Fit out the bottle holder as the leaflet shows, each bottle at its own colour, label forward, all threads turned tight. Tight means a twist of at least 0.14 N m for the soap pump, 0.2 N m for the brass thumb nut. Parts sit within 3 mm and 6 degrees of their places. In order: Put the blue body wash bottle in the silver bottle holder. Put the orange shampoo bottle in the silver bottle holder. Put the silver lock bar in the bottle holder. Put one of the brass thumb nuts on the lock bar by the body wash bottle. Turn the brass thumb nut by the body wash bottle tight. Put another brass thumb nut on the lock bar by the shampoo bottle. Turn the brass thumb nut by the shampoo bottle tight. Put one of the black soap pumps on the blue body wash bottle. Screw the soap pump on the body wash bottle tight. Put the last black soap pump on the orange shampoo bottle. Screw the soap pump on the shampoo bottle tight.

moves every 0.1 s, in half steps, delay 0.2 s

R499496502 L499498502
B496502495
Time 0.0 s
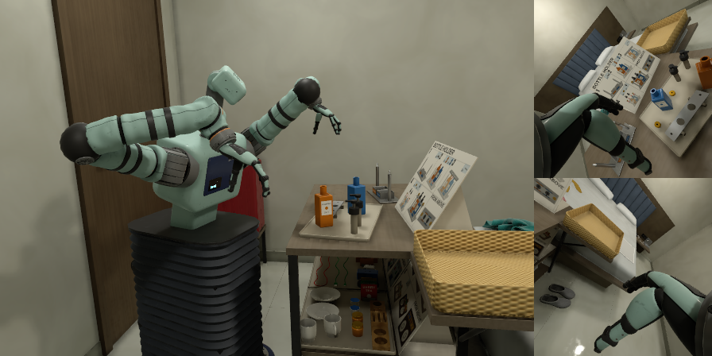C511 R486553489500600500586500449081t513490603i518589604m503590605e393520485 L557538672500600500414500551080t513510603i518411604m503411605e533497616

B486508481
B473516463
R490490513 B463523448
B457527440
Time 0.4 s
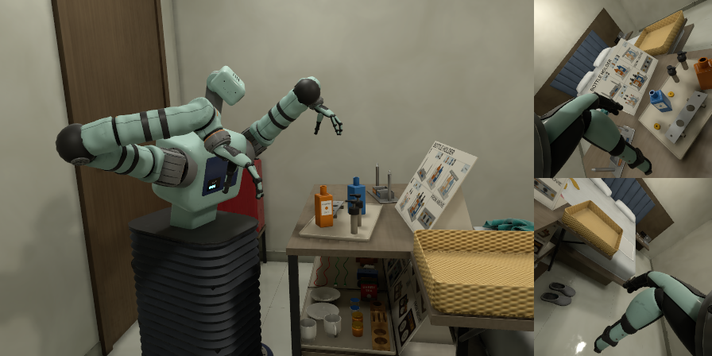C511 R476554490499600501583501444081t513490603i518589604m503590605e382520494 L558539669499600501417499556080t513510603i518411604m503411605e530496616

B456528439
B460526444
B468521455
B479513470
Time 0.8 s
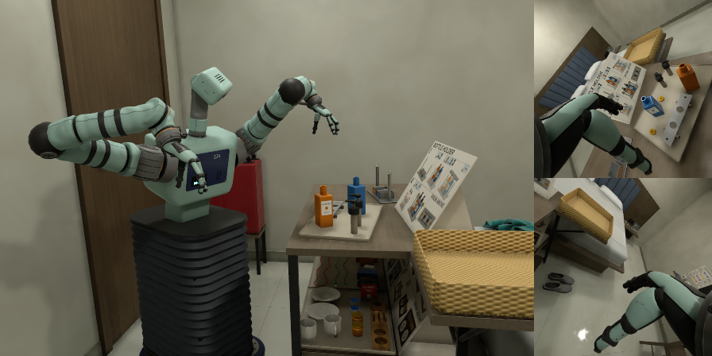C511 R442552507500600500572500430081t513490603i518589604m503590605e353520524 L555538668500600500428500570080t513510603i518411604m503411605e520497618

hold
hold
hold
hold
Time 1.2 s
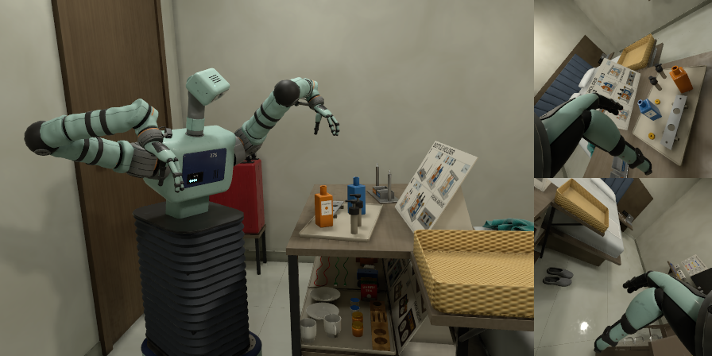C511 R435553511500600500568500426081t513490603i518589604m503590605e345520534 L556538666500600500432500574080t513510603i518411604m503411605e517498618

hold
hold
hold
hold
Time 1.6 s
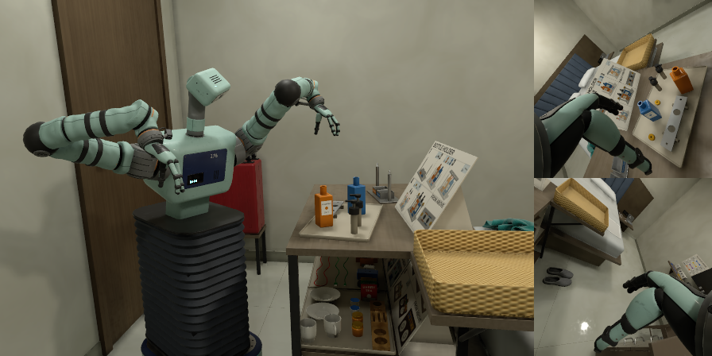C511 R435552511500600500568500426081t513490603i518589604m503590605e345520534 L556538666500600500432500573080t513510603i518411604m503411605e517497619

Lm500501500
L503504495500502500500t500499500i500501500
L510514487500504500500
L521528473500510500500
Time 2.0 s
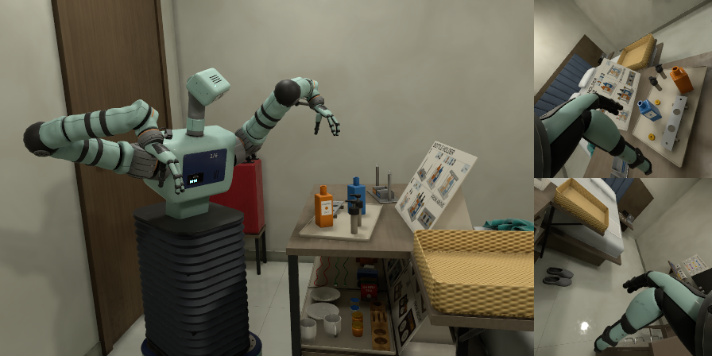C511 R435553510500600501568501426081t513490603i518589604m503590605e345520534 L556539665500600500433500574080t513510603i518411604m503411605e517497618

L532540458500514500500
L542554446500516500500
L548562435498520499500
L551566430498522499500
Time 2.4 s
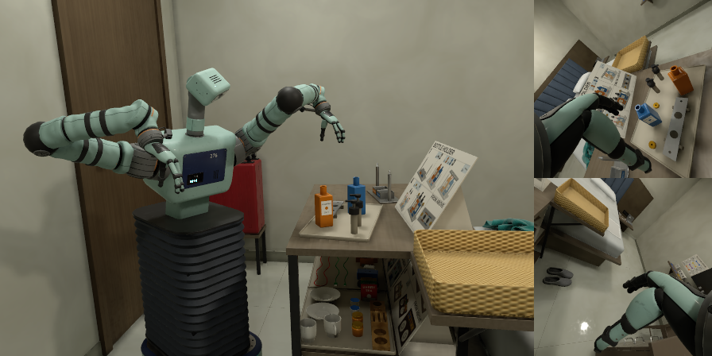C511 R435553511500600500568500426081t513490603i518589604m503590605e345520534 L563548656500600501440499580080t513509603i518412604m503411605e520507613

L550566432498522499500
L544564438498520499500e507570476
L540560445498516499500e502560480
L530550457498512499500e504550489
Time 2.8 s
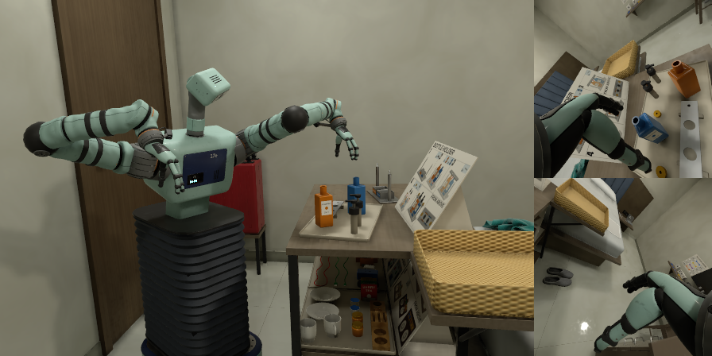C511 R435553511500600500568500426081t513490603i518589604m503590605e345520534 L574563640499600500454499589080t513509603i518412604m503411605e522522607

L519538472499510497500
L510522487
L504510498e501510498
hold
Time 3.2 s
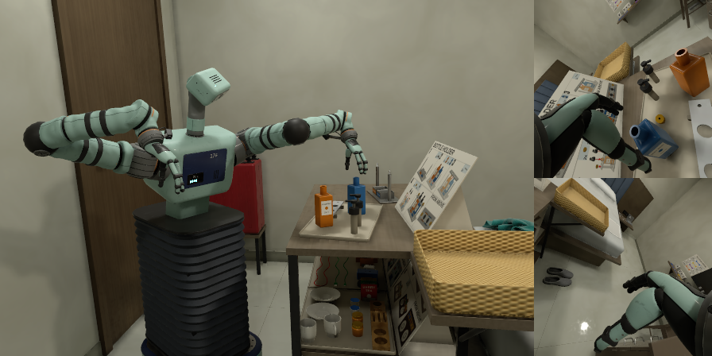C511 R435553511500600500568500426081t513490603i518589604m503590605e345520534 L579572633500600501460499592080t513509603i518412604m503411605e522531605

hold
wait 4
L498496503
hold
hold
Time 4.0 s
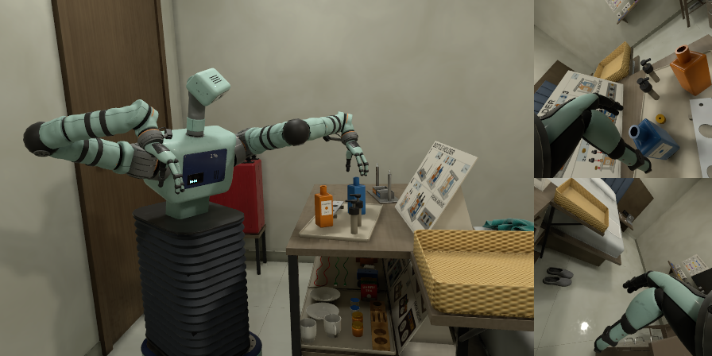C511 R435553511500600500568500426081t513490603i518589604m503590605e345520534 L579572633500600500460500592080t513509603i518412604m503411605e522530605

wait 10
L499504502t500493501i500507501m500503500
L499514502t500491501i500508501m500505500
L501530503499502502500t500492501i500507501m500505500
L502540501t500494500i500506500m500505500
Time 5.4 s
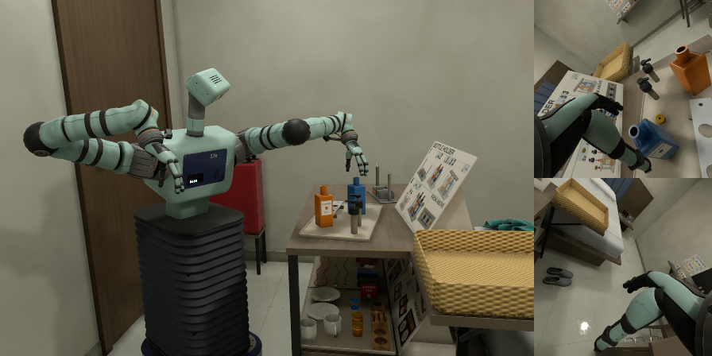C511 R435553511500600500568500426081t513490603i518589604m503590605e345520534 L579573633500600500460500592079t513506604i518416605m503413605e522531605

L500542500t500495500i500505500m500505500
L500538500t500495500i500504500m500505500
L499530502498502499500t500494500i500505500m500505500
L499522502t500494500i500505500m500505500
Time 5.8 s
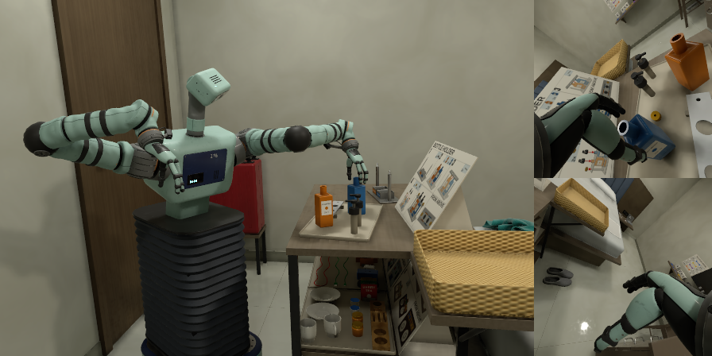C511 R435553511500600500568500426081t513490603i518589604m503590605e345520534 L579582633499600500461500592063t513498604i518424605m504419605e523539604

L499512502500500500500t500495500i500505500m500505500
L499506502t500495500i500505500m500505500
Lt500496500i500505500m500505500
Lt500496500i501500500m500505500
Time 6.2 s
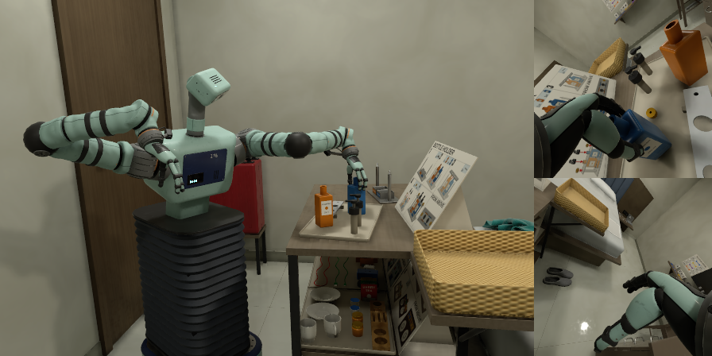C511 R435553511500600500568500426081t513490603i518589604m503590605e345520534 L579587633500600500462500592052t513491604i518429605m504425605e524542604

Lt500501500i500499500m500505500
Lm500505500
Lt500494500i500505500m500502500
Lt501479497i500513499m500505499
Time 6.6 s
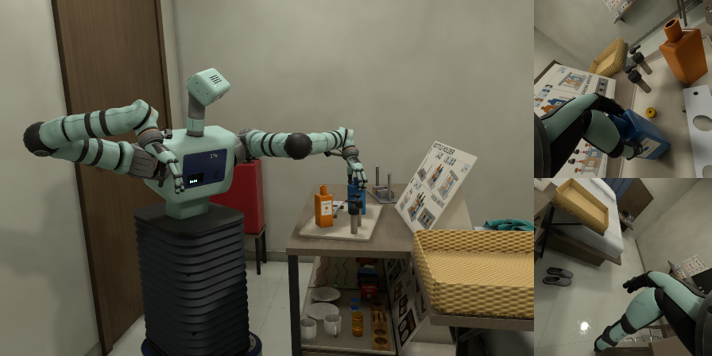C511 R435553511500600500568500426081t513490603i518589604m503590605e345520534 L579587633500600500462500592048t512491604i518429605m504430605e524542604

Lt503467492i499521496m500509498
Lt503466490i499522495m500511497
L499494502t504466490i499523495m500513497
L499484502500498500500i499523495
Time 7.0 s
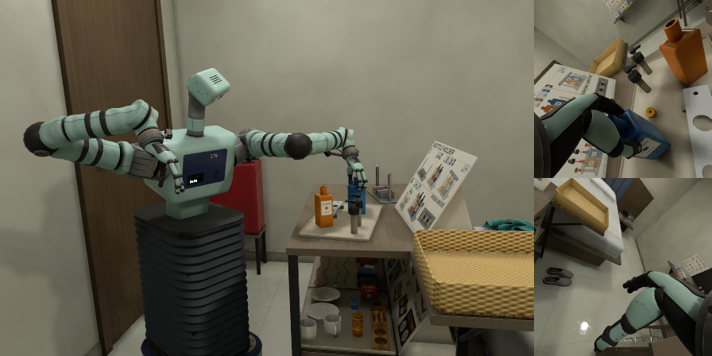C511 R435553511500600500568500426081t513490603i518589604m503590605e345520534 L579587633500600500462500592043t512487604i518432605m503431605e524542604

L500470504500496500500
L496452514500488500500t503466489
L496440530500478500500
L497446556498468499500
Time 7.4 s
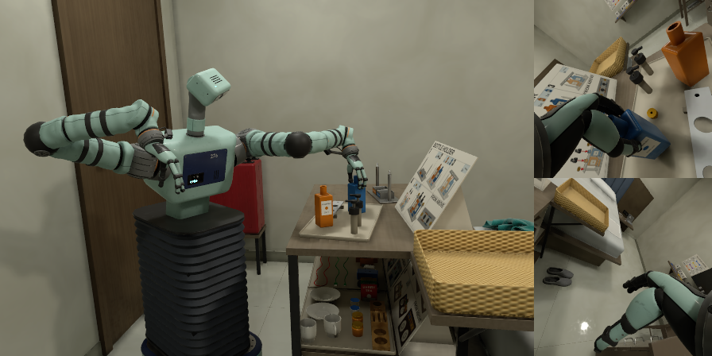C511 R435553511500600500568500426081t513490603i518589604m503590605e345520534 L579583633499600500459500591043t513487605i517432605m503432605e523538604

L501462580500460500500
L513480599500456500500
L526494609500454500500
L541500611500452500500
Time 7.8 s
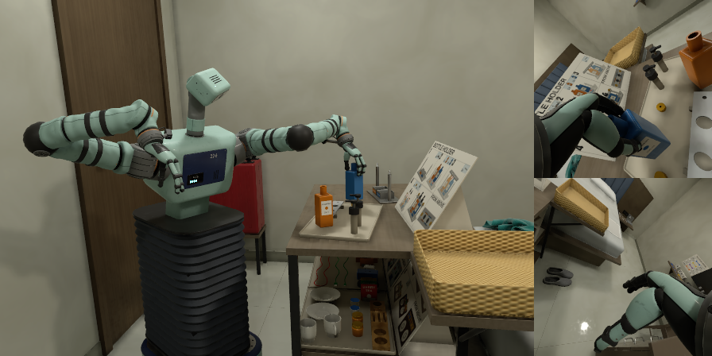C511 R435553511500600500568500426081t513490603i518589604m503590605e345520534 L579574647500600499437500577042t513487605i517432605m503432605e529536610

L556502605501452498500
L568502601501452498500e553584576
L576500594501452498500e545588585
L585500581501454498500t501467489e536588589
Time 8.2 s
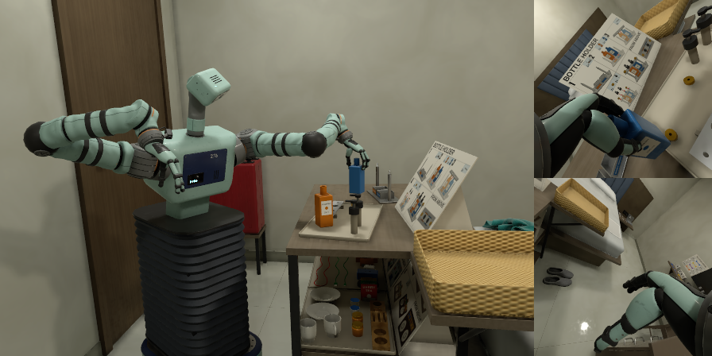C511 R435553511500600500568500426081t513490603i518589604m503590605e345520534 L590575670500600499413500550042t513487605i517432605m503432605e543549625

L590502568501454498500e526572585
L590504549501458498500e516544570
L583504533499462497500
L560508520500472496500
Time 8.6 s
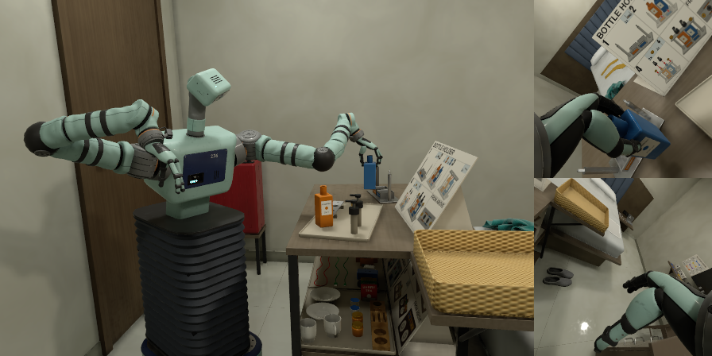C511 R435553511500600500568500427081t513490603i518589604m503590605e345520534 L609575687499600500401499517042t512487604i517432605m503432605e550562643

L539510509500484496500
L518508501499492497500
L504504498
L498500499501500498500
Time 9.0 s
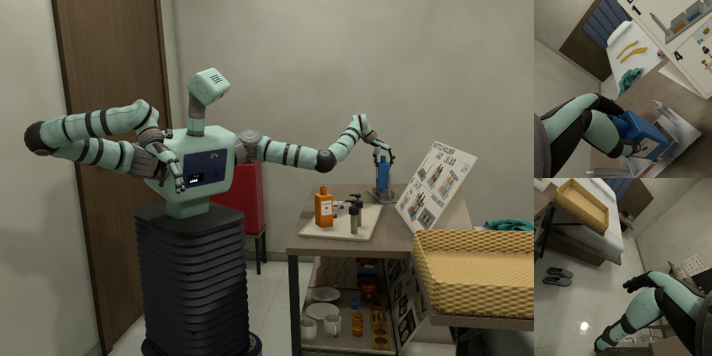C511 R435553511500600500568500426081t513490603i518589604m503590605e345520534 L622578690499600499400499499042t511487604i517432605m503431605e551563648

hold
hold
hold
hold
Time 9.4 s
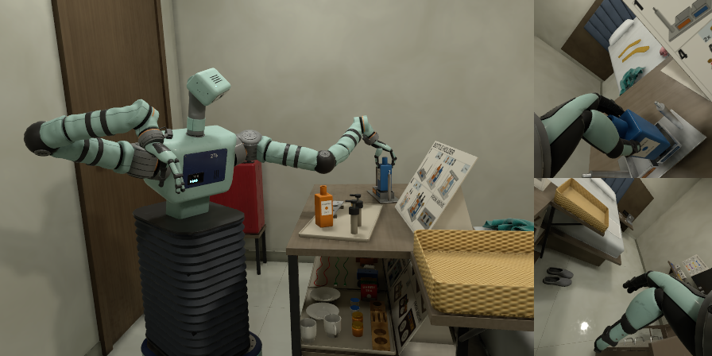C511 R435553511500600500568500426081t513490603i518589604m503590605e345520534 L622579690500600499400500499042t511487604i517432605m503432605e550564648

L497494498
L495492497
hold
hold
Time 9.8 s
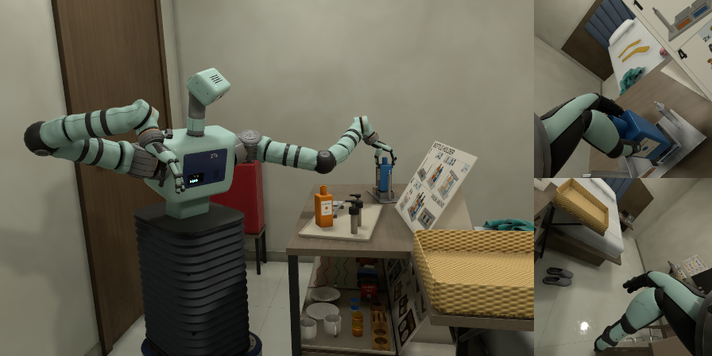C511 R435553511500600500568500426081t513490603i518589604m503590605e345520534 L622579690500600499400500499042t511487604i517432605m503432605e550564648

hold
L498494499
L500494496
L500498493
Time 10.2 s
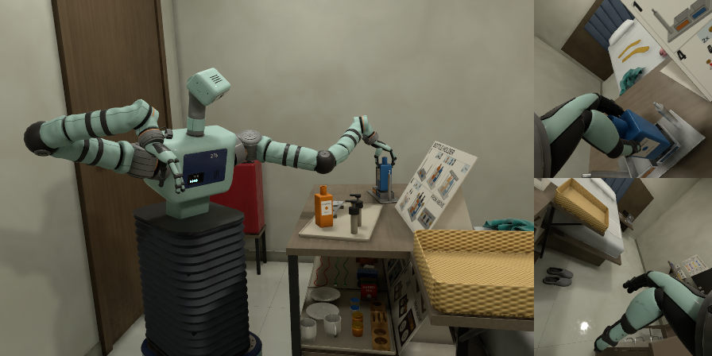C511 R435553511500600500568500426081t513490603i518589604m503590605e345520534 L622579690500600499400500499042t511487604i517432605m503432605e550564647

L499502495
L498504496501498503500
L498504499
L497504501500500500500
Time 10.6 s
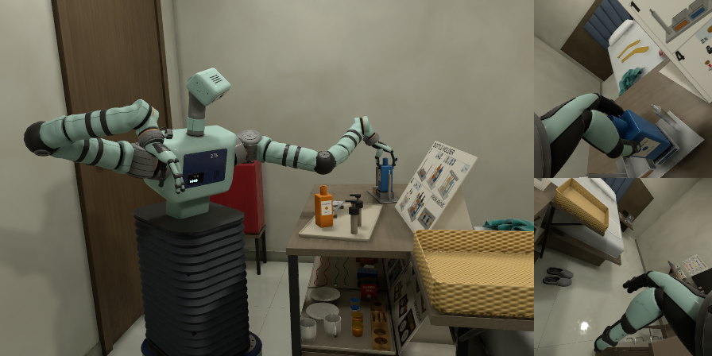C511 R435553511500600500568500426081t513490603i518589604m503590605e345520534 L622580688499600500400499498042t511487604i517432605m503432605e550565647

L497506501
L497506501
L497506501
L497504501
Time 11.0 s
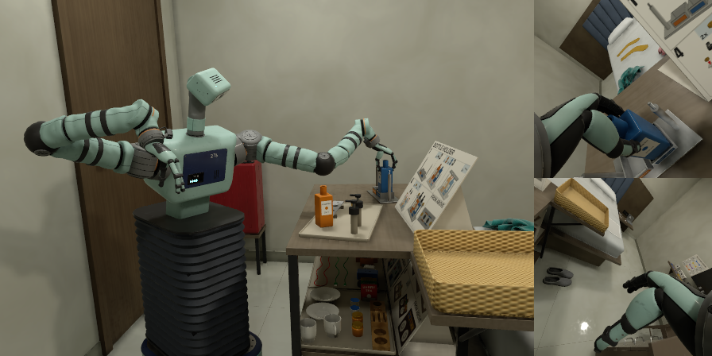C511 R435553511500600500568500426081t513490603i518589604m503590605e345520534 L622583688499600499400499498042t511487604i517432605m503431605e550566647

L496504500t504467489
L496506500
L497506501
L497506501
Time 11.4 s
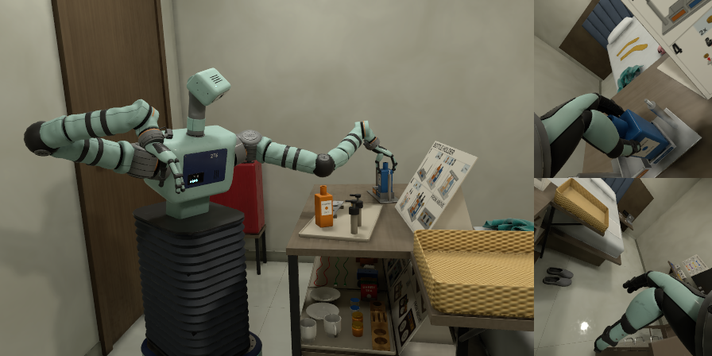C511 R435553511500600500568500426081t513490603i518589604m503590605e345520534 L622585688499600500400499498042t512487604i517432605m503432605e549567646

L497506501
L497504501
hold
hold
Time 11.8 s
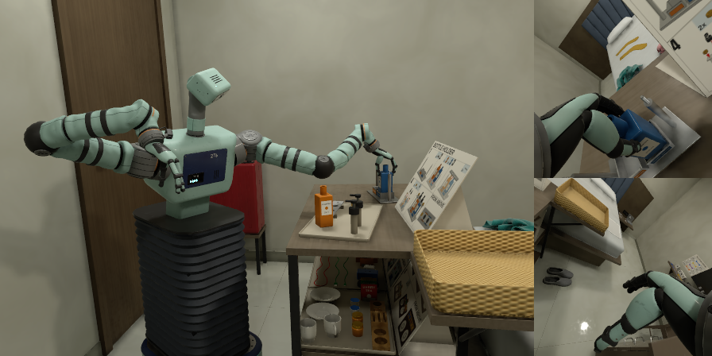C511 R435553511500600500568500426081t513490603i518589604m503590605e345520534 L622587688499600500400499498042t512487604i517432605m503432605e549569646

hold
Lt503473493i500519497m501510498
Lt501489499i500507500m500504500
Lt500501500i500499500m500499500
Lt500501500i500499500m500499500
Lt500501500i500499500m500499500
Lt500501500i500499500m500498500
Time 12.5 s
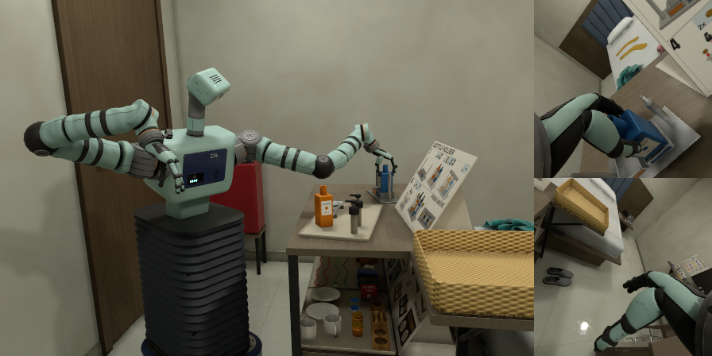C511 R435553511500600500568500426081t513490603i518589604m503590605e345520534 L622587688499600500400499498046t512489604i517430605m503430605e549569646

Lt500505500i500496500m500496500
Lt501511500i500490500m500490500
Lt501508500m500492500
Li501497500m501497500
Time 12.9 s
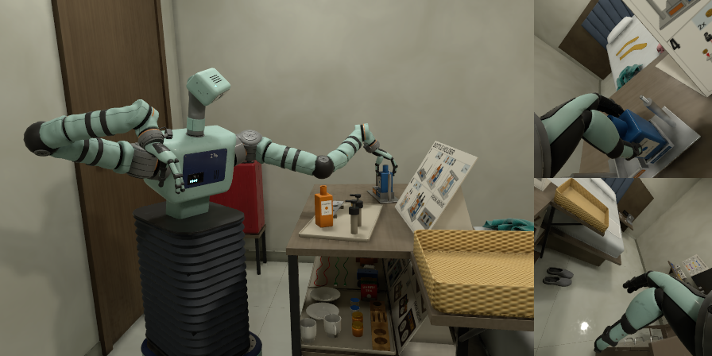C511 R435553511500600500568500426081t513490603i518589604m503590605e345520534 L622587688499600500400499498053t511492605i517427605m503426605e549569646

Lt501500500i501502500m501502500
Li501503500
Li500502500m500502500
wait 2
L497488501
L497476501
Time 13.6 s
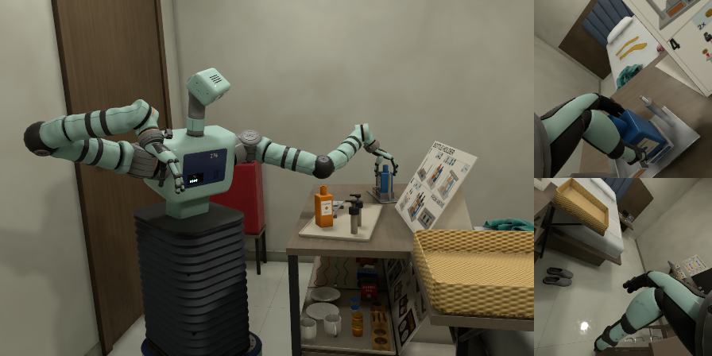C511 R435553511500600500568500426081t513490603i518589604m503590605e345520534 L622587688499600500400499498062t513498605i518423606m504423606e549569646

L494454506500504500500
L488434512500510500500
L481418521498518499500
L472408528498524499500
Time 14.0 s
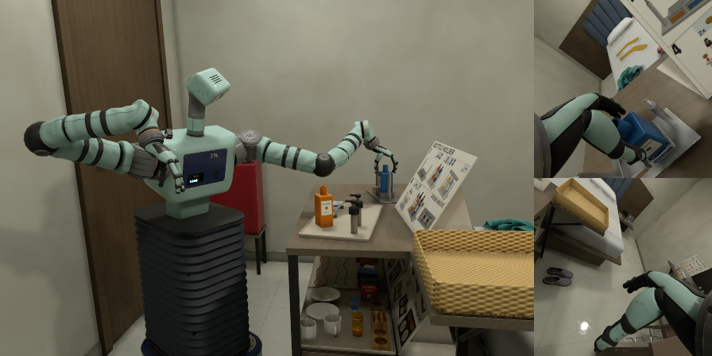C511 R435553511500600500568500426081t513490603i518589604m503590605e345520534 L622580689499600500400499501062t513498605i518423606m504423606e550563647

L465404535501530498500
L462406540501536498500
L464418537500534500500
L469432533500528500500
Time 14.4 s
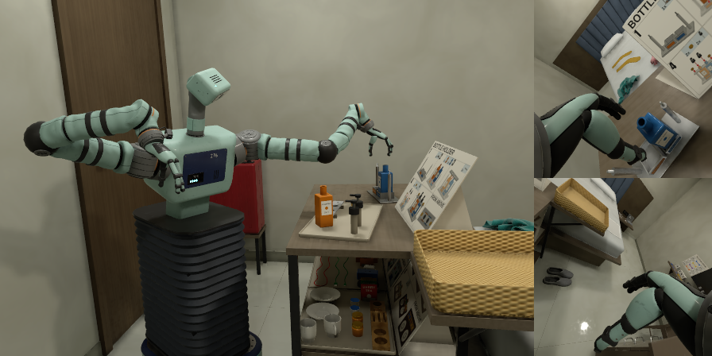C511 R435553511500600500568500426081t513490603i518589604m503590605e345520534 L616561695500600500402500520062t513498605i518423606m504423606e554548655

L478452522500518500500
L486470512500510500500
L491486507500506500500
L496494502
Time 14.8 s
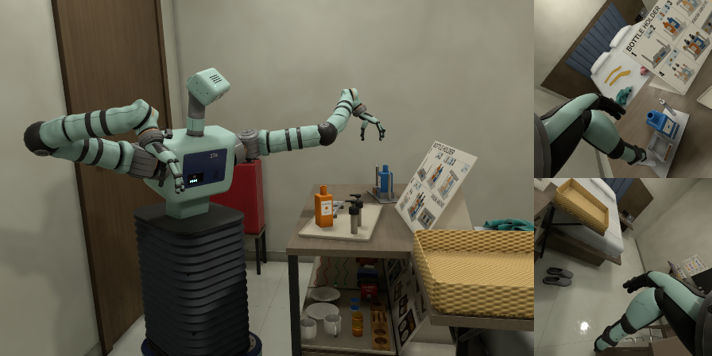C511 R435553511500600500568500426081t513490603i518589604m503590605e345520534 L610548701500600500407500538062t513498605i518423606m504423606e554536660

hold
hold
hold
B503496500
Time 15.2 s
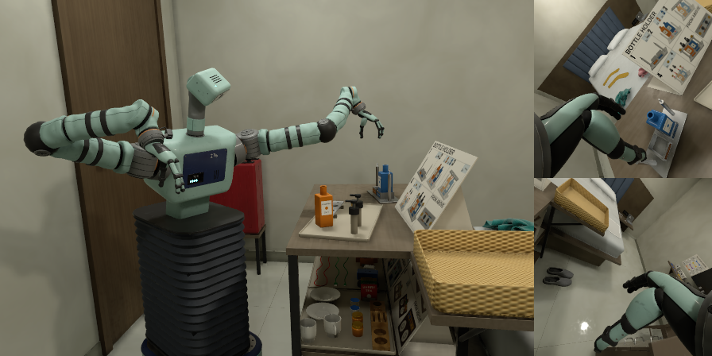C511 R435553511500600500568500426081t513490603i518589604m503590605e345520534 L610548702500600500408500539062t513498605i518423606m504423606e554535661

B510487500
B518477500
B525469500
B531462500
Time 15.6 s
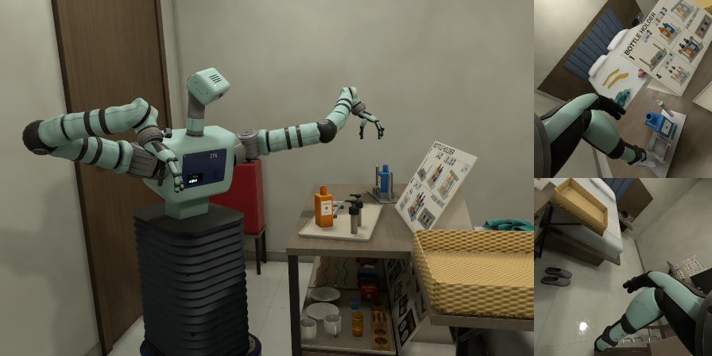C511 R434552506500600500568500427081t513490603i518589604m503590605e344520527 L609548697500600499408500539062t513498605i518423606m504423606e553535653

B535456500
B538452501
B539450501
B539451500
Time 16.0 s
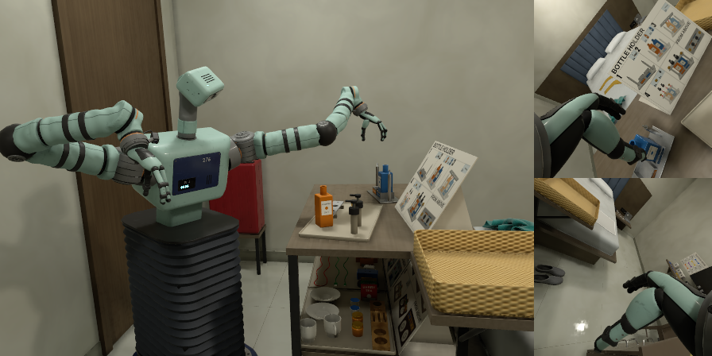C511 R431553480500600500568500427081t513490603i518589604m503590605e341520503 L605548672500600500408500539062t513498605i518423606m504423606e549535630

B537453500
B534457500
B529464500
B523472500
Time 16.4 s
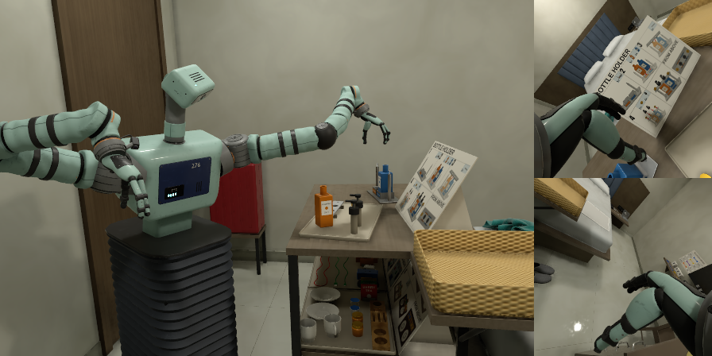C511 R426553454500600501568501427081t513490603i518589604m503590605e337520477 L601547645500600500408500539062t513498605i518423606m504423606e545535605

B515481500
B507490500
hold
hold
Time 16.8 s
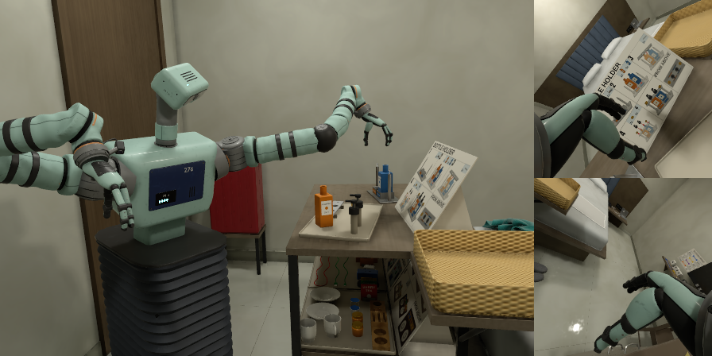C511 R425553442500600501568501427081t513490603i518589604m503590605e335520466 L599547633500600500408500539062t513498605i518423606m504423606e543535593

hold
hold
hold
hold
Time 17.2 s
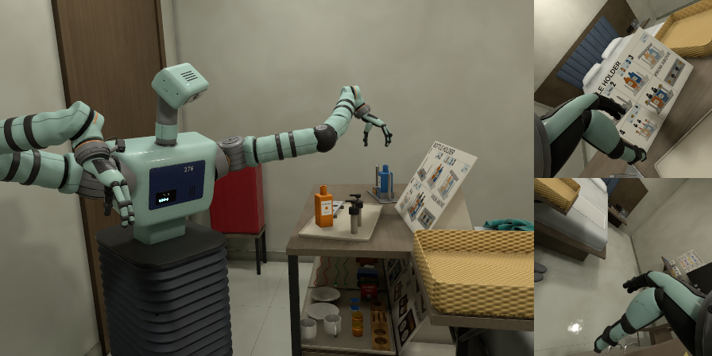C511 R425552444500600500568500427081t513490603i518589604m503590605e335520466 L599548635500600500408500539062t513498605i518423606m504423606e543535593

R496496502
hold
hold
Lt500501500i500499500m500499500
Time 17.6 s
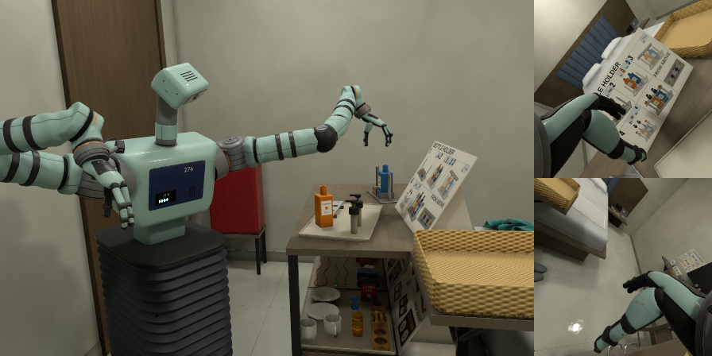C511 R425552443500600500568500427081t513490603i518589604m503590605e335520466 L599548635500600500408500539062t513498605i518423606m504423606e543535593

L491498495500492500500t500507500i500493500m500493500
L482502491500482500500t500511499i500491500m500488500e498508464
L470508484500468500500i500491499e495516441
L458512477500454500500
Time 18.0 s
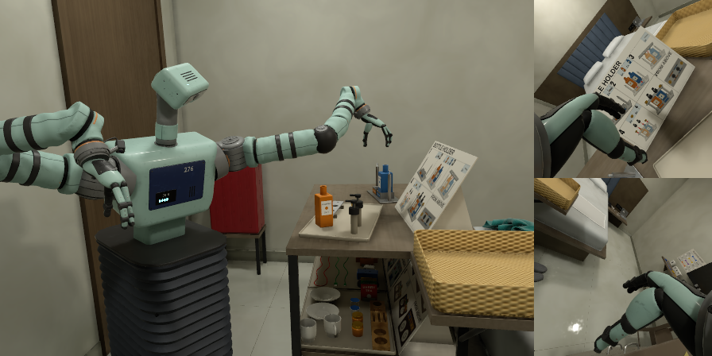C511 R425553443500600500568500427081t513490603i518589604m503590605e335520466 L598548634500600500406500533075t513504605i518417606m503417606e543536590

L447516471500440500500
L442520468501432503500t500501500
L441520467501430503500
L441520467499430502500
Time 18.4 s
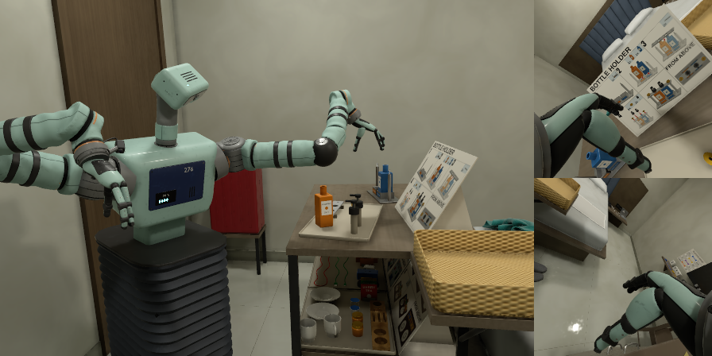C511 R425553443500600500568500427081t513490603i518589604m503590605e335520466 L587552628500600500400500491080t513509604i518412605m503411606e540549574

L441522467499428502500
L441522467499428502500
L441522467499428502500
L439522466499428502500
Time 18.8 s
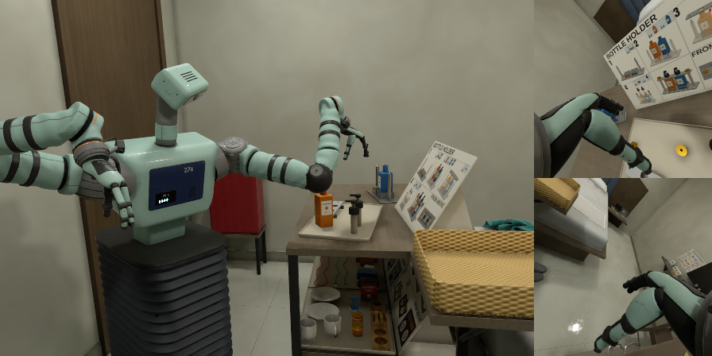C511 R425553443500600500568500427081t513490603i518589604m503590605e335520466 L574557620501600500419501441080t513510603i518412605m503411606e533567565

L441522467501428503500
L441522467501428503500
L441522467499428502500
L441520467499428502500
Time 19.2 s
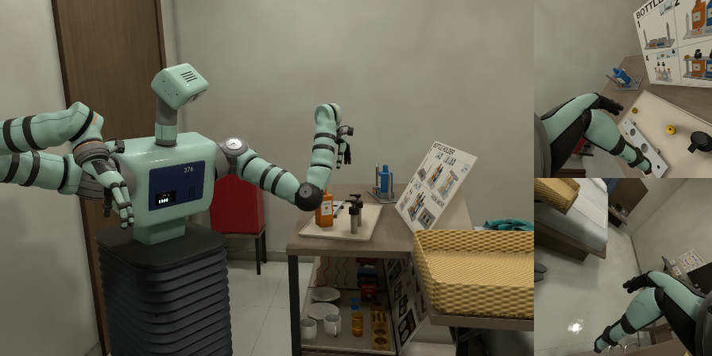C511 R425553443500600500568500427081t513490603i518589604m503590605e335520466 L561563612501600500461500408080t513510603i518412605m503411606e525578558

L444522469501432503500
L449522472501438503500
L459522478499450502500
L471520485499464502500
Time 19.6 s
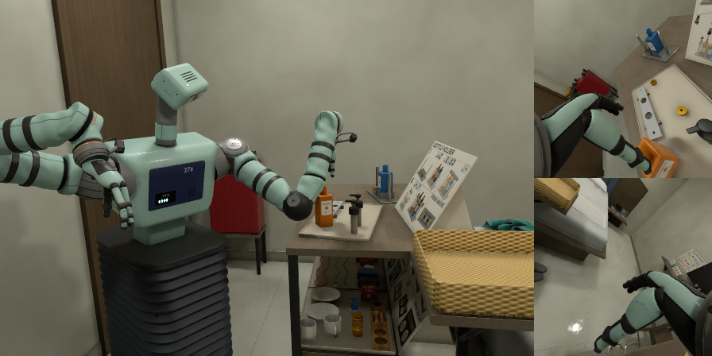C511 R425553443500600500568500427081t513490603i518589604m503590605e335520466 L549568605501600500511500401080t513510603i518412605m503411606e516580551

L485516494499480502500
L496510500
L499504502
hold
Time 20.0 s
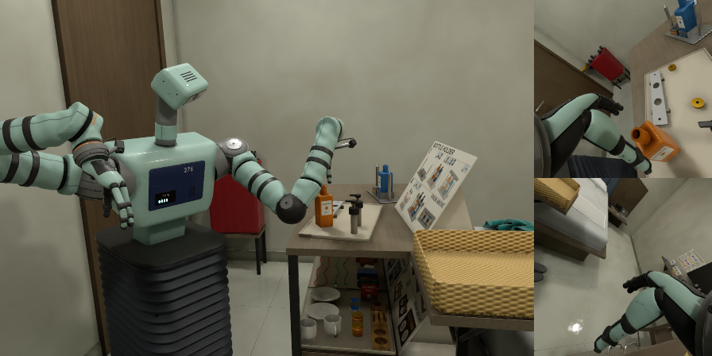C511 R425553443500600500568500427081t513490603i518589604m503590605e335520466 L545572603501600500528500404080t513510603i518412605m503411606e513582548

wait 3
L501498503
L501500505
hold
L499498502
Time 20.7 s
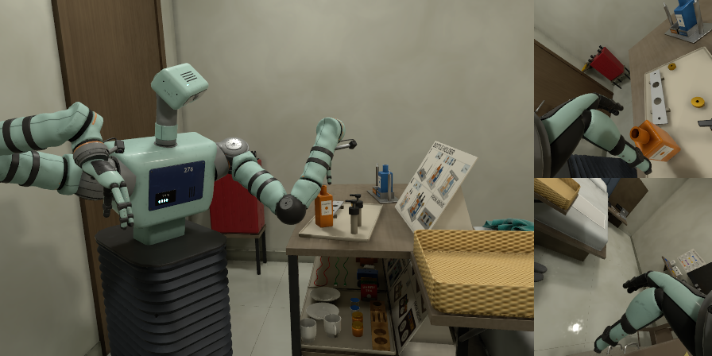C511 R425553443500600500568500427081t513490603i518589604m503590605e335520466 L545572603500600500528500404080t513510603i518412605m503411606e513582548

hold
hold
L501506503t500494501i500505501m500504500
L501516503
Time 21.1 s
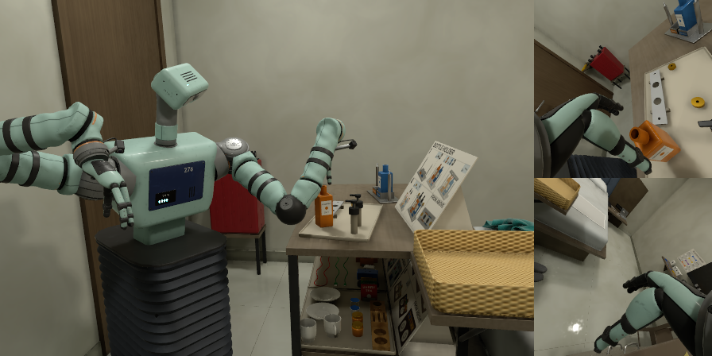C511 R425553443500600500568500427081t513490603i518589604m503590605e335520466 L545572603500600500528500404080t513510603i518412605m503411606e513582548

L499528502500502500500i500505500m500504500
L500540500i500504500m500504500
L500542500500502500500t500498500i500504500m500504500
L499538502t500498500i500504500m500504500
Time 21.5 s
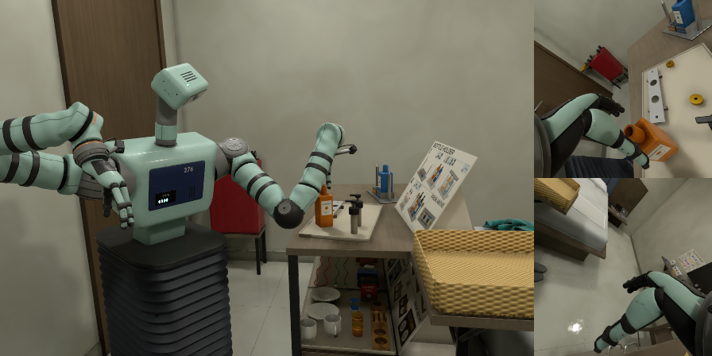C511 R425553443500600500568500427081t513490603i518589604m503590605e335520466 L545579603500600500527500404074t513504604i518419605m504416605e510587550

L499530502500502500500i500504500m500505500
L499522502t500499499i500504500m500505500
L499512502t500497500i500504500m500505500
L501506503t500495500i500504500m500505500
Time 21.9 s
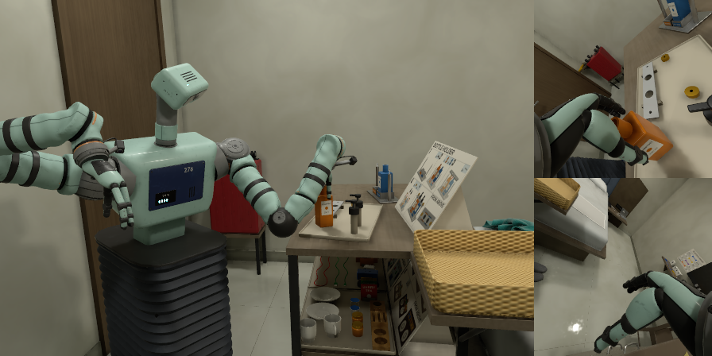C511 R425553443500600500568500427081t513490603i518589604m503590605e335520466 L545586603500600500526500403066t513502605i518424606m504422605e506594552

Li500504500m500505500
Lt500496500i500504500m500505500
Lt500496500i500504500m500505500
Lt500496500i500504500m500505500
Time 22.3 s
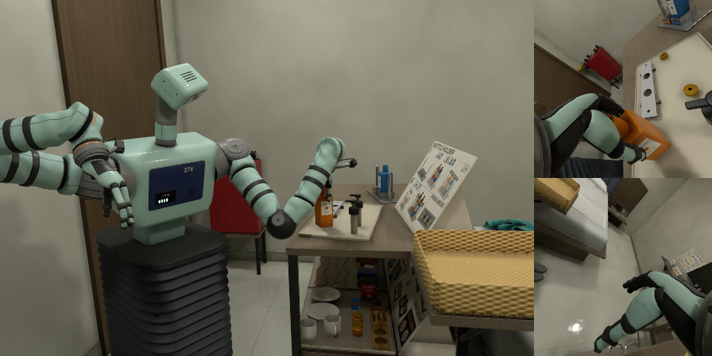C511 R425553443500600500568500427081t513490603i518589604m503590605e335520466 L545587603500600500526500403056t513497605i518429606m504428605e505594553

Lt500496500i500505500m500505500
Lt500496500i500499500m500505500
L499498502t500496500i500498500m500502500
Lt500494499i500505499m500502499
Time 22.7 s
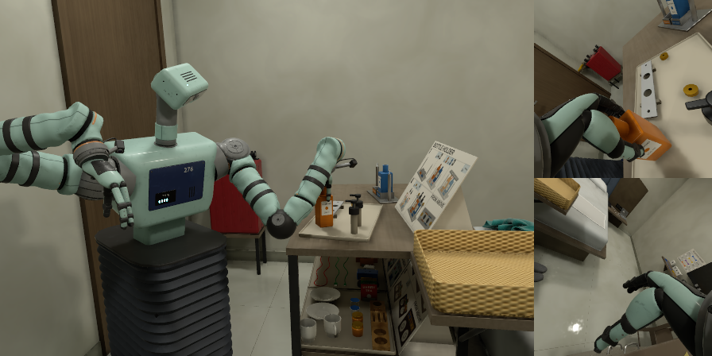C511 R425553443500600500568500427081t513490603i518589604m503590605e335520466 L545587603500600500526500403048t513493605i518432606m504433606e506594553

Lt501481498i500514498m500507498
Lt502470494i500522496m500512497
Lt502467492i499521495m500513497
Lt502466490i499523494m500515496
Lt502465490
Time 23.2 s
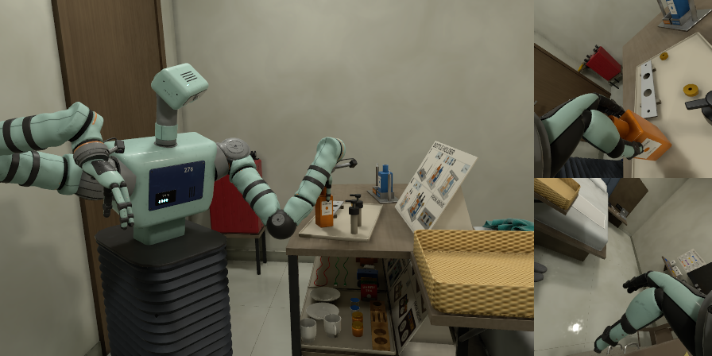C511 R425553443500600500568500427081t513490603i518589604m503590605e335520466 L545587603500600500526500403043t513490605i518434605m504434605e505594553

hold
Lt502466490
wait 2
L499486502
L499472502
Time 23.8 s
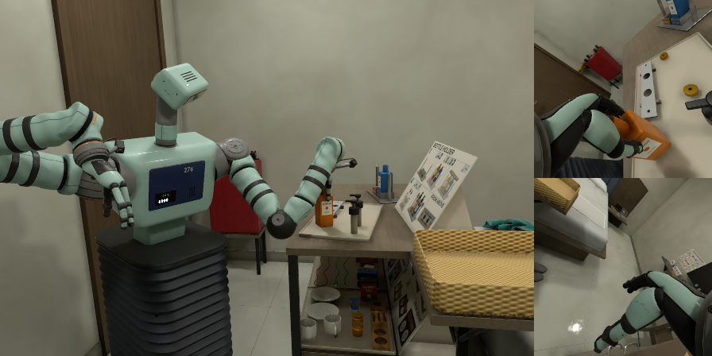C511 R425553443500600500568500427081t513490603i518589604m503590605e335520466 L545587603500600500526500403042t514489605i517434605m503434605e505594553

L499450502
L498426503
L498406503
L499392502
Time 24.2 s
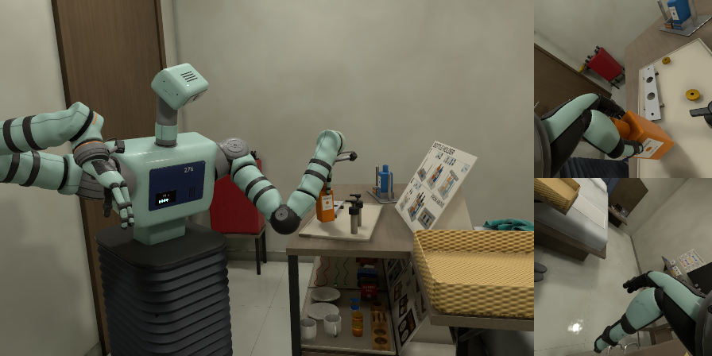C511 R425553443500600500568500427081t513490603i518589604m503590605e335520466 L545577603500600500526500403042t514490605i517435605m503434605e511587550

L499384502
L499388502e527404481
L499408502e516416484
L498428503
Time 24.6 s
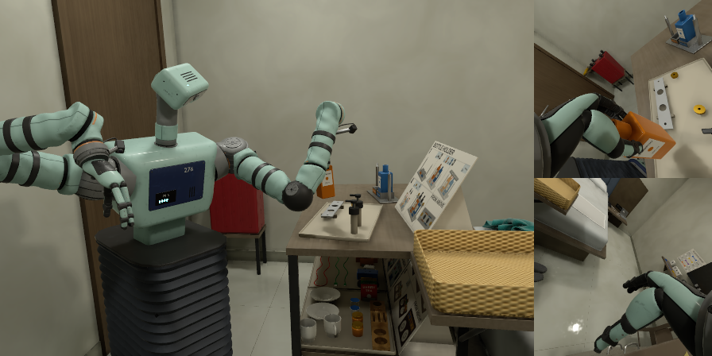C511 R425553443500600500568500427081t513490603i518589604m503590605e335520466 L545553603500600500526500403042t514490605i517435605m503434605e519565546

L499450502
L499466502t501466490
hold
hold
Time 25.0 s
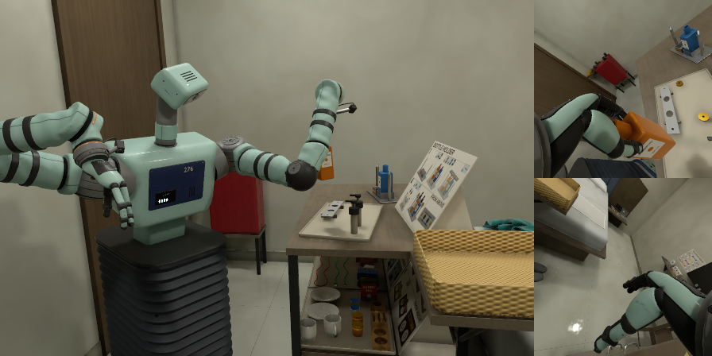C511 R425553443500600500568500427081t513490603i518589604m503590605e335520466 L545542603500600500526500403042t513490605i517435605m503434605e521554545

L499496502
hold
hold
B496502497
B488507492
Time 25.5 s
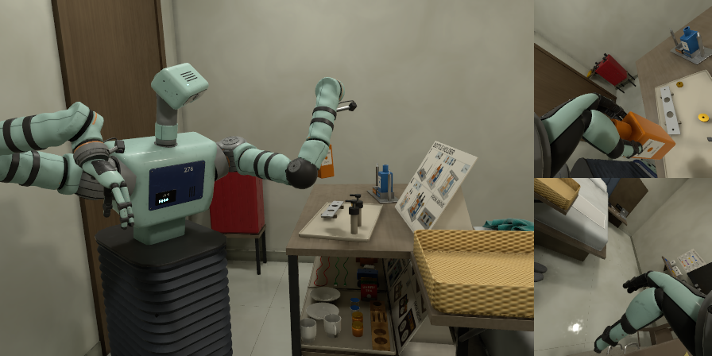C511 R425553443500600500568500427081t513490603i518589604m503590605e335520466 L545542603500600500526500403042t513490605i517435605m503434605e521554545

B479512486
L496496514 B470517480
B463521475
B457525471
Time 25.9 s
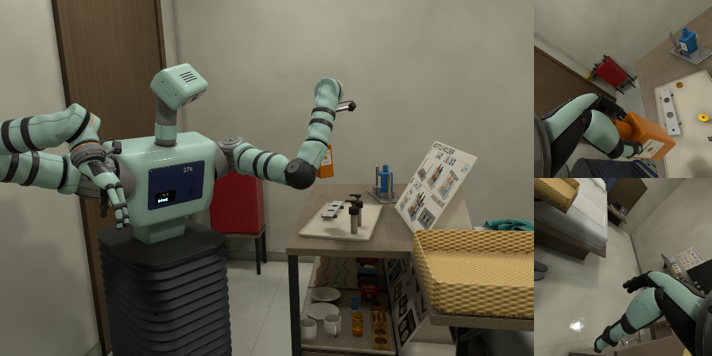C511 R419553449500600501566501425081t513490603i518589604m503590605e328519479 L544542605500600501523501403042t513490605i517435605m503434605e518554550

B451529468
B447531465
B445533462
B443534461
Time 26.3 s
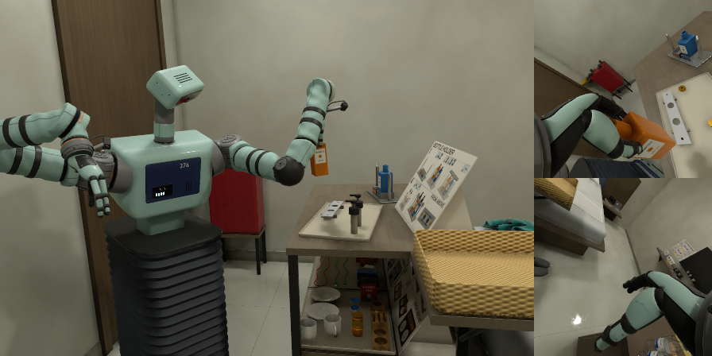C511 R402553472500600501558501419081t513490603i518589604m503590605e314520511 L542542615500600501514501401042t513490605i517435605m503434605e510554563

B442534461
B443533462
B446532463
B450530466
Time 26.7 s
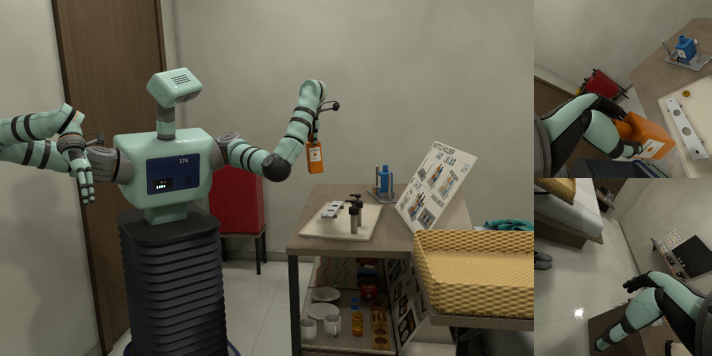C511 R384553502500600500548500412081t513490603i518589604m503590605e301520551 L539542628500600500502500400042t513490605i517435605m503434605e501554580

B454527469
B460523473
B467519478
B475514483
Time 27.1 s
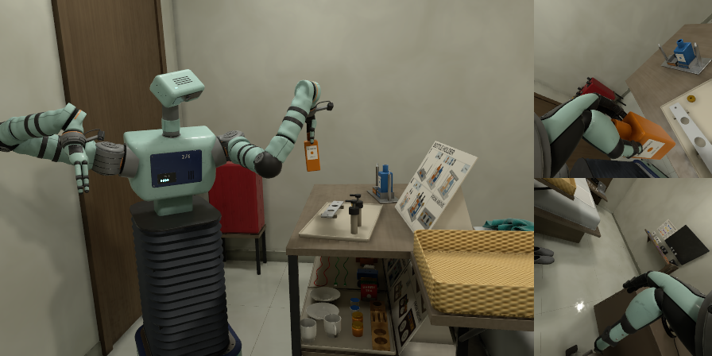C511 R372552530500600500539500408081t513490603i518589604m503590605e294520584 L539542639500600500492500400042t513490605i517435605m503434605e496554594

B484509489
B492505495
hold
hold
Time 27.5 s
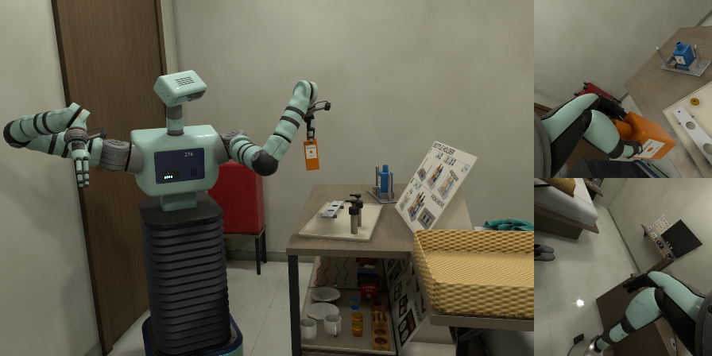C511 R367552543500600500535500406081t513490603i518589604m503590605e293520597 L540542644500600500487500401042t513490605i517435605m503434605e495554599

hold
hold
hold
hold
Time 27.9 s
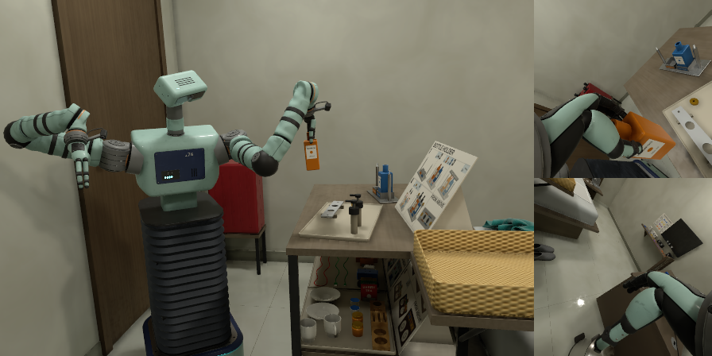C511 R367553542500600501535501406081t513490603i518589604m503590605e292520598 L539542643500600501487501401042t513490605i517435605m503434605e495554599

hold
hold
hold
L503498514500504500500
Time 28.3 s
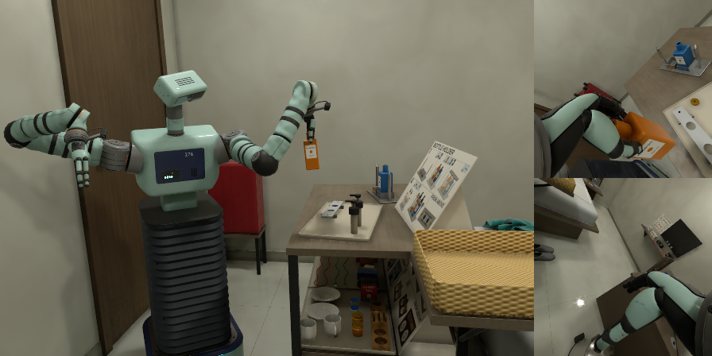C511 R367553542500600500535500406081t513490603i518589604m503590605e292520598 L539542644500600500487500401042t513490605i517435605m503434605e495554599

L508504530500510500500
L517510550500518500500
L527516567500526500500
L540524585500534500500
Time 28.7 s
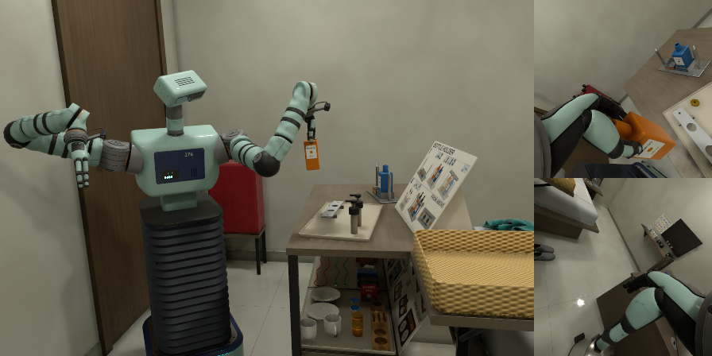C511 R367553542500600500535500406081t513490603i518589604m503590605e292520598 L541543648500600500482500402042t513490605i517435605m503434605e500557602

L552528592500540500500
L564530592498542499500
L573532585499542497500e563524563
L577532581501542498500
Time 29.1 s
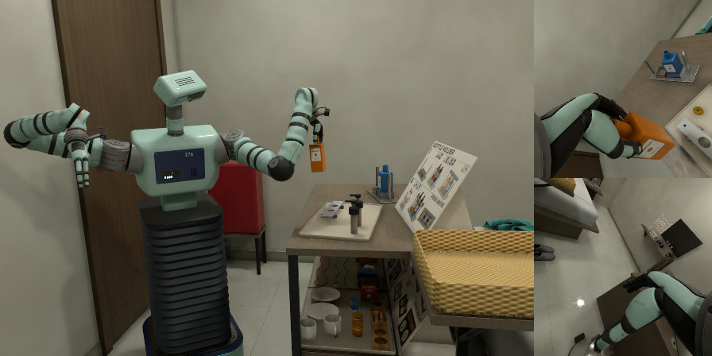C511 R367553542500600500535500406081t513490603i518589604m503590605e292520598 L551549666499600500456500410042t513490605i517435605m503434605e515563613

L578532579501542498500
L581532574499542497500
L586534570499542497500
L589534565501544498500
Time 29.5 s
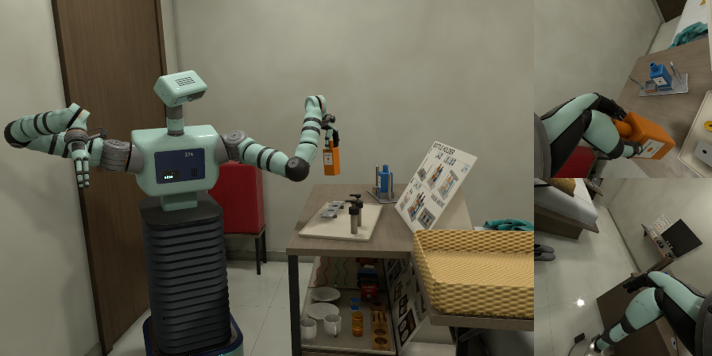C511 R367553542500600500535500406081t513490603i518589604m503590605e292520598 L568557683499600500430500428042t513490605i517435605m503434605e528567629

L591532562499544497500
L594532556499542497500e529504580
L597532553499542497500
L600532543499542497500
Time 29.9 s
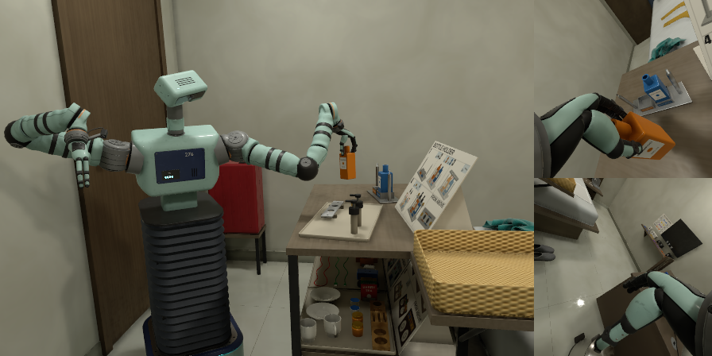C511 R367552542500600500535500406081t513490603i518589604m503590605e292520598 L589565697499600500411499454042t512490605i517435605m503434605e536568647

L599530533499540497500
L590528521499536497500
L579526512500532496500
L556522503500522496500
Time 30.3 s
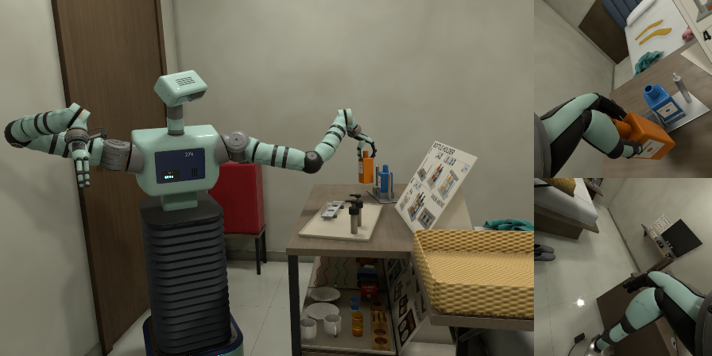C511 R367552542500600500535500406081t513490603i518589604m503590605e292520598 L611573705499600500401499483042t512490605i517435605m503434605e541562664

L532516501499514497500
L514508499
L503502499
L500502500
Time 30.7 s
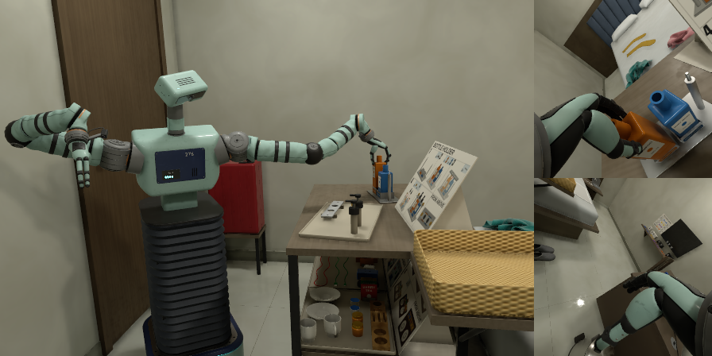C511 R367552542500600500535500406081t513490603i518589604m503590605e292520598 L622578706500600500400500499042t512490605i517435605m503434605e542558671

hold
L499502502
hold
hold
L500504500503502499500
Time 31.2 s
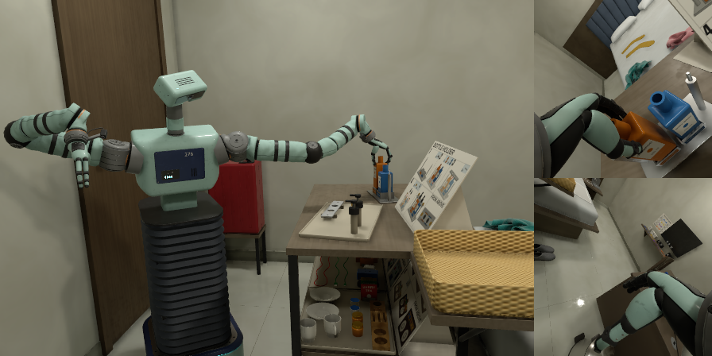C511 R367553542500600500535500406081t513490603i518589604m503590605e292520597 L622578706500600500400500498042t512490604i517435605m503434605e542558671

L503508499505504499500
L502512501
L500516500503502499500
L501498503500500500500
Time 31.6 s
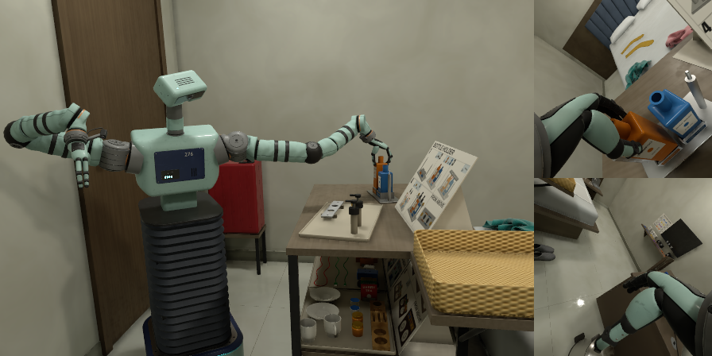C511 R367553542500600500535500406081t513490603i518589604m503590605e292520597 L623579706500600503400500500042t513489604i517435605m503434605e542558671

hold
hold
hold
hold
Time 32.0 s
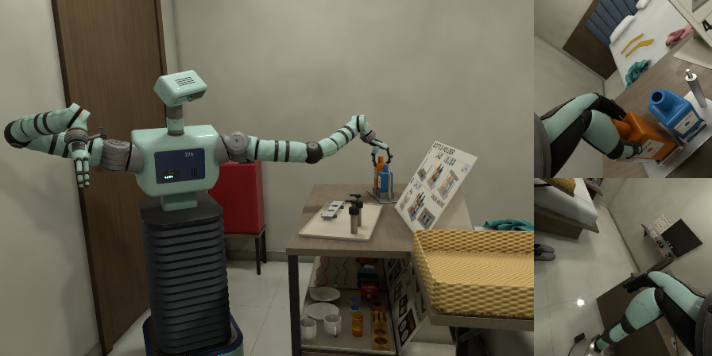C511 R367552542500600500535500406081t513490603i518589604m503590605e293520597 L623579707500600503400500500042t512490604i517435605m503434605e542558671

hold
L498498499501500498500
hold
hold
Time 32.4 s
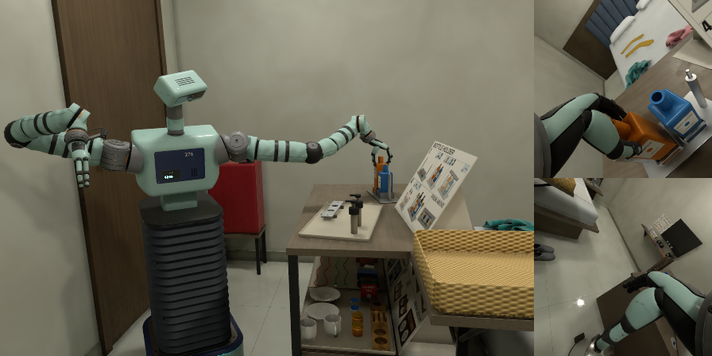C511 R367553542500600500535500406081t513490603i518589604m503590605e292520597 L623579706501600503400501500042t512490604i517435605m503434605e542558671

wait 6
L500502500502500501500
L498506499503500502500
L499510497505498503500t504466491m501513497
L501514498
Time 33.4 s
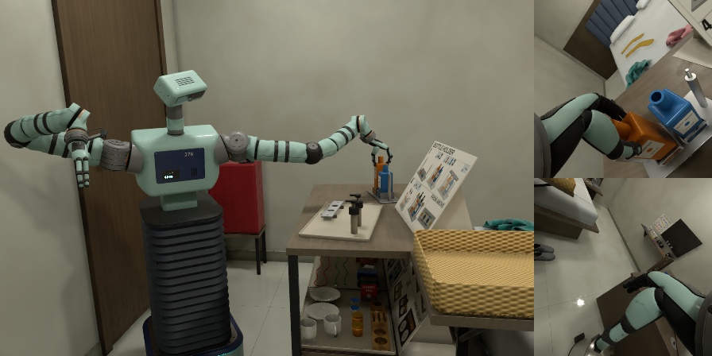C511 R367553542500600500535500406081t513490603i518589604m503590605e292520597 L623579706500600505400500500042t511490604i517435605m503435605e542559670

L502498501500500500500
L501498498
L500500500
hold
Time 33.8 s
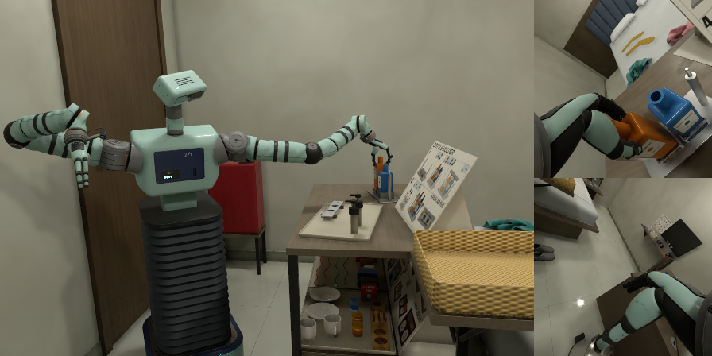C511 R367553542500600500535500406081t513490603i518589604m503590605e293520597 L623579706500600506400500499042t512490604i517435605m504435605e542559670

Lt504465490
hold
hold
L498500499
hold
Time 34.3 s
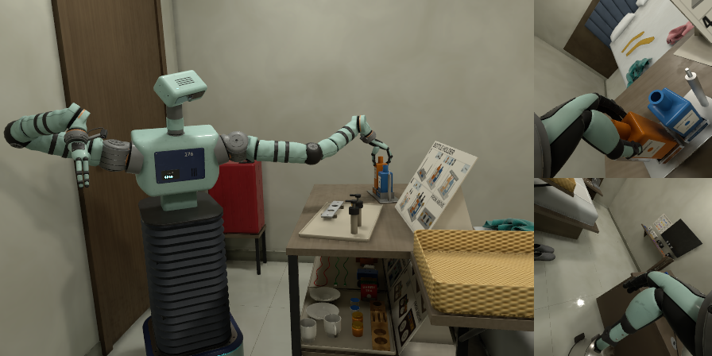C511 R367553542500600500535500406081t513490603i518589604m503590605e292520597 L623579706500600506400500499042t512490604i517435605m504435605e542559670

L500502500
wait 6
L500504500502502501500
L501508498503502502500
L501512498505500503500t505465490m500513497
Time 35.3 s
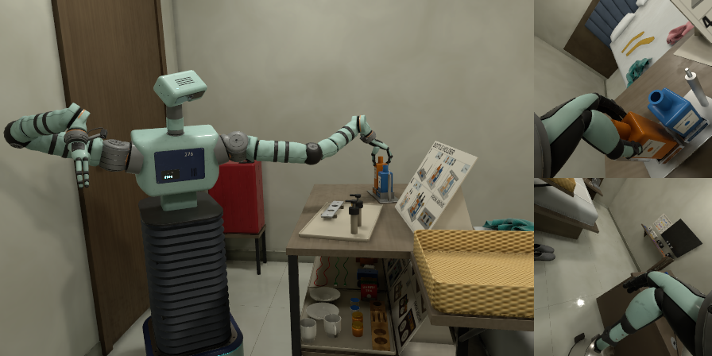C511 R367553542500600500535500406081t513490603i518589604m503590605e292520597 L623579706500600506400500499042t512490604i517435605m504435605e542559670

L501516498
L501520498
L503498499
Lt503466491
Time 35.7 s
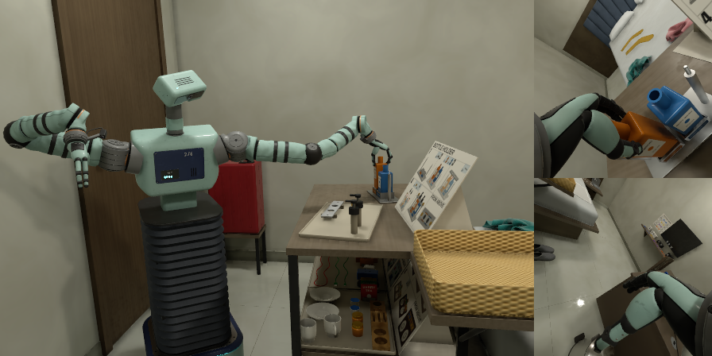C511 R366553542500600500535500406081t513490603i518589604m503590605e293520597 L623579706500600509400500499042t512490604i517435605m503435605e542559669

L502502501
hold
hold
hold
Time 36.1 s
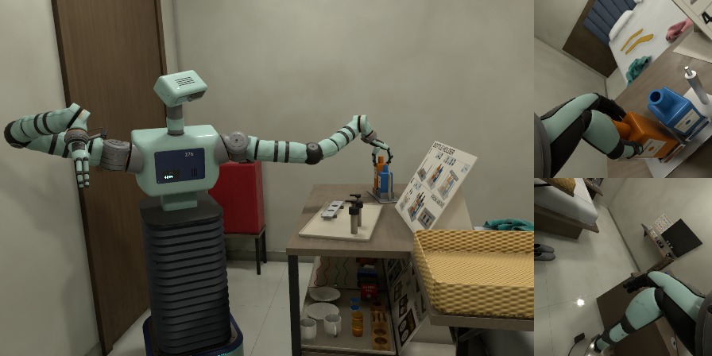C511 R367553542500600500535500406081t513490603i518589604m503590605e292520597 L623579706499600509400499499042t513490604i517435605m503435605e542559670

L499500497502502501500
L499498497505504499500
L499496497508506498500
L498500499
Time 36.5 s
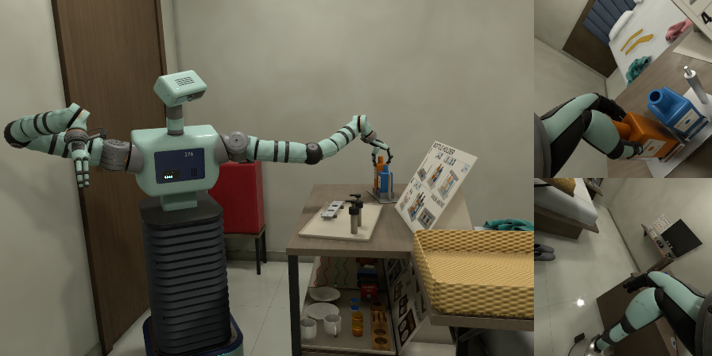C511 R367552542500600500535500406081t513490603i518589604m503590605e292520597 L623579706499599510400499500042t513490604i517435605m503435605e542559669

L497506501503502499500
L497510501
L500514500
L500496500
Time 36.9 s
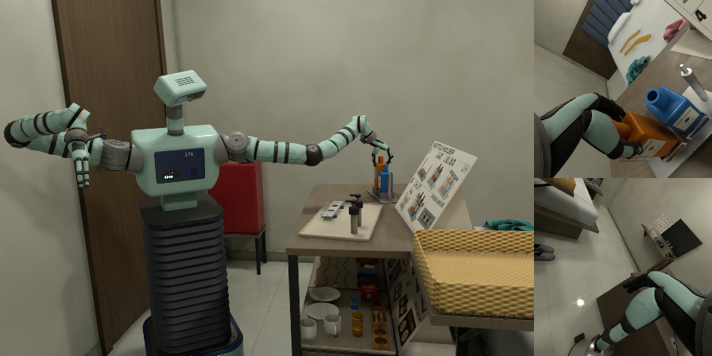C511 R367552542500600500535500406081t513490603i518589604m503590605e292520597 L623579706501599514400501502042t512490604i517435605m503435605e541560668

hold
hold
hold
hold
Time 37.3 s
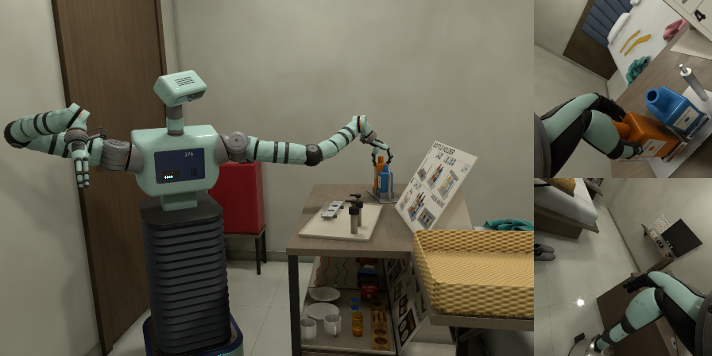C511 R367553542500600500535500406081t513490603i518589604m503590605e292520597 L623579705501599514400500503042t512490604i517435605m504435606e541560668

hold
L499496502
L500492500
L499490502504496500500
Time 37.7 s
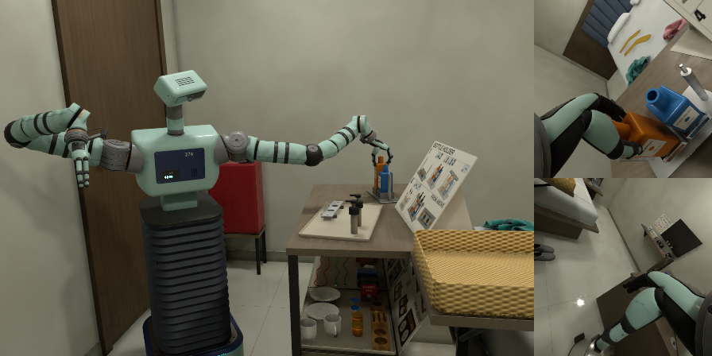C511 R367552542500600500535500406081t513490603i518589604m503590605e292520597 L623579706501599514400500503042t512490604i517435605m504435606e541560668

L496488502507494500500
hold
L497492501501498498500
hold
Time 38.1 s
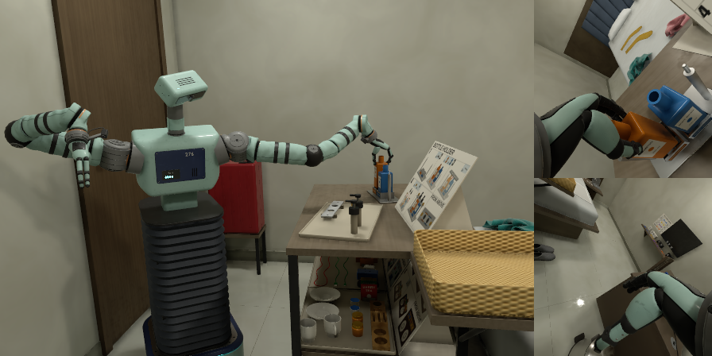C511 R367552542500600500535500406081t513490603i518589604m503590605e292520597 L623578706500599517400500500042t513490604i517435605m504435606e541560667

hold
hold
hold
hold
L493492500
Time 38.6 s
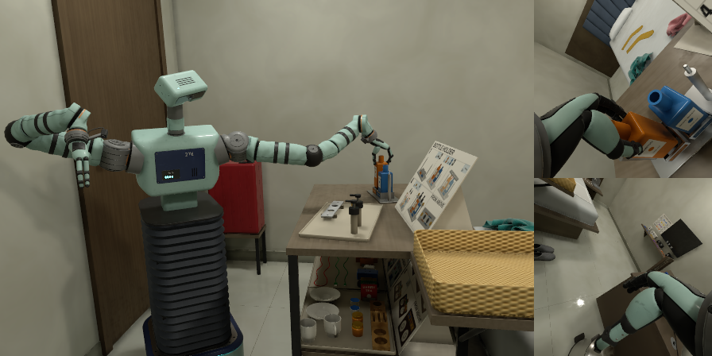C511 R367552542500600500535500406081t513490603i518589604m503590605e292520598 L623578706501599517400501499042t513490604i517435605m504435606e541560667

hold
hold
hold
L496494502497500501500
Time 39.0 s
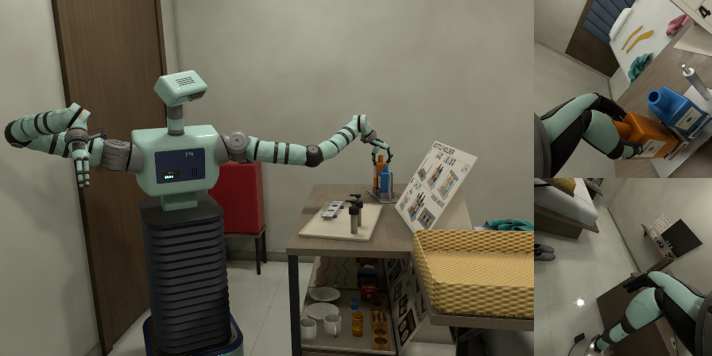C511 R367552542500600500535500406081t513490603i518589604m503590605e292520598 L623578705501599517400501500042t513490604i517435605m504435606e541560666

L495496504493500500500
hold
L497496501
hold
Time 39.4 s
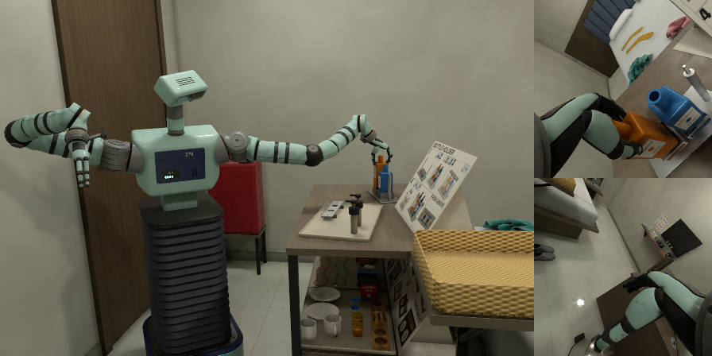C511 R367552542500600500535500406081t513490603i518589604m503590605e292520598 L622578706500599514400500500042t513490604i517435605m504435606e541560667

hold
hold
hold
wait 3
L499494502
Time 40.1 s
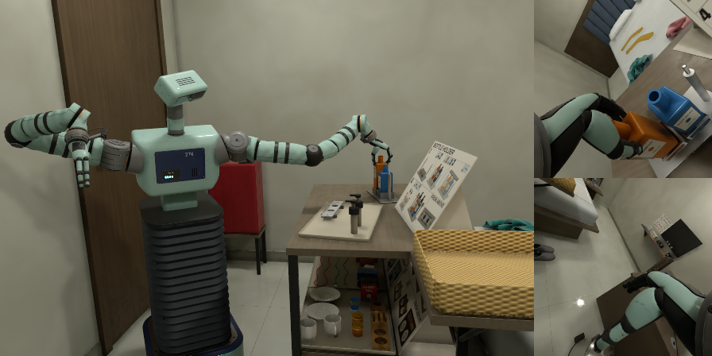C511 R367552542500600500535500406081t513490603i518589604m503590605e292520598 L623578706500599514400500500042t513490604i517435605m504435606e541560667

L499496502
L497498501
L497502501
L497504501
L497504501
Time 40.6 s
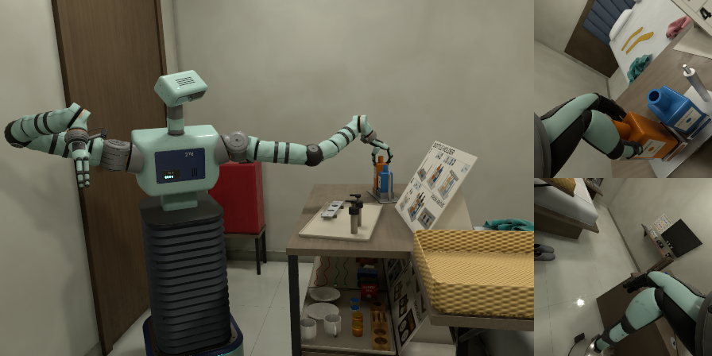C511 R367552542500600500535500406081t513490603i518589604m503590605e292520598 L623579706500599514400500500042t513490604i517435605m504435606e541560667

L496504502
L496506502
L497506501
L497504501
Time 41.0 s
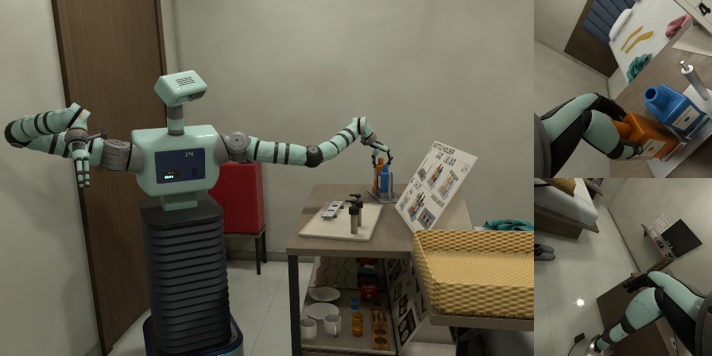C511 R367552542500600500535500406081t513490603i518589604m503590605e292520598 L623581706500599514400500500042t513490604i517435605m504435606e541562667

L496504500
L496504500
L497506501
L497504501
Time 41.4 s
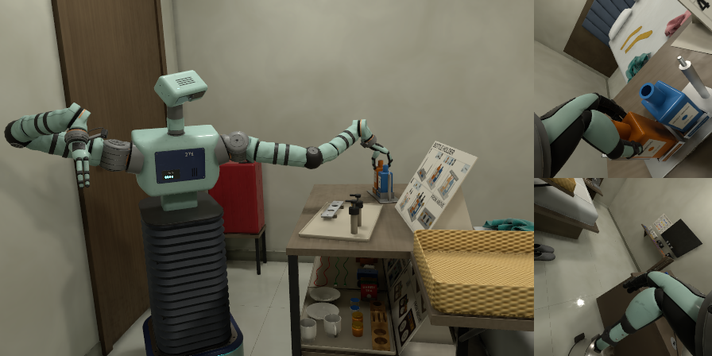C511 R367552542500600500535500406081t513490603i518589604m503590605e292520598 L623584706500599514400500500042t513490604i517435605m504435606e541563666

L497500501
hold
hold
Lt501475495i500516497m500509497
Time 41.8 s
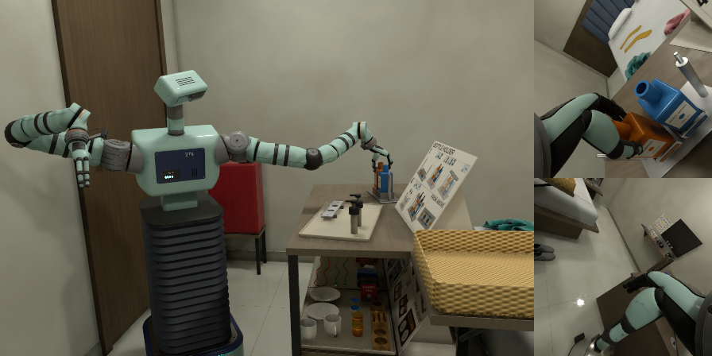C511 R367552542500600500535500406081t513490603i518589604m503590605e292520598 L623585706500599514400500500042t513490604i517435605m504435606e541563666

Lt500492500i500505500m500503500
Lt500501500i500499500m500499500
Lt500501500i500499500m500499500
Lt500501500i500499500m500498500
Lt500501500i500498500m500498500
Lt500505500i500494500m500495500
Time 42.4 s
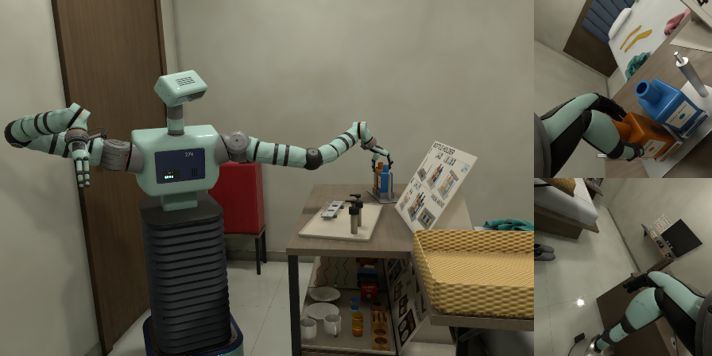C511 R367552542500600500535500406081t513490603i518589604m503590605e292520597 L623585706500599514400500500048t513493605i518432605m504432606e541563666

Lt500507500i500488500m500489499
Lt500505500i500491500m500492499
Lt500502500i500497500m500496500
hold
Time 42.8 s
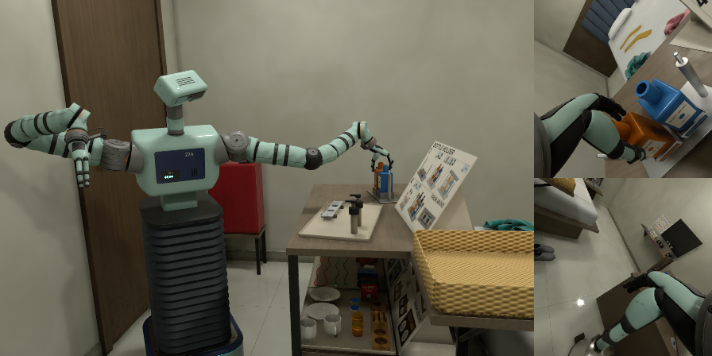C511 R367553542500600500535500406081t513490603i518589604m503590605e292520597 L623585706500599514400500500063t513499605i518422605m503423605e541563666

Lt500499500m500501500
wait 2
L497492501
L496482502
L496466502498502499500
L497438501
L496418500498504499500
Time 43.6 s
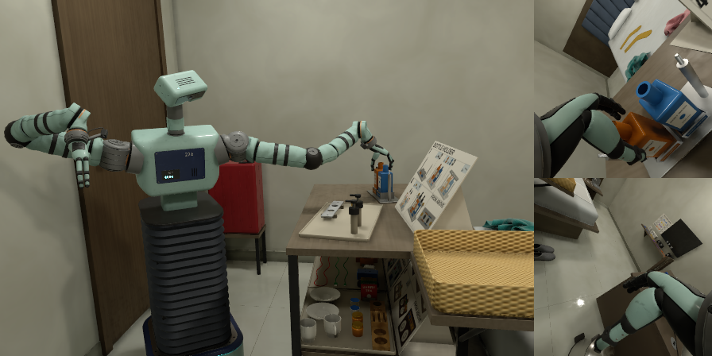C511 R367553542500600500535500406081t513490603i518589604m503590605e292520597 L623583706500599514400500500062t512498605i518423605m503424605e541562667

L486414492497508501500e503464511
L474428477496510500500
L456462460496510500500
L442496442495510501500
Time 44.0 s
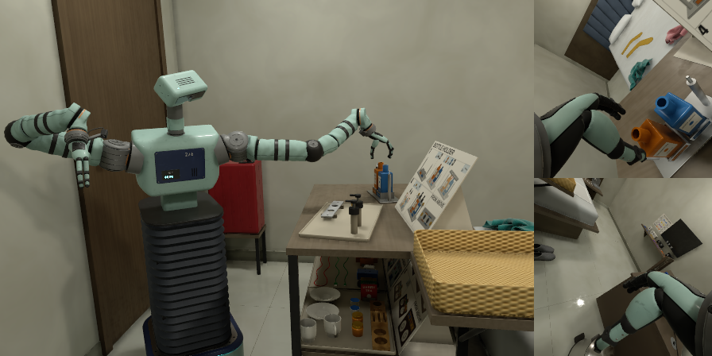C511 R367552542500600500535500406081t513490603i518589604m503590605e292520597 L621567704501599512400500504062t512498605i518423605m503424605e542554668

L431524428495512501500
L422540421495512501500
L418546419496512502500e460572418
L418546419495512504500e453564423
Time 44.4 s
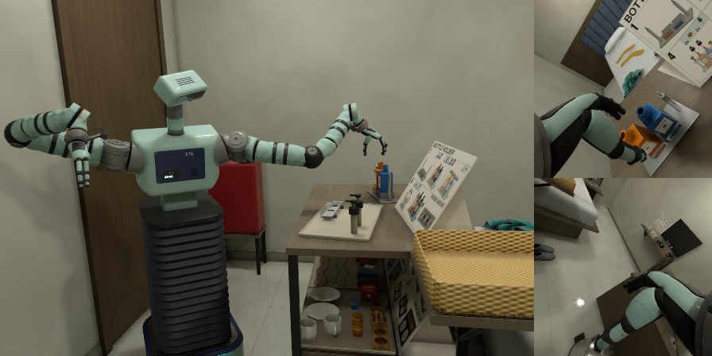C511 R367553542500600500535501406081t513490603i518589604m503590605e292520597 L608568691502600509401501512062t512498605i518423605m503424605e538567652

L419546421493512503500
L417546420493512503500
L418548419495512504500
L419548417496512502500
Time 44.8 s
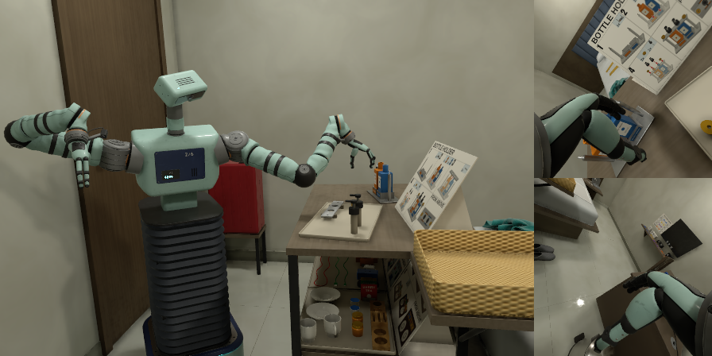C511 R367552542500600500535500406081t513490603i518589604m503590605e292519597 L590578673503600505402502521062t512498605i518423605m503424605e526579635

L418548419496512502500
L419548421495512504500
L421546425495512504500
L429546432495510501500
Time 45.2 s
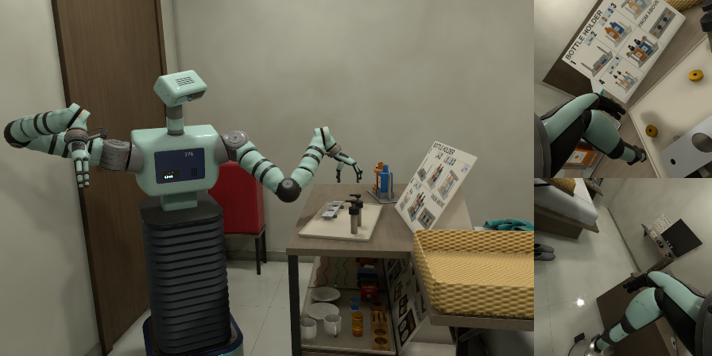C511 R367553542500600500535500406081t513490603i518589604m503590605e292520598 L573589655503600503404502529062t512498605i518423605m503424605e507588621

L446542447496508502500
L463534464498506503500
L480522483
L493512496
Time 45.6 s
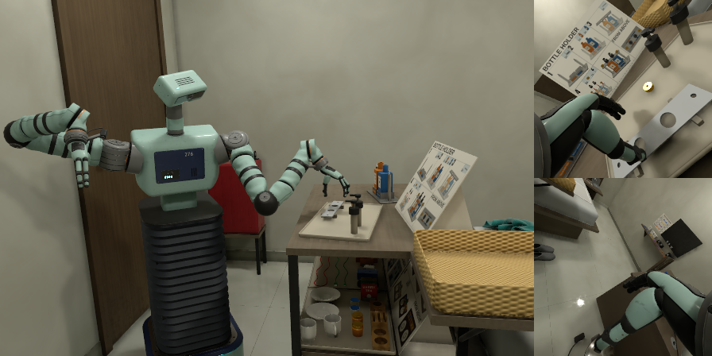C511 R367553542500600500535500406081t513490603i518589604m503590605e292519598 L559598641503600500407502536062t512498605i518423605m503424605e489596617

hold
L499500502
hold
hold
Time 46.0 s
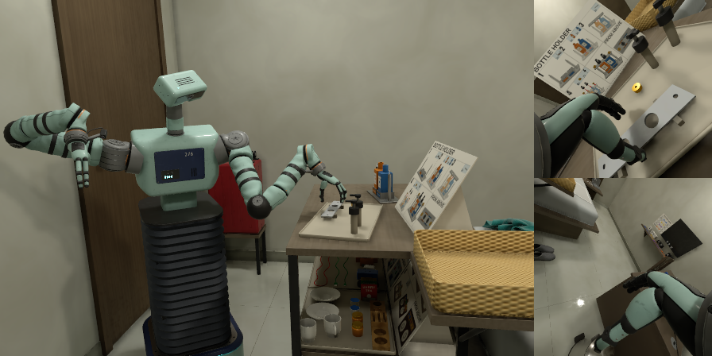C511 R367553542500600500535500406081t513490603i518589604m503590605e292519598 L557601640502600499407502537062t512498605i518423605m503424605e487598617

hold
hold
L502498504
L504500505
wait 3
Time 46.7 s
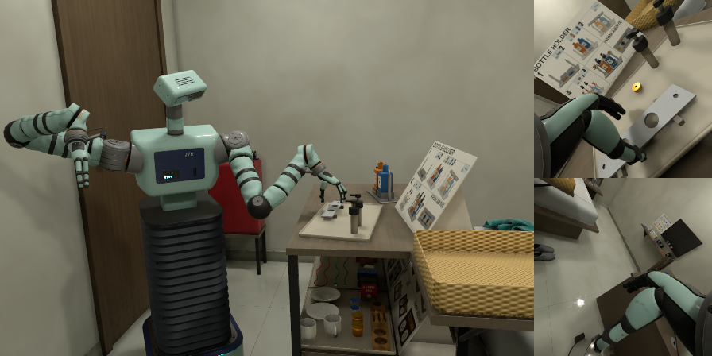C511 R367553542500600500535500406081t513490603i518589604m503590605e292519598 L558601640502600500407502536062t512498605i518423605m503424605e488598618

L502504501
L503514502
L503522502501500503500
L503526502
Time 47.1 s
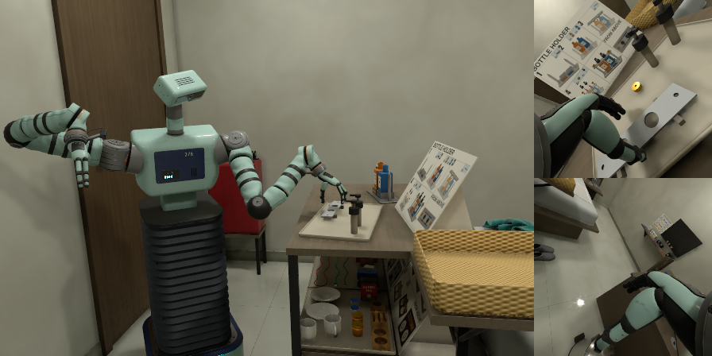C511 R367553542500600500535500406081t513490603i518589604m503590605e292519598 L558603640502600500407502536062t512498605i518423605m503424605e487599619

L502522504
L501512503
L499504502
hold
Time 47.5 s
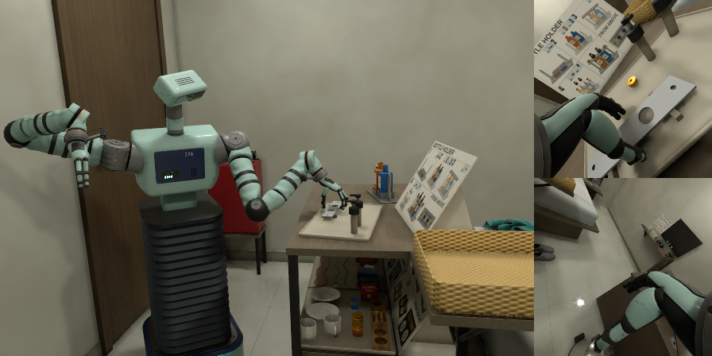C511 R367553542500600500535500406081t513490603i518589604m503590605e292519598 L559608640501600500407501537062t512498605i518423605m503424605e485601620

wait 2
Lt500496500i500504500m500505500
hold
Lt500496500i500504500m500505500
Lt500496500i500504500m500505500
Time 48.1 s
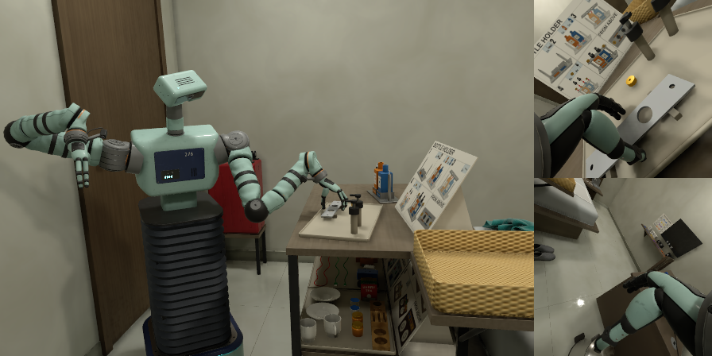C511 R367553542500600500535500406081t513490603i518589604m503590605e292519598 L559608640501600500407501537058t513497605i518425605m503426605e485602620

Lt500496500i500504500m500505500
Lt500496500i500505500m500505500
Lt500496500i500505500m500505500
Lt500496500i500505500m500505500
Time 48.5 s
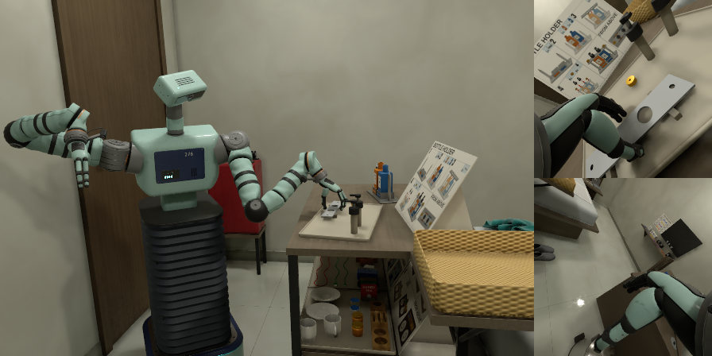C511 R367553542500600500535500406081t513490603i518589604m503590605e292519598 L559608640501600500407501537048t513492605i518430605m504432605e485602620

Lt500496500i500505500m500505500
Lt500496500i500505500m500505500
Lt500501500i500505500m500500499
Lt500499500i500501500m500501500
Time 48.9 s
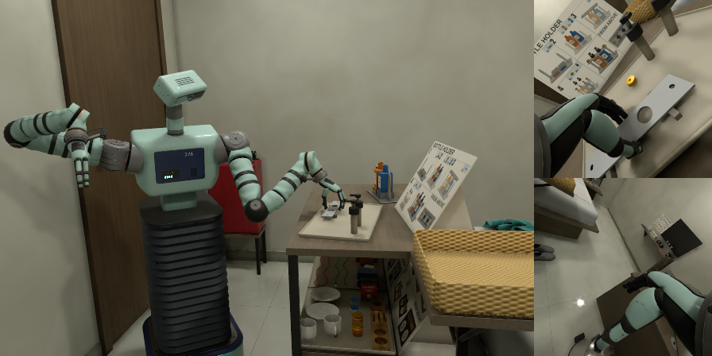C511 R367553542500600500535500406081t513490603i518589604m503590605e292519598 L559608640501600500407501537040t513489605i518436605m504437606e485602620

Lt500490499i500505499m500503499
Lt501481497i500510498m500506499
Lt502476495i500513497m500508498
hold
Lt502477495i499515496m500510497
hold
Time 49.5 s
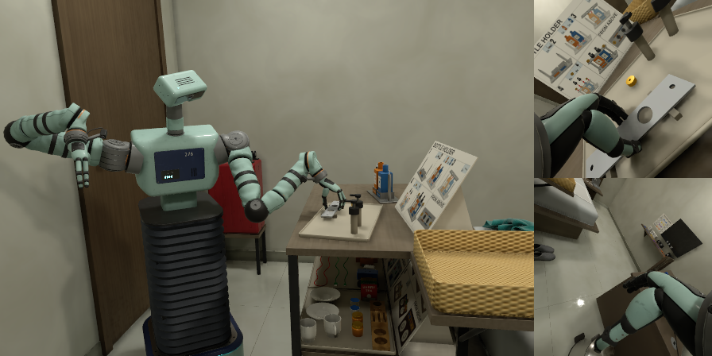C511 R367553542500600500535500406081t513490603i518589604m503590605e292519598 L559608640501600500407501537037t513487604i518438605m503438605e485602620

hold
L499494502
L501490503
L501480503
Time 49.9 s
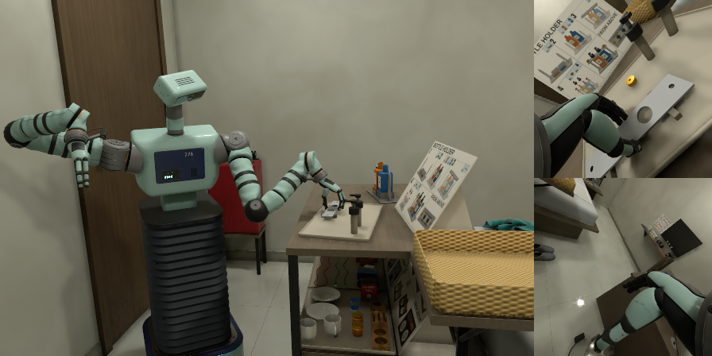C511 R367553542500600500535500406081t513490603i518589604m503590605e292519598 L559608640501600500407501537036t513487605i517439605m503438605e485601620

L504470505
L516458516500496500500
L530450532499494497500
L549446550500492493500e573476518
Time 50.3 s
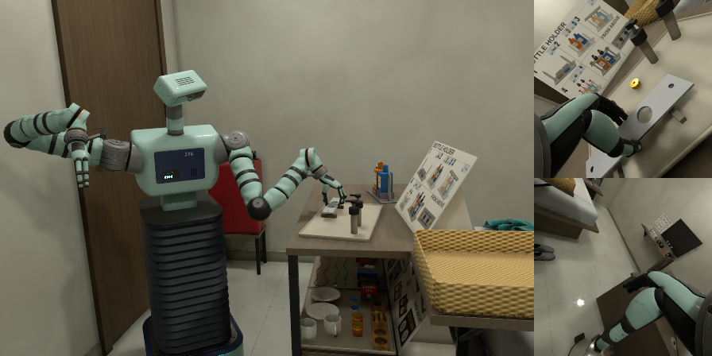C511 R367553542500600500535500406081t513490603i518589604m503590605e292519598 L560602641501600500406501535036t513488605i517439605m503438605e490598619

L568446566501488491500
L578452577501486491500
L582454581499484490500
L584454582499484490500
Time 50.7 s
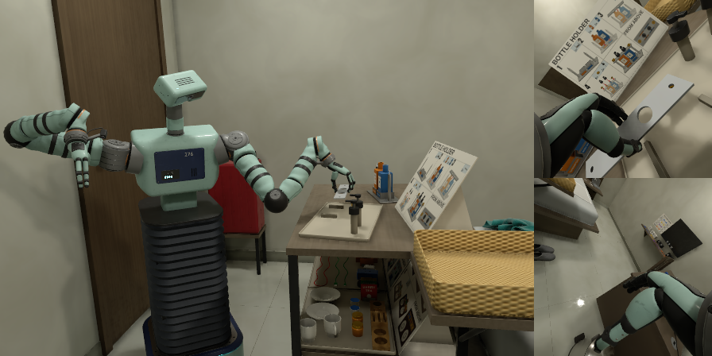C511 R367553542500600500535500406081t513490603i518589604m503590605e292520598 L575591654506600500404506528036t513488605i517439605m503439605e508592625

L583454584500484488500t500476495
L583454584498484487500
L582454581498484487500e557460560
L582454581498484487500e552456561
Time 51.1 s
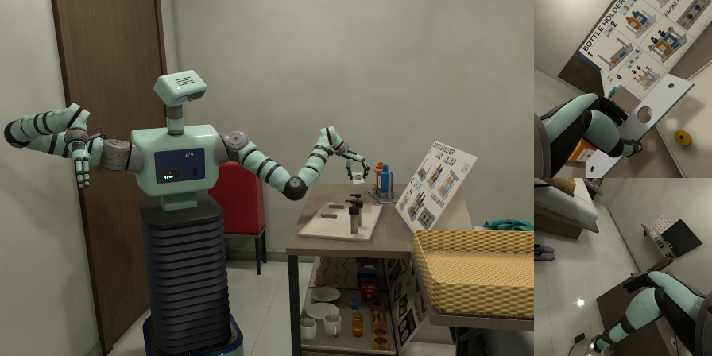C511 R367553542500600500535500406081t513490603i518589604m503590605e292520598 L594582672513599500402512516036t512488605i517439605m503438605e525583637

L582454581498486487500e547448558
L579456578498486487500e541446557
L572464571498486487500e531450553
L556478554499488490500e520464540
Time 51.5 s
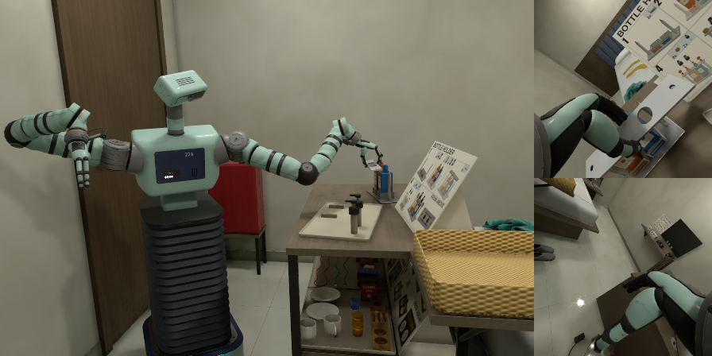C511 R367552542500600500535500406081t513490603i518589604m503590605e292520598 L612573689520598500402520506036t512488605i517439605m503438605e536572651

L537492539500492493500
L520506521
L506512506
L499512502
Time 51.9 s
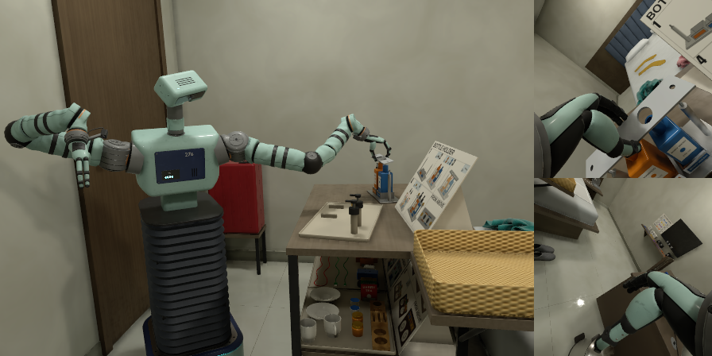C511 R367552542500600500535500406081t513490603i518589604m503590605e292520597 L622571698524597500403524500036t512488605i517439605m503438605e539566659

L497506501
hold
hold
hold
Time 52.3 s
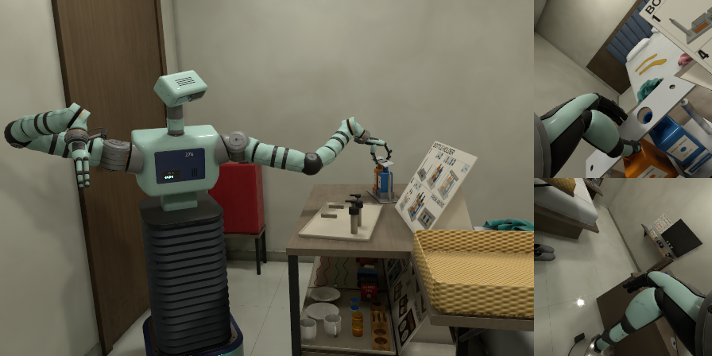C511 R367552542500600500535500406081t513490603i518589604m503590605e292520597 L622574698524597501403524500036t512488605i517439605m503438605e539567658

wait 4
L496494500t503476495i500514497
hold
hold
hold
L496496502499498502500
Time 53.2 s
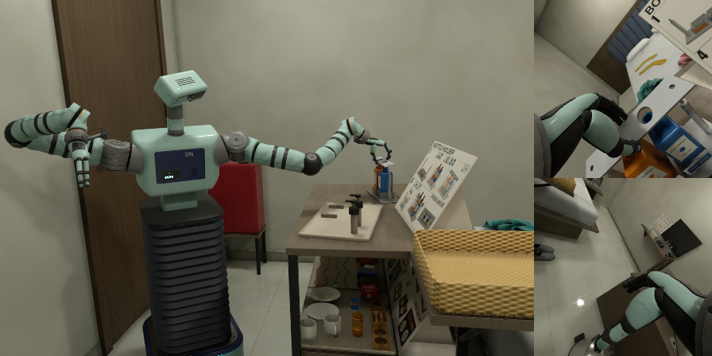C511 R367552542500600500535500406081t513490603i518589604m503590605e292520597 L622574698524597501403524500036t513488605i517439605m503439605e539567658

L495498504498498503500
L495502504
L496504502
L497502501
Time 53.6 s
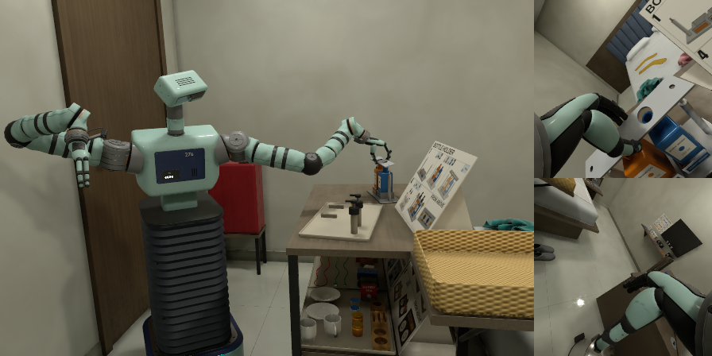C511 R367552542500600500535500406081t513490603i518589604m503590605e292520597 L621574698523597500403523499036t513488605i518439605m503439605e539567658

L499500502
L502498501
L503496502
L503496502
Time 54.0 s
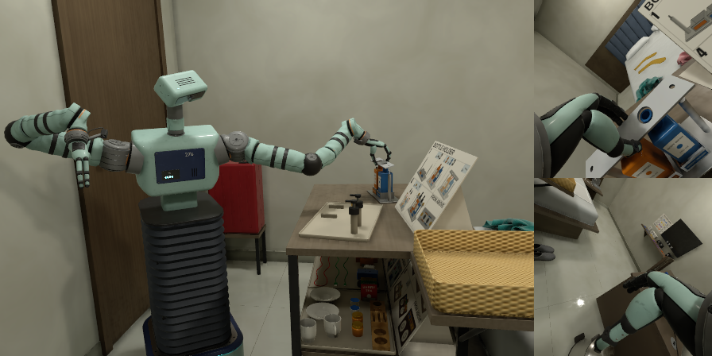C511 R367553542500600500535500406081t513490603i518589604m503590605e292520597 L622576698523597500403523499036t513488605i518439605m503439605e539567658

L503496502
L502496501500498500500
hold
L499500502500500507500
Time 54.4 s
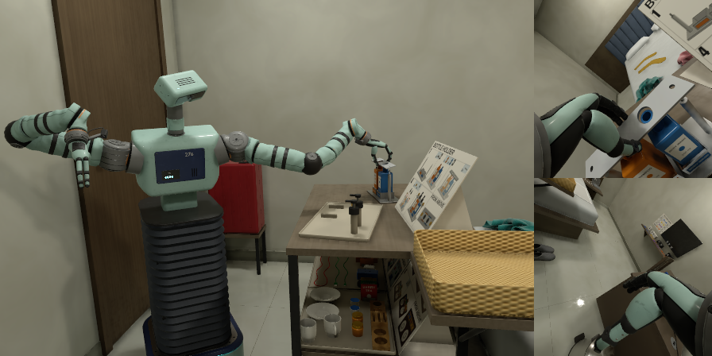C511 R367552542500600500535500406081t513490603i518589604m503590605e292520597 L623576698523597500403523498036t513488605i518439605m503439605e539567658

L499502502501500514500t501476495
L499500502499500518500
L499498502499500521500
L499496502499500521500
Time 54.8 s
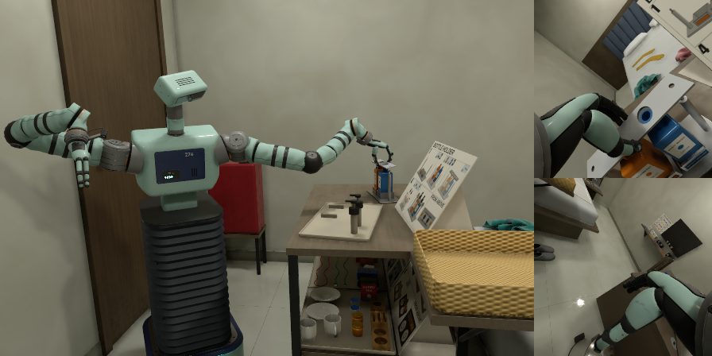C511 R367553542500600500535500406081t513490603i518589604m503590605e292520597 L623577698515599500401515498036t513488605i518439605m503439605e540564661

L499496502499500518500
L499496502499500513500
L499496502500500507500
hold
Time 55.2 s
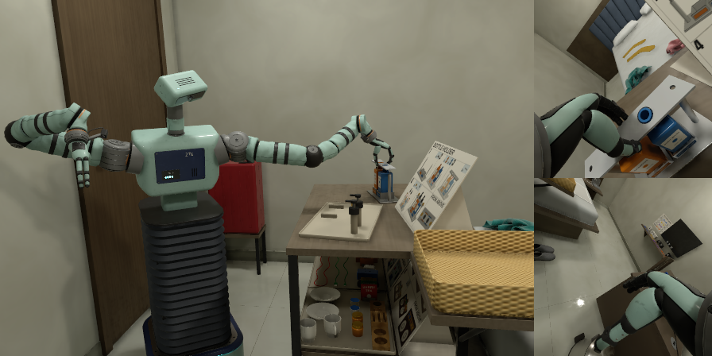C511 R367552542500600500535500406081t513490603i518589604m503590605e292520597 L623577698500600500400500498036t513488605i518439605m503439605e542559666

hold
hold
L497496501500504500500
hold
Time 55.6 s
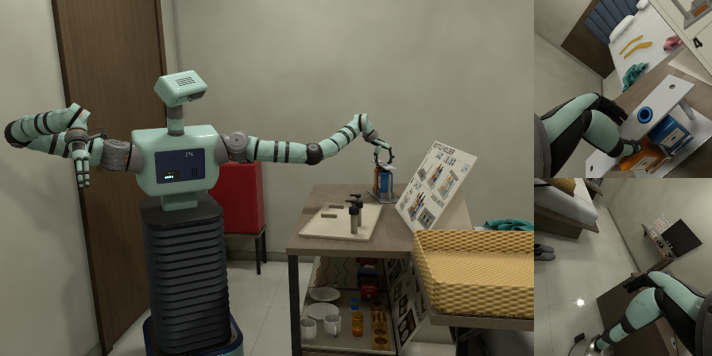C511 R367553542500600500535500406081t513490603i518589604m503590605e292520597 L623577698498600500400498498036t513488605i518439605m503439605e542559667

L498498503498502499500
L496500502
L497500501
L497500501
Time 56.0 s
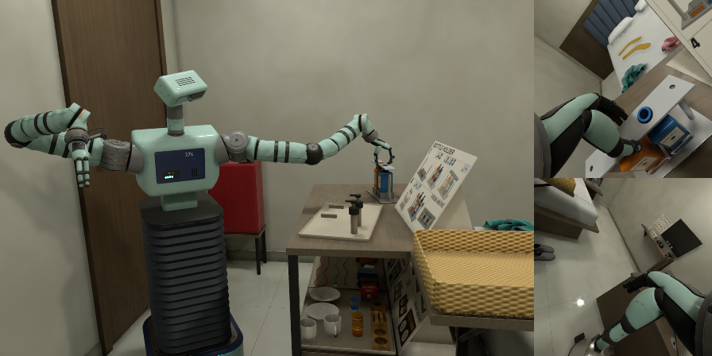C511 R367552542500600500535500406081t513490603i518589604m503590605e292520597 L623578698498600500400498500036t513488605i518439605m503439605e542559667

L497500501
L497500501
L497500501
hold
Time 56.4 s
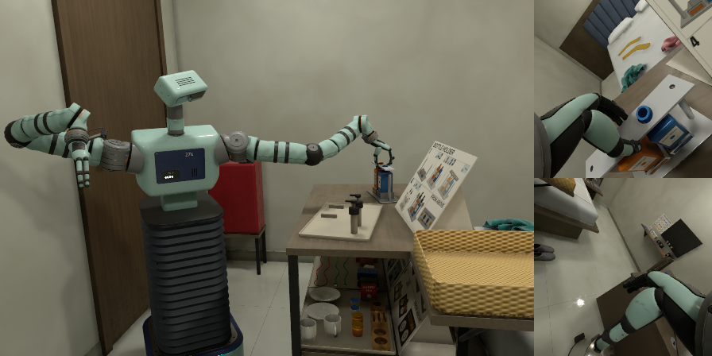C511 R367552542500600500535500406081t513490603i518589604m503590605e292520597 L623579698499600500400499500036t513488605i518439605m503439605e542559667

hold
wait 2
L497502501502500501500
L499510502504500500500
L499510502
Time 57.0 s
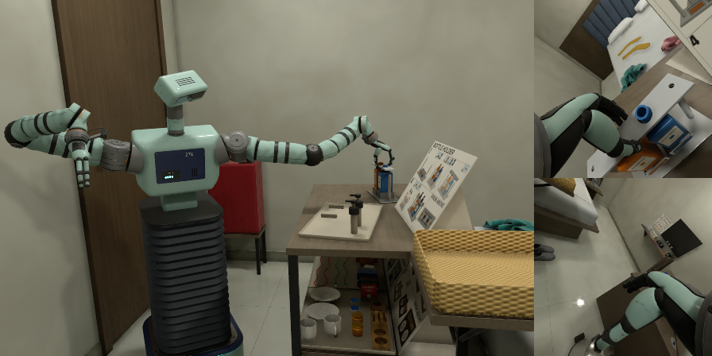C511 R367552542500600500535500406081t513490603i518589604m503590605e292520597 L623580698498600500400498500036t513488605i518439605m503439605e541560667

L497506501
L497502501
hold
hold
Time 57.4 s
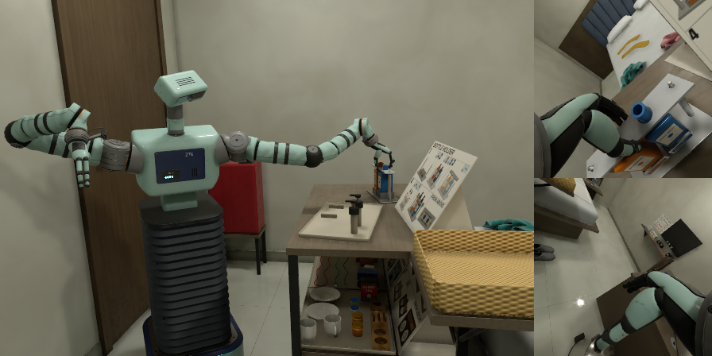C511 R367552542500600500535500406081t513490603i518589604m503590605e292520597 L623583698498600502400498500036t513488605i518439605m503439605e541561666

Lt500482497i500511498m501507499
Lt500494499i500504499m500502499
Lt500501500i500499500m500499500
Lt500501500i500499500
Lt500501500i500498500m500498500
Lt500502500i500498500m500497500
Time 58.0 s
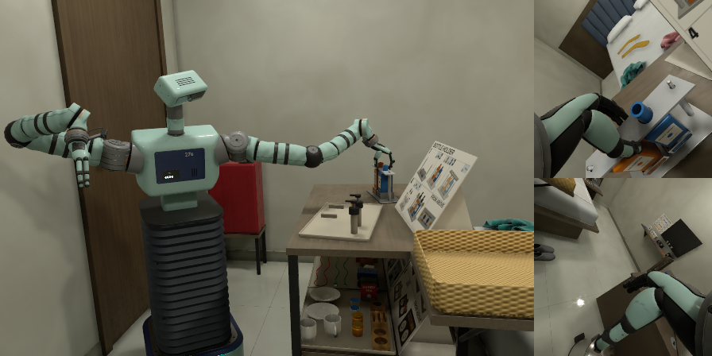C511 R367552542500600500535500406081t513490603i518589604m503590605e292520597 L623583698498600502400498500040t513490605i518437605m503438605e541561666

Lt500505500i500493500m500493500
Li500493500m500493500
Lt500501500i500494500
hold
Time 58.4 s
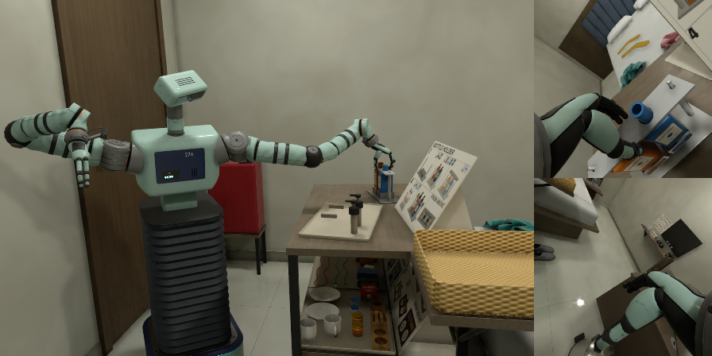C511 R367553542500600500535500406081t513490603i518589604m503590605e292520597 L623583698498600502400498500050t512494605i518432606m503431605e541561666

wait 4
L497494501
L497486501
L497472501
L497454501e506480513
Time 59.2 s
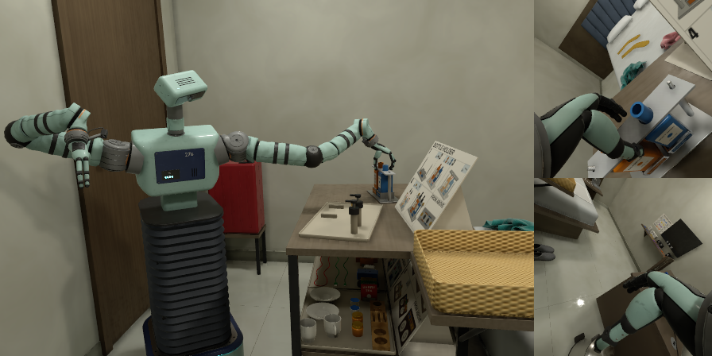C511 R367552542500600500535500406081t513490603i518589604m503590605e292520597 L623582698498600502400498500051t512493605i518429605m503429605e541561666

L498442503
L498450503
L497466501
L497480501
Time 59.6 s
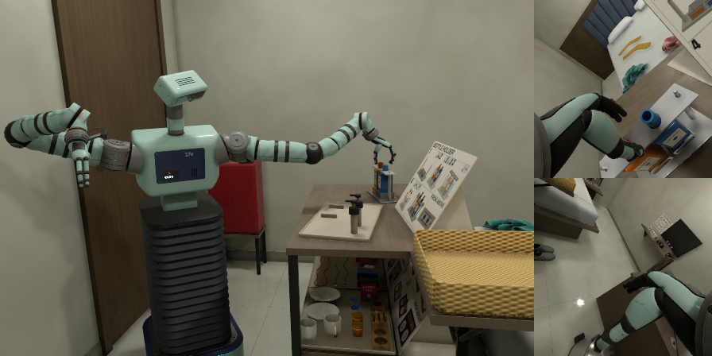C511 R367552542500600500535500406081t513490603i518589604m503590605e292520597 L623573699498600502400498500051t512493605i518429605m503429605e542555669

hold
hold
hold
Li500499500
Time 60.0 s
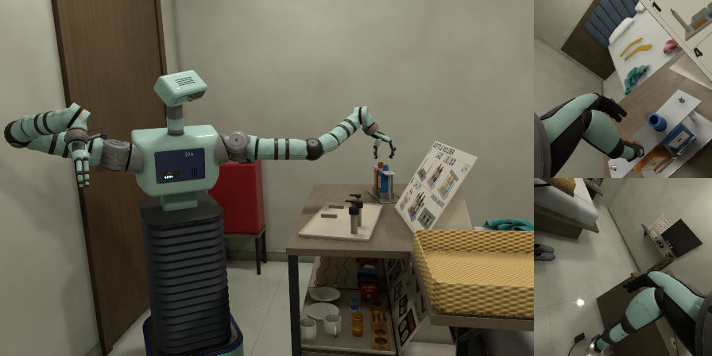C511 R367552542500600500535500406081t513490603i518589604m503590605e292520597 L623570698498600502400498500051t512493605i518429605m503429605e542554669

Lt500504500i499495500m500509498
Lt500510500i497488500m501525484
Lt500515499i495485499m501530469
Lt500514498i496488498m501523466
Lm501510476
hold
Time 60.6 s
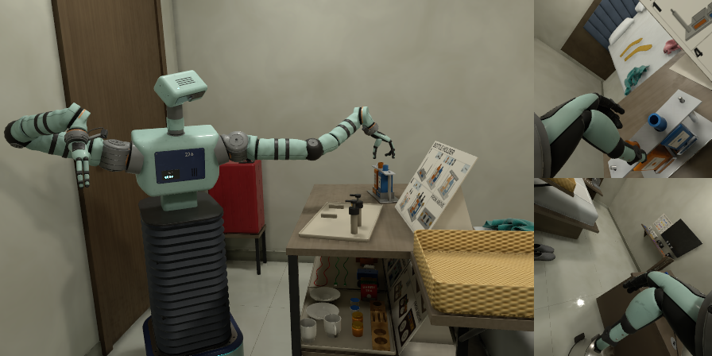C511 R367552542500600500535500406081t513490603i518589604m503590605e292520597 L623570698498600502400498500056t512505604i514415605m504458582e542554669

Lm501502494
Lm500500496
Lm500500497
L497492501t500490502i500504501
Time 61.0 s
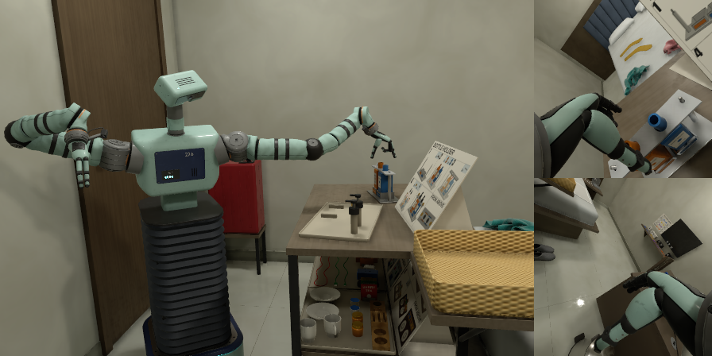C511 R367552542500600500535500406081t513490603i518589604m503590605e292520597 L623570698498600502400498500060t512511603i513413604m505464565e542554669

L497484498500502500500t500485502i500510501
L492478490500506500500t500484501i500512500
L482480475498510499500i500509499
L471488455498512499500t500497499i500502499
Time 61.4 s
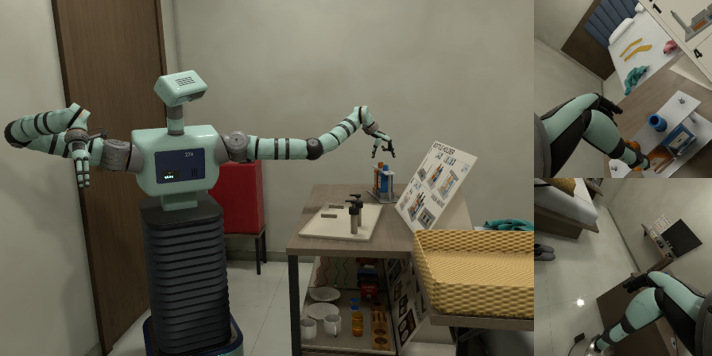C511 R367552542500600500535500406081t513490603i518589604m503590605e292520597 L623568698498600502400498501046t512500605i513421606m505463562e542553669

L460504434500514500500t500497500i500501500
L451522417499516502500t500499500i500502500e481564435
L445534409497518501500e473572433
L442538405497518501500e464570427
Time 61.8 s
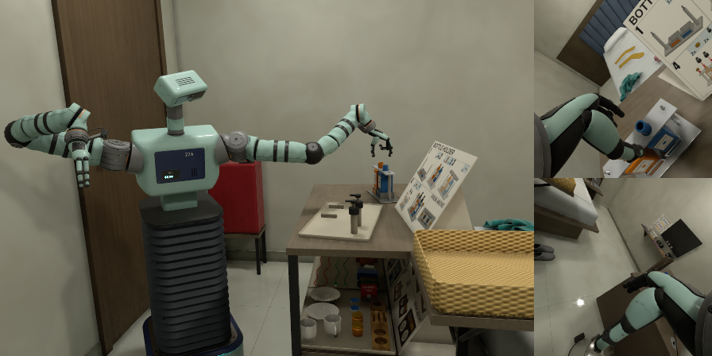C511 R367553542500600500535500406081t513490603i518589604m503590605e292520597 L616568686499600502401499511036t513493604i513426605m505463562e540563657

L442540402499516502500e459564429
L442540402499516502500e453558435
L442540405499518502500
L442542405499518502500
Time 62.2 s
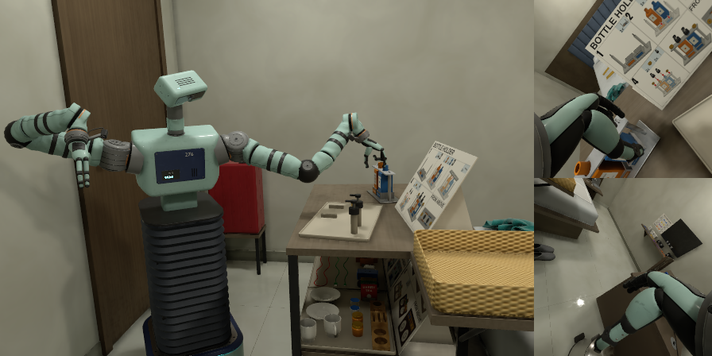C511 R367553542500600500535500406081t513490603i518589604m503590605e292520597 L604577665500600501403500523034t512493604i513428605m505463562e531577642

L443542403497518501500
L443540403497516501500
L443542403499516502500e432540455
L444542406499516502500e432538462
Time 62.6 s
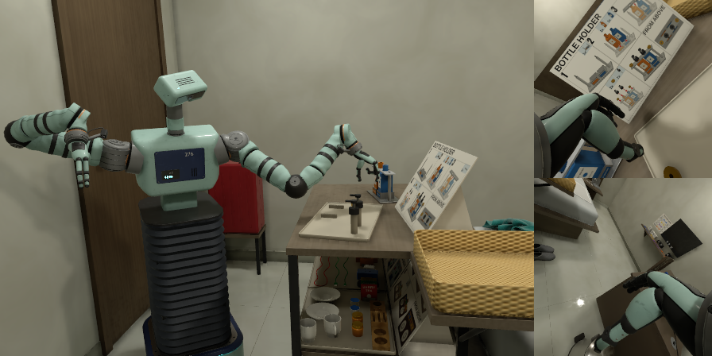C511 R367553542500600500535500406081t513490603i518589604m503590605e292520598 L592586644501600500407500536034t512493604i513428605m505463562e517587629

L447540413499516502500e433530465
L455538424499514502500e439524473
L466532445499510502500
L478524466497508501500
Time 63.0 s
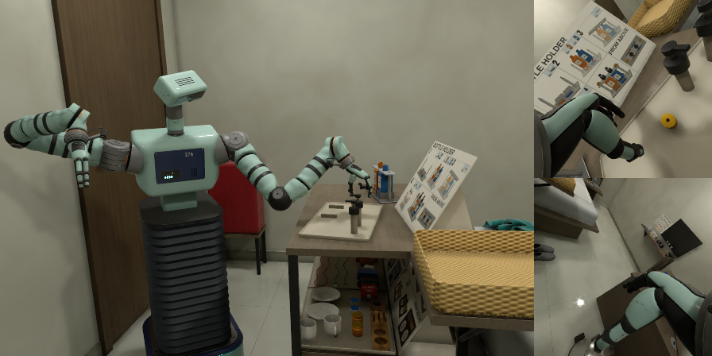C511 R367553542500600500535500406081t513490603i518589604m503590605e292520598 L580596624500600500411500546034t512493604i513428605m505463562e502594622

L490516485
L498508496
L499502502
hold
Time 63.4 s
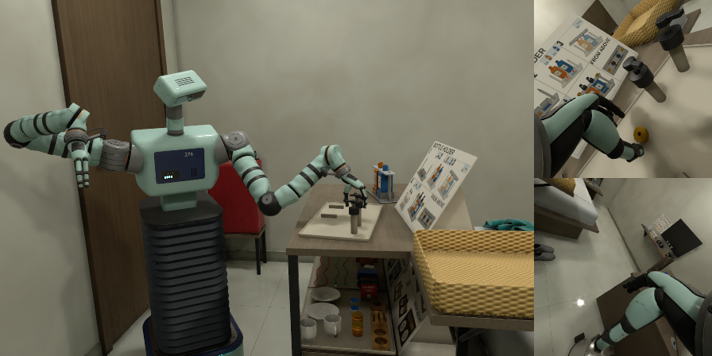C511 R367553542500600500535500406081t513490603i518589604m503590605e292520598 L576601617500600499414500550034t512493604i513428605m505463562e497596621

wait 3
L501498503
L502498504
hold
hold
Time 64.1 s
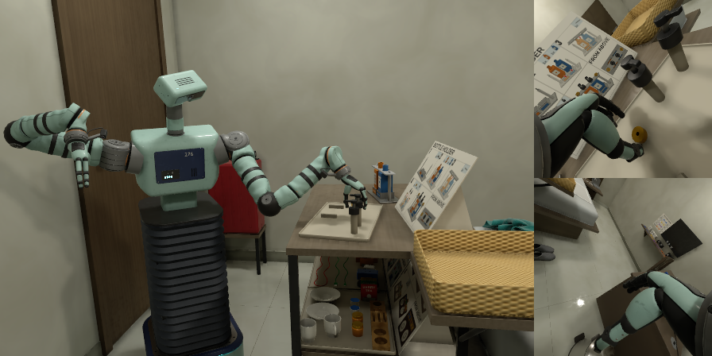C511 R367553542500600500535500406081t513490603i518589604m503590605e292520598 L576601617500600499414500550034t512493604i513428605m505463562e497596621

L501506503t500499500i500502500
L501518503503500499500t500496500i500506500
L501526503t500496500
L501530503t500495500i500505500
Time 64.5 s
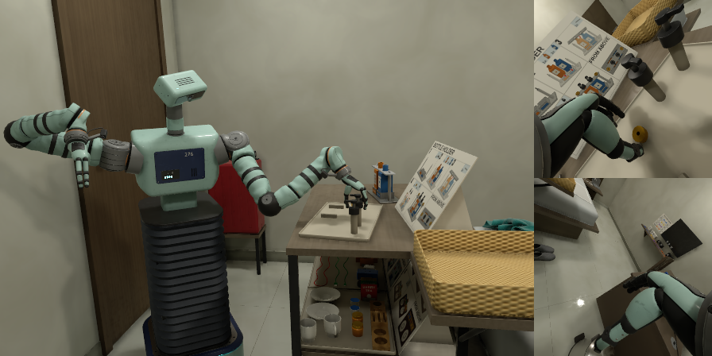C511 R367553542500600500535500406081t513490603i518589604m503590605e292520598 L576603617500600499414500550033t512492604i513429605m505463562e497597621

L501524503t500496500i500505500
L499514502t500496500i500505500
Lt500496500i500504500
Lt500496500i500504500
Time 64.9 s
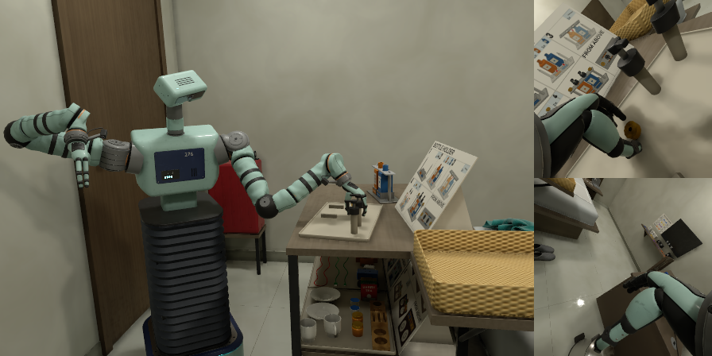C511 R367553542500600500535500406081t513490603i518589604m503590605e292520598 L576609617500600500414500550025t513487604i513436605m505463562e495599622

Lt500496500i500504500
Lt500496500i500504500
L501498503t500496500i500504500
Lt500496500i500504500
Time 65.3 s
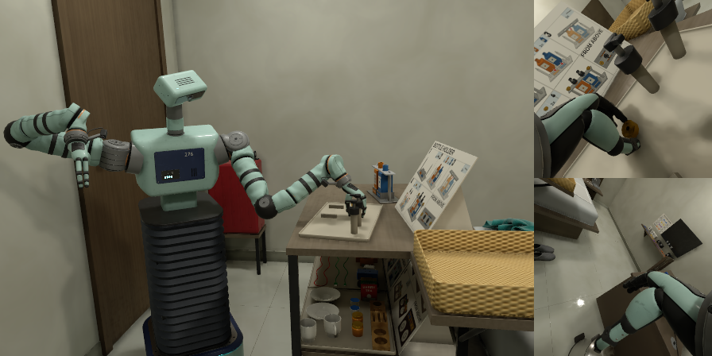C511 R367553542500600500535500406081t513490603i518589604m503590605e292520598 L576609617500600501414500550018t513483604i513441605m505463562e494599622

Lt500496500i500504500
Lt500495500i500504500
Lt500495499i500505499
Lt501489497i501511497m500500497
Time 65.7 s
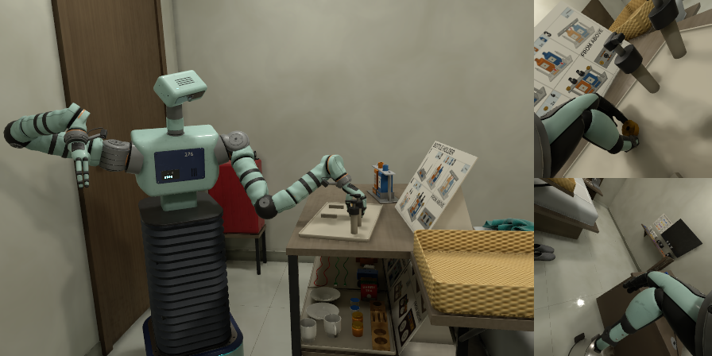C511 R367553542500600500535500406081t513490603i518589604m503590605e292520598 L576610617500600501414500550013t513479605i513444606m505463562e495599622

Lt501484495i502516494
hold
Lt501483495i503517494m500500497
Li503516495
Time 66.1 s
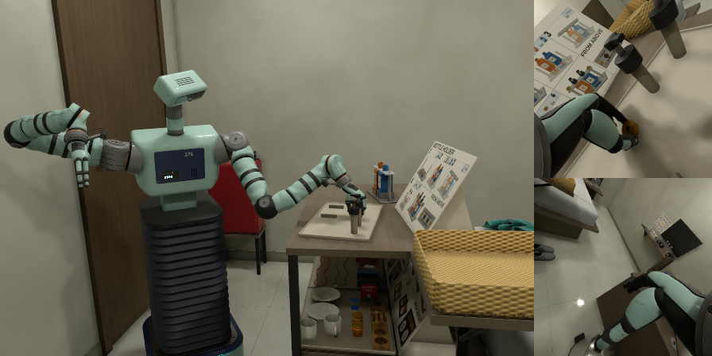C511 R367553542500600500535500406081t513490603i518589604m503590605e292520598 L576610617500600501414500550011t513478604i513446605m505463560e495599622

Lm500500497
hold
Lt502483495m500500497
hold
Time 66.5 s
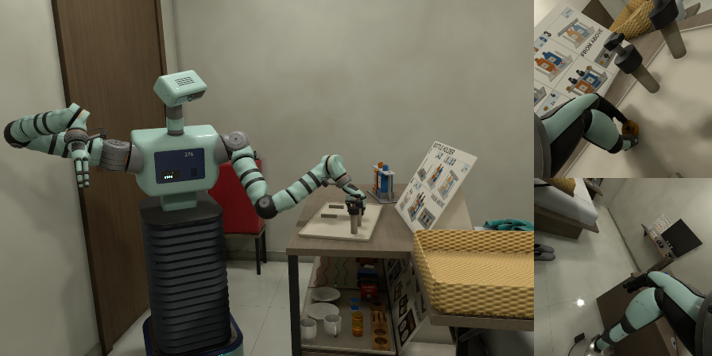C511 R367553542500600500535500406081t513490603i518589604m503590605e292520598 L576610617500600501414500550011t512478604i514446605m505463557e495599622

hold
L499486502t503483495m500499498
L499472502
L499450502
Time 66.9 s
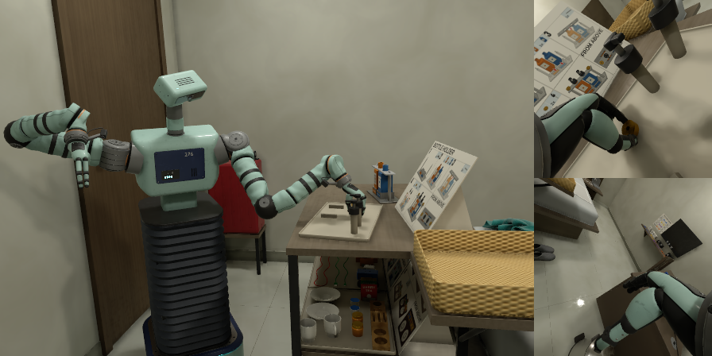C511 R367553542500600500535500406081t513490603i518589604m503590605e292520598 L576609617500600500414500550011t512478604i514446605m505463554e495599622

L499428502
L501406503
L501394503
L499388502
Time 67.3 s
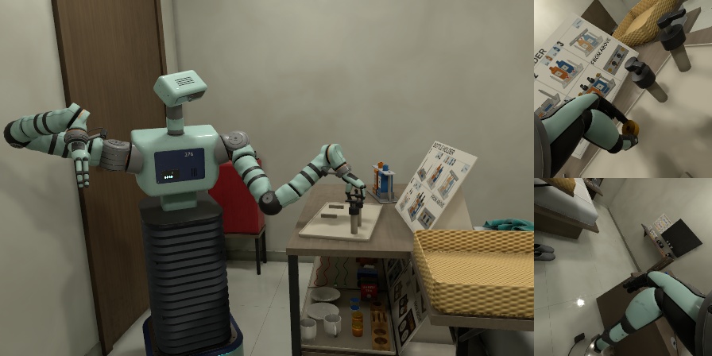C511 R367553542500600500535500406081t513490603i518589604m503590605e292520598 L576594617500600500414500550011t513478604i514446605m505462553e500592619

L499390502e530416465
L499404502e516408458
L499422502e509420466
L499446502
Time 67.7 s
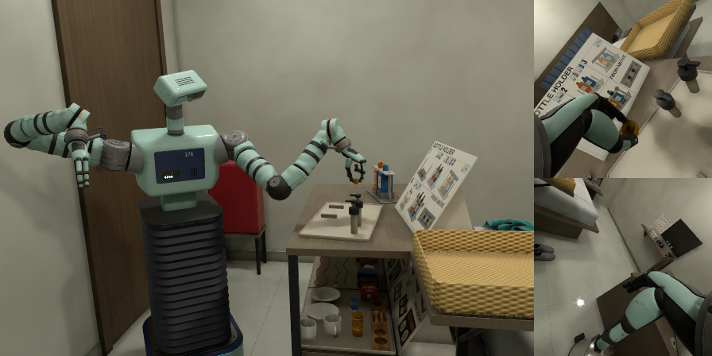C511 R367553542500600500535500406081t513490603i518589604m503590605e292519598 L576572617500600500414500550011t513478604i514446605m505462553e507574612

L499466502
L501482503
hold
hold
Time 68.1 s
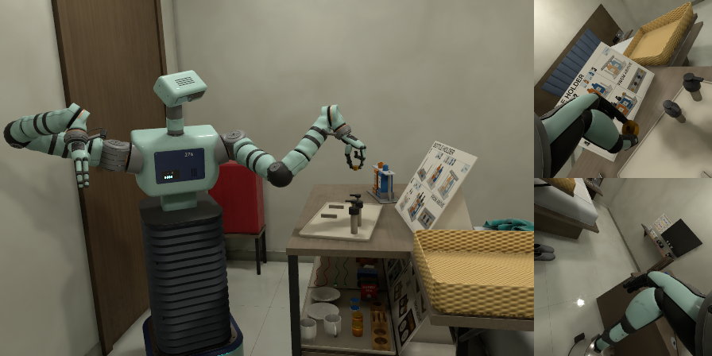C511 R367553542500600500535500406081t513490603i518589604m503590605e292520598 L576564617500600501414500550011t513478604i514446605m505462553e508566609

hold
B499503499
B496511497
B492523493
B488535489
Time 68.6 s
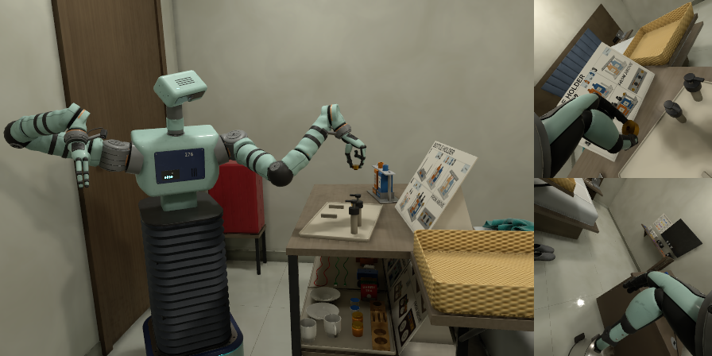C511 R367553542500600501535501406081t513490603i518589604m503590605e294520600 L577563617500600501414500551011t513478604i514446605m505462553e509566610

B485545486
B482553485
B481557483
L499498502 B481559482
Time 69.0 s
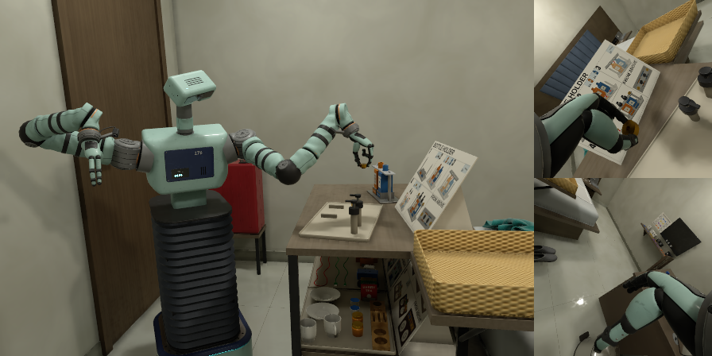C511 R376552555500600500531500405081t513490603i518589604m503590605e306520616 L589564623500600500416500554011t513478604i514446605m505462553e523566618

B481558482
Lt504483495 B481554484
B484547486
B487539488
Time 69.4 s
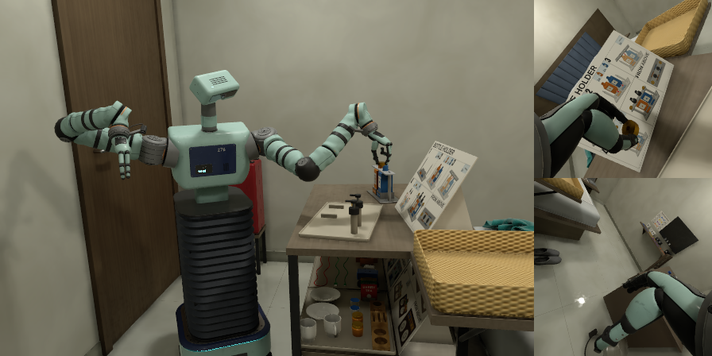C511 R392552574500600500526500403081t513490603i518589604m503590605e324520638 L607564629500600500419500558011t513478604i514446605m505462553e540566628

B490529491
B494517495
hold
Lt501483495
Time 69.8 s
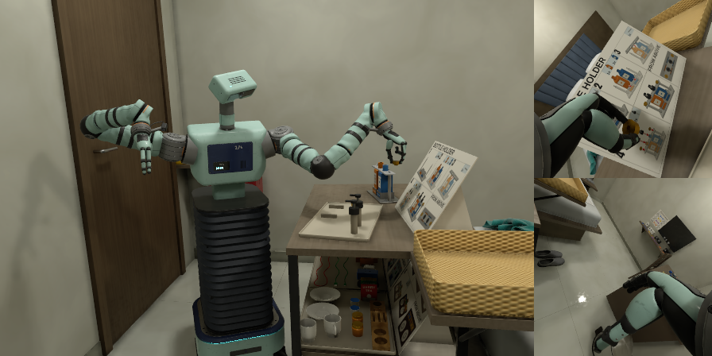C511 R402552585500600500523500403081t513490603i518589604m503590605e334520649 L619564633500600500421499561011t515478604i514446605m505462553e549566633

hold
hold
hold
hold
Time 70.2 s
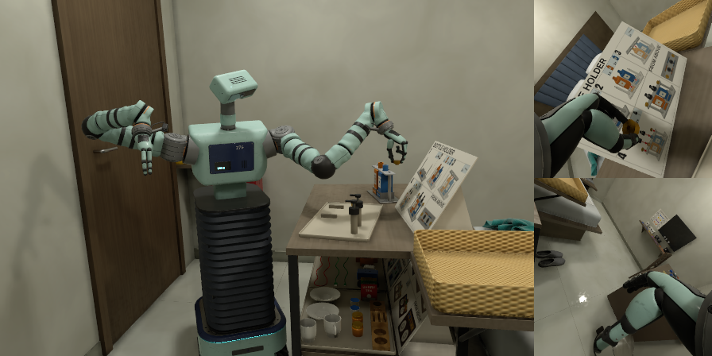C511 R400553584500600501523501403081t513490603i518589604m503590605e334520649 L618564632500600501421500561011t515478604i514446605m505462553e549566633

hold
hold
L498498511500494500500
L501500526500486500500
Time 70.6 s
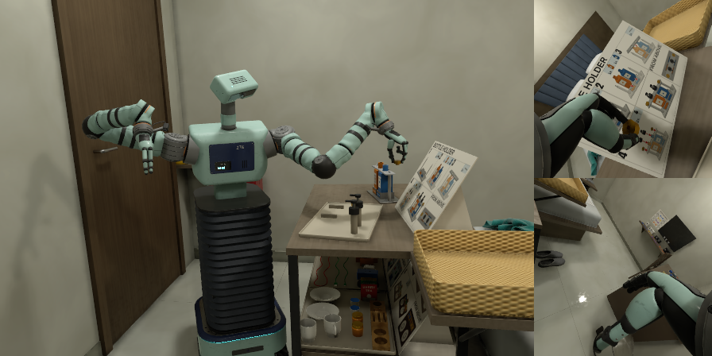C511 R401552585500600500523500403081t513490603i518589604m503590605e334520649 L619564633500600500421500561011t514478604i514446605m505462553e549566633

L505504547500474500500t500484495
L507508567500460500500
L510512585500448500500
L510514597500440500500
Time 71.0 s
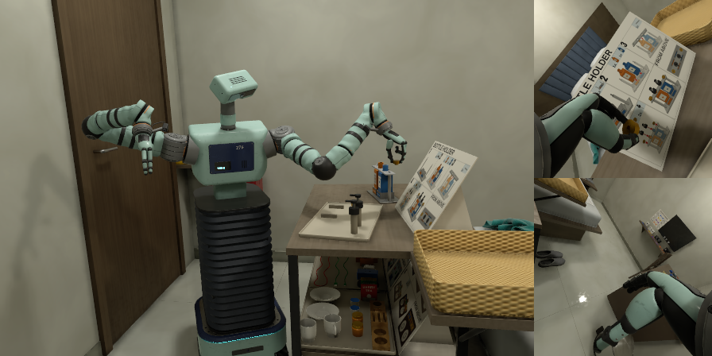C511 R401553584500600500523500403081t513490603i518589604m503590605e334520649 L619565640500600500412500548011t514478604i514446605m505462553e551570635

L510516601500438500500
L511516599500438500500
L509516589500446500500
L507516574500456500500
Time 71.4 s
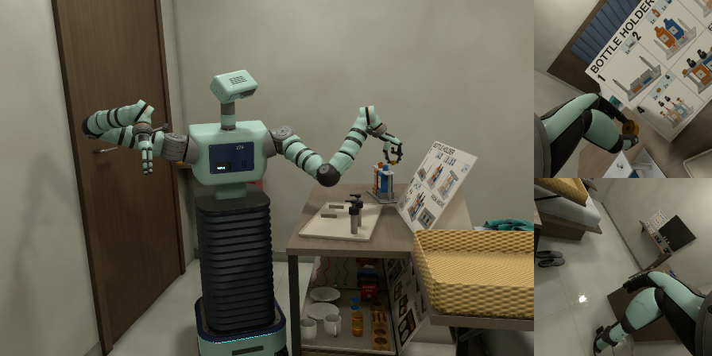C511 R401553585500600500523500403081t513490603i518589604m503590605e334520649 L622569661500600500400500505011t513478604i514445605m505462553e556579643

L505516550502468501500
L502514532502480501500
L500508516
L500504504
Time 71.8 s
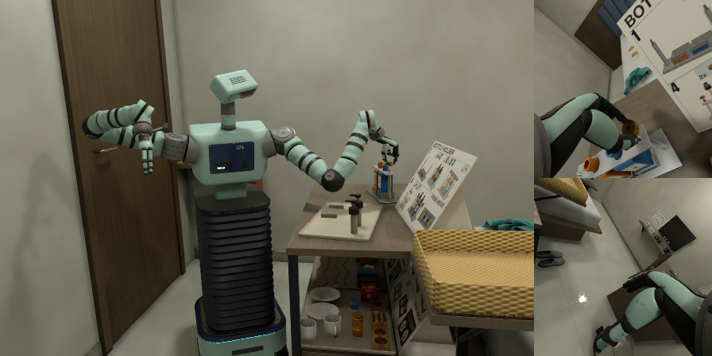C511 R401553585500600500523500403081t513490603i518589604m503590605e334520649 L623573675500600500403500475011t513478604i514445605m505462553e560584649

hold
hold
hold
hold
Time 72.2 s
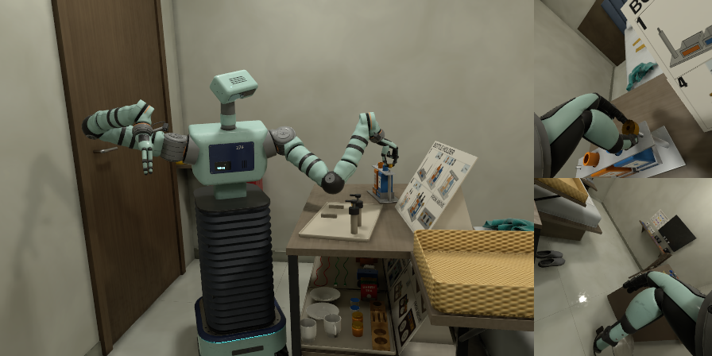C511 R401553585500600500523500403081t513490603i518589604m503590605e334520649 L623574676500600500404500473011t513478604i514445605m505462553e560585650

hold
L498500503
L496504502
L496506502
L499506502
L499508502
L499508502
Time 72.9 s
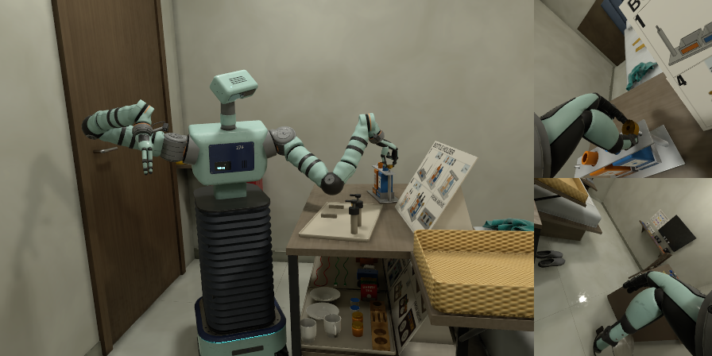C511 R401553585500600500523500403081t513490603i518589604m503590605e334520649 L623576676500600500404500473011t513478604i514445605m505462553e559587651

L499508502
L499508502
L499508502
L499504502
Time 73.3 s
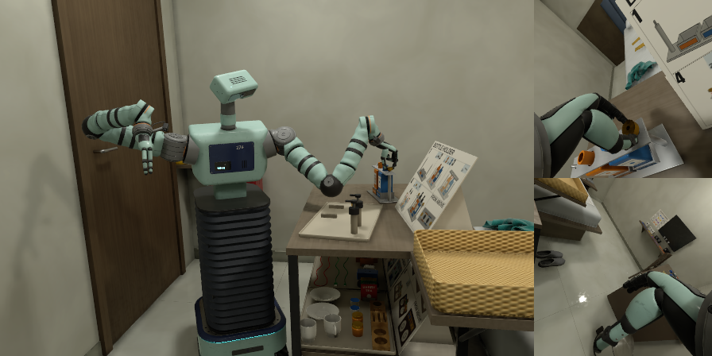C511 R401553585500600500523500403081t513490603i518589604m503590605e334520649 L623578676500600500404500473011t513478604i514445605m505462553e558590652

hold
hold
L501500503500512500500
L501500503500532500500
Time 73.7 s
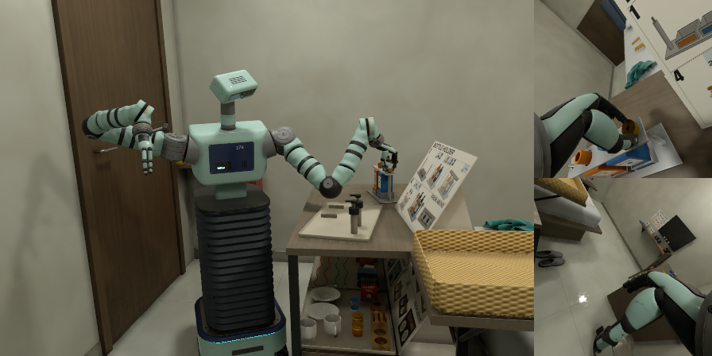C511 R401553585500600500523500403081t513490603i518589604m503590605e334520649 L623579676500600500404500473011t513477604i514445605m505462553e558591653

L502498501500566500500
L502498501500594500500e513426454
L501498503500608500500e521362433
L502498501500612500500e533314445
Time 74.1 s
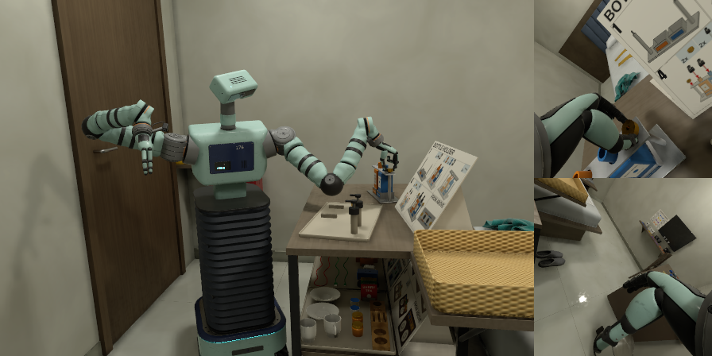C511 R401553585500600500523500403081t513490603i518589604m503590605e334520649 L623580676500600500402500519011t514478604i514445605m505462553e560582648

L500498500500612500500
L500498500501612498500
L500498500501612498500
L498498499501612498500
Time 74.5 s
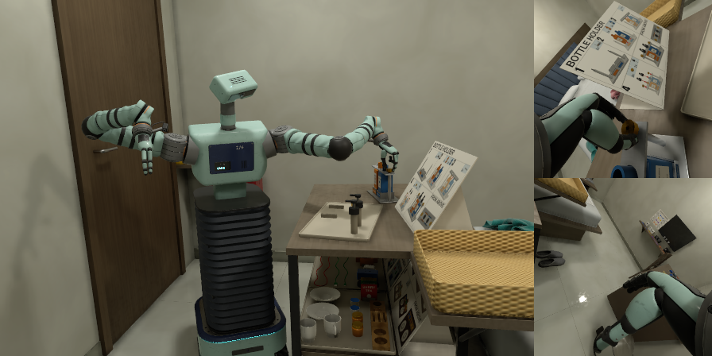C511 R401553584500600500523500403081t513490603i518589604m503590605e334520649 L623580675500600500449500586011t513477604i513445605m505462553e568541643

L498498499501612498500
L498498499502610501500
L497498501502610501500
L497500501501610498500
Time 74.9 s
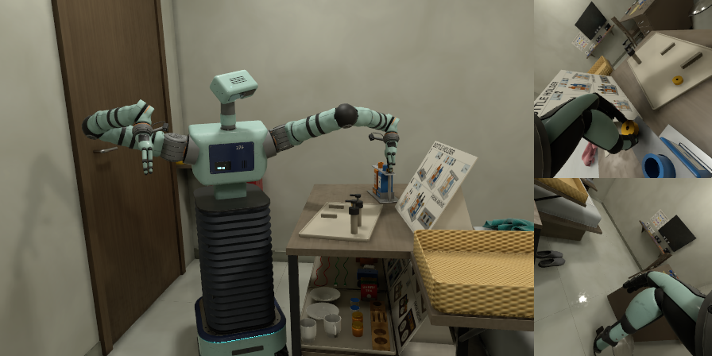C511 R401553585500600500523500403081t513490603i518589604m503590605e334520649 L623580675500600500532500595011t513478604i513446605m505462553e575518660

L496500502501610498500e513486540
L496498502501610498500
L496498502502610501500
L498498503503610499500e495502485
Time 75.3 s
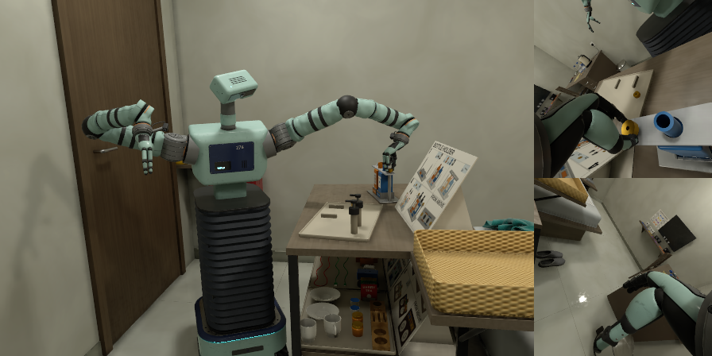C511 R401553585500600500523500403081t513490603i518589604m503590605e334520649 L623580674501600499592500539011t513478604i514446605m505462553e579513670

L498500503501610498500e477510442
L496500502503610499500e461512416
L497500505504610500500e448502415
L497500505503606499500
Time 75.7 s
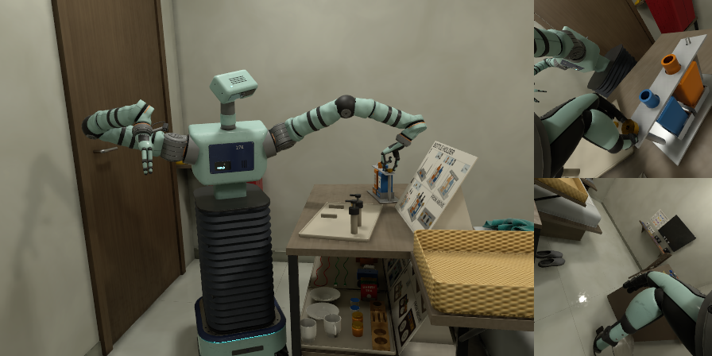C511 R401553585500600500523500403081t513490603i518589604m503590605e334520649 L623580675501600499590499457011t514477604i513445605m505462553e574513661

L497500505503590499500
L497498505503570499500
L500498504501540498500
hold
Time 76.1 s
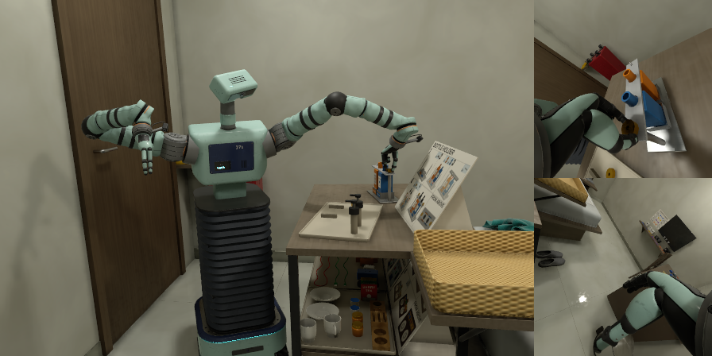C511 R401553585500600500523500403081t513490603i518589604m503590605e334519649 L622580675500600500542500409011t514477604i513445605m505462553e563508651

hold
hold
L501500503500498500500t501492498i501509497
L501500503500494500500t501500500i500500501
L501498503500486500500t500501500i500499500
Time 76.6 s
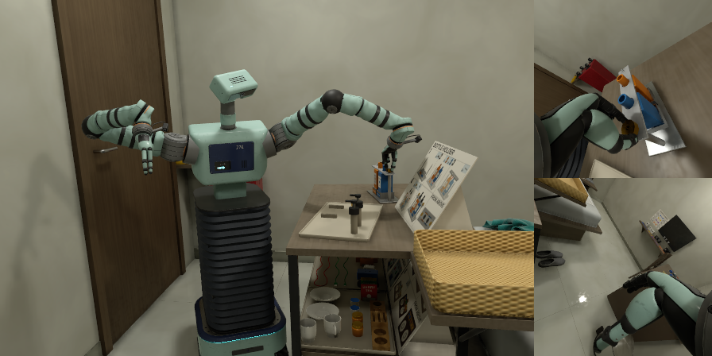C511 R401553584500600500523500403081t513490603i518589604m503590605e334519649 L622580675501600500537500407011t513477604i513445605m505462553e562507650

L501498503500472500500t500501500i500498500
L501500503500440500500t500502500
L501500503499410502500t500503500i500497500
L501498503497396501500t500503500i500497500
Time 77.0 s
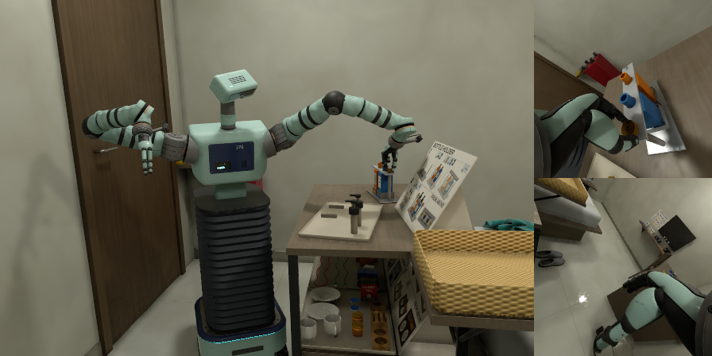C511 R401553584500600500523500403081t513490603i518589604m503590605e334519649 L623580675501600500553500415014t513479604i513443606m505462553e566511652

L501496503498392499500
L498496503498392499500t500501500i500498500m500501503
L498498503497392501500m500500505
L499498502497392501500m500500505
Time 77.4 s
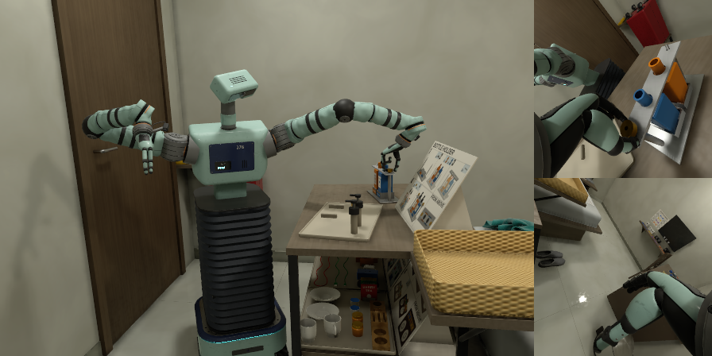C511 R401552585500600500523500403081t513490603i518589604m503590605e334519649 L623580675501600501597499476018t513482604i513440606m505462553e576518661

L499496502498392499500m500500505e506512501
L497496501498394499500m500500504e495498492
L497496501499394502500m500501504e493502484
L497496501499394502500e488512470
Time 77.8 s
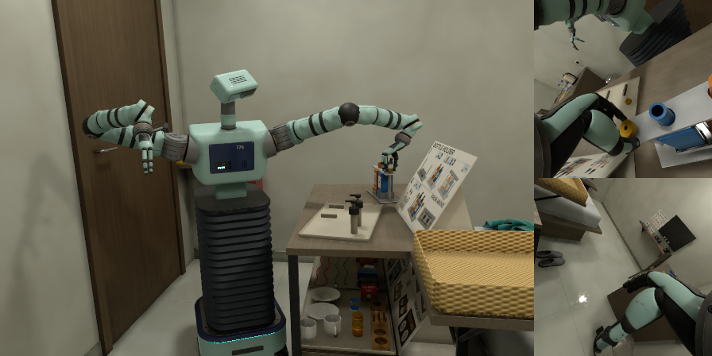C511 R401553585500600500523500403081t513490603i518589604m503590605e334520649 L623580675501600500584499555019t513482604i513439606m505463559e578520662

Re499502495 L499496502498394499500e480528451
L499498502498394499500e475548441
L500498500498394499500e471560439
L499498502500394500500
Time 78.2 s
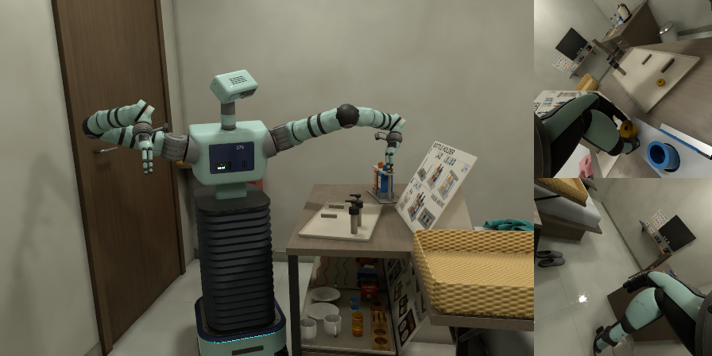C511 R401552585500600500523500403081t513490603i518589604m503590605e334520649 L623580675500600500517500599018t513482604i513439606m505464562e574526653

L499496502500394500500e458612438
L499498502498396499500
L499498502497394501500e453664474
L499500502497394501500
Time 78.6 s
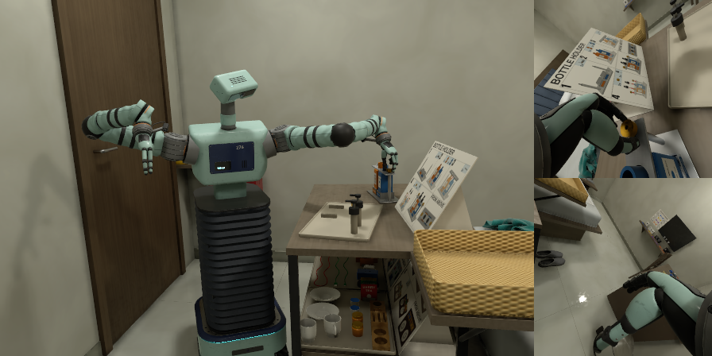C511 R401552584500600500523500403081t513490603i518589604m503590605e334520649 L623580675501600501440499580018t513482604i513439606m505464562e565549640

L500500500498398499500
L500500500498412499500
L499500502498430499500
L501498503498460499500
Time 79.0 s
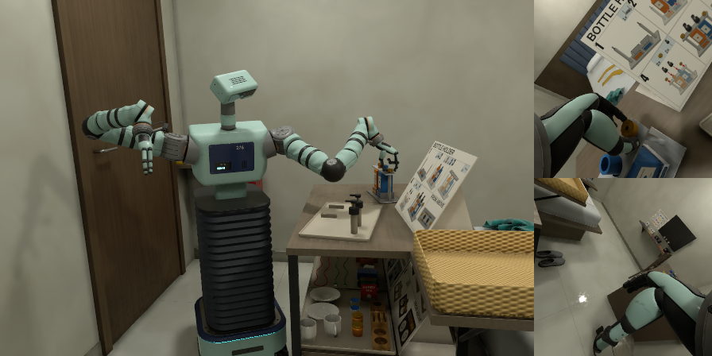C511 R401553584500600500523500403081t513490603i518589604m503590605e334520649 L623580675500600501401500515018t513482604i513439606m505464562e556579643

hold
hold
L499498502
hold
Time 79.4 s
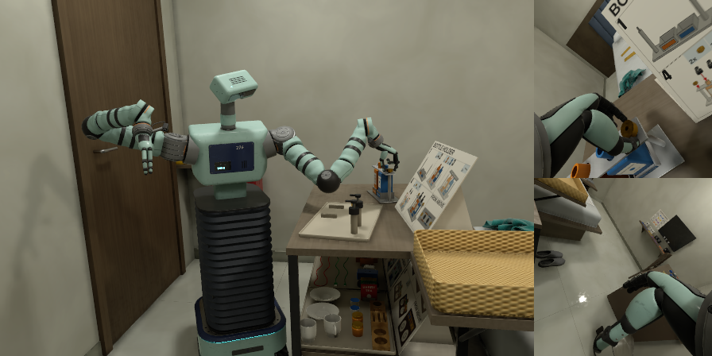C511 R401553585500600500523500403081t513490603i518589604m503590605e334520649 L623580675501600500400501491018t513482604i513439606m505464562e555583644

hold
Lt500496500i500506499
L499496502499502502500
Lt500496500i500505500
L499496502500504500500t500496500i500499500
L499496502500506500500t500498500i500502500
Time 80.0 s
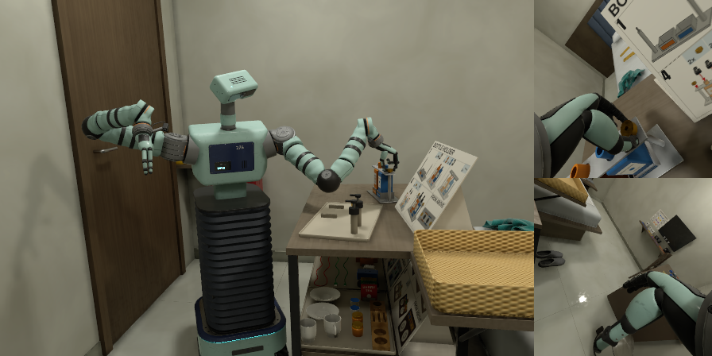C511 R401553585500600500523500403081t513490603i518589604m503590605e334520649 L623580675500600500400500492014t513479604i513442605m505464562e555582643

L499498502500508500500t500492498i501509497m500500498
L501498503500520500500t501487496i502515495m500500497
L501496503500536500500t501486496i502516495
L498496503500564500500t501485496m500500497
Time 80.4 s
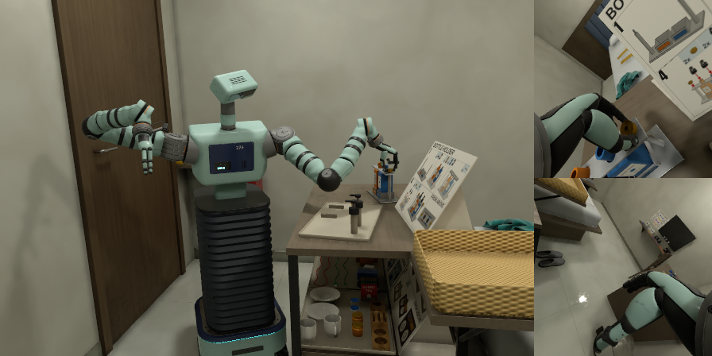C511 R401553584500600500523500403081t513490603i518589604m503590605e334520649 L623580675500600500400500501012t513478604i513444605m505464561e556580643

L498496503500590500500m500500497
L499496502500604500500t500487497i502513497
L501496503500606500500t499486496i502514496m500500497
L501496503501606498500
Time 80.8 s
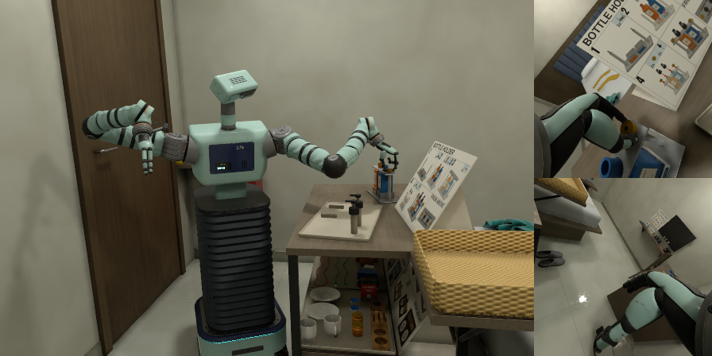C511 R401553584500600500523500403081t513490603i518589604m503590605e334520649 L623580675500600500419500558010t514477604i513444605m505464557e563559640

L499496502501606498500m500500497
L499496502501606498500
L499496502501606498500
L499496502501606498500m500499499
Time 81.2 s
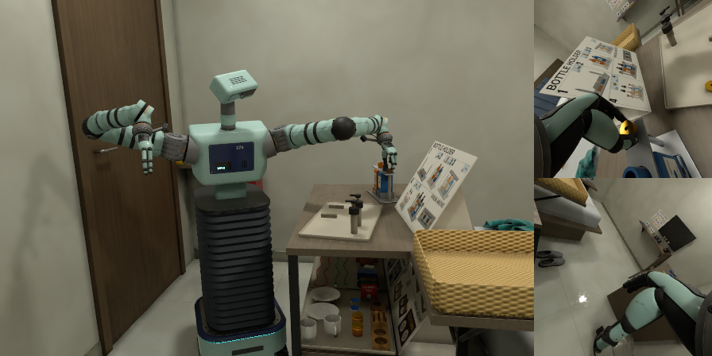C511 R401553585500600500523500403081t513490603i518589604m503590605e334520649 L623580675500600500486500599010t514477604i513444605m505464554e572526650

L499498502500606500500
L499496502500606500500
L499496502501604498500
L499498502501604498500
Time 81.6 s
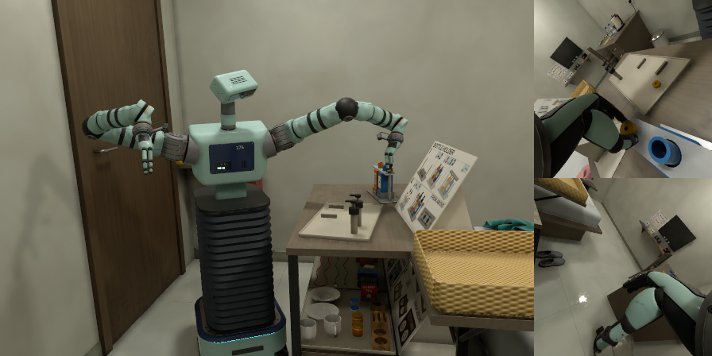C511 R401553585500600500523500403081t513490603i518589604m503590605e334520649 L623580675500600499562501578011t514477604i513444605m505463553e577514666

L497496501503604499500
L497496501503604499500
L499498502501606498500e489506468
L499498502501606498500e473514428
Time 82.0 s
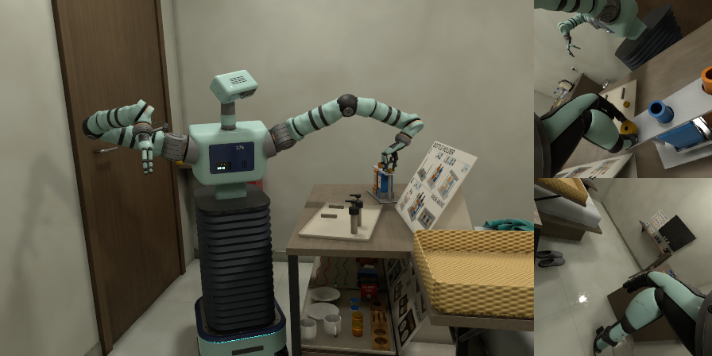C511 R401553585500600500523500403081t513490603i518589604m503590605e334520649 L623580675500600499600500510011t514477604i513444605m505463553e579512672

L497498501503604499500e458516407
L497498501504604500500
L496498502504602500500
L496496502503588499500
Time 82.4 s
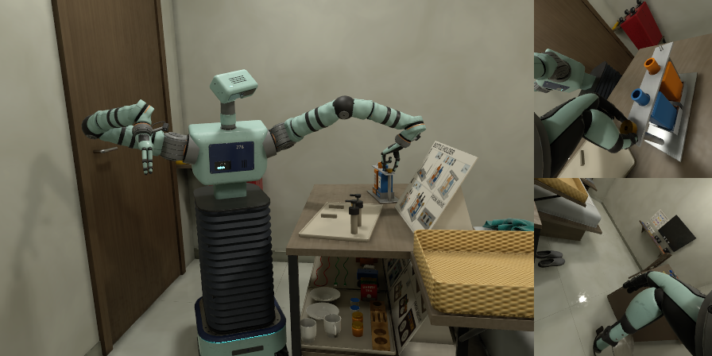C511 R401553584500600500523500403081t513490603i518589604m503590605e334519649 L623580675500600499576499435010t514476604i513443605m505463553e571513657

L496496502501568498500
L496498502501538498500
L496498502503512499500
hold
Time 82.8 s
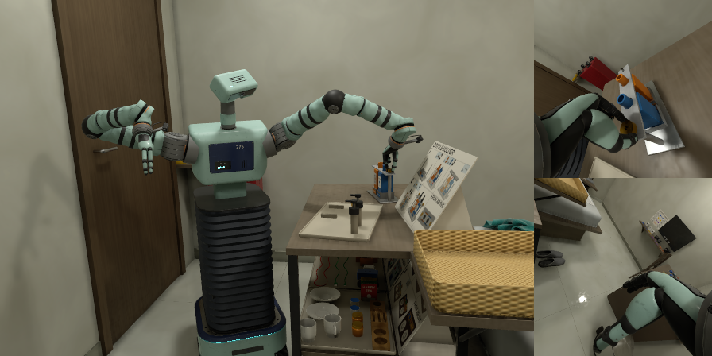C511 R401553585500600500523500403081t513490603i518589604m503590605e334519649 L623580675500600499534499406010t514476604i513443605m505463553e562507651

Lt498490497i502513496
Lt498495499i501509498m500499499
L498496503t498496499i501507499m500499500
L497496505
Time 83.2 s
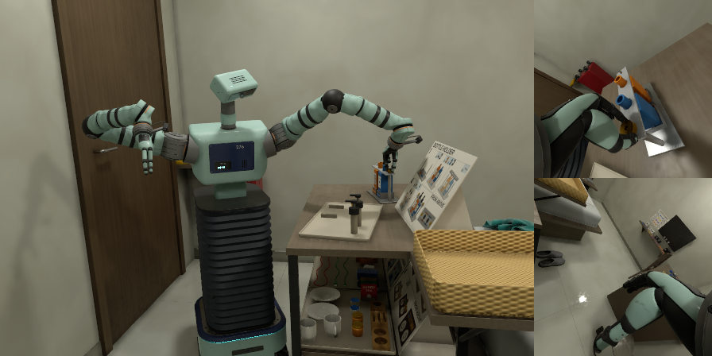C511 R401553585500600500523500403081t513490603i518589604m503590605e334519649 L623580675500600500534500406011t513477604i513444605m505463553e562507650

hold
Li501505498
hold
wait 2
L496496502498498499500t499497499i500503500
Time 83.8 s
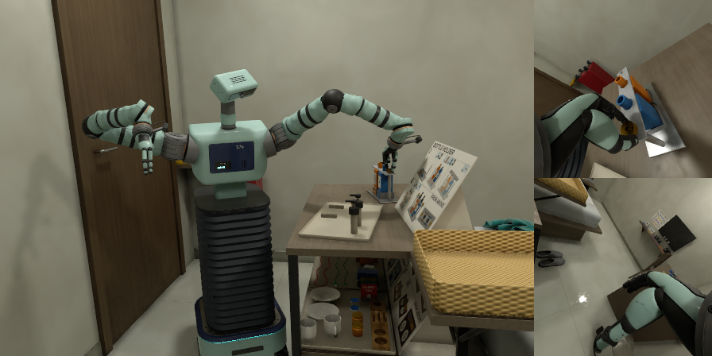C511 R401553584500600500523500403081t513490603i518589604m503590605e334519649 L623580675500600500534500406013t513478604i514444604m505462553e562507650

L496496502498494499500t501500500i500500501
L497496501500486500500t500501500i500499500
L499498502500474500500t500501500i500498500
L499498502500442500500t500502500i500498500
L499498502500410500500i500498500
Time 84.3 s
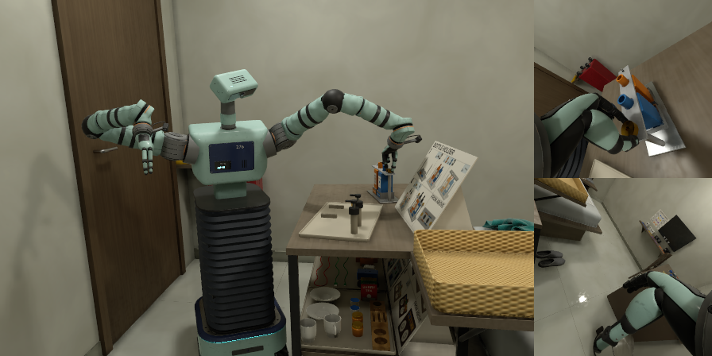C511 R401553585500600500523500403081t513490603i518589604m503590605e334519649 L623580675500600500541500409015t513480604i514443605m505462553e564508651

L501498503499398502500i500499500
L500498504497396501500t500501500m500500501
L500498504498394499500i500499500m500501504
L498496503500394500500m500502506
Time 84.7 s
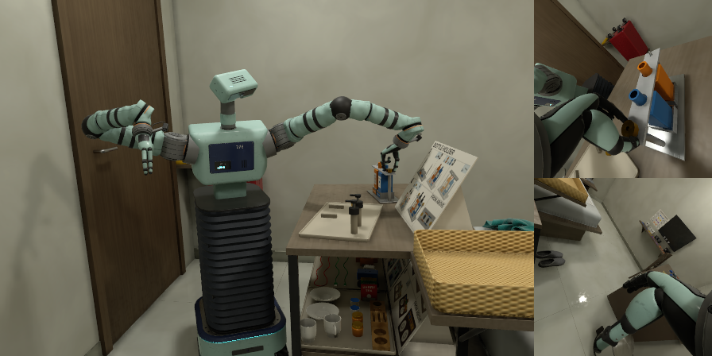C511 R401553584500600500523500403081t513490603i518589604m503590605e334519649 L623580675500600500588500453017t513481604i513441605m505462553e574516659

L496496502499394502500i499498500m500501506
L497496501497394501500m500500505e509512508
L499496502498396499500e499502497
L499496502498396499500e495504485
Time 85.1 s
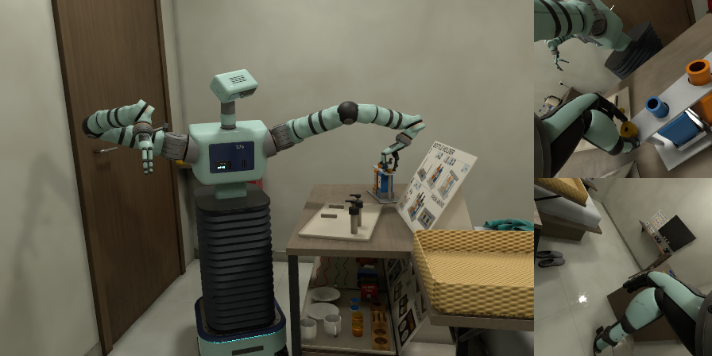C511 R401552585500600500523500403081t513490603i518589604m503590605e334520649 L623580675500600501595500531018t513482604i513440605m505463559e578520663

L499496502498396499500m500500501e487508471
L498498503500396500500m500500501e483522458
L497496501499396502500e480540448
L499496502500396500500e472560437
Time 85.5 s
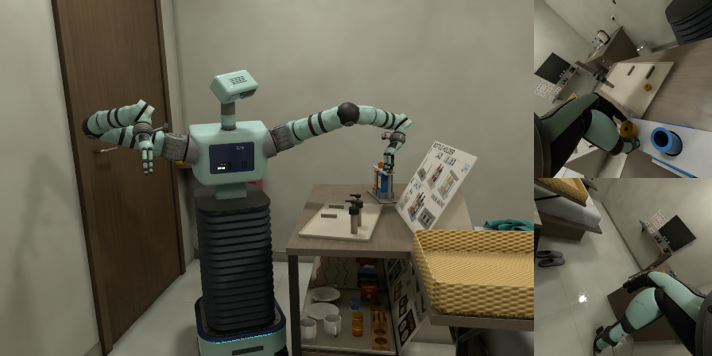C511 R401552585500600500523500403081t513490603i518589604m503590605e334520649 L623580675500600500544500590018t513482604i513439605m505463562e576522657

L499498502500396500500e468572437
L499498502498396499500e464602439
L499498502498396499500e457626444
L500498500500396500500
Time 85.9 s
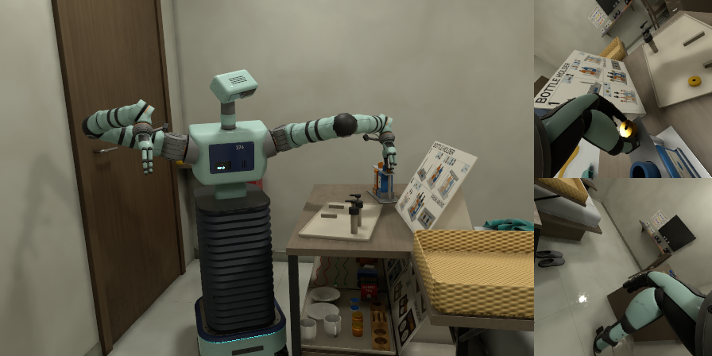C511 R401553585500600500523500403081t513490603i518589604m503590605e334520649 L623580675500600501466499594018t513482604i513439605m505463562e569538644

L499498502500396500500e452666487
L499500502498400499500
L499500502498414499500
L500500500497432501500
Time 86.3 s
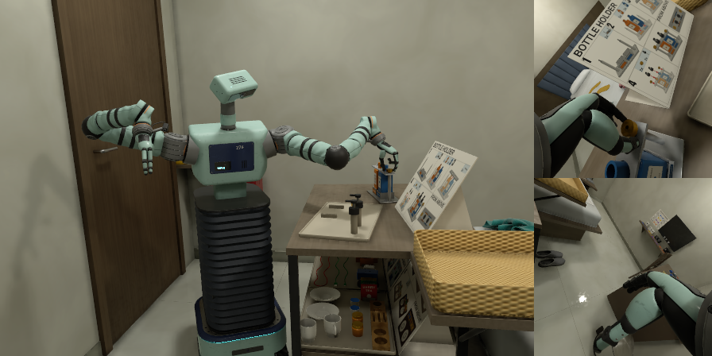C511 R401553584500600500523500403081t513490603i518589604m503590605e334520649 L623580675500600501409500542018t513482604i513439605m505463562e559571640

L502498501498460499500
L501498503500486500500
hold
hold
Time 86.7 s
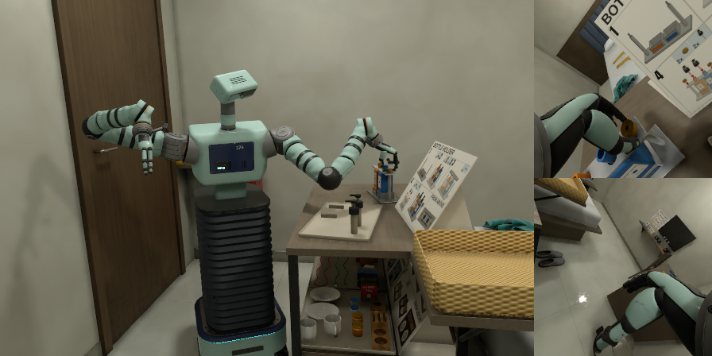C511 R401553585500600500523500403081t513490603i518589604m503590605e334520649 L623580675501600500400501501018t513482604i513439605m505463562e555580643

hold
hold
L499498502
L500500500
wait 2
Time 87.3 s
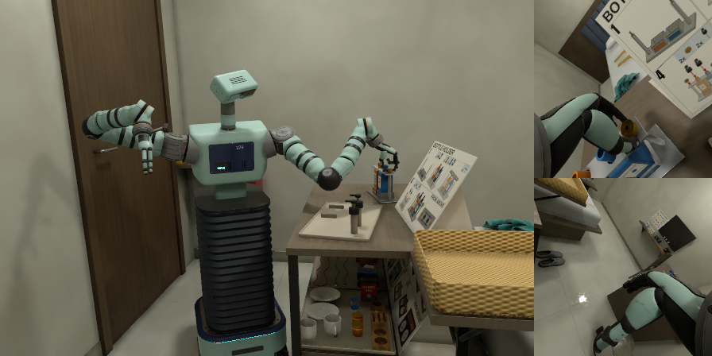C511 R401553585500600500523500403081t513490603i518589604m503590605e334520649 L623580675500600500400500501018t513482604i513439605m505463562e555580643

hold
Lt500495500i500504500
L499496502500502500500
L499496502500504500500t500495500i500504500
L500496500t500496500
L500496500498504499500t500500499i500501500
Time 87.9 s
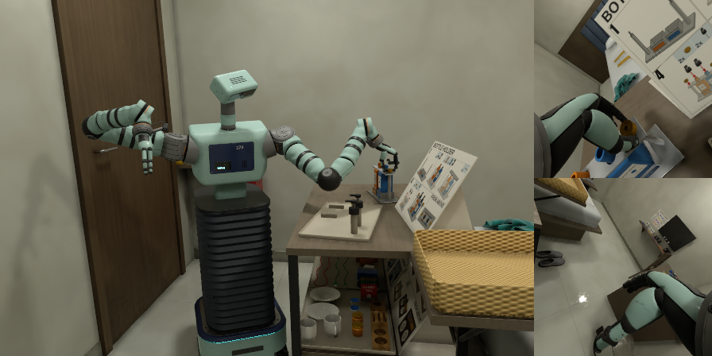C511 R401553585500600500523500403081t513490603i518589604m503590605e334520649 L623580675500600500400500502013t513478604i513441605m505463562e555580643

L499496502500510500500t500494499i501507499m500500499
L499496502500522500500t501488497i502513497m500500497
L499496502500536500500t501484495i502516495
L501496503500568500500m500500497
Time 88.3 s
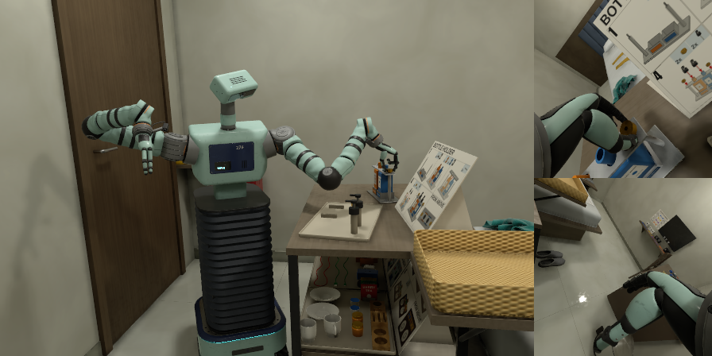C511 R401553585500600500523500403081t513490603i518589604m503590605e334520649 L623580675500600500400500508012t513477604i513442605m505463561e556578642

L501496503500598500500t501484495i502516495m500500497
L499496502500610500500
L499496502500614500500m500500497
L499496502500614500500
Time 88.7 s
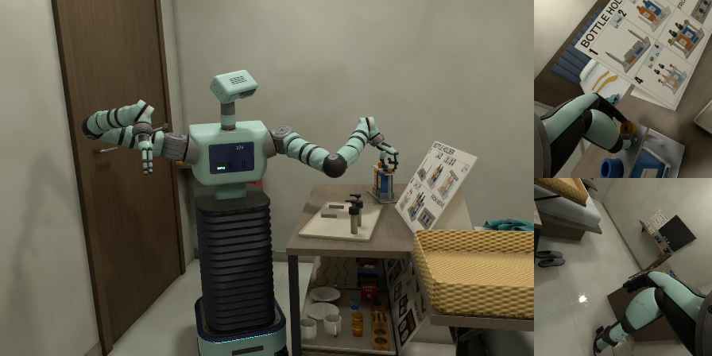C511 R401553584500600500523500403081t513490603i518589604m503590605e334520649 L623580675500600500421500561010t513477604i512444605m506463558e564553640

L499496502500614500500
L500496500501614498500m500500498
L500496500501614498500
L500496500501614498500
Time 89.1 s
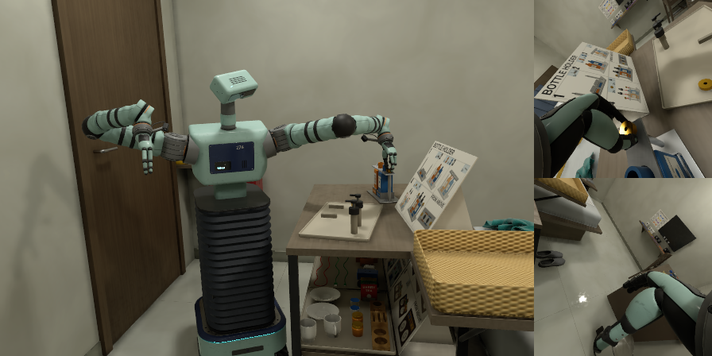C511 R401552585500600500523500403081t513490603i518589604m503590605e334520649 L623580675499600499495501600010t513477604i512444605m506463555e573522654

L499496502501614498500m500499499
L499496502501614498500
L499496502501614498500
L499496502501614498500
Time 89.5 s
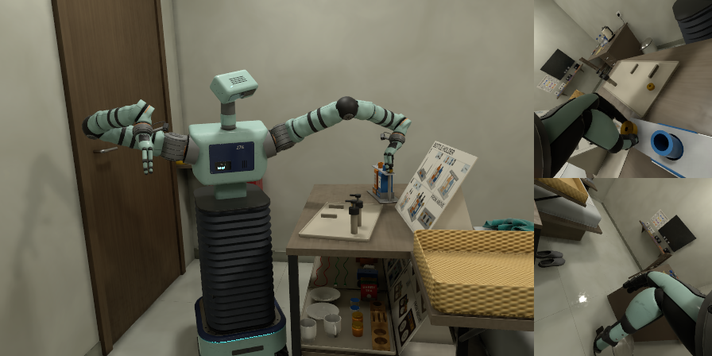C511 R401552585500600500523500403081t513490603i518589604m503590605e334520648 L623580675500600499573501568011t514478604i513445605m506463553e578513669

L500496500501612498500e496506484
L500496500502612497500e480516437
L497498501503614499500e459518408
L496498500504614500500e448504411
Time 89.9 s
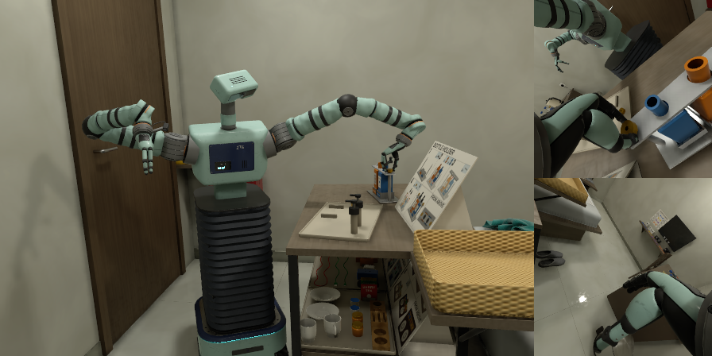C511 R401552585500600500523500403081t513490603i518589604m503590605e334520648 L623580675500600498599500489011t514476604i512444605m506462553e577513666

L497496501503610499500
L496496502501594498500
L496496502502572497500t498485495i503516495
L499496502504540498500
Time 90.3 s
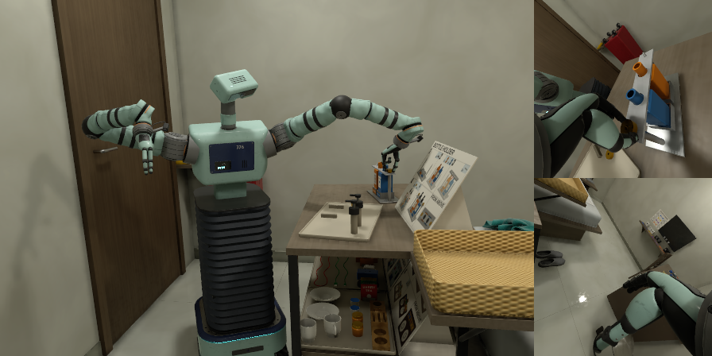C511 R401553584500600500523500403081t513490603i518589604m503590605e334519649 L623580675499600499559499419010t515476604i512443605m506462553e566510652

hold
hold
L496496502501498498500t499489497i502513497
L496496502501494498500t500496499i500504499
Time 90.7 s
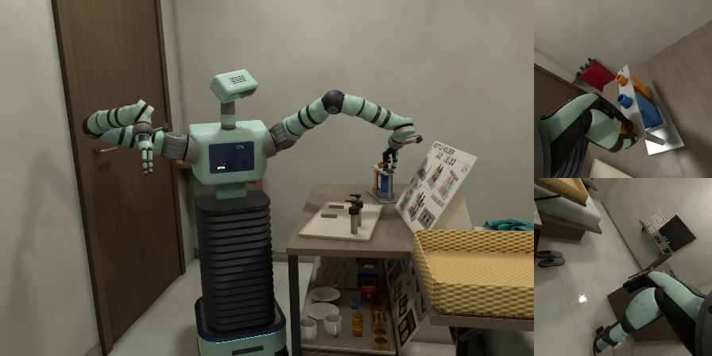C511 R401553585500600500523500403081t513490603i518589604m503590605e334519649 L623580675499600500536500407010t513476604i513443605m506462553e563508650

L498496503501484498500t501501500i500499500
L498498503501470498500t500501500
L498498503501440498500t500502500i500498500
L498498503500412500500t500502500i500498500
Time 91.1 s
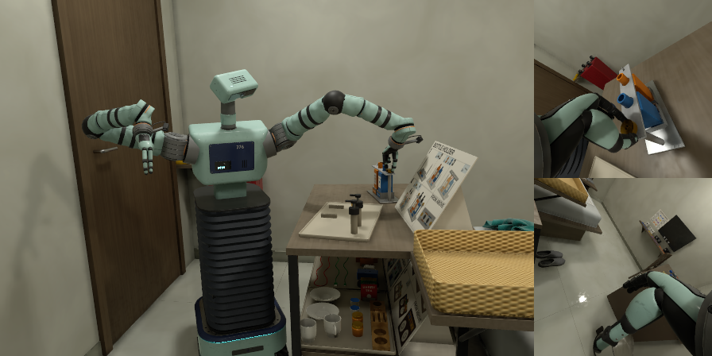C511 R401553585500600500523500403081t513490603i518589604m503590605e334519649 L623580675500600499544500410012t514477604i513442605m506462553e564509651

L500498504500398500500t501503500i500497500e556536547
L501498505500394500500i500499500
L500498504500394500500t500501500
L498496503500394500500t500502500m500501503
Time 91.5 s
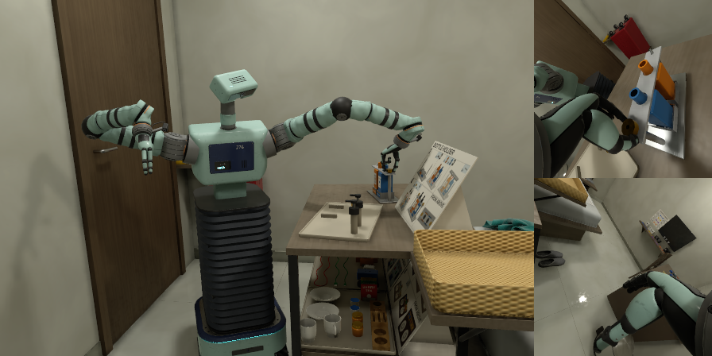C511 R401553584500600500523500403081t513490603i518589604m503590605e334520649 L623580675500600500590500456016t514480604i513439605m506462553e575517660

L496496502499394502500t499502500m500501506
L496498502499394502500m500501506
L498498503500394500500m500500505e499510490
L499496502498396499500m500500504e490500482
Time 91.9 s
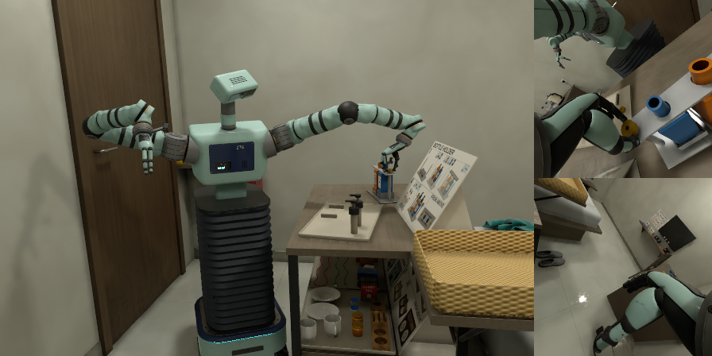C511 R401552585500600500523500403081t513490603i518589604m503590605e334520649 L623580675500600500594500534018t514482604i513439605m506463557e578521663

L499496502498396499500e486510468
L498496503500396500500e480528455
L499498502500398500500e476538446
L500498500500398500500e470548440
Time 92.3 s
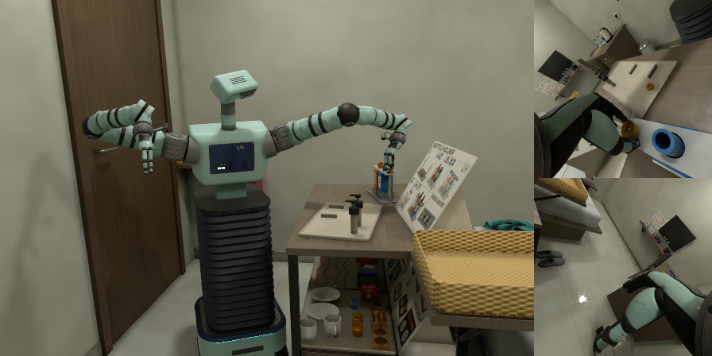C511 R401552585500600500523500403081t513490603i518589604m503590605e334520649 L623580675500600500541500591018t513482604i513439605m506463562e575523657

L499496502500398500500
L499498502500396500500e460606434
L499498502498396499500e456626446
L499498502498396499500
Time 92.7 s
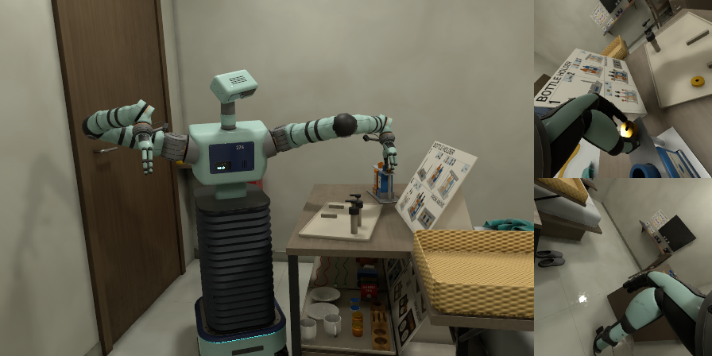C511 R401553585500600500523500403081t513490603i518589604m503590605e334520649 L623580675500600501464499593018t513482604i513439605m506463562e568539643

L499498502499398502500
L499500502497400501500e453646512
L499500502498412499500
L499500502498432499500
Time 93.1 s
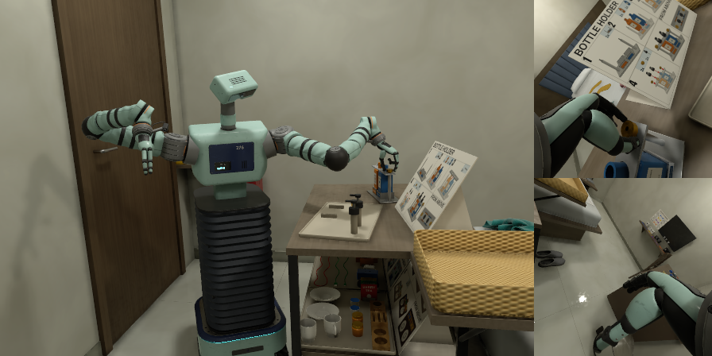C511 R401553584500600500523500403081t513490603i518589604m503590605e334520649 L623580675500600501408499540018t513482604i513439605m506463562e559571641

L500500500498462499500
L500498500500486500500
hold
hold
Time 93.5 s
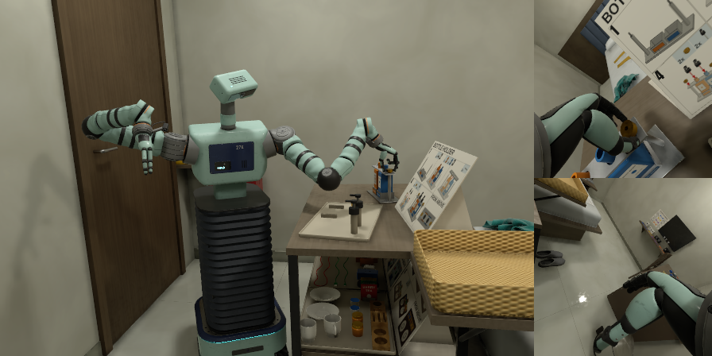C511 R401553585500600500523500403081t513490603i518589604m503590605e334520649 L623580675501600500400501499018t513482604i513439605m506463562e555581643

L501498503499502502500t499498500i499503500
Lt499496500i499505500
L501498503500504500500i500505500
Lt500496500i500506500
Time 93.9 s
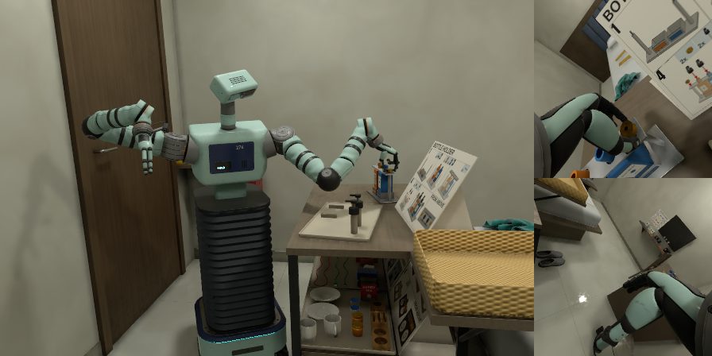C511 R401553585500600500523500403081t513490603i518589604m503590605e334520649 L623580675500600500400500499017t513481604i513441606m506463562e555580643

L499496502500504500500t500501500i500502499
L499496502500510500500t501494499i501507498m500500499
L499498502500520500500t501488497i502513496m500500497
L498496503500536500500t502484496i503517495
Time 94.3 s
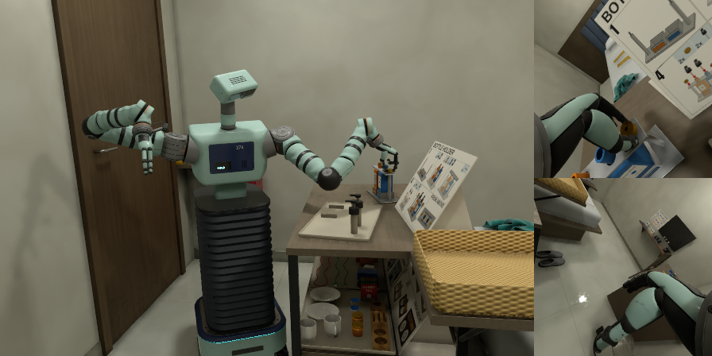C511 R401553584500600500523500403081t513490603i518589604m503590605e334520649 L623580675500600500400500503013t513480604i512443606m506463562e556579643

L498496503499570502500t501485496m500500497
L499496502499600502500m500500497
L499496502498612499500
L499496502499614497500m500500497
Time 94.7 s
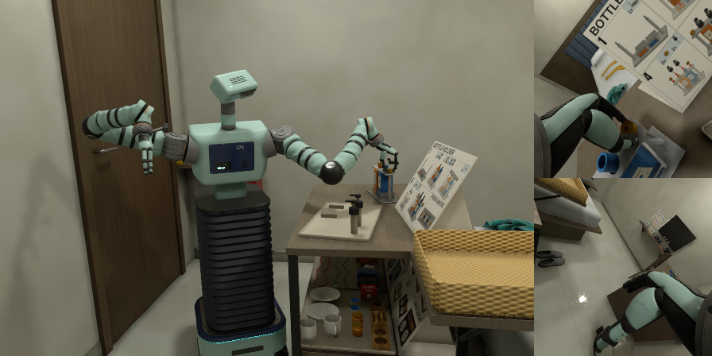C511 R401553584500600500523500403081t513490603i518589604m503590605e334520649 L623580675499600500409499542010t514477604i513445605m506463559e561562640

L499496502501616498500
L499496502501616498500
L499496502501616498500m500500498
L499496502500616500500
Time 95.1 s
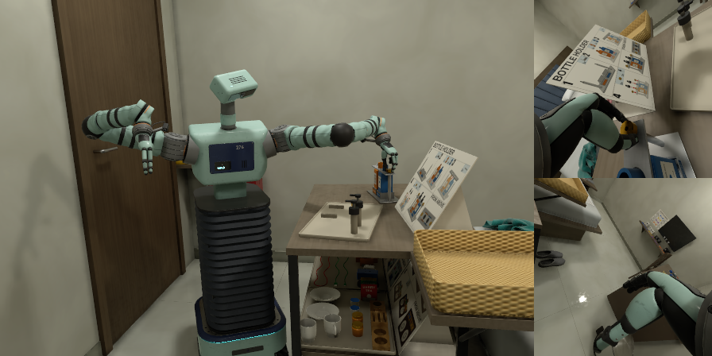C511 R401553585500600500523500403081t513490603i518589604m503590605e334520649 L623580675499600500474500597011t514477604i513445605m506463555e572527650

L499496502500616500500
L499496502501616498500t500485495m500499499
L499496502501614498500
L499496502500614500500
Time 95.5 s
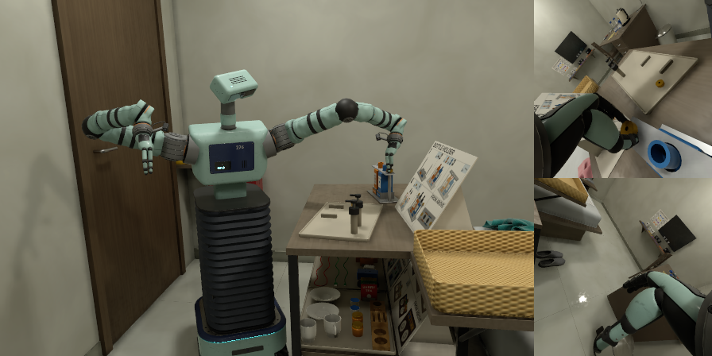C511 R401553585500600500523500403081t513490603i518589604m503590605e334520649 L623580675499600500559501581011t514478604i513445605m506463554e578514667

L499496502500614500500
L499496502501614498500e491508472
L499496502501614498500e473516428
L497498501503614499500t498487496i502517494e458516407
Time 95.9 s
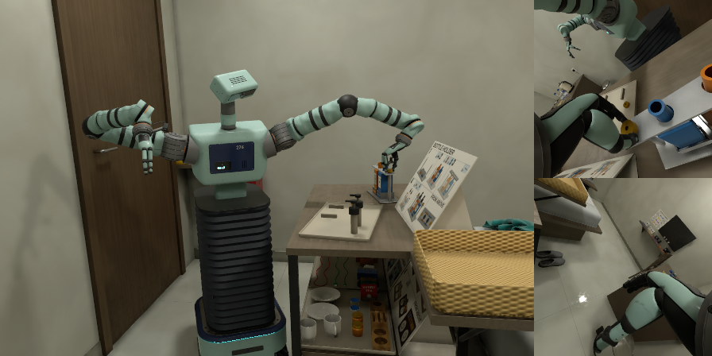C511 R401552585500600500523500403081t513490603i518589604m503590605e334520649 L623580675500600499600500507010t515476604i513444606m506462553e579513670

L497498501503616499500
L496496502503612499500
L496496502501594498500
L497496501501570498500
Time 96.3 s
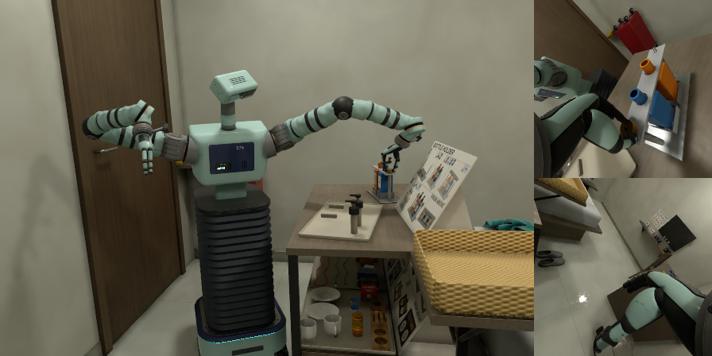C511 R401553584500600500523500403081t513490603i518589604m503590605e334520649 L623580675499600499569500428010t514476604i512444605m506462553e568511654

L497496501503538499500
hold
L499496502501500498500
hold
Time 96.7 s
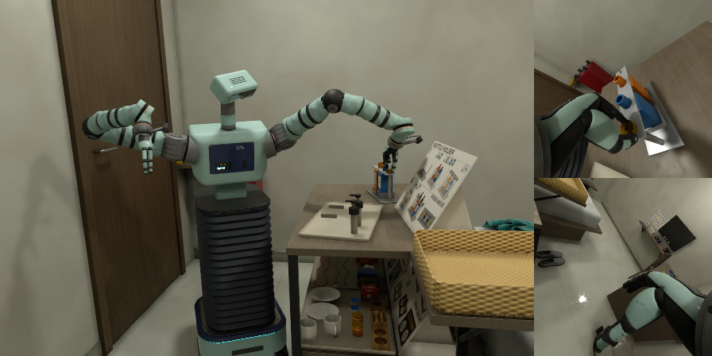C511 R401552585500600500523500403081t513490603i518589604m503590605e334520649 L623580675499600499531500405010t513476604i512444605m506462553e562507651

L497498501500500500500
hold
hold
hold
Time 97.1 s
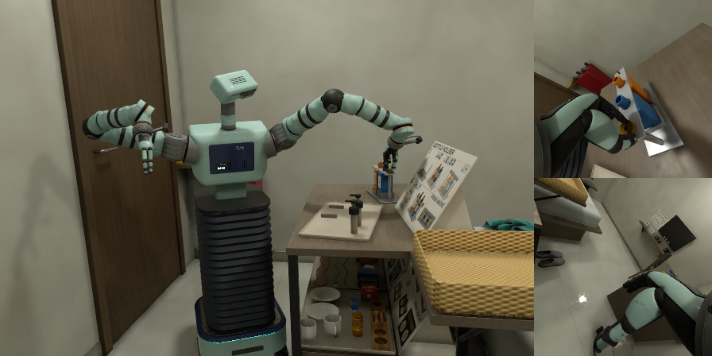C511 R401552585500600500523500403081t513490603i518589604m503590605e334520649 L623580675499600499530499405010t513476604i512443605m506462553e562507651

L496496502501494498500t500490497i503516495
L496496502502490497500t500496499i501507499
L496496502502482497500t500501500i500499500
L496496502501470498500t500501500
L495498504500438500500t500502500i500499500
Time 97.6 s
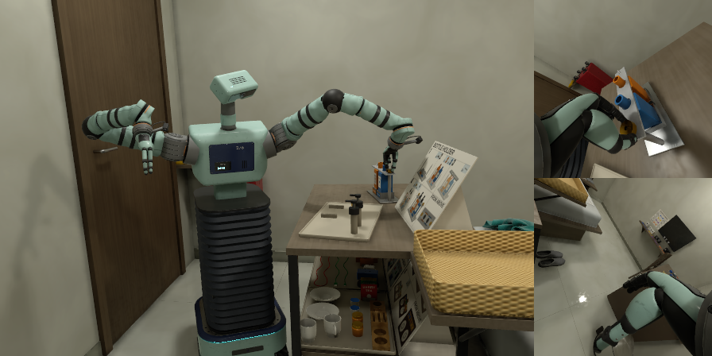C511 R401553585500600500523500403081t513490603i518589604m503590605e334520649 L623580675500600500534500406011t513476604i513443606m506462553e563507651

L498498503500406500500t500502500i500499500
L500500504500392500500t501503500i500498500e557542545
L498500503500390500500
L498498503499390502500t500502500m500501502
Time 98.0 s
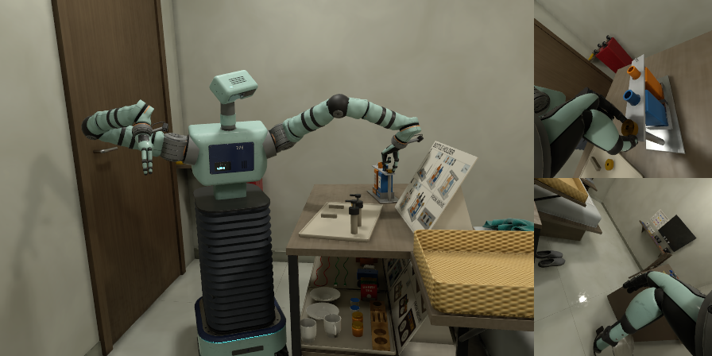C511 R401553584500600500523500403081t513490603i518589604m503590605e334520649 L623580674500600500577500436015t512479604i512440606m506462553e572515657

L496498502499392502500m500501505
L495498504500390500500t500502501m500501506
L496498502500390500500m499500505
L497496501499392502500m499500504e500508493
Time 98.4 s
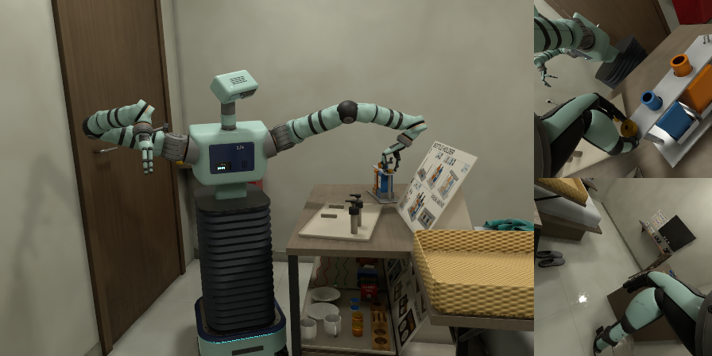C511 R401552585500600500523500403081t513490603i518589604m503590605e334520649 L623580675500600500599500513017t513481604i512439606m506463556e578520664

L499496502500392500500m500500502e490500482
L498496503500392500500m500500502e486512466
L498496503500394500500e479530453
L499498502500394500500e475542443
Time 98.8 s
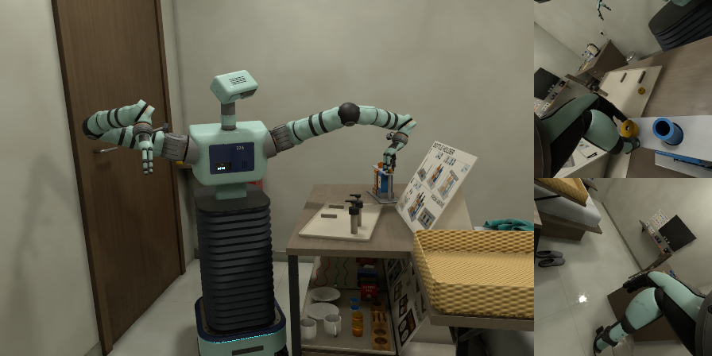C511 R401552585500600500523500403081t513490603i518589604m503590605e334520649 L623580675500600501557500582019t513482605i512438606m505464561e577521659

L500498500498394499500m500500501e470554438
L499496502498392499500e466584436
L499498502500392500500e459614436
L499498502500394500500e451638445
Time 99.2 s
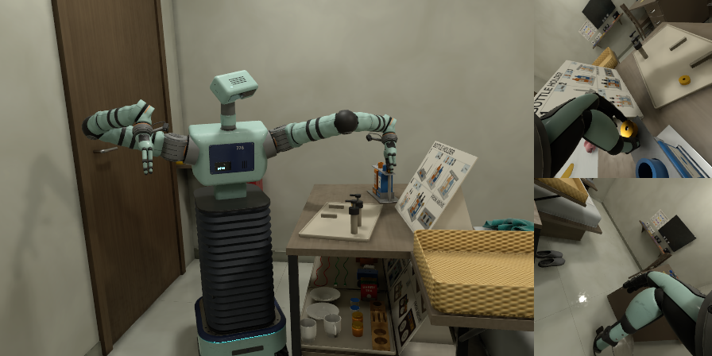C511 R401553584500600500523500403081t513490603i518589604m503590605e334520649 L623580675500600500479500598019t513483605i512438606m505464562e570534646

L499498502498396499500
L498500499498410499500
L498500499497432501500
L499500502497462501500
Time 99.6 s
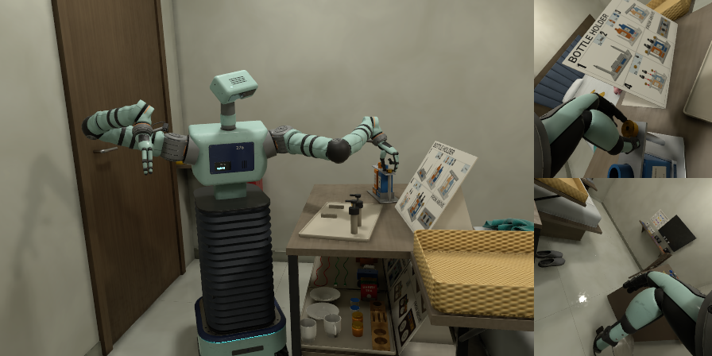C511 R401553584500600500523500403081t513490603i518589604m503590605e334520649 L623580675500600501415500553019t513483605i512438606m505464562e561565640

hold
L501498503
hold
Lt500496500i500505500
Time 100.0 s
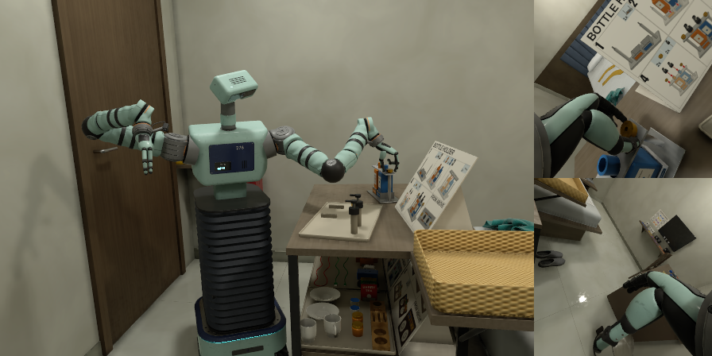C511 R401552585500600500523500403081t513490603i518589604m503590605e334520649 L623580675500600499405501531019t513483605i512438606m505464562e559572641

Lt500494500i500507500
L500498504502502501500i500507500
Lt500499500i501507500
L500496504500504500500t500496499i501506499
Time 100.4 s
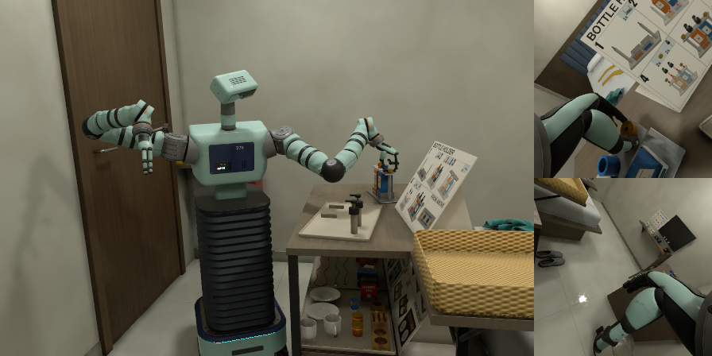C511 R401553584500600500523500403081t513490603i518589604m503590605e334520649 L623580675500600500405500532013t513479605i512443606m505464562e559571641

L498496503500506500500t501490497i502512496m500500498
L498498503500508500500t501483495i502517494m500500497
L498498503500520500500t501483495i502518494
L498496503500536500500m500500497
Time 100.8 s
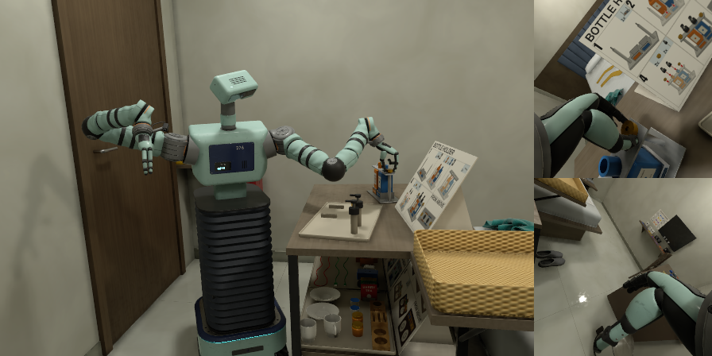C511 R401553584500600500523500403081t513490603i518589604m503590605e334520649 L623580675500600500407500536011t513478604i513444606m505464561e559570640

L498496503500566500500i503517494m500500497
L498496503499594502500t500485496
L500496504499608502500m500500497
L498496503500612500500
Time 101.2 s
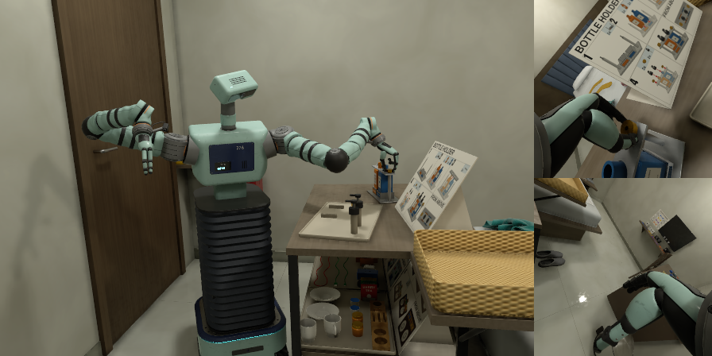C511 R401553584500600500523500403081t513490603i518589604m503590605e334520649 L623580675500600500427500568010t514477604i512444606m505464558e566548641

L498496503501610498500
L499496502500610500500m500500498
L499496502500610500500
L498496503498606499500
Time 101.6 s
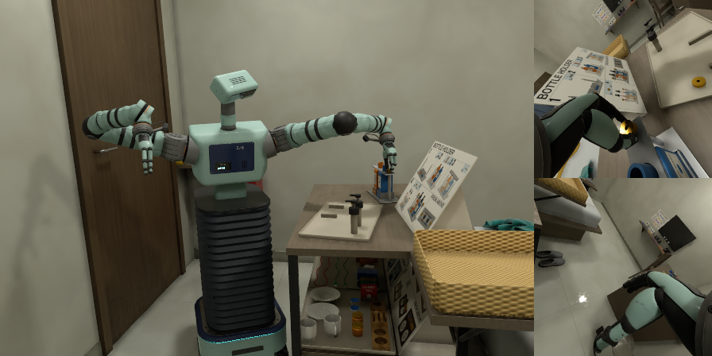C511 R401553585500600500523500403081t513490603i518589604m503590605e334520649 L623580675499600500502500600010t514476604i512444606m505464555e574521656

L498496503499590497500m500499499
L498496503501570498500
L498496503502540501500
hold
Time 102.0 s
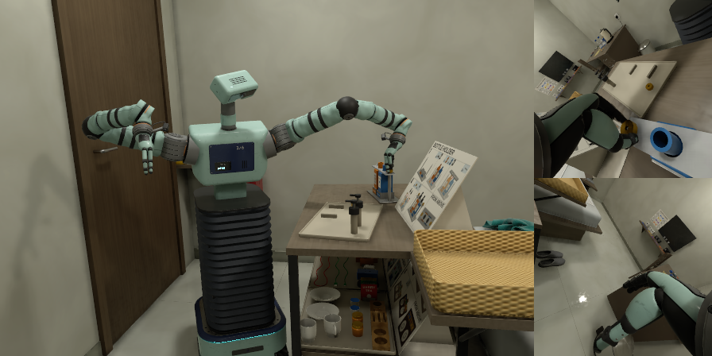C511 R401553585500600500523500403081t513490603i518589604m503590605e334520649 L623580675500600499569500572010t514477604i512444605m506463553e578514668

hold
hold
L498496503t500477491i505526489
Lt501471487i507532484
L499496502t501470487
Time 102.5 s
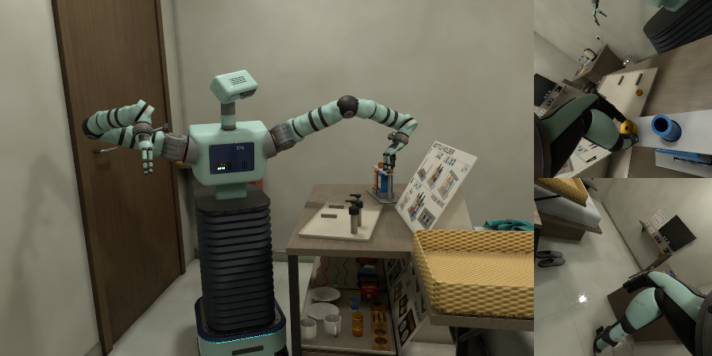C511 R401553585500600500523500403081t513490603i518589604m503590605e334520649 L623580675499600500577500564009t514476604i512445605m506463553e578513669

Lt501470486i507534483
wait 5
L499494502
hold
hold
L499494502499514497500
L500494500499528497500
L500494500500534500500
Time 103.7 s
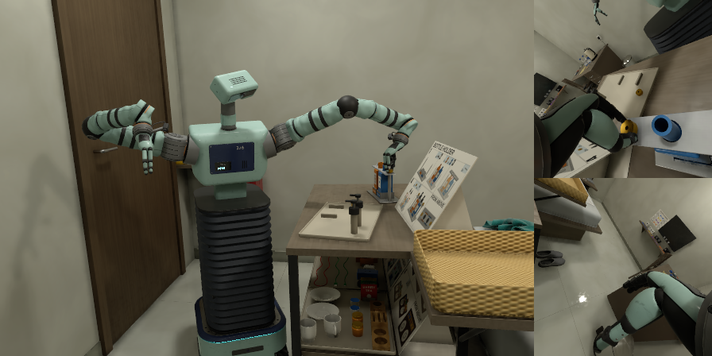C511 R401553585500600500523500403081t513490603i518589604m503590605e334520649 L623580675500600500579500561009t514476604i512445605m506463553e578513669

L498494499500538500500
L498496499500548500500
L498494499500558500500t499470486
L499494502500558500500
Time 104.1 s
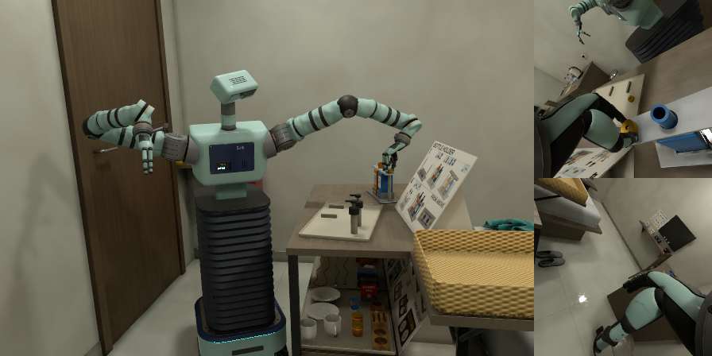C511 R401552585500600500523500403081t513490603i518589604m503590605e334520649 L623580675500600500594500535009t516476604i512445605m506463553e579513671

L499494502500554500500
L497494501500550500500e493504480
L497494501498544499500t497471487e488508465
L499496502500528500500
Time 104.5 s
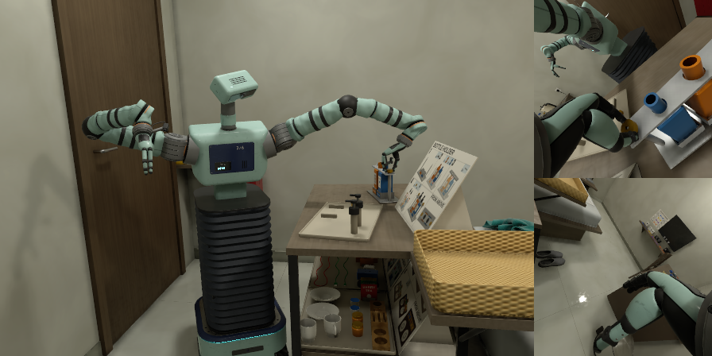C511 R401553584500600500523500403081t513490603i518589604m503590605e334520649 L623580675499600500600501495009t516475604i512445606m506463553e579513670

hold
hold
hold
L499494502499514497500t495471487i507534482e492502481
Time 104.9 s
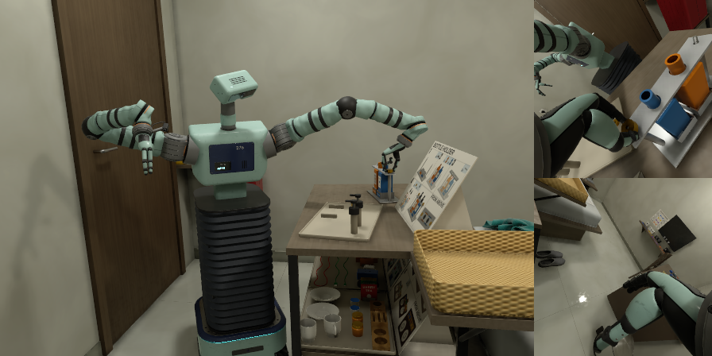C511 R401553584500600500523500403081t513490603i518589604m503590605e334520649 L623580675499600500599501483009t517475604i512445606m506463553e578514667

L497494501498526499500
L497496501500520500500
L497496501500512500500e495506485
L497496501500522500500e489510472
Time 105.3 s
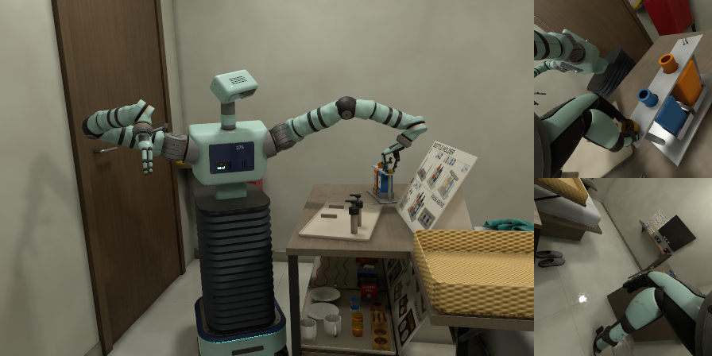C511 R401553584500600500523500403081t513490603i518589604m503590605e334520649 L623580675499600500596500472009t517475604i512445606m506463553e577514665

L497496501501534498500t494471487
L497494501501526498500
hold
L499496502t492471486
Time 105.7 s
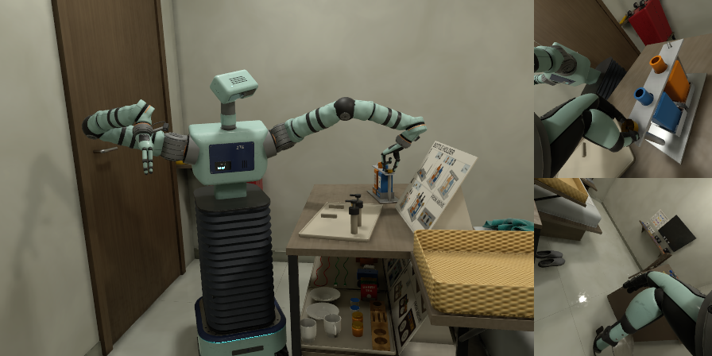C511 R401553584500600500523500403081t513490603i518589604m503590605e334520649 L623580674500600500590500456009t517475604i512445606m506463553e574515660

L499496502500502500500
hold
hold
L499496502500508500500
L499496502500516500500
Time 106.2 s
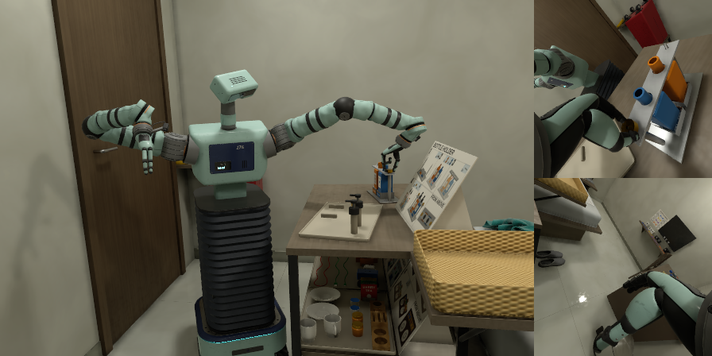C511 R401553585500600500523500403081t513490603i518589604m503590605e334520649 L623580674500600500589500455009t517475604i512445606m506463553e574515660

L499496502500520500500t491471486i506535481e489502484
L499494502500518500500
L499496502500512500500
hold
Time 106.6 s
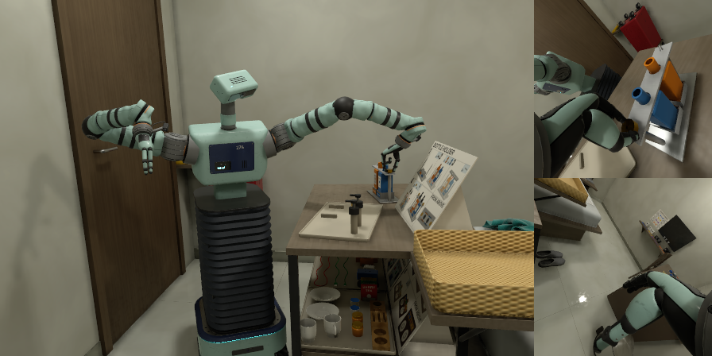C511 R401553585500600500523500403081t513490603i518589604m503590605e334520649 L623580674499600500585501447009t517475604i512445606m506463553e573515658

hold
Lt496478492i505528488
Lt497492498i502510497
Lt500501500i500499500
L499496502t499501500i500499500
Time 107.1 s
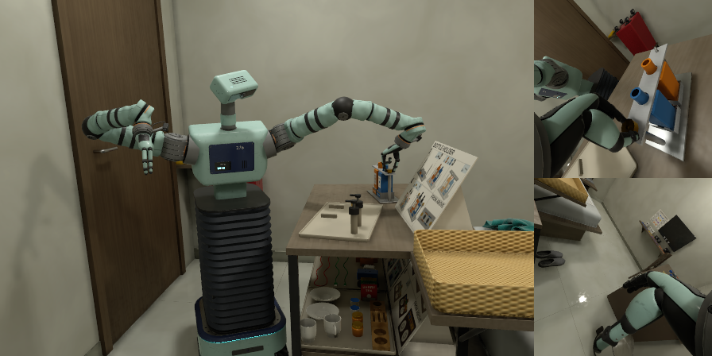C511 R401553585500600500523500403081t513490603i518589604m503590605e334520649 L623580674499600500583501444010t517476604i512444606m506463553e573514658

Lt499502500i500499500
Lt499502500i500499500
Lt498505500i500495500m500500501
Lt497511500i501489499m500501505
Lt497514500i501487499m500501506
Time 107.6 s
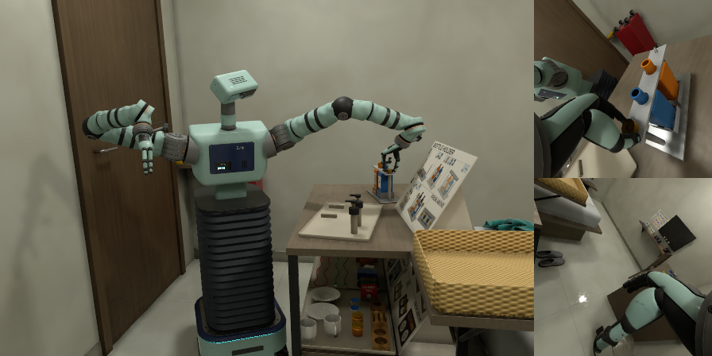C511 R401553585500600500523500403081t513490603i518589604m503590605e334520649 L623580674499600500583501444015t517479604i512440606m506463553e572514658

Lt497511500m500501506
Lt498506500i500496500m500500504
Lm500500503
hold
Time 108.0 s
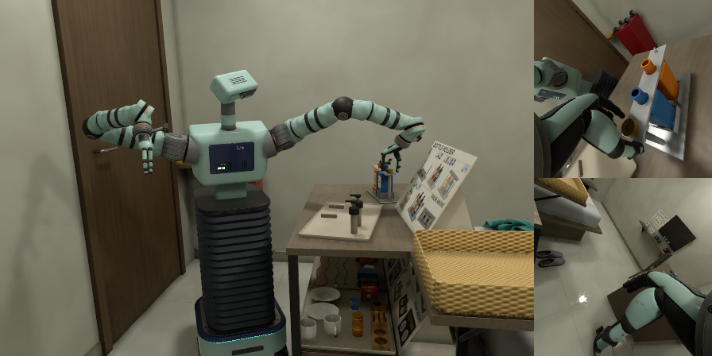C511 R401553585500600500523500403081t513490603i518589604m503590605e334520649 L623580674499600500583501444034t514492604i513428605m506464560e572514658

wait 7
L498494503
L496488502
L493482500
L481484493500498500500
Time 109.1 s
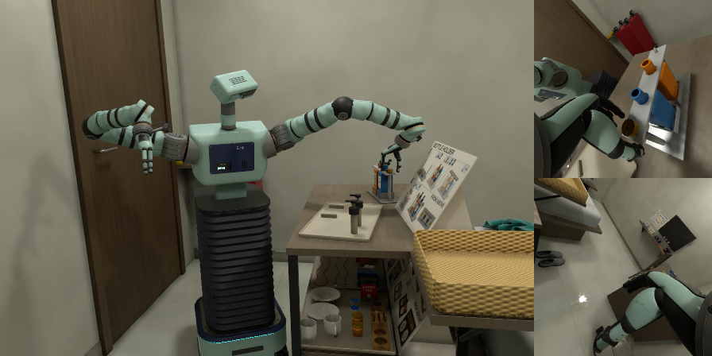C511 R401553585500600500523500403081t513490603i518589604m503590605e334520649 L623580675499600500583501444035t513493604i513428605m505464562e572514658

L466492487500492500500
L447508480500484500500
L430524472500476500500
L421538469500464500500
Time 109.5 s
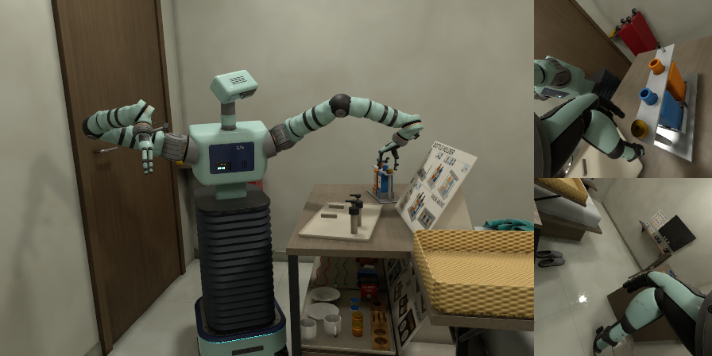C511 R401553585500600500523500403081t513490603i518589604m503590605e334520649 L617578672500600500585500447035t513493604i513428605m505464562e567510654

L419546468500452500500
L421550469500444500500
L424550471497440501500
L432546473497442501500
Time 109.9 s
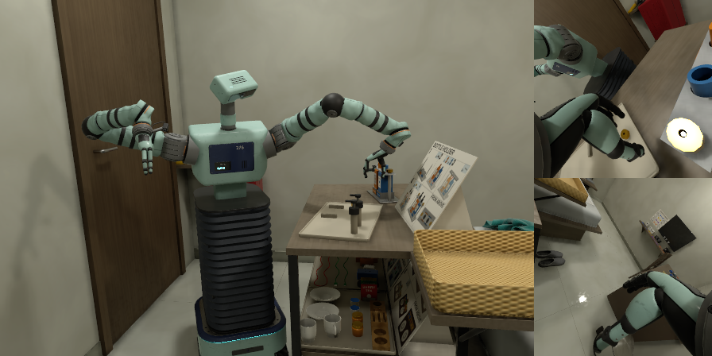C511 R401553584500600500523500403081t513490603i518589604m503590605e334520649 L600587665501600500597500475035t513493604i513428605m505464562e558512644

L440542476499448502500
L455536482499460502500
L468530490500474500500
L484518495500486500500e490524485
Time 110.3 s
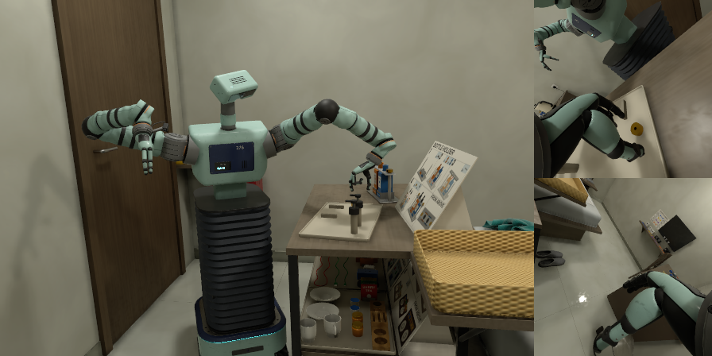C511 R401553585500600500523500403081t513490603i518589604m503590605e334520649 L586598659501600500599499515035t513493604i513428605m505464562e552518637

L494508499e496518491
L499502502
hold
hold
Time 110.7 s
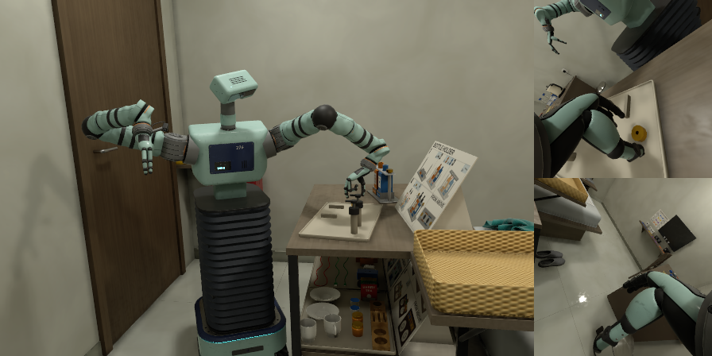C511 R401553585500600500523500403081t513490603i518589604m503590605e334520649 L583602658501600500597499524035t513493604i513428605m505464562e551521635

L499498502
L499500502t500497500i500503500
L499506502499498502500t500495500i500505500
L498516499i500505500
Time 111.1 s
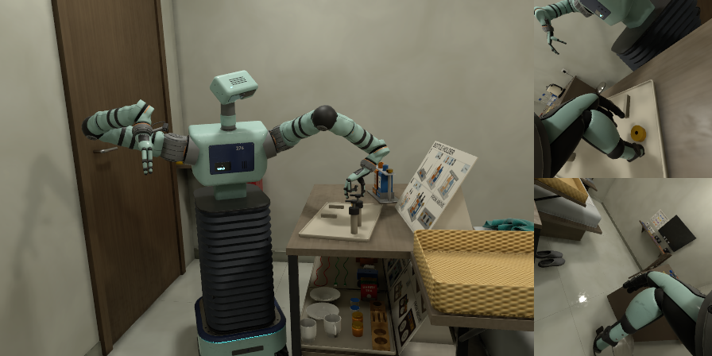C511 R401553585500600500523500403081t513490603i518589604m503590605e334520649 L583602658501600500597499524034t513493604i513429605m505464562e551521635

L498526499t499495500i500505500
L500528500i500505500
L499522502t500496500i500505500
L499512502t500496500i500505500
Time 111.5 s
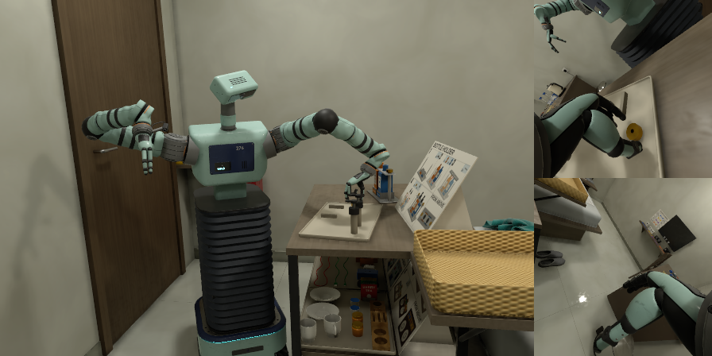C511 R401553584500600500523500403081t513490603i518589604m503590605e334520649 L583607658500600500597500525025t513487605i513435605m505464562e553526634

L499504502500498500500t500496500i500505500
Lt500496500i500505500
Lt500496500i500505500
Lt500496500i500505500
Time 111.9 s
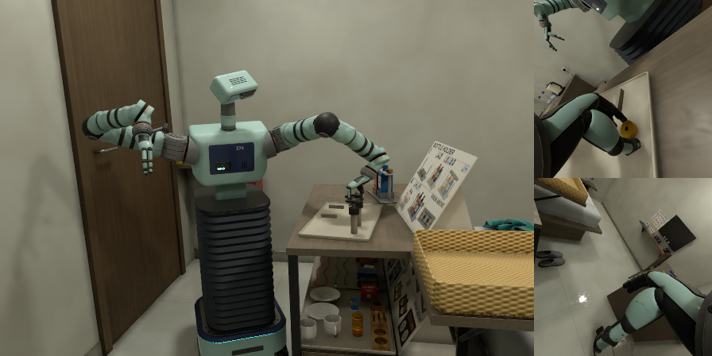C511 R401553585500600500523500403081t513490603i518589604m503590605e334520649 L583610658500600500597500526018t513483605i513441605m506464562e553527634

Lt500495500i500505500
Lt500499500i500501500
Lt500493498i501507498
Lt501487497i502513496m500500498
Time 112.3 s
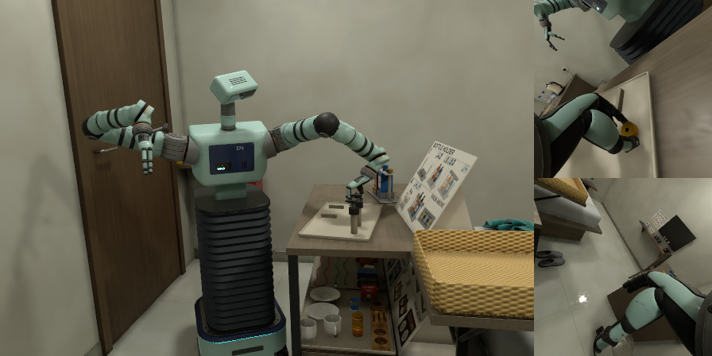C511 R401553584500600500523500403081t513490603i518589604m503590605e334520649 L583610658500600500597500526014t513481605i513444606m506464562e553527634

Lt501484495i502516494m500500497
Li502515495
L499494502t501488497i502512497m500500497
L499484502500498500500t500493499i501506499
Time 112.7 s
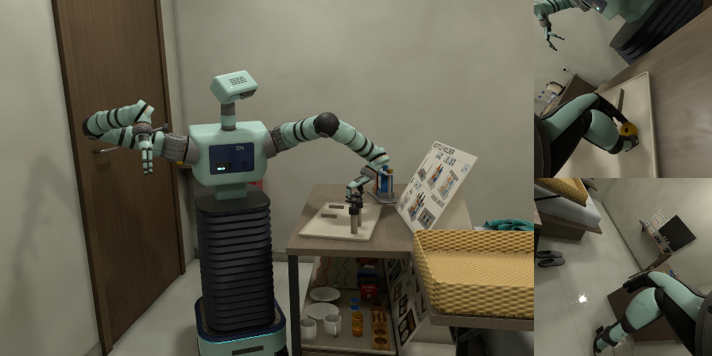C511 R401553584500600500523500403081t513490603i518589604m503590605e334520649 L583610658500600500597500526011t513479604i513446605m506464559e553527634

L501470503500494500500m500500497
L504450512500480500500i501507498
L512432523500466500500m500500497
L524430542500450500500t501491498i501509497
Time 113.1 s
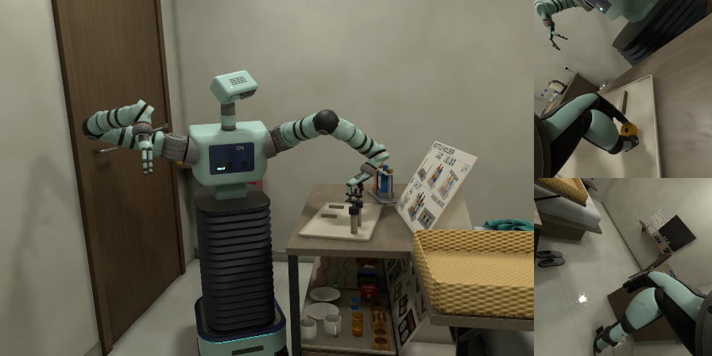C511 R401553584500600500523500403081t513490603i518589604m503590605e334520649 L583603659500600500594500533012t513479604i513445605m506464556e553523635

L536434561500438500500t501489497i501511497
L545444576499432502500t501487497i501512497m500499498
L553452587499430502500t501486496i502513496
L555456591500428500500t502485496i503515495
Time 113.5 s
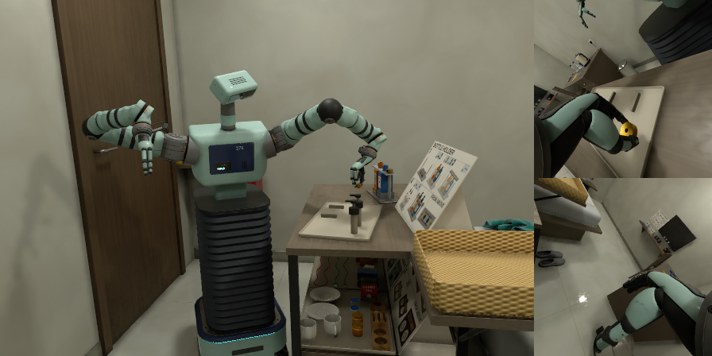C511 R401553585500600500523500403081t513490603i518589604m503590605e334520649 L591589671500600500571500570012t513479604i513445605m506463554e561514645

L553456590501428498500t502484496i503516495
L553454590501430498500t501484496
L553454590500430500500
L552454592500428500500
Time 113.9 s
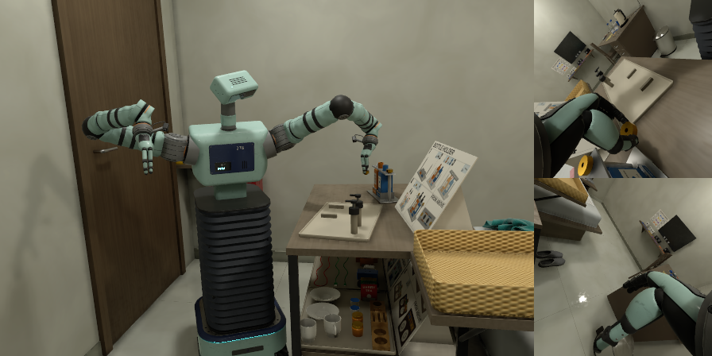C511 R401553585500600500523500403081t513490603i518589604m503590605e334520649 L603580690500600500524500597012t513479604i514446605m506463553e572513658

L553456590501428498500
L553458587501428498500e531522546
L550464584501430498500e525520540
L540484570501436498500e524538526
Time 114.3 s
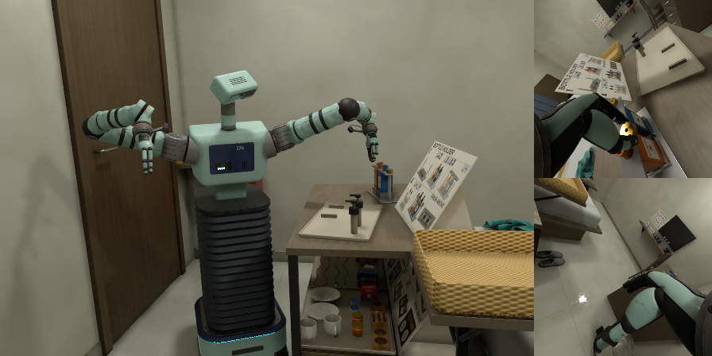C511 R401553585500600500523500403081t513490603i518589604m503590605e334520648 L615571710500600499469500595011t512478604i514446605m506463553e580517670

L529506552501442498500
L518522529501458498500
L507528511501474498500t503484496
L502522504500486500500t503487497i501513496
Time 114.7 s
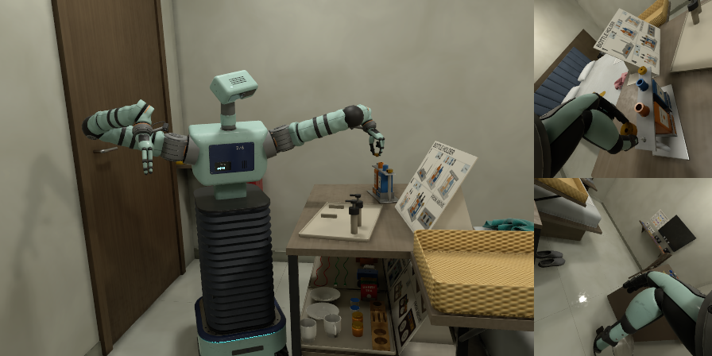C511 R401553585500600500523500403081t513490603i518589604m503590605e334520648 L622571721500600500433500574011t512478604i514446605m506463553e585527674

L498510503500496500500t502492498i500508497
Lt501493499i500507498
L497498501
hold
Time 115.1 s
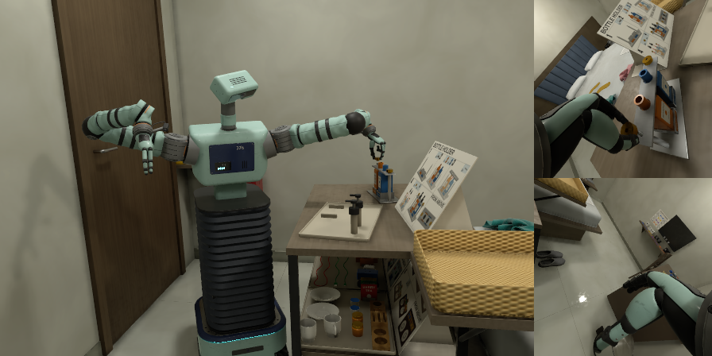C511 R401552585500600500523500403081t513490603i518589604m503590605e334520648 L623575722500600500429500570012t514479605i513445605m506463553e586530673

Li501507498
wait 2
L498496499
L498496496
hold
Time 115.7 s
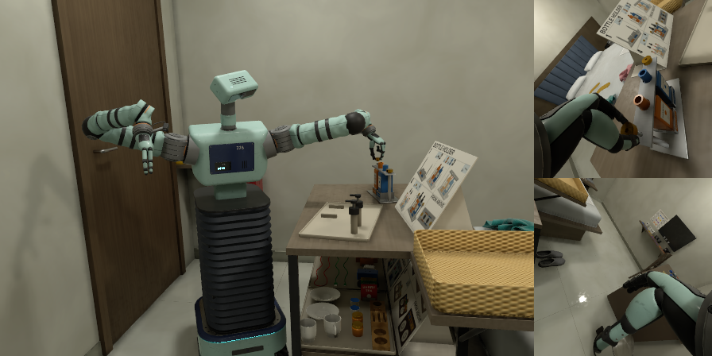C511 R401553585500600500523500403081t513490603i518589604m503590605e334520648 L623575721500600500429500570013t514479605i513445605m506463553e586530673

hold
L497498501
hold
hold
hold
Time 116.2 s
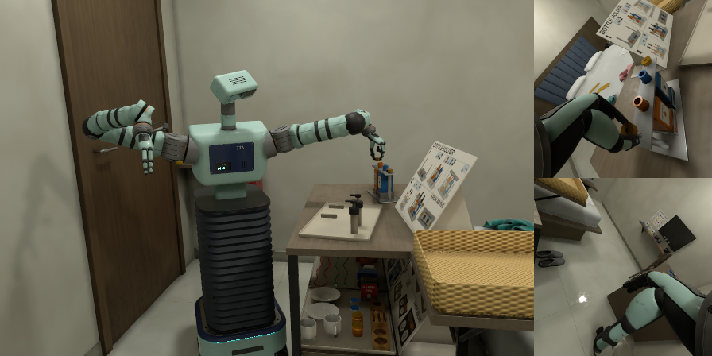C511 R401553585500600500523500403081t513490603i518589604m503590605e334520648 L623575721500600500429500570013t514479605i513445605m506463553e585530672

L497498501t499493498m500500501
L496502502
L496504502
L499506502
L499508502
L499508502
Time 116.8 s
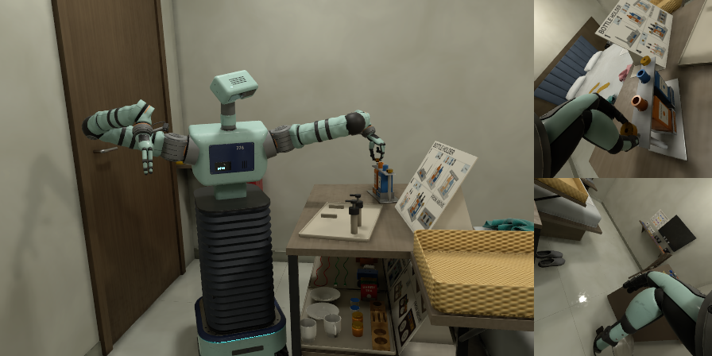C511 R401553585500600500523500403081t513490603i518589604m503590605e334520648 L622576721500600500429500570013t513479604i513445605m506463554e586531672

L499508502
L499508502
L497506501
hold
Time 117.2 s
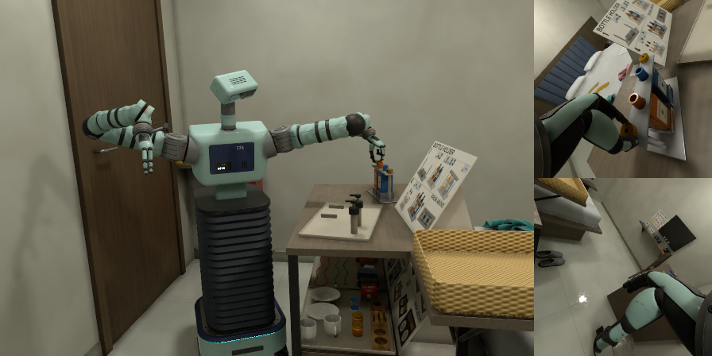C511 R401553585500600500523500403081t513490603i518589604m503590605e334520648 L622579721500600500429500570013t512480604i513445605m506463554e586532672

L499498502t501492498
hold
hold
L499498502501514498500
L499498502503532499500
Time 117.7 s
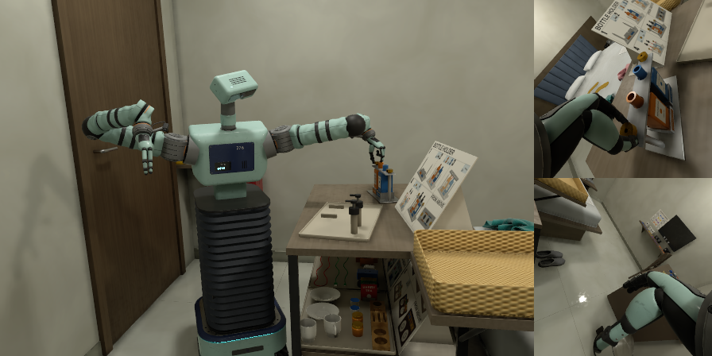C511 R401553585500600500523500403081t513490603i518589604m503590605e334520648 L622579721500600500429500570013t513479604i513446605m506463554e586533672

L498498503502562501500
L498498503499590502500t499491498i501507498
L498498503499602502500t499490498i501509498
L498498503500604500500t499488497i502510497m500500499
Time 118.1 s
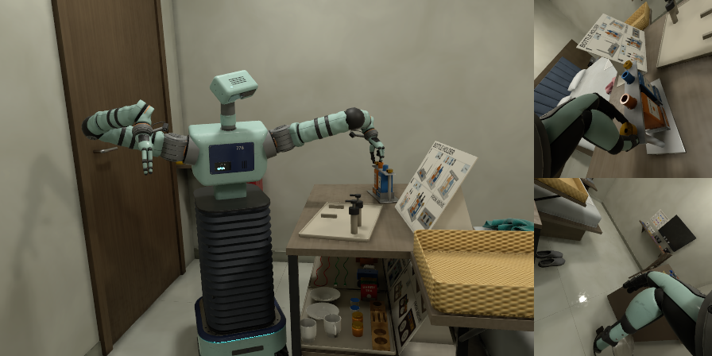C511 R401553584500600500523500403081t513490603i518589604m503590605e334520648 L622580721500600500467499594012t514479604i513446605m506463554e586523681

L498496503500604500500t499487497i502512497
L499498502500604500500t499486497i502514496
L499498502500604500500t499484496i502515495
L499498502500604500500
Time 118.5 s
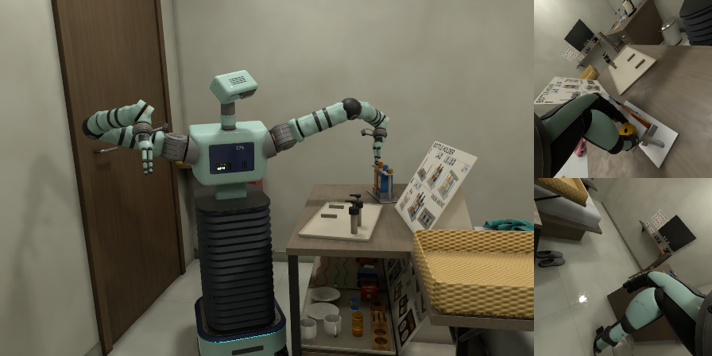C511 R401553585500600500523500403081t513490603i518589604m503590605e334520648 L622580721500600500544500590011t514479604i513447605m506463553e585516694

L501498503500604500500
L501498503500604500500
L500498500500604500500
L500496500502604501500
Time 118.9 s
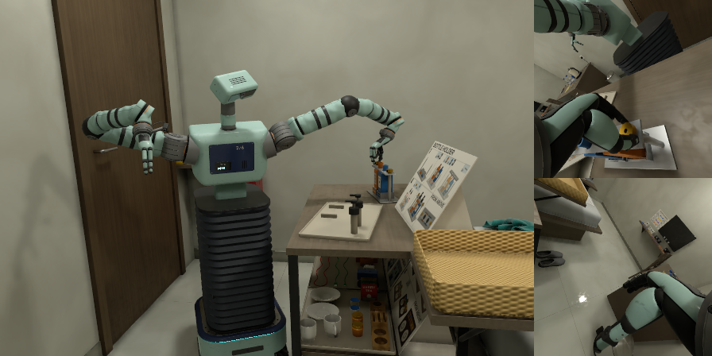C511 R401553585500600500523500403081t513490603i518589604m503590605e334520648 L622580722500600500595500531011t514478604i513447605m506463553e584513696

L500498500503604499500
L500498500500604500500
L498496499500606500500
L498498499502602501500
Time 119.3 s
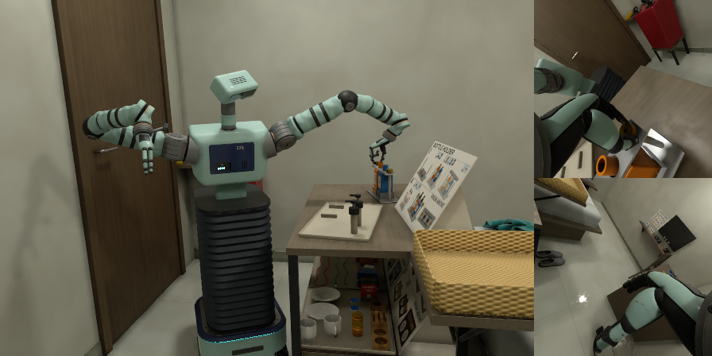C511 R401553584500600500523500403081t513490603i518589604m503590605e334520648 L622580722500600500589500454011t514478604i513447605m506463553e580506687

L498498499503588499500
L497496498501568498500
L497496498500538500500
L496498500500512500500
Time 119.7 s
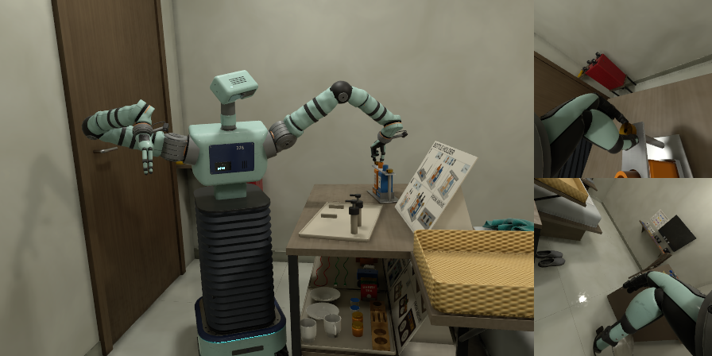C511 R401553585500600500523500403081t513490603i518589604m503590605e334520648 L623580722500600500542500409011t514478604i513447605m506463553e572497679

hold
hold
Lt499489497i502512497
L496498500500494500500t500496499i501504499
L494498499500484500500t500501500i500499500
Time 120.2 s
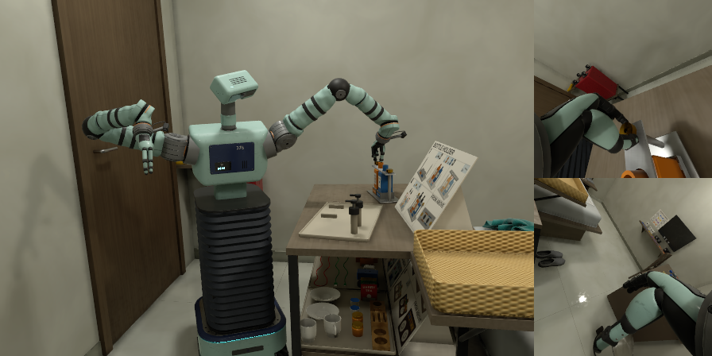C511 R401552585500600500523500403081t513490603i518589604m503590605e334520648 L623580722500600500536500407011t514478604i513446605m506463553e572496679

L494498499500470500500
L496498500500436500500t500502500i500499500
L496498500501402498500t500503500i500499500
L497498501501388498500t500504500i500497500
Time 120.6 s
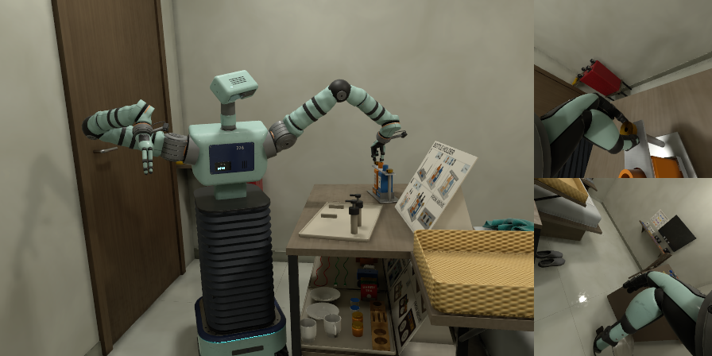C511 R401553585500600500523500403081t513490603i518589604m503590605e334520648 L623580722500600500552500415014t514480604i513443606m506463553e575501680

L497498501498386499500t500502500i500497499
L499498502498386499500t500501500
L498498503498386499500i500499500m500500502
L496498502498386499500t499500500m500500505
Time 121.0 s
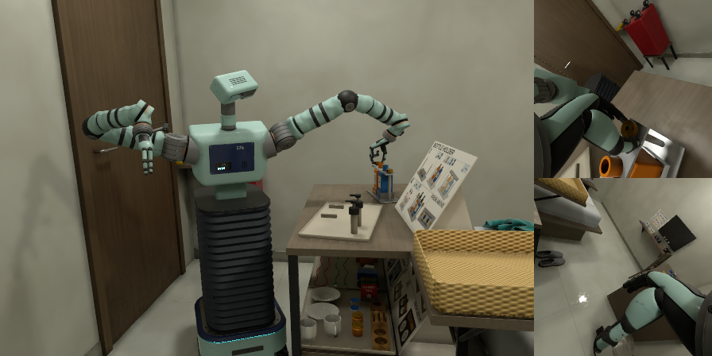C511 R401552585500600500523500403081t513490603i518589604m503590605e334520649 L622580721500600501598500482018t514483604i513441605m506463553e583512689

L497496501498386499500i500499500
L497496501498386499500m500500505
L496498502498386499500m499500505
L496498502500386500500
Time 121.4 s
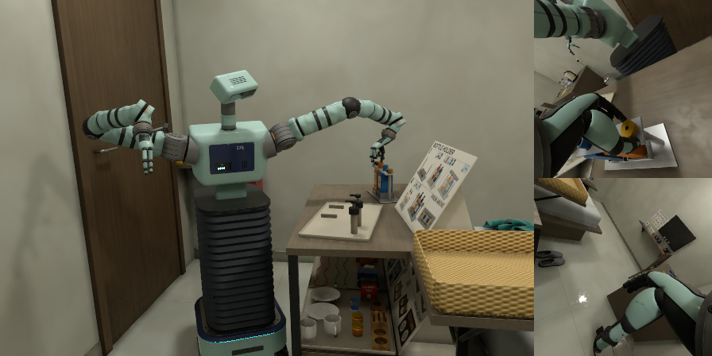C511 R401552585500600500523500403081t513490603i518589604m503590605e334520648 L623580721500600501578499563019t513483604i513440605m506463557e586517695

L496496502500388500500m500500503
L498496503498388499500
L499496502498388499500
L499498502498388499500
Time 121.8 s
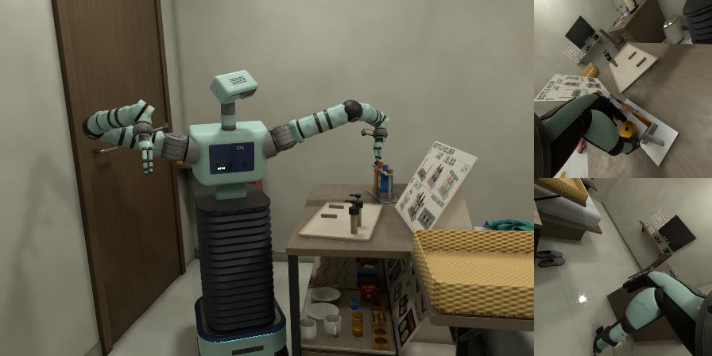C511 R401552585500600500523500403081t513490603i518589604m503590605e334520648 L622580721500600501502499600019t513483604i513439605m505463562e586521686

L499498502501388498500
L499498502500388500500
L499498502498386499500e480658437
L499498502498386499500
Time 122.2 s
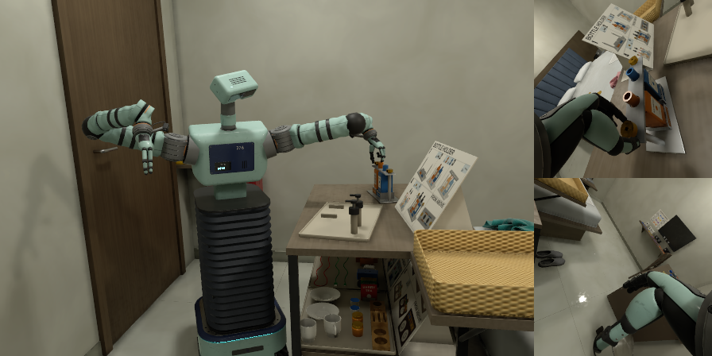C511 R401553585500600500523500403081t513490603i518589604m503590605e334520648 L622579721500600501425499566019t513483604i513439605m506463562e586542669

L499498502498392499500
L499500502500408500500
L499498502501430498500
L499498502499460497500
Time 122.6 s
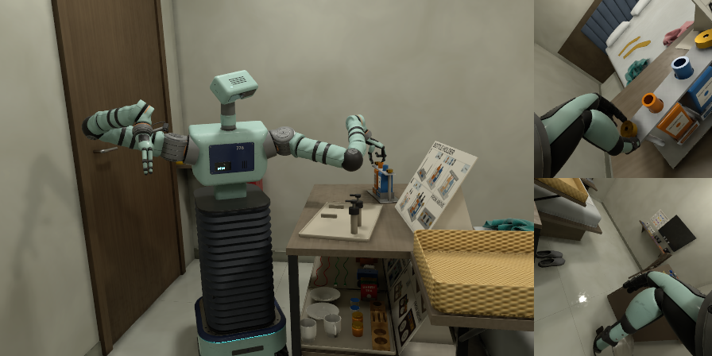C511 R401553584500600500523500403081t513490603i518589604m503590605e334520648 L622580721500600501401500489019t513483604i513439605m506463562e578577666

L499498502
hold
hold
hold
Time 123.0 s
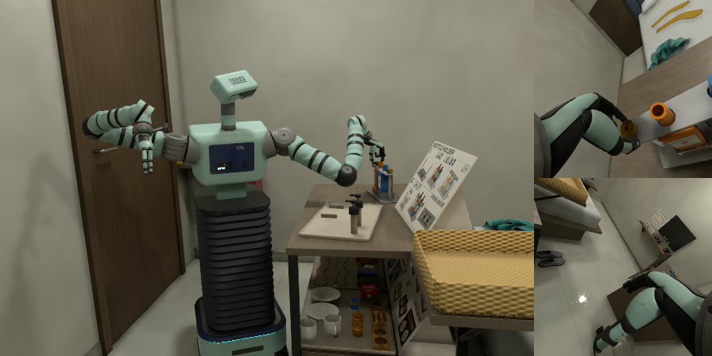C511 R401552585500600500523500403081t513490603i518589604m503590605e334520648 L622580721501600501406501465019t513483604i513439605m506463562e575583667

Lt500497500i500501500
L501496503499502502500t500495500i500504500
L501496503499504502500
L500498504500504500500t500496500
L500498504500504500500t500501500i500504500
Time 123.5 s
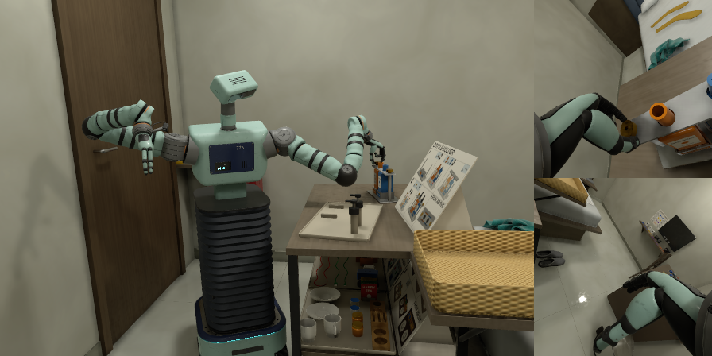C511 R401553585500600500523500403081t513490603i518589604m503590605e334520648 L622580721500600500406500466015t513480604i513441605m506463562e576581667

L499496502500508500500
L499498502500520500500t500498500i500499500
L499498502500536500500t500492499i501505499m500500499
L499496502500568500500t501487497i502510497m500500497
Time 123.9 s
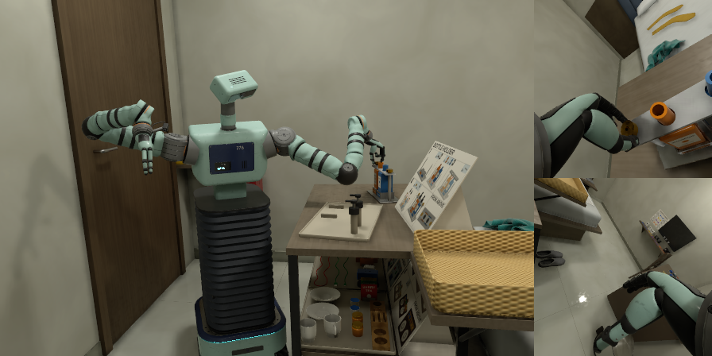C511 R401553585500600500523500403081t513490603i518589604m503590605e334520648 L622580722500600500404500472014t513480605i513443605m506463562e577579666

L499496502500596500500t501486496i502511497
L499496502500608500500t500486496i501512497m500500497
L499496502500612500500t500485495i501513496m500500497
L501496503500612500500
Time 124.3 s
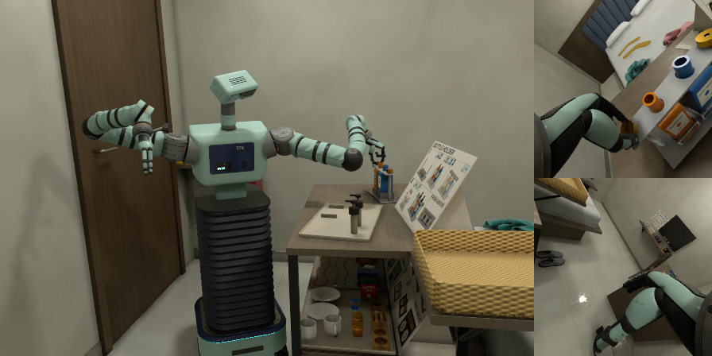C511 R401553584500600500523500403081t513490603i518589604m503590605e334520649 L622580722500600500404500528011t514477604i514444605m506463560e585552666

L501496503500612500500m500500497
L499496502501612498500
L499496502501612498500
L499496502502612501500m500500498
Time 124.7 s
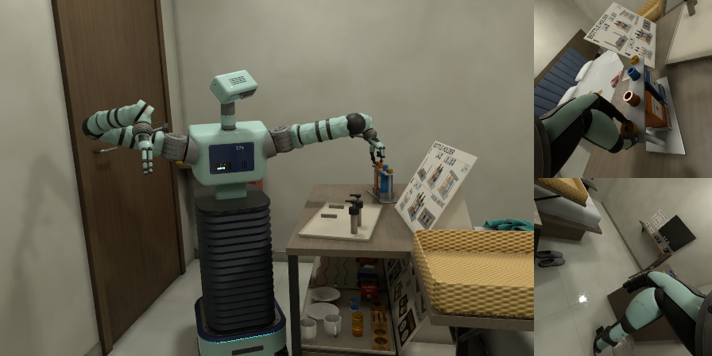C511 R401553585500600500523500403081t513490603i518589604m503590605e334520648 L622580721500600499458500591010t514477604i513445605m506463556e587525682

L499496502500610500500
L499496502500610500500
L499496502501610498500m500499498
L499496502501610498500
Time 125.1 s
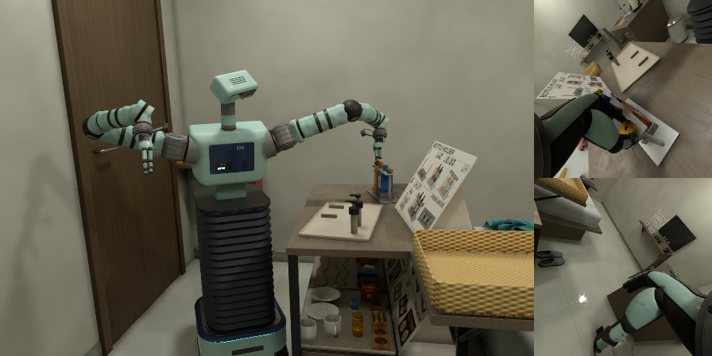C511 R401553585500600500523500403081t513490603i518589604m503590605e334520648 L622580722499600500540501592010t514476604i512444605m506463554e586517695

L499496502500610500500
L499496502502612501500
L499496502503612499500
L497496501501610498500
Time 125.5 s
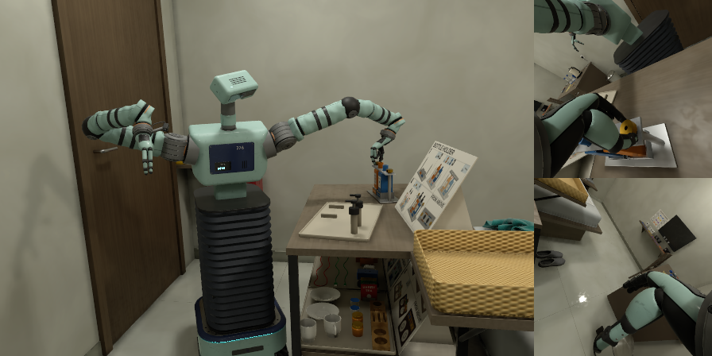C511 R401553585500600500523500403081t513490603i518589604m503590605e334520648 L623580722500600499595500531010t514476604i512444605m506462552e585514695

L497496501500610500500t500487496i503515495
L496496502502610501500
L496496502503608499500
L499496502501592498500
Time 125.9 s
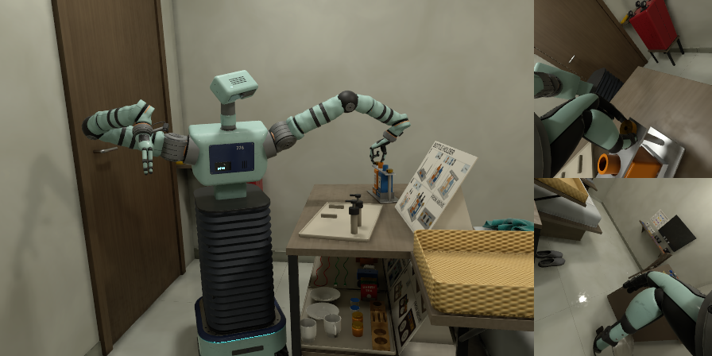C511 R401553584500600500523500403081t513490603i518589604m503590605e334520648 L623580722500600499586500449010t513476604i513444605m506462552e579505683

L499494502501570498500
L498496503501538498500
hold
hold
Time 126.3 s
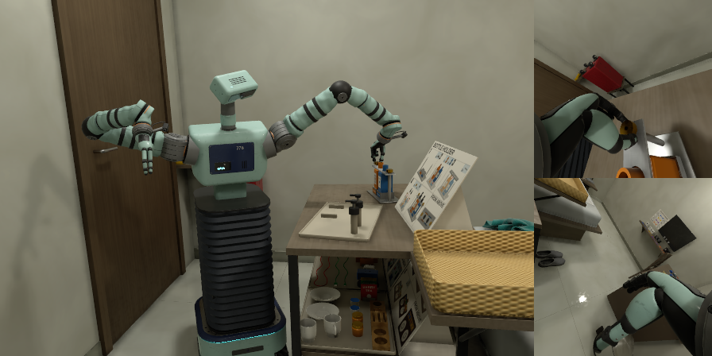C511 R401553585500600500523500403081t513490603i518589604m503590605e334520649 L622580721500600500540500408011t513476604i513444605m506462552e572497677

L499496502500500500500
hold
L499496502500498500500t500493498i500507498
L499496502500496500500t500501500i500501500
L499496502500490500500i500499500
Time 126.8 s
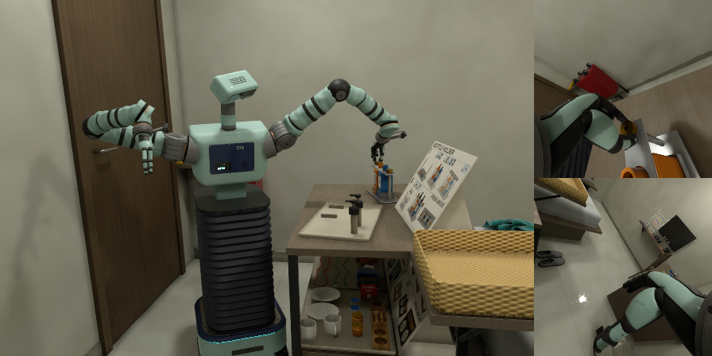C511 R401553585500600500523500403081t513490603i518589604m503590605e334520649 L622580722500600500538500407011t513477604i513444604m506462552e572497677

L499496502500482500500t500501500i501499500
L498496503500456500500t500502500i500498500
L498498503500420500500e536542529
L499498502500396500500i500499500
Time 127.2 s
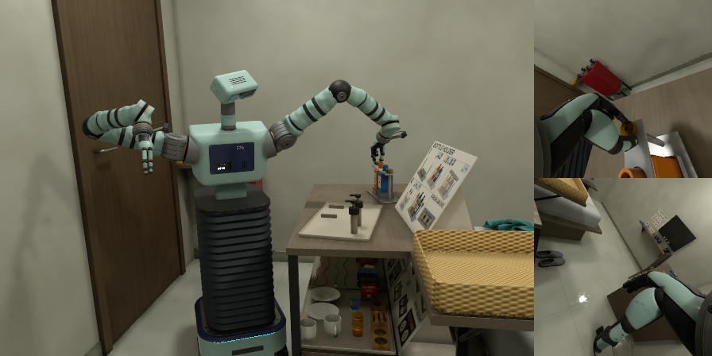C511 R401553585500600500523500403081t513490603i518589604m503590605e334520648 L623580722500600500549500413014t512479604i513442605m506462552e574500678

L499498502498388499500t501500500i500501500
L499498502498388499500t501501500i500501500m500501502
L499498502498388499500i500499500m500501506
L497498501498386499500t500502500m500501505
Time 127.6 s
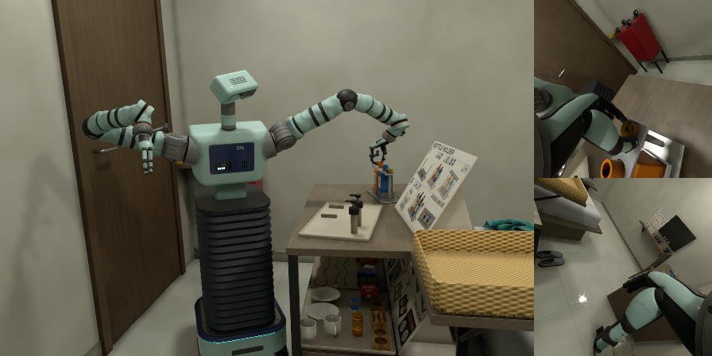C511 R401552585500600500523500403081t513490603i518589604m503590605e334520649 L623580722500600501596500472016t513480604i513442605m506462552e583511688

L497498501498388499500t500501500i500499500
L496498502497388501500m500500502
L497498501497388501500m500500503
L499496502500388500500i500499500m500500503
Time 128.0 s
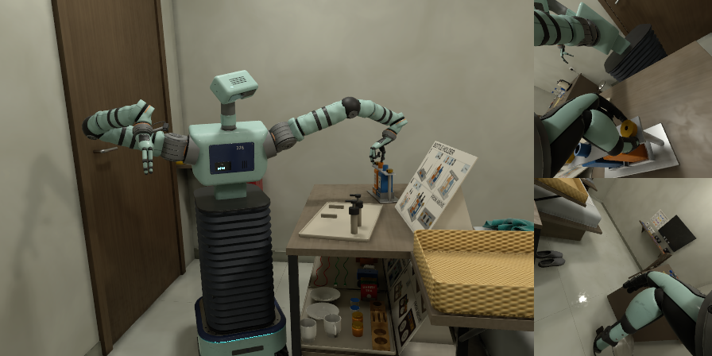C511 R401552585500600500523500403081t513490603i518589604m503590605e334520648 L623580722500600501584499554017t513482604i513440605m506463558e586517695

L498496503500388500500m500500503
L496496502501388498500
L497498501499390497500
L500498500498390499500t500501500
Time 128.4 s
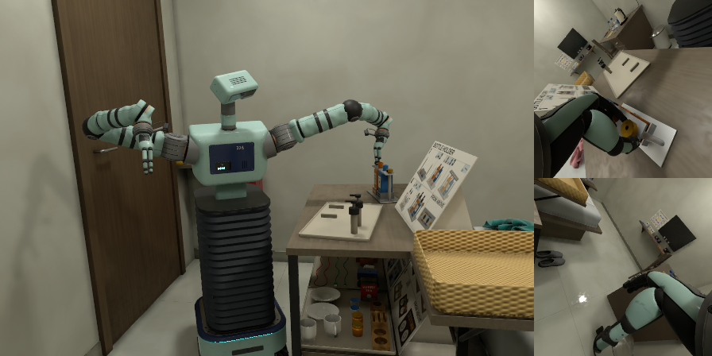C511 R401552585500600500523500403081t513490603i518589604m503590605e334520648 L622580722499600501513499599018t513482604i513440605m506463561e587521688

L499496502500390500500
L499498502500390500500
L499498502498388499500
L499498502498388499500e474664445
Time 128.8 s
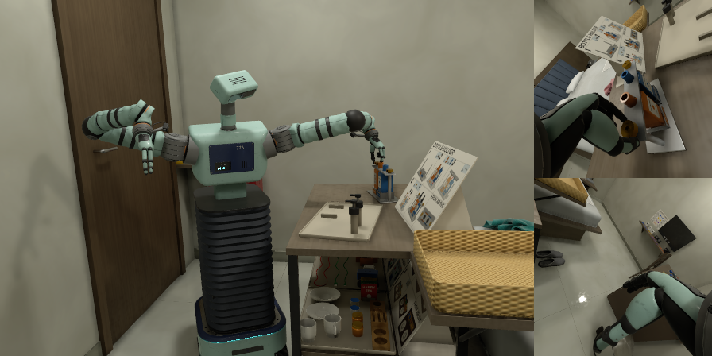C511 R401552585500600500523500403081t513490603i518589604m503590605e334520648 L622580722499600501434499575018t513482604i513439605m506463562e586537672

L498498503500390500500
L498498503500400500500
L501498503499418497500
L502498501499446497500
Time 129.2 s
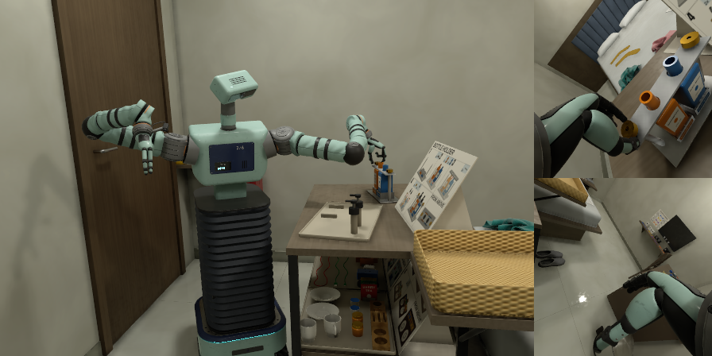C511 R401553584500600500523500403081t513490603i518589604m503590605e334520648 L622580722499600501400499502018t513483604i513439605m506463562e579573665

L500498500498476499500
L499498502
hold
L499498502500500500500
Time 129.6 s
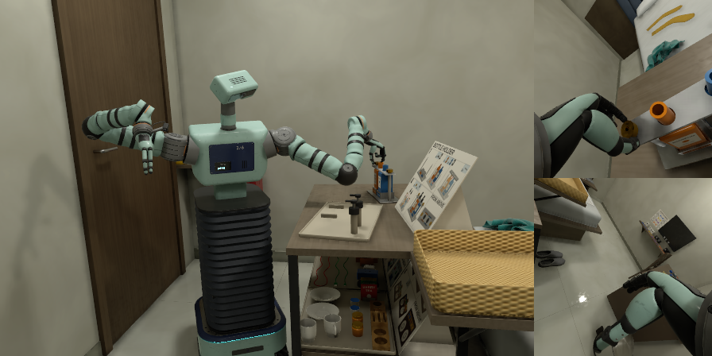C511 R401552585500600500523500403081t513490603i518589604m503590605e334520649 L623580722500600500405500469018t513483604i513439605m506463562e576581667

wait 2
Lt500496500i499503500
L499496502500502500500
L497496501500504500500i500503500
L497496501499504502500t500497500i500504500
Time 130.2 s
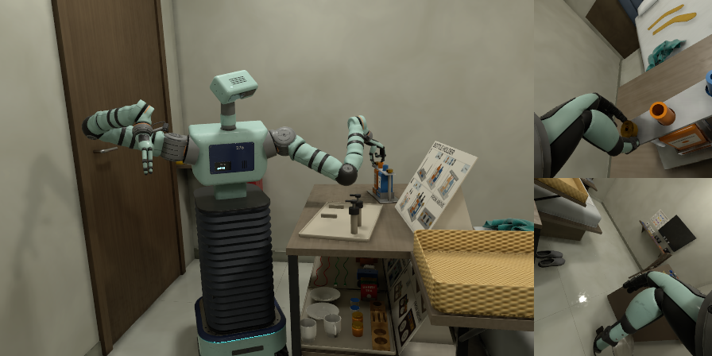C511 R401553585500600500523500403081t513490603i518589604m503590605e334520648 L623580722500600500405500469015t513480604i513441605m506463562e576581667

L498496503499504502500t500497500
L498498503500508500500i500499500
L499498502500520500500i501503500
L499496502500536500500t500492498i501509498m500500498
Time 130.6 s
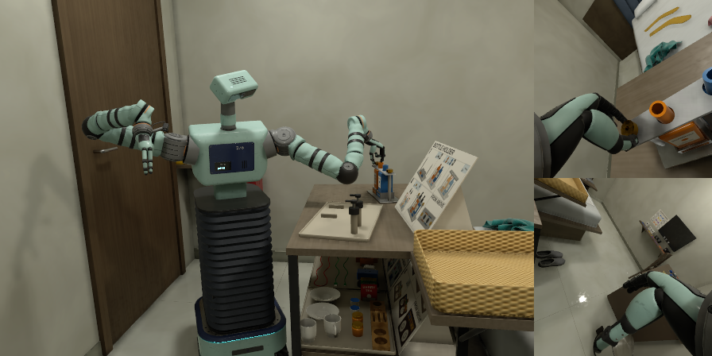C511 R401553584500600500523500403081t513490603i518589604m503590605e334520648 L622580722500600500404500473013t513478604i512443605m506463562e577580666

L499496502500568500500t501486496i502516495m500500497
L499496502500596500500
L499496502500608500500t501485496i503516495m500500497
L499496502500612500500
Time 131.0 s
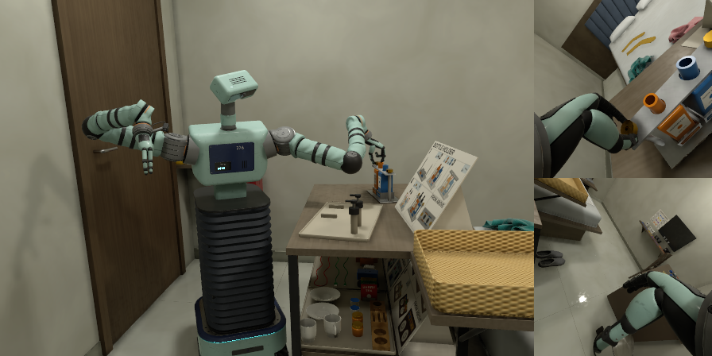C511 R401553584500600500523500403081t513490603i518589604m503590605e334520649 L622580722499600500402499521011t513477604i512444605m506463559e583560665

L499496502500612500500m500500497
L499496502501612498500
L497496501501612498500
L497496501500612500500m500500498
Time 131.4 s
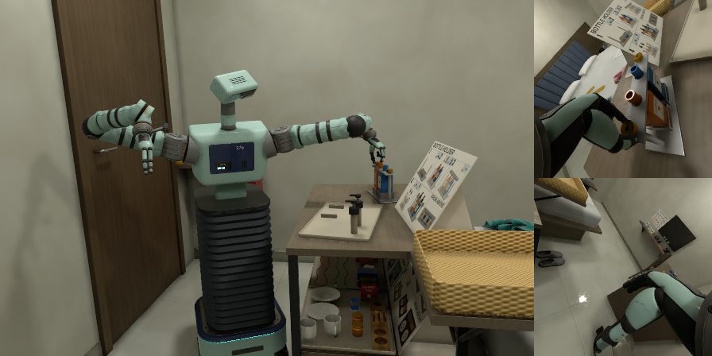C511 R401553585500600500523500403081t513490603i518589604m503590605e334520648 L622580722499600500452500588010t513477604i513445605m506463556e587528678

L497496501500610500500
L497496501500610500500
L497498501500610500500m500499498
L498498503500610500500
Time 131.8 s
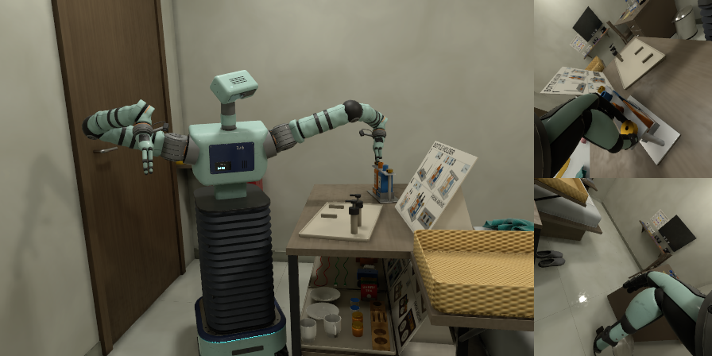C511 R401552585500600500523500403081t513490603i518589604m503590605e334520648 L622580721500600500534500594010t513477604i513445605m506463554e586518693

L498496503500610500500
L498496503500610500500
L498498503500610500500
L498496503502610501500
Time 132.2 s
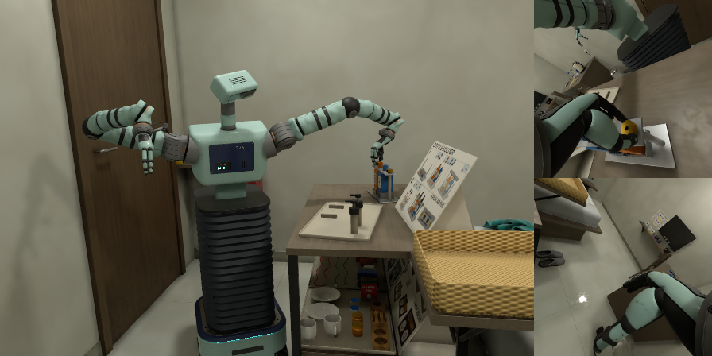C511 R401553584500600501523500403081t513490603i518589604m503590605e334520648 L622580721500600500593500537011t513477604i513444605m506462553e585515696

L499496502502610501500
L497498501500610500500
L498496503500610500500
L498496503500608500500
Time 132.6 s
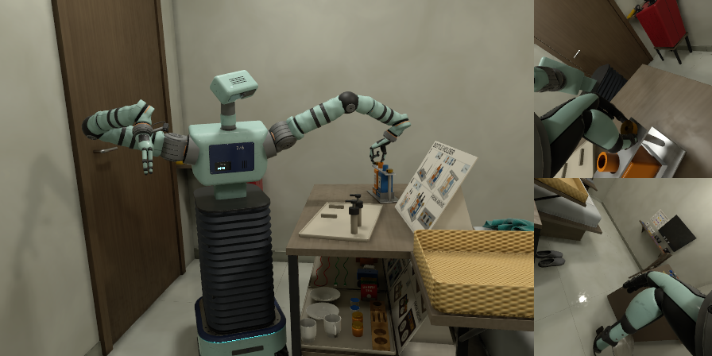C511 R401553584500600500523500403081t513490603i518589604m503590605e334520648 L622580721500600500589500455011t513477604i513444605m506462553e581507686

L499498502501592498500
L499496502501568498500
L499496502500538500500
hold
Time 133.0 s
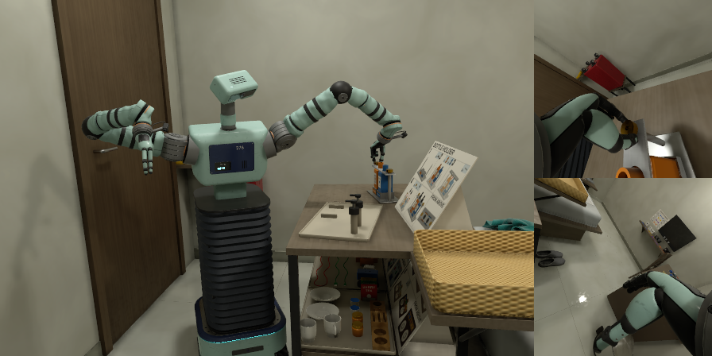C511 R401553585500600500523500403081t513490603i518589604m503590605e334520649 L622580721500600500540500408011t514477604i514445605m506462553e572497677

hold
L499498502501498498500t500488497i501511497
L499498502501494498500t500496499i500504499
L499496502500486500500t500501500i500499500
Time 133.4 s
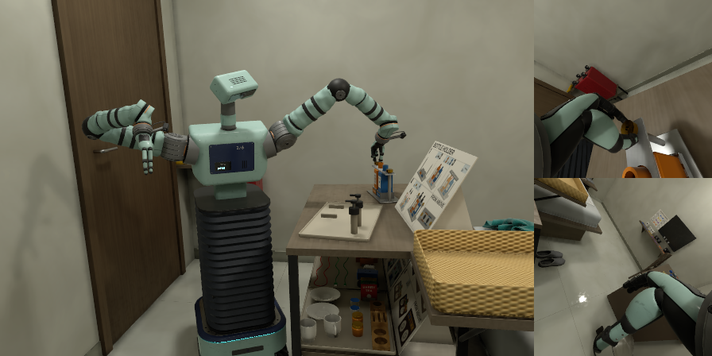C511 R401553585500600500523500403081t513490603i518589604m503590605e334520648 L622580721500600500535500406011t513477604i513444605m506462553e571497677

L500498504500472500500t500502500
L500498504500438500500i500498500
L499498502500406500500t501502500e541548534
L499498502500392500500t501502500i500498500
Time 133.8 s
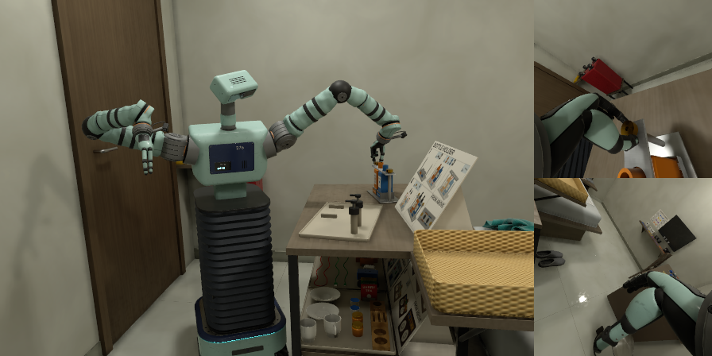C511 R401553584500600500523500403081t513490603i518589604m503590605e334520649 L622580722500600501558501419014t513480604i513443605m506462553e575501678

L499498502498390499500t501502500
L499498502498388499500t500502500i500499500m500500501
L499498502498388499500i500499500m500501505
L499496502500388500500t499501500i500498500m500502506
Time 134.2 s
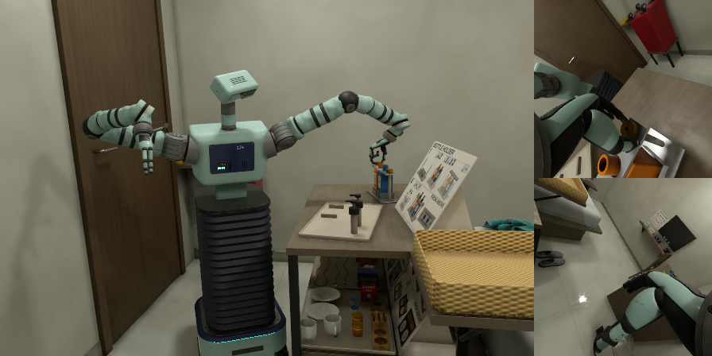C511 R401552585500600500523500403081t513490603i518589604m503590605e334520649 L622580722500600501599500488017t514482604i513441605m506462553e583512689

L496496502500388500500m499501506
L496498502498388499500m499500505
L497498501498390499500
L499496502498390499500
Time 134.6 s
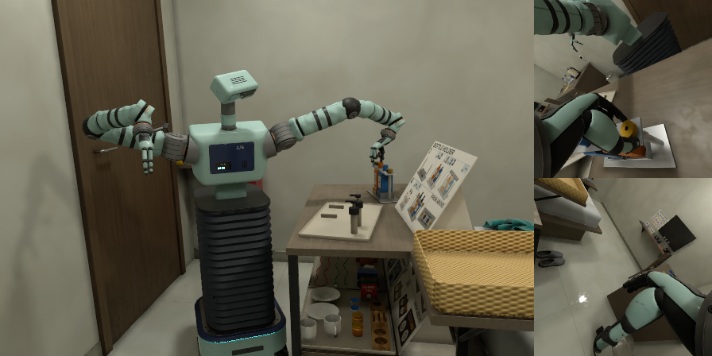C511 R401552585500600500523500403081t513490603i518589604m503590605e334520648 L622580722500600501575500566018t513482604i513439605m505464560e586517695

L499496502498390499500m500500501
L499496502500390500500
L499496502500390500500
L497496501499390497500
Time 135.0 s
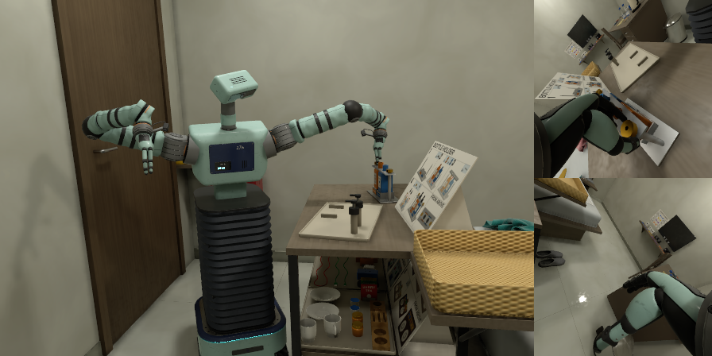C511 R401552585500600500523500403081t513490603i518589604m503590605e334520648 L622580722499600501500499600019t513482604i513439605m505464562e587521687

L497498501499390497500
L499498502500390500500
L501498503500390500500
L499498502500390500500e473664447
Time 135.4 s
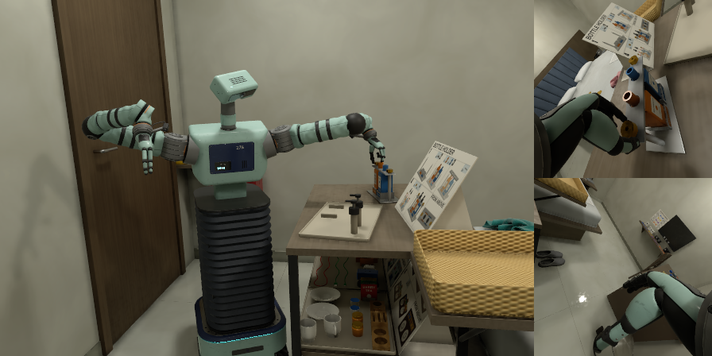C511 R401553585500600500523500403081t513490603i518589604m503590605e334520648 L622580721500600501425499566019t513482604i513439605m505464562e586538671

L499498502498394499500
L499498502498410499500
L499498502498432499500
L499498502498462499500
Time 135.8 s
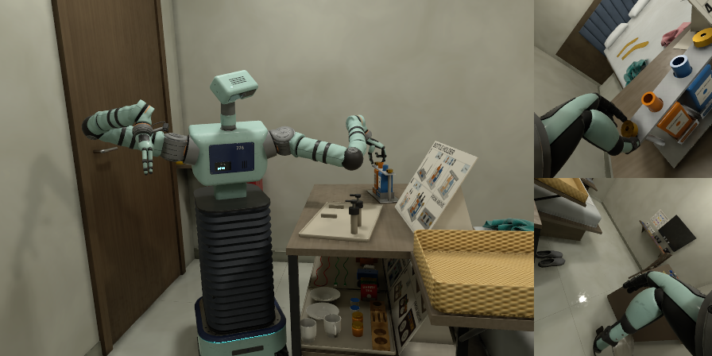C511 R401553584500600500523500403081t513490603i518589604m503590605e334520648 L622580722499600501400499495019t513482604i513439605m505464562e580572665

L499498502500486500500
L499498502500498500500
hold
Lt500497500i500502500
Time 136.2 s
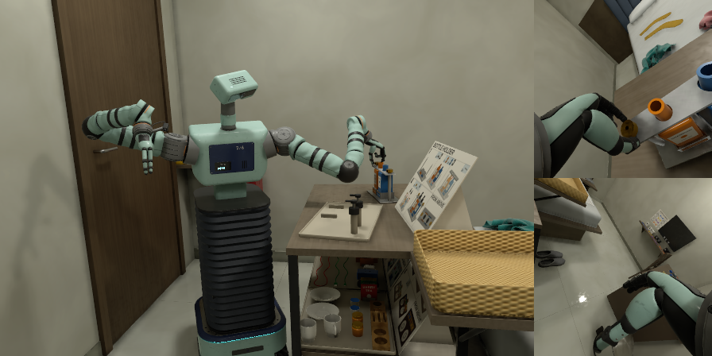C511 R401553585500600500523500403081t513490603i518589604m503590605e334520649 L622580722500600500403500477019t513482604i513439605m505464562e577578666

Lt500495500i500504500
L499496502500502500500
Lt500496500i500504500
L499498502498504499500t500501500i500504500
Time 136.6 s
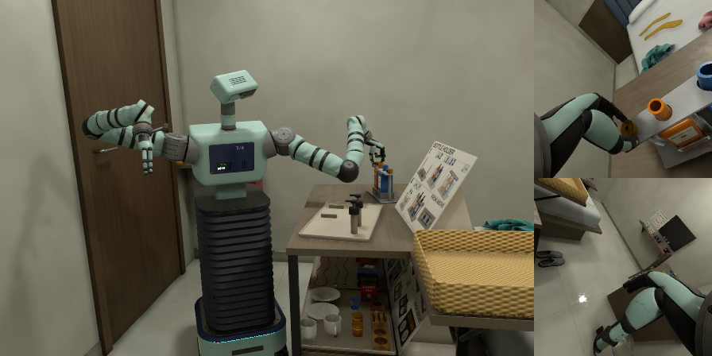C511 R401553585500600500523500403081t513490603i518589604m503590605e334520648 L622580722500600500402500478014t513479604i513441605m505464562e577578666

L499498502498506499500t500497499i500503499
L499496502500510500500t501490498i501509498m500500498
L499496502500520500500t501484496i502514496m500500497
L499498502500536500500t501484496i502515496
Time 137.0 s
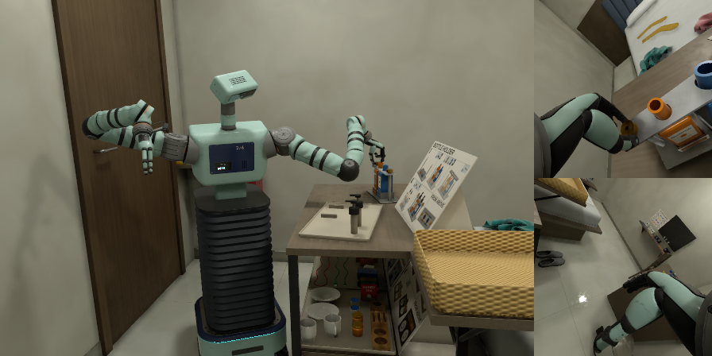C511 R401553585500600500523500403081t513490603i518589604m503590605e334520648 L622580722500600500402500483012t513478604i513443605m505464562e578576665

L499496502500566500500t501484495i502515495m500500497
L499496502500594500500
L499496502500606500500m500500497
L499496502500610500500
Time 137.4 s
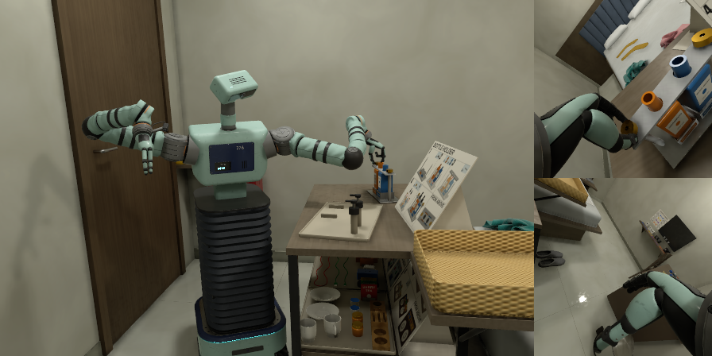C511 R401553584500600500523500403081t513490603i518589604m503590605e334520648 L622580722500600500405500530010t513477604i514444605m505464558e584556666

L499496502500610500500
L499496502501610498500m500500498
L500496500501610498500
L497496501500610500500
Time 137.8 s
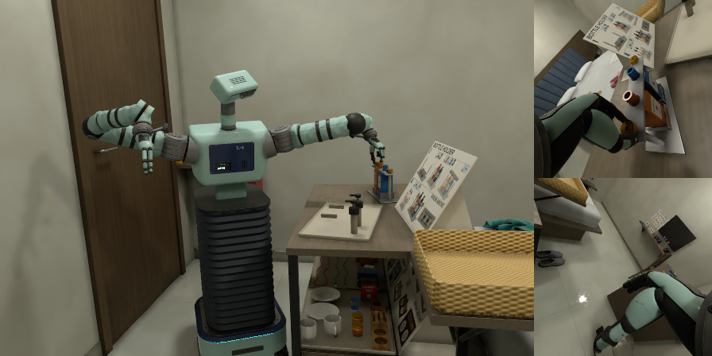C511 R401553585500600500523500403081t513490603i518589604m503590605e334520648 L622580722500600500458500591010t513477604i514444605m505464555e587527680

L497496501500608500500m500499498
L497496501500608500500
L497496501500608500500
L497496501500608500500
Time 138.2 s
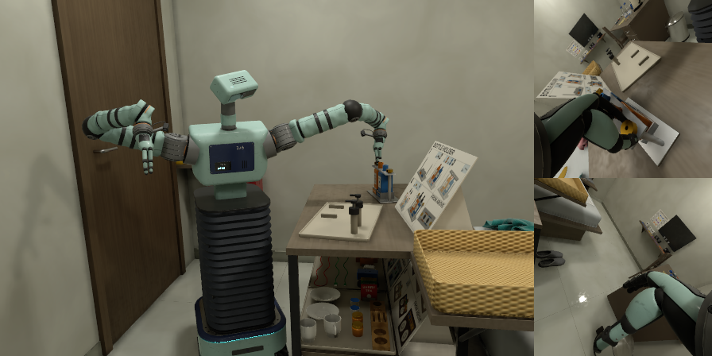C511 R401552585500600500523500403081t513490603i518589604m503590605e334520648 L622580722499600500539500592011t513477604i513444605m505463553e586517694

L497496501500608500500
L499496502500608500500
L498496503501608498500
L496496502501610498500
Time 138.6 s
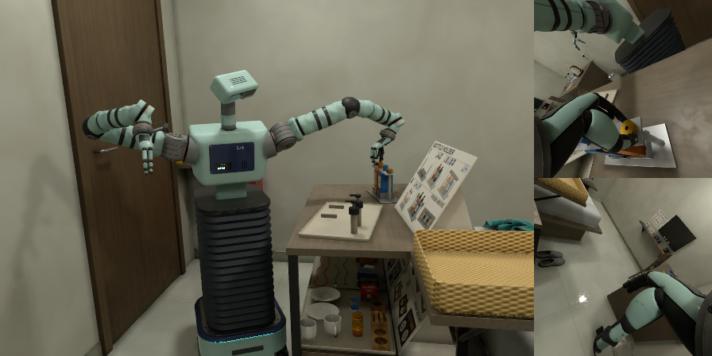C511 R401553585500600500523500403081t513490603i518589604m503590605e334520648 L623580722500600500594500533011t513476604i513443605m505463553e585515696

L496496502500610500500
L498496503502608501500
L498496503503608499500
L496496502500604500500
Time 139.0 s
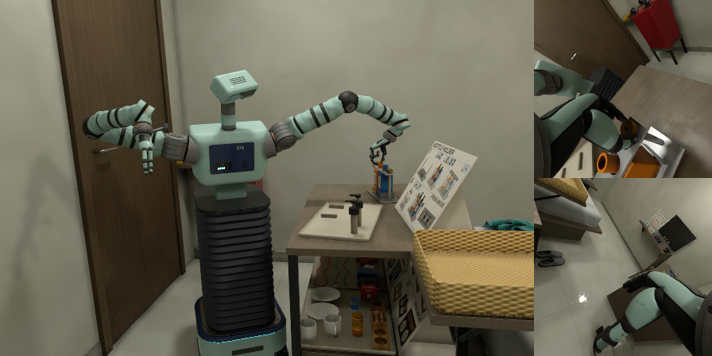C511 R401553584500600500523500403081t513490603i518589604m503590605e334520648 L623580722500600500588500452011t512476604i513443605m505463553e580507685

L498496503500590500500
L498496503501568498500
L499496502501538498500
hold
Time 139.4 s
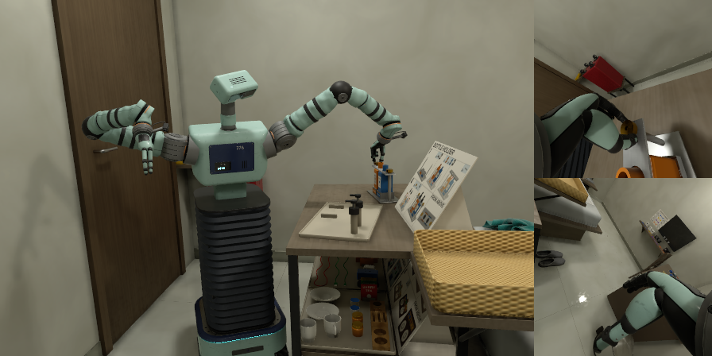C511 R401553584500600500523500403081t513490603i518589604m503590605e334520649 L622580721500600500538500407011t513477604i514444605m505463553e572497677

hold
L500496504500498500500t501488497i501511497
L500496504500494500500t500496499i500504499
L499496502500486500500t500501500i500499500
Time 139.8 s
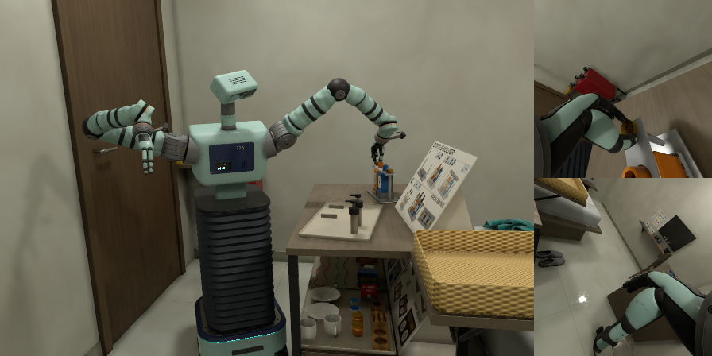C511 R401553585500600500523500403081t513490603i518589604m503590605e334520649 L622580721500600500533500406011t513477604i513444605m505463553e571497677

L499496502500472500500t501501500
L498498503500440500500t501501500i500498500
L499498502500410500500t501502500e542548532
L501498503500396500500
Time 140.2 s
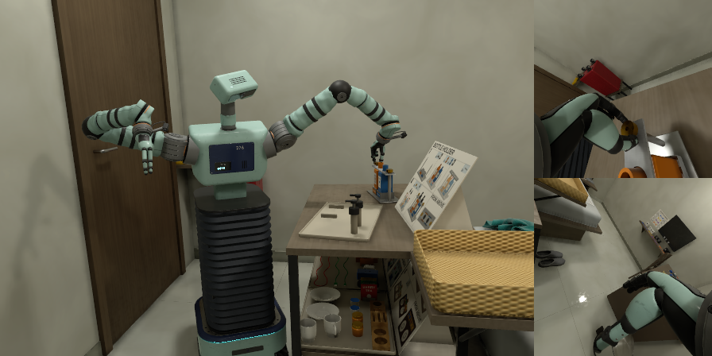C511 R401553585500600500523500403081t513490603i518589604m503590605e334520649 L622580722500600500556500417014t513479604i513442605m505463553e575501678

L498498503498394499500
L499498502498394499500
L497498501498394499500t500502500m500501504
L497498501500392500500i500499500m500500505
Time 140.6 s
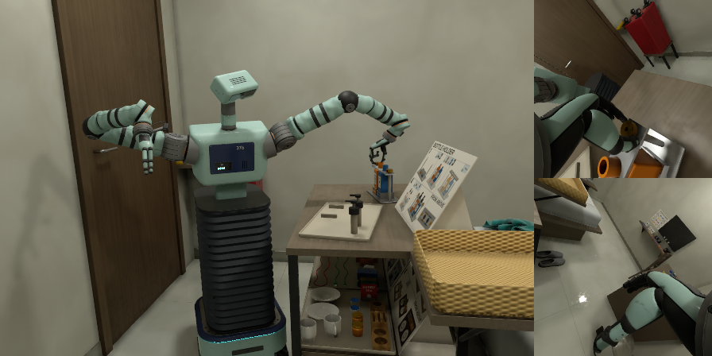C511 R401552585500600500523500403081t513490603i518589604m503590605e334520649 L623580722500600500598500481016t513481604i513441605m505463553e583511688

L497498501500392500500i500498500m500500505
L497498501498394499500m500500505
L499496502498394499500m500500504
L498496503498394499500m500500503
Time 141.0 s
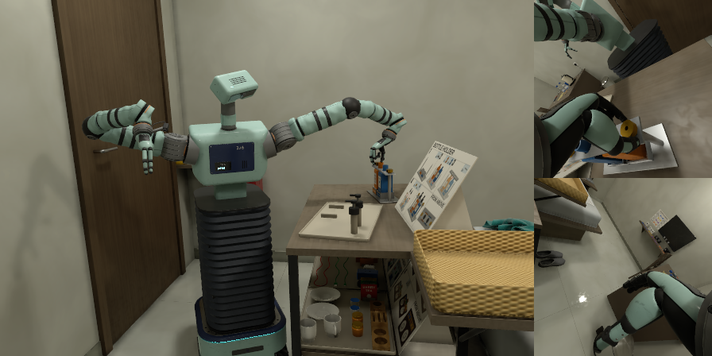C511 R401552585500600500523500403081t513490603i518589604m503590605e334520648 L622580721500600501581499559018t513482604i513439605m505463559e586517695

L496496502498394499500t499500500m500500502
L497496501498394499500
L499498502498396499500
L499498502500396500500
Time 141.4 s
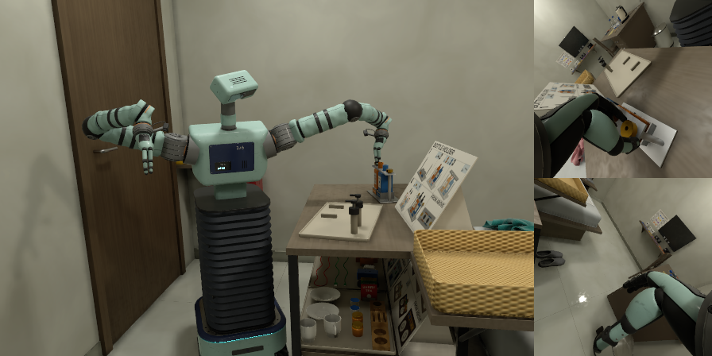C511 R401552585500600500523500403081t513490603i518589604m503590605e334520648 L622580722500600500513500599018t513482604i513439605m505463562e586520689

L499496502500396500500
L500496500498396499500
L499498502498396499500
L499498502500394500500
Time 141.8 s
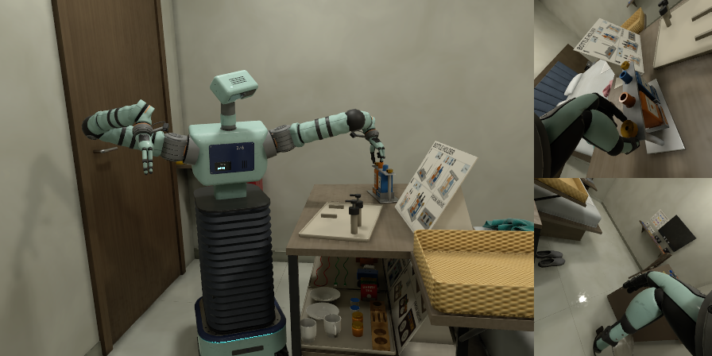C511 R401553585500600500523500403081t513490603i518589604m503590605e334520648 L622580722500600500438500578018t512482604i513439605m505463562e587533675

L499498502500398500500
L499500502498412499500e468644476
L499500502498432499500
L499498502498462499500
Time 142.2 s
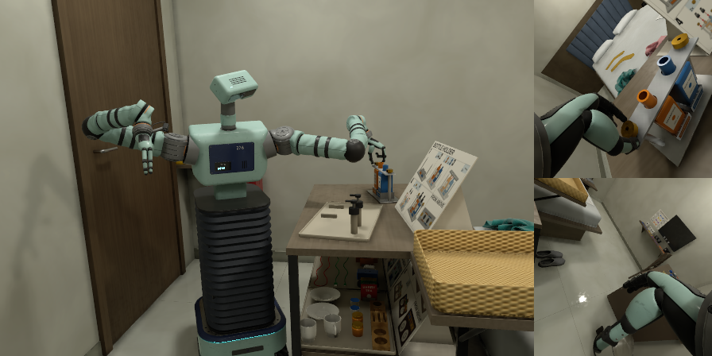C511 R401553584500600500523500403081t513490603i518589604m503590605e334520648 L622580721500600500401500514018t512482604i513439605m505463562e582564665

hold
L499498502500498500500
hold
L499496502
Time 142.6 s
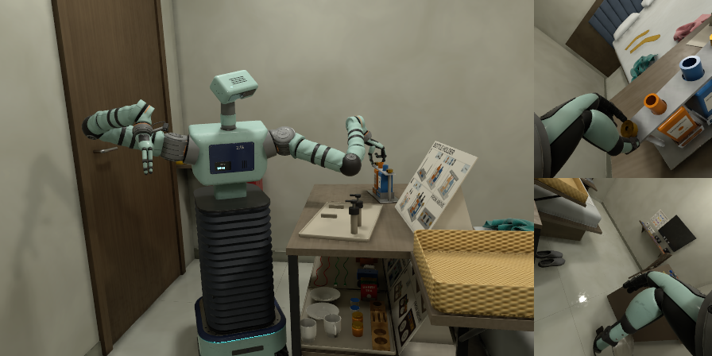C511 R401552585500600500523500403081t513490603i518589604m503590605e334520649 L622580722500600500400500497018t512482604i513439605m505463562e580572665

Lt500498500i499501500
Lt500495500i499503500
L499496502499502502500
L499496502499504502500t500496500i500504500
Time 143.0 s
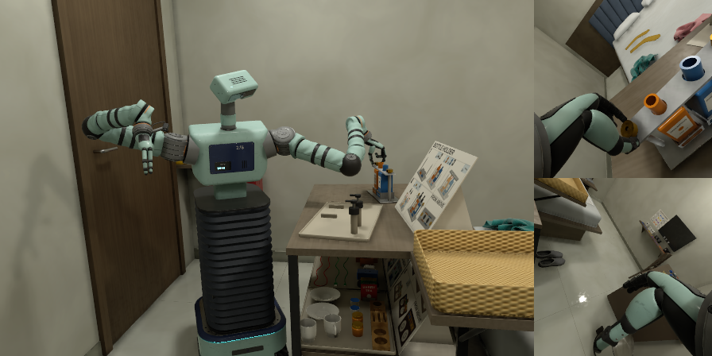C511 R401553585500600500523500403081t513490603i518589604m503590605e334520649 L622580722500600500400500497016t513481604i513440605m505463562e580571665

L499496502500504500500t500501500i500504500
L499498502500504500500i500504500
L499498502500508500500t500497500i500501500
L499498502500520500500t501490498i501507498m500500499
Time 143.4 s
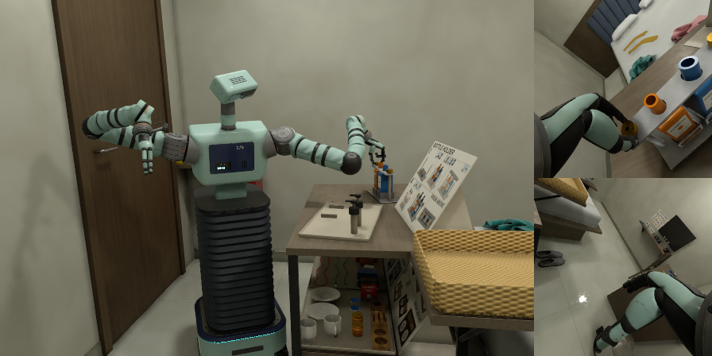C511 R401553585500600500523500403081t513490603i518589604m503590605e334520649 L622580722500600500400500500014t512480604i512443605m505463562e580570665

L499496502500536500500t501487497i502510497m500500497
L499496502500562500500t501489497
L499496502500584500500t500488497i501510497m500500497
L499496502500596500500t500488497i501511497m500500497
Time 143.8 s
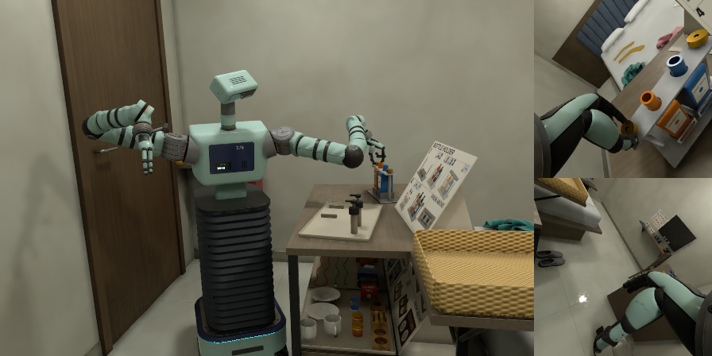C511 R401553584500600500523500403081t513490603i518589604m503590605e334520649 L622580722499600500404499529011t513477604i513444605m505463560e584557666

L499496502500598500500t500486496i502512497
L499496502500598500500t500484495i502514496m500500497
L499496502498598499500
L499496502498598499500m500500498
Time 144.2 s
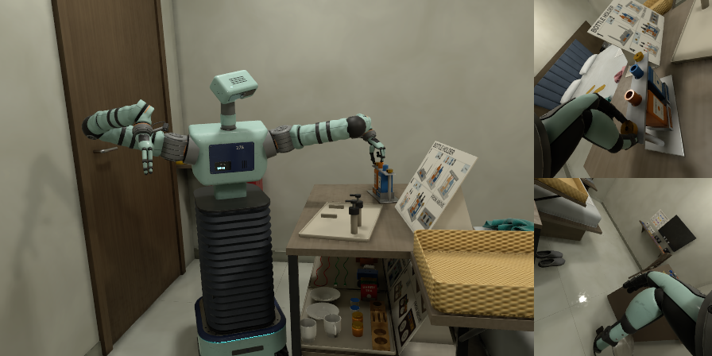C511 R401553585500600500523500403081t513490603i518589604m503590605e334520648 L622580722499600500448499586010t513477604i513444605m505463556e587529678

L499496502501596498500m500500498
L499496502501596498500
L497496501500594500500
L499496502500584500500m500499499
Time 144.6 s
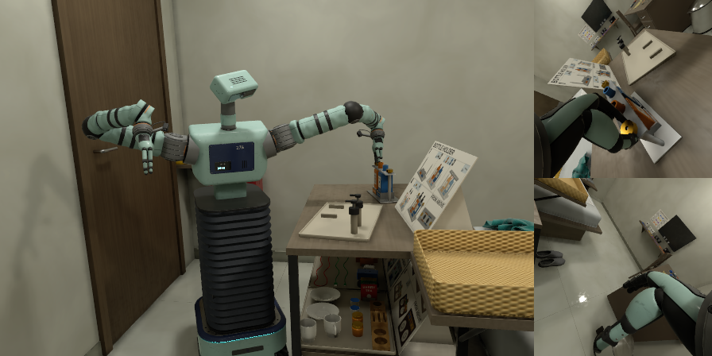C511 R401553585500600500523500403081t513490603i518589604m503590605e334520648 L622580722500600500520500598010t513476604i512444605m505463554e586519691

L499496502500568500500
L497496501500538500500
hold
hold
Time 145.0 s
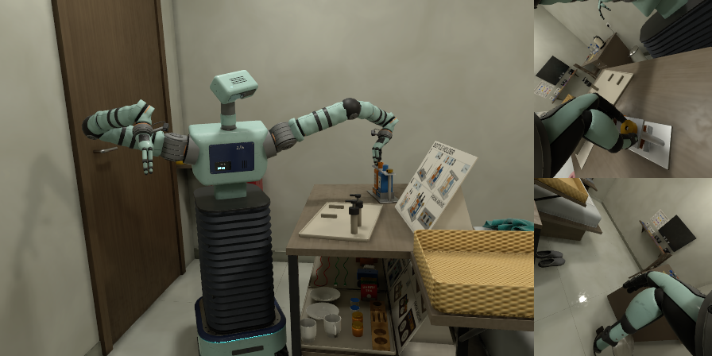C511 R401553585500600500523500403081t513490603i518589604m503590605e334520648 L622580722500600500564501577010t514476604i512444605m505462553e586517696

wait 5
L497496501t500478492i504523491
Lt501471487i506530486
Lt501470487
L497496501t502469486i506530485
hold
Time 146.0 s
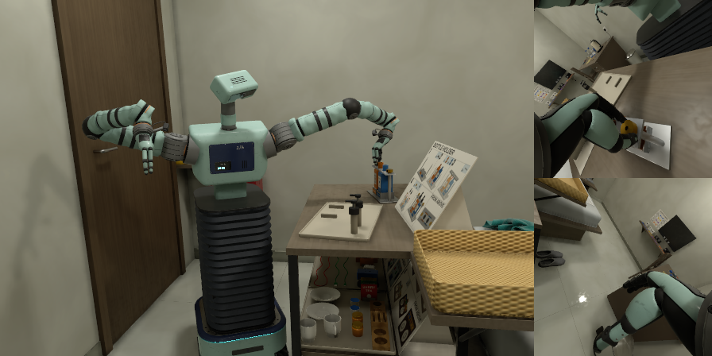C511 R401552585500600500523500403081t513490603i518589604m503590605e334520648 L622580722500600500564500577010t513476604i513445605m505462553e586517696

hold
L498496499500514500500
L498496499500528500500
L499496497500534500500
L499496497500538500500
L499496497498548499500
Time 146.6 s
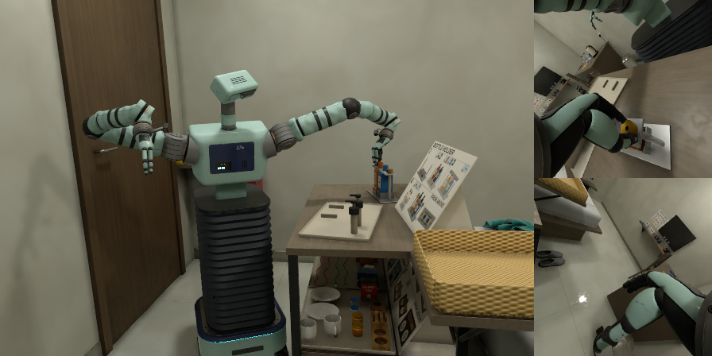C511 R401552585500600500523500403081t513490603i518589604m503590605e334520648 L622580721499600500574500567010t514476604i513445605m505462553e586516696

L498496499498558499500
L497496498500558500500
L497496498500556500500t499469486
L497496498500552500500
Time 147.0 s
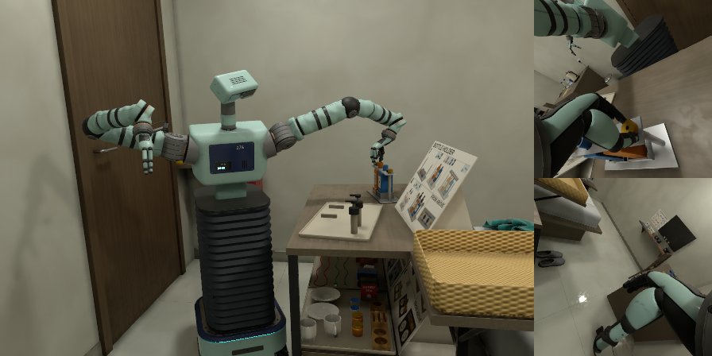C511 R401552585500600500523500403081t513490603i518589604m503590605e334520648 L622580721500600500594500535010t516476604i513445605m505462553e585514695

L497496498500544500500
L497496501498526499500
L497496501t496469485
hold
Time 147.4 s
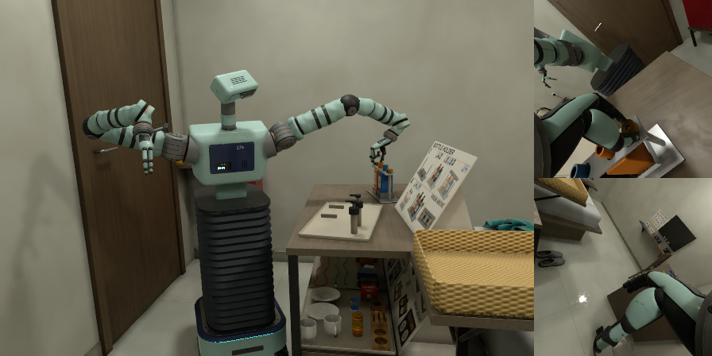C511 R401552585500600500523500403081t513490603i518589604m503590605e334520648 L622580721499600500600501502009t517476604i513445605m505462553e584512692

hold
L496496500500514500500
L497496498500526500500
L497496498500520500500t495469486i506530485
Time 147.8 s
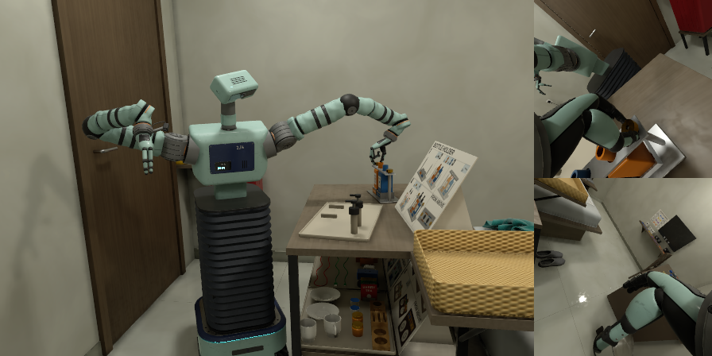C511 R401552585500600500523500403081t513490603i518589604m503590605e334520648 L622580721500600500600500499009t517476604i513445605m505462553e584512691

L497496498500512500500
L496496500500522500500
L496496500500534500500t494469486
L496496500500526500500
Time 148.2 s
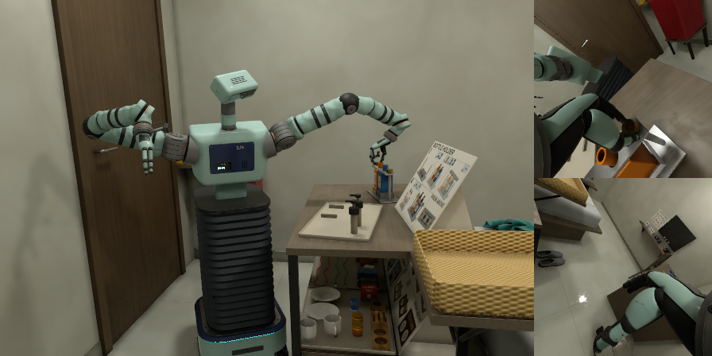C511 R401552585500600500523500403081t513490603i518589604m503590605e334520648 L622580721500600500599500485009t517476604i513445605m505462553e583511689

hold
L497496501t493469485
hold
L497496501501504498500
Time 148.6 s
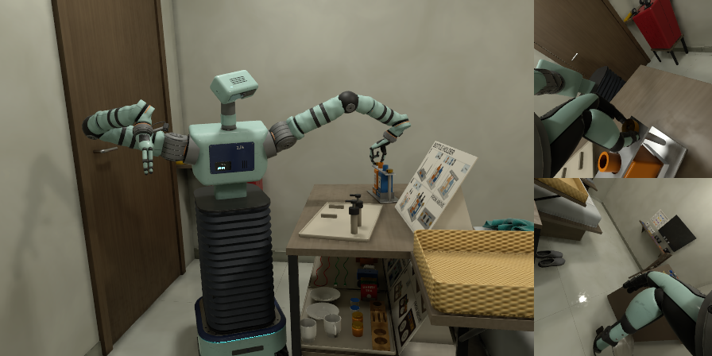C511 R401552585500600500523500403081t513490603i518589604m503590605e334520648 L622580721499600500596501471009t517476604i513445605m505462553e582509687

L497496501501514498500
L496496500500524500500t492469486
L496496500500530500500
L497496501500530500500
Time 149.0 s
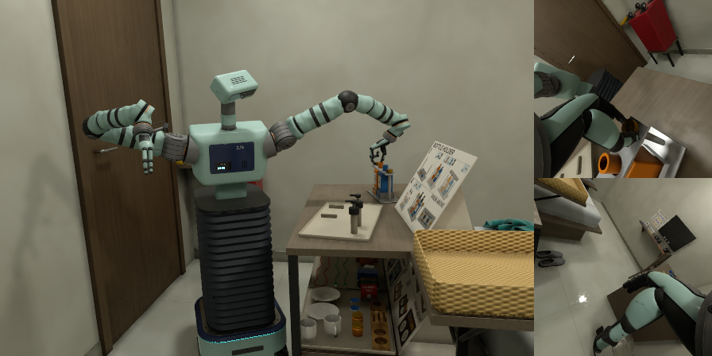C511 R401552585500600500523500403081t513490603i518589604m503590605e334520648 L622580721500600500593500462009t517476604i513445605m505462553e581508685

L497496501500520500500t491469485i505531484
hold
hold
L496496502500508500500
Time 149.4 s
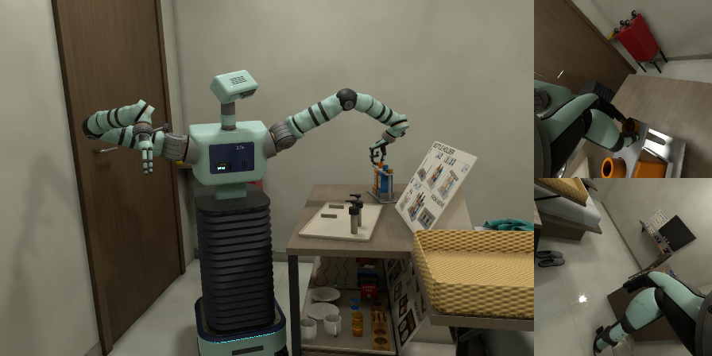C511 R401553585500600500523500403081t513490603i518589604m503590605e334520648 L622580721500600500587500450009t517476604i513445605m505462553e580507683

L496496502500516500500
L497496501500518500500
L499496502500518500500
hold
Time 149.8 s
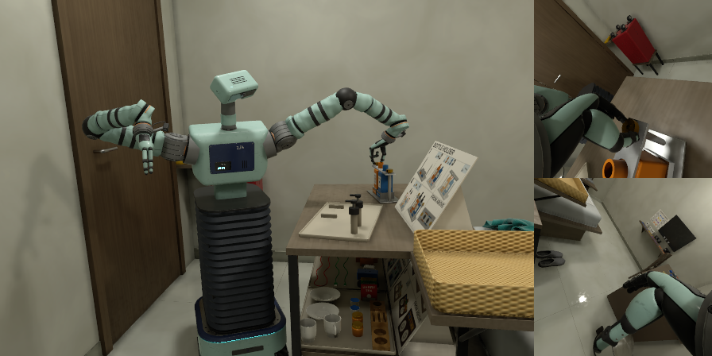C511 R401552585500600500523500403081t513490603i518589604m503590605e334520648 L622580721500600500583500444010t516476604i513445605m505462553e579506682

hold
Lt490469485
hold
hold
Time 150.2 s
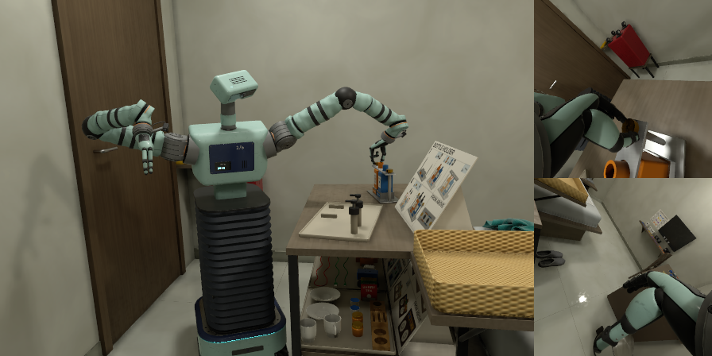C511 R401553585500600500523500403081t513490603i518589604m503590605e334520649 L622580721499600500581501441010t516476604i513445605m505462553e579505682

hold
Lt495484494i502517494
Lt501500500i500501500
L496496502t501501500i501499500
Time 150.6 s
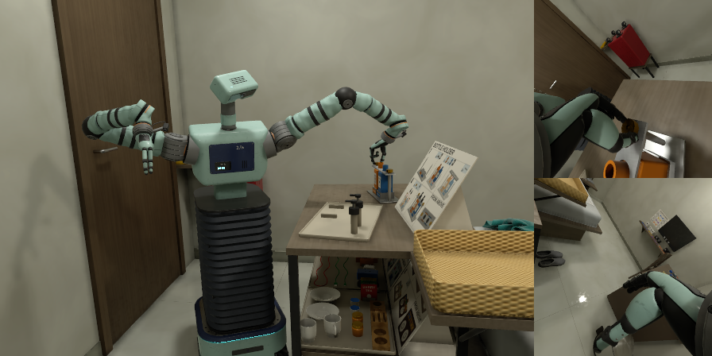C511 R401552585500600500523500403081t513490603i518589604m503590605e334520649 L622580721499600500581501441010t515476604i513445605m505462553e579505682

Lt499501500i501499500
Lt498501500i500498500
Lt498502500i500498500
Lt498509500i500491500m500501503
Lt497516499i500486500m500501506
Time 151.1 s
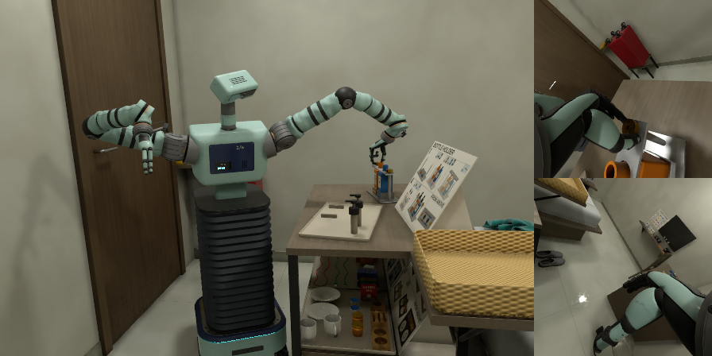C511 R401553585500600500523500403081t513490603i518589604m503590605e334520649 L622580721500600500580501440015t516479605i513442605m505462553e578505682

Lt498513500m500501506
Lt498507500i499494500m500500505
Lm500500504
hold
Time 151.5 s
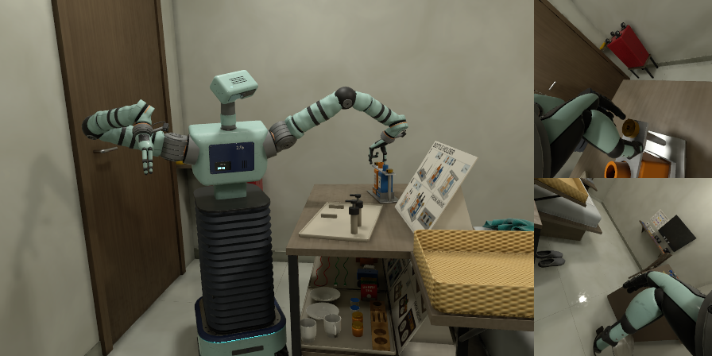C511 R401553585500600500523500403081t513490603i518589604m503590605e334520649 L622580721500600500580501440034t513493604i513429605m505464559e578505682

hold
Lt500499500m500500501
hold
L499496502
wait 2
L497492501
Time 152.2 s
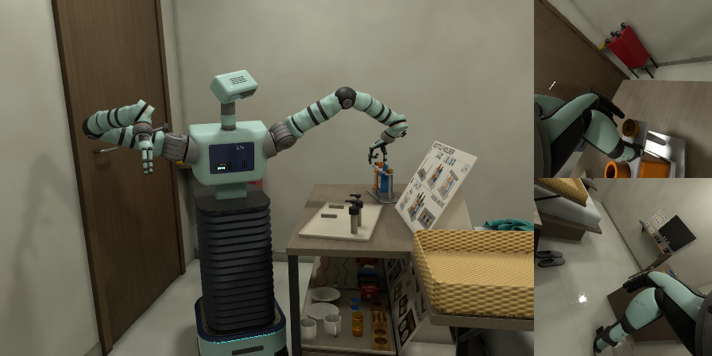C511 R401553585500600500523500403081t513490603i518589604m503590605e334520649 L622580721500600500580501440034t513493605i512428605m505464562e578505682

L497484501
L499470502
L499456502
L499456502
L497466501
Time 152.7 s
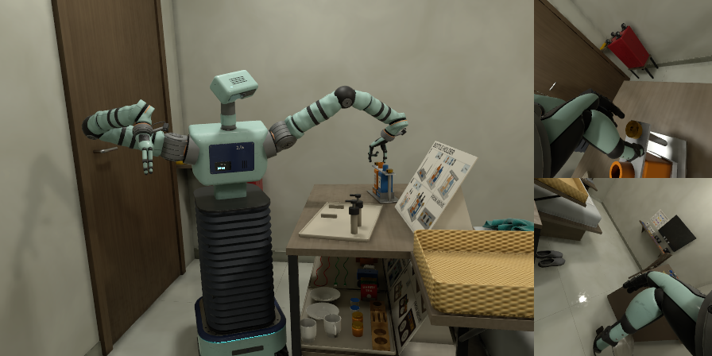C511 R401553585500600500523500403081t513490603i518589604m503590605e334520649 L622576721500600500580500440034t513493605i512428605m505464562e577503681

L497478501
hold
hold
hold
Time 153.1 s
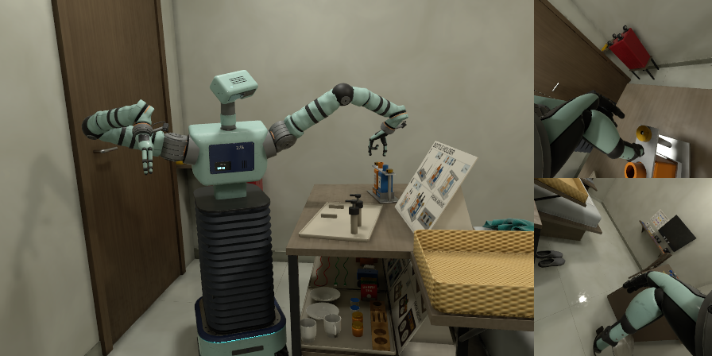C511 R401553585500600500523500403081t513490603i518589604m503590605e334520648 L622570721500600500580500440034t513493605i512428605m505464562e576501680

hold
hold
L498498503
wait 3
Lt500501500i501499500m500500501
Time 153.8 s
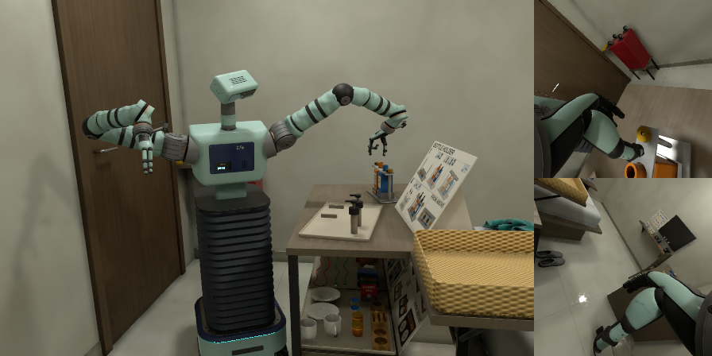C511 R401553585500600500523500403081t513490603i518589604m503590605e334520649 L622570721500600500580501440034t513493605i512428605m505464562e576501680

Lt500504501i502495501m499499510
Lt500510500i503488500m498489528
Lt500515499i504487499m498463539
Lt500513498i504488498m499451531
Lm500463514
Lm501479501
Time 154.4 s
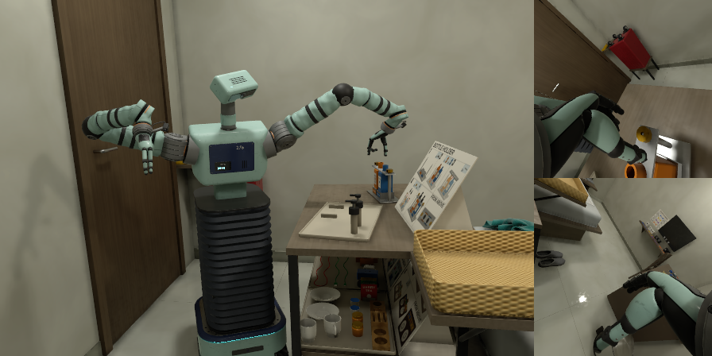C511 R401553585500600500523500403081t513490603i518589604m503590605e334520649 L622570721500600500580501440062t513505605i516416605m503444599e576501680

Lm500490500
Lt500501500
hold
L498498496t500490501i500509501m500507500
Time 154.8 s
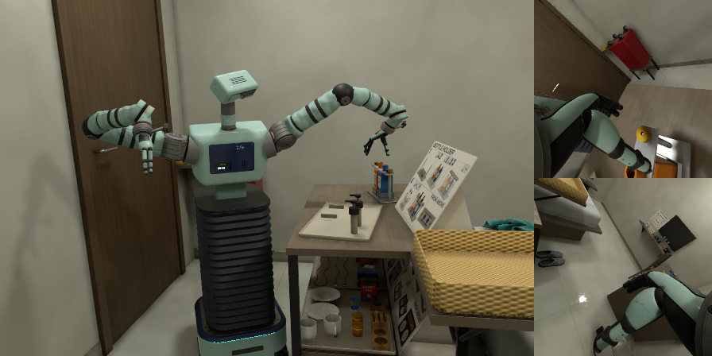C511 R401553585500600500523500403081t513490603i518589604m503590605e334520649 L622570721500600500580500440080t513510603i518410604m504412605e576501680

L493498484t500491501m500512499
L484498465t500493501i500507501m500511500
L473500440t500495500i500505500m500505500
L466500417498498499500t500495500m500501500
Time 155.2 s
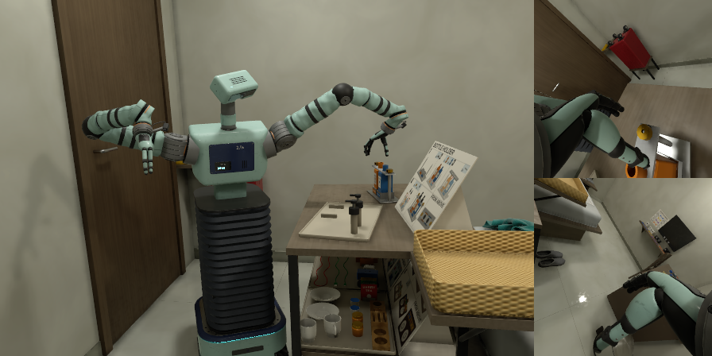C511 R401552585500600500523500403081t513490603i518589604m503590605e334520648 L621570718500600500580500440071t513502604i518419605m503419605e574500678

L460500399498494499500t501481500i500512501m500505500
L456502390500486500500t500499500i500501500m500501500e462488447
L454502389499480502500
L454502389499474502500
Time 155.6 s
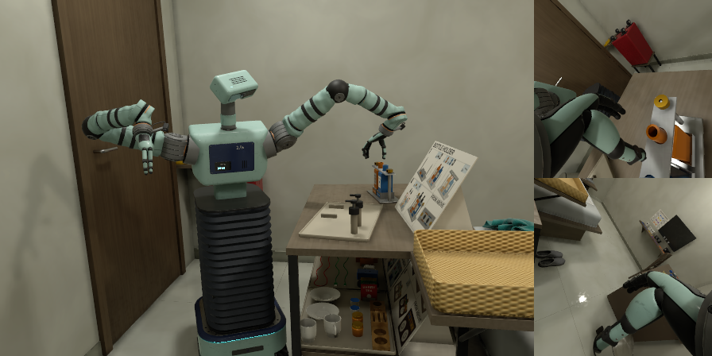C511 R401553584500600500523500403081t513490603i518589604m503590605e334520648 L613571699501600500582500442053t513491605i518427606m503424605e566497666

L455504387497470501500
L455504387497470501500
L455502387499470502500
L456502386497468501500
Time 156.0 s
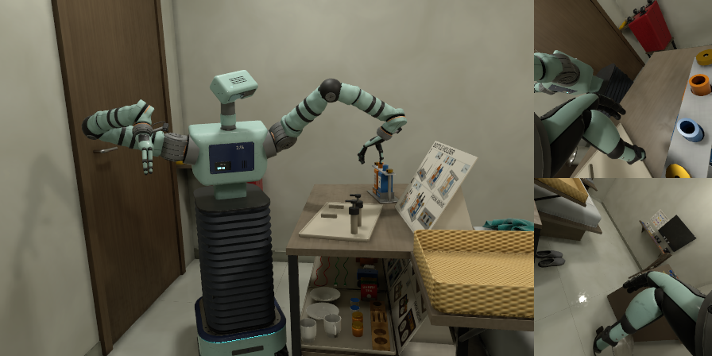C511 R401553585500600500523500403081t513490603i518589604m503590605e334520649 L603572674501600501591500459061t513498605i518423605m503423605e558497655

L456502386497464501500
L455502387497460501500
L455502387497454501500e462522459
L455502387497450501500
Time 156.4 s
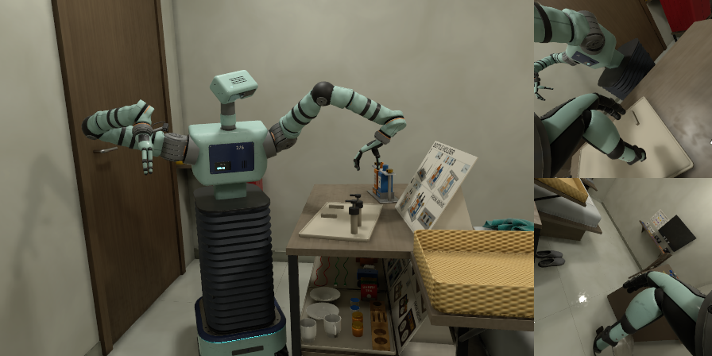C511 R401553584500600500523500403081t513490603i518589604m503590605e334520649 L593574648500600501599500484062t513498605i518423605m503423605e549501645

L458502387497448501500
L458502387497448501500
L455502387497448501500
L456502386497448501500
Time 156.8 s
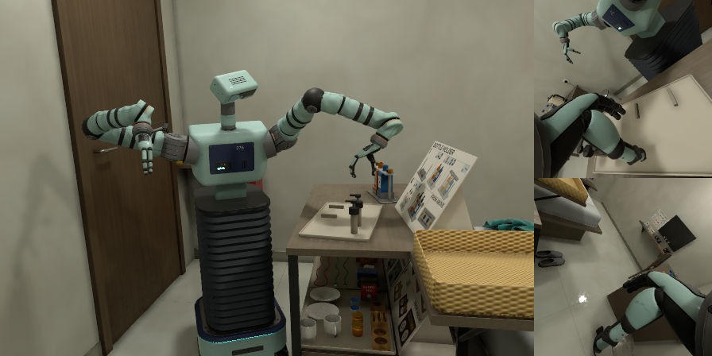C511 R401553584500600500523500403081t513490603i518589604m503590605e334520649 L583575623500600501598499521062t513498605i518423605m503423605e538509634

L456502386496448500500
L459504389496448500500
L460506395497452501500e446576473
L465508410497460501500e456566483
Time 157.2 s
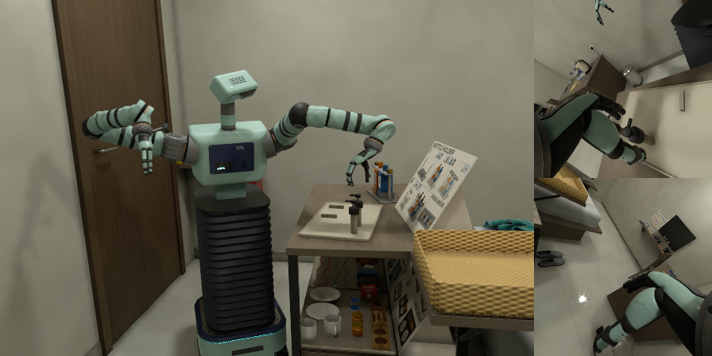C511 R401553584500600500523500403081t513490603i518589604m503590605e334520649 L574576598501600501583499556062t513498605i518423605m503423605e524524625

L474510434496468500500e468562488
L483510458496480500500
L493508480497490501500
L499504495
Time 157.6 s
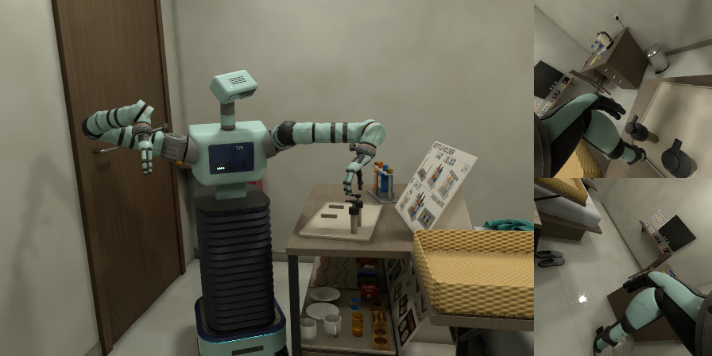C511 R401553584500600500523500403081t513490603i518589604m503590605e334520649 L566579581500600500564500577062t513498605i518423605m503423605e516536622

L502500501
hold
hold
hold
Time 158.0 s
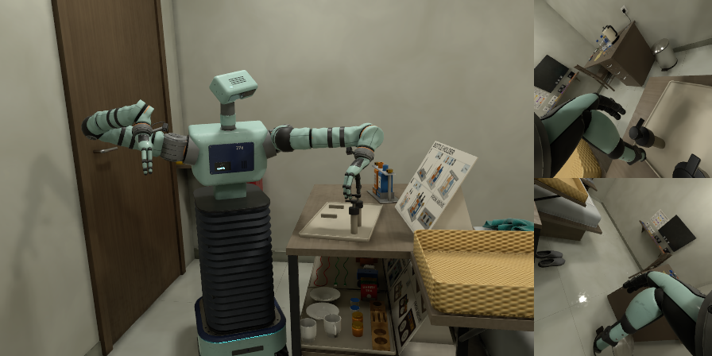C511 R401553584500600500523500403081t513490603i518589604m503590605e334520649 L566580579500600500562500579062t513498605i518423605m503423605e516537622

hold
hold
L502496504
hold
L502498504
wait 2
L501506503t500495500i500505500m500505500
L499518502
L499532502i500505500m500505500
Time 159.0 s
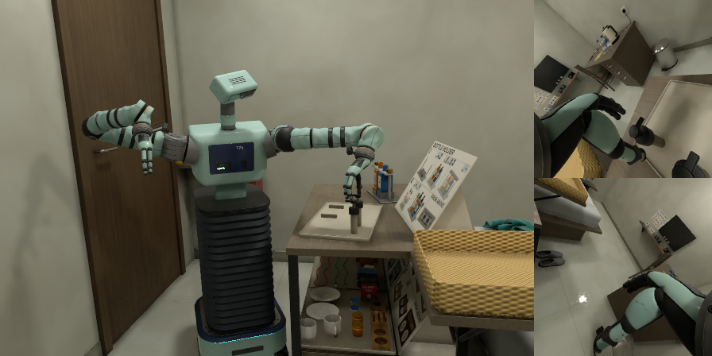C511 R401553584500600500523500403081t513490603i518589604m503590605e334520649 L566580579500600499562500579062t513498605i518423605m503423605e516538622

L499542502501500498500t500496500i500505500m500505500
L499540502t500496500i500505500m500505500
L499532502t500496500i500505500m500505500
L501520503t500496500i500505500m500505500
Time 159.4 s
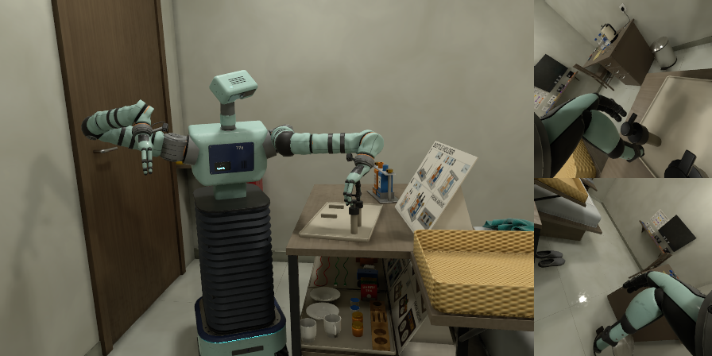C511 R401553584500600500523500403081t513490603i518589604m503590605e334520649 L566588579501600500562500578049t513492605i518430605m504430605e516544622

L501510503t500496500i500505500m500505500
Lt500496500i500505500m500505500
Lt500496500i500505500m500505500
Lt500496500i500505500m500505500
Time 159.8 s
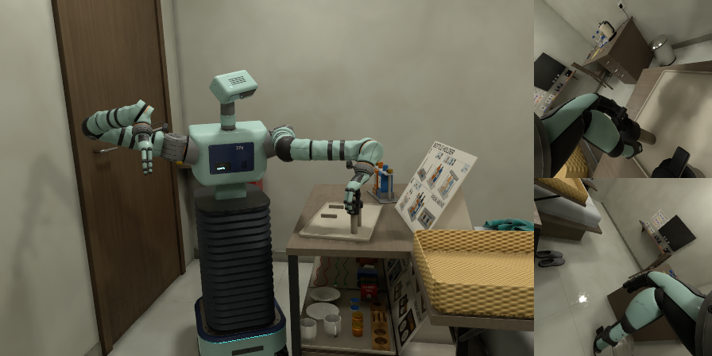C511 R401553584500600500523500403081t513490603i518589604m503590605e334520649 L566593579501600500562500579039t513488605i518436605m504436605e516546622

Lt500496500i500505500m500505500
Lt500495500i500505500m500501500
Lt500495500i500499500m500499500
Lt500496499i500503499m500502499
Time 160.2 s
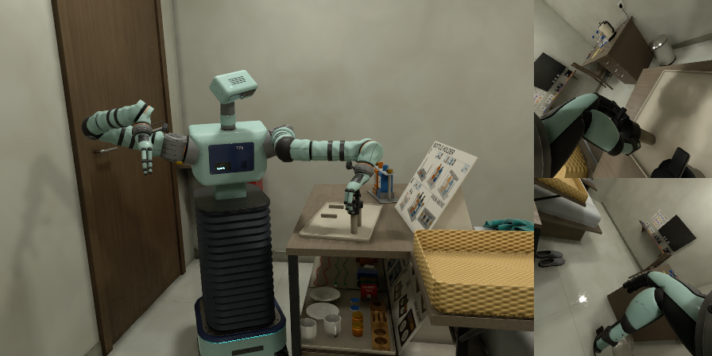C511 R401553584500600500523500403081t513490603i518589604m503590605e334520649 L566593578501600500562500579030t513483605i518442606m504441606e516546622

Lt501491498i500507498m500505498
Lt501490498i500510498m500507498
Lt501490498
hold
Lt501489498i499508498
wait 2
L502488504
L502476504
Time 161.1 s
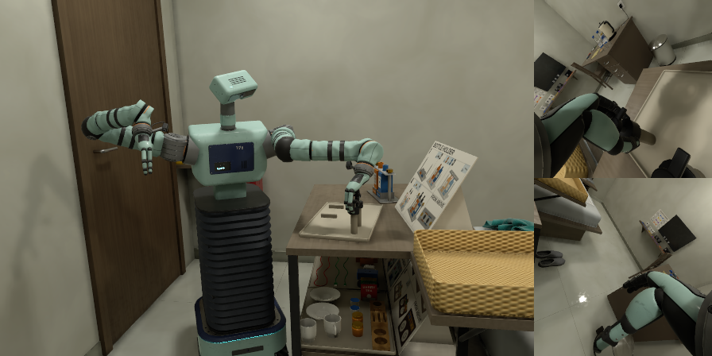C511 R401553584500600500523500403081t513490603i518589604m503590605e334520649 L566593578501600500562500579027t513482604i518443605m503441605e516546622

L502456504
L502436504t501487497i499510498
L501418505t501485496i499511497m500506498
L503406507
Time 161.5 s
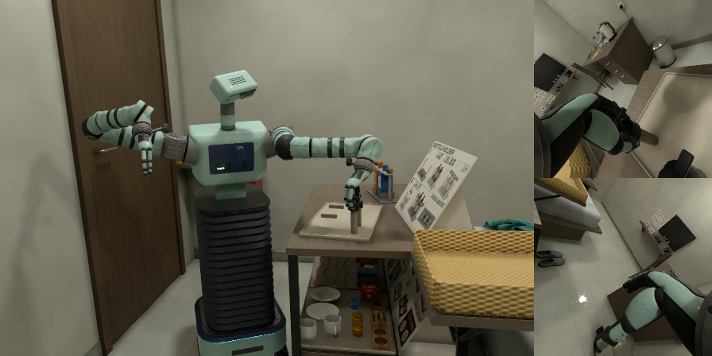C511 R401553584500600501523500403081t513490603i518589604m503590605e334520649 L566586578501600500562499578027t513482605i518443605m503441605e516541622

L509406520500498500500t501484496
L519420539500496500500
L531442565501492503500
L542462586502490501500e520440517
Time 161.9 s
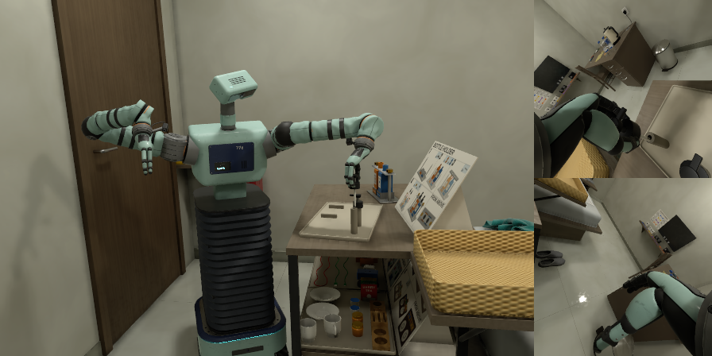C511 R401553584500600500523500403081t513490603i518589604m503590605e334520649 L567567581501600500561499579027t513482604i518443605m503442605e517528623

L550476600500490500500
L554484609500490500500
L554490612502490501500
L554490612502488501500
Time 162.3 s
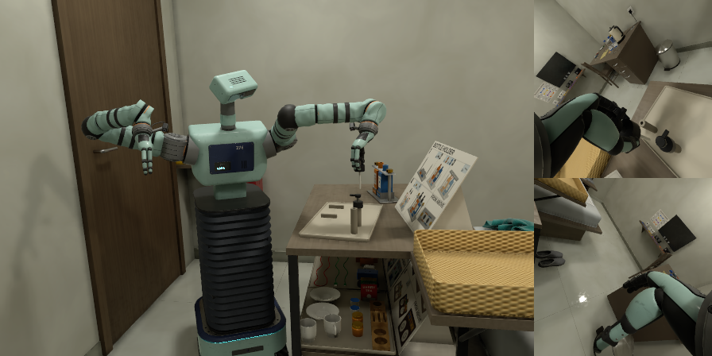C511 R401553584500600501523500403081t513490603i518589604m503590605e334520649 L577560600500600499555500583027t513482604i518443605m503442605e522514628

L554490612503488499500
L554490612503490499500
L555490614500490500500
L556488613500488500500
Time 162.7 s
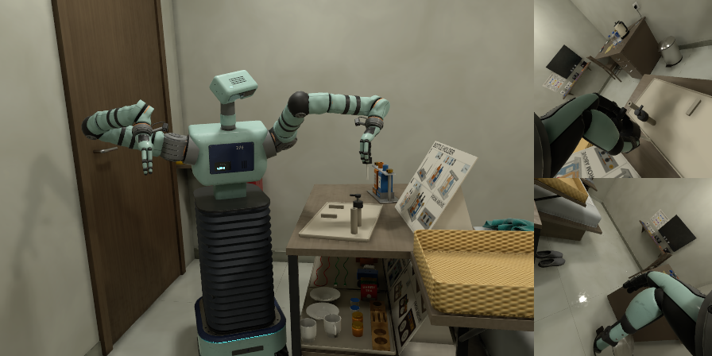C511 R401553584500600500523500403081t513490603i518589604m503590605e334520649 L589558624500600500548500588027t513482604i518443605m503442605e534504635

L556488613503488499500t500484496m501506499
L555488614503488499500
L554488612501488498500
L554490612501488498500
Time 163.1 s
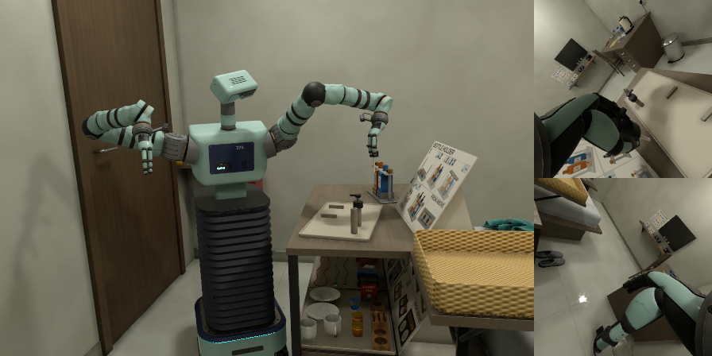C511 R401553585500600500523500403081t513490603i518589604m503590605e334520649 L601556648499600500540501592027t513482604i518443605m503442605e549497648

L553488613503488499500
L553488611503490499500
L549492601501490498500
L543498588501490498500
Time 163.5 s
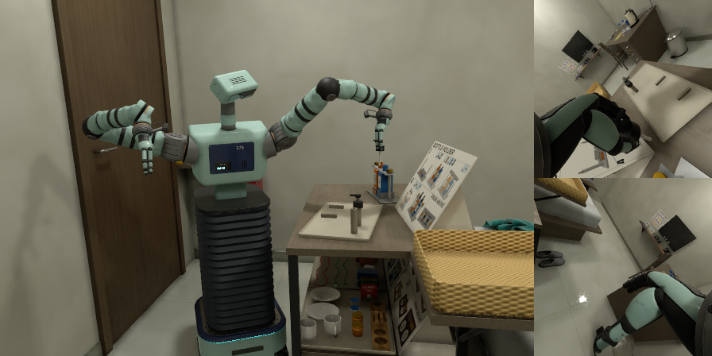C511 R401553585500600500523500403081t513490603i518589604m503590605e334520649 L613554672499600500532500595027t512482604i518443605m503442606e563495664

L531502565501492498500
L518504541
L508504519
L501504505
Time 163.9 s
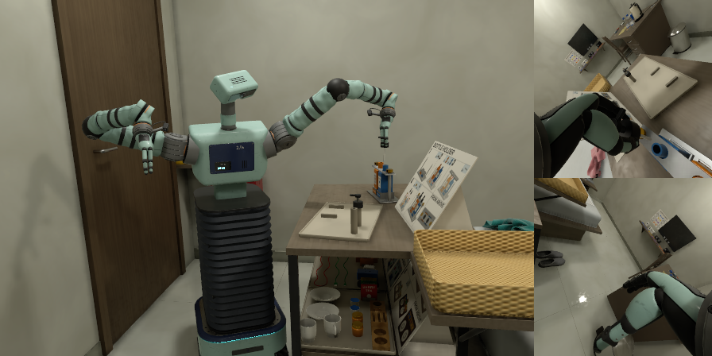C511 R401552585500600500523500403081t513490603i518589604m503590605e334520649 L621555689499600500526500596027t512482604i518443605m503442606e571497675

L499500502
hold
hold
hold
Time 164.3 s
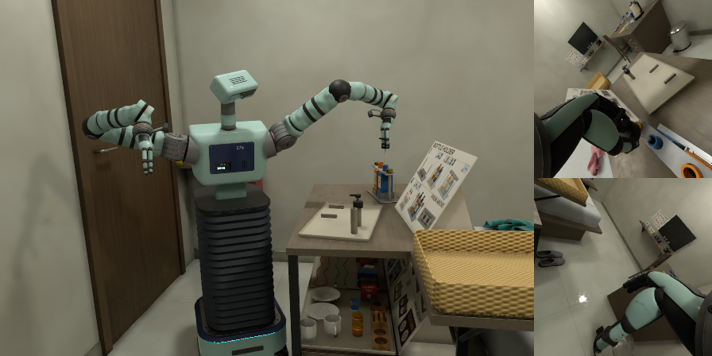C511 R401553584500600500523500403081t513490603i518589604m503590605e334520648 L622556690500600500526500597027t512482604i518443605m503442606e572498675

hold
hold
hold
L496496500
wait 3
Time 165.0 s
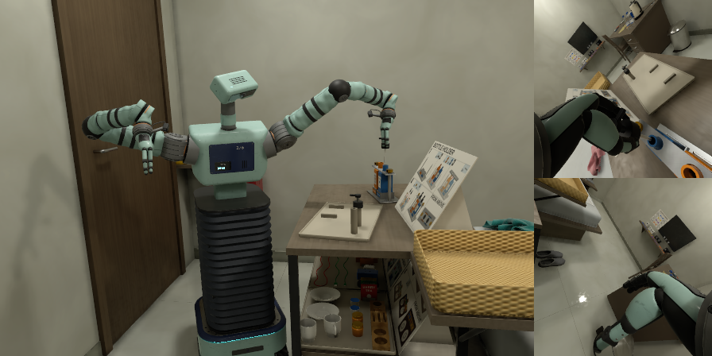C511 R401553585500600500523500403081t513490603i518589604m503590605e334520649 L622556689500600500526500597027t512482604i518443605m503442606e571498675

L499500502500502500500
L499506502500504500500
L498518499500504500500
L498528499500504500500
L497538501
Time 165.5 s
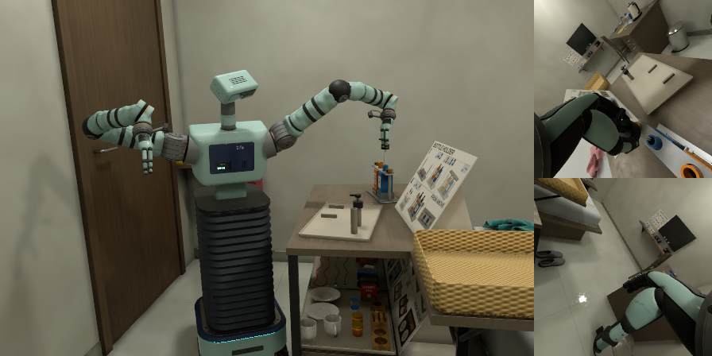C511 R401553585500600500523500403081t513490603i518589604m503590605e334520649 L622558689500600500528500596027t512482604i518443605m503442606e572499675

L499544502
L499544502
L499542502
L499536502498500499500
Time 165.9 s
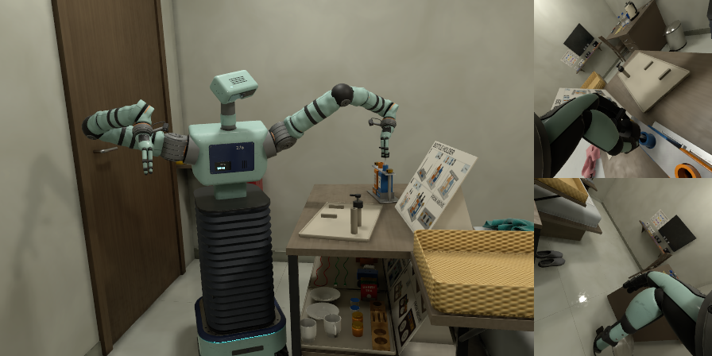C511 R401553585500600500523500403081t513490603i518589604m503590605e334520649 L622568689500600500529500596027t512482604i518443605m503442606e575503673

L499528502
L496520502
L497514501
L499510502
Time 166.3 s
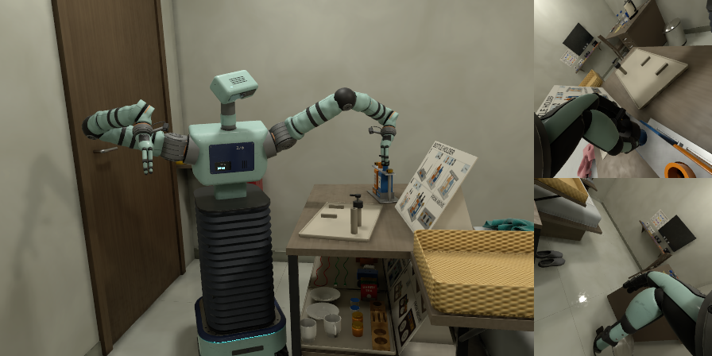C511 R401552585500600500523500403081t513490603i518589604m503590605e334520649 L622575689500600500529500596027t512482604i518443605m503442606e576506673

L499506502
Lt502487497i500508498
Lt502485496i500509497
Lt502484496i499510497m500507497
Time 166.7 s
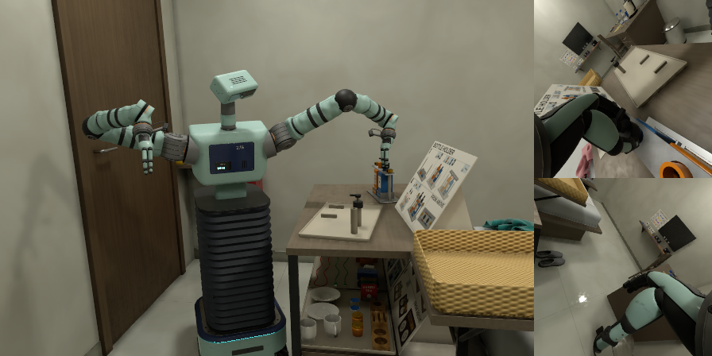C511 R401553585500600500523500403081t513490603i518589604m503590605e334520649 L622577689500600500529500596027t512482604i518444605m503442606e577507673

hold
L499498502500504500500t502483496i499509498m500506498
L499498502500514500500
L499498502500530500500
L499500502500564500500
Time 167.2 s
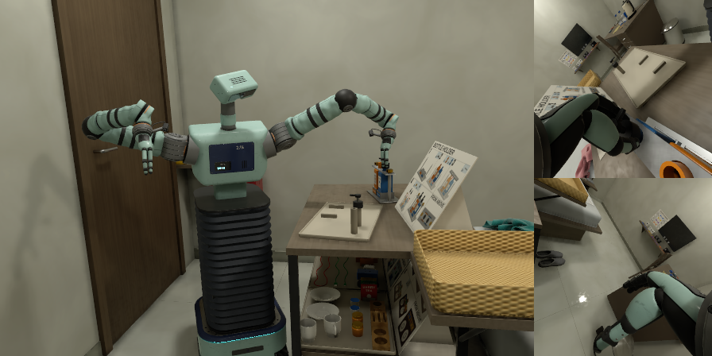C511 R401553585500600500523500403081t513490603i518589604m503590605e334520648 L622577689500600500534500594026t513482604i517444605m503443605e577507674

L498500503500598500500
L500500504500612500500
L502500504500612500500
L503498502500612500500
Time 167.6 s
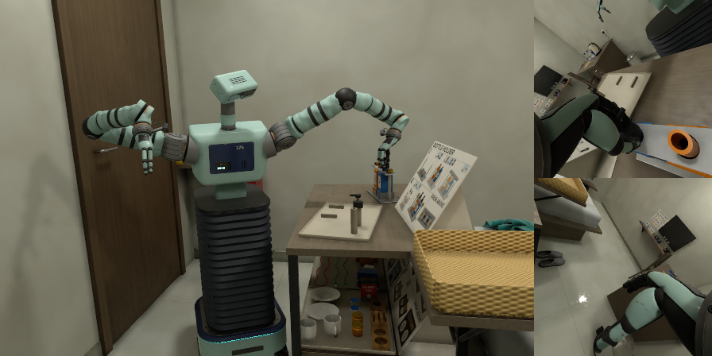C511 R401552585500600500523500403081t513490603i518589604m503590605e334520648 L621577690500600500583500555026t514483604i517444605m503443605e579506682

L502498501500614500500
L502500501500614500500t499483496m501504499e487486478
L503498499500614500500e475478457
L503498499500614500500
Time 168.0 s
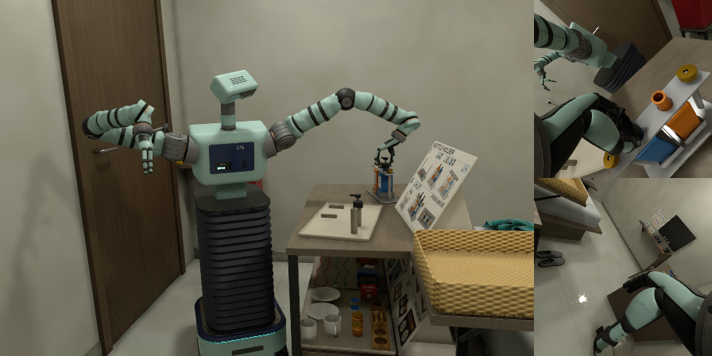C511 R401553584500600500523500403081t513490603i518589604m503590605e334520648 L622577690500600500596500474026t514482604i517444605m503443605e578505681

L501500498500612500500e454466437
L501498498500594500500t498484496e450468443
L501498498500572500500e460476458
L500500500500540500500
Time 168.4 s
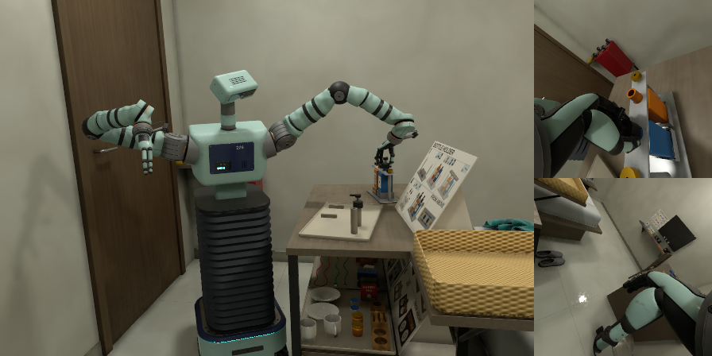C511 R401553584500600500523500403081t513490603i518589604m503590605e334520648 L623577690500600500549500413026t514482604i517443605m503442605e569498670

L498500499500514500500
hold
hold
L499498502
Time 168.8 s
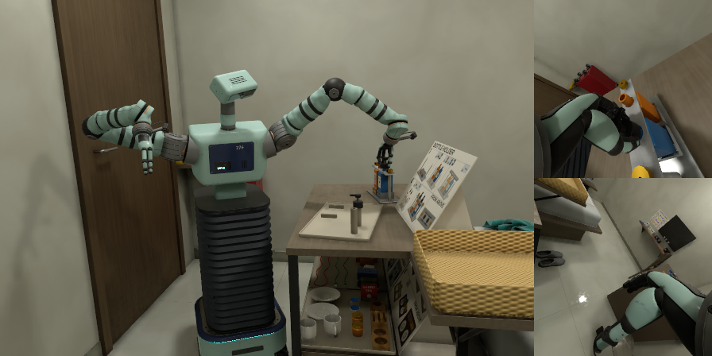C511 R401553585500600500523500403081t513490603i518589604m503590605e334520649 L623577690499600500532500405026t513482604i517443605m503442605e566496667

hold
hold
hold
L499498502
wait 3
Lt498485496m500506498
L497498501500498500500t499493499i500505499m500503499
L498500499500494500500t501500500i500499500m501500500
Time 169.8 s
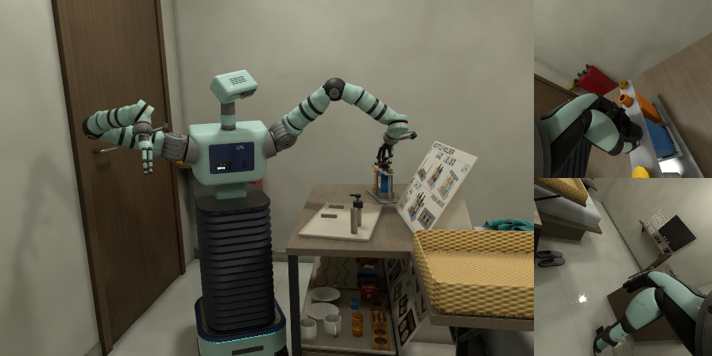C511 R401553585500600500523500403081t513490603i518589604m503590605e334520649 L623577690499600500532500405026t513482604i517443605m503442605e566496667

L498500499500486500500t500501500m500499500
L499500502498472499500t500502500i500498500m500498500
L498500503500440500500t500502500i500498500m500498500
L498498503500408500500t500503500i500497500m500497500e544548517
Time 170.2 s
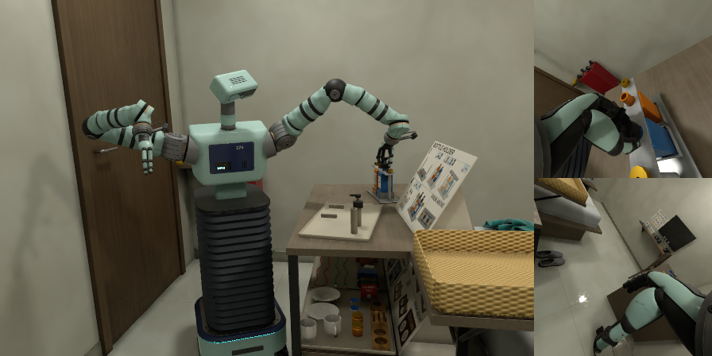C511 R401553585500600500523500403081t513490603i518589604m503590605e334520649 L623578689500600500543500410030t513484604i518441606m504440606e568498667

L498498503500394500500t500508500i500489500m500491500
L497498505500392500500t500509500i500488499m500490499e540540538
L497496505500392500500t500506500i500491499
L495496504500392500500i500497500m500496500
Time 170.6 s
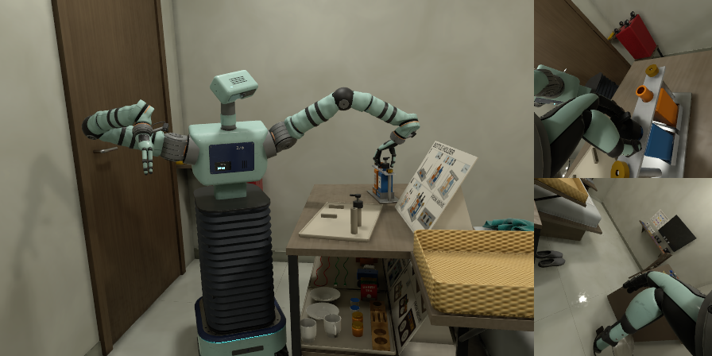C511 R401552584500600500523500403081t513490603i518589604m503590605e334520649 L623578690500600501593500464046t513490604i518431606m504432606e577507673

L495498501500392500500
L496498500498392499500
L496496500498394499500
L495496501500392500500
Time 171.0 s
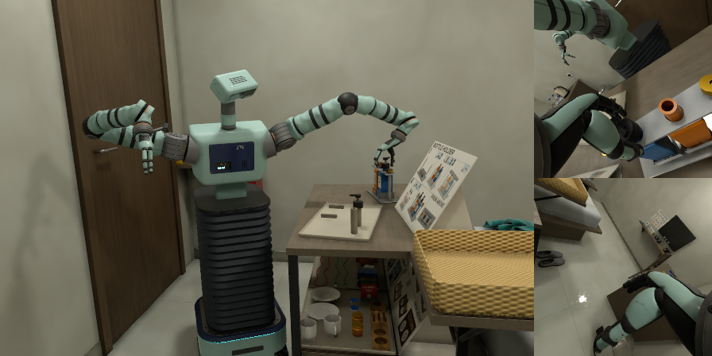C511 R401552585500600500523500403081t513490603i518589604m503590605e334520649 L622578689500600500590500544052t513493604i518428606m504428605e580511676

L496496500500392500500
L498496499500394500500
L498498499500394500500
L498498499501394498500
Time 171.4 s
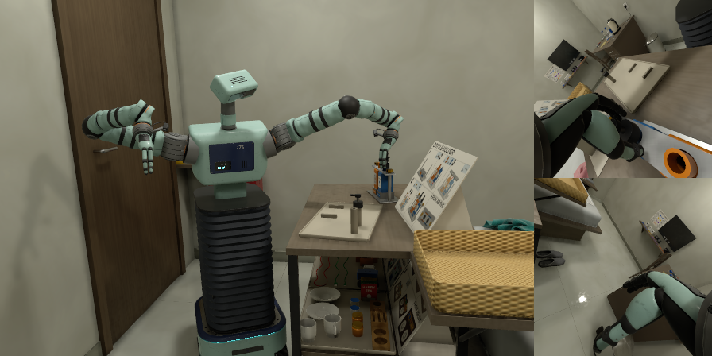C511 R401552585500600500523500403081t513490603i518589604m503590605e334520649 L621578689499600501529500596052t513493604i518428606m504428605e579516666

L501498498499394497500e479578427
L501498498498394499500e472588430
L500496500500392500500e466620433
L500496500500394500500
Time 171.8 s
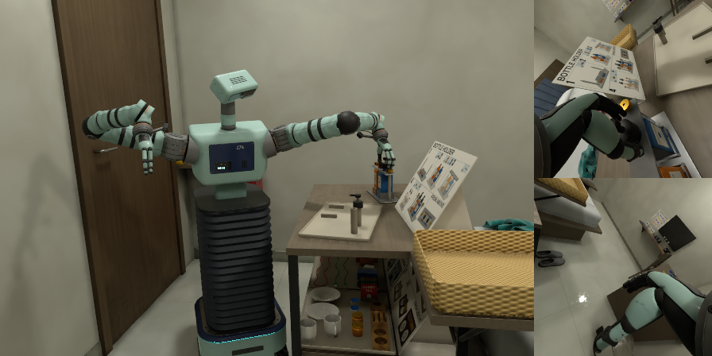C511 R401553585500600500523500403081t513490603i518589604m503590605e334520649 L622578689500600501449499586052t513493604i518428606m504428605e574533651

L501498498498394499500
L503500499498392499500
L503502502498392499500
L503502502497392501500
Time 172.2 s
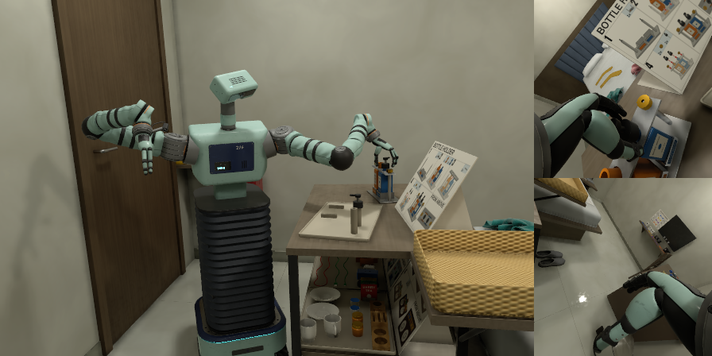C511 R401553584500600500523500403081t513490603i518589604m503590605e334520649 L622577688500600501402499522052t513493604i518428606m504428605e566571646

L502500501500392500500
L501498503500392500500
L502498504498392499500
L502498504501394498500
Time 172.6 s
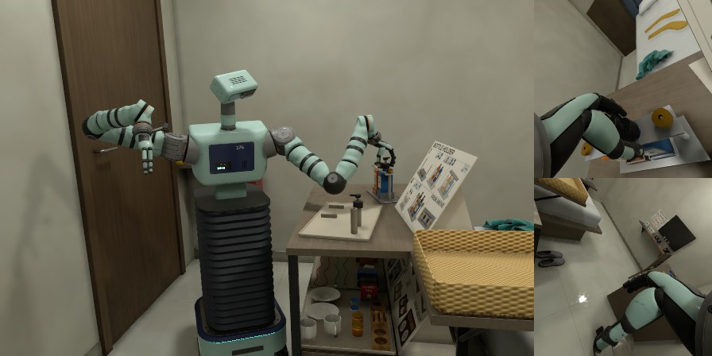C511 R401553585500600500523500403081t513490603i518589604m503590605e334520649 L622578688499600500418499443052t513493604i518428606m504428605e561588653

L502496504501410498500
L501496503501432498500
L498496503500462500500
hold
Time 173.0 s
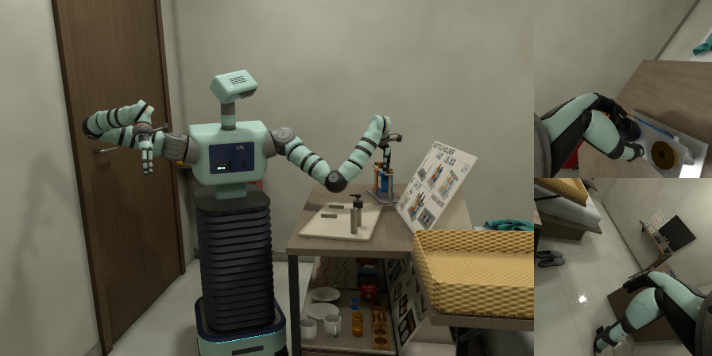C511 R401553584500600500523500403081t513490603i518589604m503590605e334520649 L623578689500600501472500404052t513493604i518428606m504428605e564584652

hold
hold
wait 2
L501498503t500496500i500502500m500503500
L501498503498502499500t500494500i500504500m500505500
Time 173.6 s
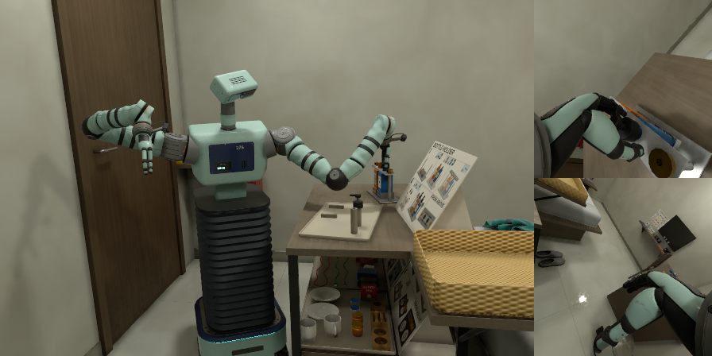C511 R401553585500600500523500403081t513490603i518589604m503590605e334520649 L623578689499600500477500403052t513493604i518428606m504428605e564583652

L501498503m500505500
L500496504500504500500t500495500i500504500m500505500
Lt500496500i500505500m500505500
L499498502500502500500t500496500i500505500m500505500
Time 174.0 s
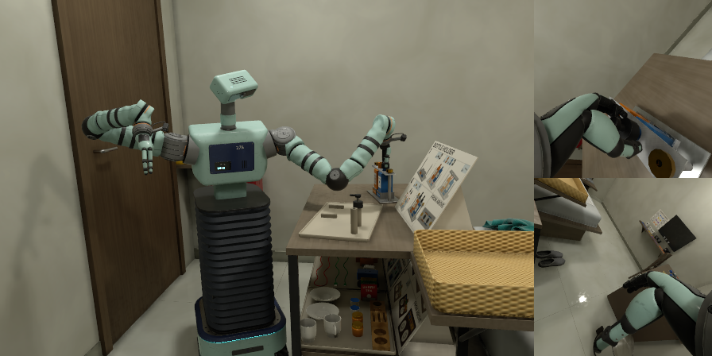C511 R401553585500600500523500403081t513490603i518589604m503590605e334520649 L623578689500600500475500403042t513487604i518432606m504434606e564583652

L499498502500504500500t500496500i500506500m500506500
L499498502500504500500t500496500i500506500m500506500
L499498502500504500500t500496500i500506500m500506500
L499496502500506500500t500501500m500501500
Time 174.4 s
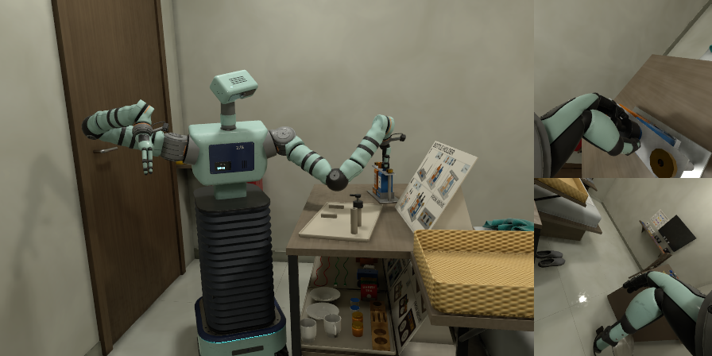C511 R401553585500600500523500403081t513490603i518589604m503590605e334520649 L623578689500600500473500404031t513483604i518439606m504440606e564583652

L499496502500514500500t500494499i500504499m500502499
L500498500500528500500t500487497i500506498m500503498
L498498499500560500500t500484497i500507498m500504498
L497498501498590499500t500489498i500505499
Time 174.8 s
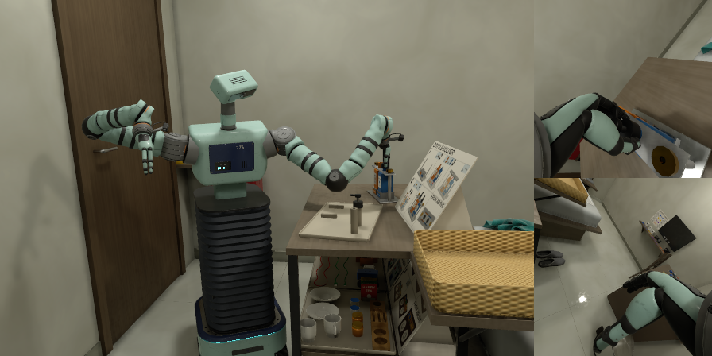C511 R401553585500600500523500403081t513490603i518589604m503590605e334520649 L623578689500600500461500408028t513482604i518442605m504442605e564585653

L497498501498604499500t500489498i500506499
L497498501500606500500t500487497i499508498m500505499
L497498501500606500500t501486497i499509498
L497496501500608500500t501485496
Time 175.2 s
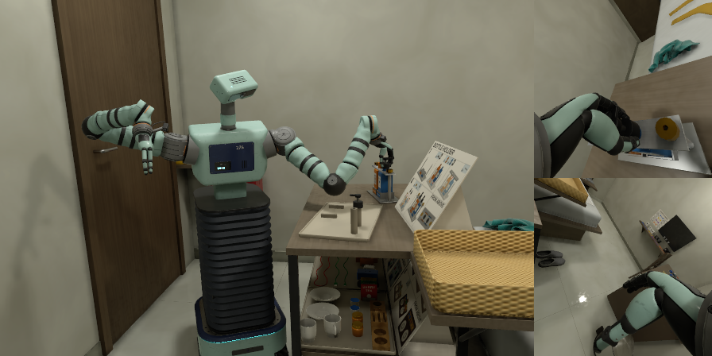C511 R401553585500600500523500403081t513490603i518589604m503590605e334520649 L623578689500600500409500459027t513481604i518442605m503441605e562587653

L496496502500608500500
L496496502500608500500
L496496502503606499500
L495496504501606498500
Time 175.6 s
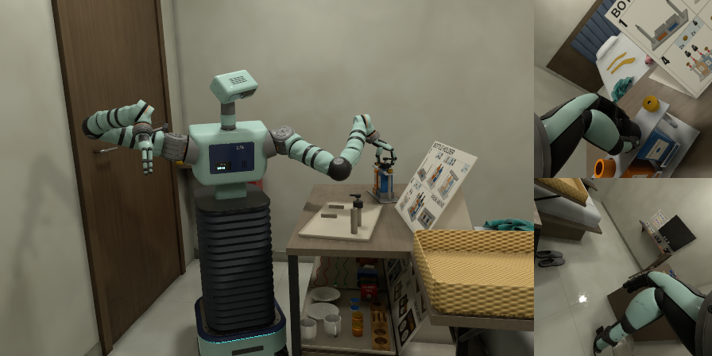C511 R401553584500600500523500403081t513490603i518589604m503590605e334520649 L622578689499600499407500538027t513481604i517442605m503442605e568562645

L497496505500608500500
L498496503501610498500
L498496503501608498500
L500496504500606500500
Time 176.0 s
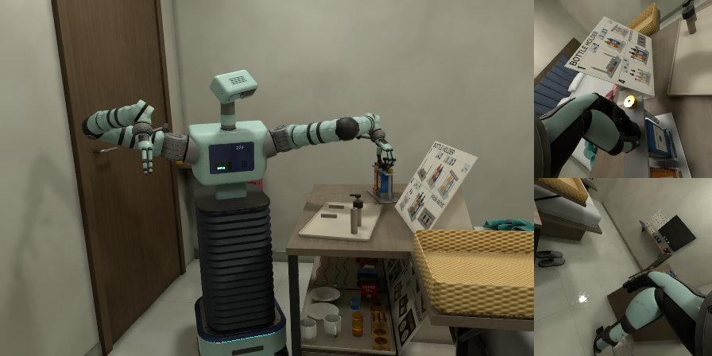C511 R401553585500600500523500403081t513490603i518589604m503590605e334520649 L622578689499600500465500593027t513481604i517442605m503442605e575526655

L500496504500606500500
L500496504499606497500
L500496504498606499500
L500496504500606500500
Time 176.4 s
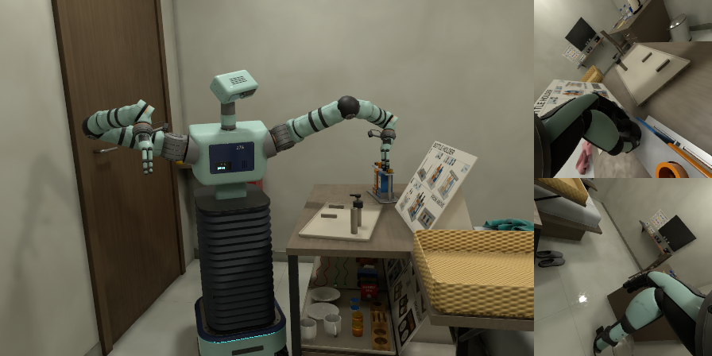C511 R401553585500600500523500403081t513490603i518589604m503590605e334520649 L622578690500600500544500590027t513481604i517442605m503442605e579512672

L500496504500606500500
L500496504500606500500
L501498503501606498500t500485496m501506498
L499496502501606498500
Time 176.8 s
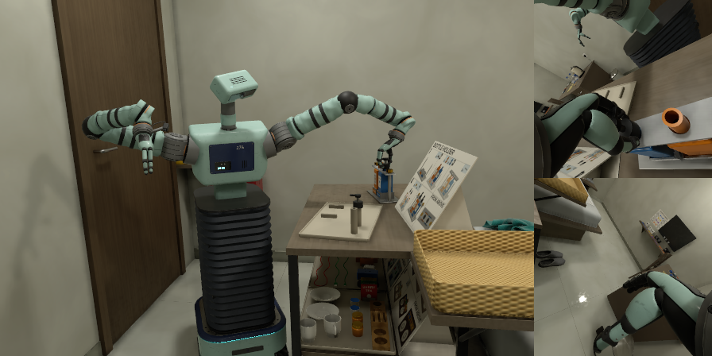C511 R401552585500600500523500403081t513490603i518589604m503590605e334520649 L623578690500600499596501529027t513481604i517442605m503442605e580509681

L499496502502606501500
L499498502502606501500
L499498502500606500500
L497496501501604498500e457454467
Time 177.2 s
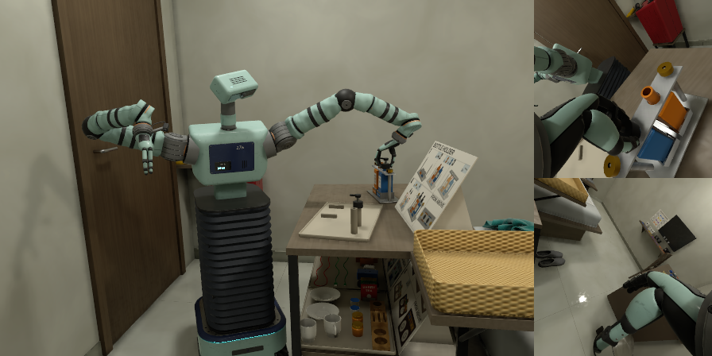C511 R401553584500600500523500403081t513490603i518589604m503590605e334520649 L623578690500600499587500451027t513481604i517442605m504442605e576505674

L497496501503588499500
L497496501502568501500e463474469
L497496501500538500500
Lt499490498i500506499m500504499
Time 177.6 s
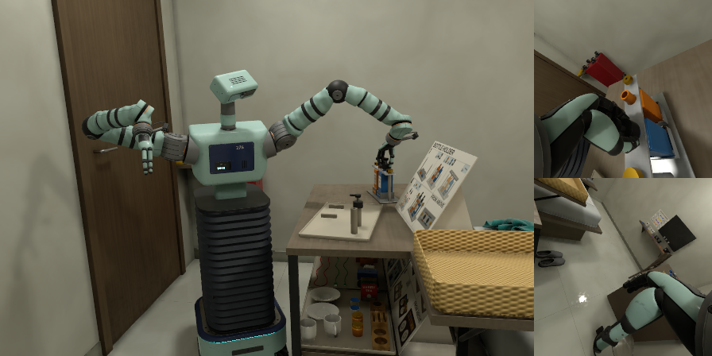C511 R401553585500600500523500403081t513490603i518589604m503590605e334520649 L623578690499600500537500407027t513481604i517442605m504442605e568497669

hold
hold
L498498503500498500500t500495499i500503499m500502499
L498498503500494500500t501500500i499500500m500501500
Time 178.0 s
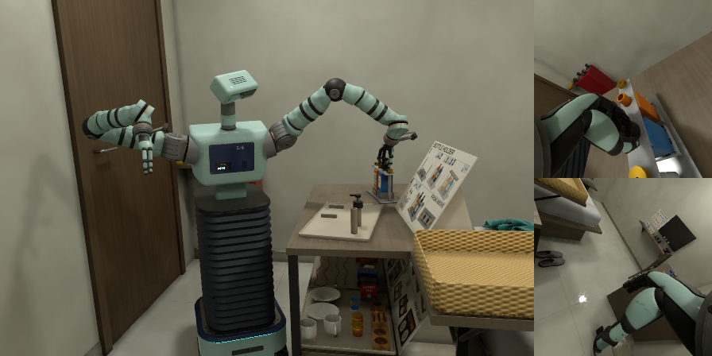C511 R401552585500600500523500403081t513490603i518589604m503590605e334520649 L623578690500600500532500405027t512482604i518442605m504441605e567496668

L499496502500486500500t501501500i500499500m500499500
L499496502500472500500t501501500i500498500m500498500
L497498505500438500500t500501500i500497500m500498500
L495498504500404500500t500502500i500497500m500497500
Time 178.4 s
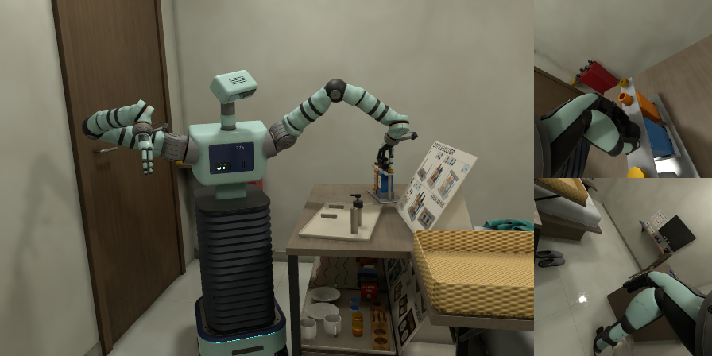C511 R401553585500600500523500403081t513490603i518589604m503590605e334520649 L623578690500600500543500410031t513483604i517441605m504440606e568498668

L498498503500388500500t500508500i500490500m500492500e549552531
L498498503500386500500t500510500i500489500m500490500
L495498504500386500500t500507500i500492500
L493498503498386499500
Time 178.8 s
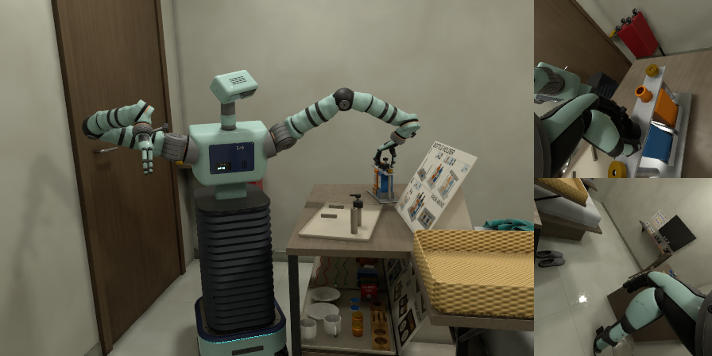C511 R401552584500600500523500403081t513490603i518589604m503590605e334520649 L623578690500600501594500467045t513490604i517432606m504432606e577508673

L493496503498386499500
L495496501499386502500
L496498500499386502500
L496498500500386500500
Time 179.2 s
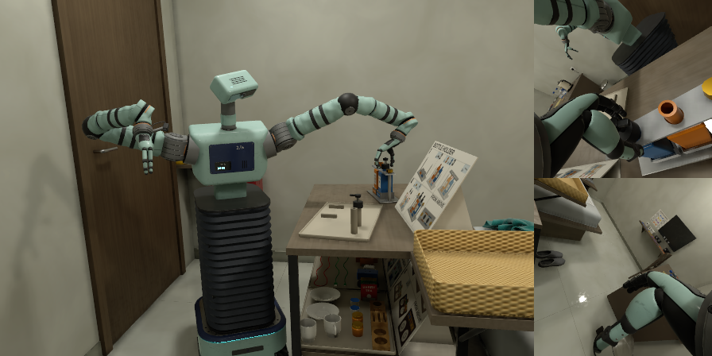C511 R401552585500600500523500403081t513490603i518589604m503590605e334520649 L622578690500600501586500551052t513493604i517429606m504429606e580512676

L496496500500386500500
L498496499498386499500
L498496499499388497500
L499498497501388498500e479578422
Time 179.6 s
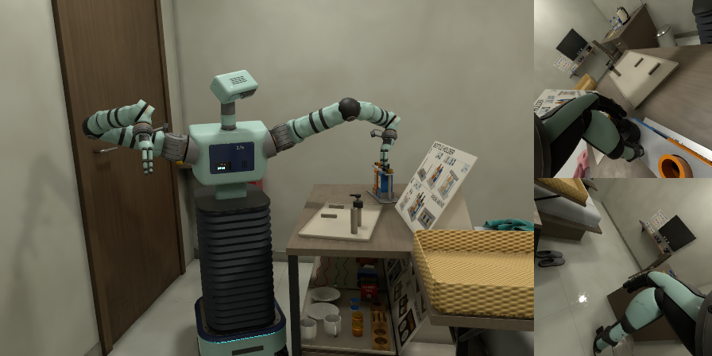C511 R401553585500600500523500403081t513490603i518589604m503590605e334520648 L622578690499600500515500599052t513493604i517429606m504429606e578519664

L501498498500388500500e472596423
L500498500498388499500e467622431
L502498501498388499500
L502498501500388500500e456692476
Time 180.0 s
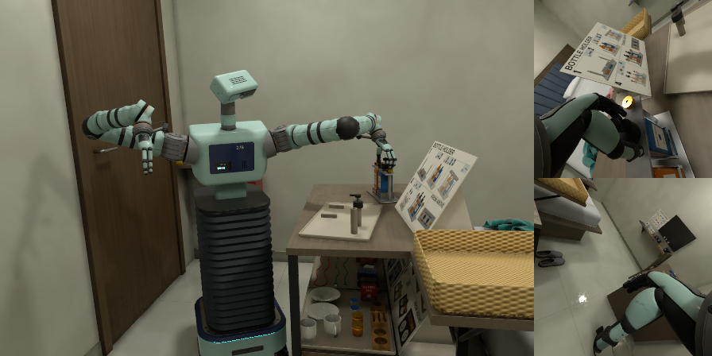C511 R401553584500600500523500403081t513490603i518589604m503590605e334520649 L622578689500600501435499576052t513493604i517429606m504429606e573540648

L503500499499388502500
L503500499498386499500
L502500501498386499500
L503500502498386499500
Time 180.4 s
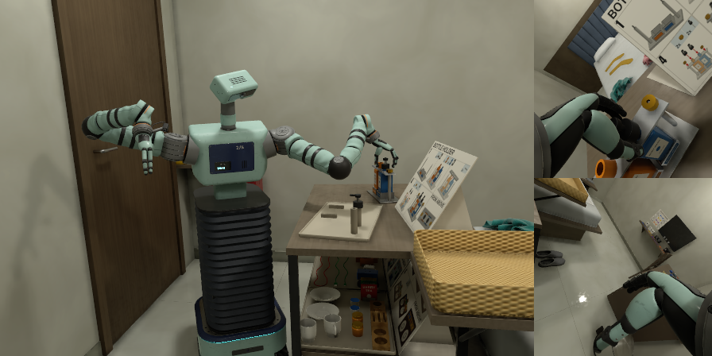C511 R401553584500600500523500403081t513490603i518589604m503590605e334520649 L622578689499600501400499500052t513493604i517429606m504429606e564578648

L503500502500386500500
L502498504500388500500
L501496503501406498500
L501496503501430498500e513488501
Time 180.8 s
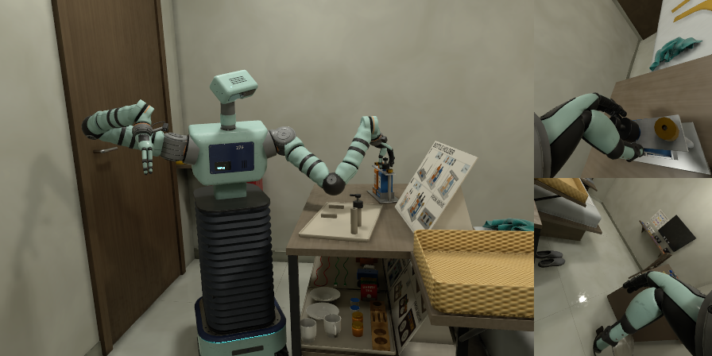C511 R401553585500600500523500403081t513490603i518589604m503590605e334520649 L623578689499600500435499424052t513493604i517429606m504429606e561587653

L500496504500462500500
L500496504500488500500
hold
L499498502
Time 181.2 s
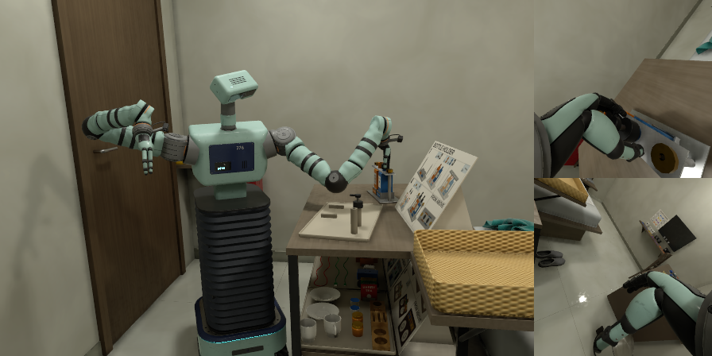C511 R401553585500600500523500403081t513490603i518589604m503590605e334520649 L623578689500600500464500407052t513493604i517429606m504429606e564585653

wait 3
Lt500494500i500504500m500505500
L499496502498502499500
L499496502498504499500i500504500m500505500
Lt500496500i500505500m500506500
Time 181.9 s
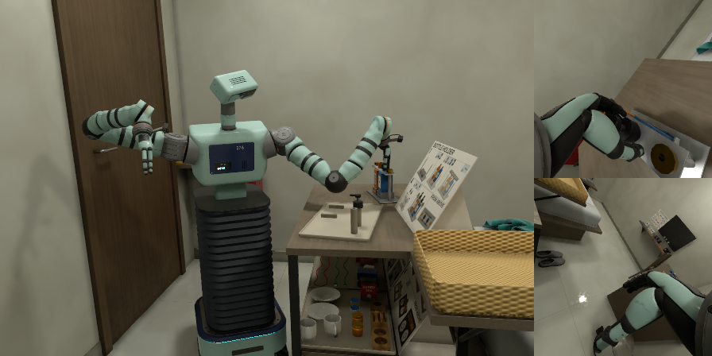C511 R401553585500600500523500403081t513490603i518589604m503590605e334520649 L623578689500600500463500407047t513491604i517430606m504431606e563585653

L500498500500502500500t500496500i500505500m500506500
L500498500500504500500t500496500i500505500m500506500
L501498503500504500500t500496500i500506500m500506500
L501496503500504500500t500496500i500506500m500501500
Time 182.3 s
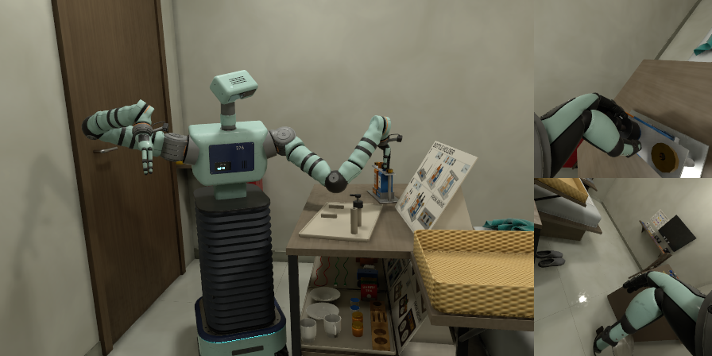C511 R401553585500600500523500403081t513490603i518589604m503590605e334520649 L623578689500600500461500408036t513485604i517436606m504438606e563585653

L499496502500504500500t500496500i500506500
L497498501500506500500t500500499i500502500m500502499
L499498502500514500500t500494499i500505499m500505499
L499498502500528500500t500489498i500508498m500506499
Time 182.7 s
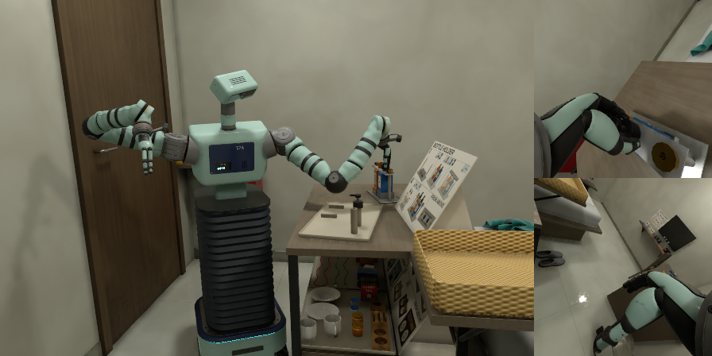C511 R401553585500600500523500403081t513490603i518589604m503590605e334520649 L623578689500600500458500409030t513483605i517441606m504439606e563586653

L498498499498560499500t500488498i500508498
L496498500497592501500t500487498i500509498m500505499
L496498500500604500500t500487497m500506498
L497498501500606500500t500486497i499510497
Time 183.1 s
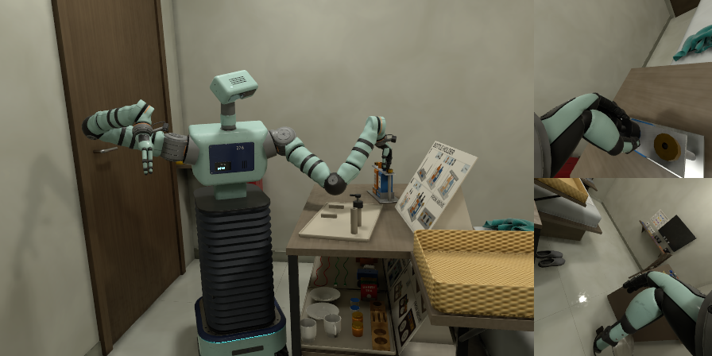C511 R401553585500600500523500403081t513490603i518589604m503590605e334520649 L623578689500600500429500429027t513482604i518442606m503441606e562588654

L496498502500608500500t500484496i499511497m500507498
L496496502500608500500i499512497
L496496502500608500500m501507498
L496496502500608500500
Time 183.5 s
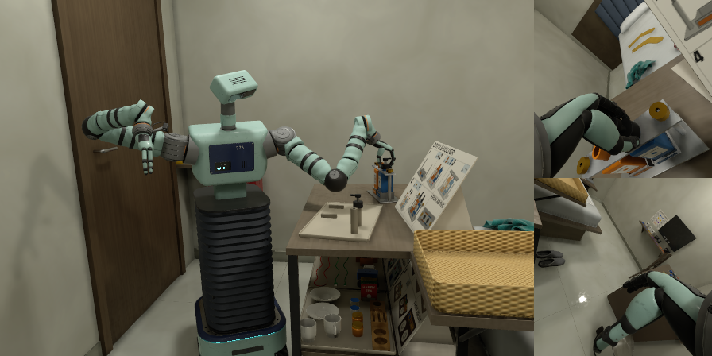C511 R401553585500600500523500403081t513490603i518589604m503590605e334520649 L623578689500600500400500503027t513481604i518442605m503442606e565575647

L495496504501608498500
L497496505501610498500
L498496503501610498500
L498496503501608498500
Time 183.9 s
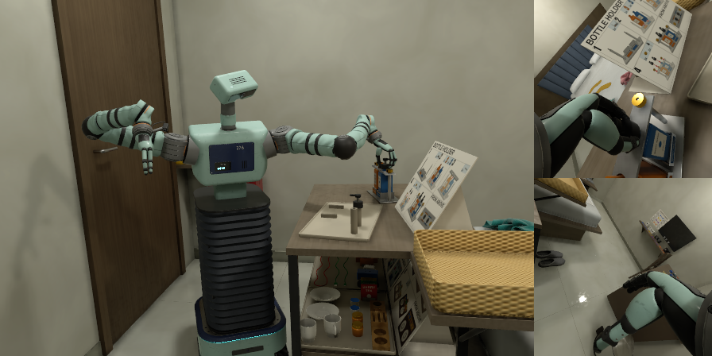C511 R401553584500600500523500403081t513490603i518589604m503590605e334520649 L622579689500600499434500575027t513481604i518443606m503442606e574536650

L500496504501608498500
L500498504500608500500
L500496504500608500500
L500496504501606498500
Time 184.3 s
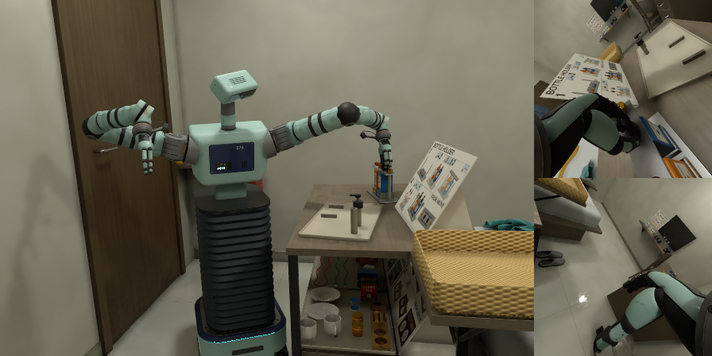C511 R401553585500600500523500403081t513490603i518589604m503590605e334520649 L622579689500600500511500599027t513482604i518443606m503442606e578515667

L500498504501606498500
L500496504500604500500
L501496503500588500500
L501496503501568498500
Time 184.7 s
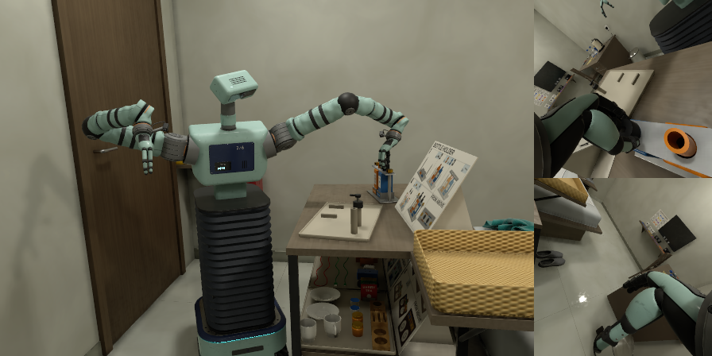C511 R401553585500600500523500403081t513490603i518589604m503590605e334520648 L622579690500600499580500560027t513482604i518443606m503442606e580510679

L499496502503538499500
L499496502502512501500
hold
hold
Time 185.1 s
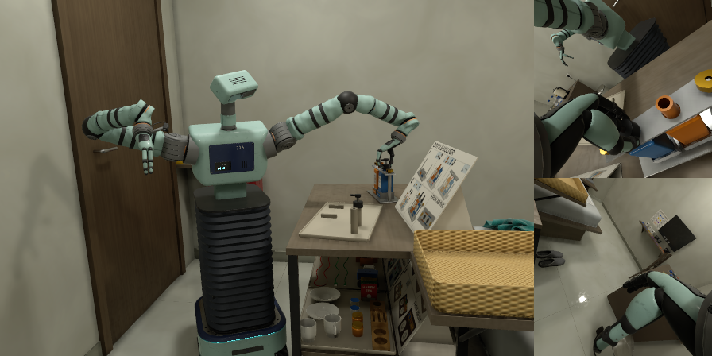C511 R401553584500600500523500403081t513490603i518589604m503590605e334520648 L623579690500600500598500521027t514482604i518443606m503442606e581510680

L498498503500512500500t499481495i500513496m501508498
L498498503500528500500t500477493i499516495m501509497
L499496502500542500500t500476493
L500496500500552500500
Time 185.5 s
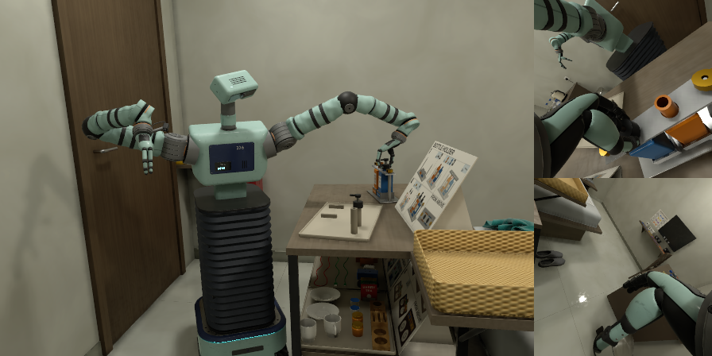C511 R401552585500600500523500403081t513490603i518589604m503590605e334520649 L623579690500600500599500515026t514481604i518443606m504442606e580510680

L500498500498558499500t499476492
L499498502501558498500
L499496502501554498500
L500496500500550500500t495477493
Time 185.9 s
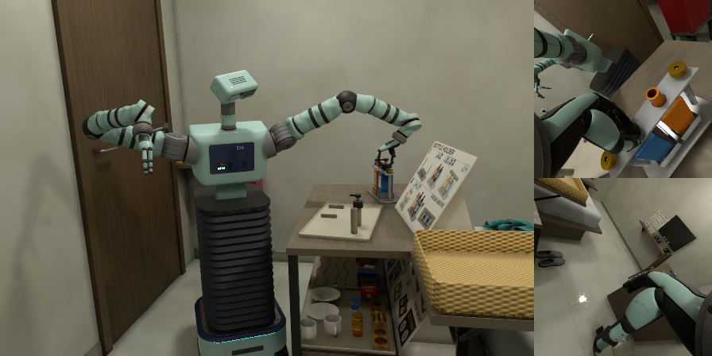C511 R401553585500600500523500403081t513490603i518589604m503590605e334520649 L623579690500600499597500475025t516480604i516443605m504442606e578508676

L500496500500544500500
L500496500500538500500t492478492i501517494
L499496502500524500500
hold
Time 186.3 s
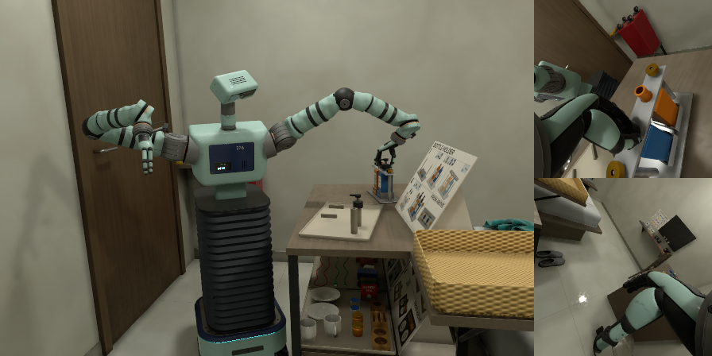C511 R401553585500600500523500403081t513490603i518589604m503590605e334520649 L623579690500600500582500443024t518480604i516443606m504442606e575505672

hold
Lt491479492i499514495m501510496
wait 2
L498498499500514500500e495492501
L498498499500528500500t491478493i500513496
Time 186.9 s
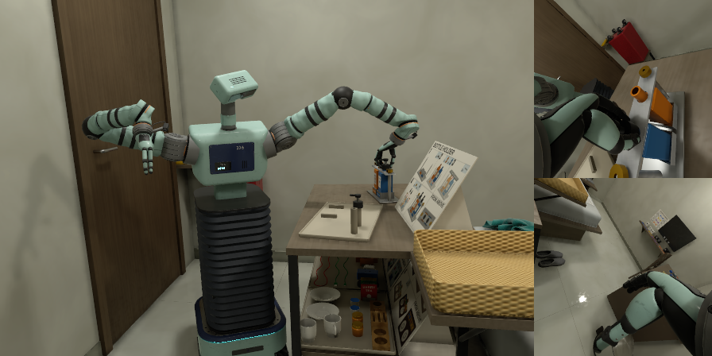C511 R401552585500600500523500403081t513490603i518589604m503590605e334520649 L623579690499600500579500438023t517479604i518445605m503442605e575505672

L498496499498532499500
L497496493498530499500
L494496494501518498500t490480493
hold
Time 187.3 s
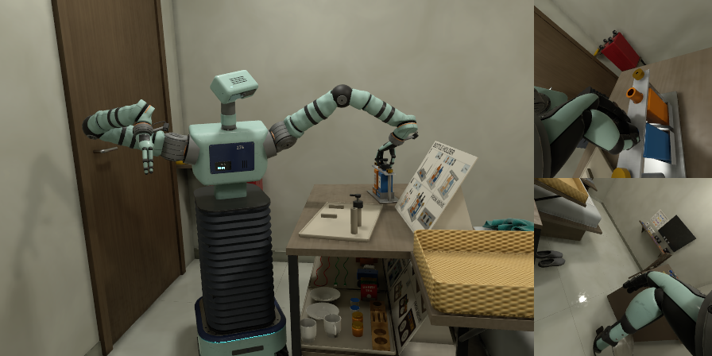C511 R402552585500600500523500403081t513490603i518589604m503590605e334520648 L624579691500600499566500425021t516478604i518447604m504442605e573502671

hold
hold
Lt488481493i499510497m501512496
hold
hold
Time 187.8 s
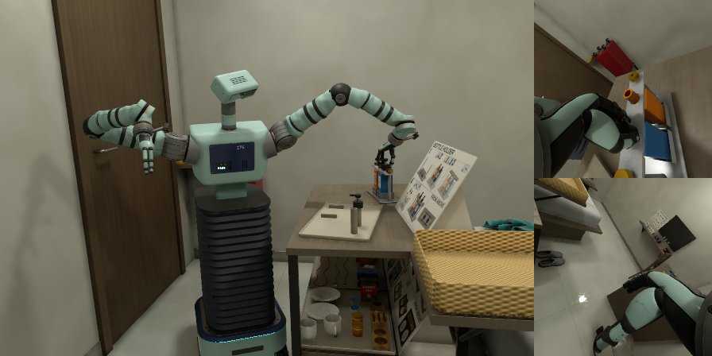C511 R402552585500600500523500403081t513490603i518589604m503590605e334520648 L624579690500600500563500422020t516477604i519447604m504442605e572501671

L496496500500500500500
hold
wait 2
Lt494483494i499507497m500511496
L493496496t495492498i499503499m500505499
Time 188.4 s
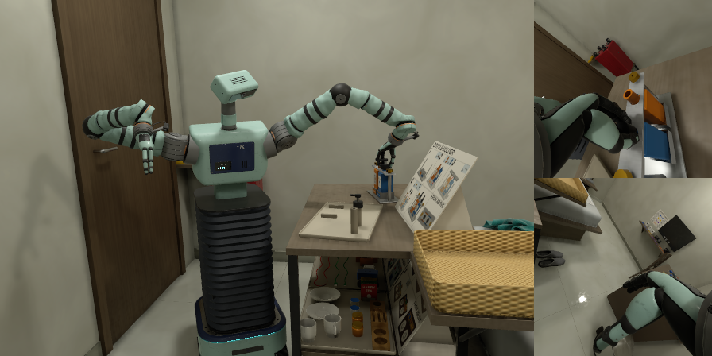C511 R401552585500600500523500403081t513490603i518589604m503590605e334520649 L624579691500600500563500422019t516477604i519449604m504442606e572501671

L492496493t500501500i500499500m500499500
L492496493499504502500i500499500
Lt498502500i500499500m500499500
L493498496498500499500t498502500i500499500m500498500
Lt498504500i500498500m500496500
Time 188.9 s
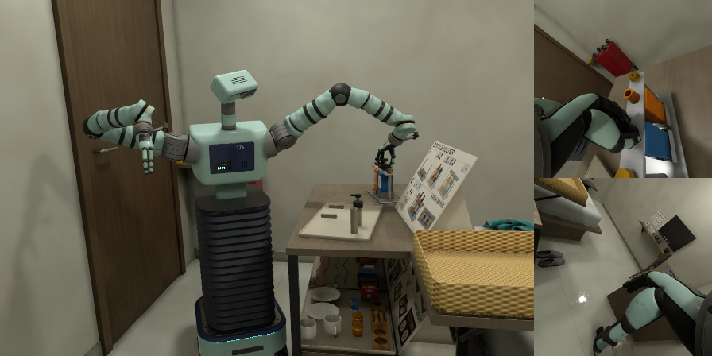C511 R401552585500600500523500403081t513490603i518589604m503590605e334520648 L624579690499600500561501421024t518479604i519445605m504439606e572501670

Lt496510500i499488500m500491499
Lt495517500i499480500m500487500
L497496501t496518499i499478499m500487499
Lt499510500i499487500m500492500
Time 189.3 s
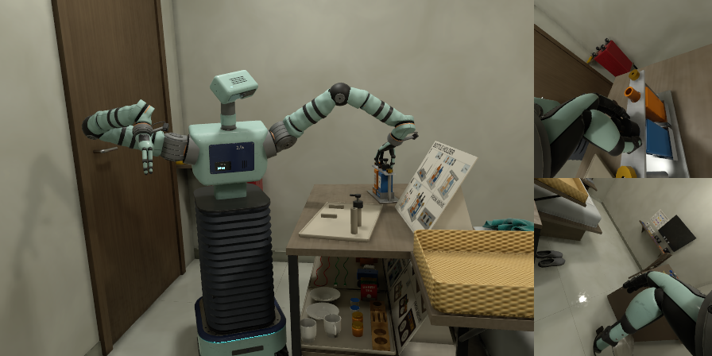C511 R401553584500600500523500403081t513490603i518589604m503590605e334520649 L623579689500600500562500421044t514489604i519434605m504431606e572501670

Li499497500
hold
Lt500499500i500502500
L499496502
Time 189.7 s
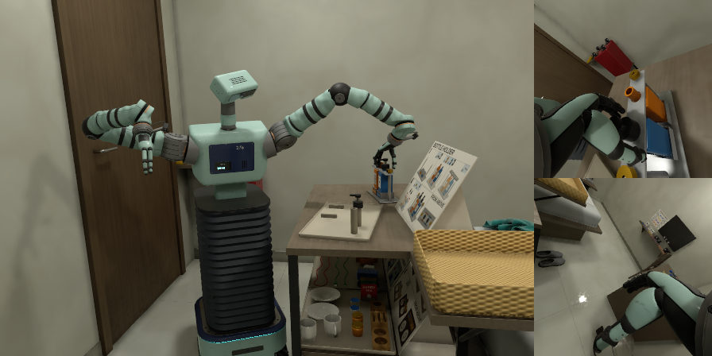C511 R401553585500600500523500403081t513490603i518589604m503590605e334520649 L623579689500600500562500421063t513498604i518423605m504423606e572501670

Li500501500
hold
L499488502
L499476502
L496454500500494500500
L494434494500484500500
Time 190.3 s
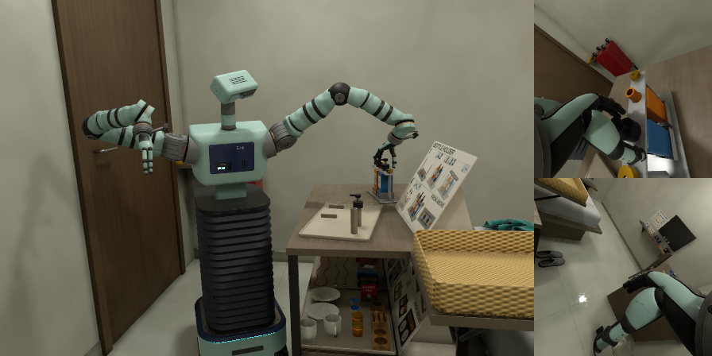C511 R401553585500600500523500403081t513490603i518589604m503590605e334520649 L623577689500600499562500422062t513498604i518423605m504423606e571500670

L486434477500470500500
L475446457500458500500
L463470434502446501500e490500482
L452494413499438502500e487504471
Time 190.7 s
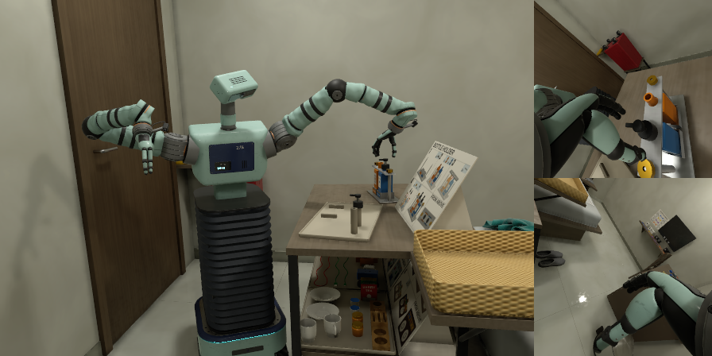C511 R401552585500600500523500403081t513490603i518589604m503590605e334520649 L620564684501600500577499436062t513498604i518423605m504423606e568497669

L445510402499436502500e479508457
L440516397499436502500
L440516394499436502500
L440516394499436502500
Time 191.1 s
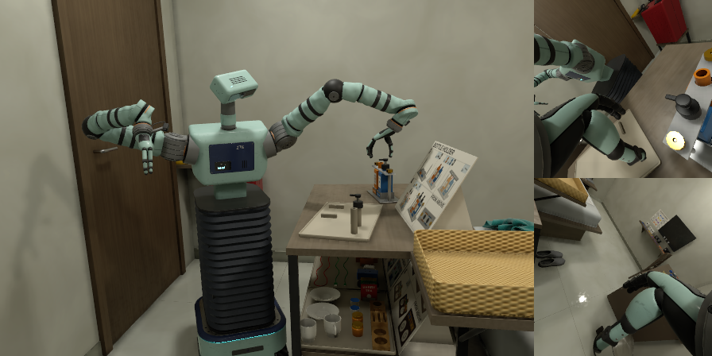C511 R401553585500600500523500403081t513490603i518589604m503590605e334520649 L609565663501600500598499478062t513498604i518423605m504423606e563498660

L441518395497434501500
L441518395497434501500
L441518395499436502500
L441518395499436502500
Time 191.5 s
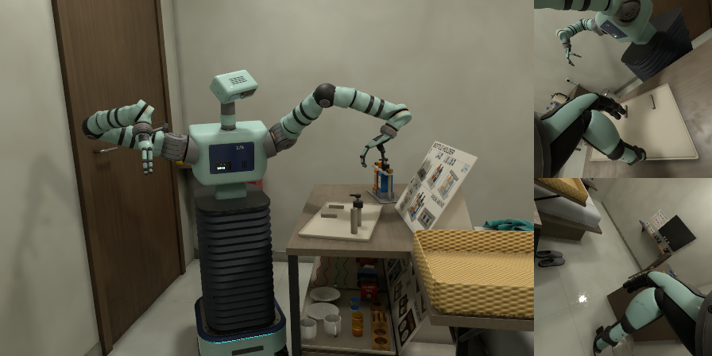C511 R401553585500600500523500403081t513490603i518589604m503590605e334520649 L596569640501600500596499527062t513498604i518423605m504423606e551503644

L441518395497434501500
L440520397497436501500
L443520401497438501500e406592444
L447522405499442502500e410590460
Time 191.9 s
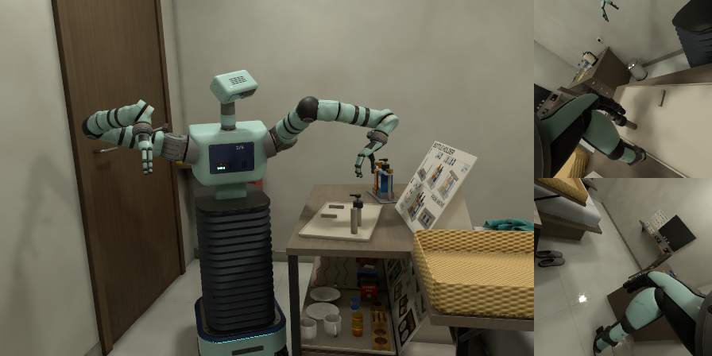C511 R401553584500600500523500403081t513490603i518589604m503590605e334520649 L583573617501600501573499568062t513498604i518423605m504423606e532517628

L457522423499452502500e427578475
L469522447497464501500e445560486
L482518471497478501500e469540493
L493512489
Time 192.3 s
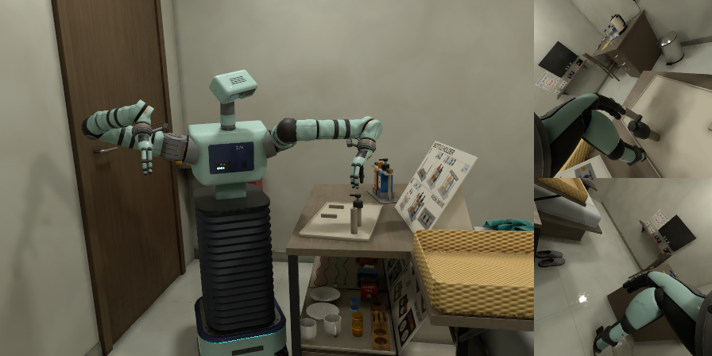C511 R401553584500600500523500403081t513490603i518589604m503590605e334520649 L573578599500600500544500590062t513498604i518423605m504423606e515533623

hold
hold
hold
hold
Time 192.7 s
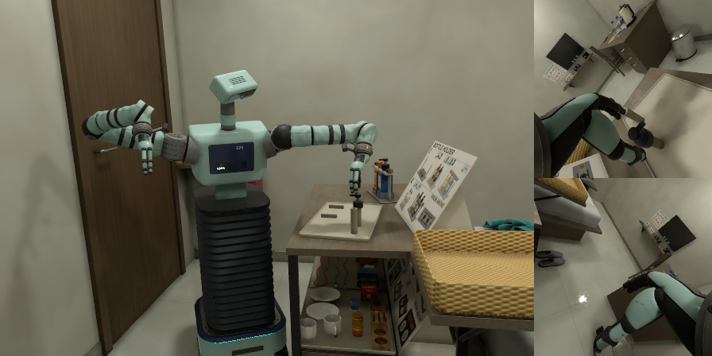C511 R401553584500600500523500403081t513490603i518589604m503590605e334520649 L572580598500600500541500591062t513498604i518423605m504423606e513535622

hold
L502498504
hold
L502498504
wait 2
L502508501500498500500t500495500i500505500m500504500
L503520499t500494500i500506500m500505500
L503532499500498500500t500494500i500506500
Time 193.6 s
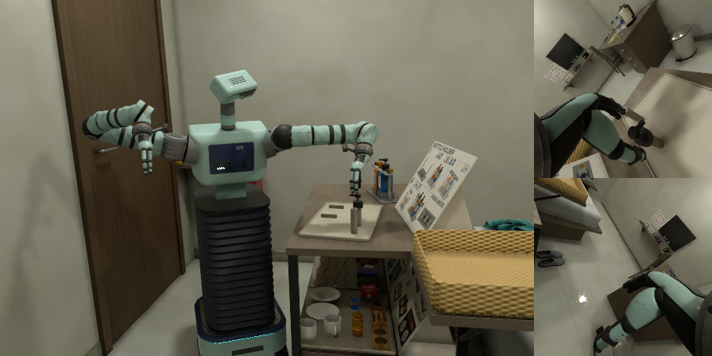C511 R401553584500600500523500403081t513490603i518589604m503590605e334520649 L573580598500600500541500591062t513498604i518424605m504423606e514536622

L501540498t500494500i500506500m500505500
L500540500500498500500t500495500i500505500m500505500
L502534501t500495500i500505500m500505500
L501522503t500496500i500505500m500505500
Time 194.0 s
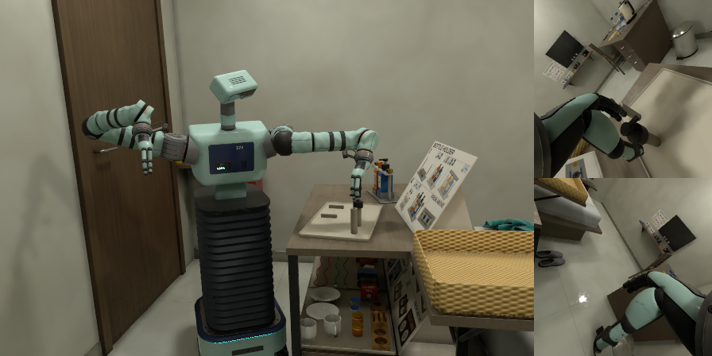C511 R401553584500600500523500403081t513490603i518589604m503590605e334520649 L573588597500600500539500592048t513491604i518431605m504429606e513544622

L501510503t500496500i500505500m500505500
L501502503t500496500i500505500m500505499
Lt500496500i500505500m500506500
Lt500496500i500505500m499505500
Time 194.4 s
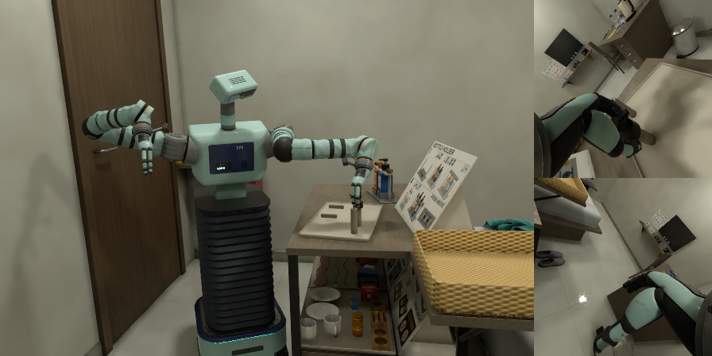C511 R401553584500600500523500403081t513490603i518589604m503590605e334520649 L573593597500600500539500592037t513486604i518437605m504435606e514547622

Lt500496500i500505500m499505500
Lt500501500i500499500m500505500
Lt499500500i500501500m500501500
Lt500494499i500505499m500501499
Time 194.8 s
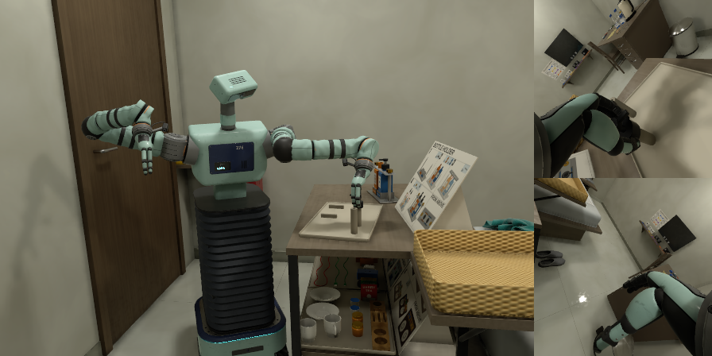C511 R401553584500600500523500403081t513490603i518589604m503590605e334520649 L573593597500600500539500592029t513483604i518441606m503441605e513547622

Lt501487497i500509498m500503498
hold
Lt501488498m500504499
Li499508498m500505499
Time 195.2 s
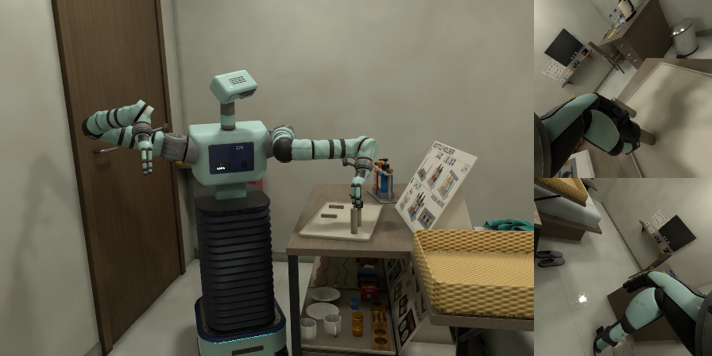C511 R401553584500600500523500403081t513490603i518589604m503590605e334520649 L573593597500600500539500592027t513482604i518442605m503441605e513547622

hold
Lt501488498
Li499509498
Lt501487497
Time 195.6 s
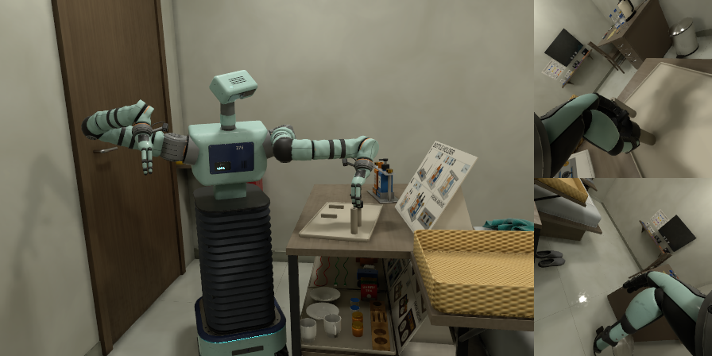C511 R401553584500600500523500403081t513490603i518589604m503590605e334520649 L573593597500600500539500592027t513482604i518442605m503442605e513547622

hold
Lt501486497
hold
Li500510497e504470500
Lm501505498e506436501
Lt500485496e511428504
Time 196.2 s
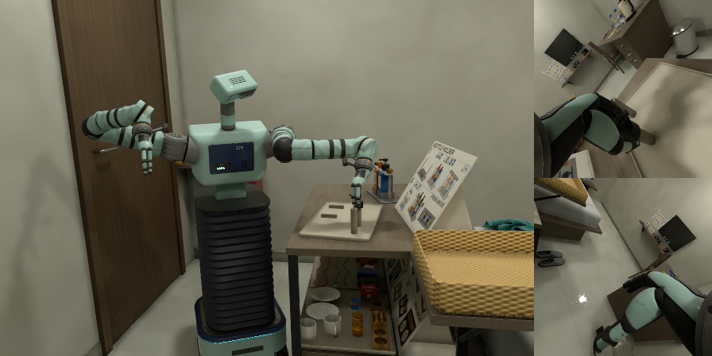C511 R401553584500600500523500403081t513490603i518589604m503590605e334520649 L573593597500600500539500592027t513481604i517442605m503442605e514544622

Li499511497m501506498e518428509
L501488503e514448508
L501478503t501484496e501472505
L502460504e501476505
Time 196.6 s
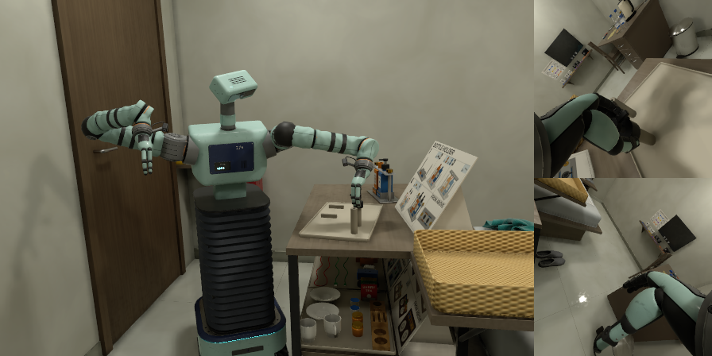C511 R401553584500600500523500403081t513490603i518589604m503590605e334520649 L573593597500600500539500592026t512481604i518443605m504442605e516529623

L502440504e498468508
L501420503e496458511
L500406504e497446517
L499408521500498500500
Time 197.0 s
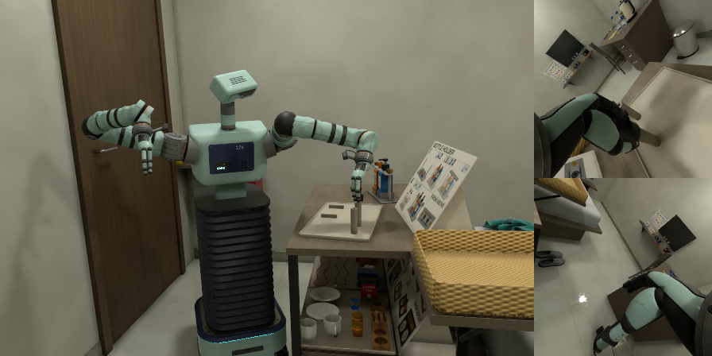C511 R401553584500600501523500403081t513490603i518589604m503590605e334520649 L573583597500600500539500592026t512481604i517443605m504442605e515520625

L497418540500496500500
L495440567500494500500e496438530
L497460591500492500500e496436535
L503476609500492500500e507444535
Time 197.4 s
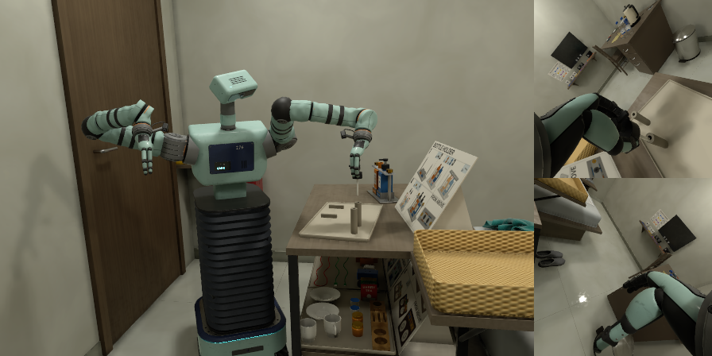C511 R401553584500600501523500403081t513490603i518589604m503590605e334520649 L572564603501600500537500593026t512481604i517443605m504442605e513506631

L513486619502490501500e523450535
L523490621502488501500
L532490622502488501500
L538490620502490501500
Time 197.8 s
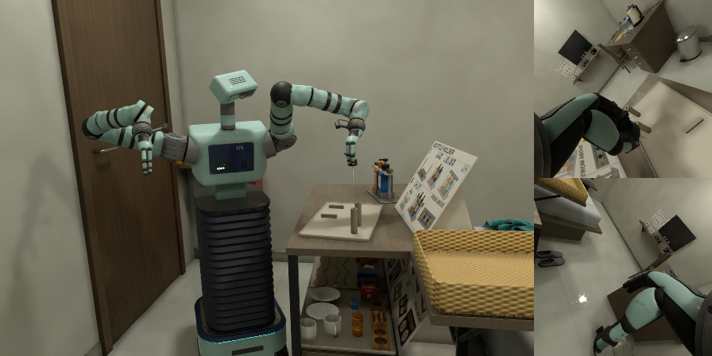C511 R401553584500600500523500403081t513490603i518589604m503590605e334520649 L574560627501600499530501595026t512481604i517443605m504442605e517494640

L542490621502490501500
L545490620502488501500
L549490618503488499500
L553490613503490499500e575492550
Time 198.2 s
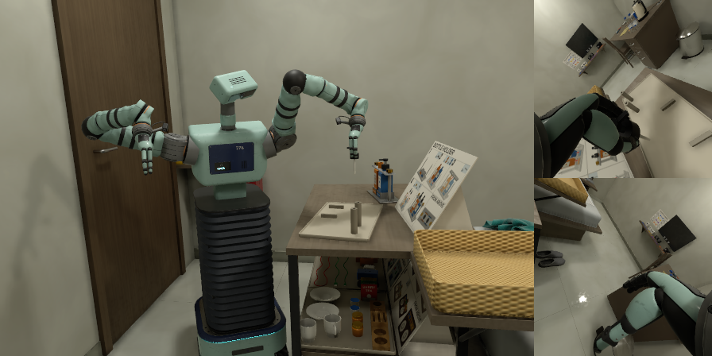C511 R401553584500600500523500403081t513490603i518589604m503590605e334520649 L582558652500600499522501598026t512481604i517443605m504442605e532485652

L559488612503490499500e581506544
L563488610503488499500t503484496i500510497m500506498e581516544
L564490608501488498500e580522550
L569490604501488498500e580530553
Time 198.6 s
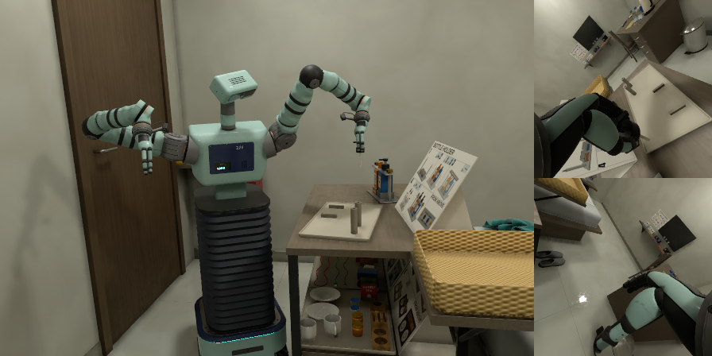C511 R401553585500600500523500403081t513490603i518589604m503590605e334520649 L594556676499600499514501599026t512481604i517443605m504442605e550484664

L576490599501488498500e575532561
L577492586503490499500e570540554
L575496570501490498500e563546547
L559502549501492498500
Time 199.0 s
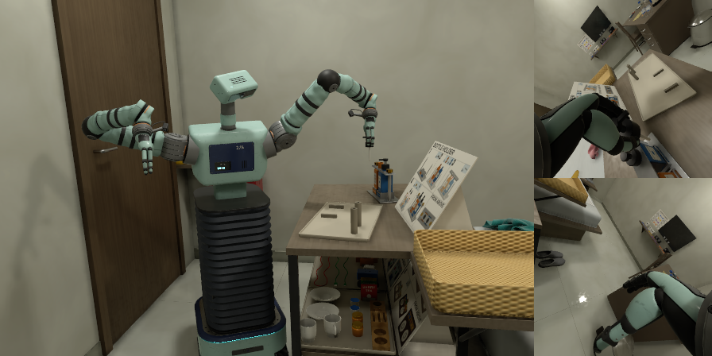C511 R401553585500600500523500403081t513490603i518589604m503590605e334520649 L610554698499600499505501600026t514482604i518443605m504442605e566491677

L539506532501494498500
L520506517
L506504506
hold
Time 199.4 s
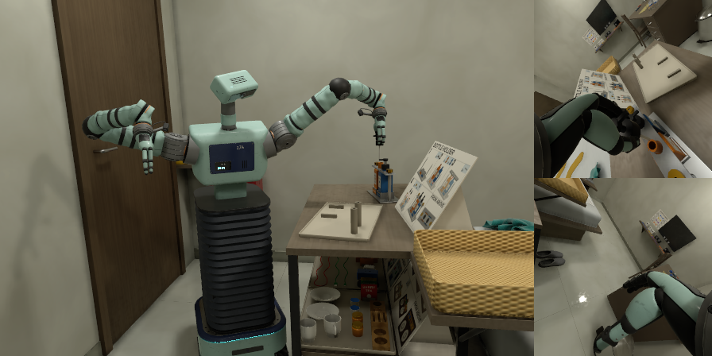C511 R401552585500600500523500403081t513490603i518589604m503590605e334520648 L622555707499600500500500600026t514481604i518443605m504442605e574497684

hold
Lt500484496m500505499
hold
hold
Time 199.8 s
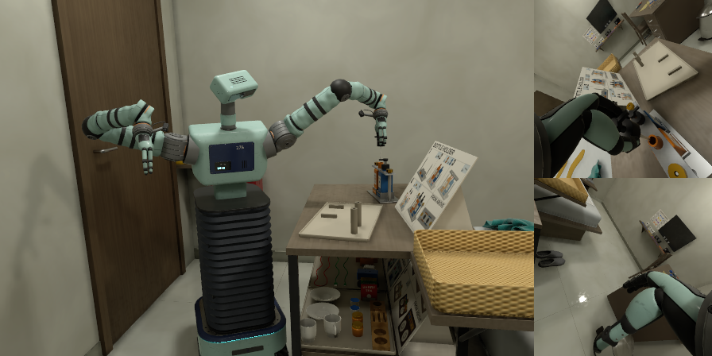C511 R401553585500600500523500403081t513490603i518589604m503590605e334520648 L622556707499600500500500600026t514481604i518443605m504442605e574497684

hold
hold
hold
L496496502
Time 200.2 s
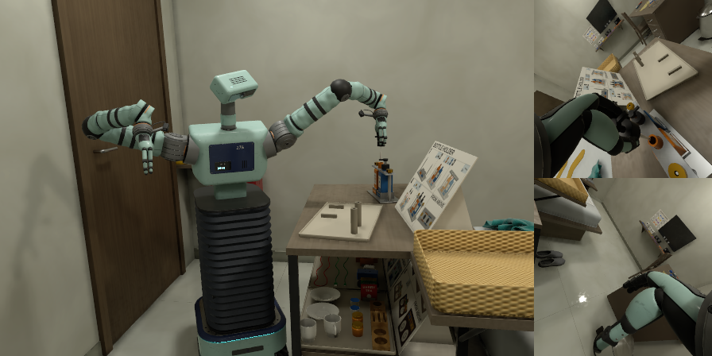C511 R401553585500600500523500403081t513490603i518589604m503590605e334520648 L622556707499600500500500600026t513481604i518443605m503442605e574497684

hold
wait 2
L497500501
L497506501501498498500
L497518501499496497500
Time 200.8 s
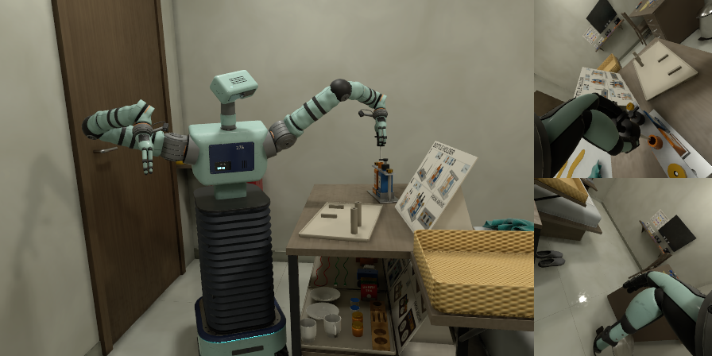C511 R401553585500600500523500403081t513490603i518589604m503590605e334520648 L622556707499600500500500600026t513481604i518443605m503442605e574497683

L497530501
L499540502
L499544502
L499544502
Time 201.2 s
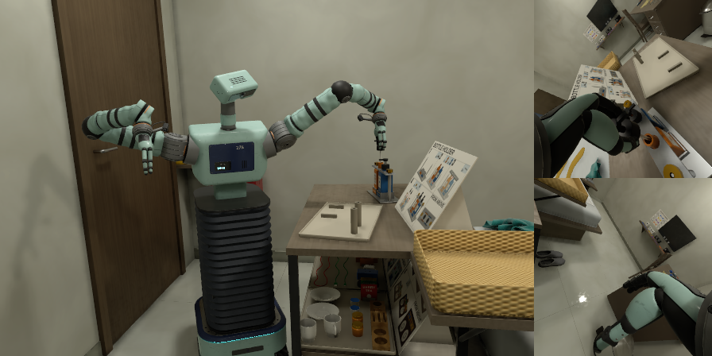C511 R401553585500600500523500403081t513490603i518589604m503590605e334520648 L621563707501600500498500600026t513481604i518443605m503442605e575500682

L499542502
L499536502
L499528502
L497520501
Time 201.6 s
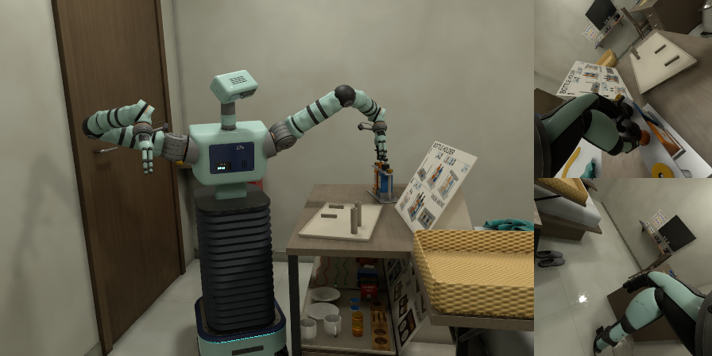C511 R401553585500600500523500403081t513490603i518589604m503590605e334520648 L622573707500600500498500600026t513481604i518443605m503442605e578504682

L497514501
L499508502
L499504502t503484496
hold
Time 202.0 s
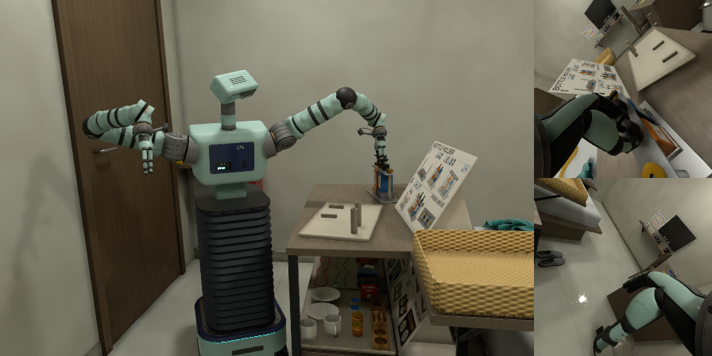C511 R401553585500600500523500403081t513490603i518589604m503590605e334520648 L622577707500600500498500600026t513481604i518443605m503442605e579506683

hold
hold
L499498502502512501500
L498498503502532501500
L498500503500562500500
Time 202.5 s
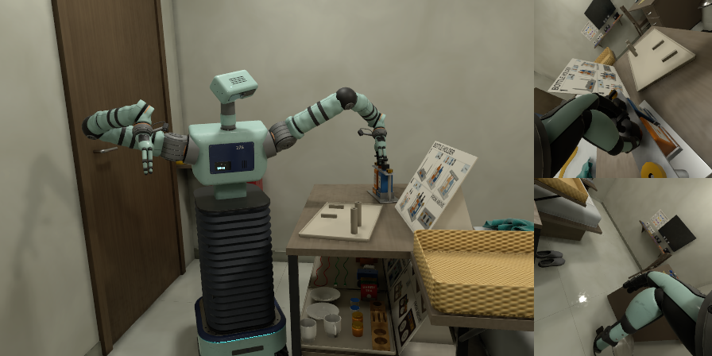C511 R401553585500600500523500403081t513490603i518589604m503590605e334520648 L622577707501600500499500600026t513481604i518443605m503442605e579506683

L500500504500590500500
L500500504500604500500e510510538
L501500505500606500500e512518519
L501500505502606501500t500484496
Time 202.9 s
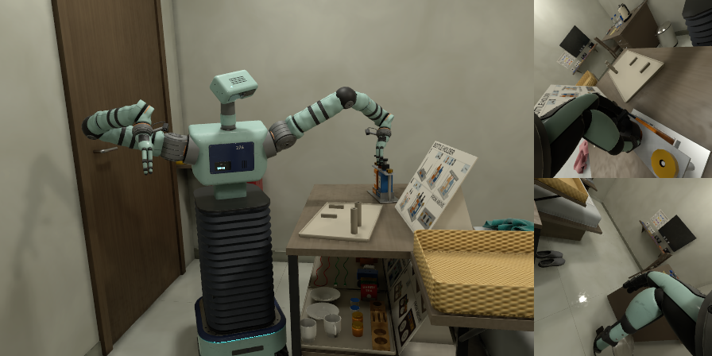C511 R401553585500600500523500403081t513490603i518589604m503590605e334520648 L621577707500600500550500586026t514481604i518443605m503442605e581506691

L500500504502606501500e504506498
L501498505500608500500e499504474
L502498504500608500500
L502500501502606501500
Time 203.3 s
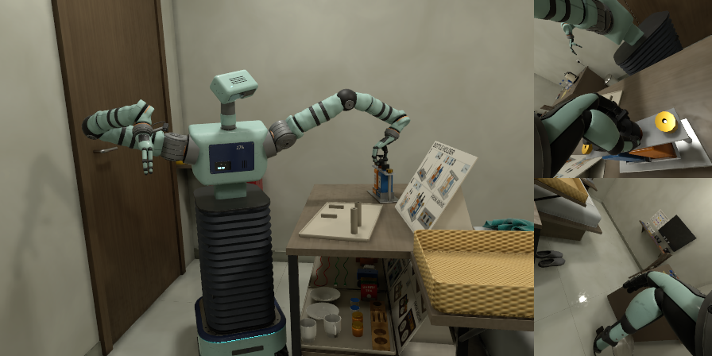C511 R401553585500600500523500403081t513490603i518589604m503590605e334520648 L622578708500600500597499524026t514481604i518443605m503442605e581507690

L502500501502606501500
L502498501500606500500e466464445
L502498501500604500500
L502500501500588500500e461470449
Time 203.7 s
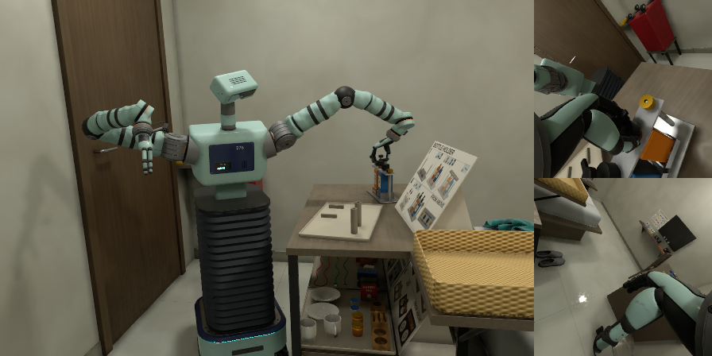C511 R401553584500600500523500403081t513490603i518589604m503590605e334520648 L623578708500600500584500446026t514481604i518443605m503442605e576501681

L500498500500568500500t499484496i500510498
L500498500500538500500
L501500503500512500500
L501500503
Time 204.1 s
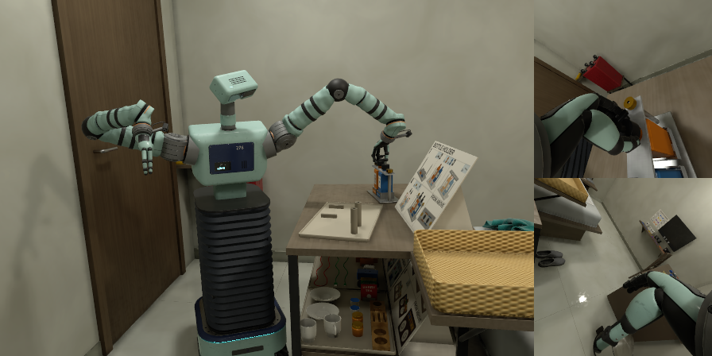C511 R401553584500600500523500403081t513490603i518589604m503590605e334520648 L623578707500600500538500408026t514481604i518443605m503442605e569495674

hold
L499498502500500500500
hold
hold
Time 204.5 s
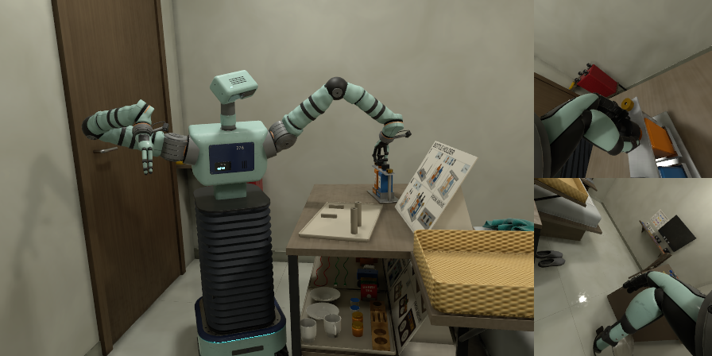C511 R401553585500600500523500403081t513490603i518589604m503590605e334520649 L623578707500600500536500407026t513481604i519443605m503442605e569495674

hold
L499498502500500500500
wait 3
Lt500485496i499509497
L499498502500496500500t500493499i499504499m500503499
L499498502500492500500t500501500i500499500m500499500
L499500502501486498500
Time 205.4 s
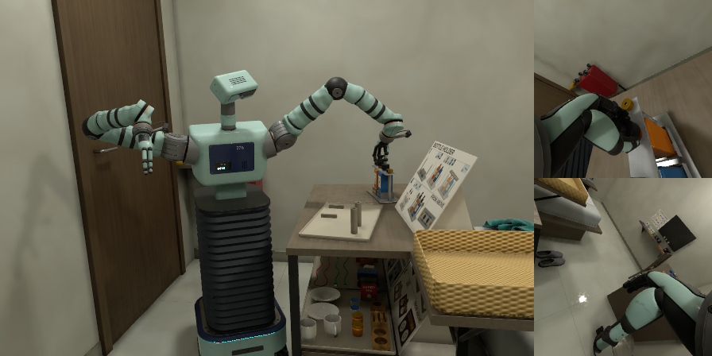C511 R401553585500600500523500403081t513490603i518589604m503590605e334520649 L623578707500600500536501407026t513481604i519443605m503442605e569495674

L499500502501472498500t500501500i500498500m500498500
L498498503498436499500t500502500i500498500m500498500
L495498504498404499500t500503500i500497500m500497500
L497498505500390500500t500509500i500490500m500491500e545550541
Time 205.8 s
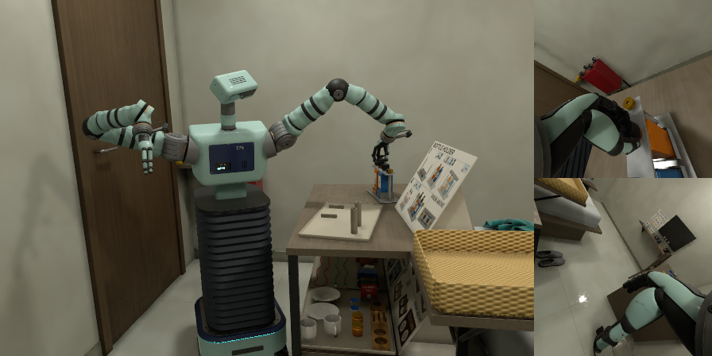C511 R401553584500600500523500403081t513490603i518589604m503590605e334520649 L623578707500600501553501415031t513483604i519441605m503439606e573500674

L498498503500386500500t500510500i500489500m500490500
L496498502498384499500t500507500i499491500
L495496501498386499500t500503500
L495496501498386499500
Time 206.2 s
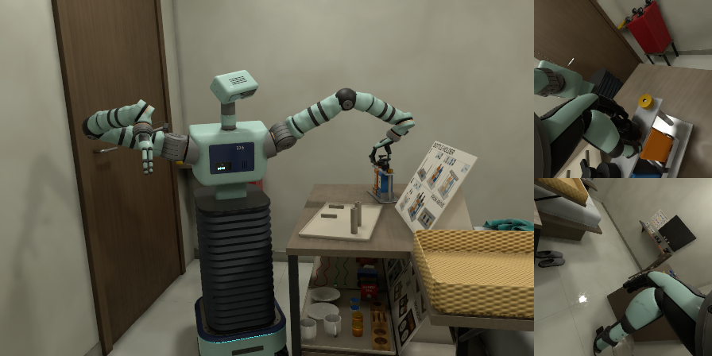C511 R401552585500600500523500403081t513490603i518589604m503590605e334520649 L623578708500600501598500482048t513492605i519431606m503431606e581509683

L493498500497384501500
L494498499497386501500
L496496500500386500500
L497496501500386500500
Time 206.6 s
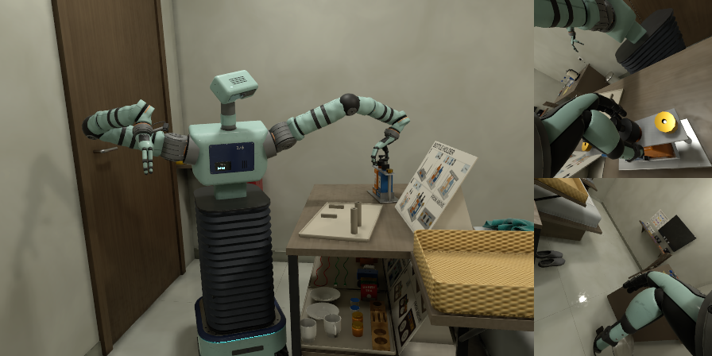C511 R401552585500600500523500403081t513490603i518589604m503590605e334520648 L622578707500600500577500564052t513493605i518428605m503429606e583513685

L497496501498386499500
L498496499499386497500
L499498497501388498500e493564421
L501498498500388500500
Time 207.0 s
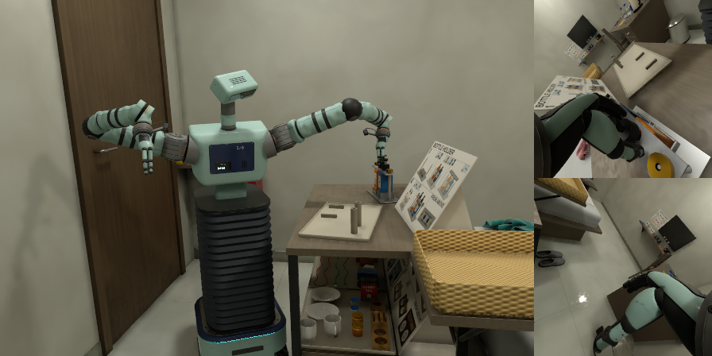C511 R401552585500600500523500403081t513490603i518589604m503590605e334520648 L622578707500600500500500600052t513493605i518428605m503429606e583521673

L501498498498388499500e484602425
L502498501498388499500
L502496501500386500500e467674450
L502498501500386500500
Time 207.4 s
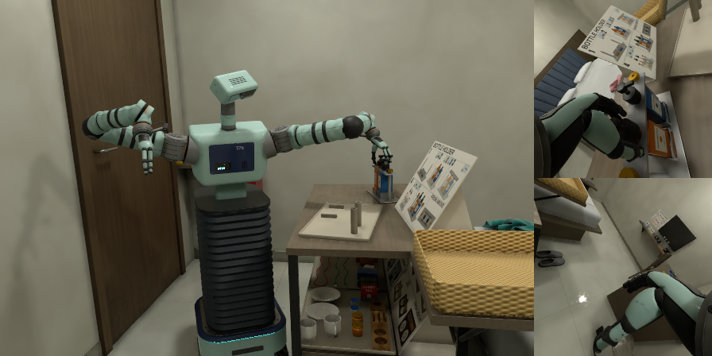C511 R401553584500600500523500403081t513490603i518589604m503590605e334520648 L622578706500600501424499565052t513493605i518428605m503429606e579544656

L502500501498388499500
L502500501498388499500
L503500502498386499500
L503500502498386499500
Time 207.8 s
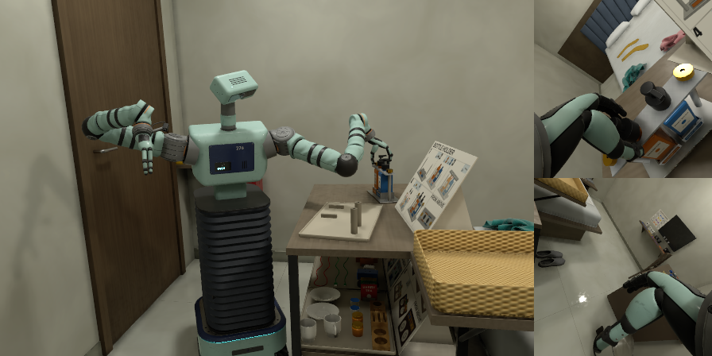C511 R401553584500600500523500403081t513490603i518589604m503590605e334520649 L622578706499600501401499485052t513493605i518428605m503429606e571581657

L502498504499390497500
L501496503501406498500
L501496503501428498500
L501496503500460500500
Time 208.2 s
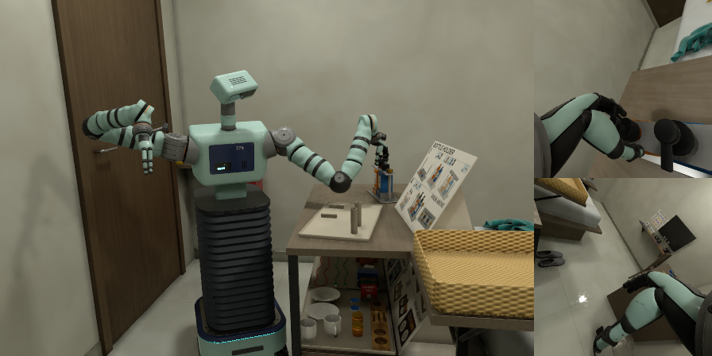C511 R401553585500600500523500403081t513490603i518589604m503590605e334520649 L623578707500600500445500416052t513493605i518428605m503429606e569587661

hold
hold
hold
L499498502
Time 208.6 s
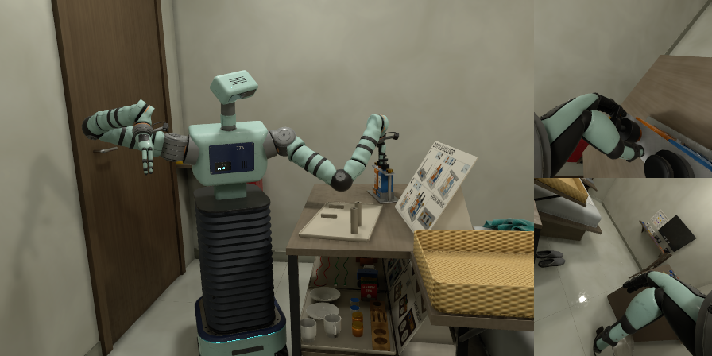C511 R401553585500600500523500403081t513490603i518589604m503590605e334520649 L623578707500600501468500405052t513493605i518428605m503429606e570586661

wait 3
Lt500494500i500504500m500505500
L499498502498502499500
L499496502498504499500i500505500m500505500
L499496502500504500500t500496500i500505500m500506500
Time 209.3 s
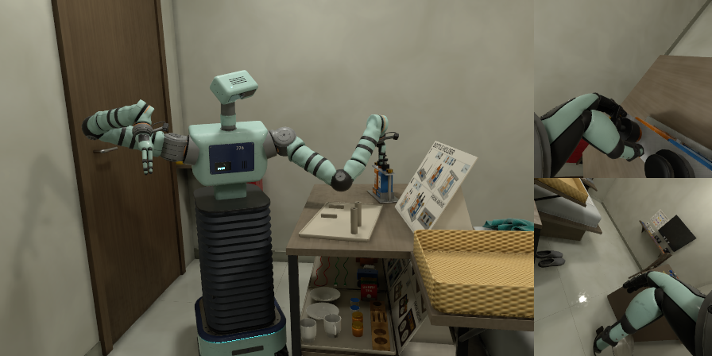C511 R401553585500600500523500403081t513490603i518589604m503590605e334520649 L623578707500600500467500406046t513490605i518431605m503432606e570586661

Lt500496500i500505500m500506500
L499498502500502500500t500496500i500505500m500506500
L499498502500504500500t500496500i500505500m500506500
Lt500496500i500506500m500506500
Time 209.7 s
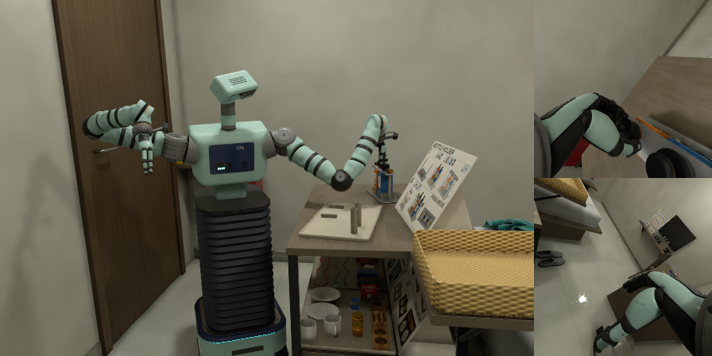C511 R401553585500600500523500403081t513490603i518589604m503590605e334520649 L623578707500600500465500406035t513485605i518437606m503439606e570586661

L499496502500504500500t500496500i500506500m500501500
L499496502500506500500t500501500i500506500m500500499
L498498499500514500500t500496499i500503499m500503498
L498498499500528500500t500490498i500505498m500506498
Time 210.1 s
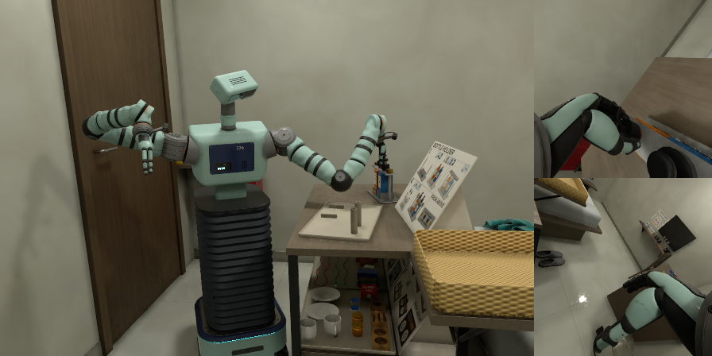C511 R401553585500600500523500403081t513490603i518589604m503590605e334520649 L623578707500600500462500408030t513484605i518442606m503441606e570586661

L497498501498562499500t500489498
L497498501498596499500t500489498i500506498
L496496500500610500500t500488498i500507499m501505499
L496496500500612500500t500486497i499508498m501506499
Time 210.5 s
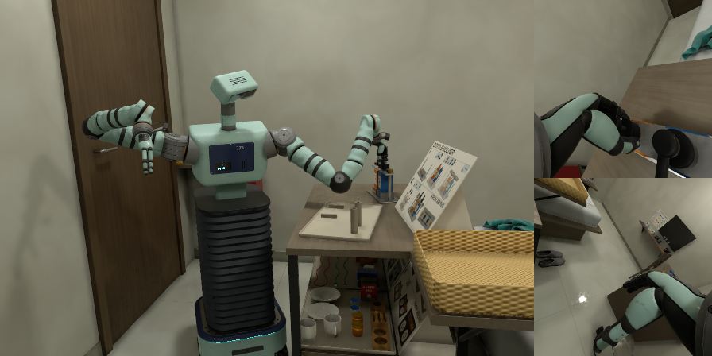C511 R401553585500600500523500403081t513490603i518589604m503590605e334520648 L623578706500600500425500434027t514482604i518443605m503442605e569587661

L495498501500612500500t500485496i499509497m501507498
L496498502502612501500t500484496i499510497
L496496502502614501500
L495496504500614500500
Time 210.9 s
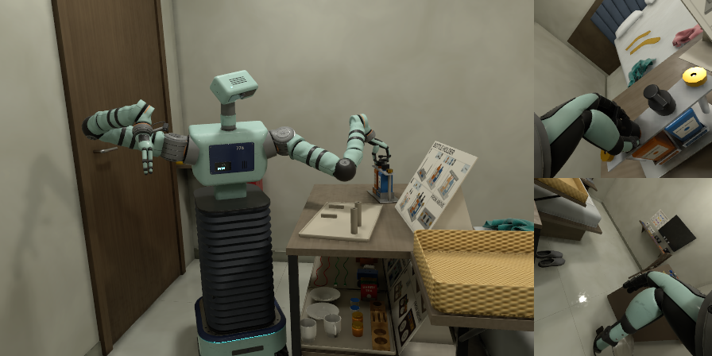C511 R401553584500600500523500403081t513490603i518589604m503590605e334520648 L622578706500600500401500513026t514482604i518443605m503442605e575566654

L495496504501614498500
L498496503501614498500
L498496503500614500500
L497496505500614500500
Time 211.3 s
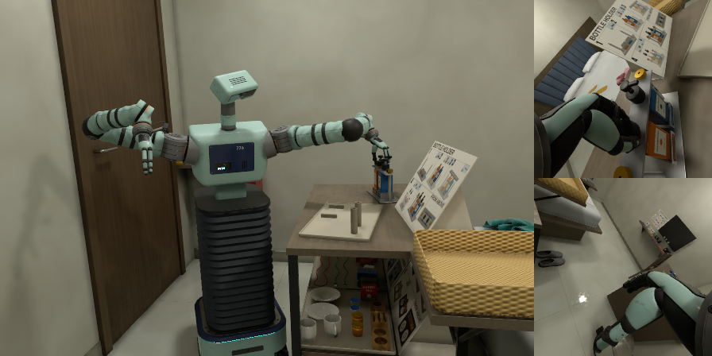C511 R401553585500600500523500403081t513490603i518589604m503590605e334520649 L622578706500600500446500584026t514482604i518443605m503442605e581528664

L497496505501614498500
L498496503501612498500
L500496504500610500500
L500496504500612500500
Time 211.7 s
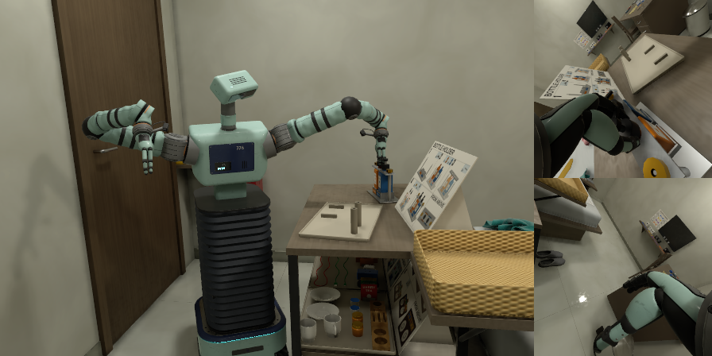C511 R401553585500600500523500403081t513490603i518589604m503590605e334520648 L622578707500600500529500596026t514482604i518443605m503442605e582513681

L500496504500612500500
L500496504503612499500t499485496i500509498
L501496503503612499500
L501496503502612501500
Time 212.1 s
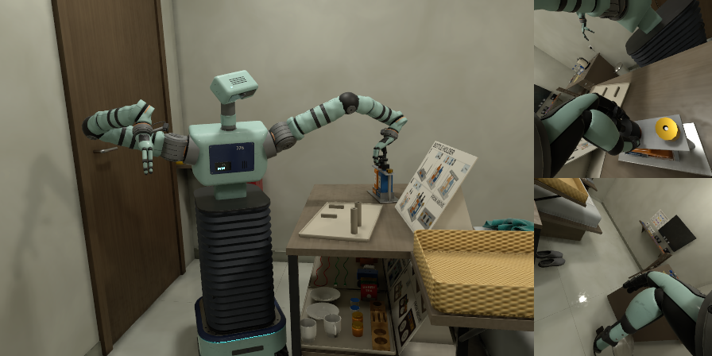C511 R401552585500600500523500403081t513490603i518589604m503590605e334520648 L622578708500600500591500540026t514482604i518443605m503442605e582510689

L501496503502612501500
L501496503502612501500
L500496500500612500500
L498496499501608498500
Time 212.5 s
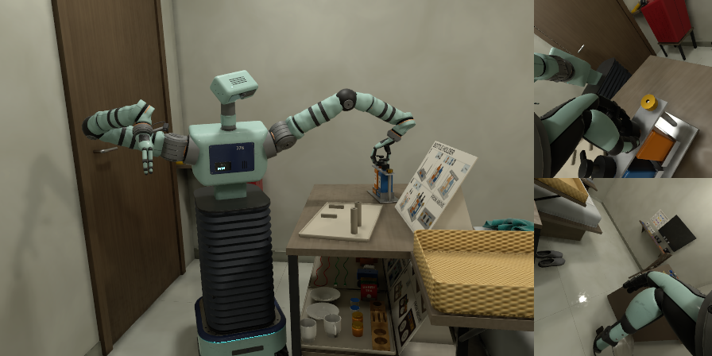C511 R401553584500600500523500403081t513490603i518589604m503590605e334520648 L623578708500600500590500457026t513481604i518443605m503442605e579505683

L498496499501592498500e456460453
L497496501501570498500
L497496501503538499500
L496496502503512499500
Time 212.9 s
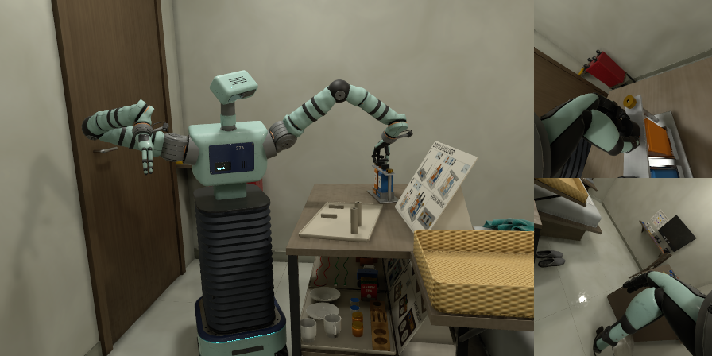C511 R401553585500600500523500403081t513490603i518589604m503590605e334520648 L624578707500600499541499409026t513481604i518443605m503442606e570496675

hold
hold
hold
hold
L497496501498498499500t500492499i499505499m500504499
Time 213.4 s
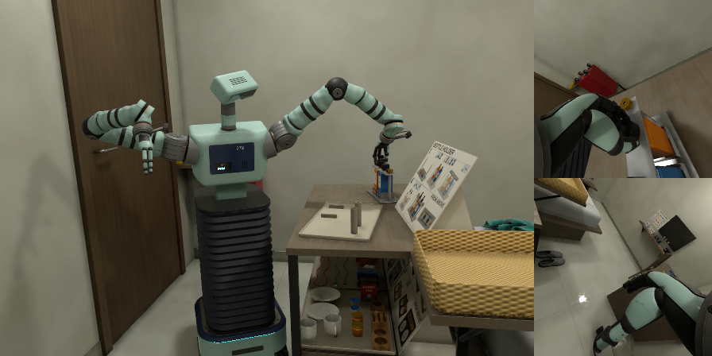C511 R401553585500600500523500403081t513490603i518589604m503590605e334520648 L623578707500600501536501407026t513481604i518443605m503442606e569496674

L497496501498494499500t501500500i500500501m500501500
L498496503500486500500t500501500i500499500m500499500
L498498503500472500500t500501500i500498500m500498500
L498498503500438500500t500501500m500498500
L498498503500406500500t500502500i500497500m500497500
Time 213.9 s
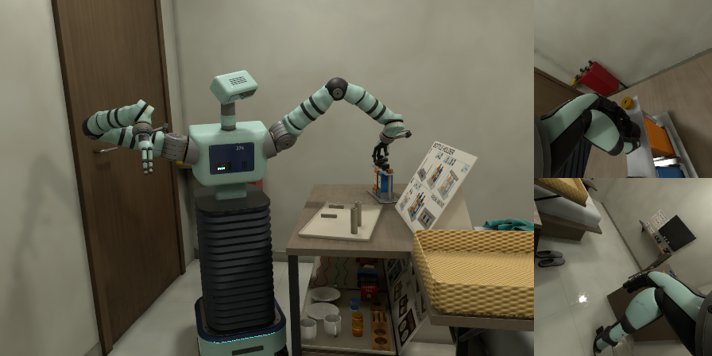C511 R401553585500600500523500403081t513490603i518589604m503590605e334520648 L623578707500600500544500410030t513483604i518441606m503440606e570497674

L498498503499394502500t500508500i500491500m500491500e545550541
L497498505497392501500t500510500i500489500m500490500
L495498504498390499500t500507500m500492499
L493498503500390500500
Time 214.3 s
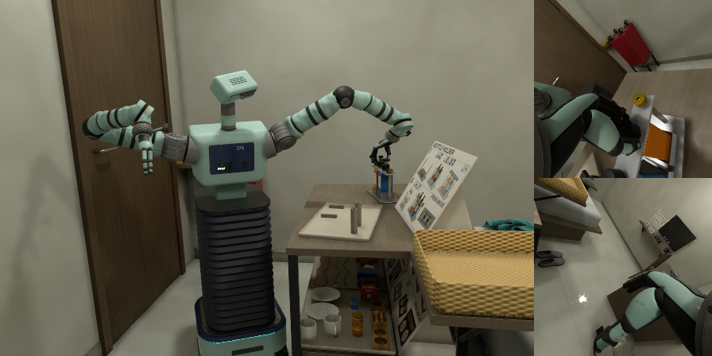C511 R401553584500600500523500403081t513490603i518589604m503590605e334520649 L623578707500600501591500459041t513488605i518435606m503434606e580507681

L495498501500390500500
L496498500498390499500
L495496501498392499500
L495496501498392499500
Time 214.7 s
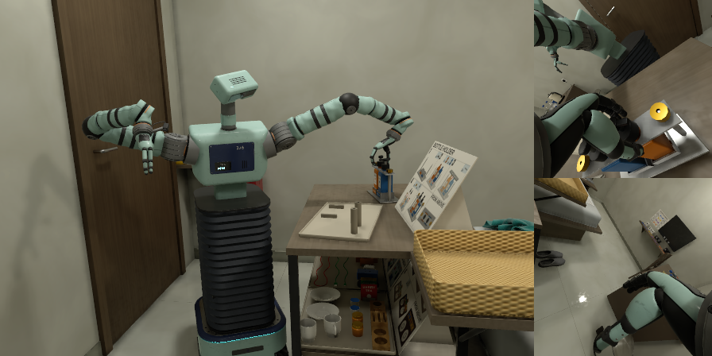C511 R401553585500600500523500403081t513490603i518589604m503590605e334520648 L622578708500600501592499540051t513493604i518429606m503428605e583512686

L496496500498392499500
L497498498500392500500
L498498499500392500500
L498496499498390499500
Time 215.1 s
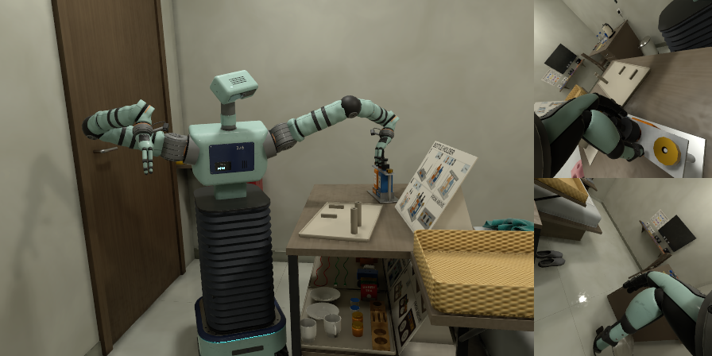C511 R401552585500600500523500403081t513490603i518589604m503590605e334520648 L622578707500600501532499595052t513493604i518429606m503428605e583516678

L500496500498392499500
L501498498498394499500e488592423
L501498498500392500500e480614425
L500498500500392500500e472636434
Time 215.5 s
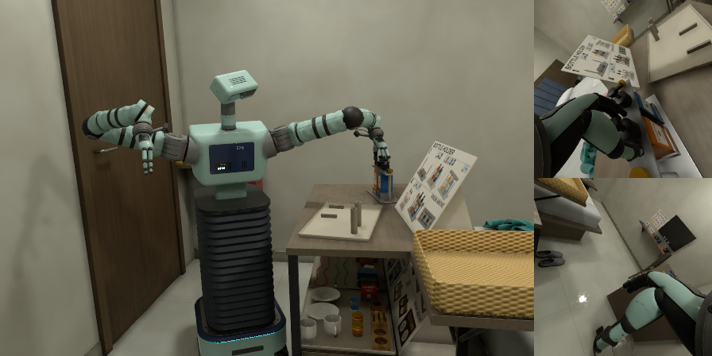C511 R401553585500600500523500403081t513490603i518589604m503590605e334520648 L622578707500600501451499587052t513493604i518429606m503428605e582532663

L502498501498392499500
L502498501498390499500e455678485
L502500501498390499500
L503500502498392499500
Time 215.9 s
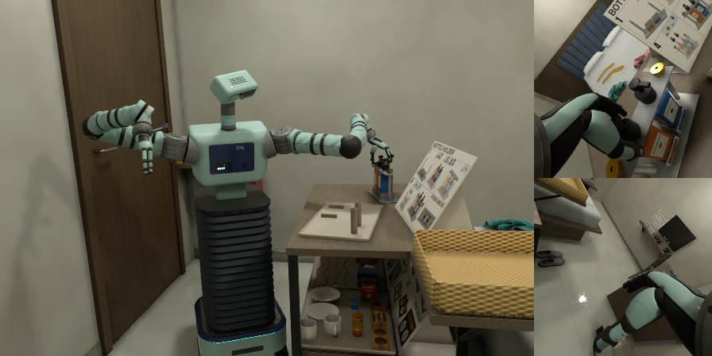C511 R401553584500600500523500403081t513490603i518589604m503590605e334520649 L622578706500600501403499522052t513493604i518429606m503428605e574566654

L503500502498392499500
L502498504498392499500
L501498503500408500500
L501496503501430498500
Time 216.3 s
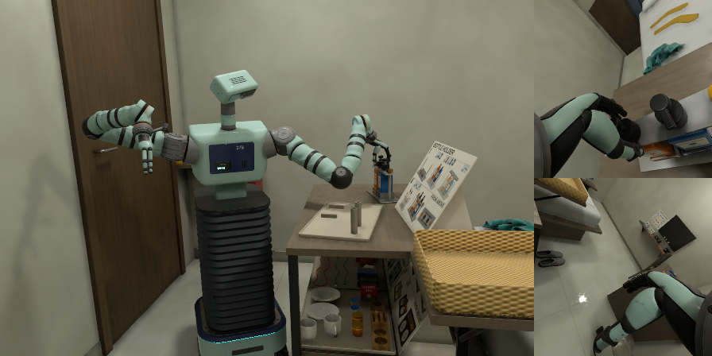C511 R401553585500600500523500403081t513490603i518589604m503590605e334520649 L623578706500600500418500443052t513493604i518429606m503428605e568586659

L501496503501460498500
hold
hold
hold
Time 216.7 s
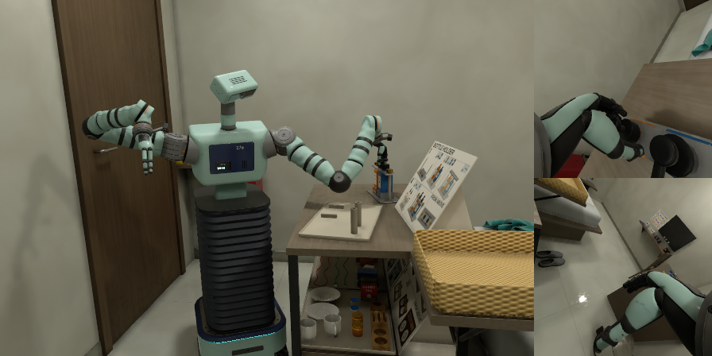C511 R401553584500600500523500403081t513490603i518589604m503590605e334520649 L623578707500600501449501414052t513493604i518429606m503428605e568587660

hold
L499498502498502499500t500494500i500504500m501505500
hold
L497496501499504502500i500504500m500505500
Lt500496500i500505500m500505500
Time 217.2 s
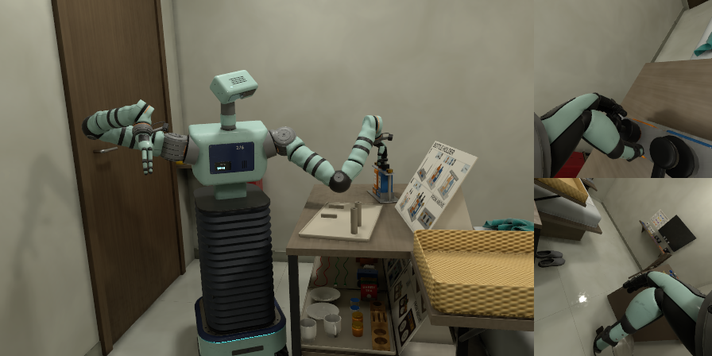C511 R401553585500600500523500403081t513490603i518589604m503590605e334520649 L623578707501600500449500414047t513490605i518431606m503430605e568587660

L499498502500502500500t500496500i500505500m500505500
L499498502500504500500t500496500i500505500m500505500
Lt500496500i500506500m500505500
L498496503498504499500t500496500i500506500m500505500
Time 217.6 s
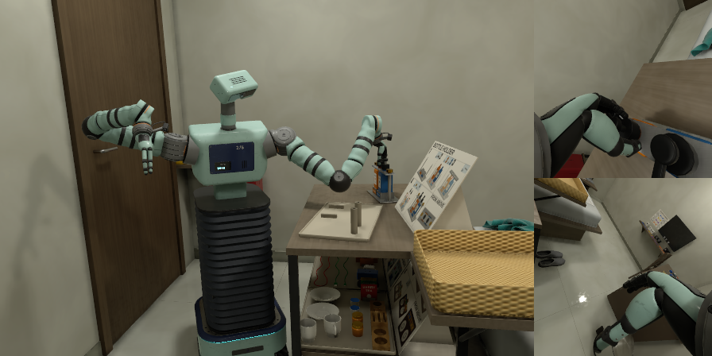C511 R401553585500600500523500403081t513490603i518589604m503590605e334520649 L623578706500600500447500415036t513485605i518436606m504437605e568587659

Lt500496500i500506500m500505500
L499498502500506500500t500498500i499503500m500501500
L500498500500514500500t500491498i499506498m500501499
L499498502500528500500t501485496i499509497m500503498
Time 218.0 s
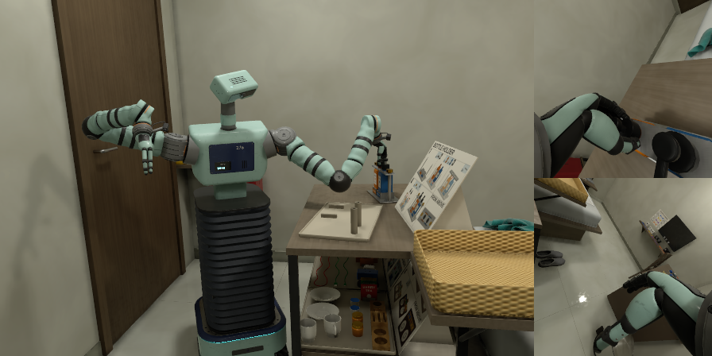C511 R401553585500600500523500403081t513490603i518589604m503590605e334520649 L623578707500600500444500417029t513483605i518441606m503441606e568586659

L497498501500564500500t501484496i500511497m500505499
L496498500500598500500t500483496i500512497m500506499
L496496500500610500500t500486497i500511497
L496496502500614500500t500484496i499512497
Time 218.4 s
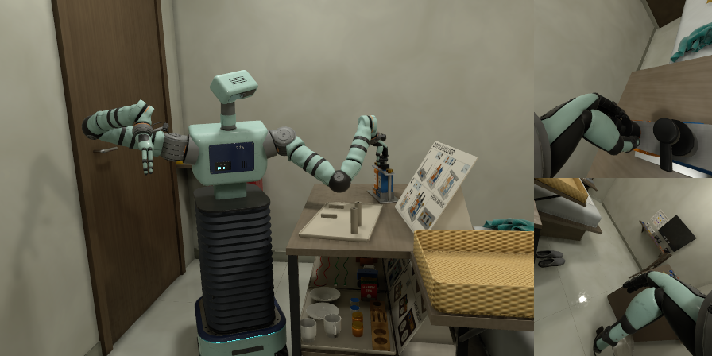C511 R401553584500600500523500403081t513490603i518589604m503590605e334520649 L623578706499600500418499443027t514481604i518442605m503441605e568584657

L496496502500614500500m501506498
L496496502500614500500
L495496504501616498500
L495496504501616498500
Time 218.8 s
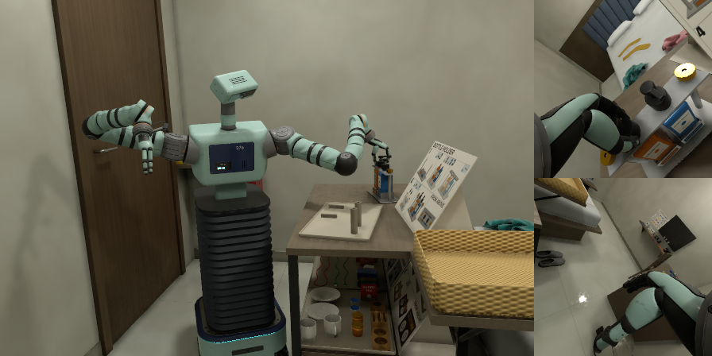C511 R401553584500600500523500403081t513490603i518589604m503590605e334520649 L622578706499600500403500524026t514481604i518442605m503441605e577553654

L495496504500616500500
L498496503500614500500
L498498503501614498500
L497498505501614498500
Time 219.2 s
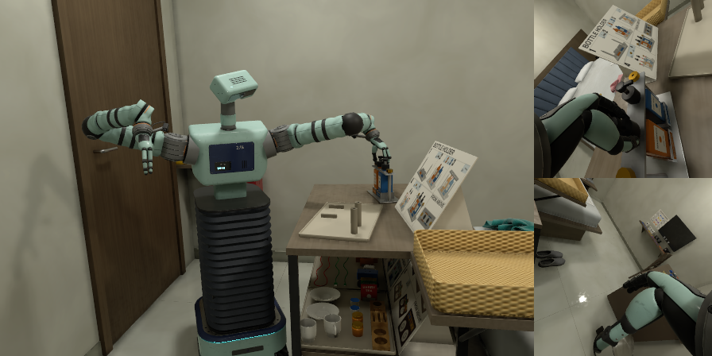C511 R401553585500600500523500403081t513490603i518589604m503590605e334520649 L622579707499600499457500590026t514481604i518442606m503441605e582521670

L499496506501614498500
L500496504500614500500
L500498504500614500500
L500498504501610498500
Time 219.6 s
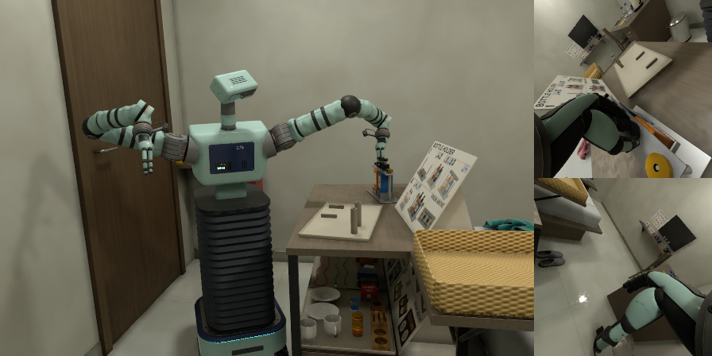C511 R401553585500600500523500403081t513490603i518589604m503590605e334520648 L622579707500600500542500591026t513481604i518442606m503441605e583512685

L500496504501592498500
L501496503502570501500
L499496502502538501500
L498496503500512500500t499484496
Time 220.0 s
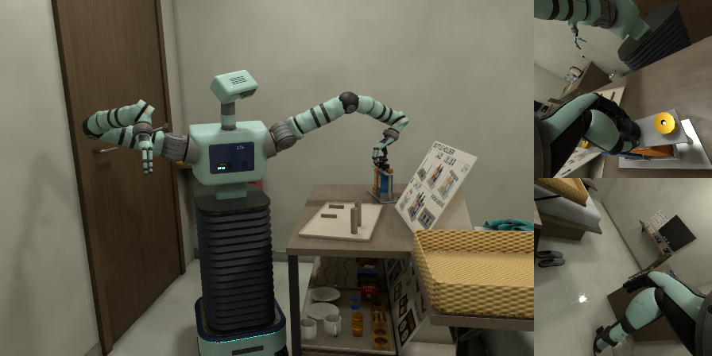C511 R401553584500600500523500403081t513490603i518589604m503590605e334520648 L622579708500600499593500537026t513481604i518442606m503441605e583510690

hold
hold
L497496501501512498500t500481495i499513496m500507498
L499496502501528498500t501477493i499516495m500508497
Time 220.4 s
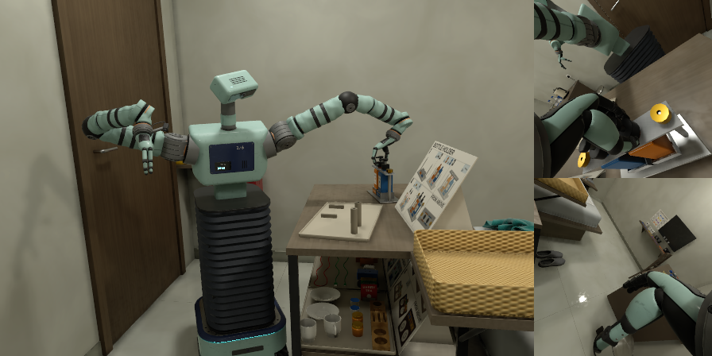C511 R401552585500600500523500403081t513490603i518589604m503590605e334520649 L622579708500600499597500526027t513481604i518442606m503441605e582510690

L499496502500542500500m500509497
L499496502500552500500
L499496502500556500500t501477492
L500496500500558500500
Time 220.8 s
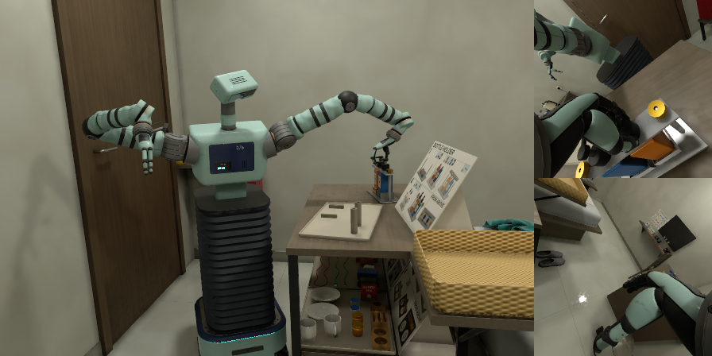C511 R401553585500600500523500403081t513490603i518589604m503590605e334520648 L622579708500600500600500502026t513481604i517443605m503441605e581508687

L499496502500554500500
L499496502501548498500t496477493i500517495
L499496502501544498500
L499496502500538500500
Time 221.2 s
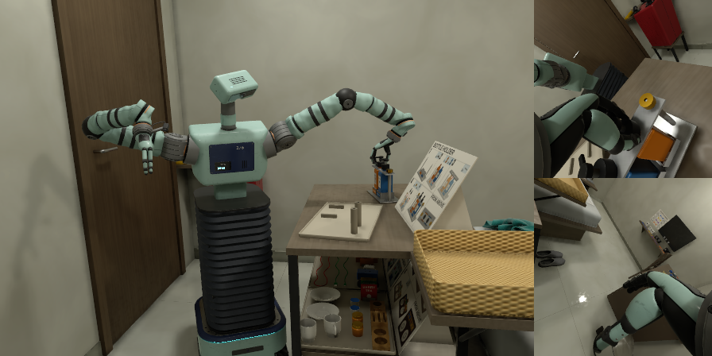C511 R401553584500600500523500403081t513490603i518589604m503590605e334520649 L623579708500600499592500462025t517480604i517442605m502442605e579505682

L499496502500524500500t493478493
hold
hold
Lt492477492
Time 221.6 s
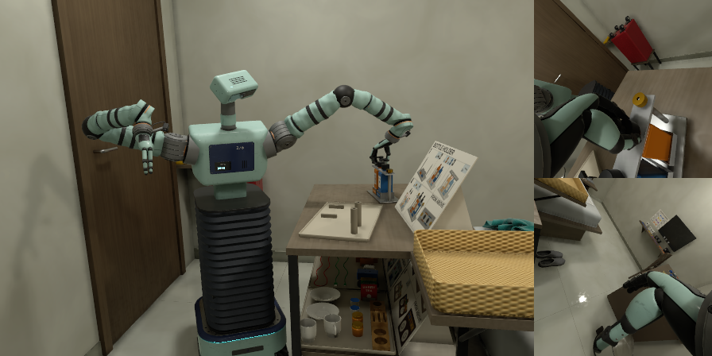C511 R401553585500600500523500403081t513490603i518589604m503590605e334520649 L623579708500600500581500442024t517480604i517443605m502443605e577503680

hold
hold
L499496502500512500500t491477492m502507498
L500496500500520500500
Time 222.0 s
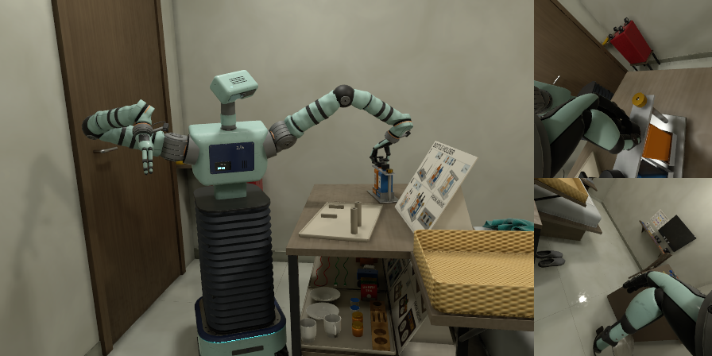C511 R401552585500600500523500403081t513490603i518589604m503590605e334520649 L623579708500600500582500442024t516480604i517443605m502443605e577503680

L498496499500524500500
L497498501500522500500t492478492i500513495m501509496e490488497
L497498498500514500500
Li500510496
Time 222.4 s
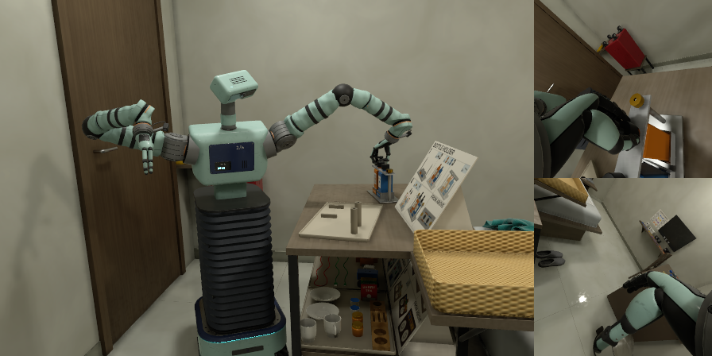C511 R401552585500600500523500403081t513490603i518589604m503590605e334520648 L623579708500600500573500432023t514479604i518446605m504441605e575501679

hold
hold
hold
L496496500i498508498m501510497
hold
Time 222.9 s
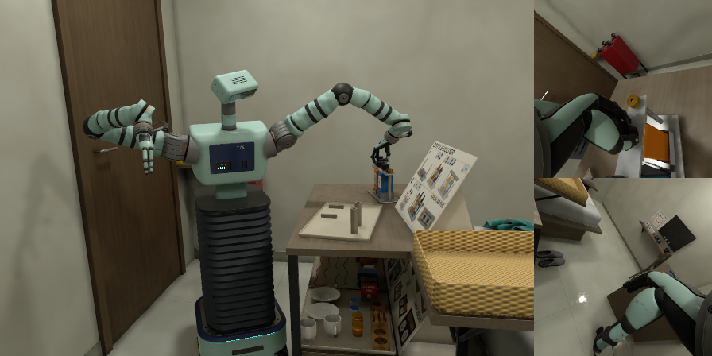C511 R401552585500600500523500403081t513490603i518589604m503590605e334520648 L624579708500600500570500429021t513478604i518448604m503441605e575501679

hold
L494496499
Lt495483495m501509497
L492496498t498493498i500503499m500504499
L490496497t500501500i500499500m500499500
L491496495t500501500
Lt499501500i500498500m500498500
Lt498501500i500498500m500497500
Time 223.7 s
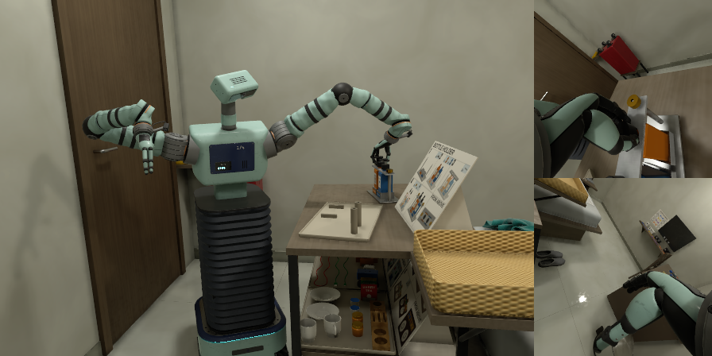C511 R401552585500600500523500403081t513490603i518589604m503590605e334520649 L623579708500600500570500429025t515480604i518446605m504440605e575501679

Lt498504500i500496500m500495500
Lt497510500i499487500m500491500
Lt497517499i499479499m500486500
Lt499515500i499481499m500488500
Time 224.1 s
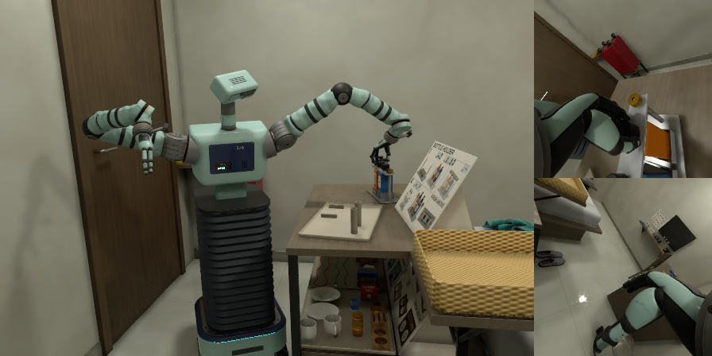C511 R401553584500600500523500403081t513490603i518589604m503590605e334520648 L623579707500600500570500429036t513485604i518439605m503434605e575501678

Lt500508500i500491500m500493500
Lm500498500
hold
Li500501500
hold
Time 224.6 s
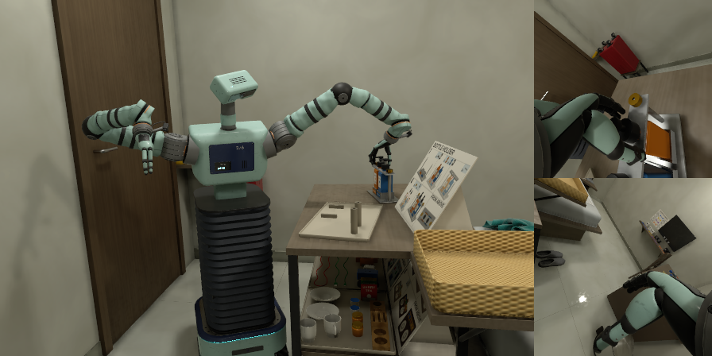C511 R401553585500600500523500403081t513490603i518589604m503590605e334520649 L623579707500600500570500429062t512498604i518423605m503423605e575501679

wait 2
L499488502
L496478502
L490462501
L482444503e475478476
L467430504e463472461
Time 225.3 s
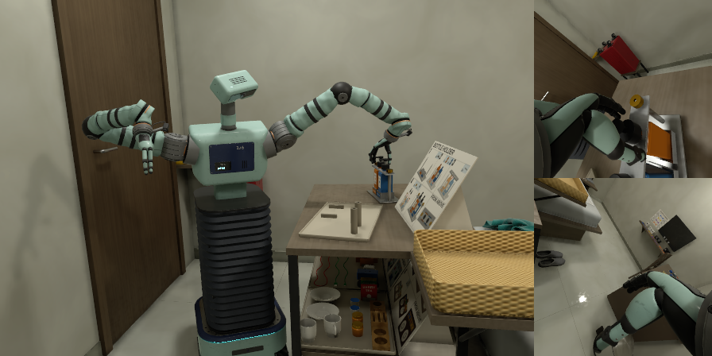C511 R401553585500600500523500403081t513490603i518589604m503590605e334520649 L623576708500600500570500429062t512498604i518423605m503423605e573498678

L455422501e452468455
L450430503e452474452
L450444503e456480457
L461462503e466484475
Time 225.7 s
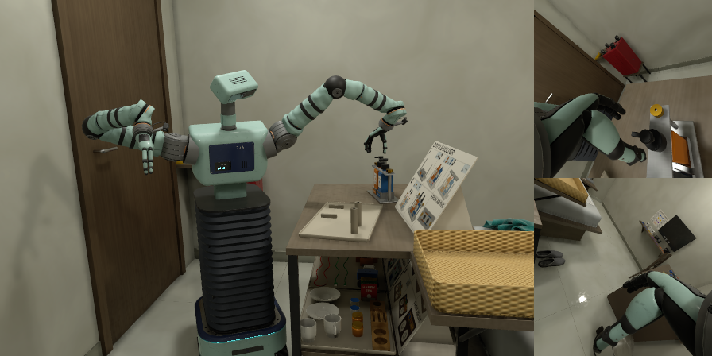C511 R401553585500600500523500403081t513490603i518589604m503590605e334520648 L615561708501600500570500429062t512498604i518423605m503423605e563492669

L475476503e479490488
L489488503
L496496502
L499498502
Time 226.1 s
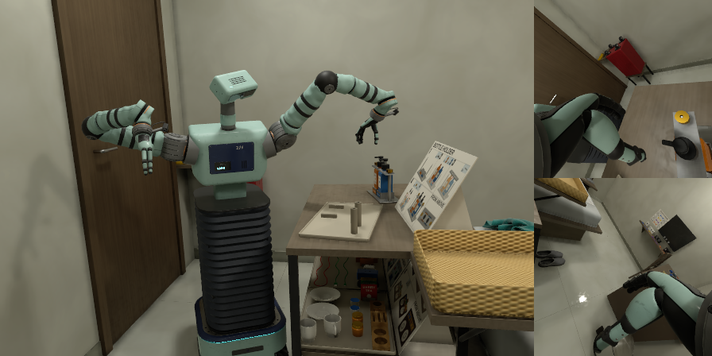C511 R401553585500600500523500403081t513490603i518589604m503590605e334520649 L608554708501600500570500429062t512498604i518423605m503423605e558489666

hold
hold
hold
hold
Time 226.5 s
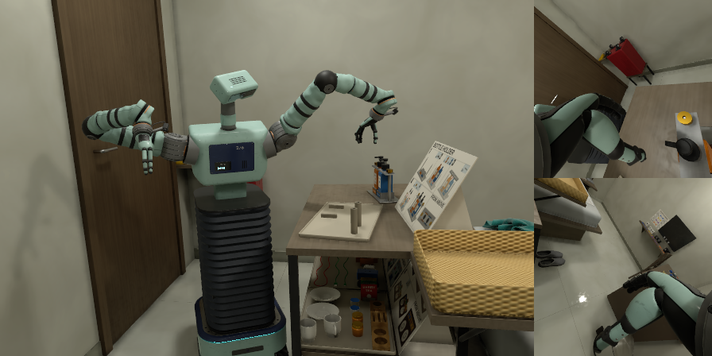C511 R401553585500600500523500403081t513490603i518589604m503590605e334520649 L608554708500600500570500429062t512498604i518423605m503423605e558489666

hold
hold
hold
hold
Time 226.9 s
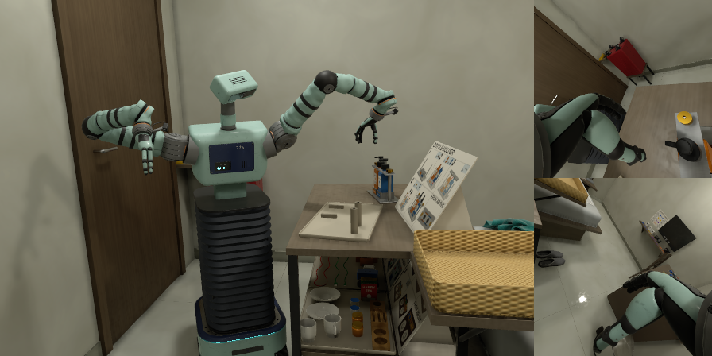C511 R401553585500600500523500403081t513490603i518589604m503590605e334520649 L608554708500600500570500429062t512498604i518423605m503423605e558489666

done
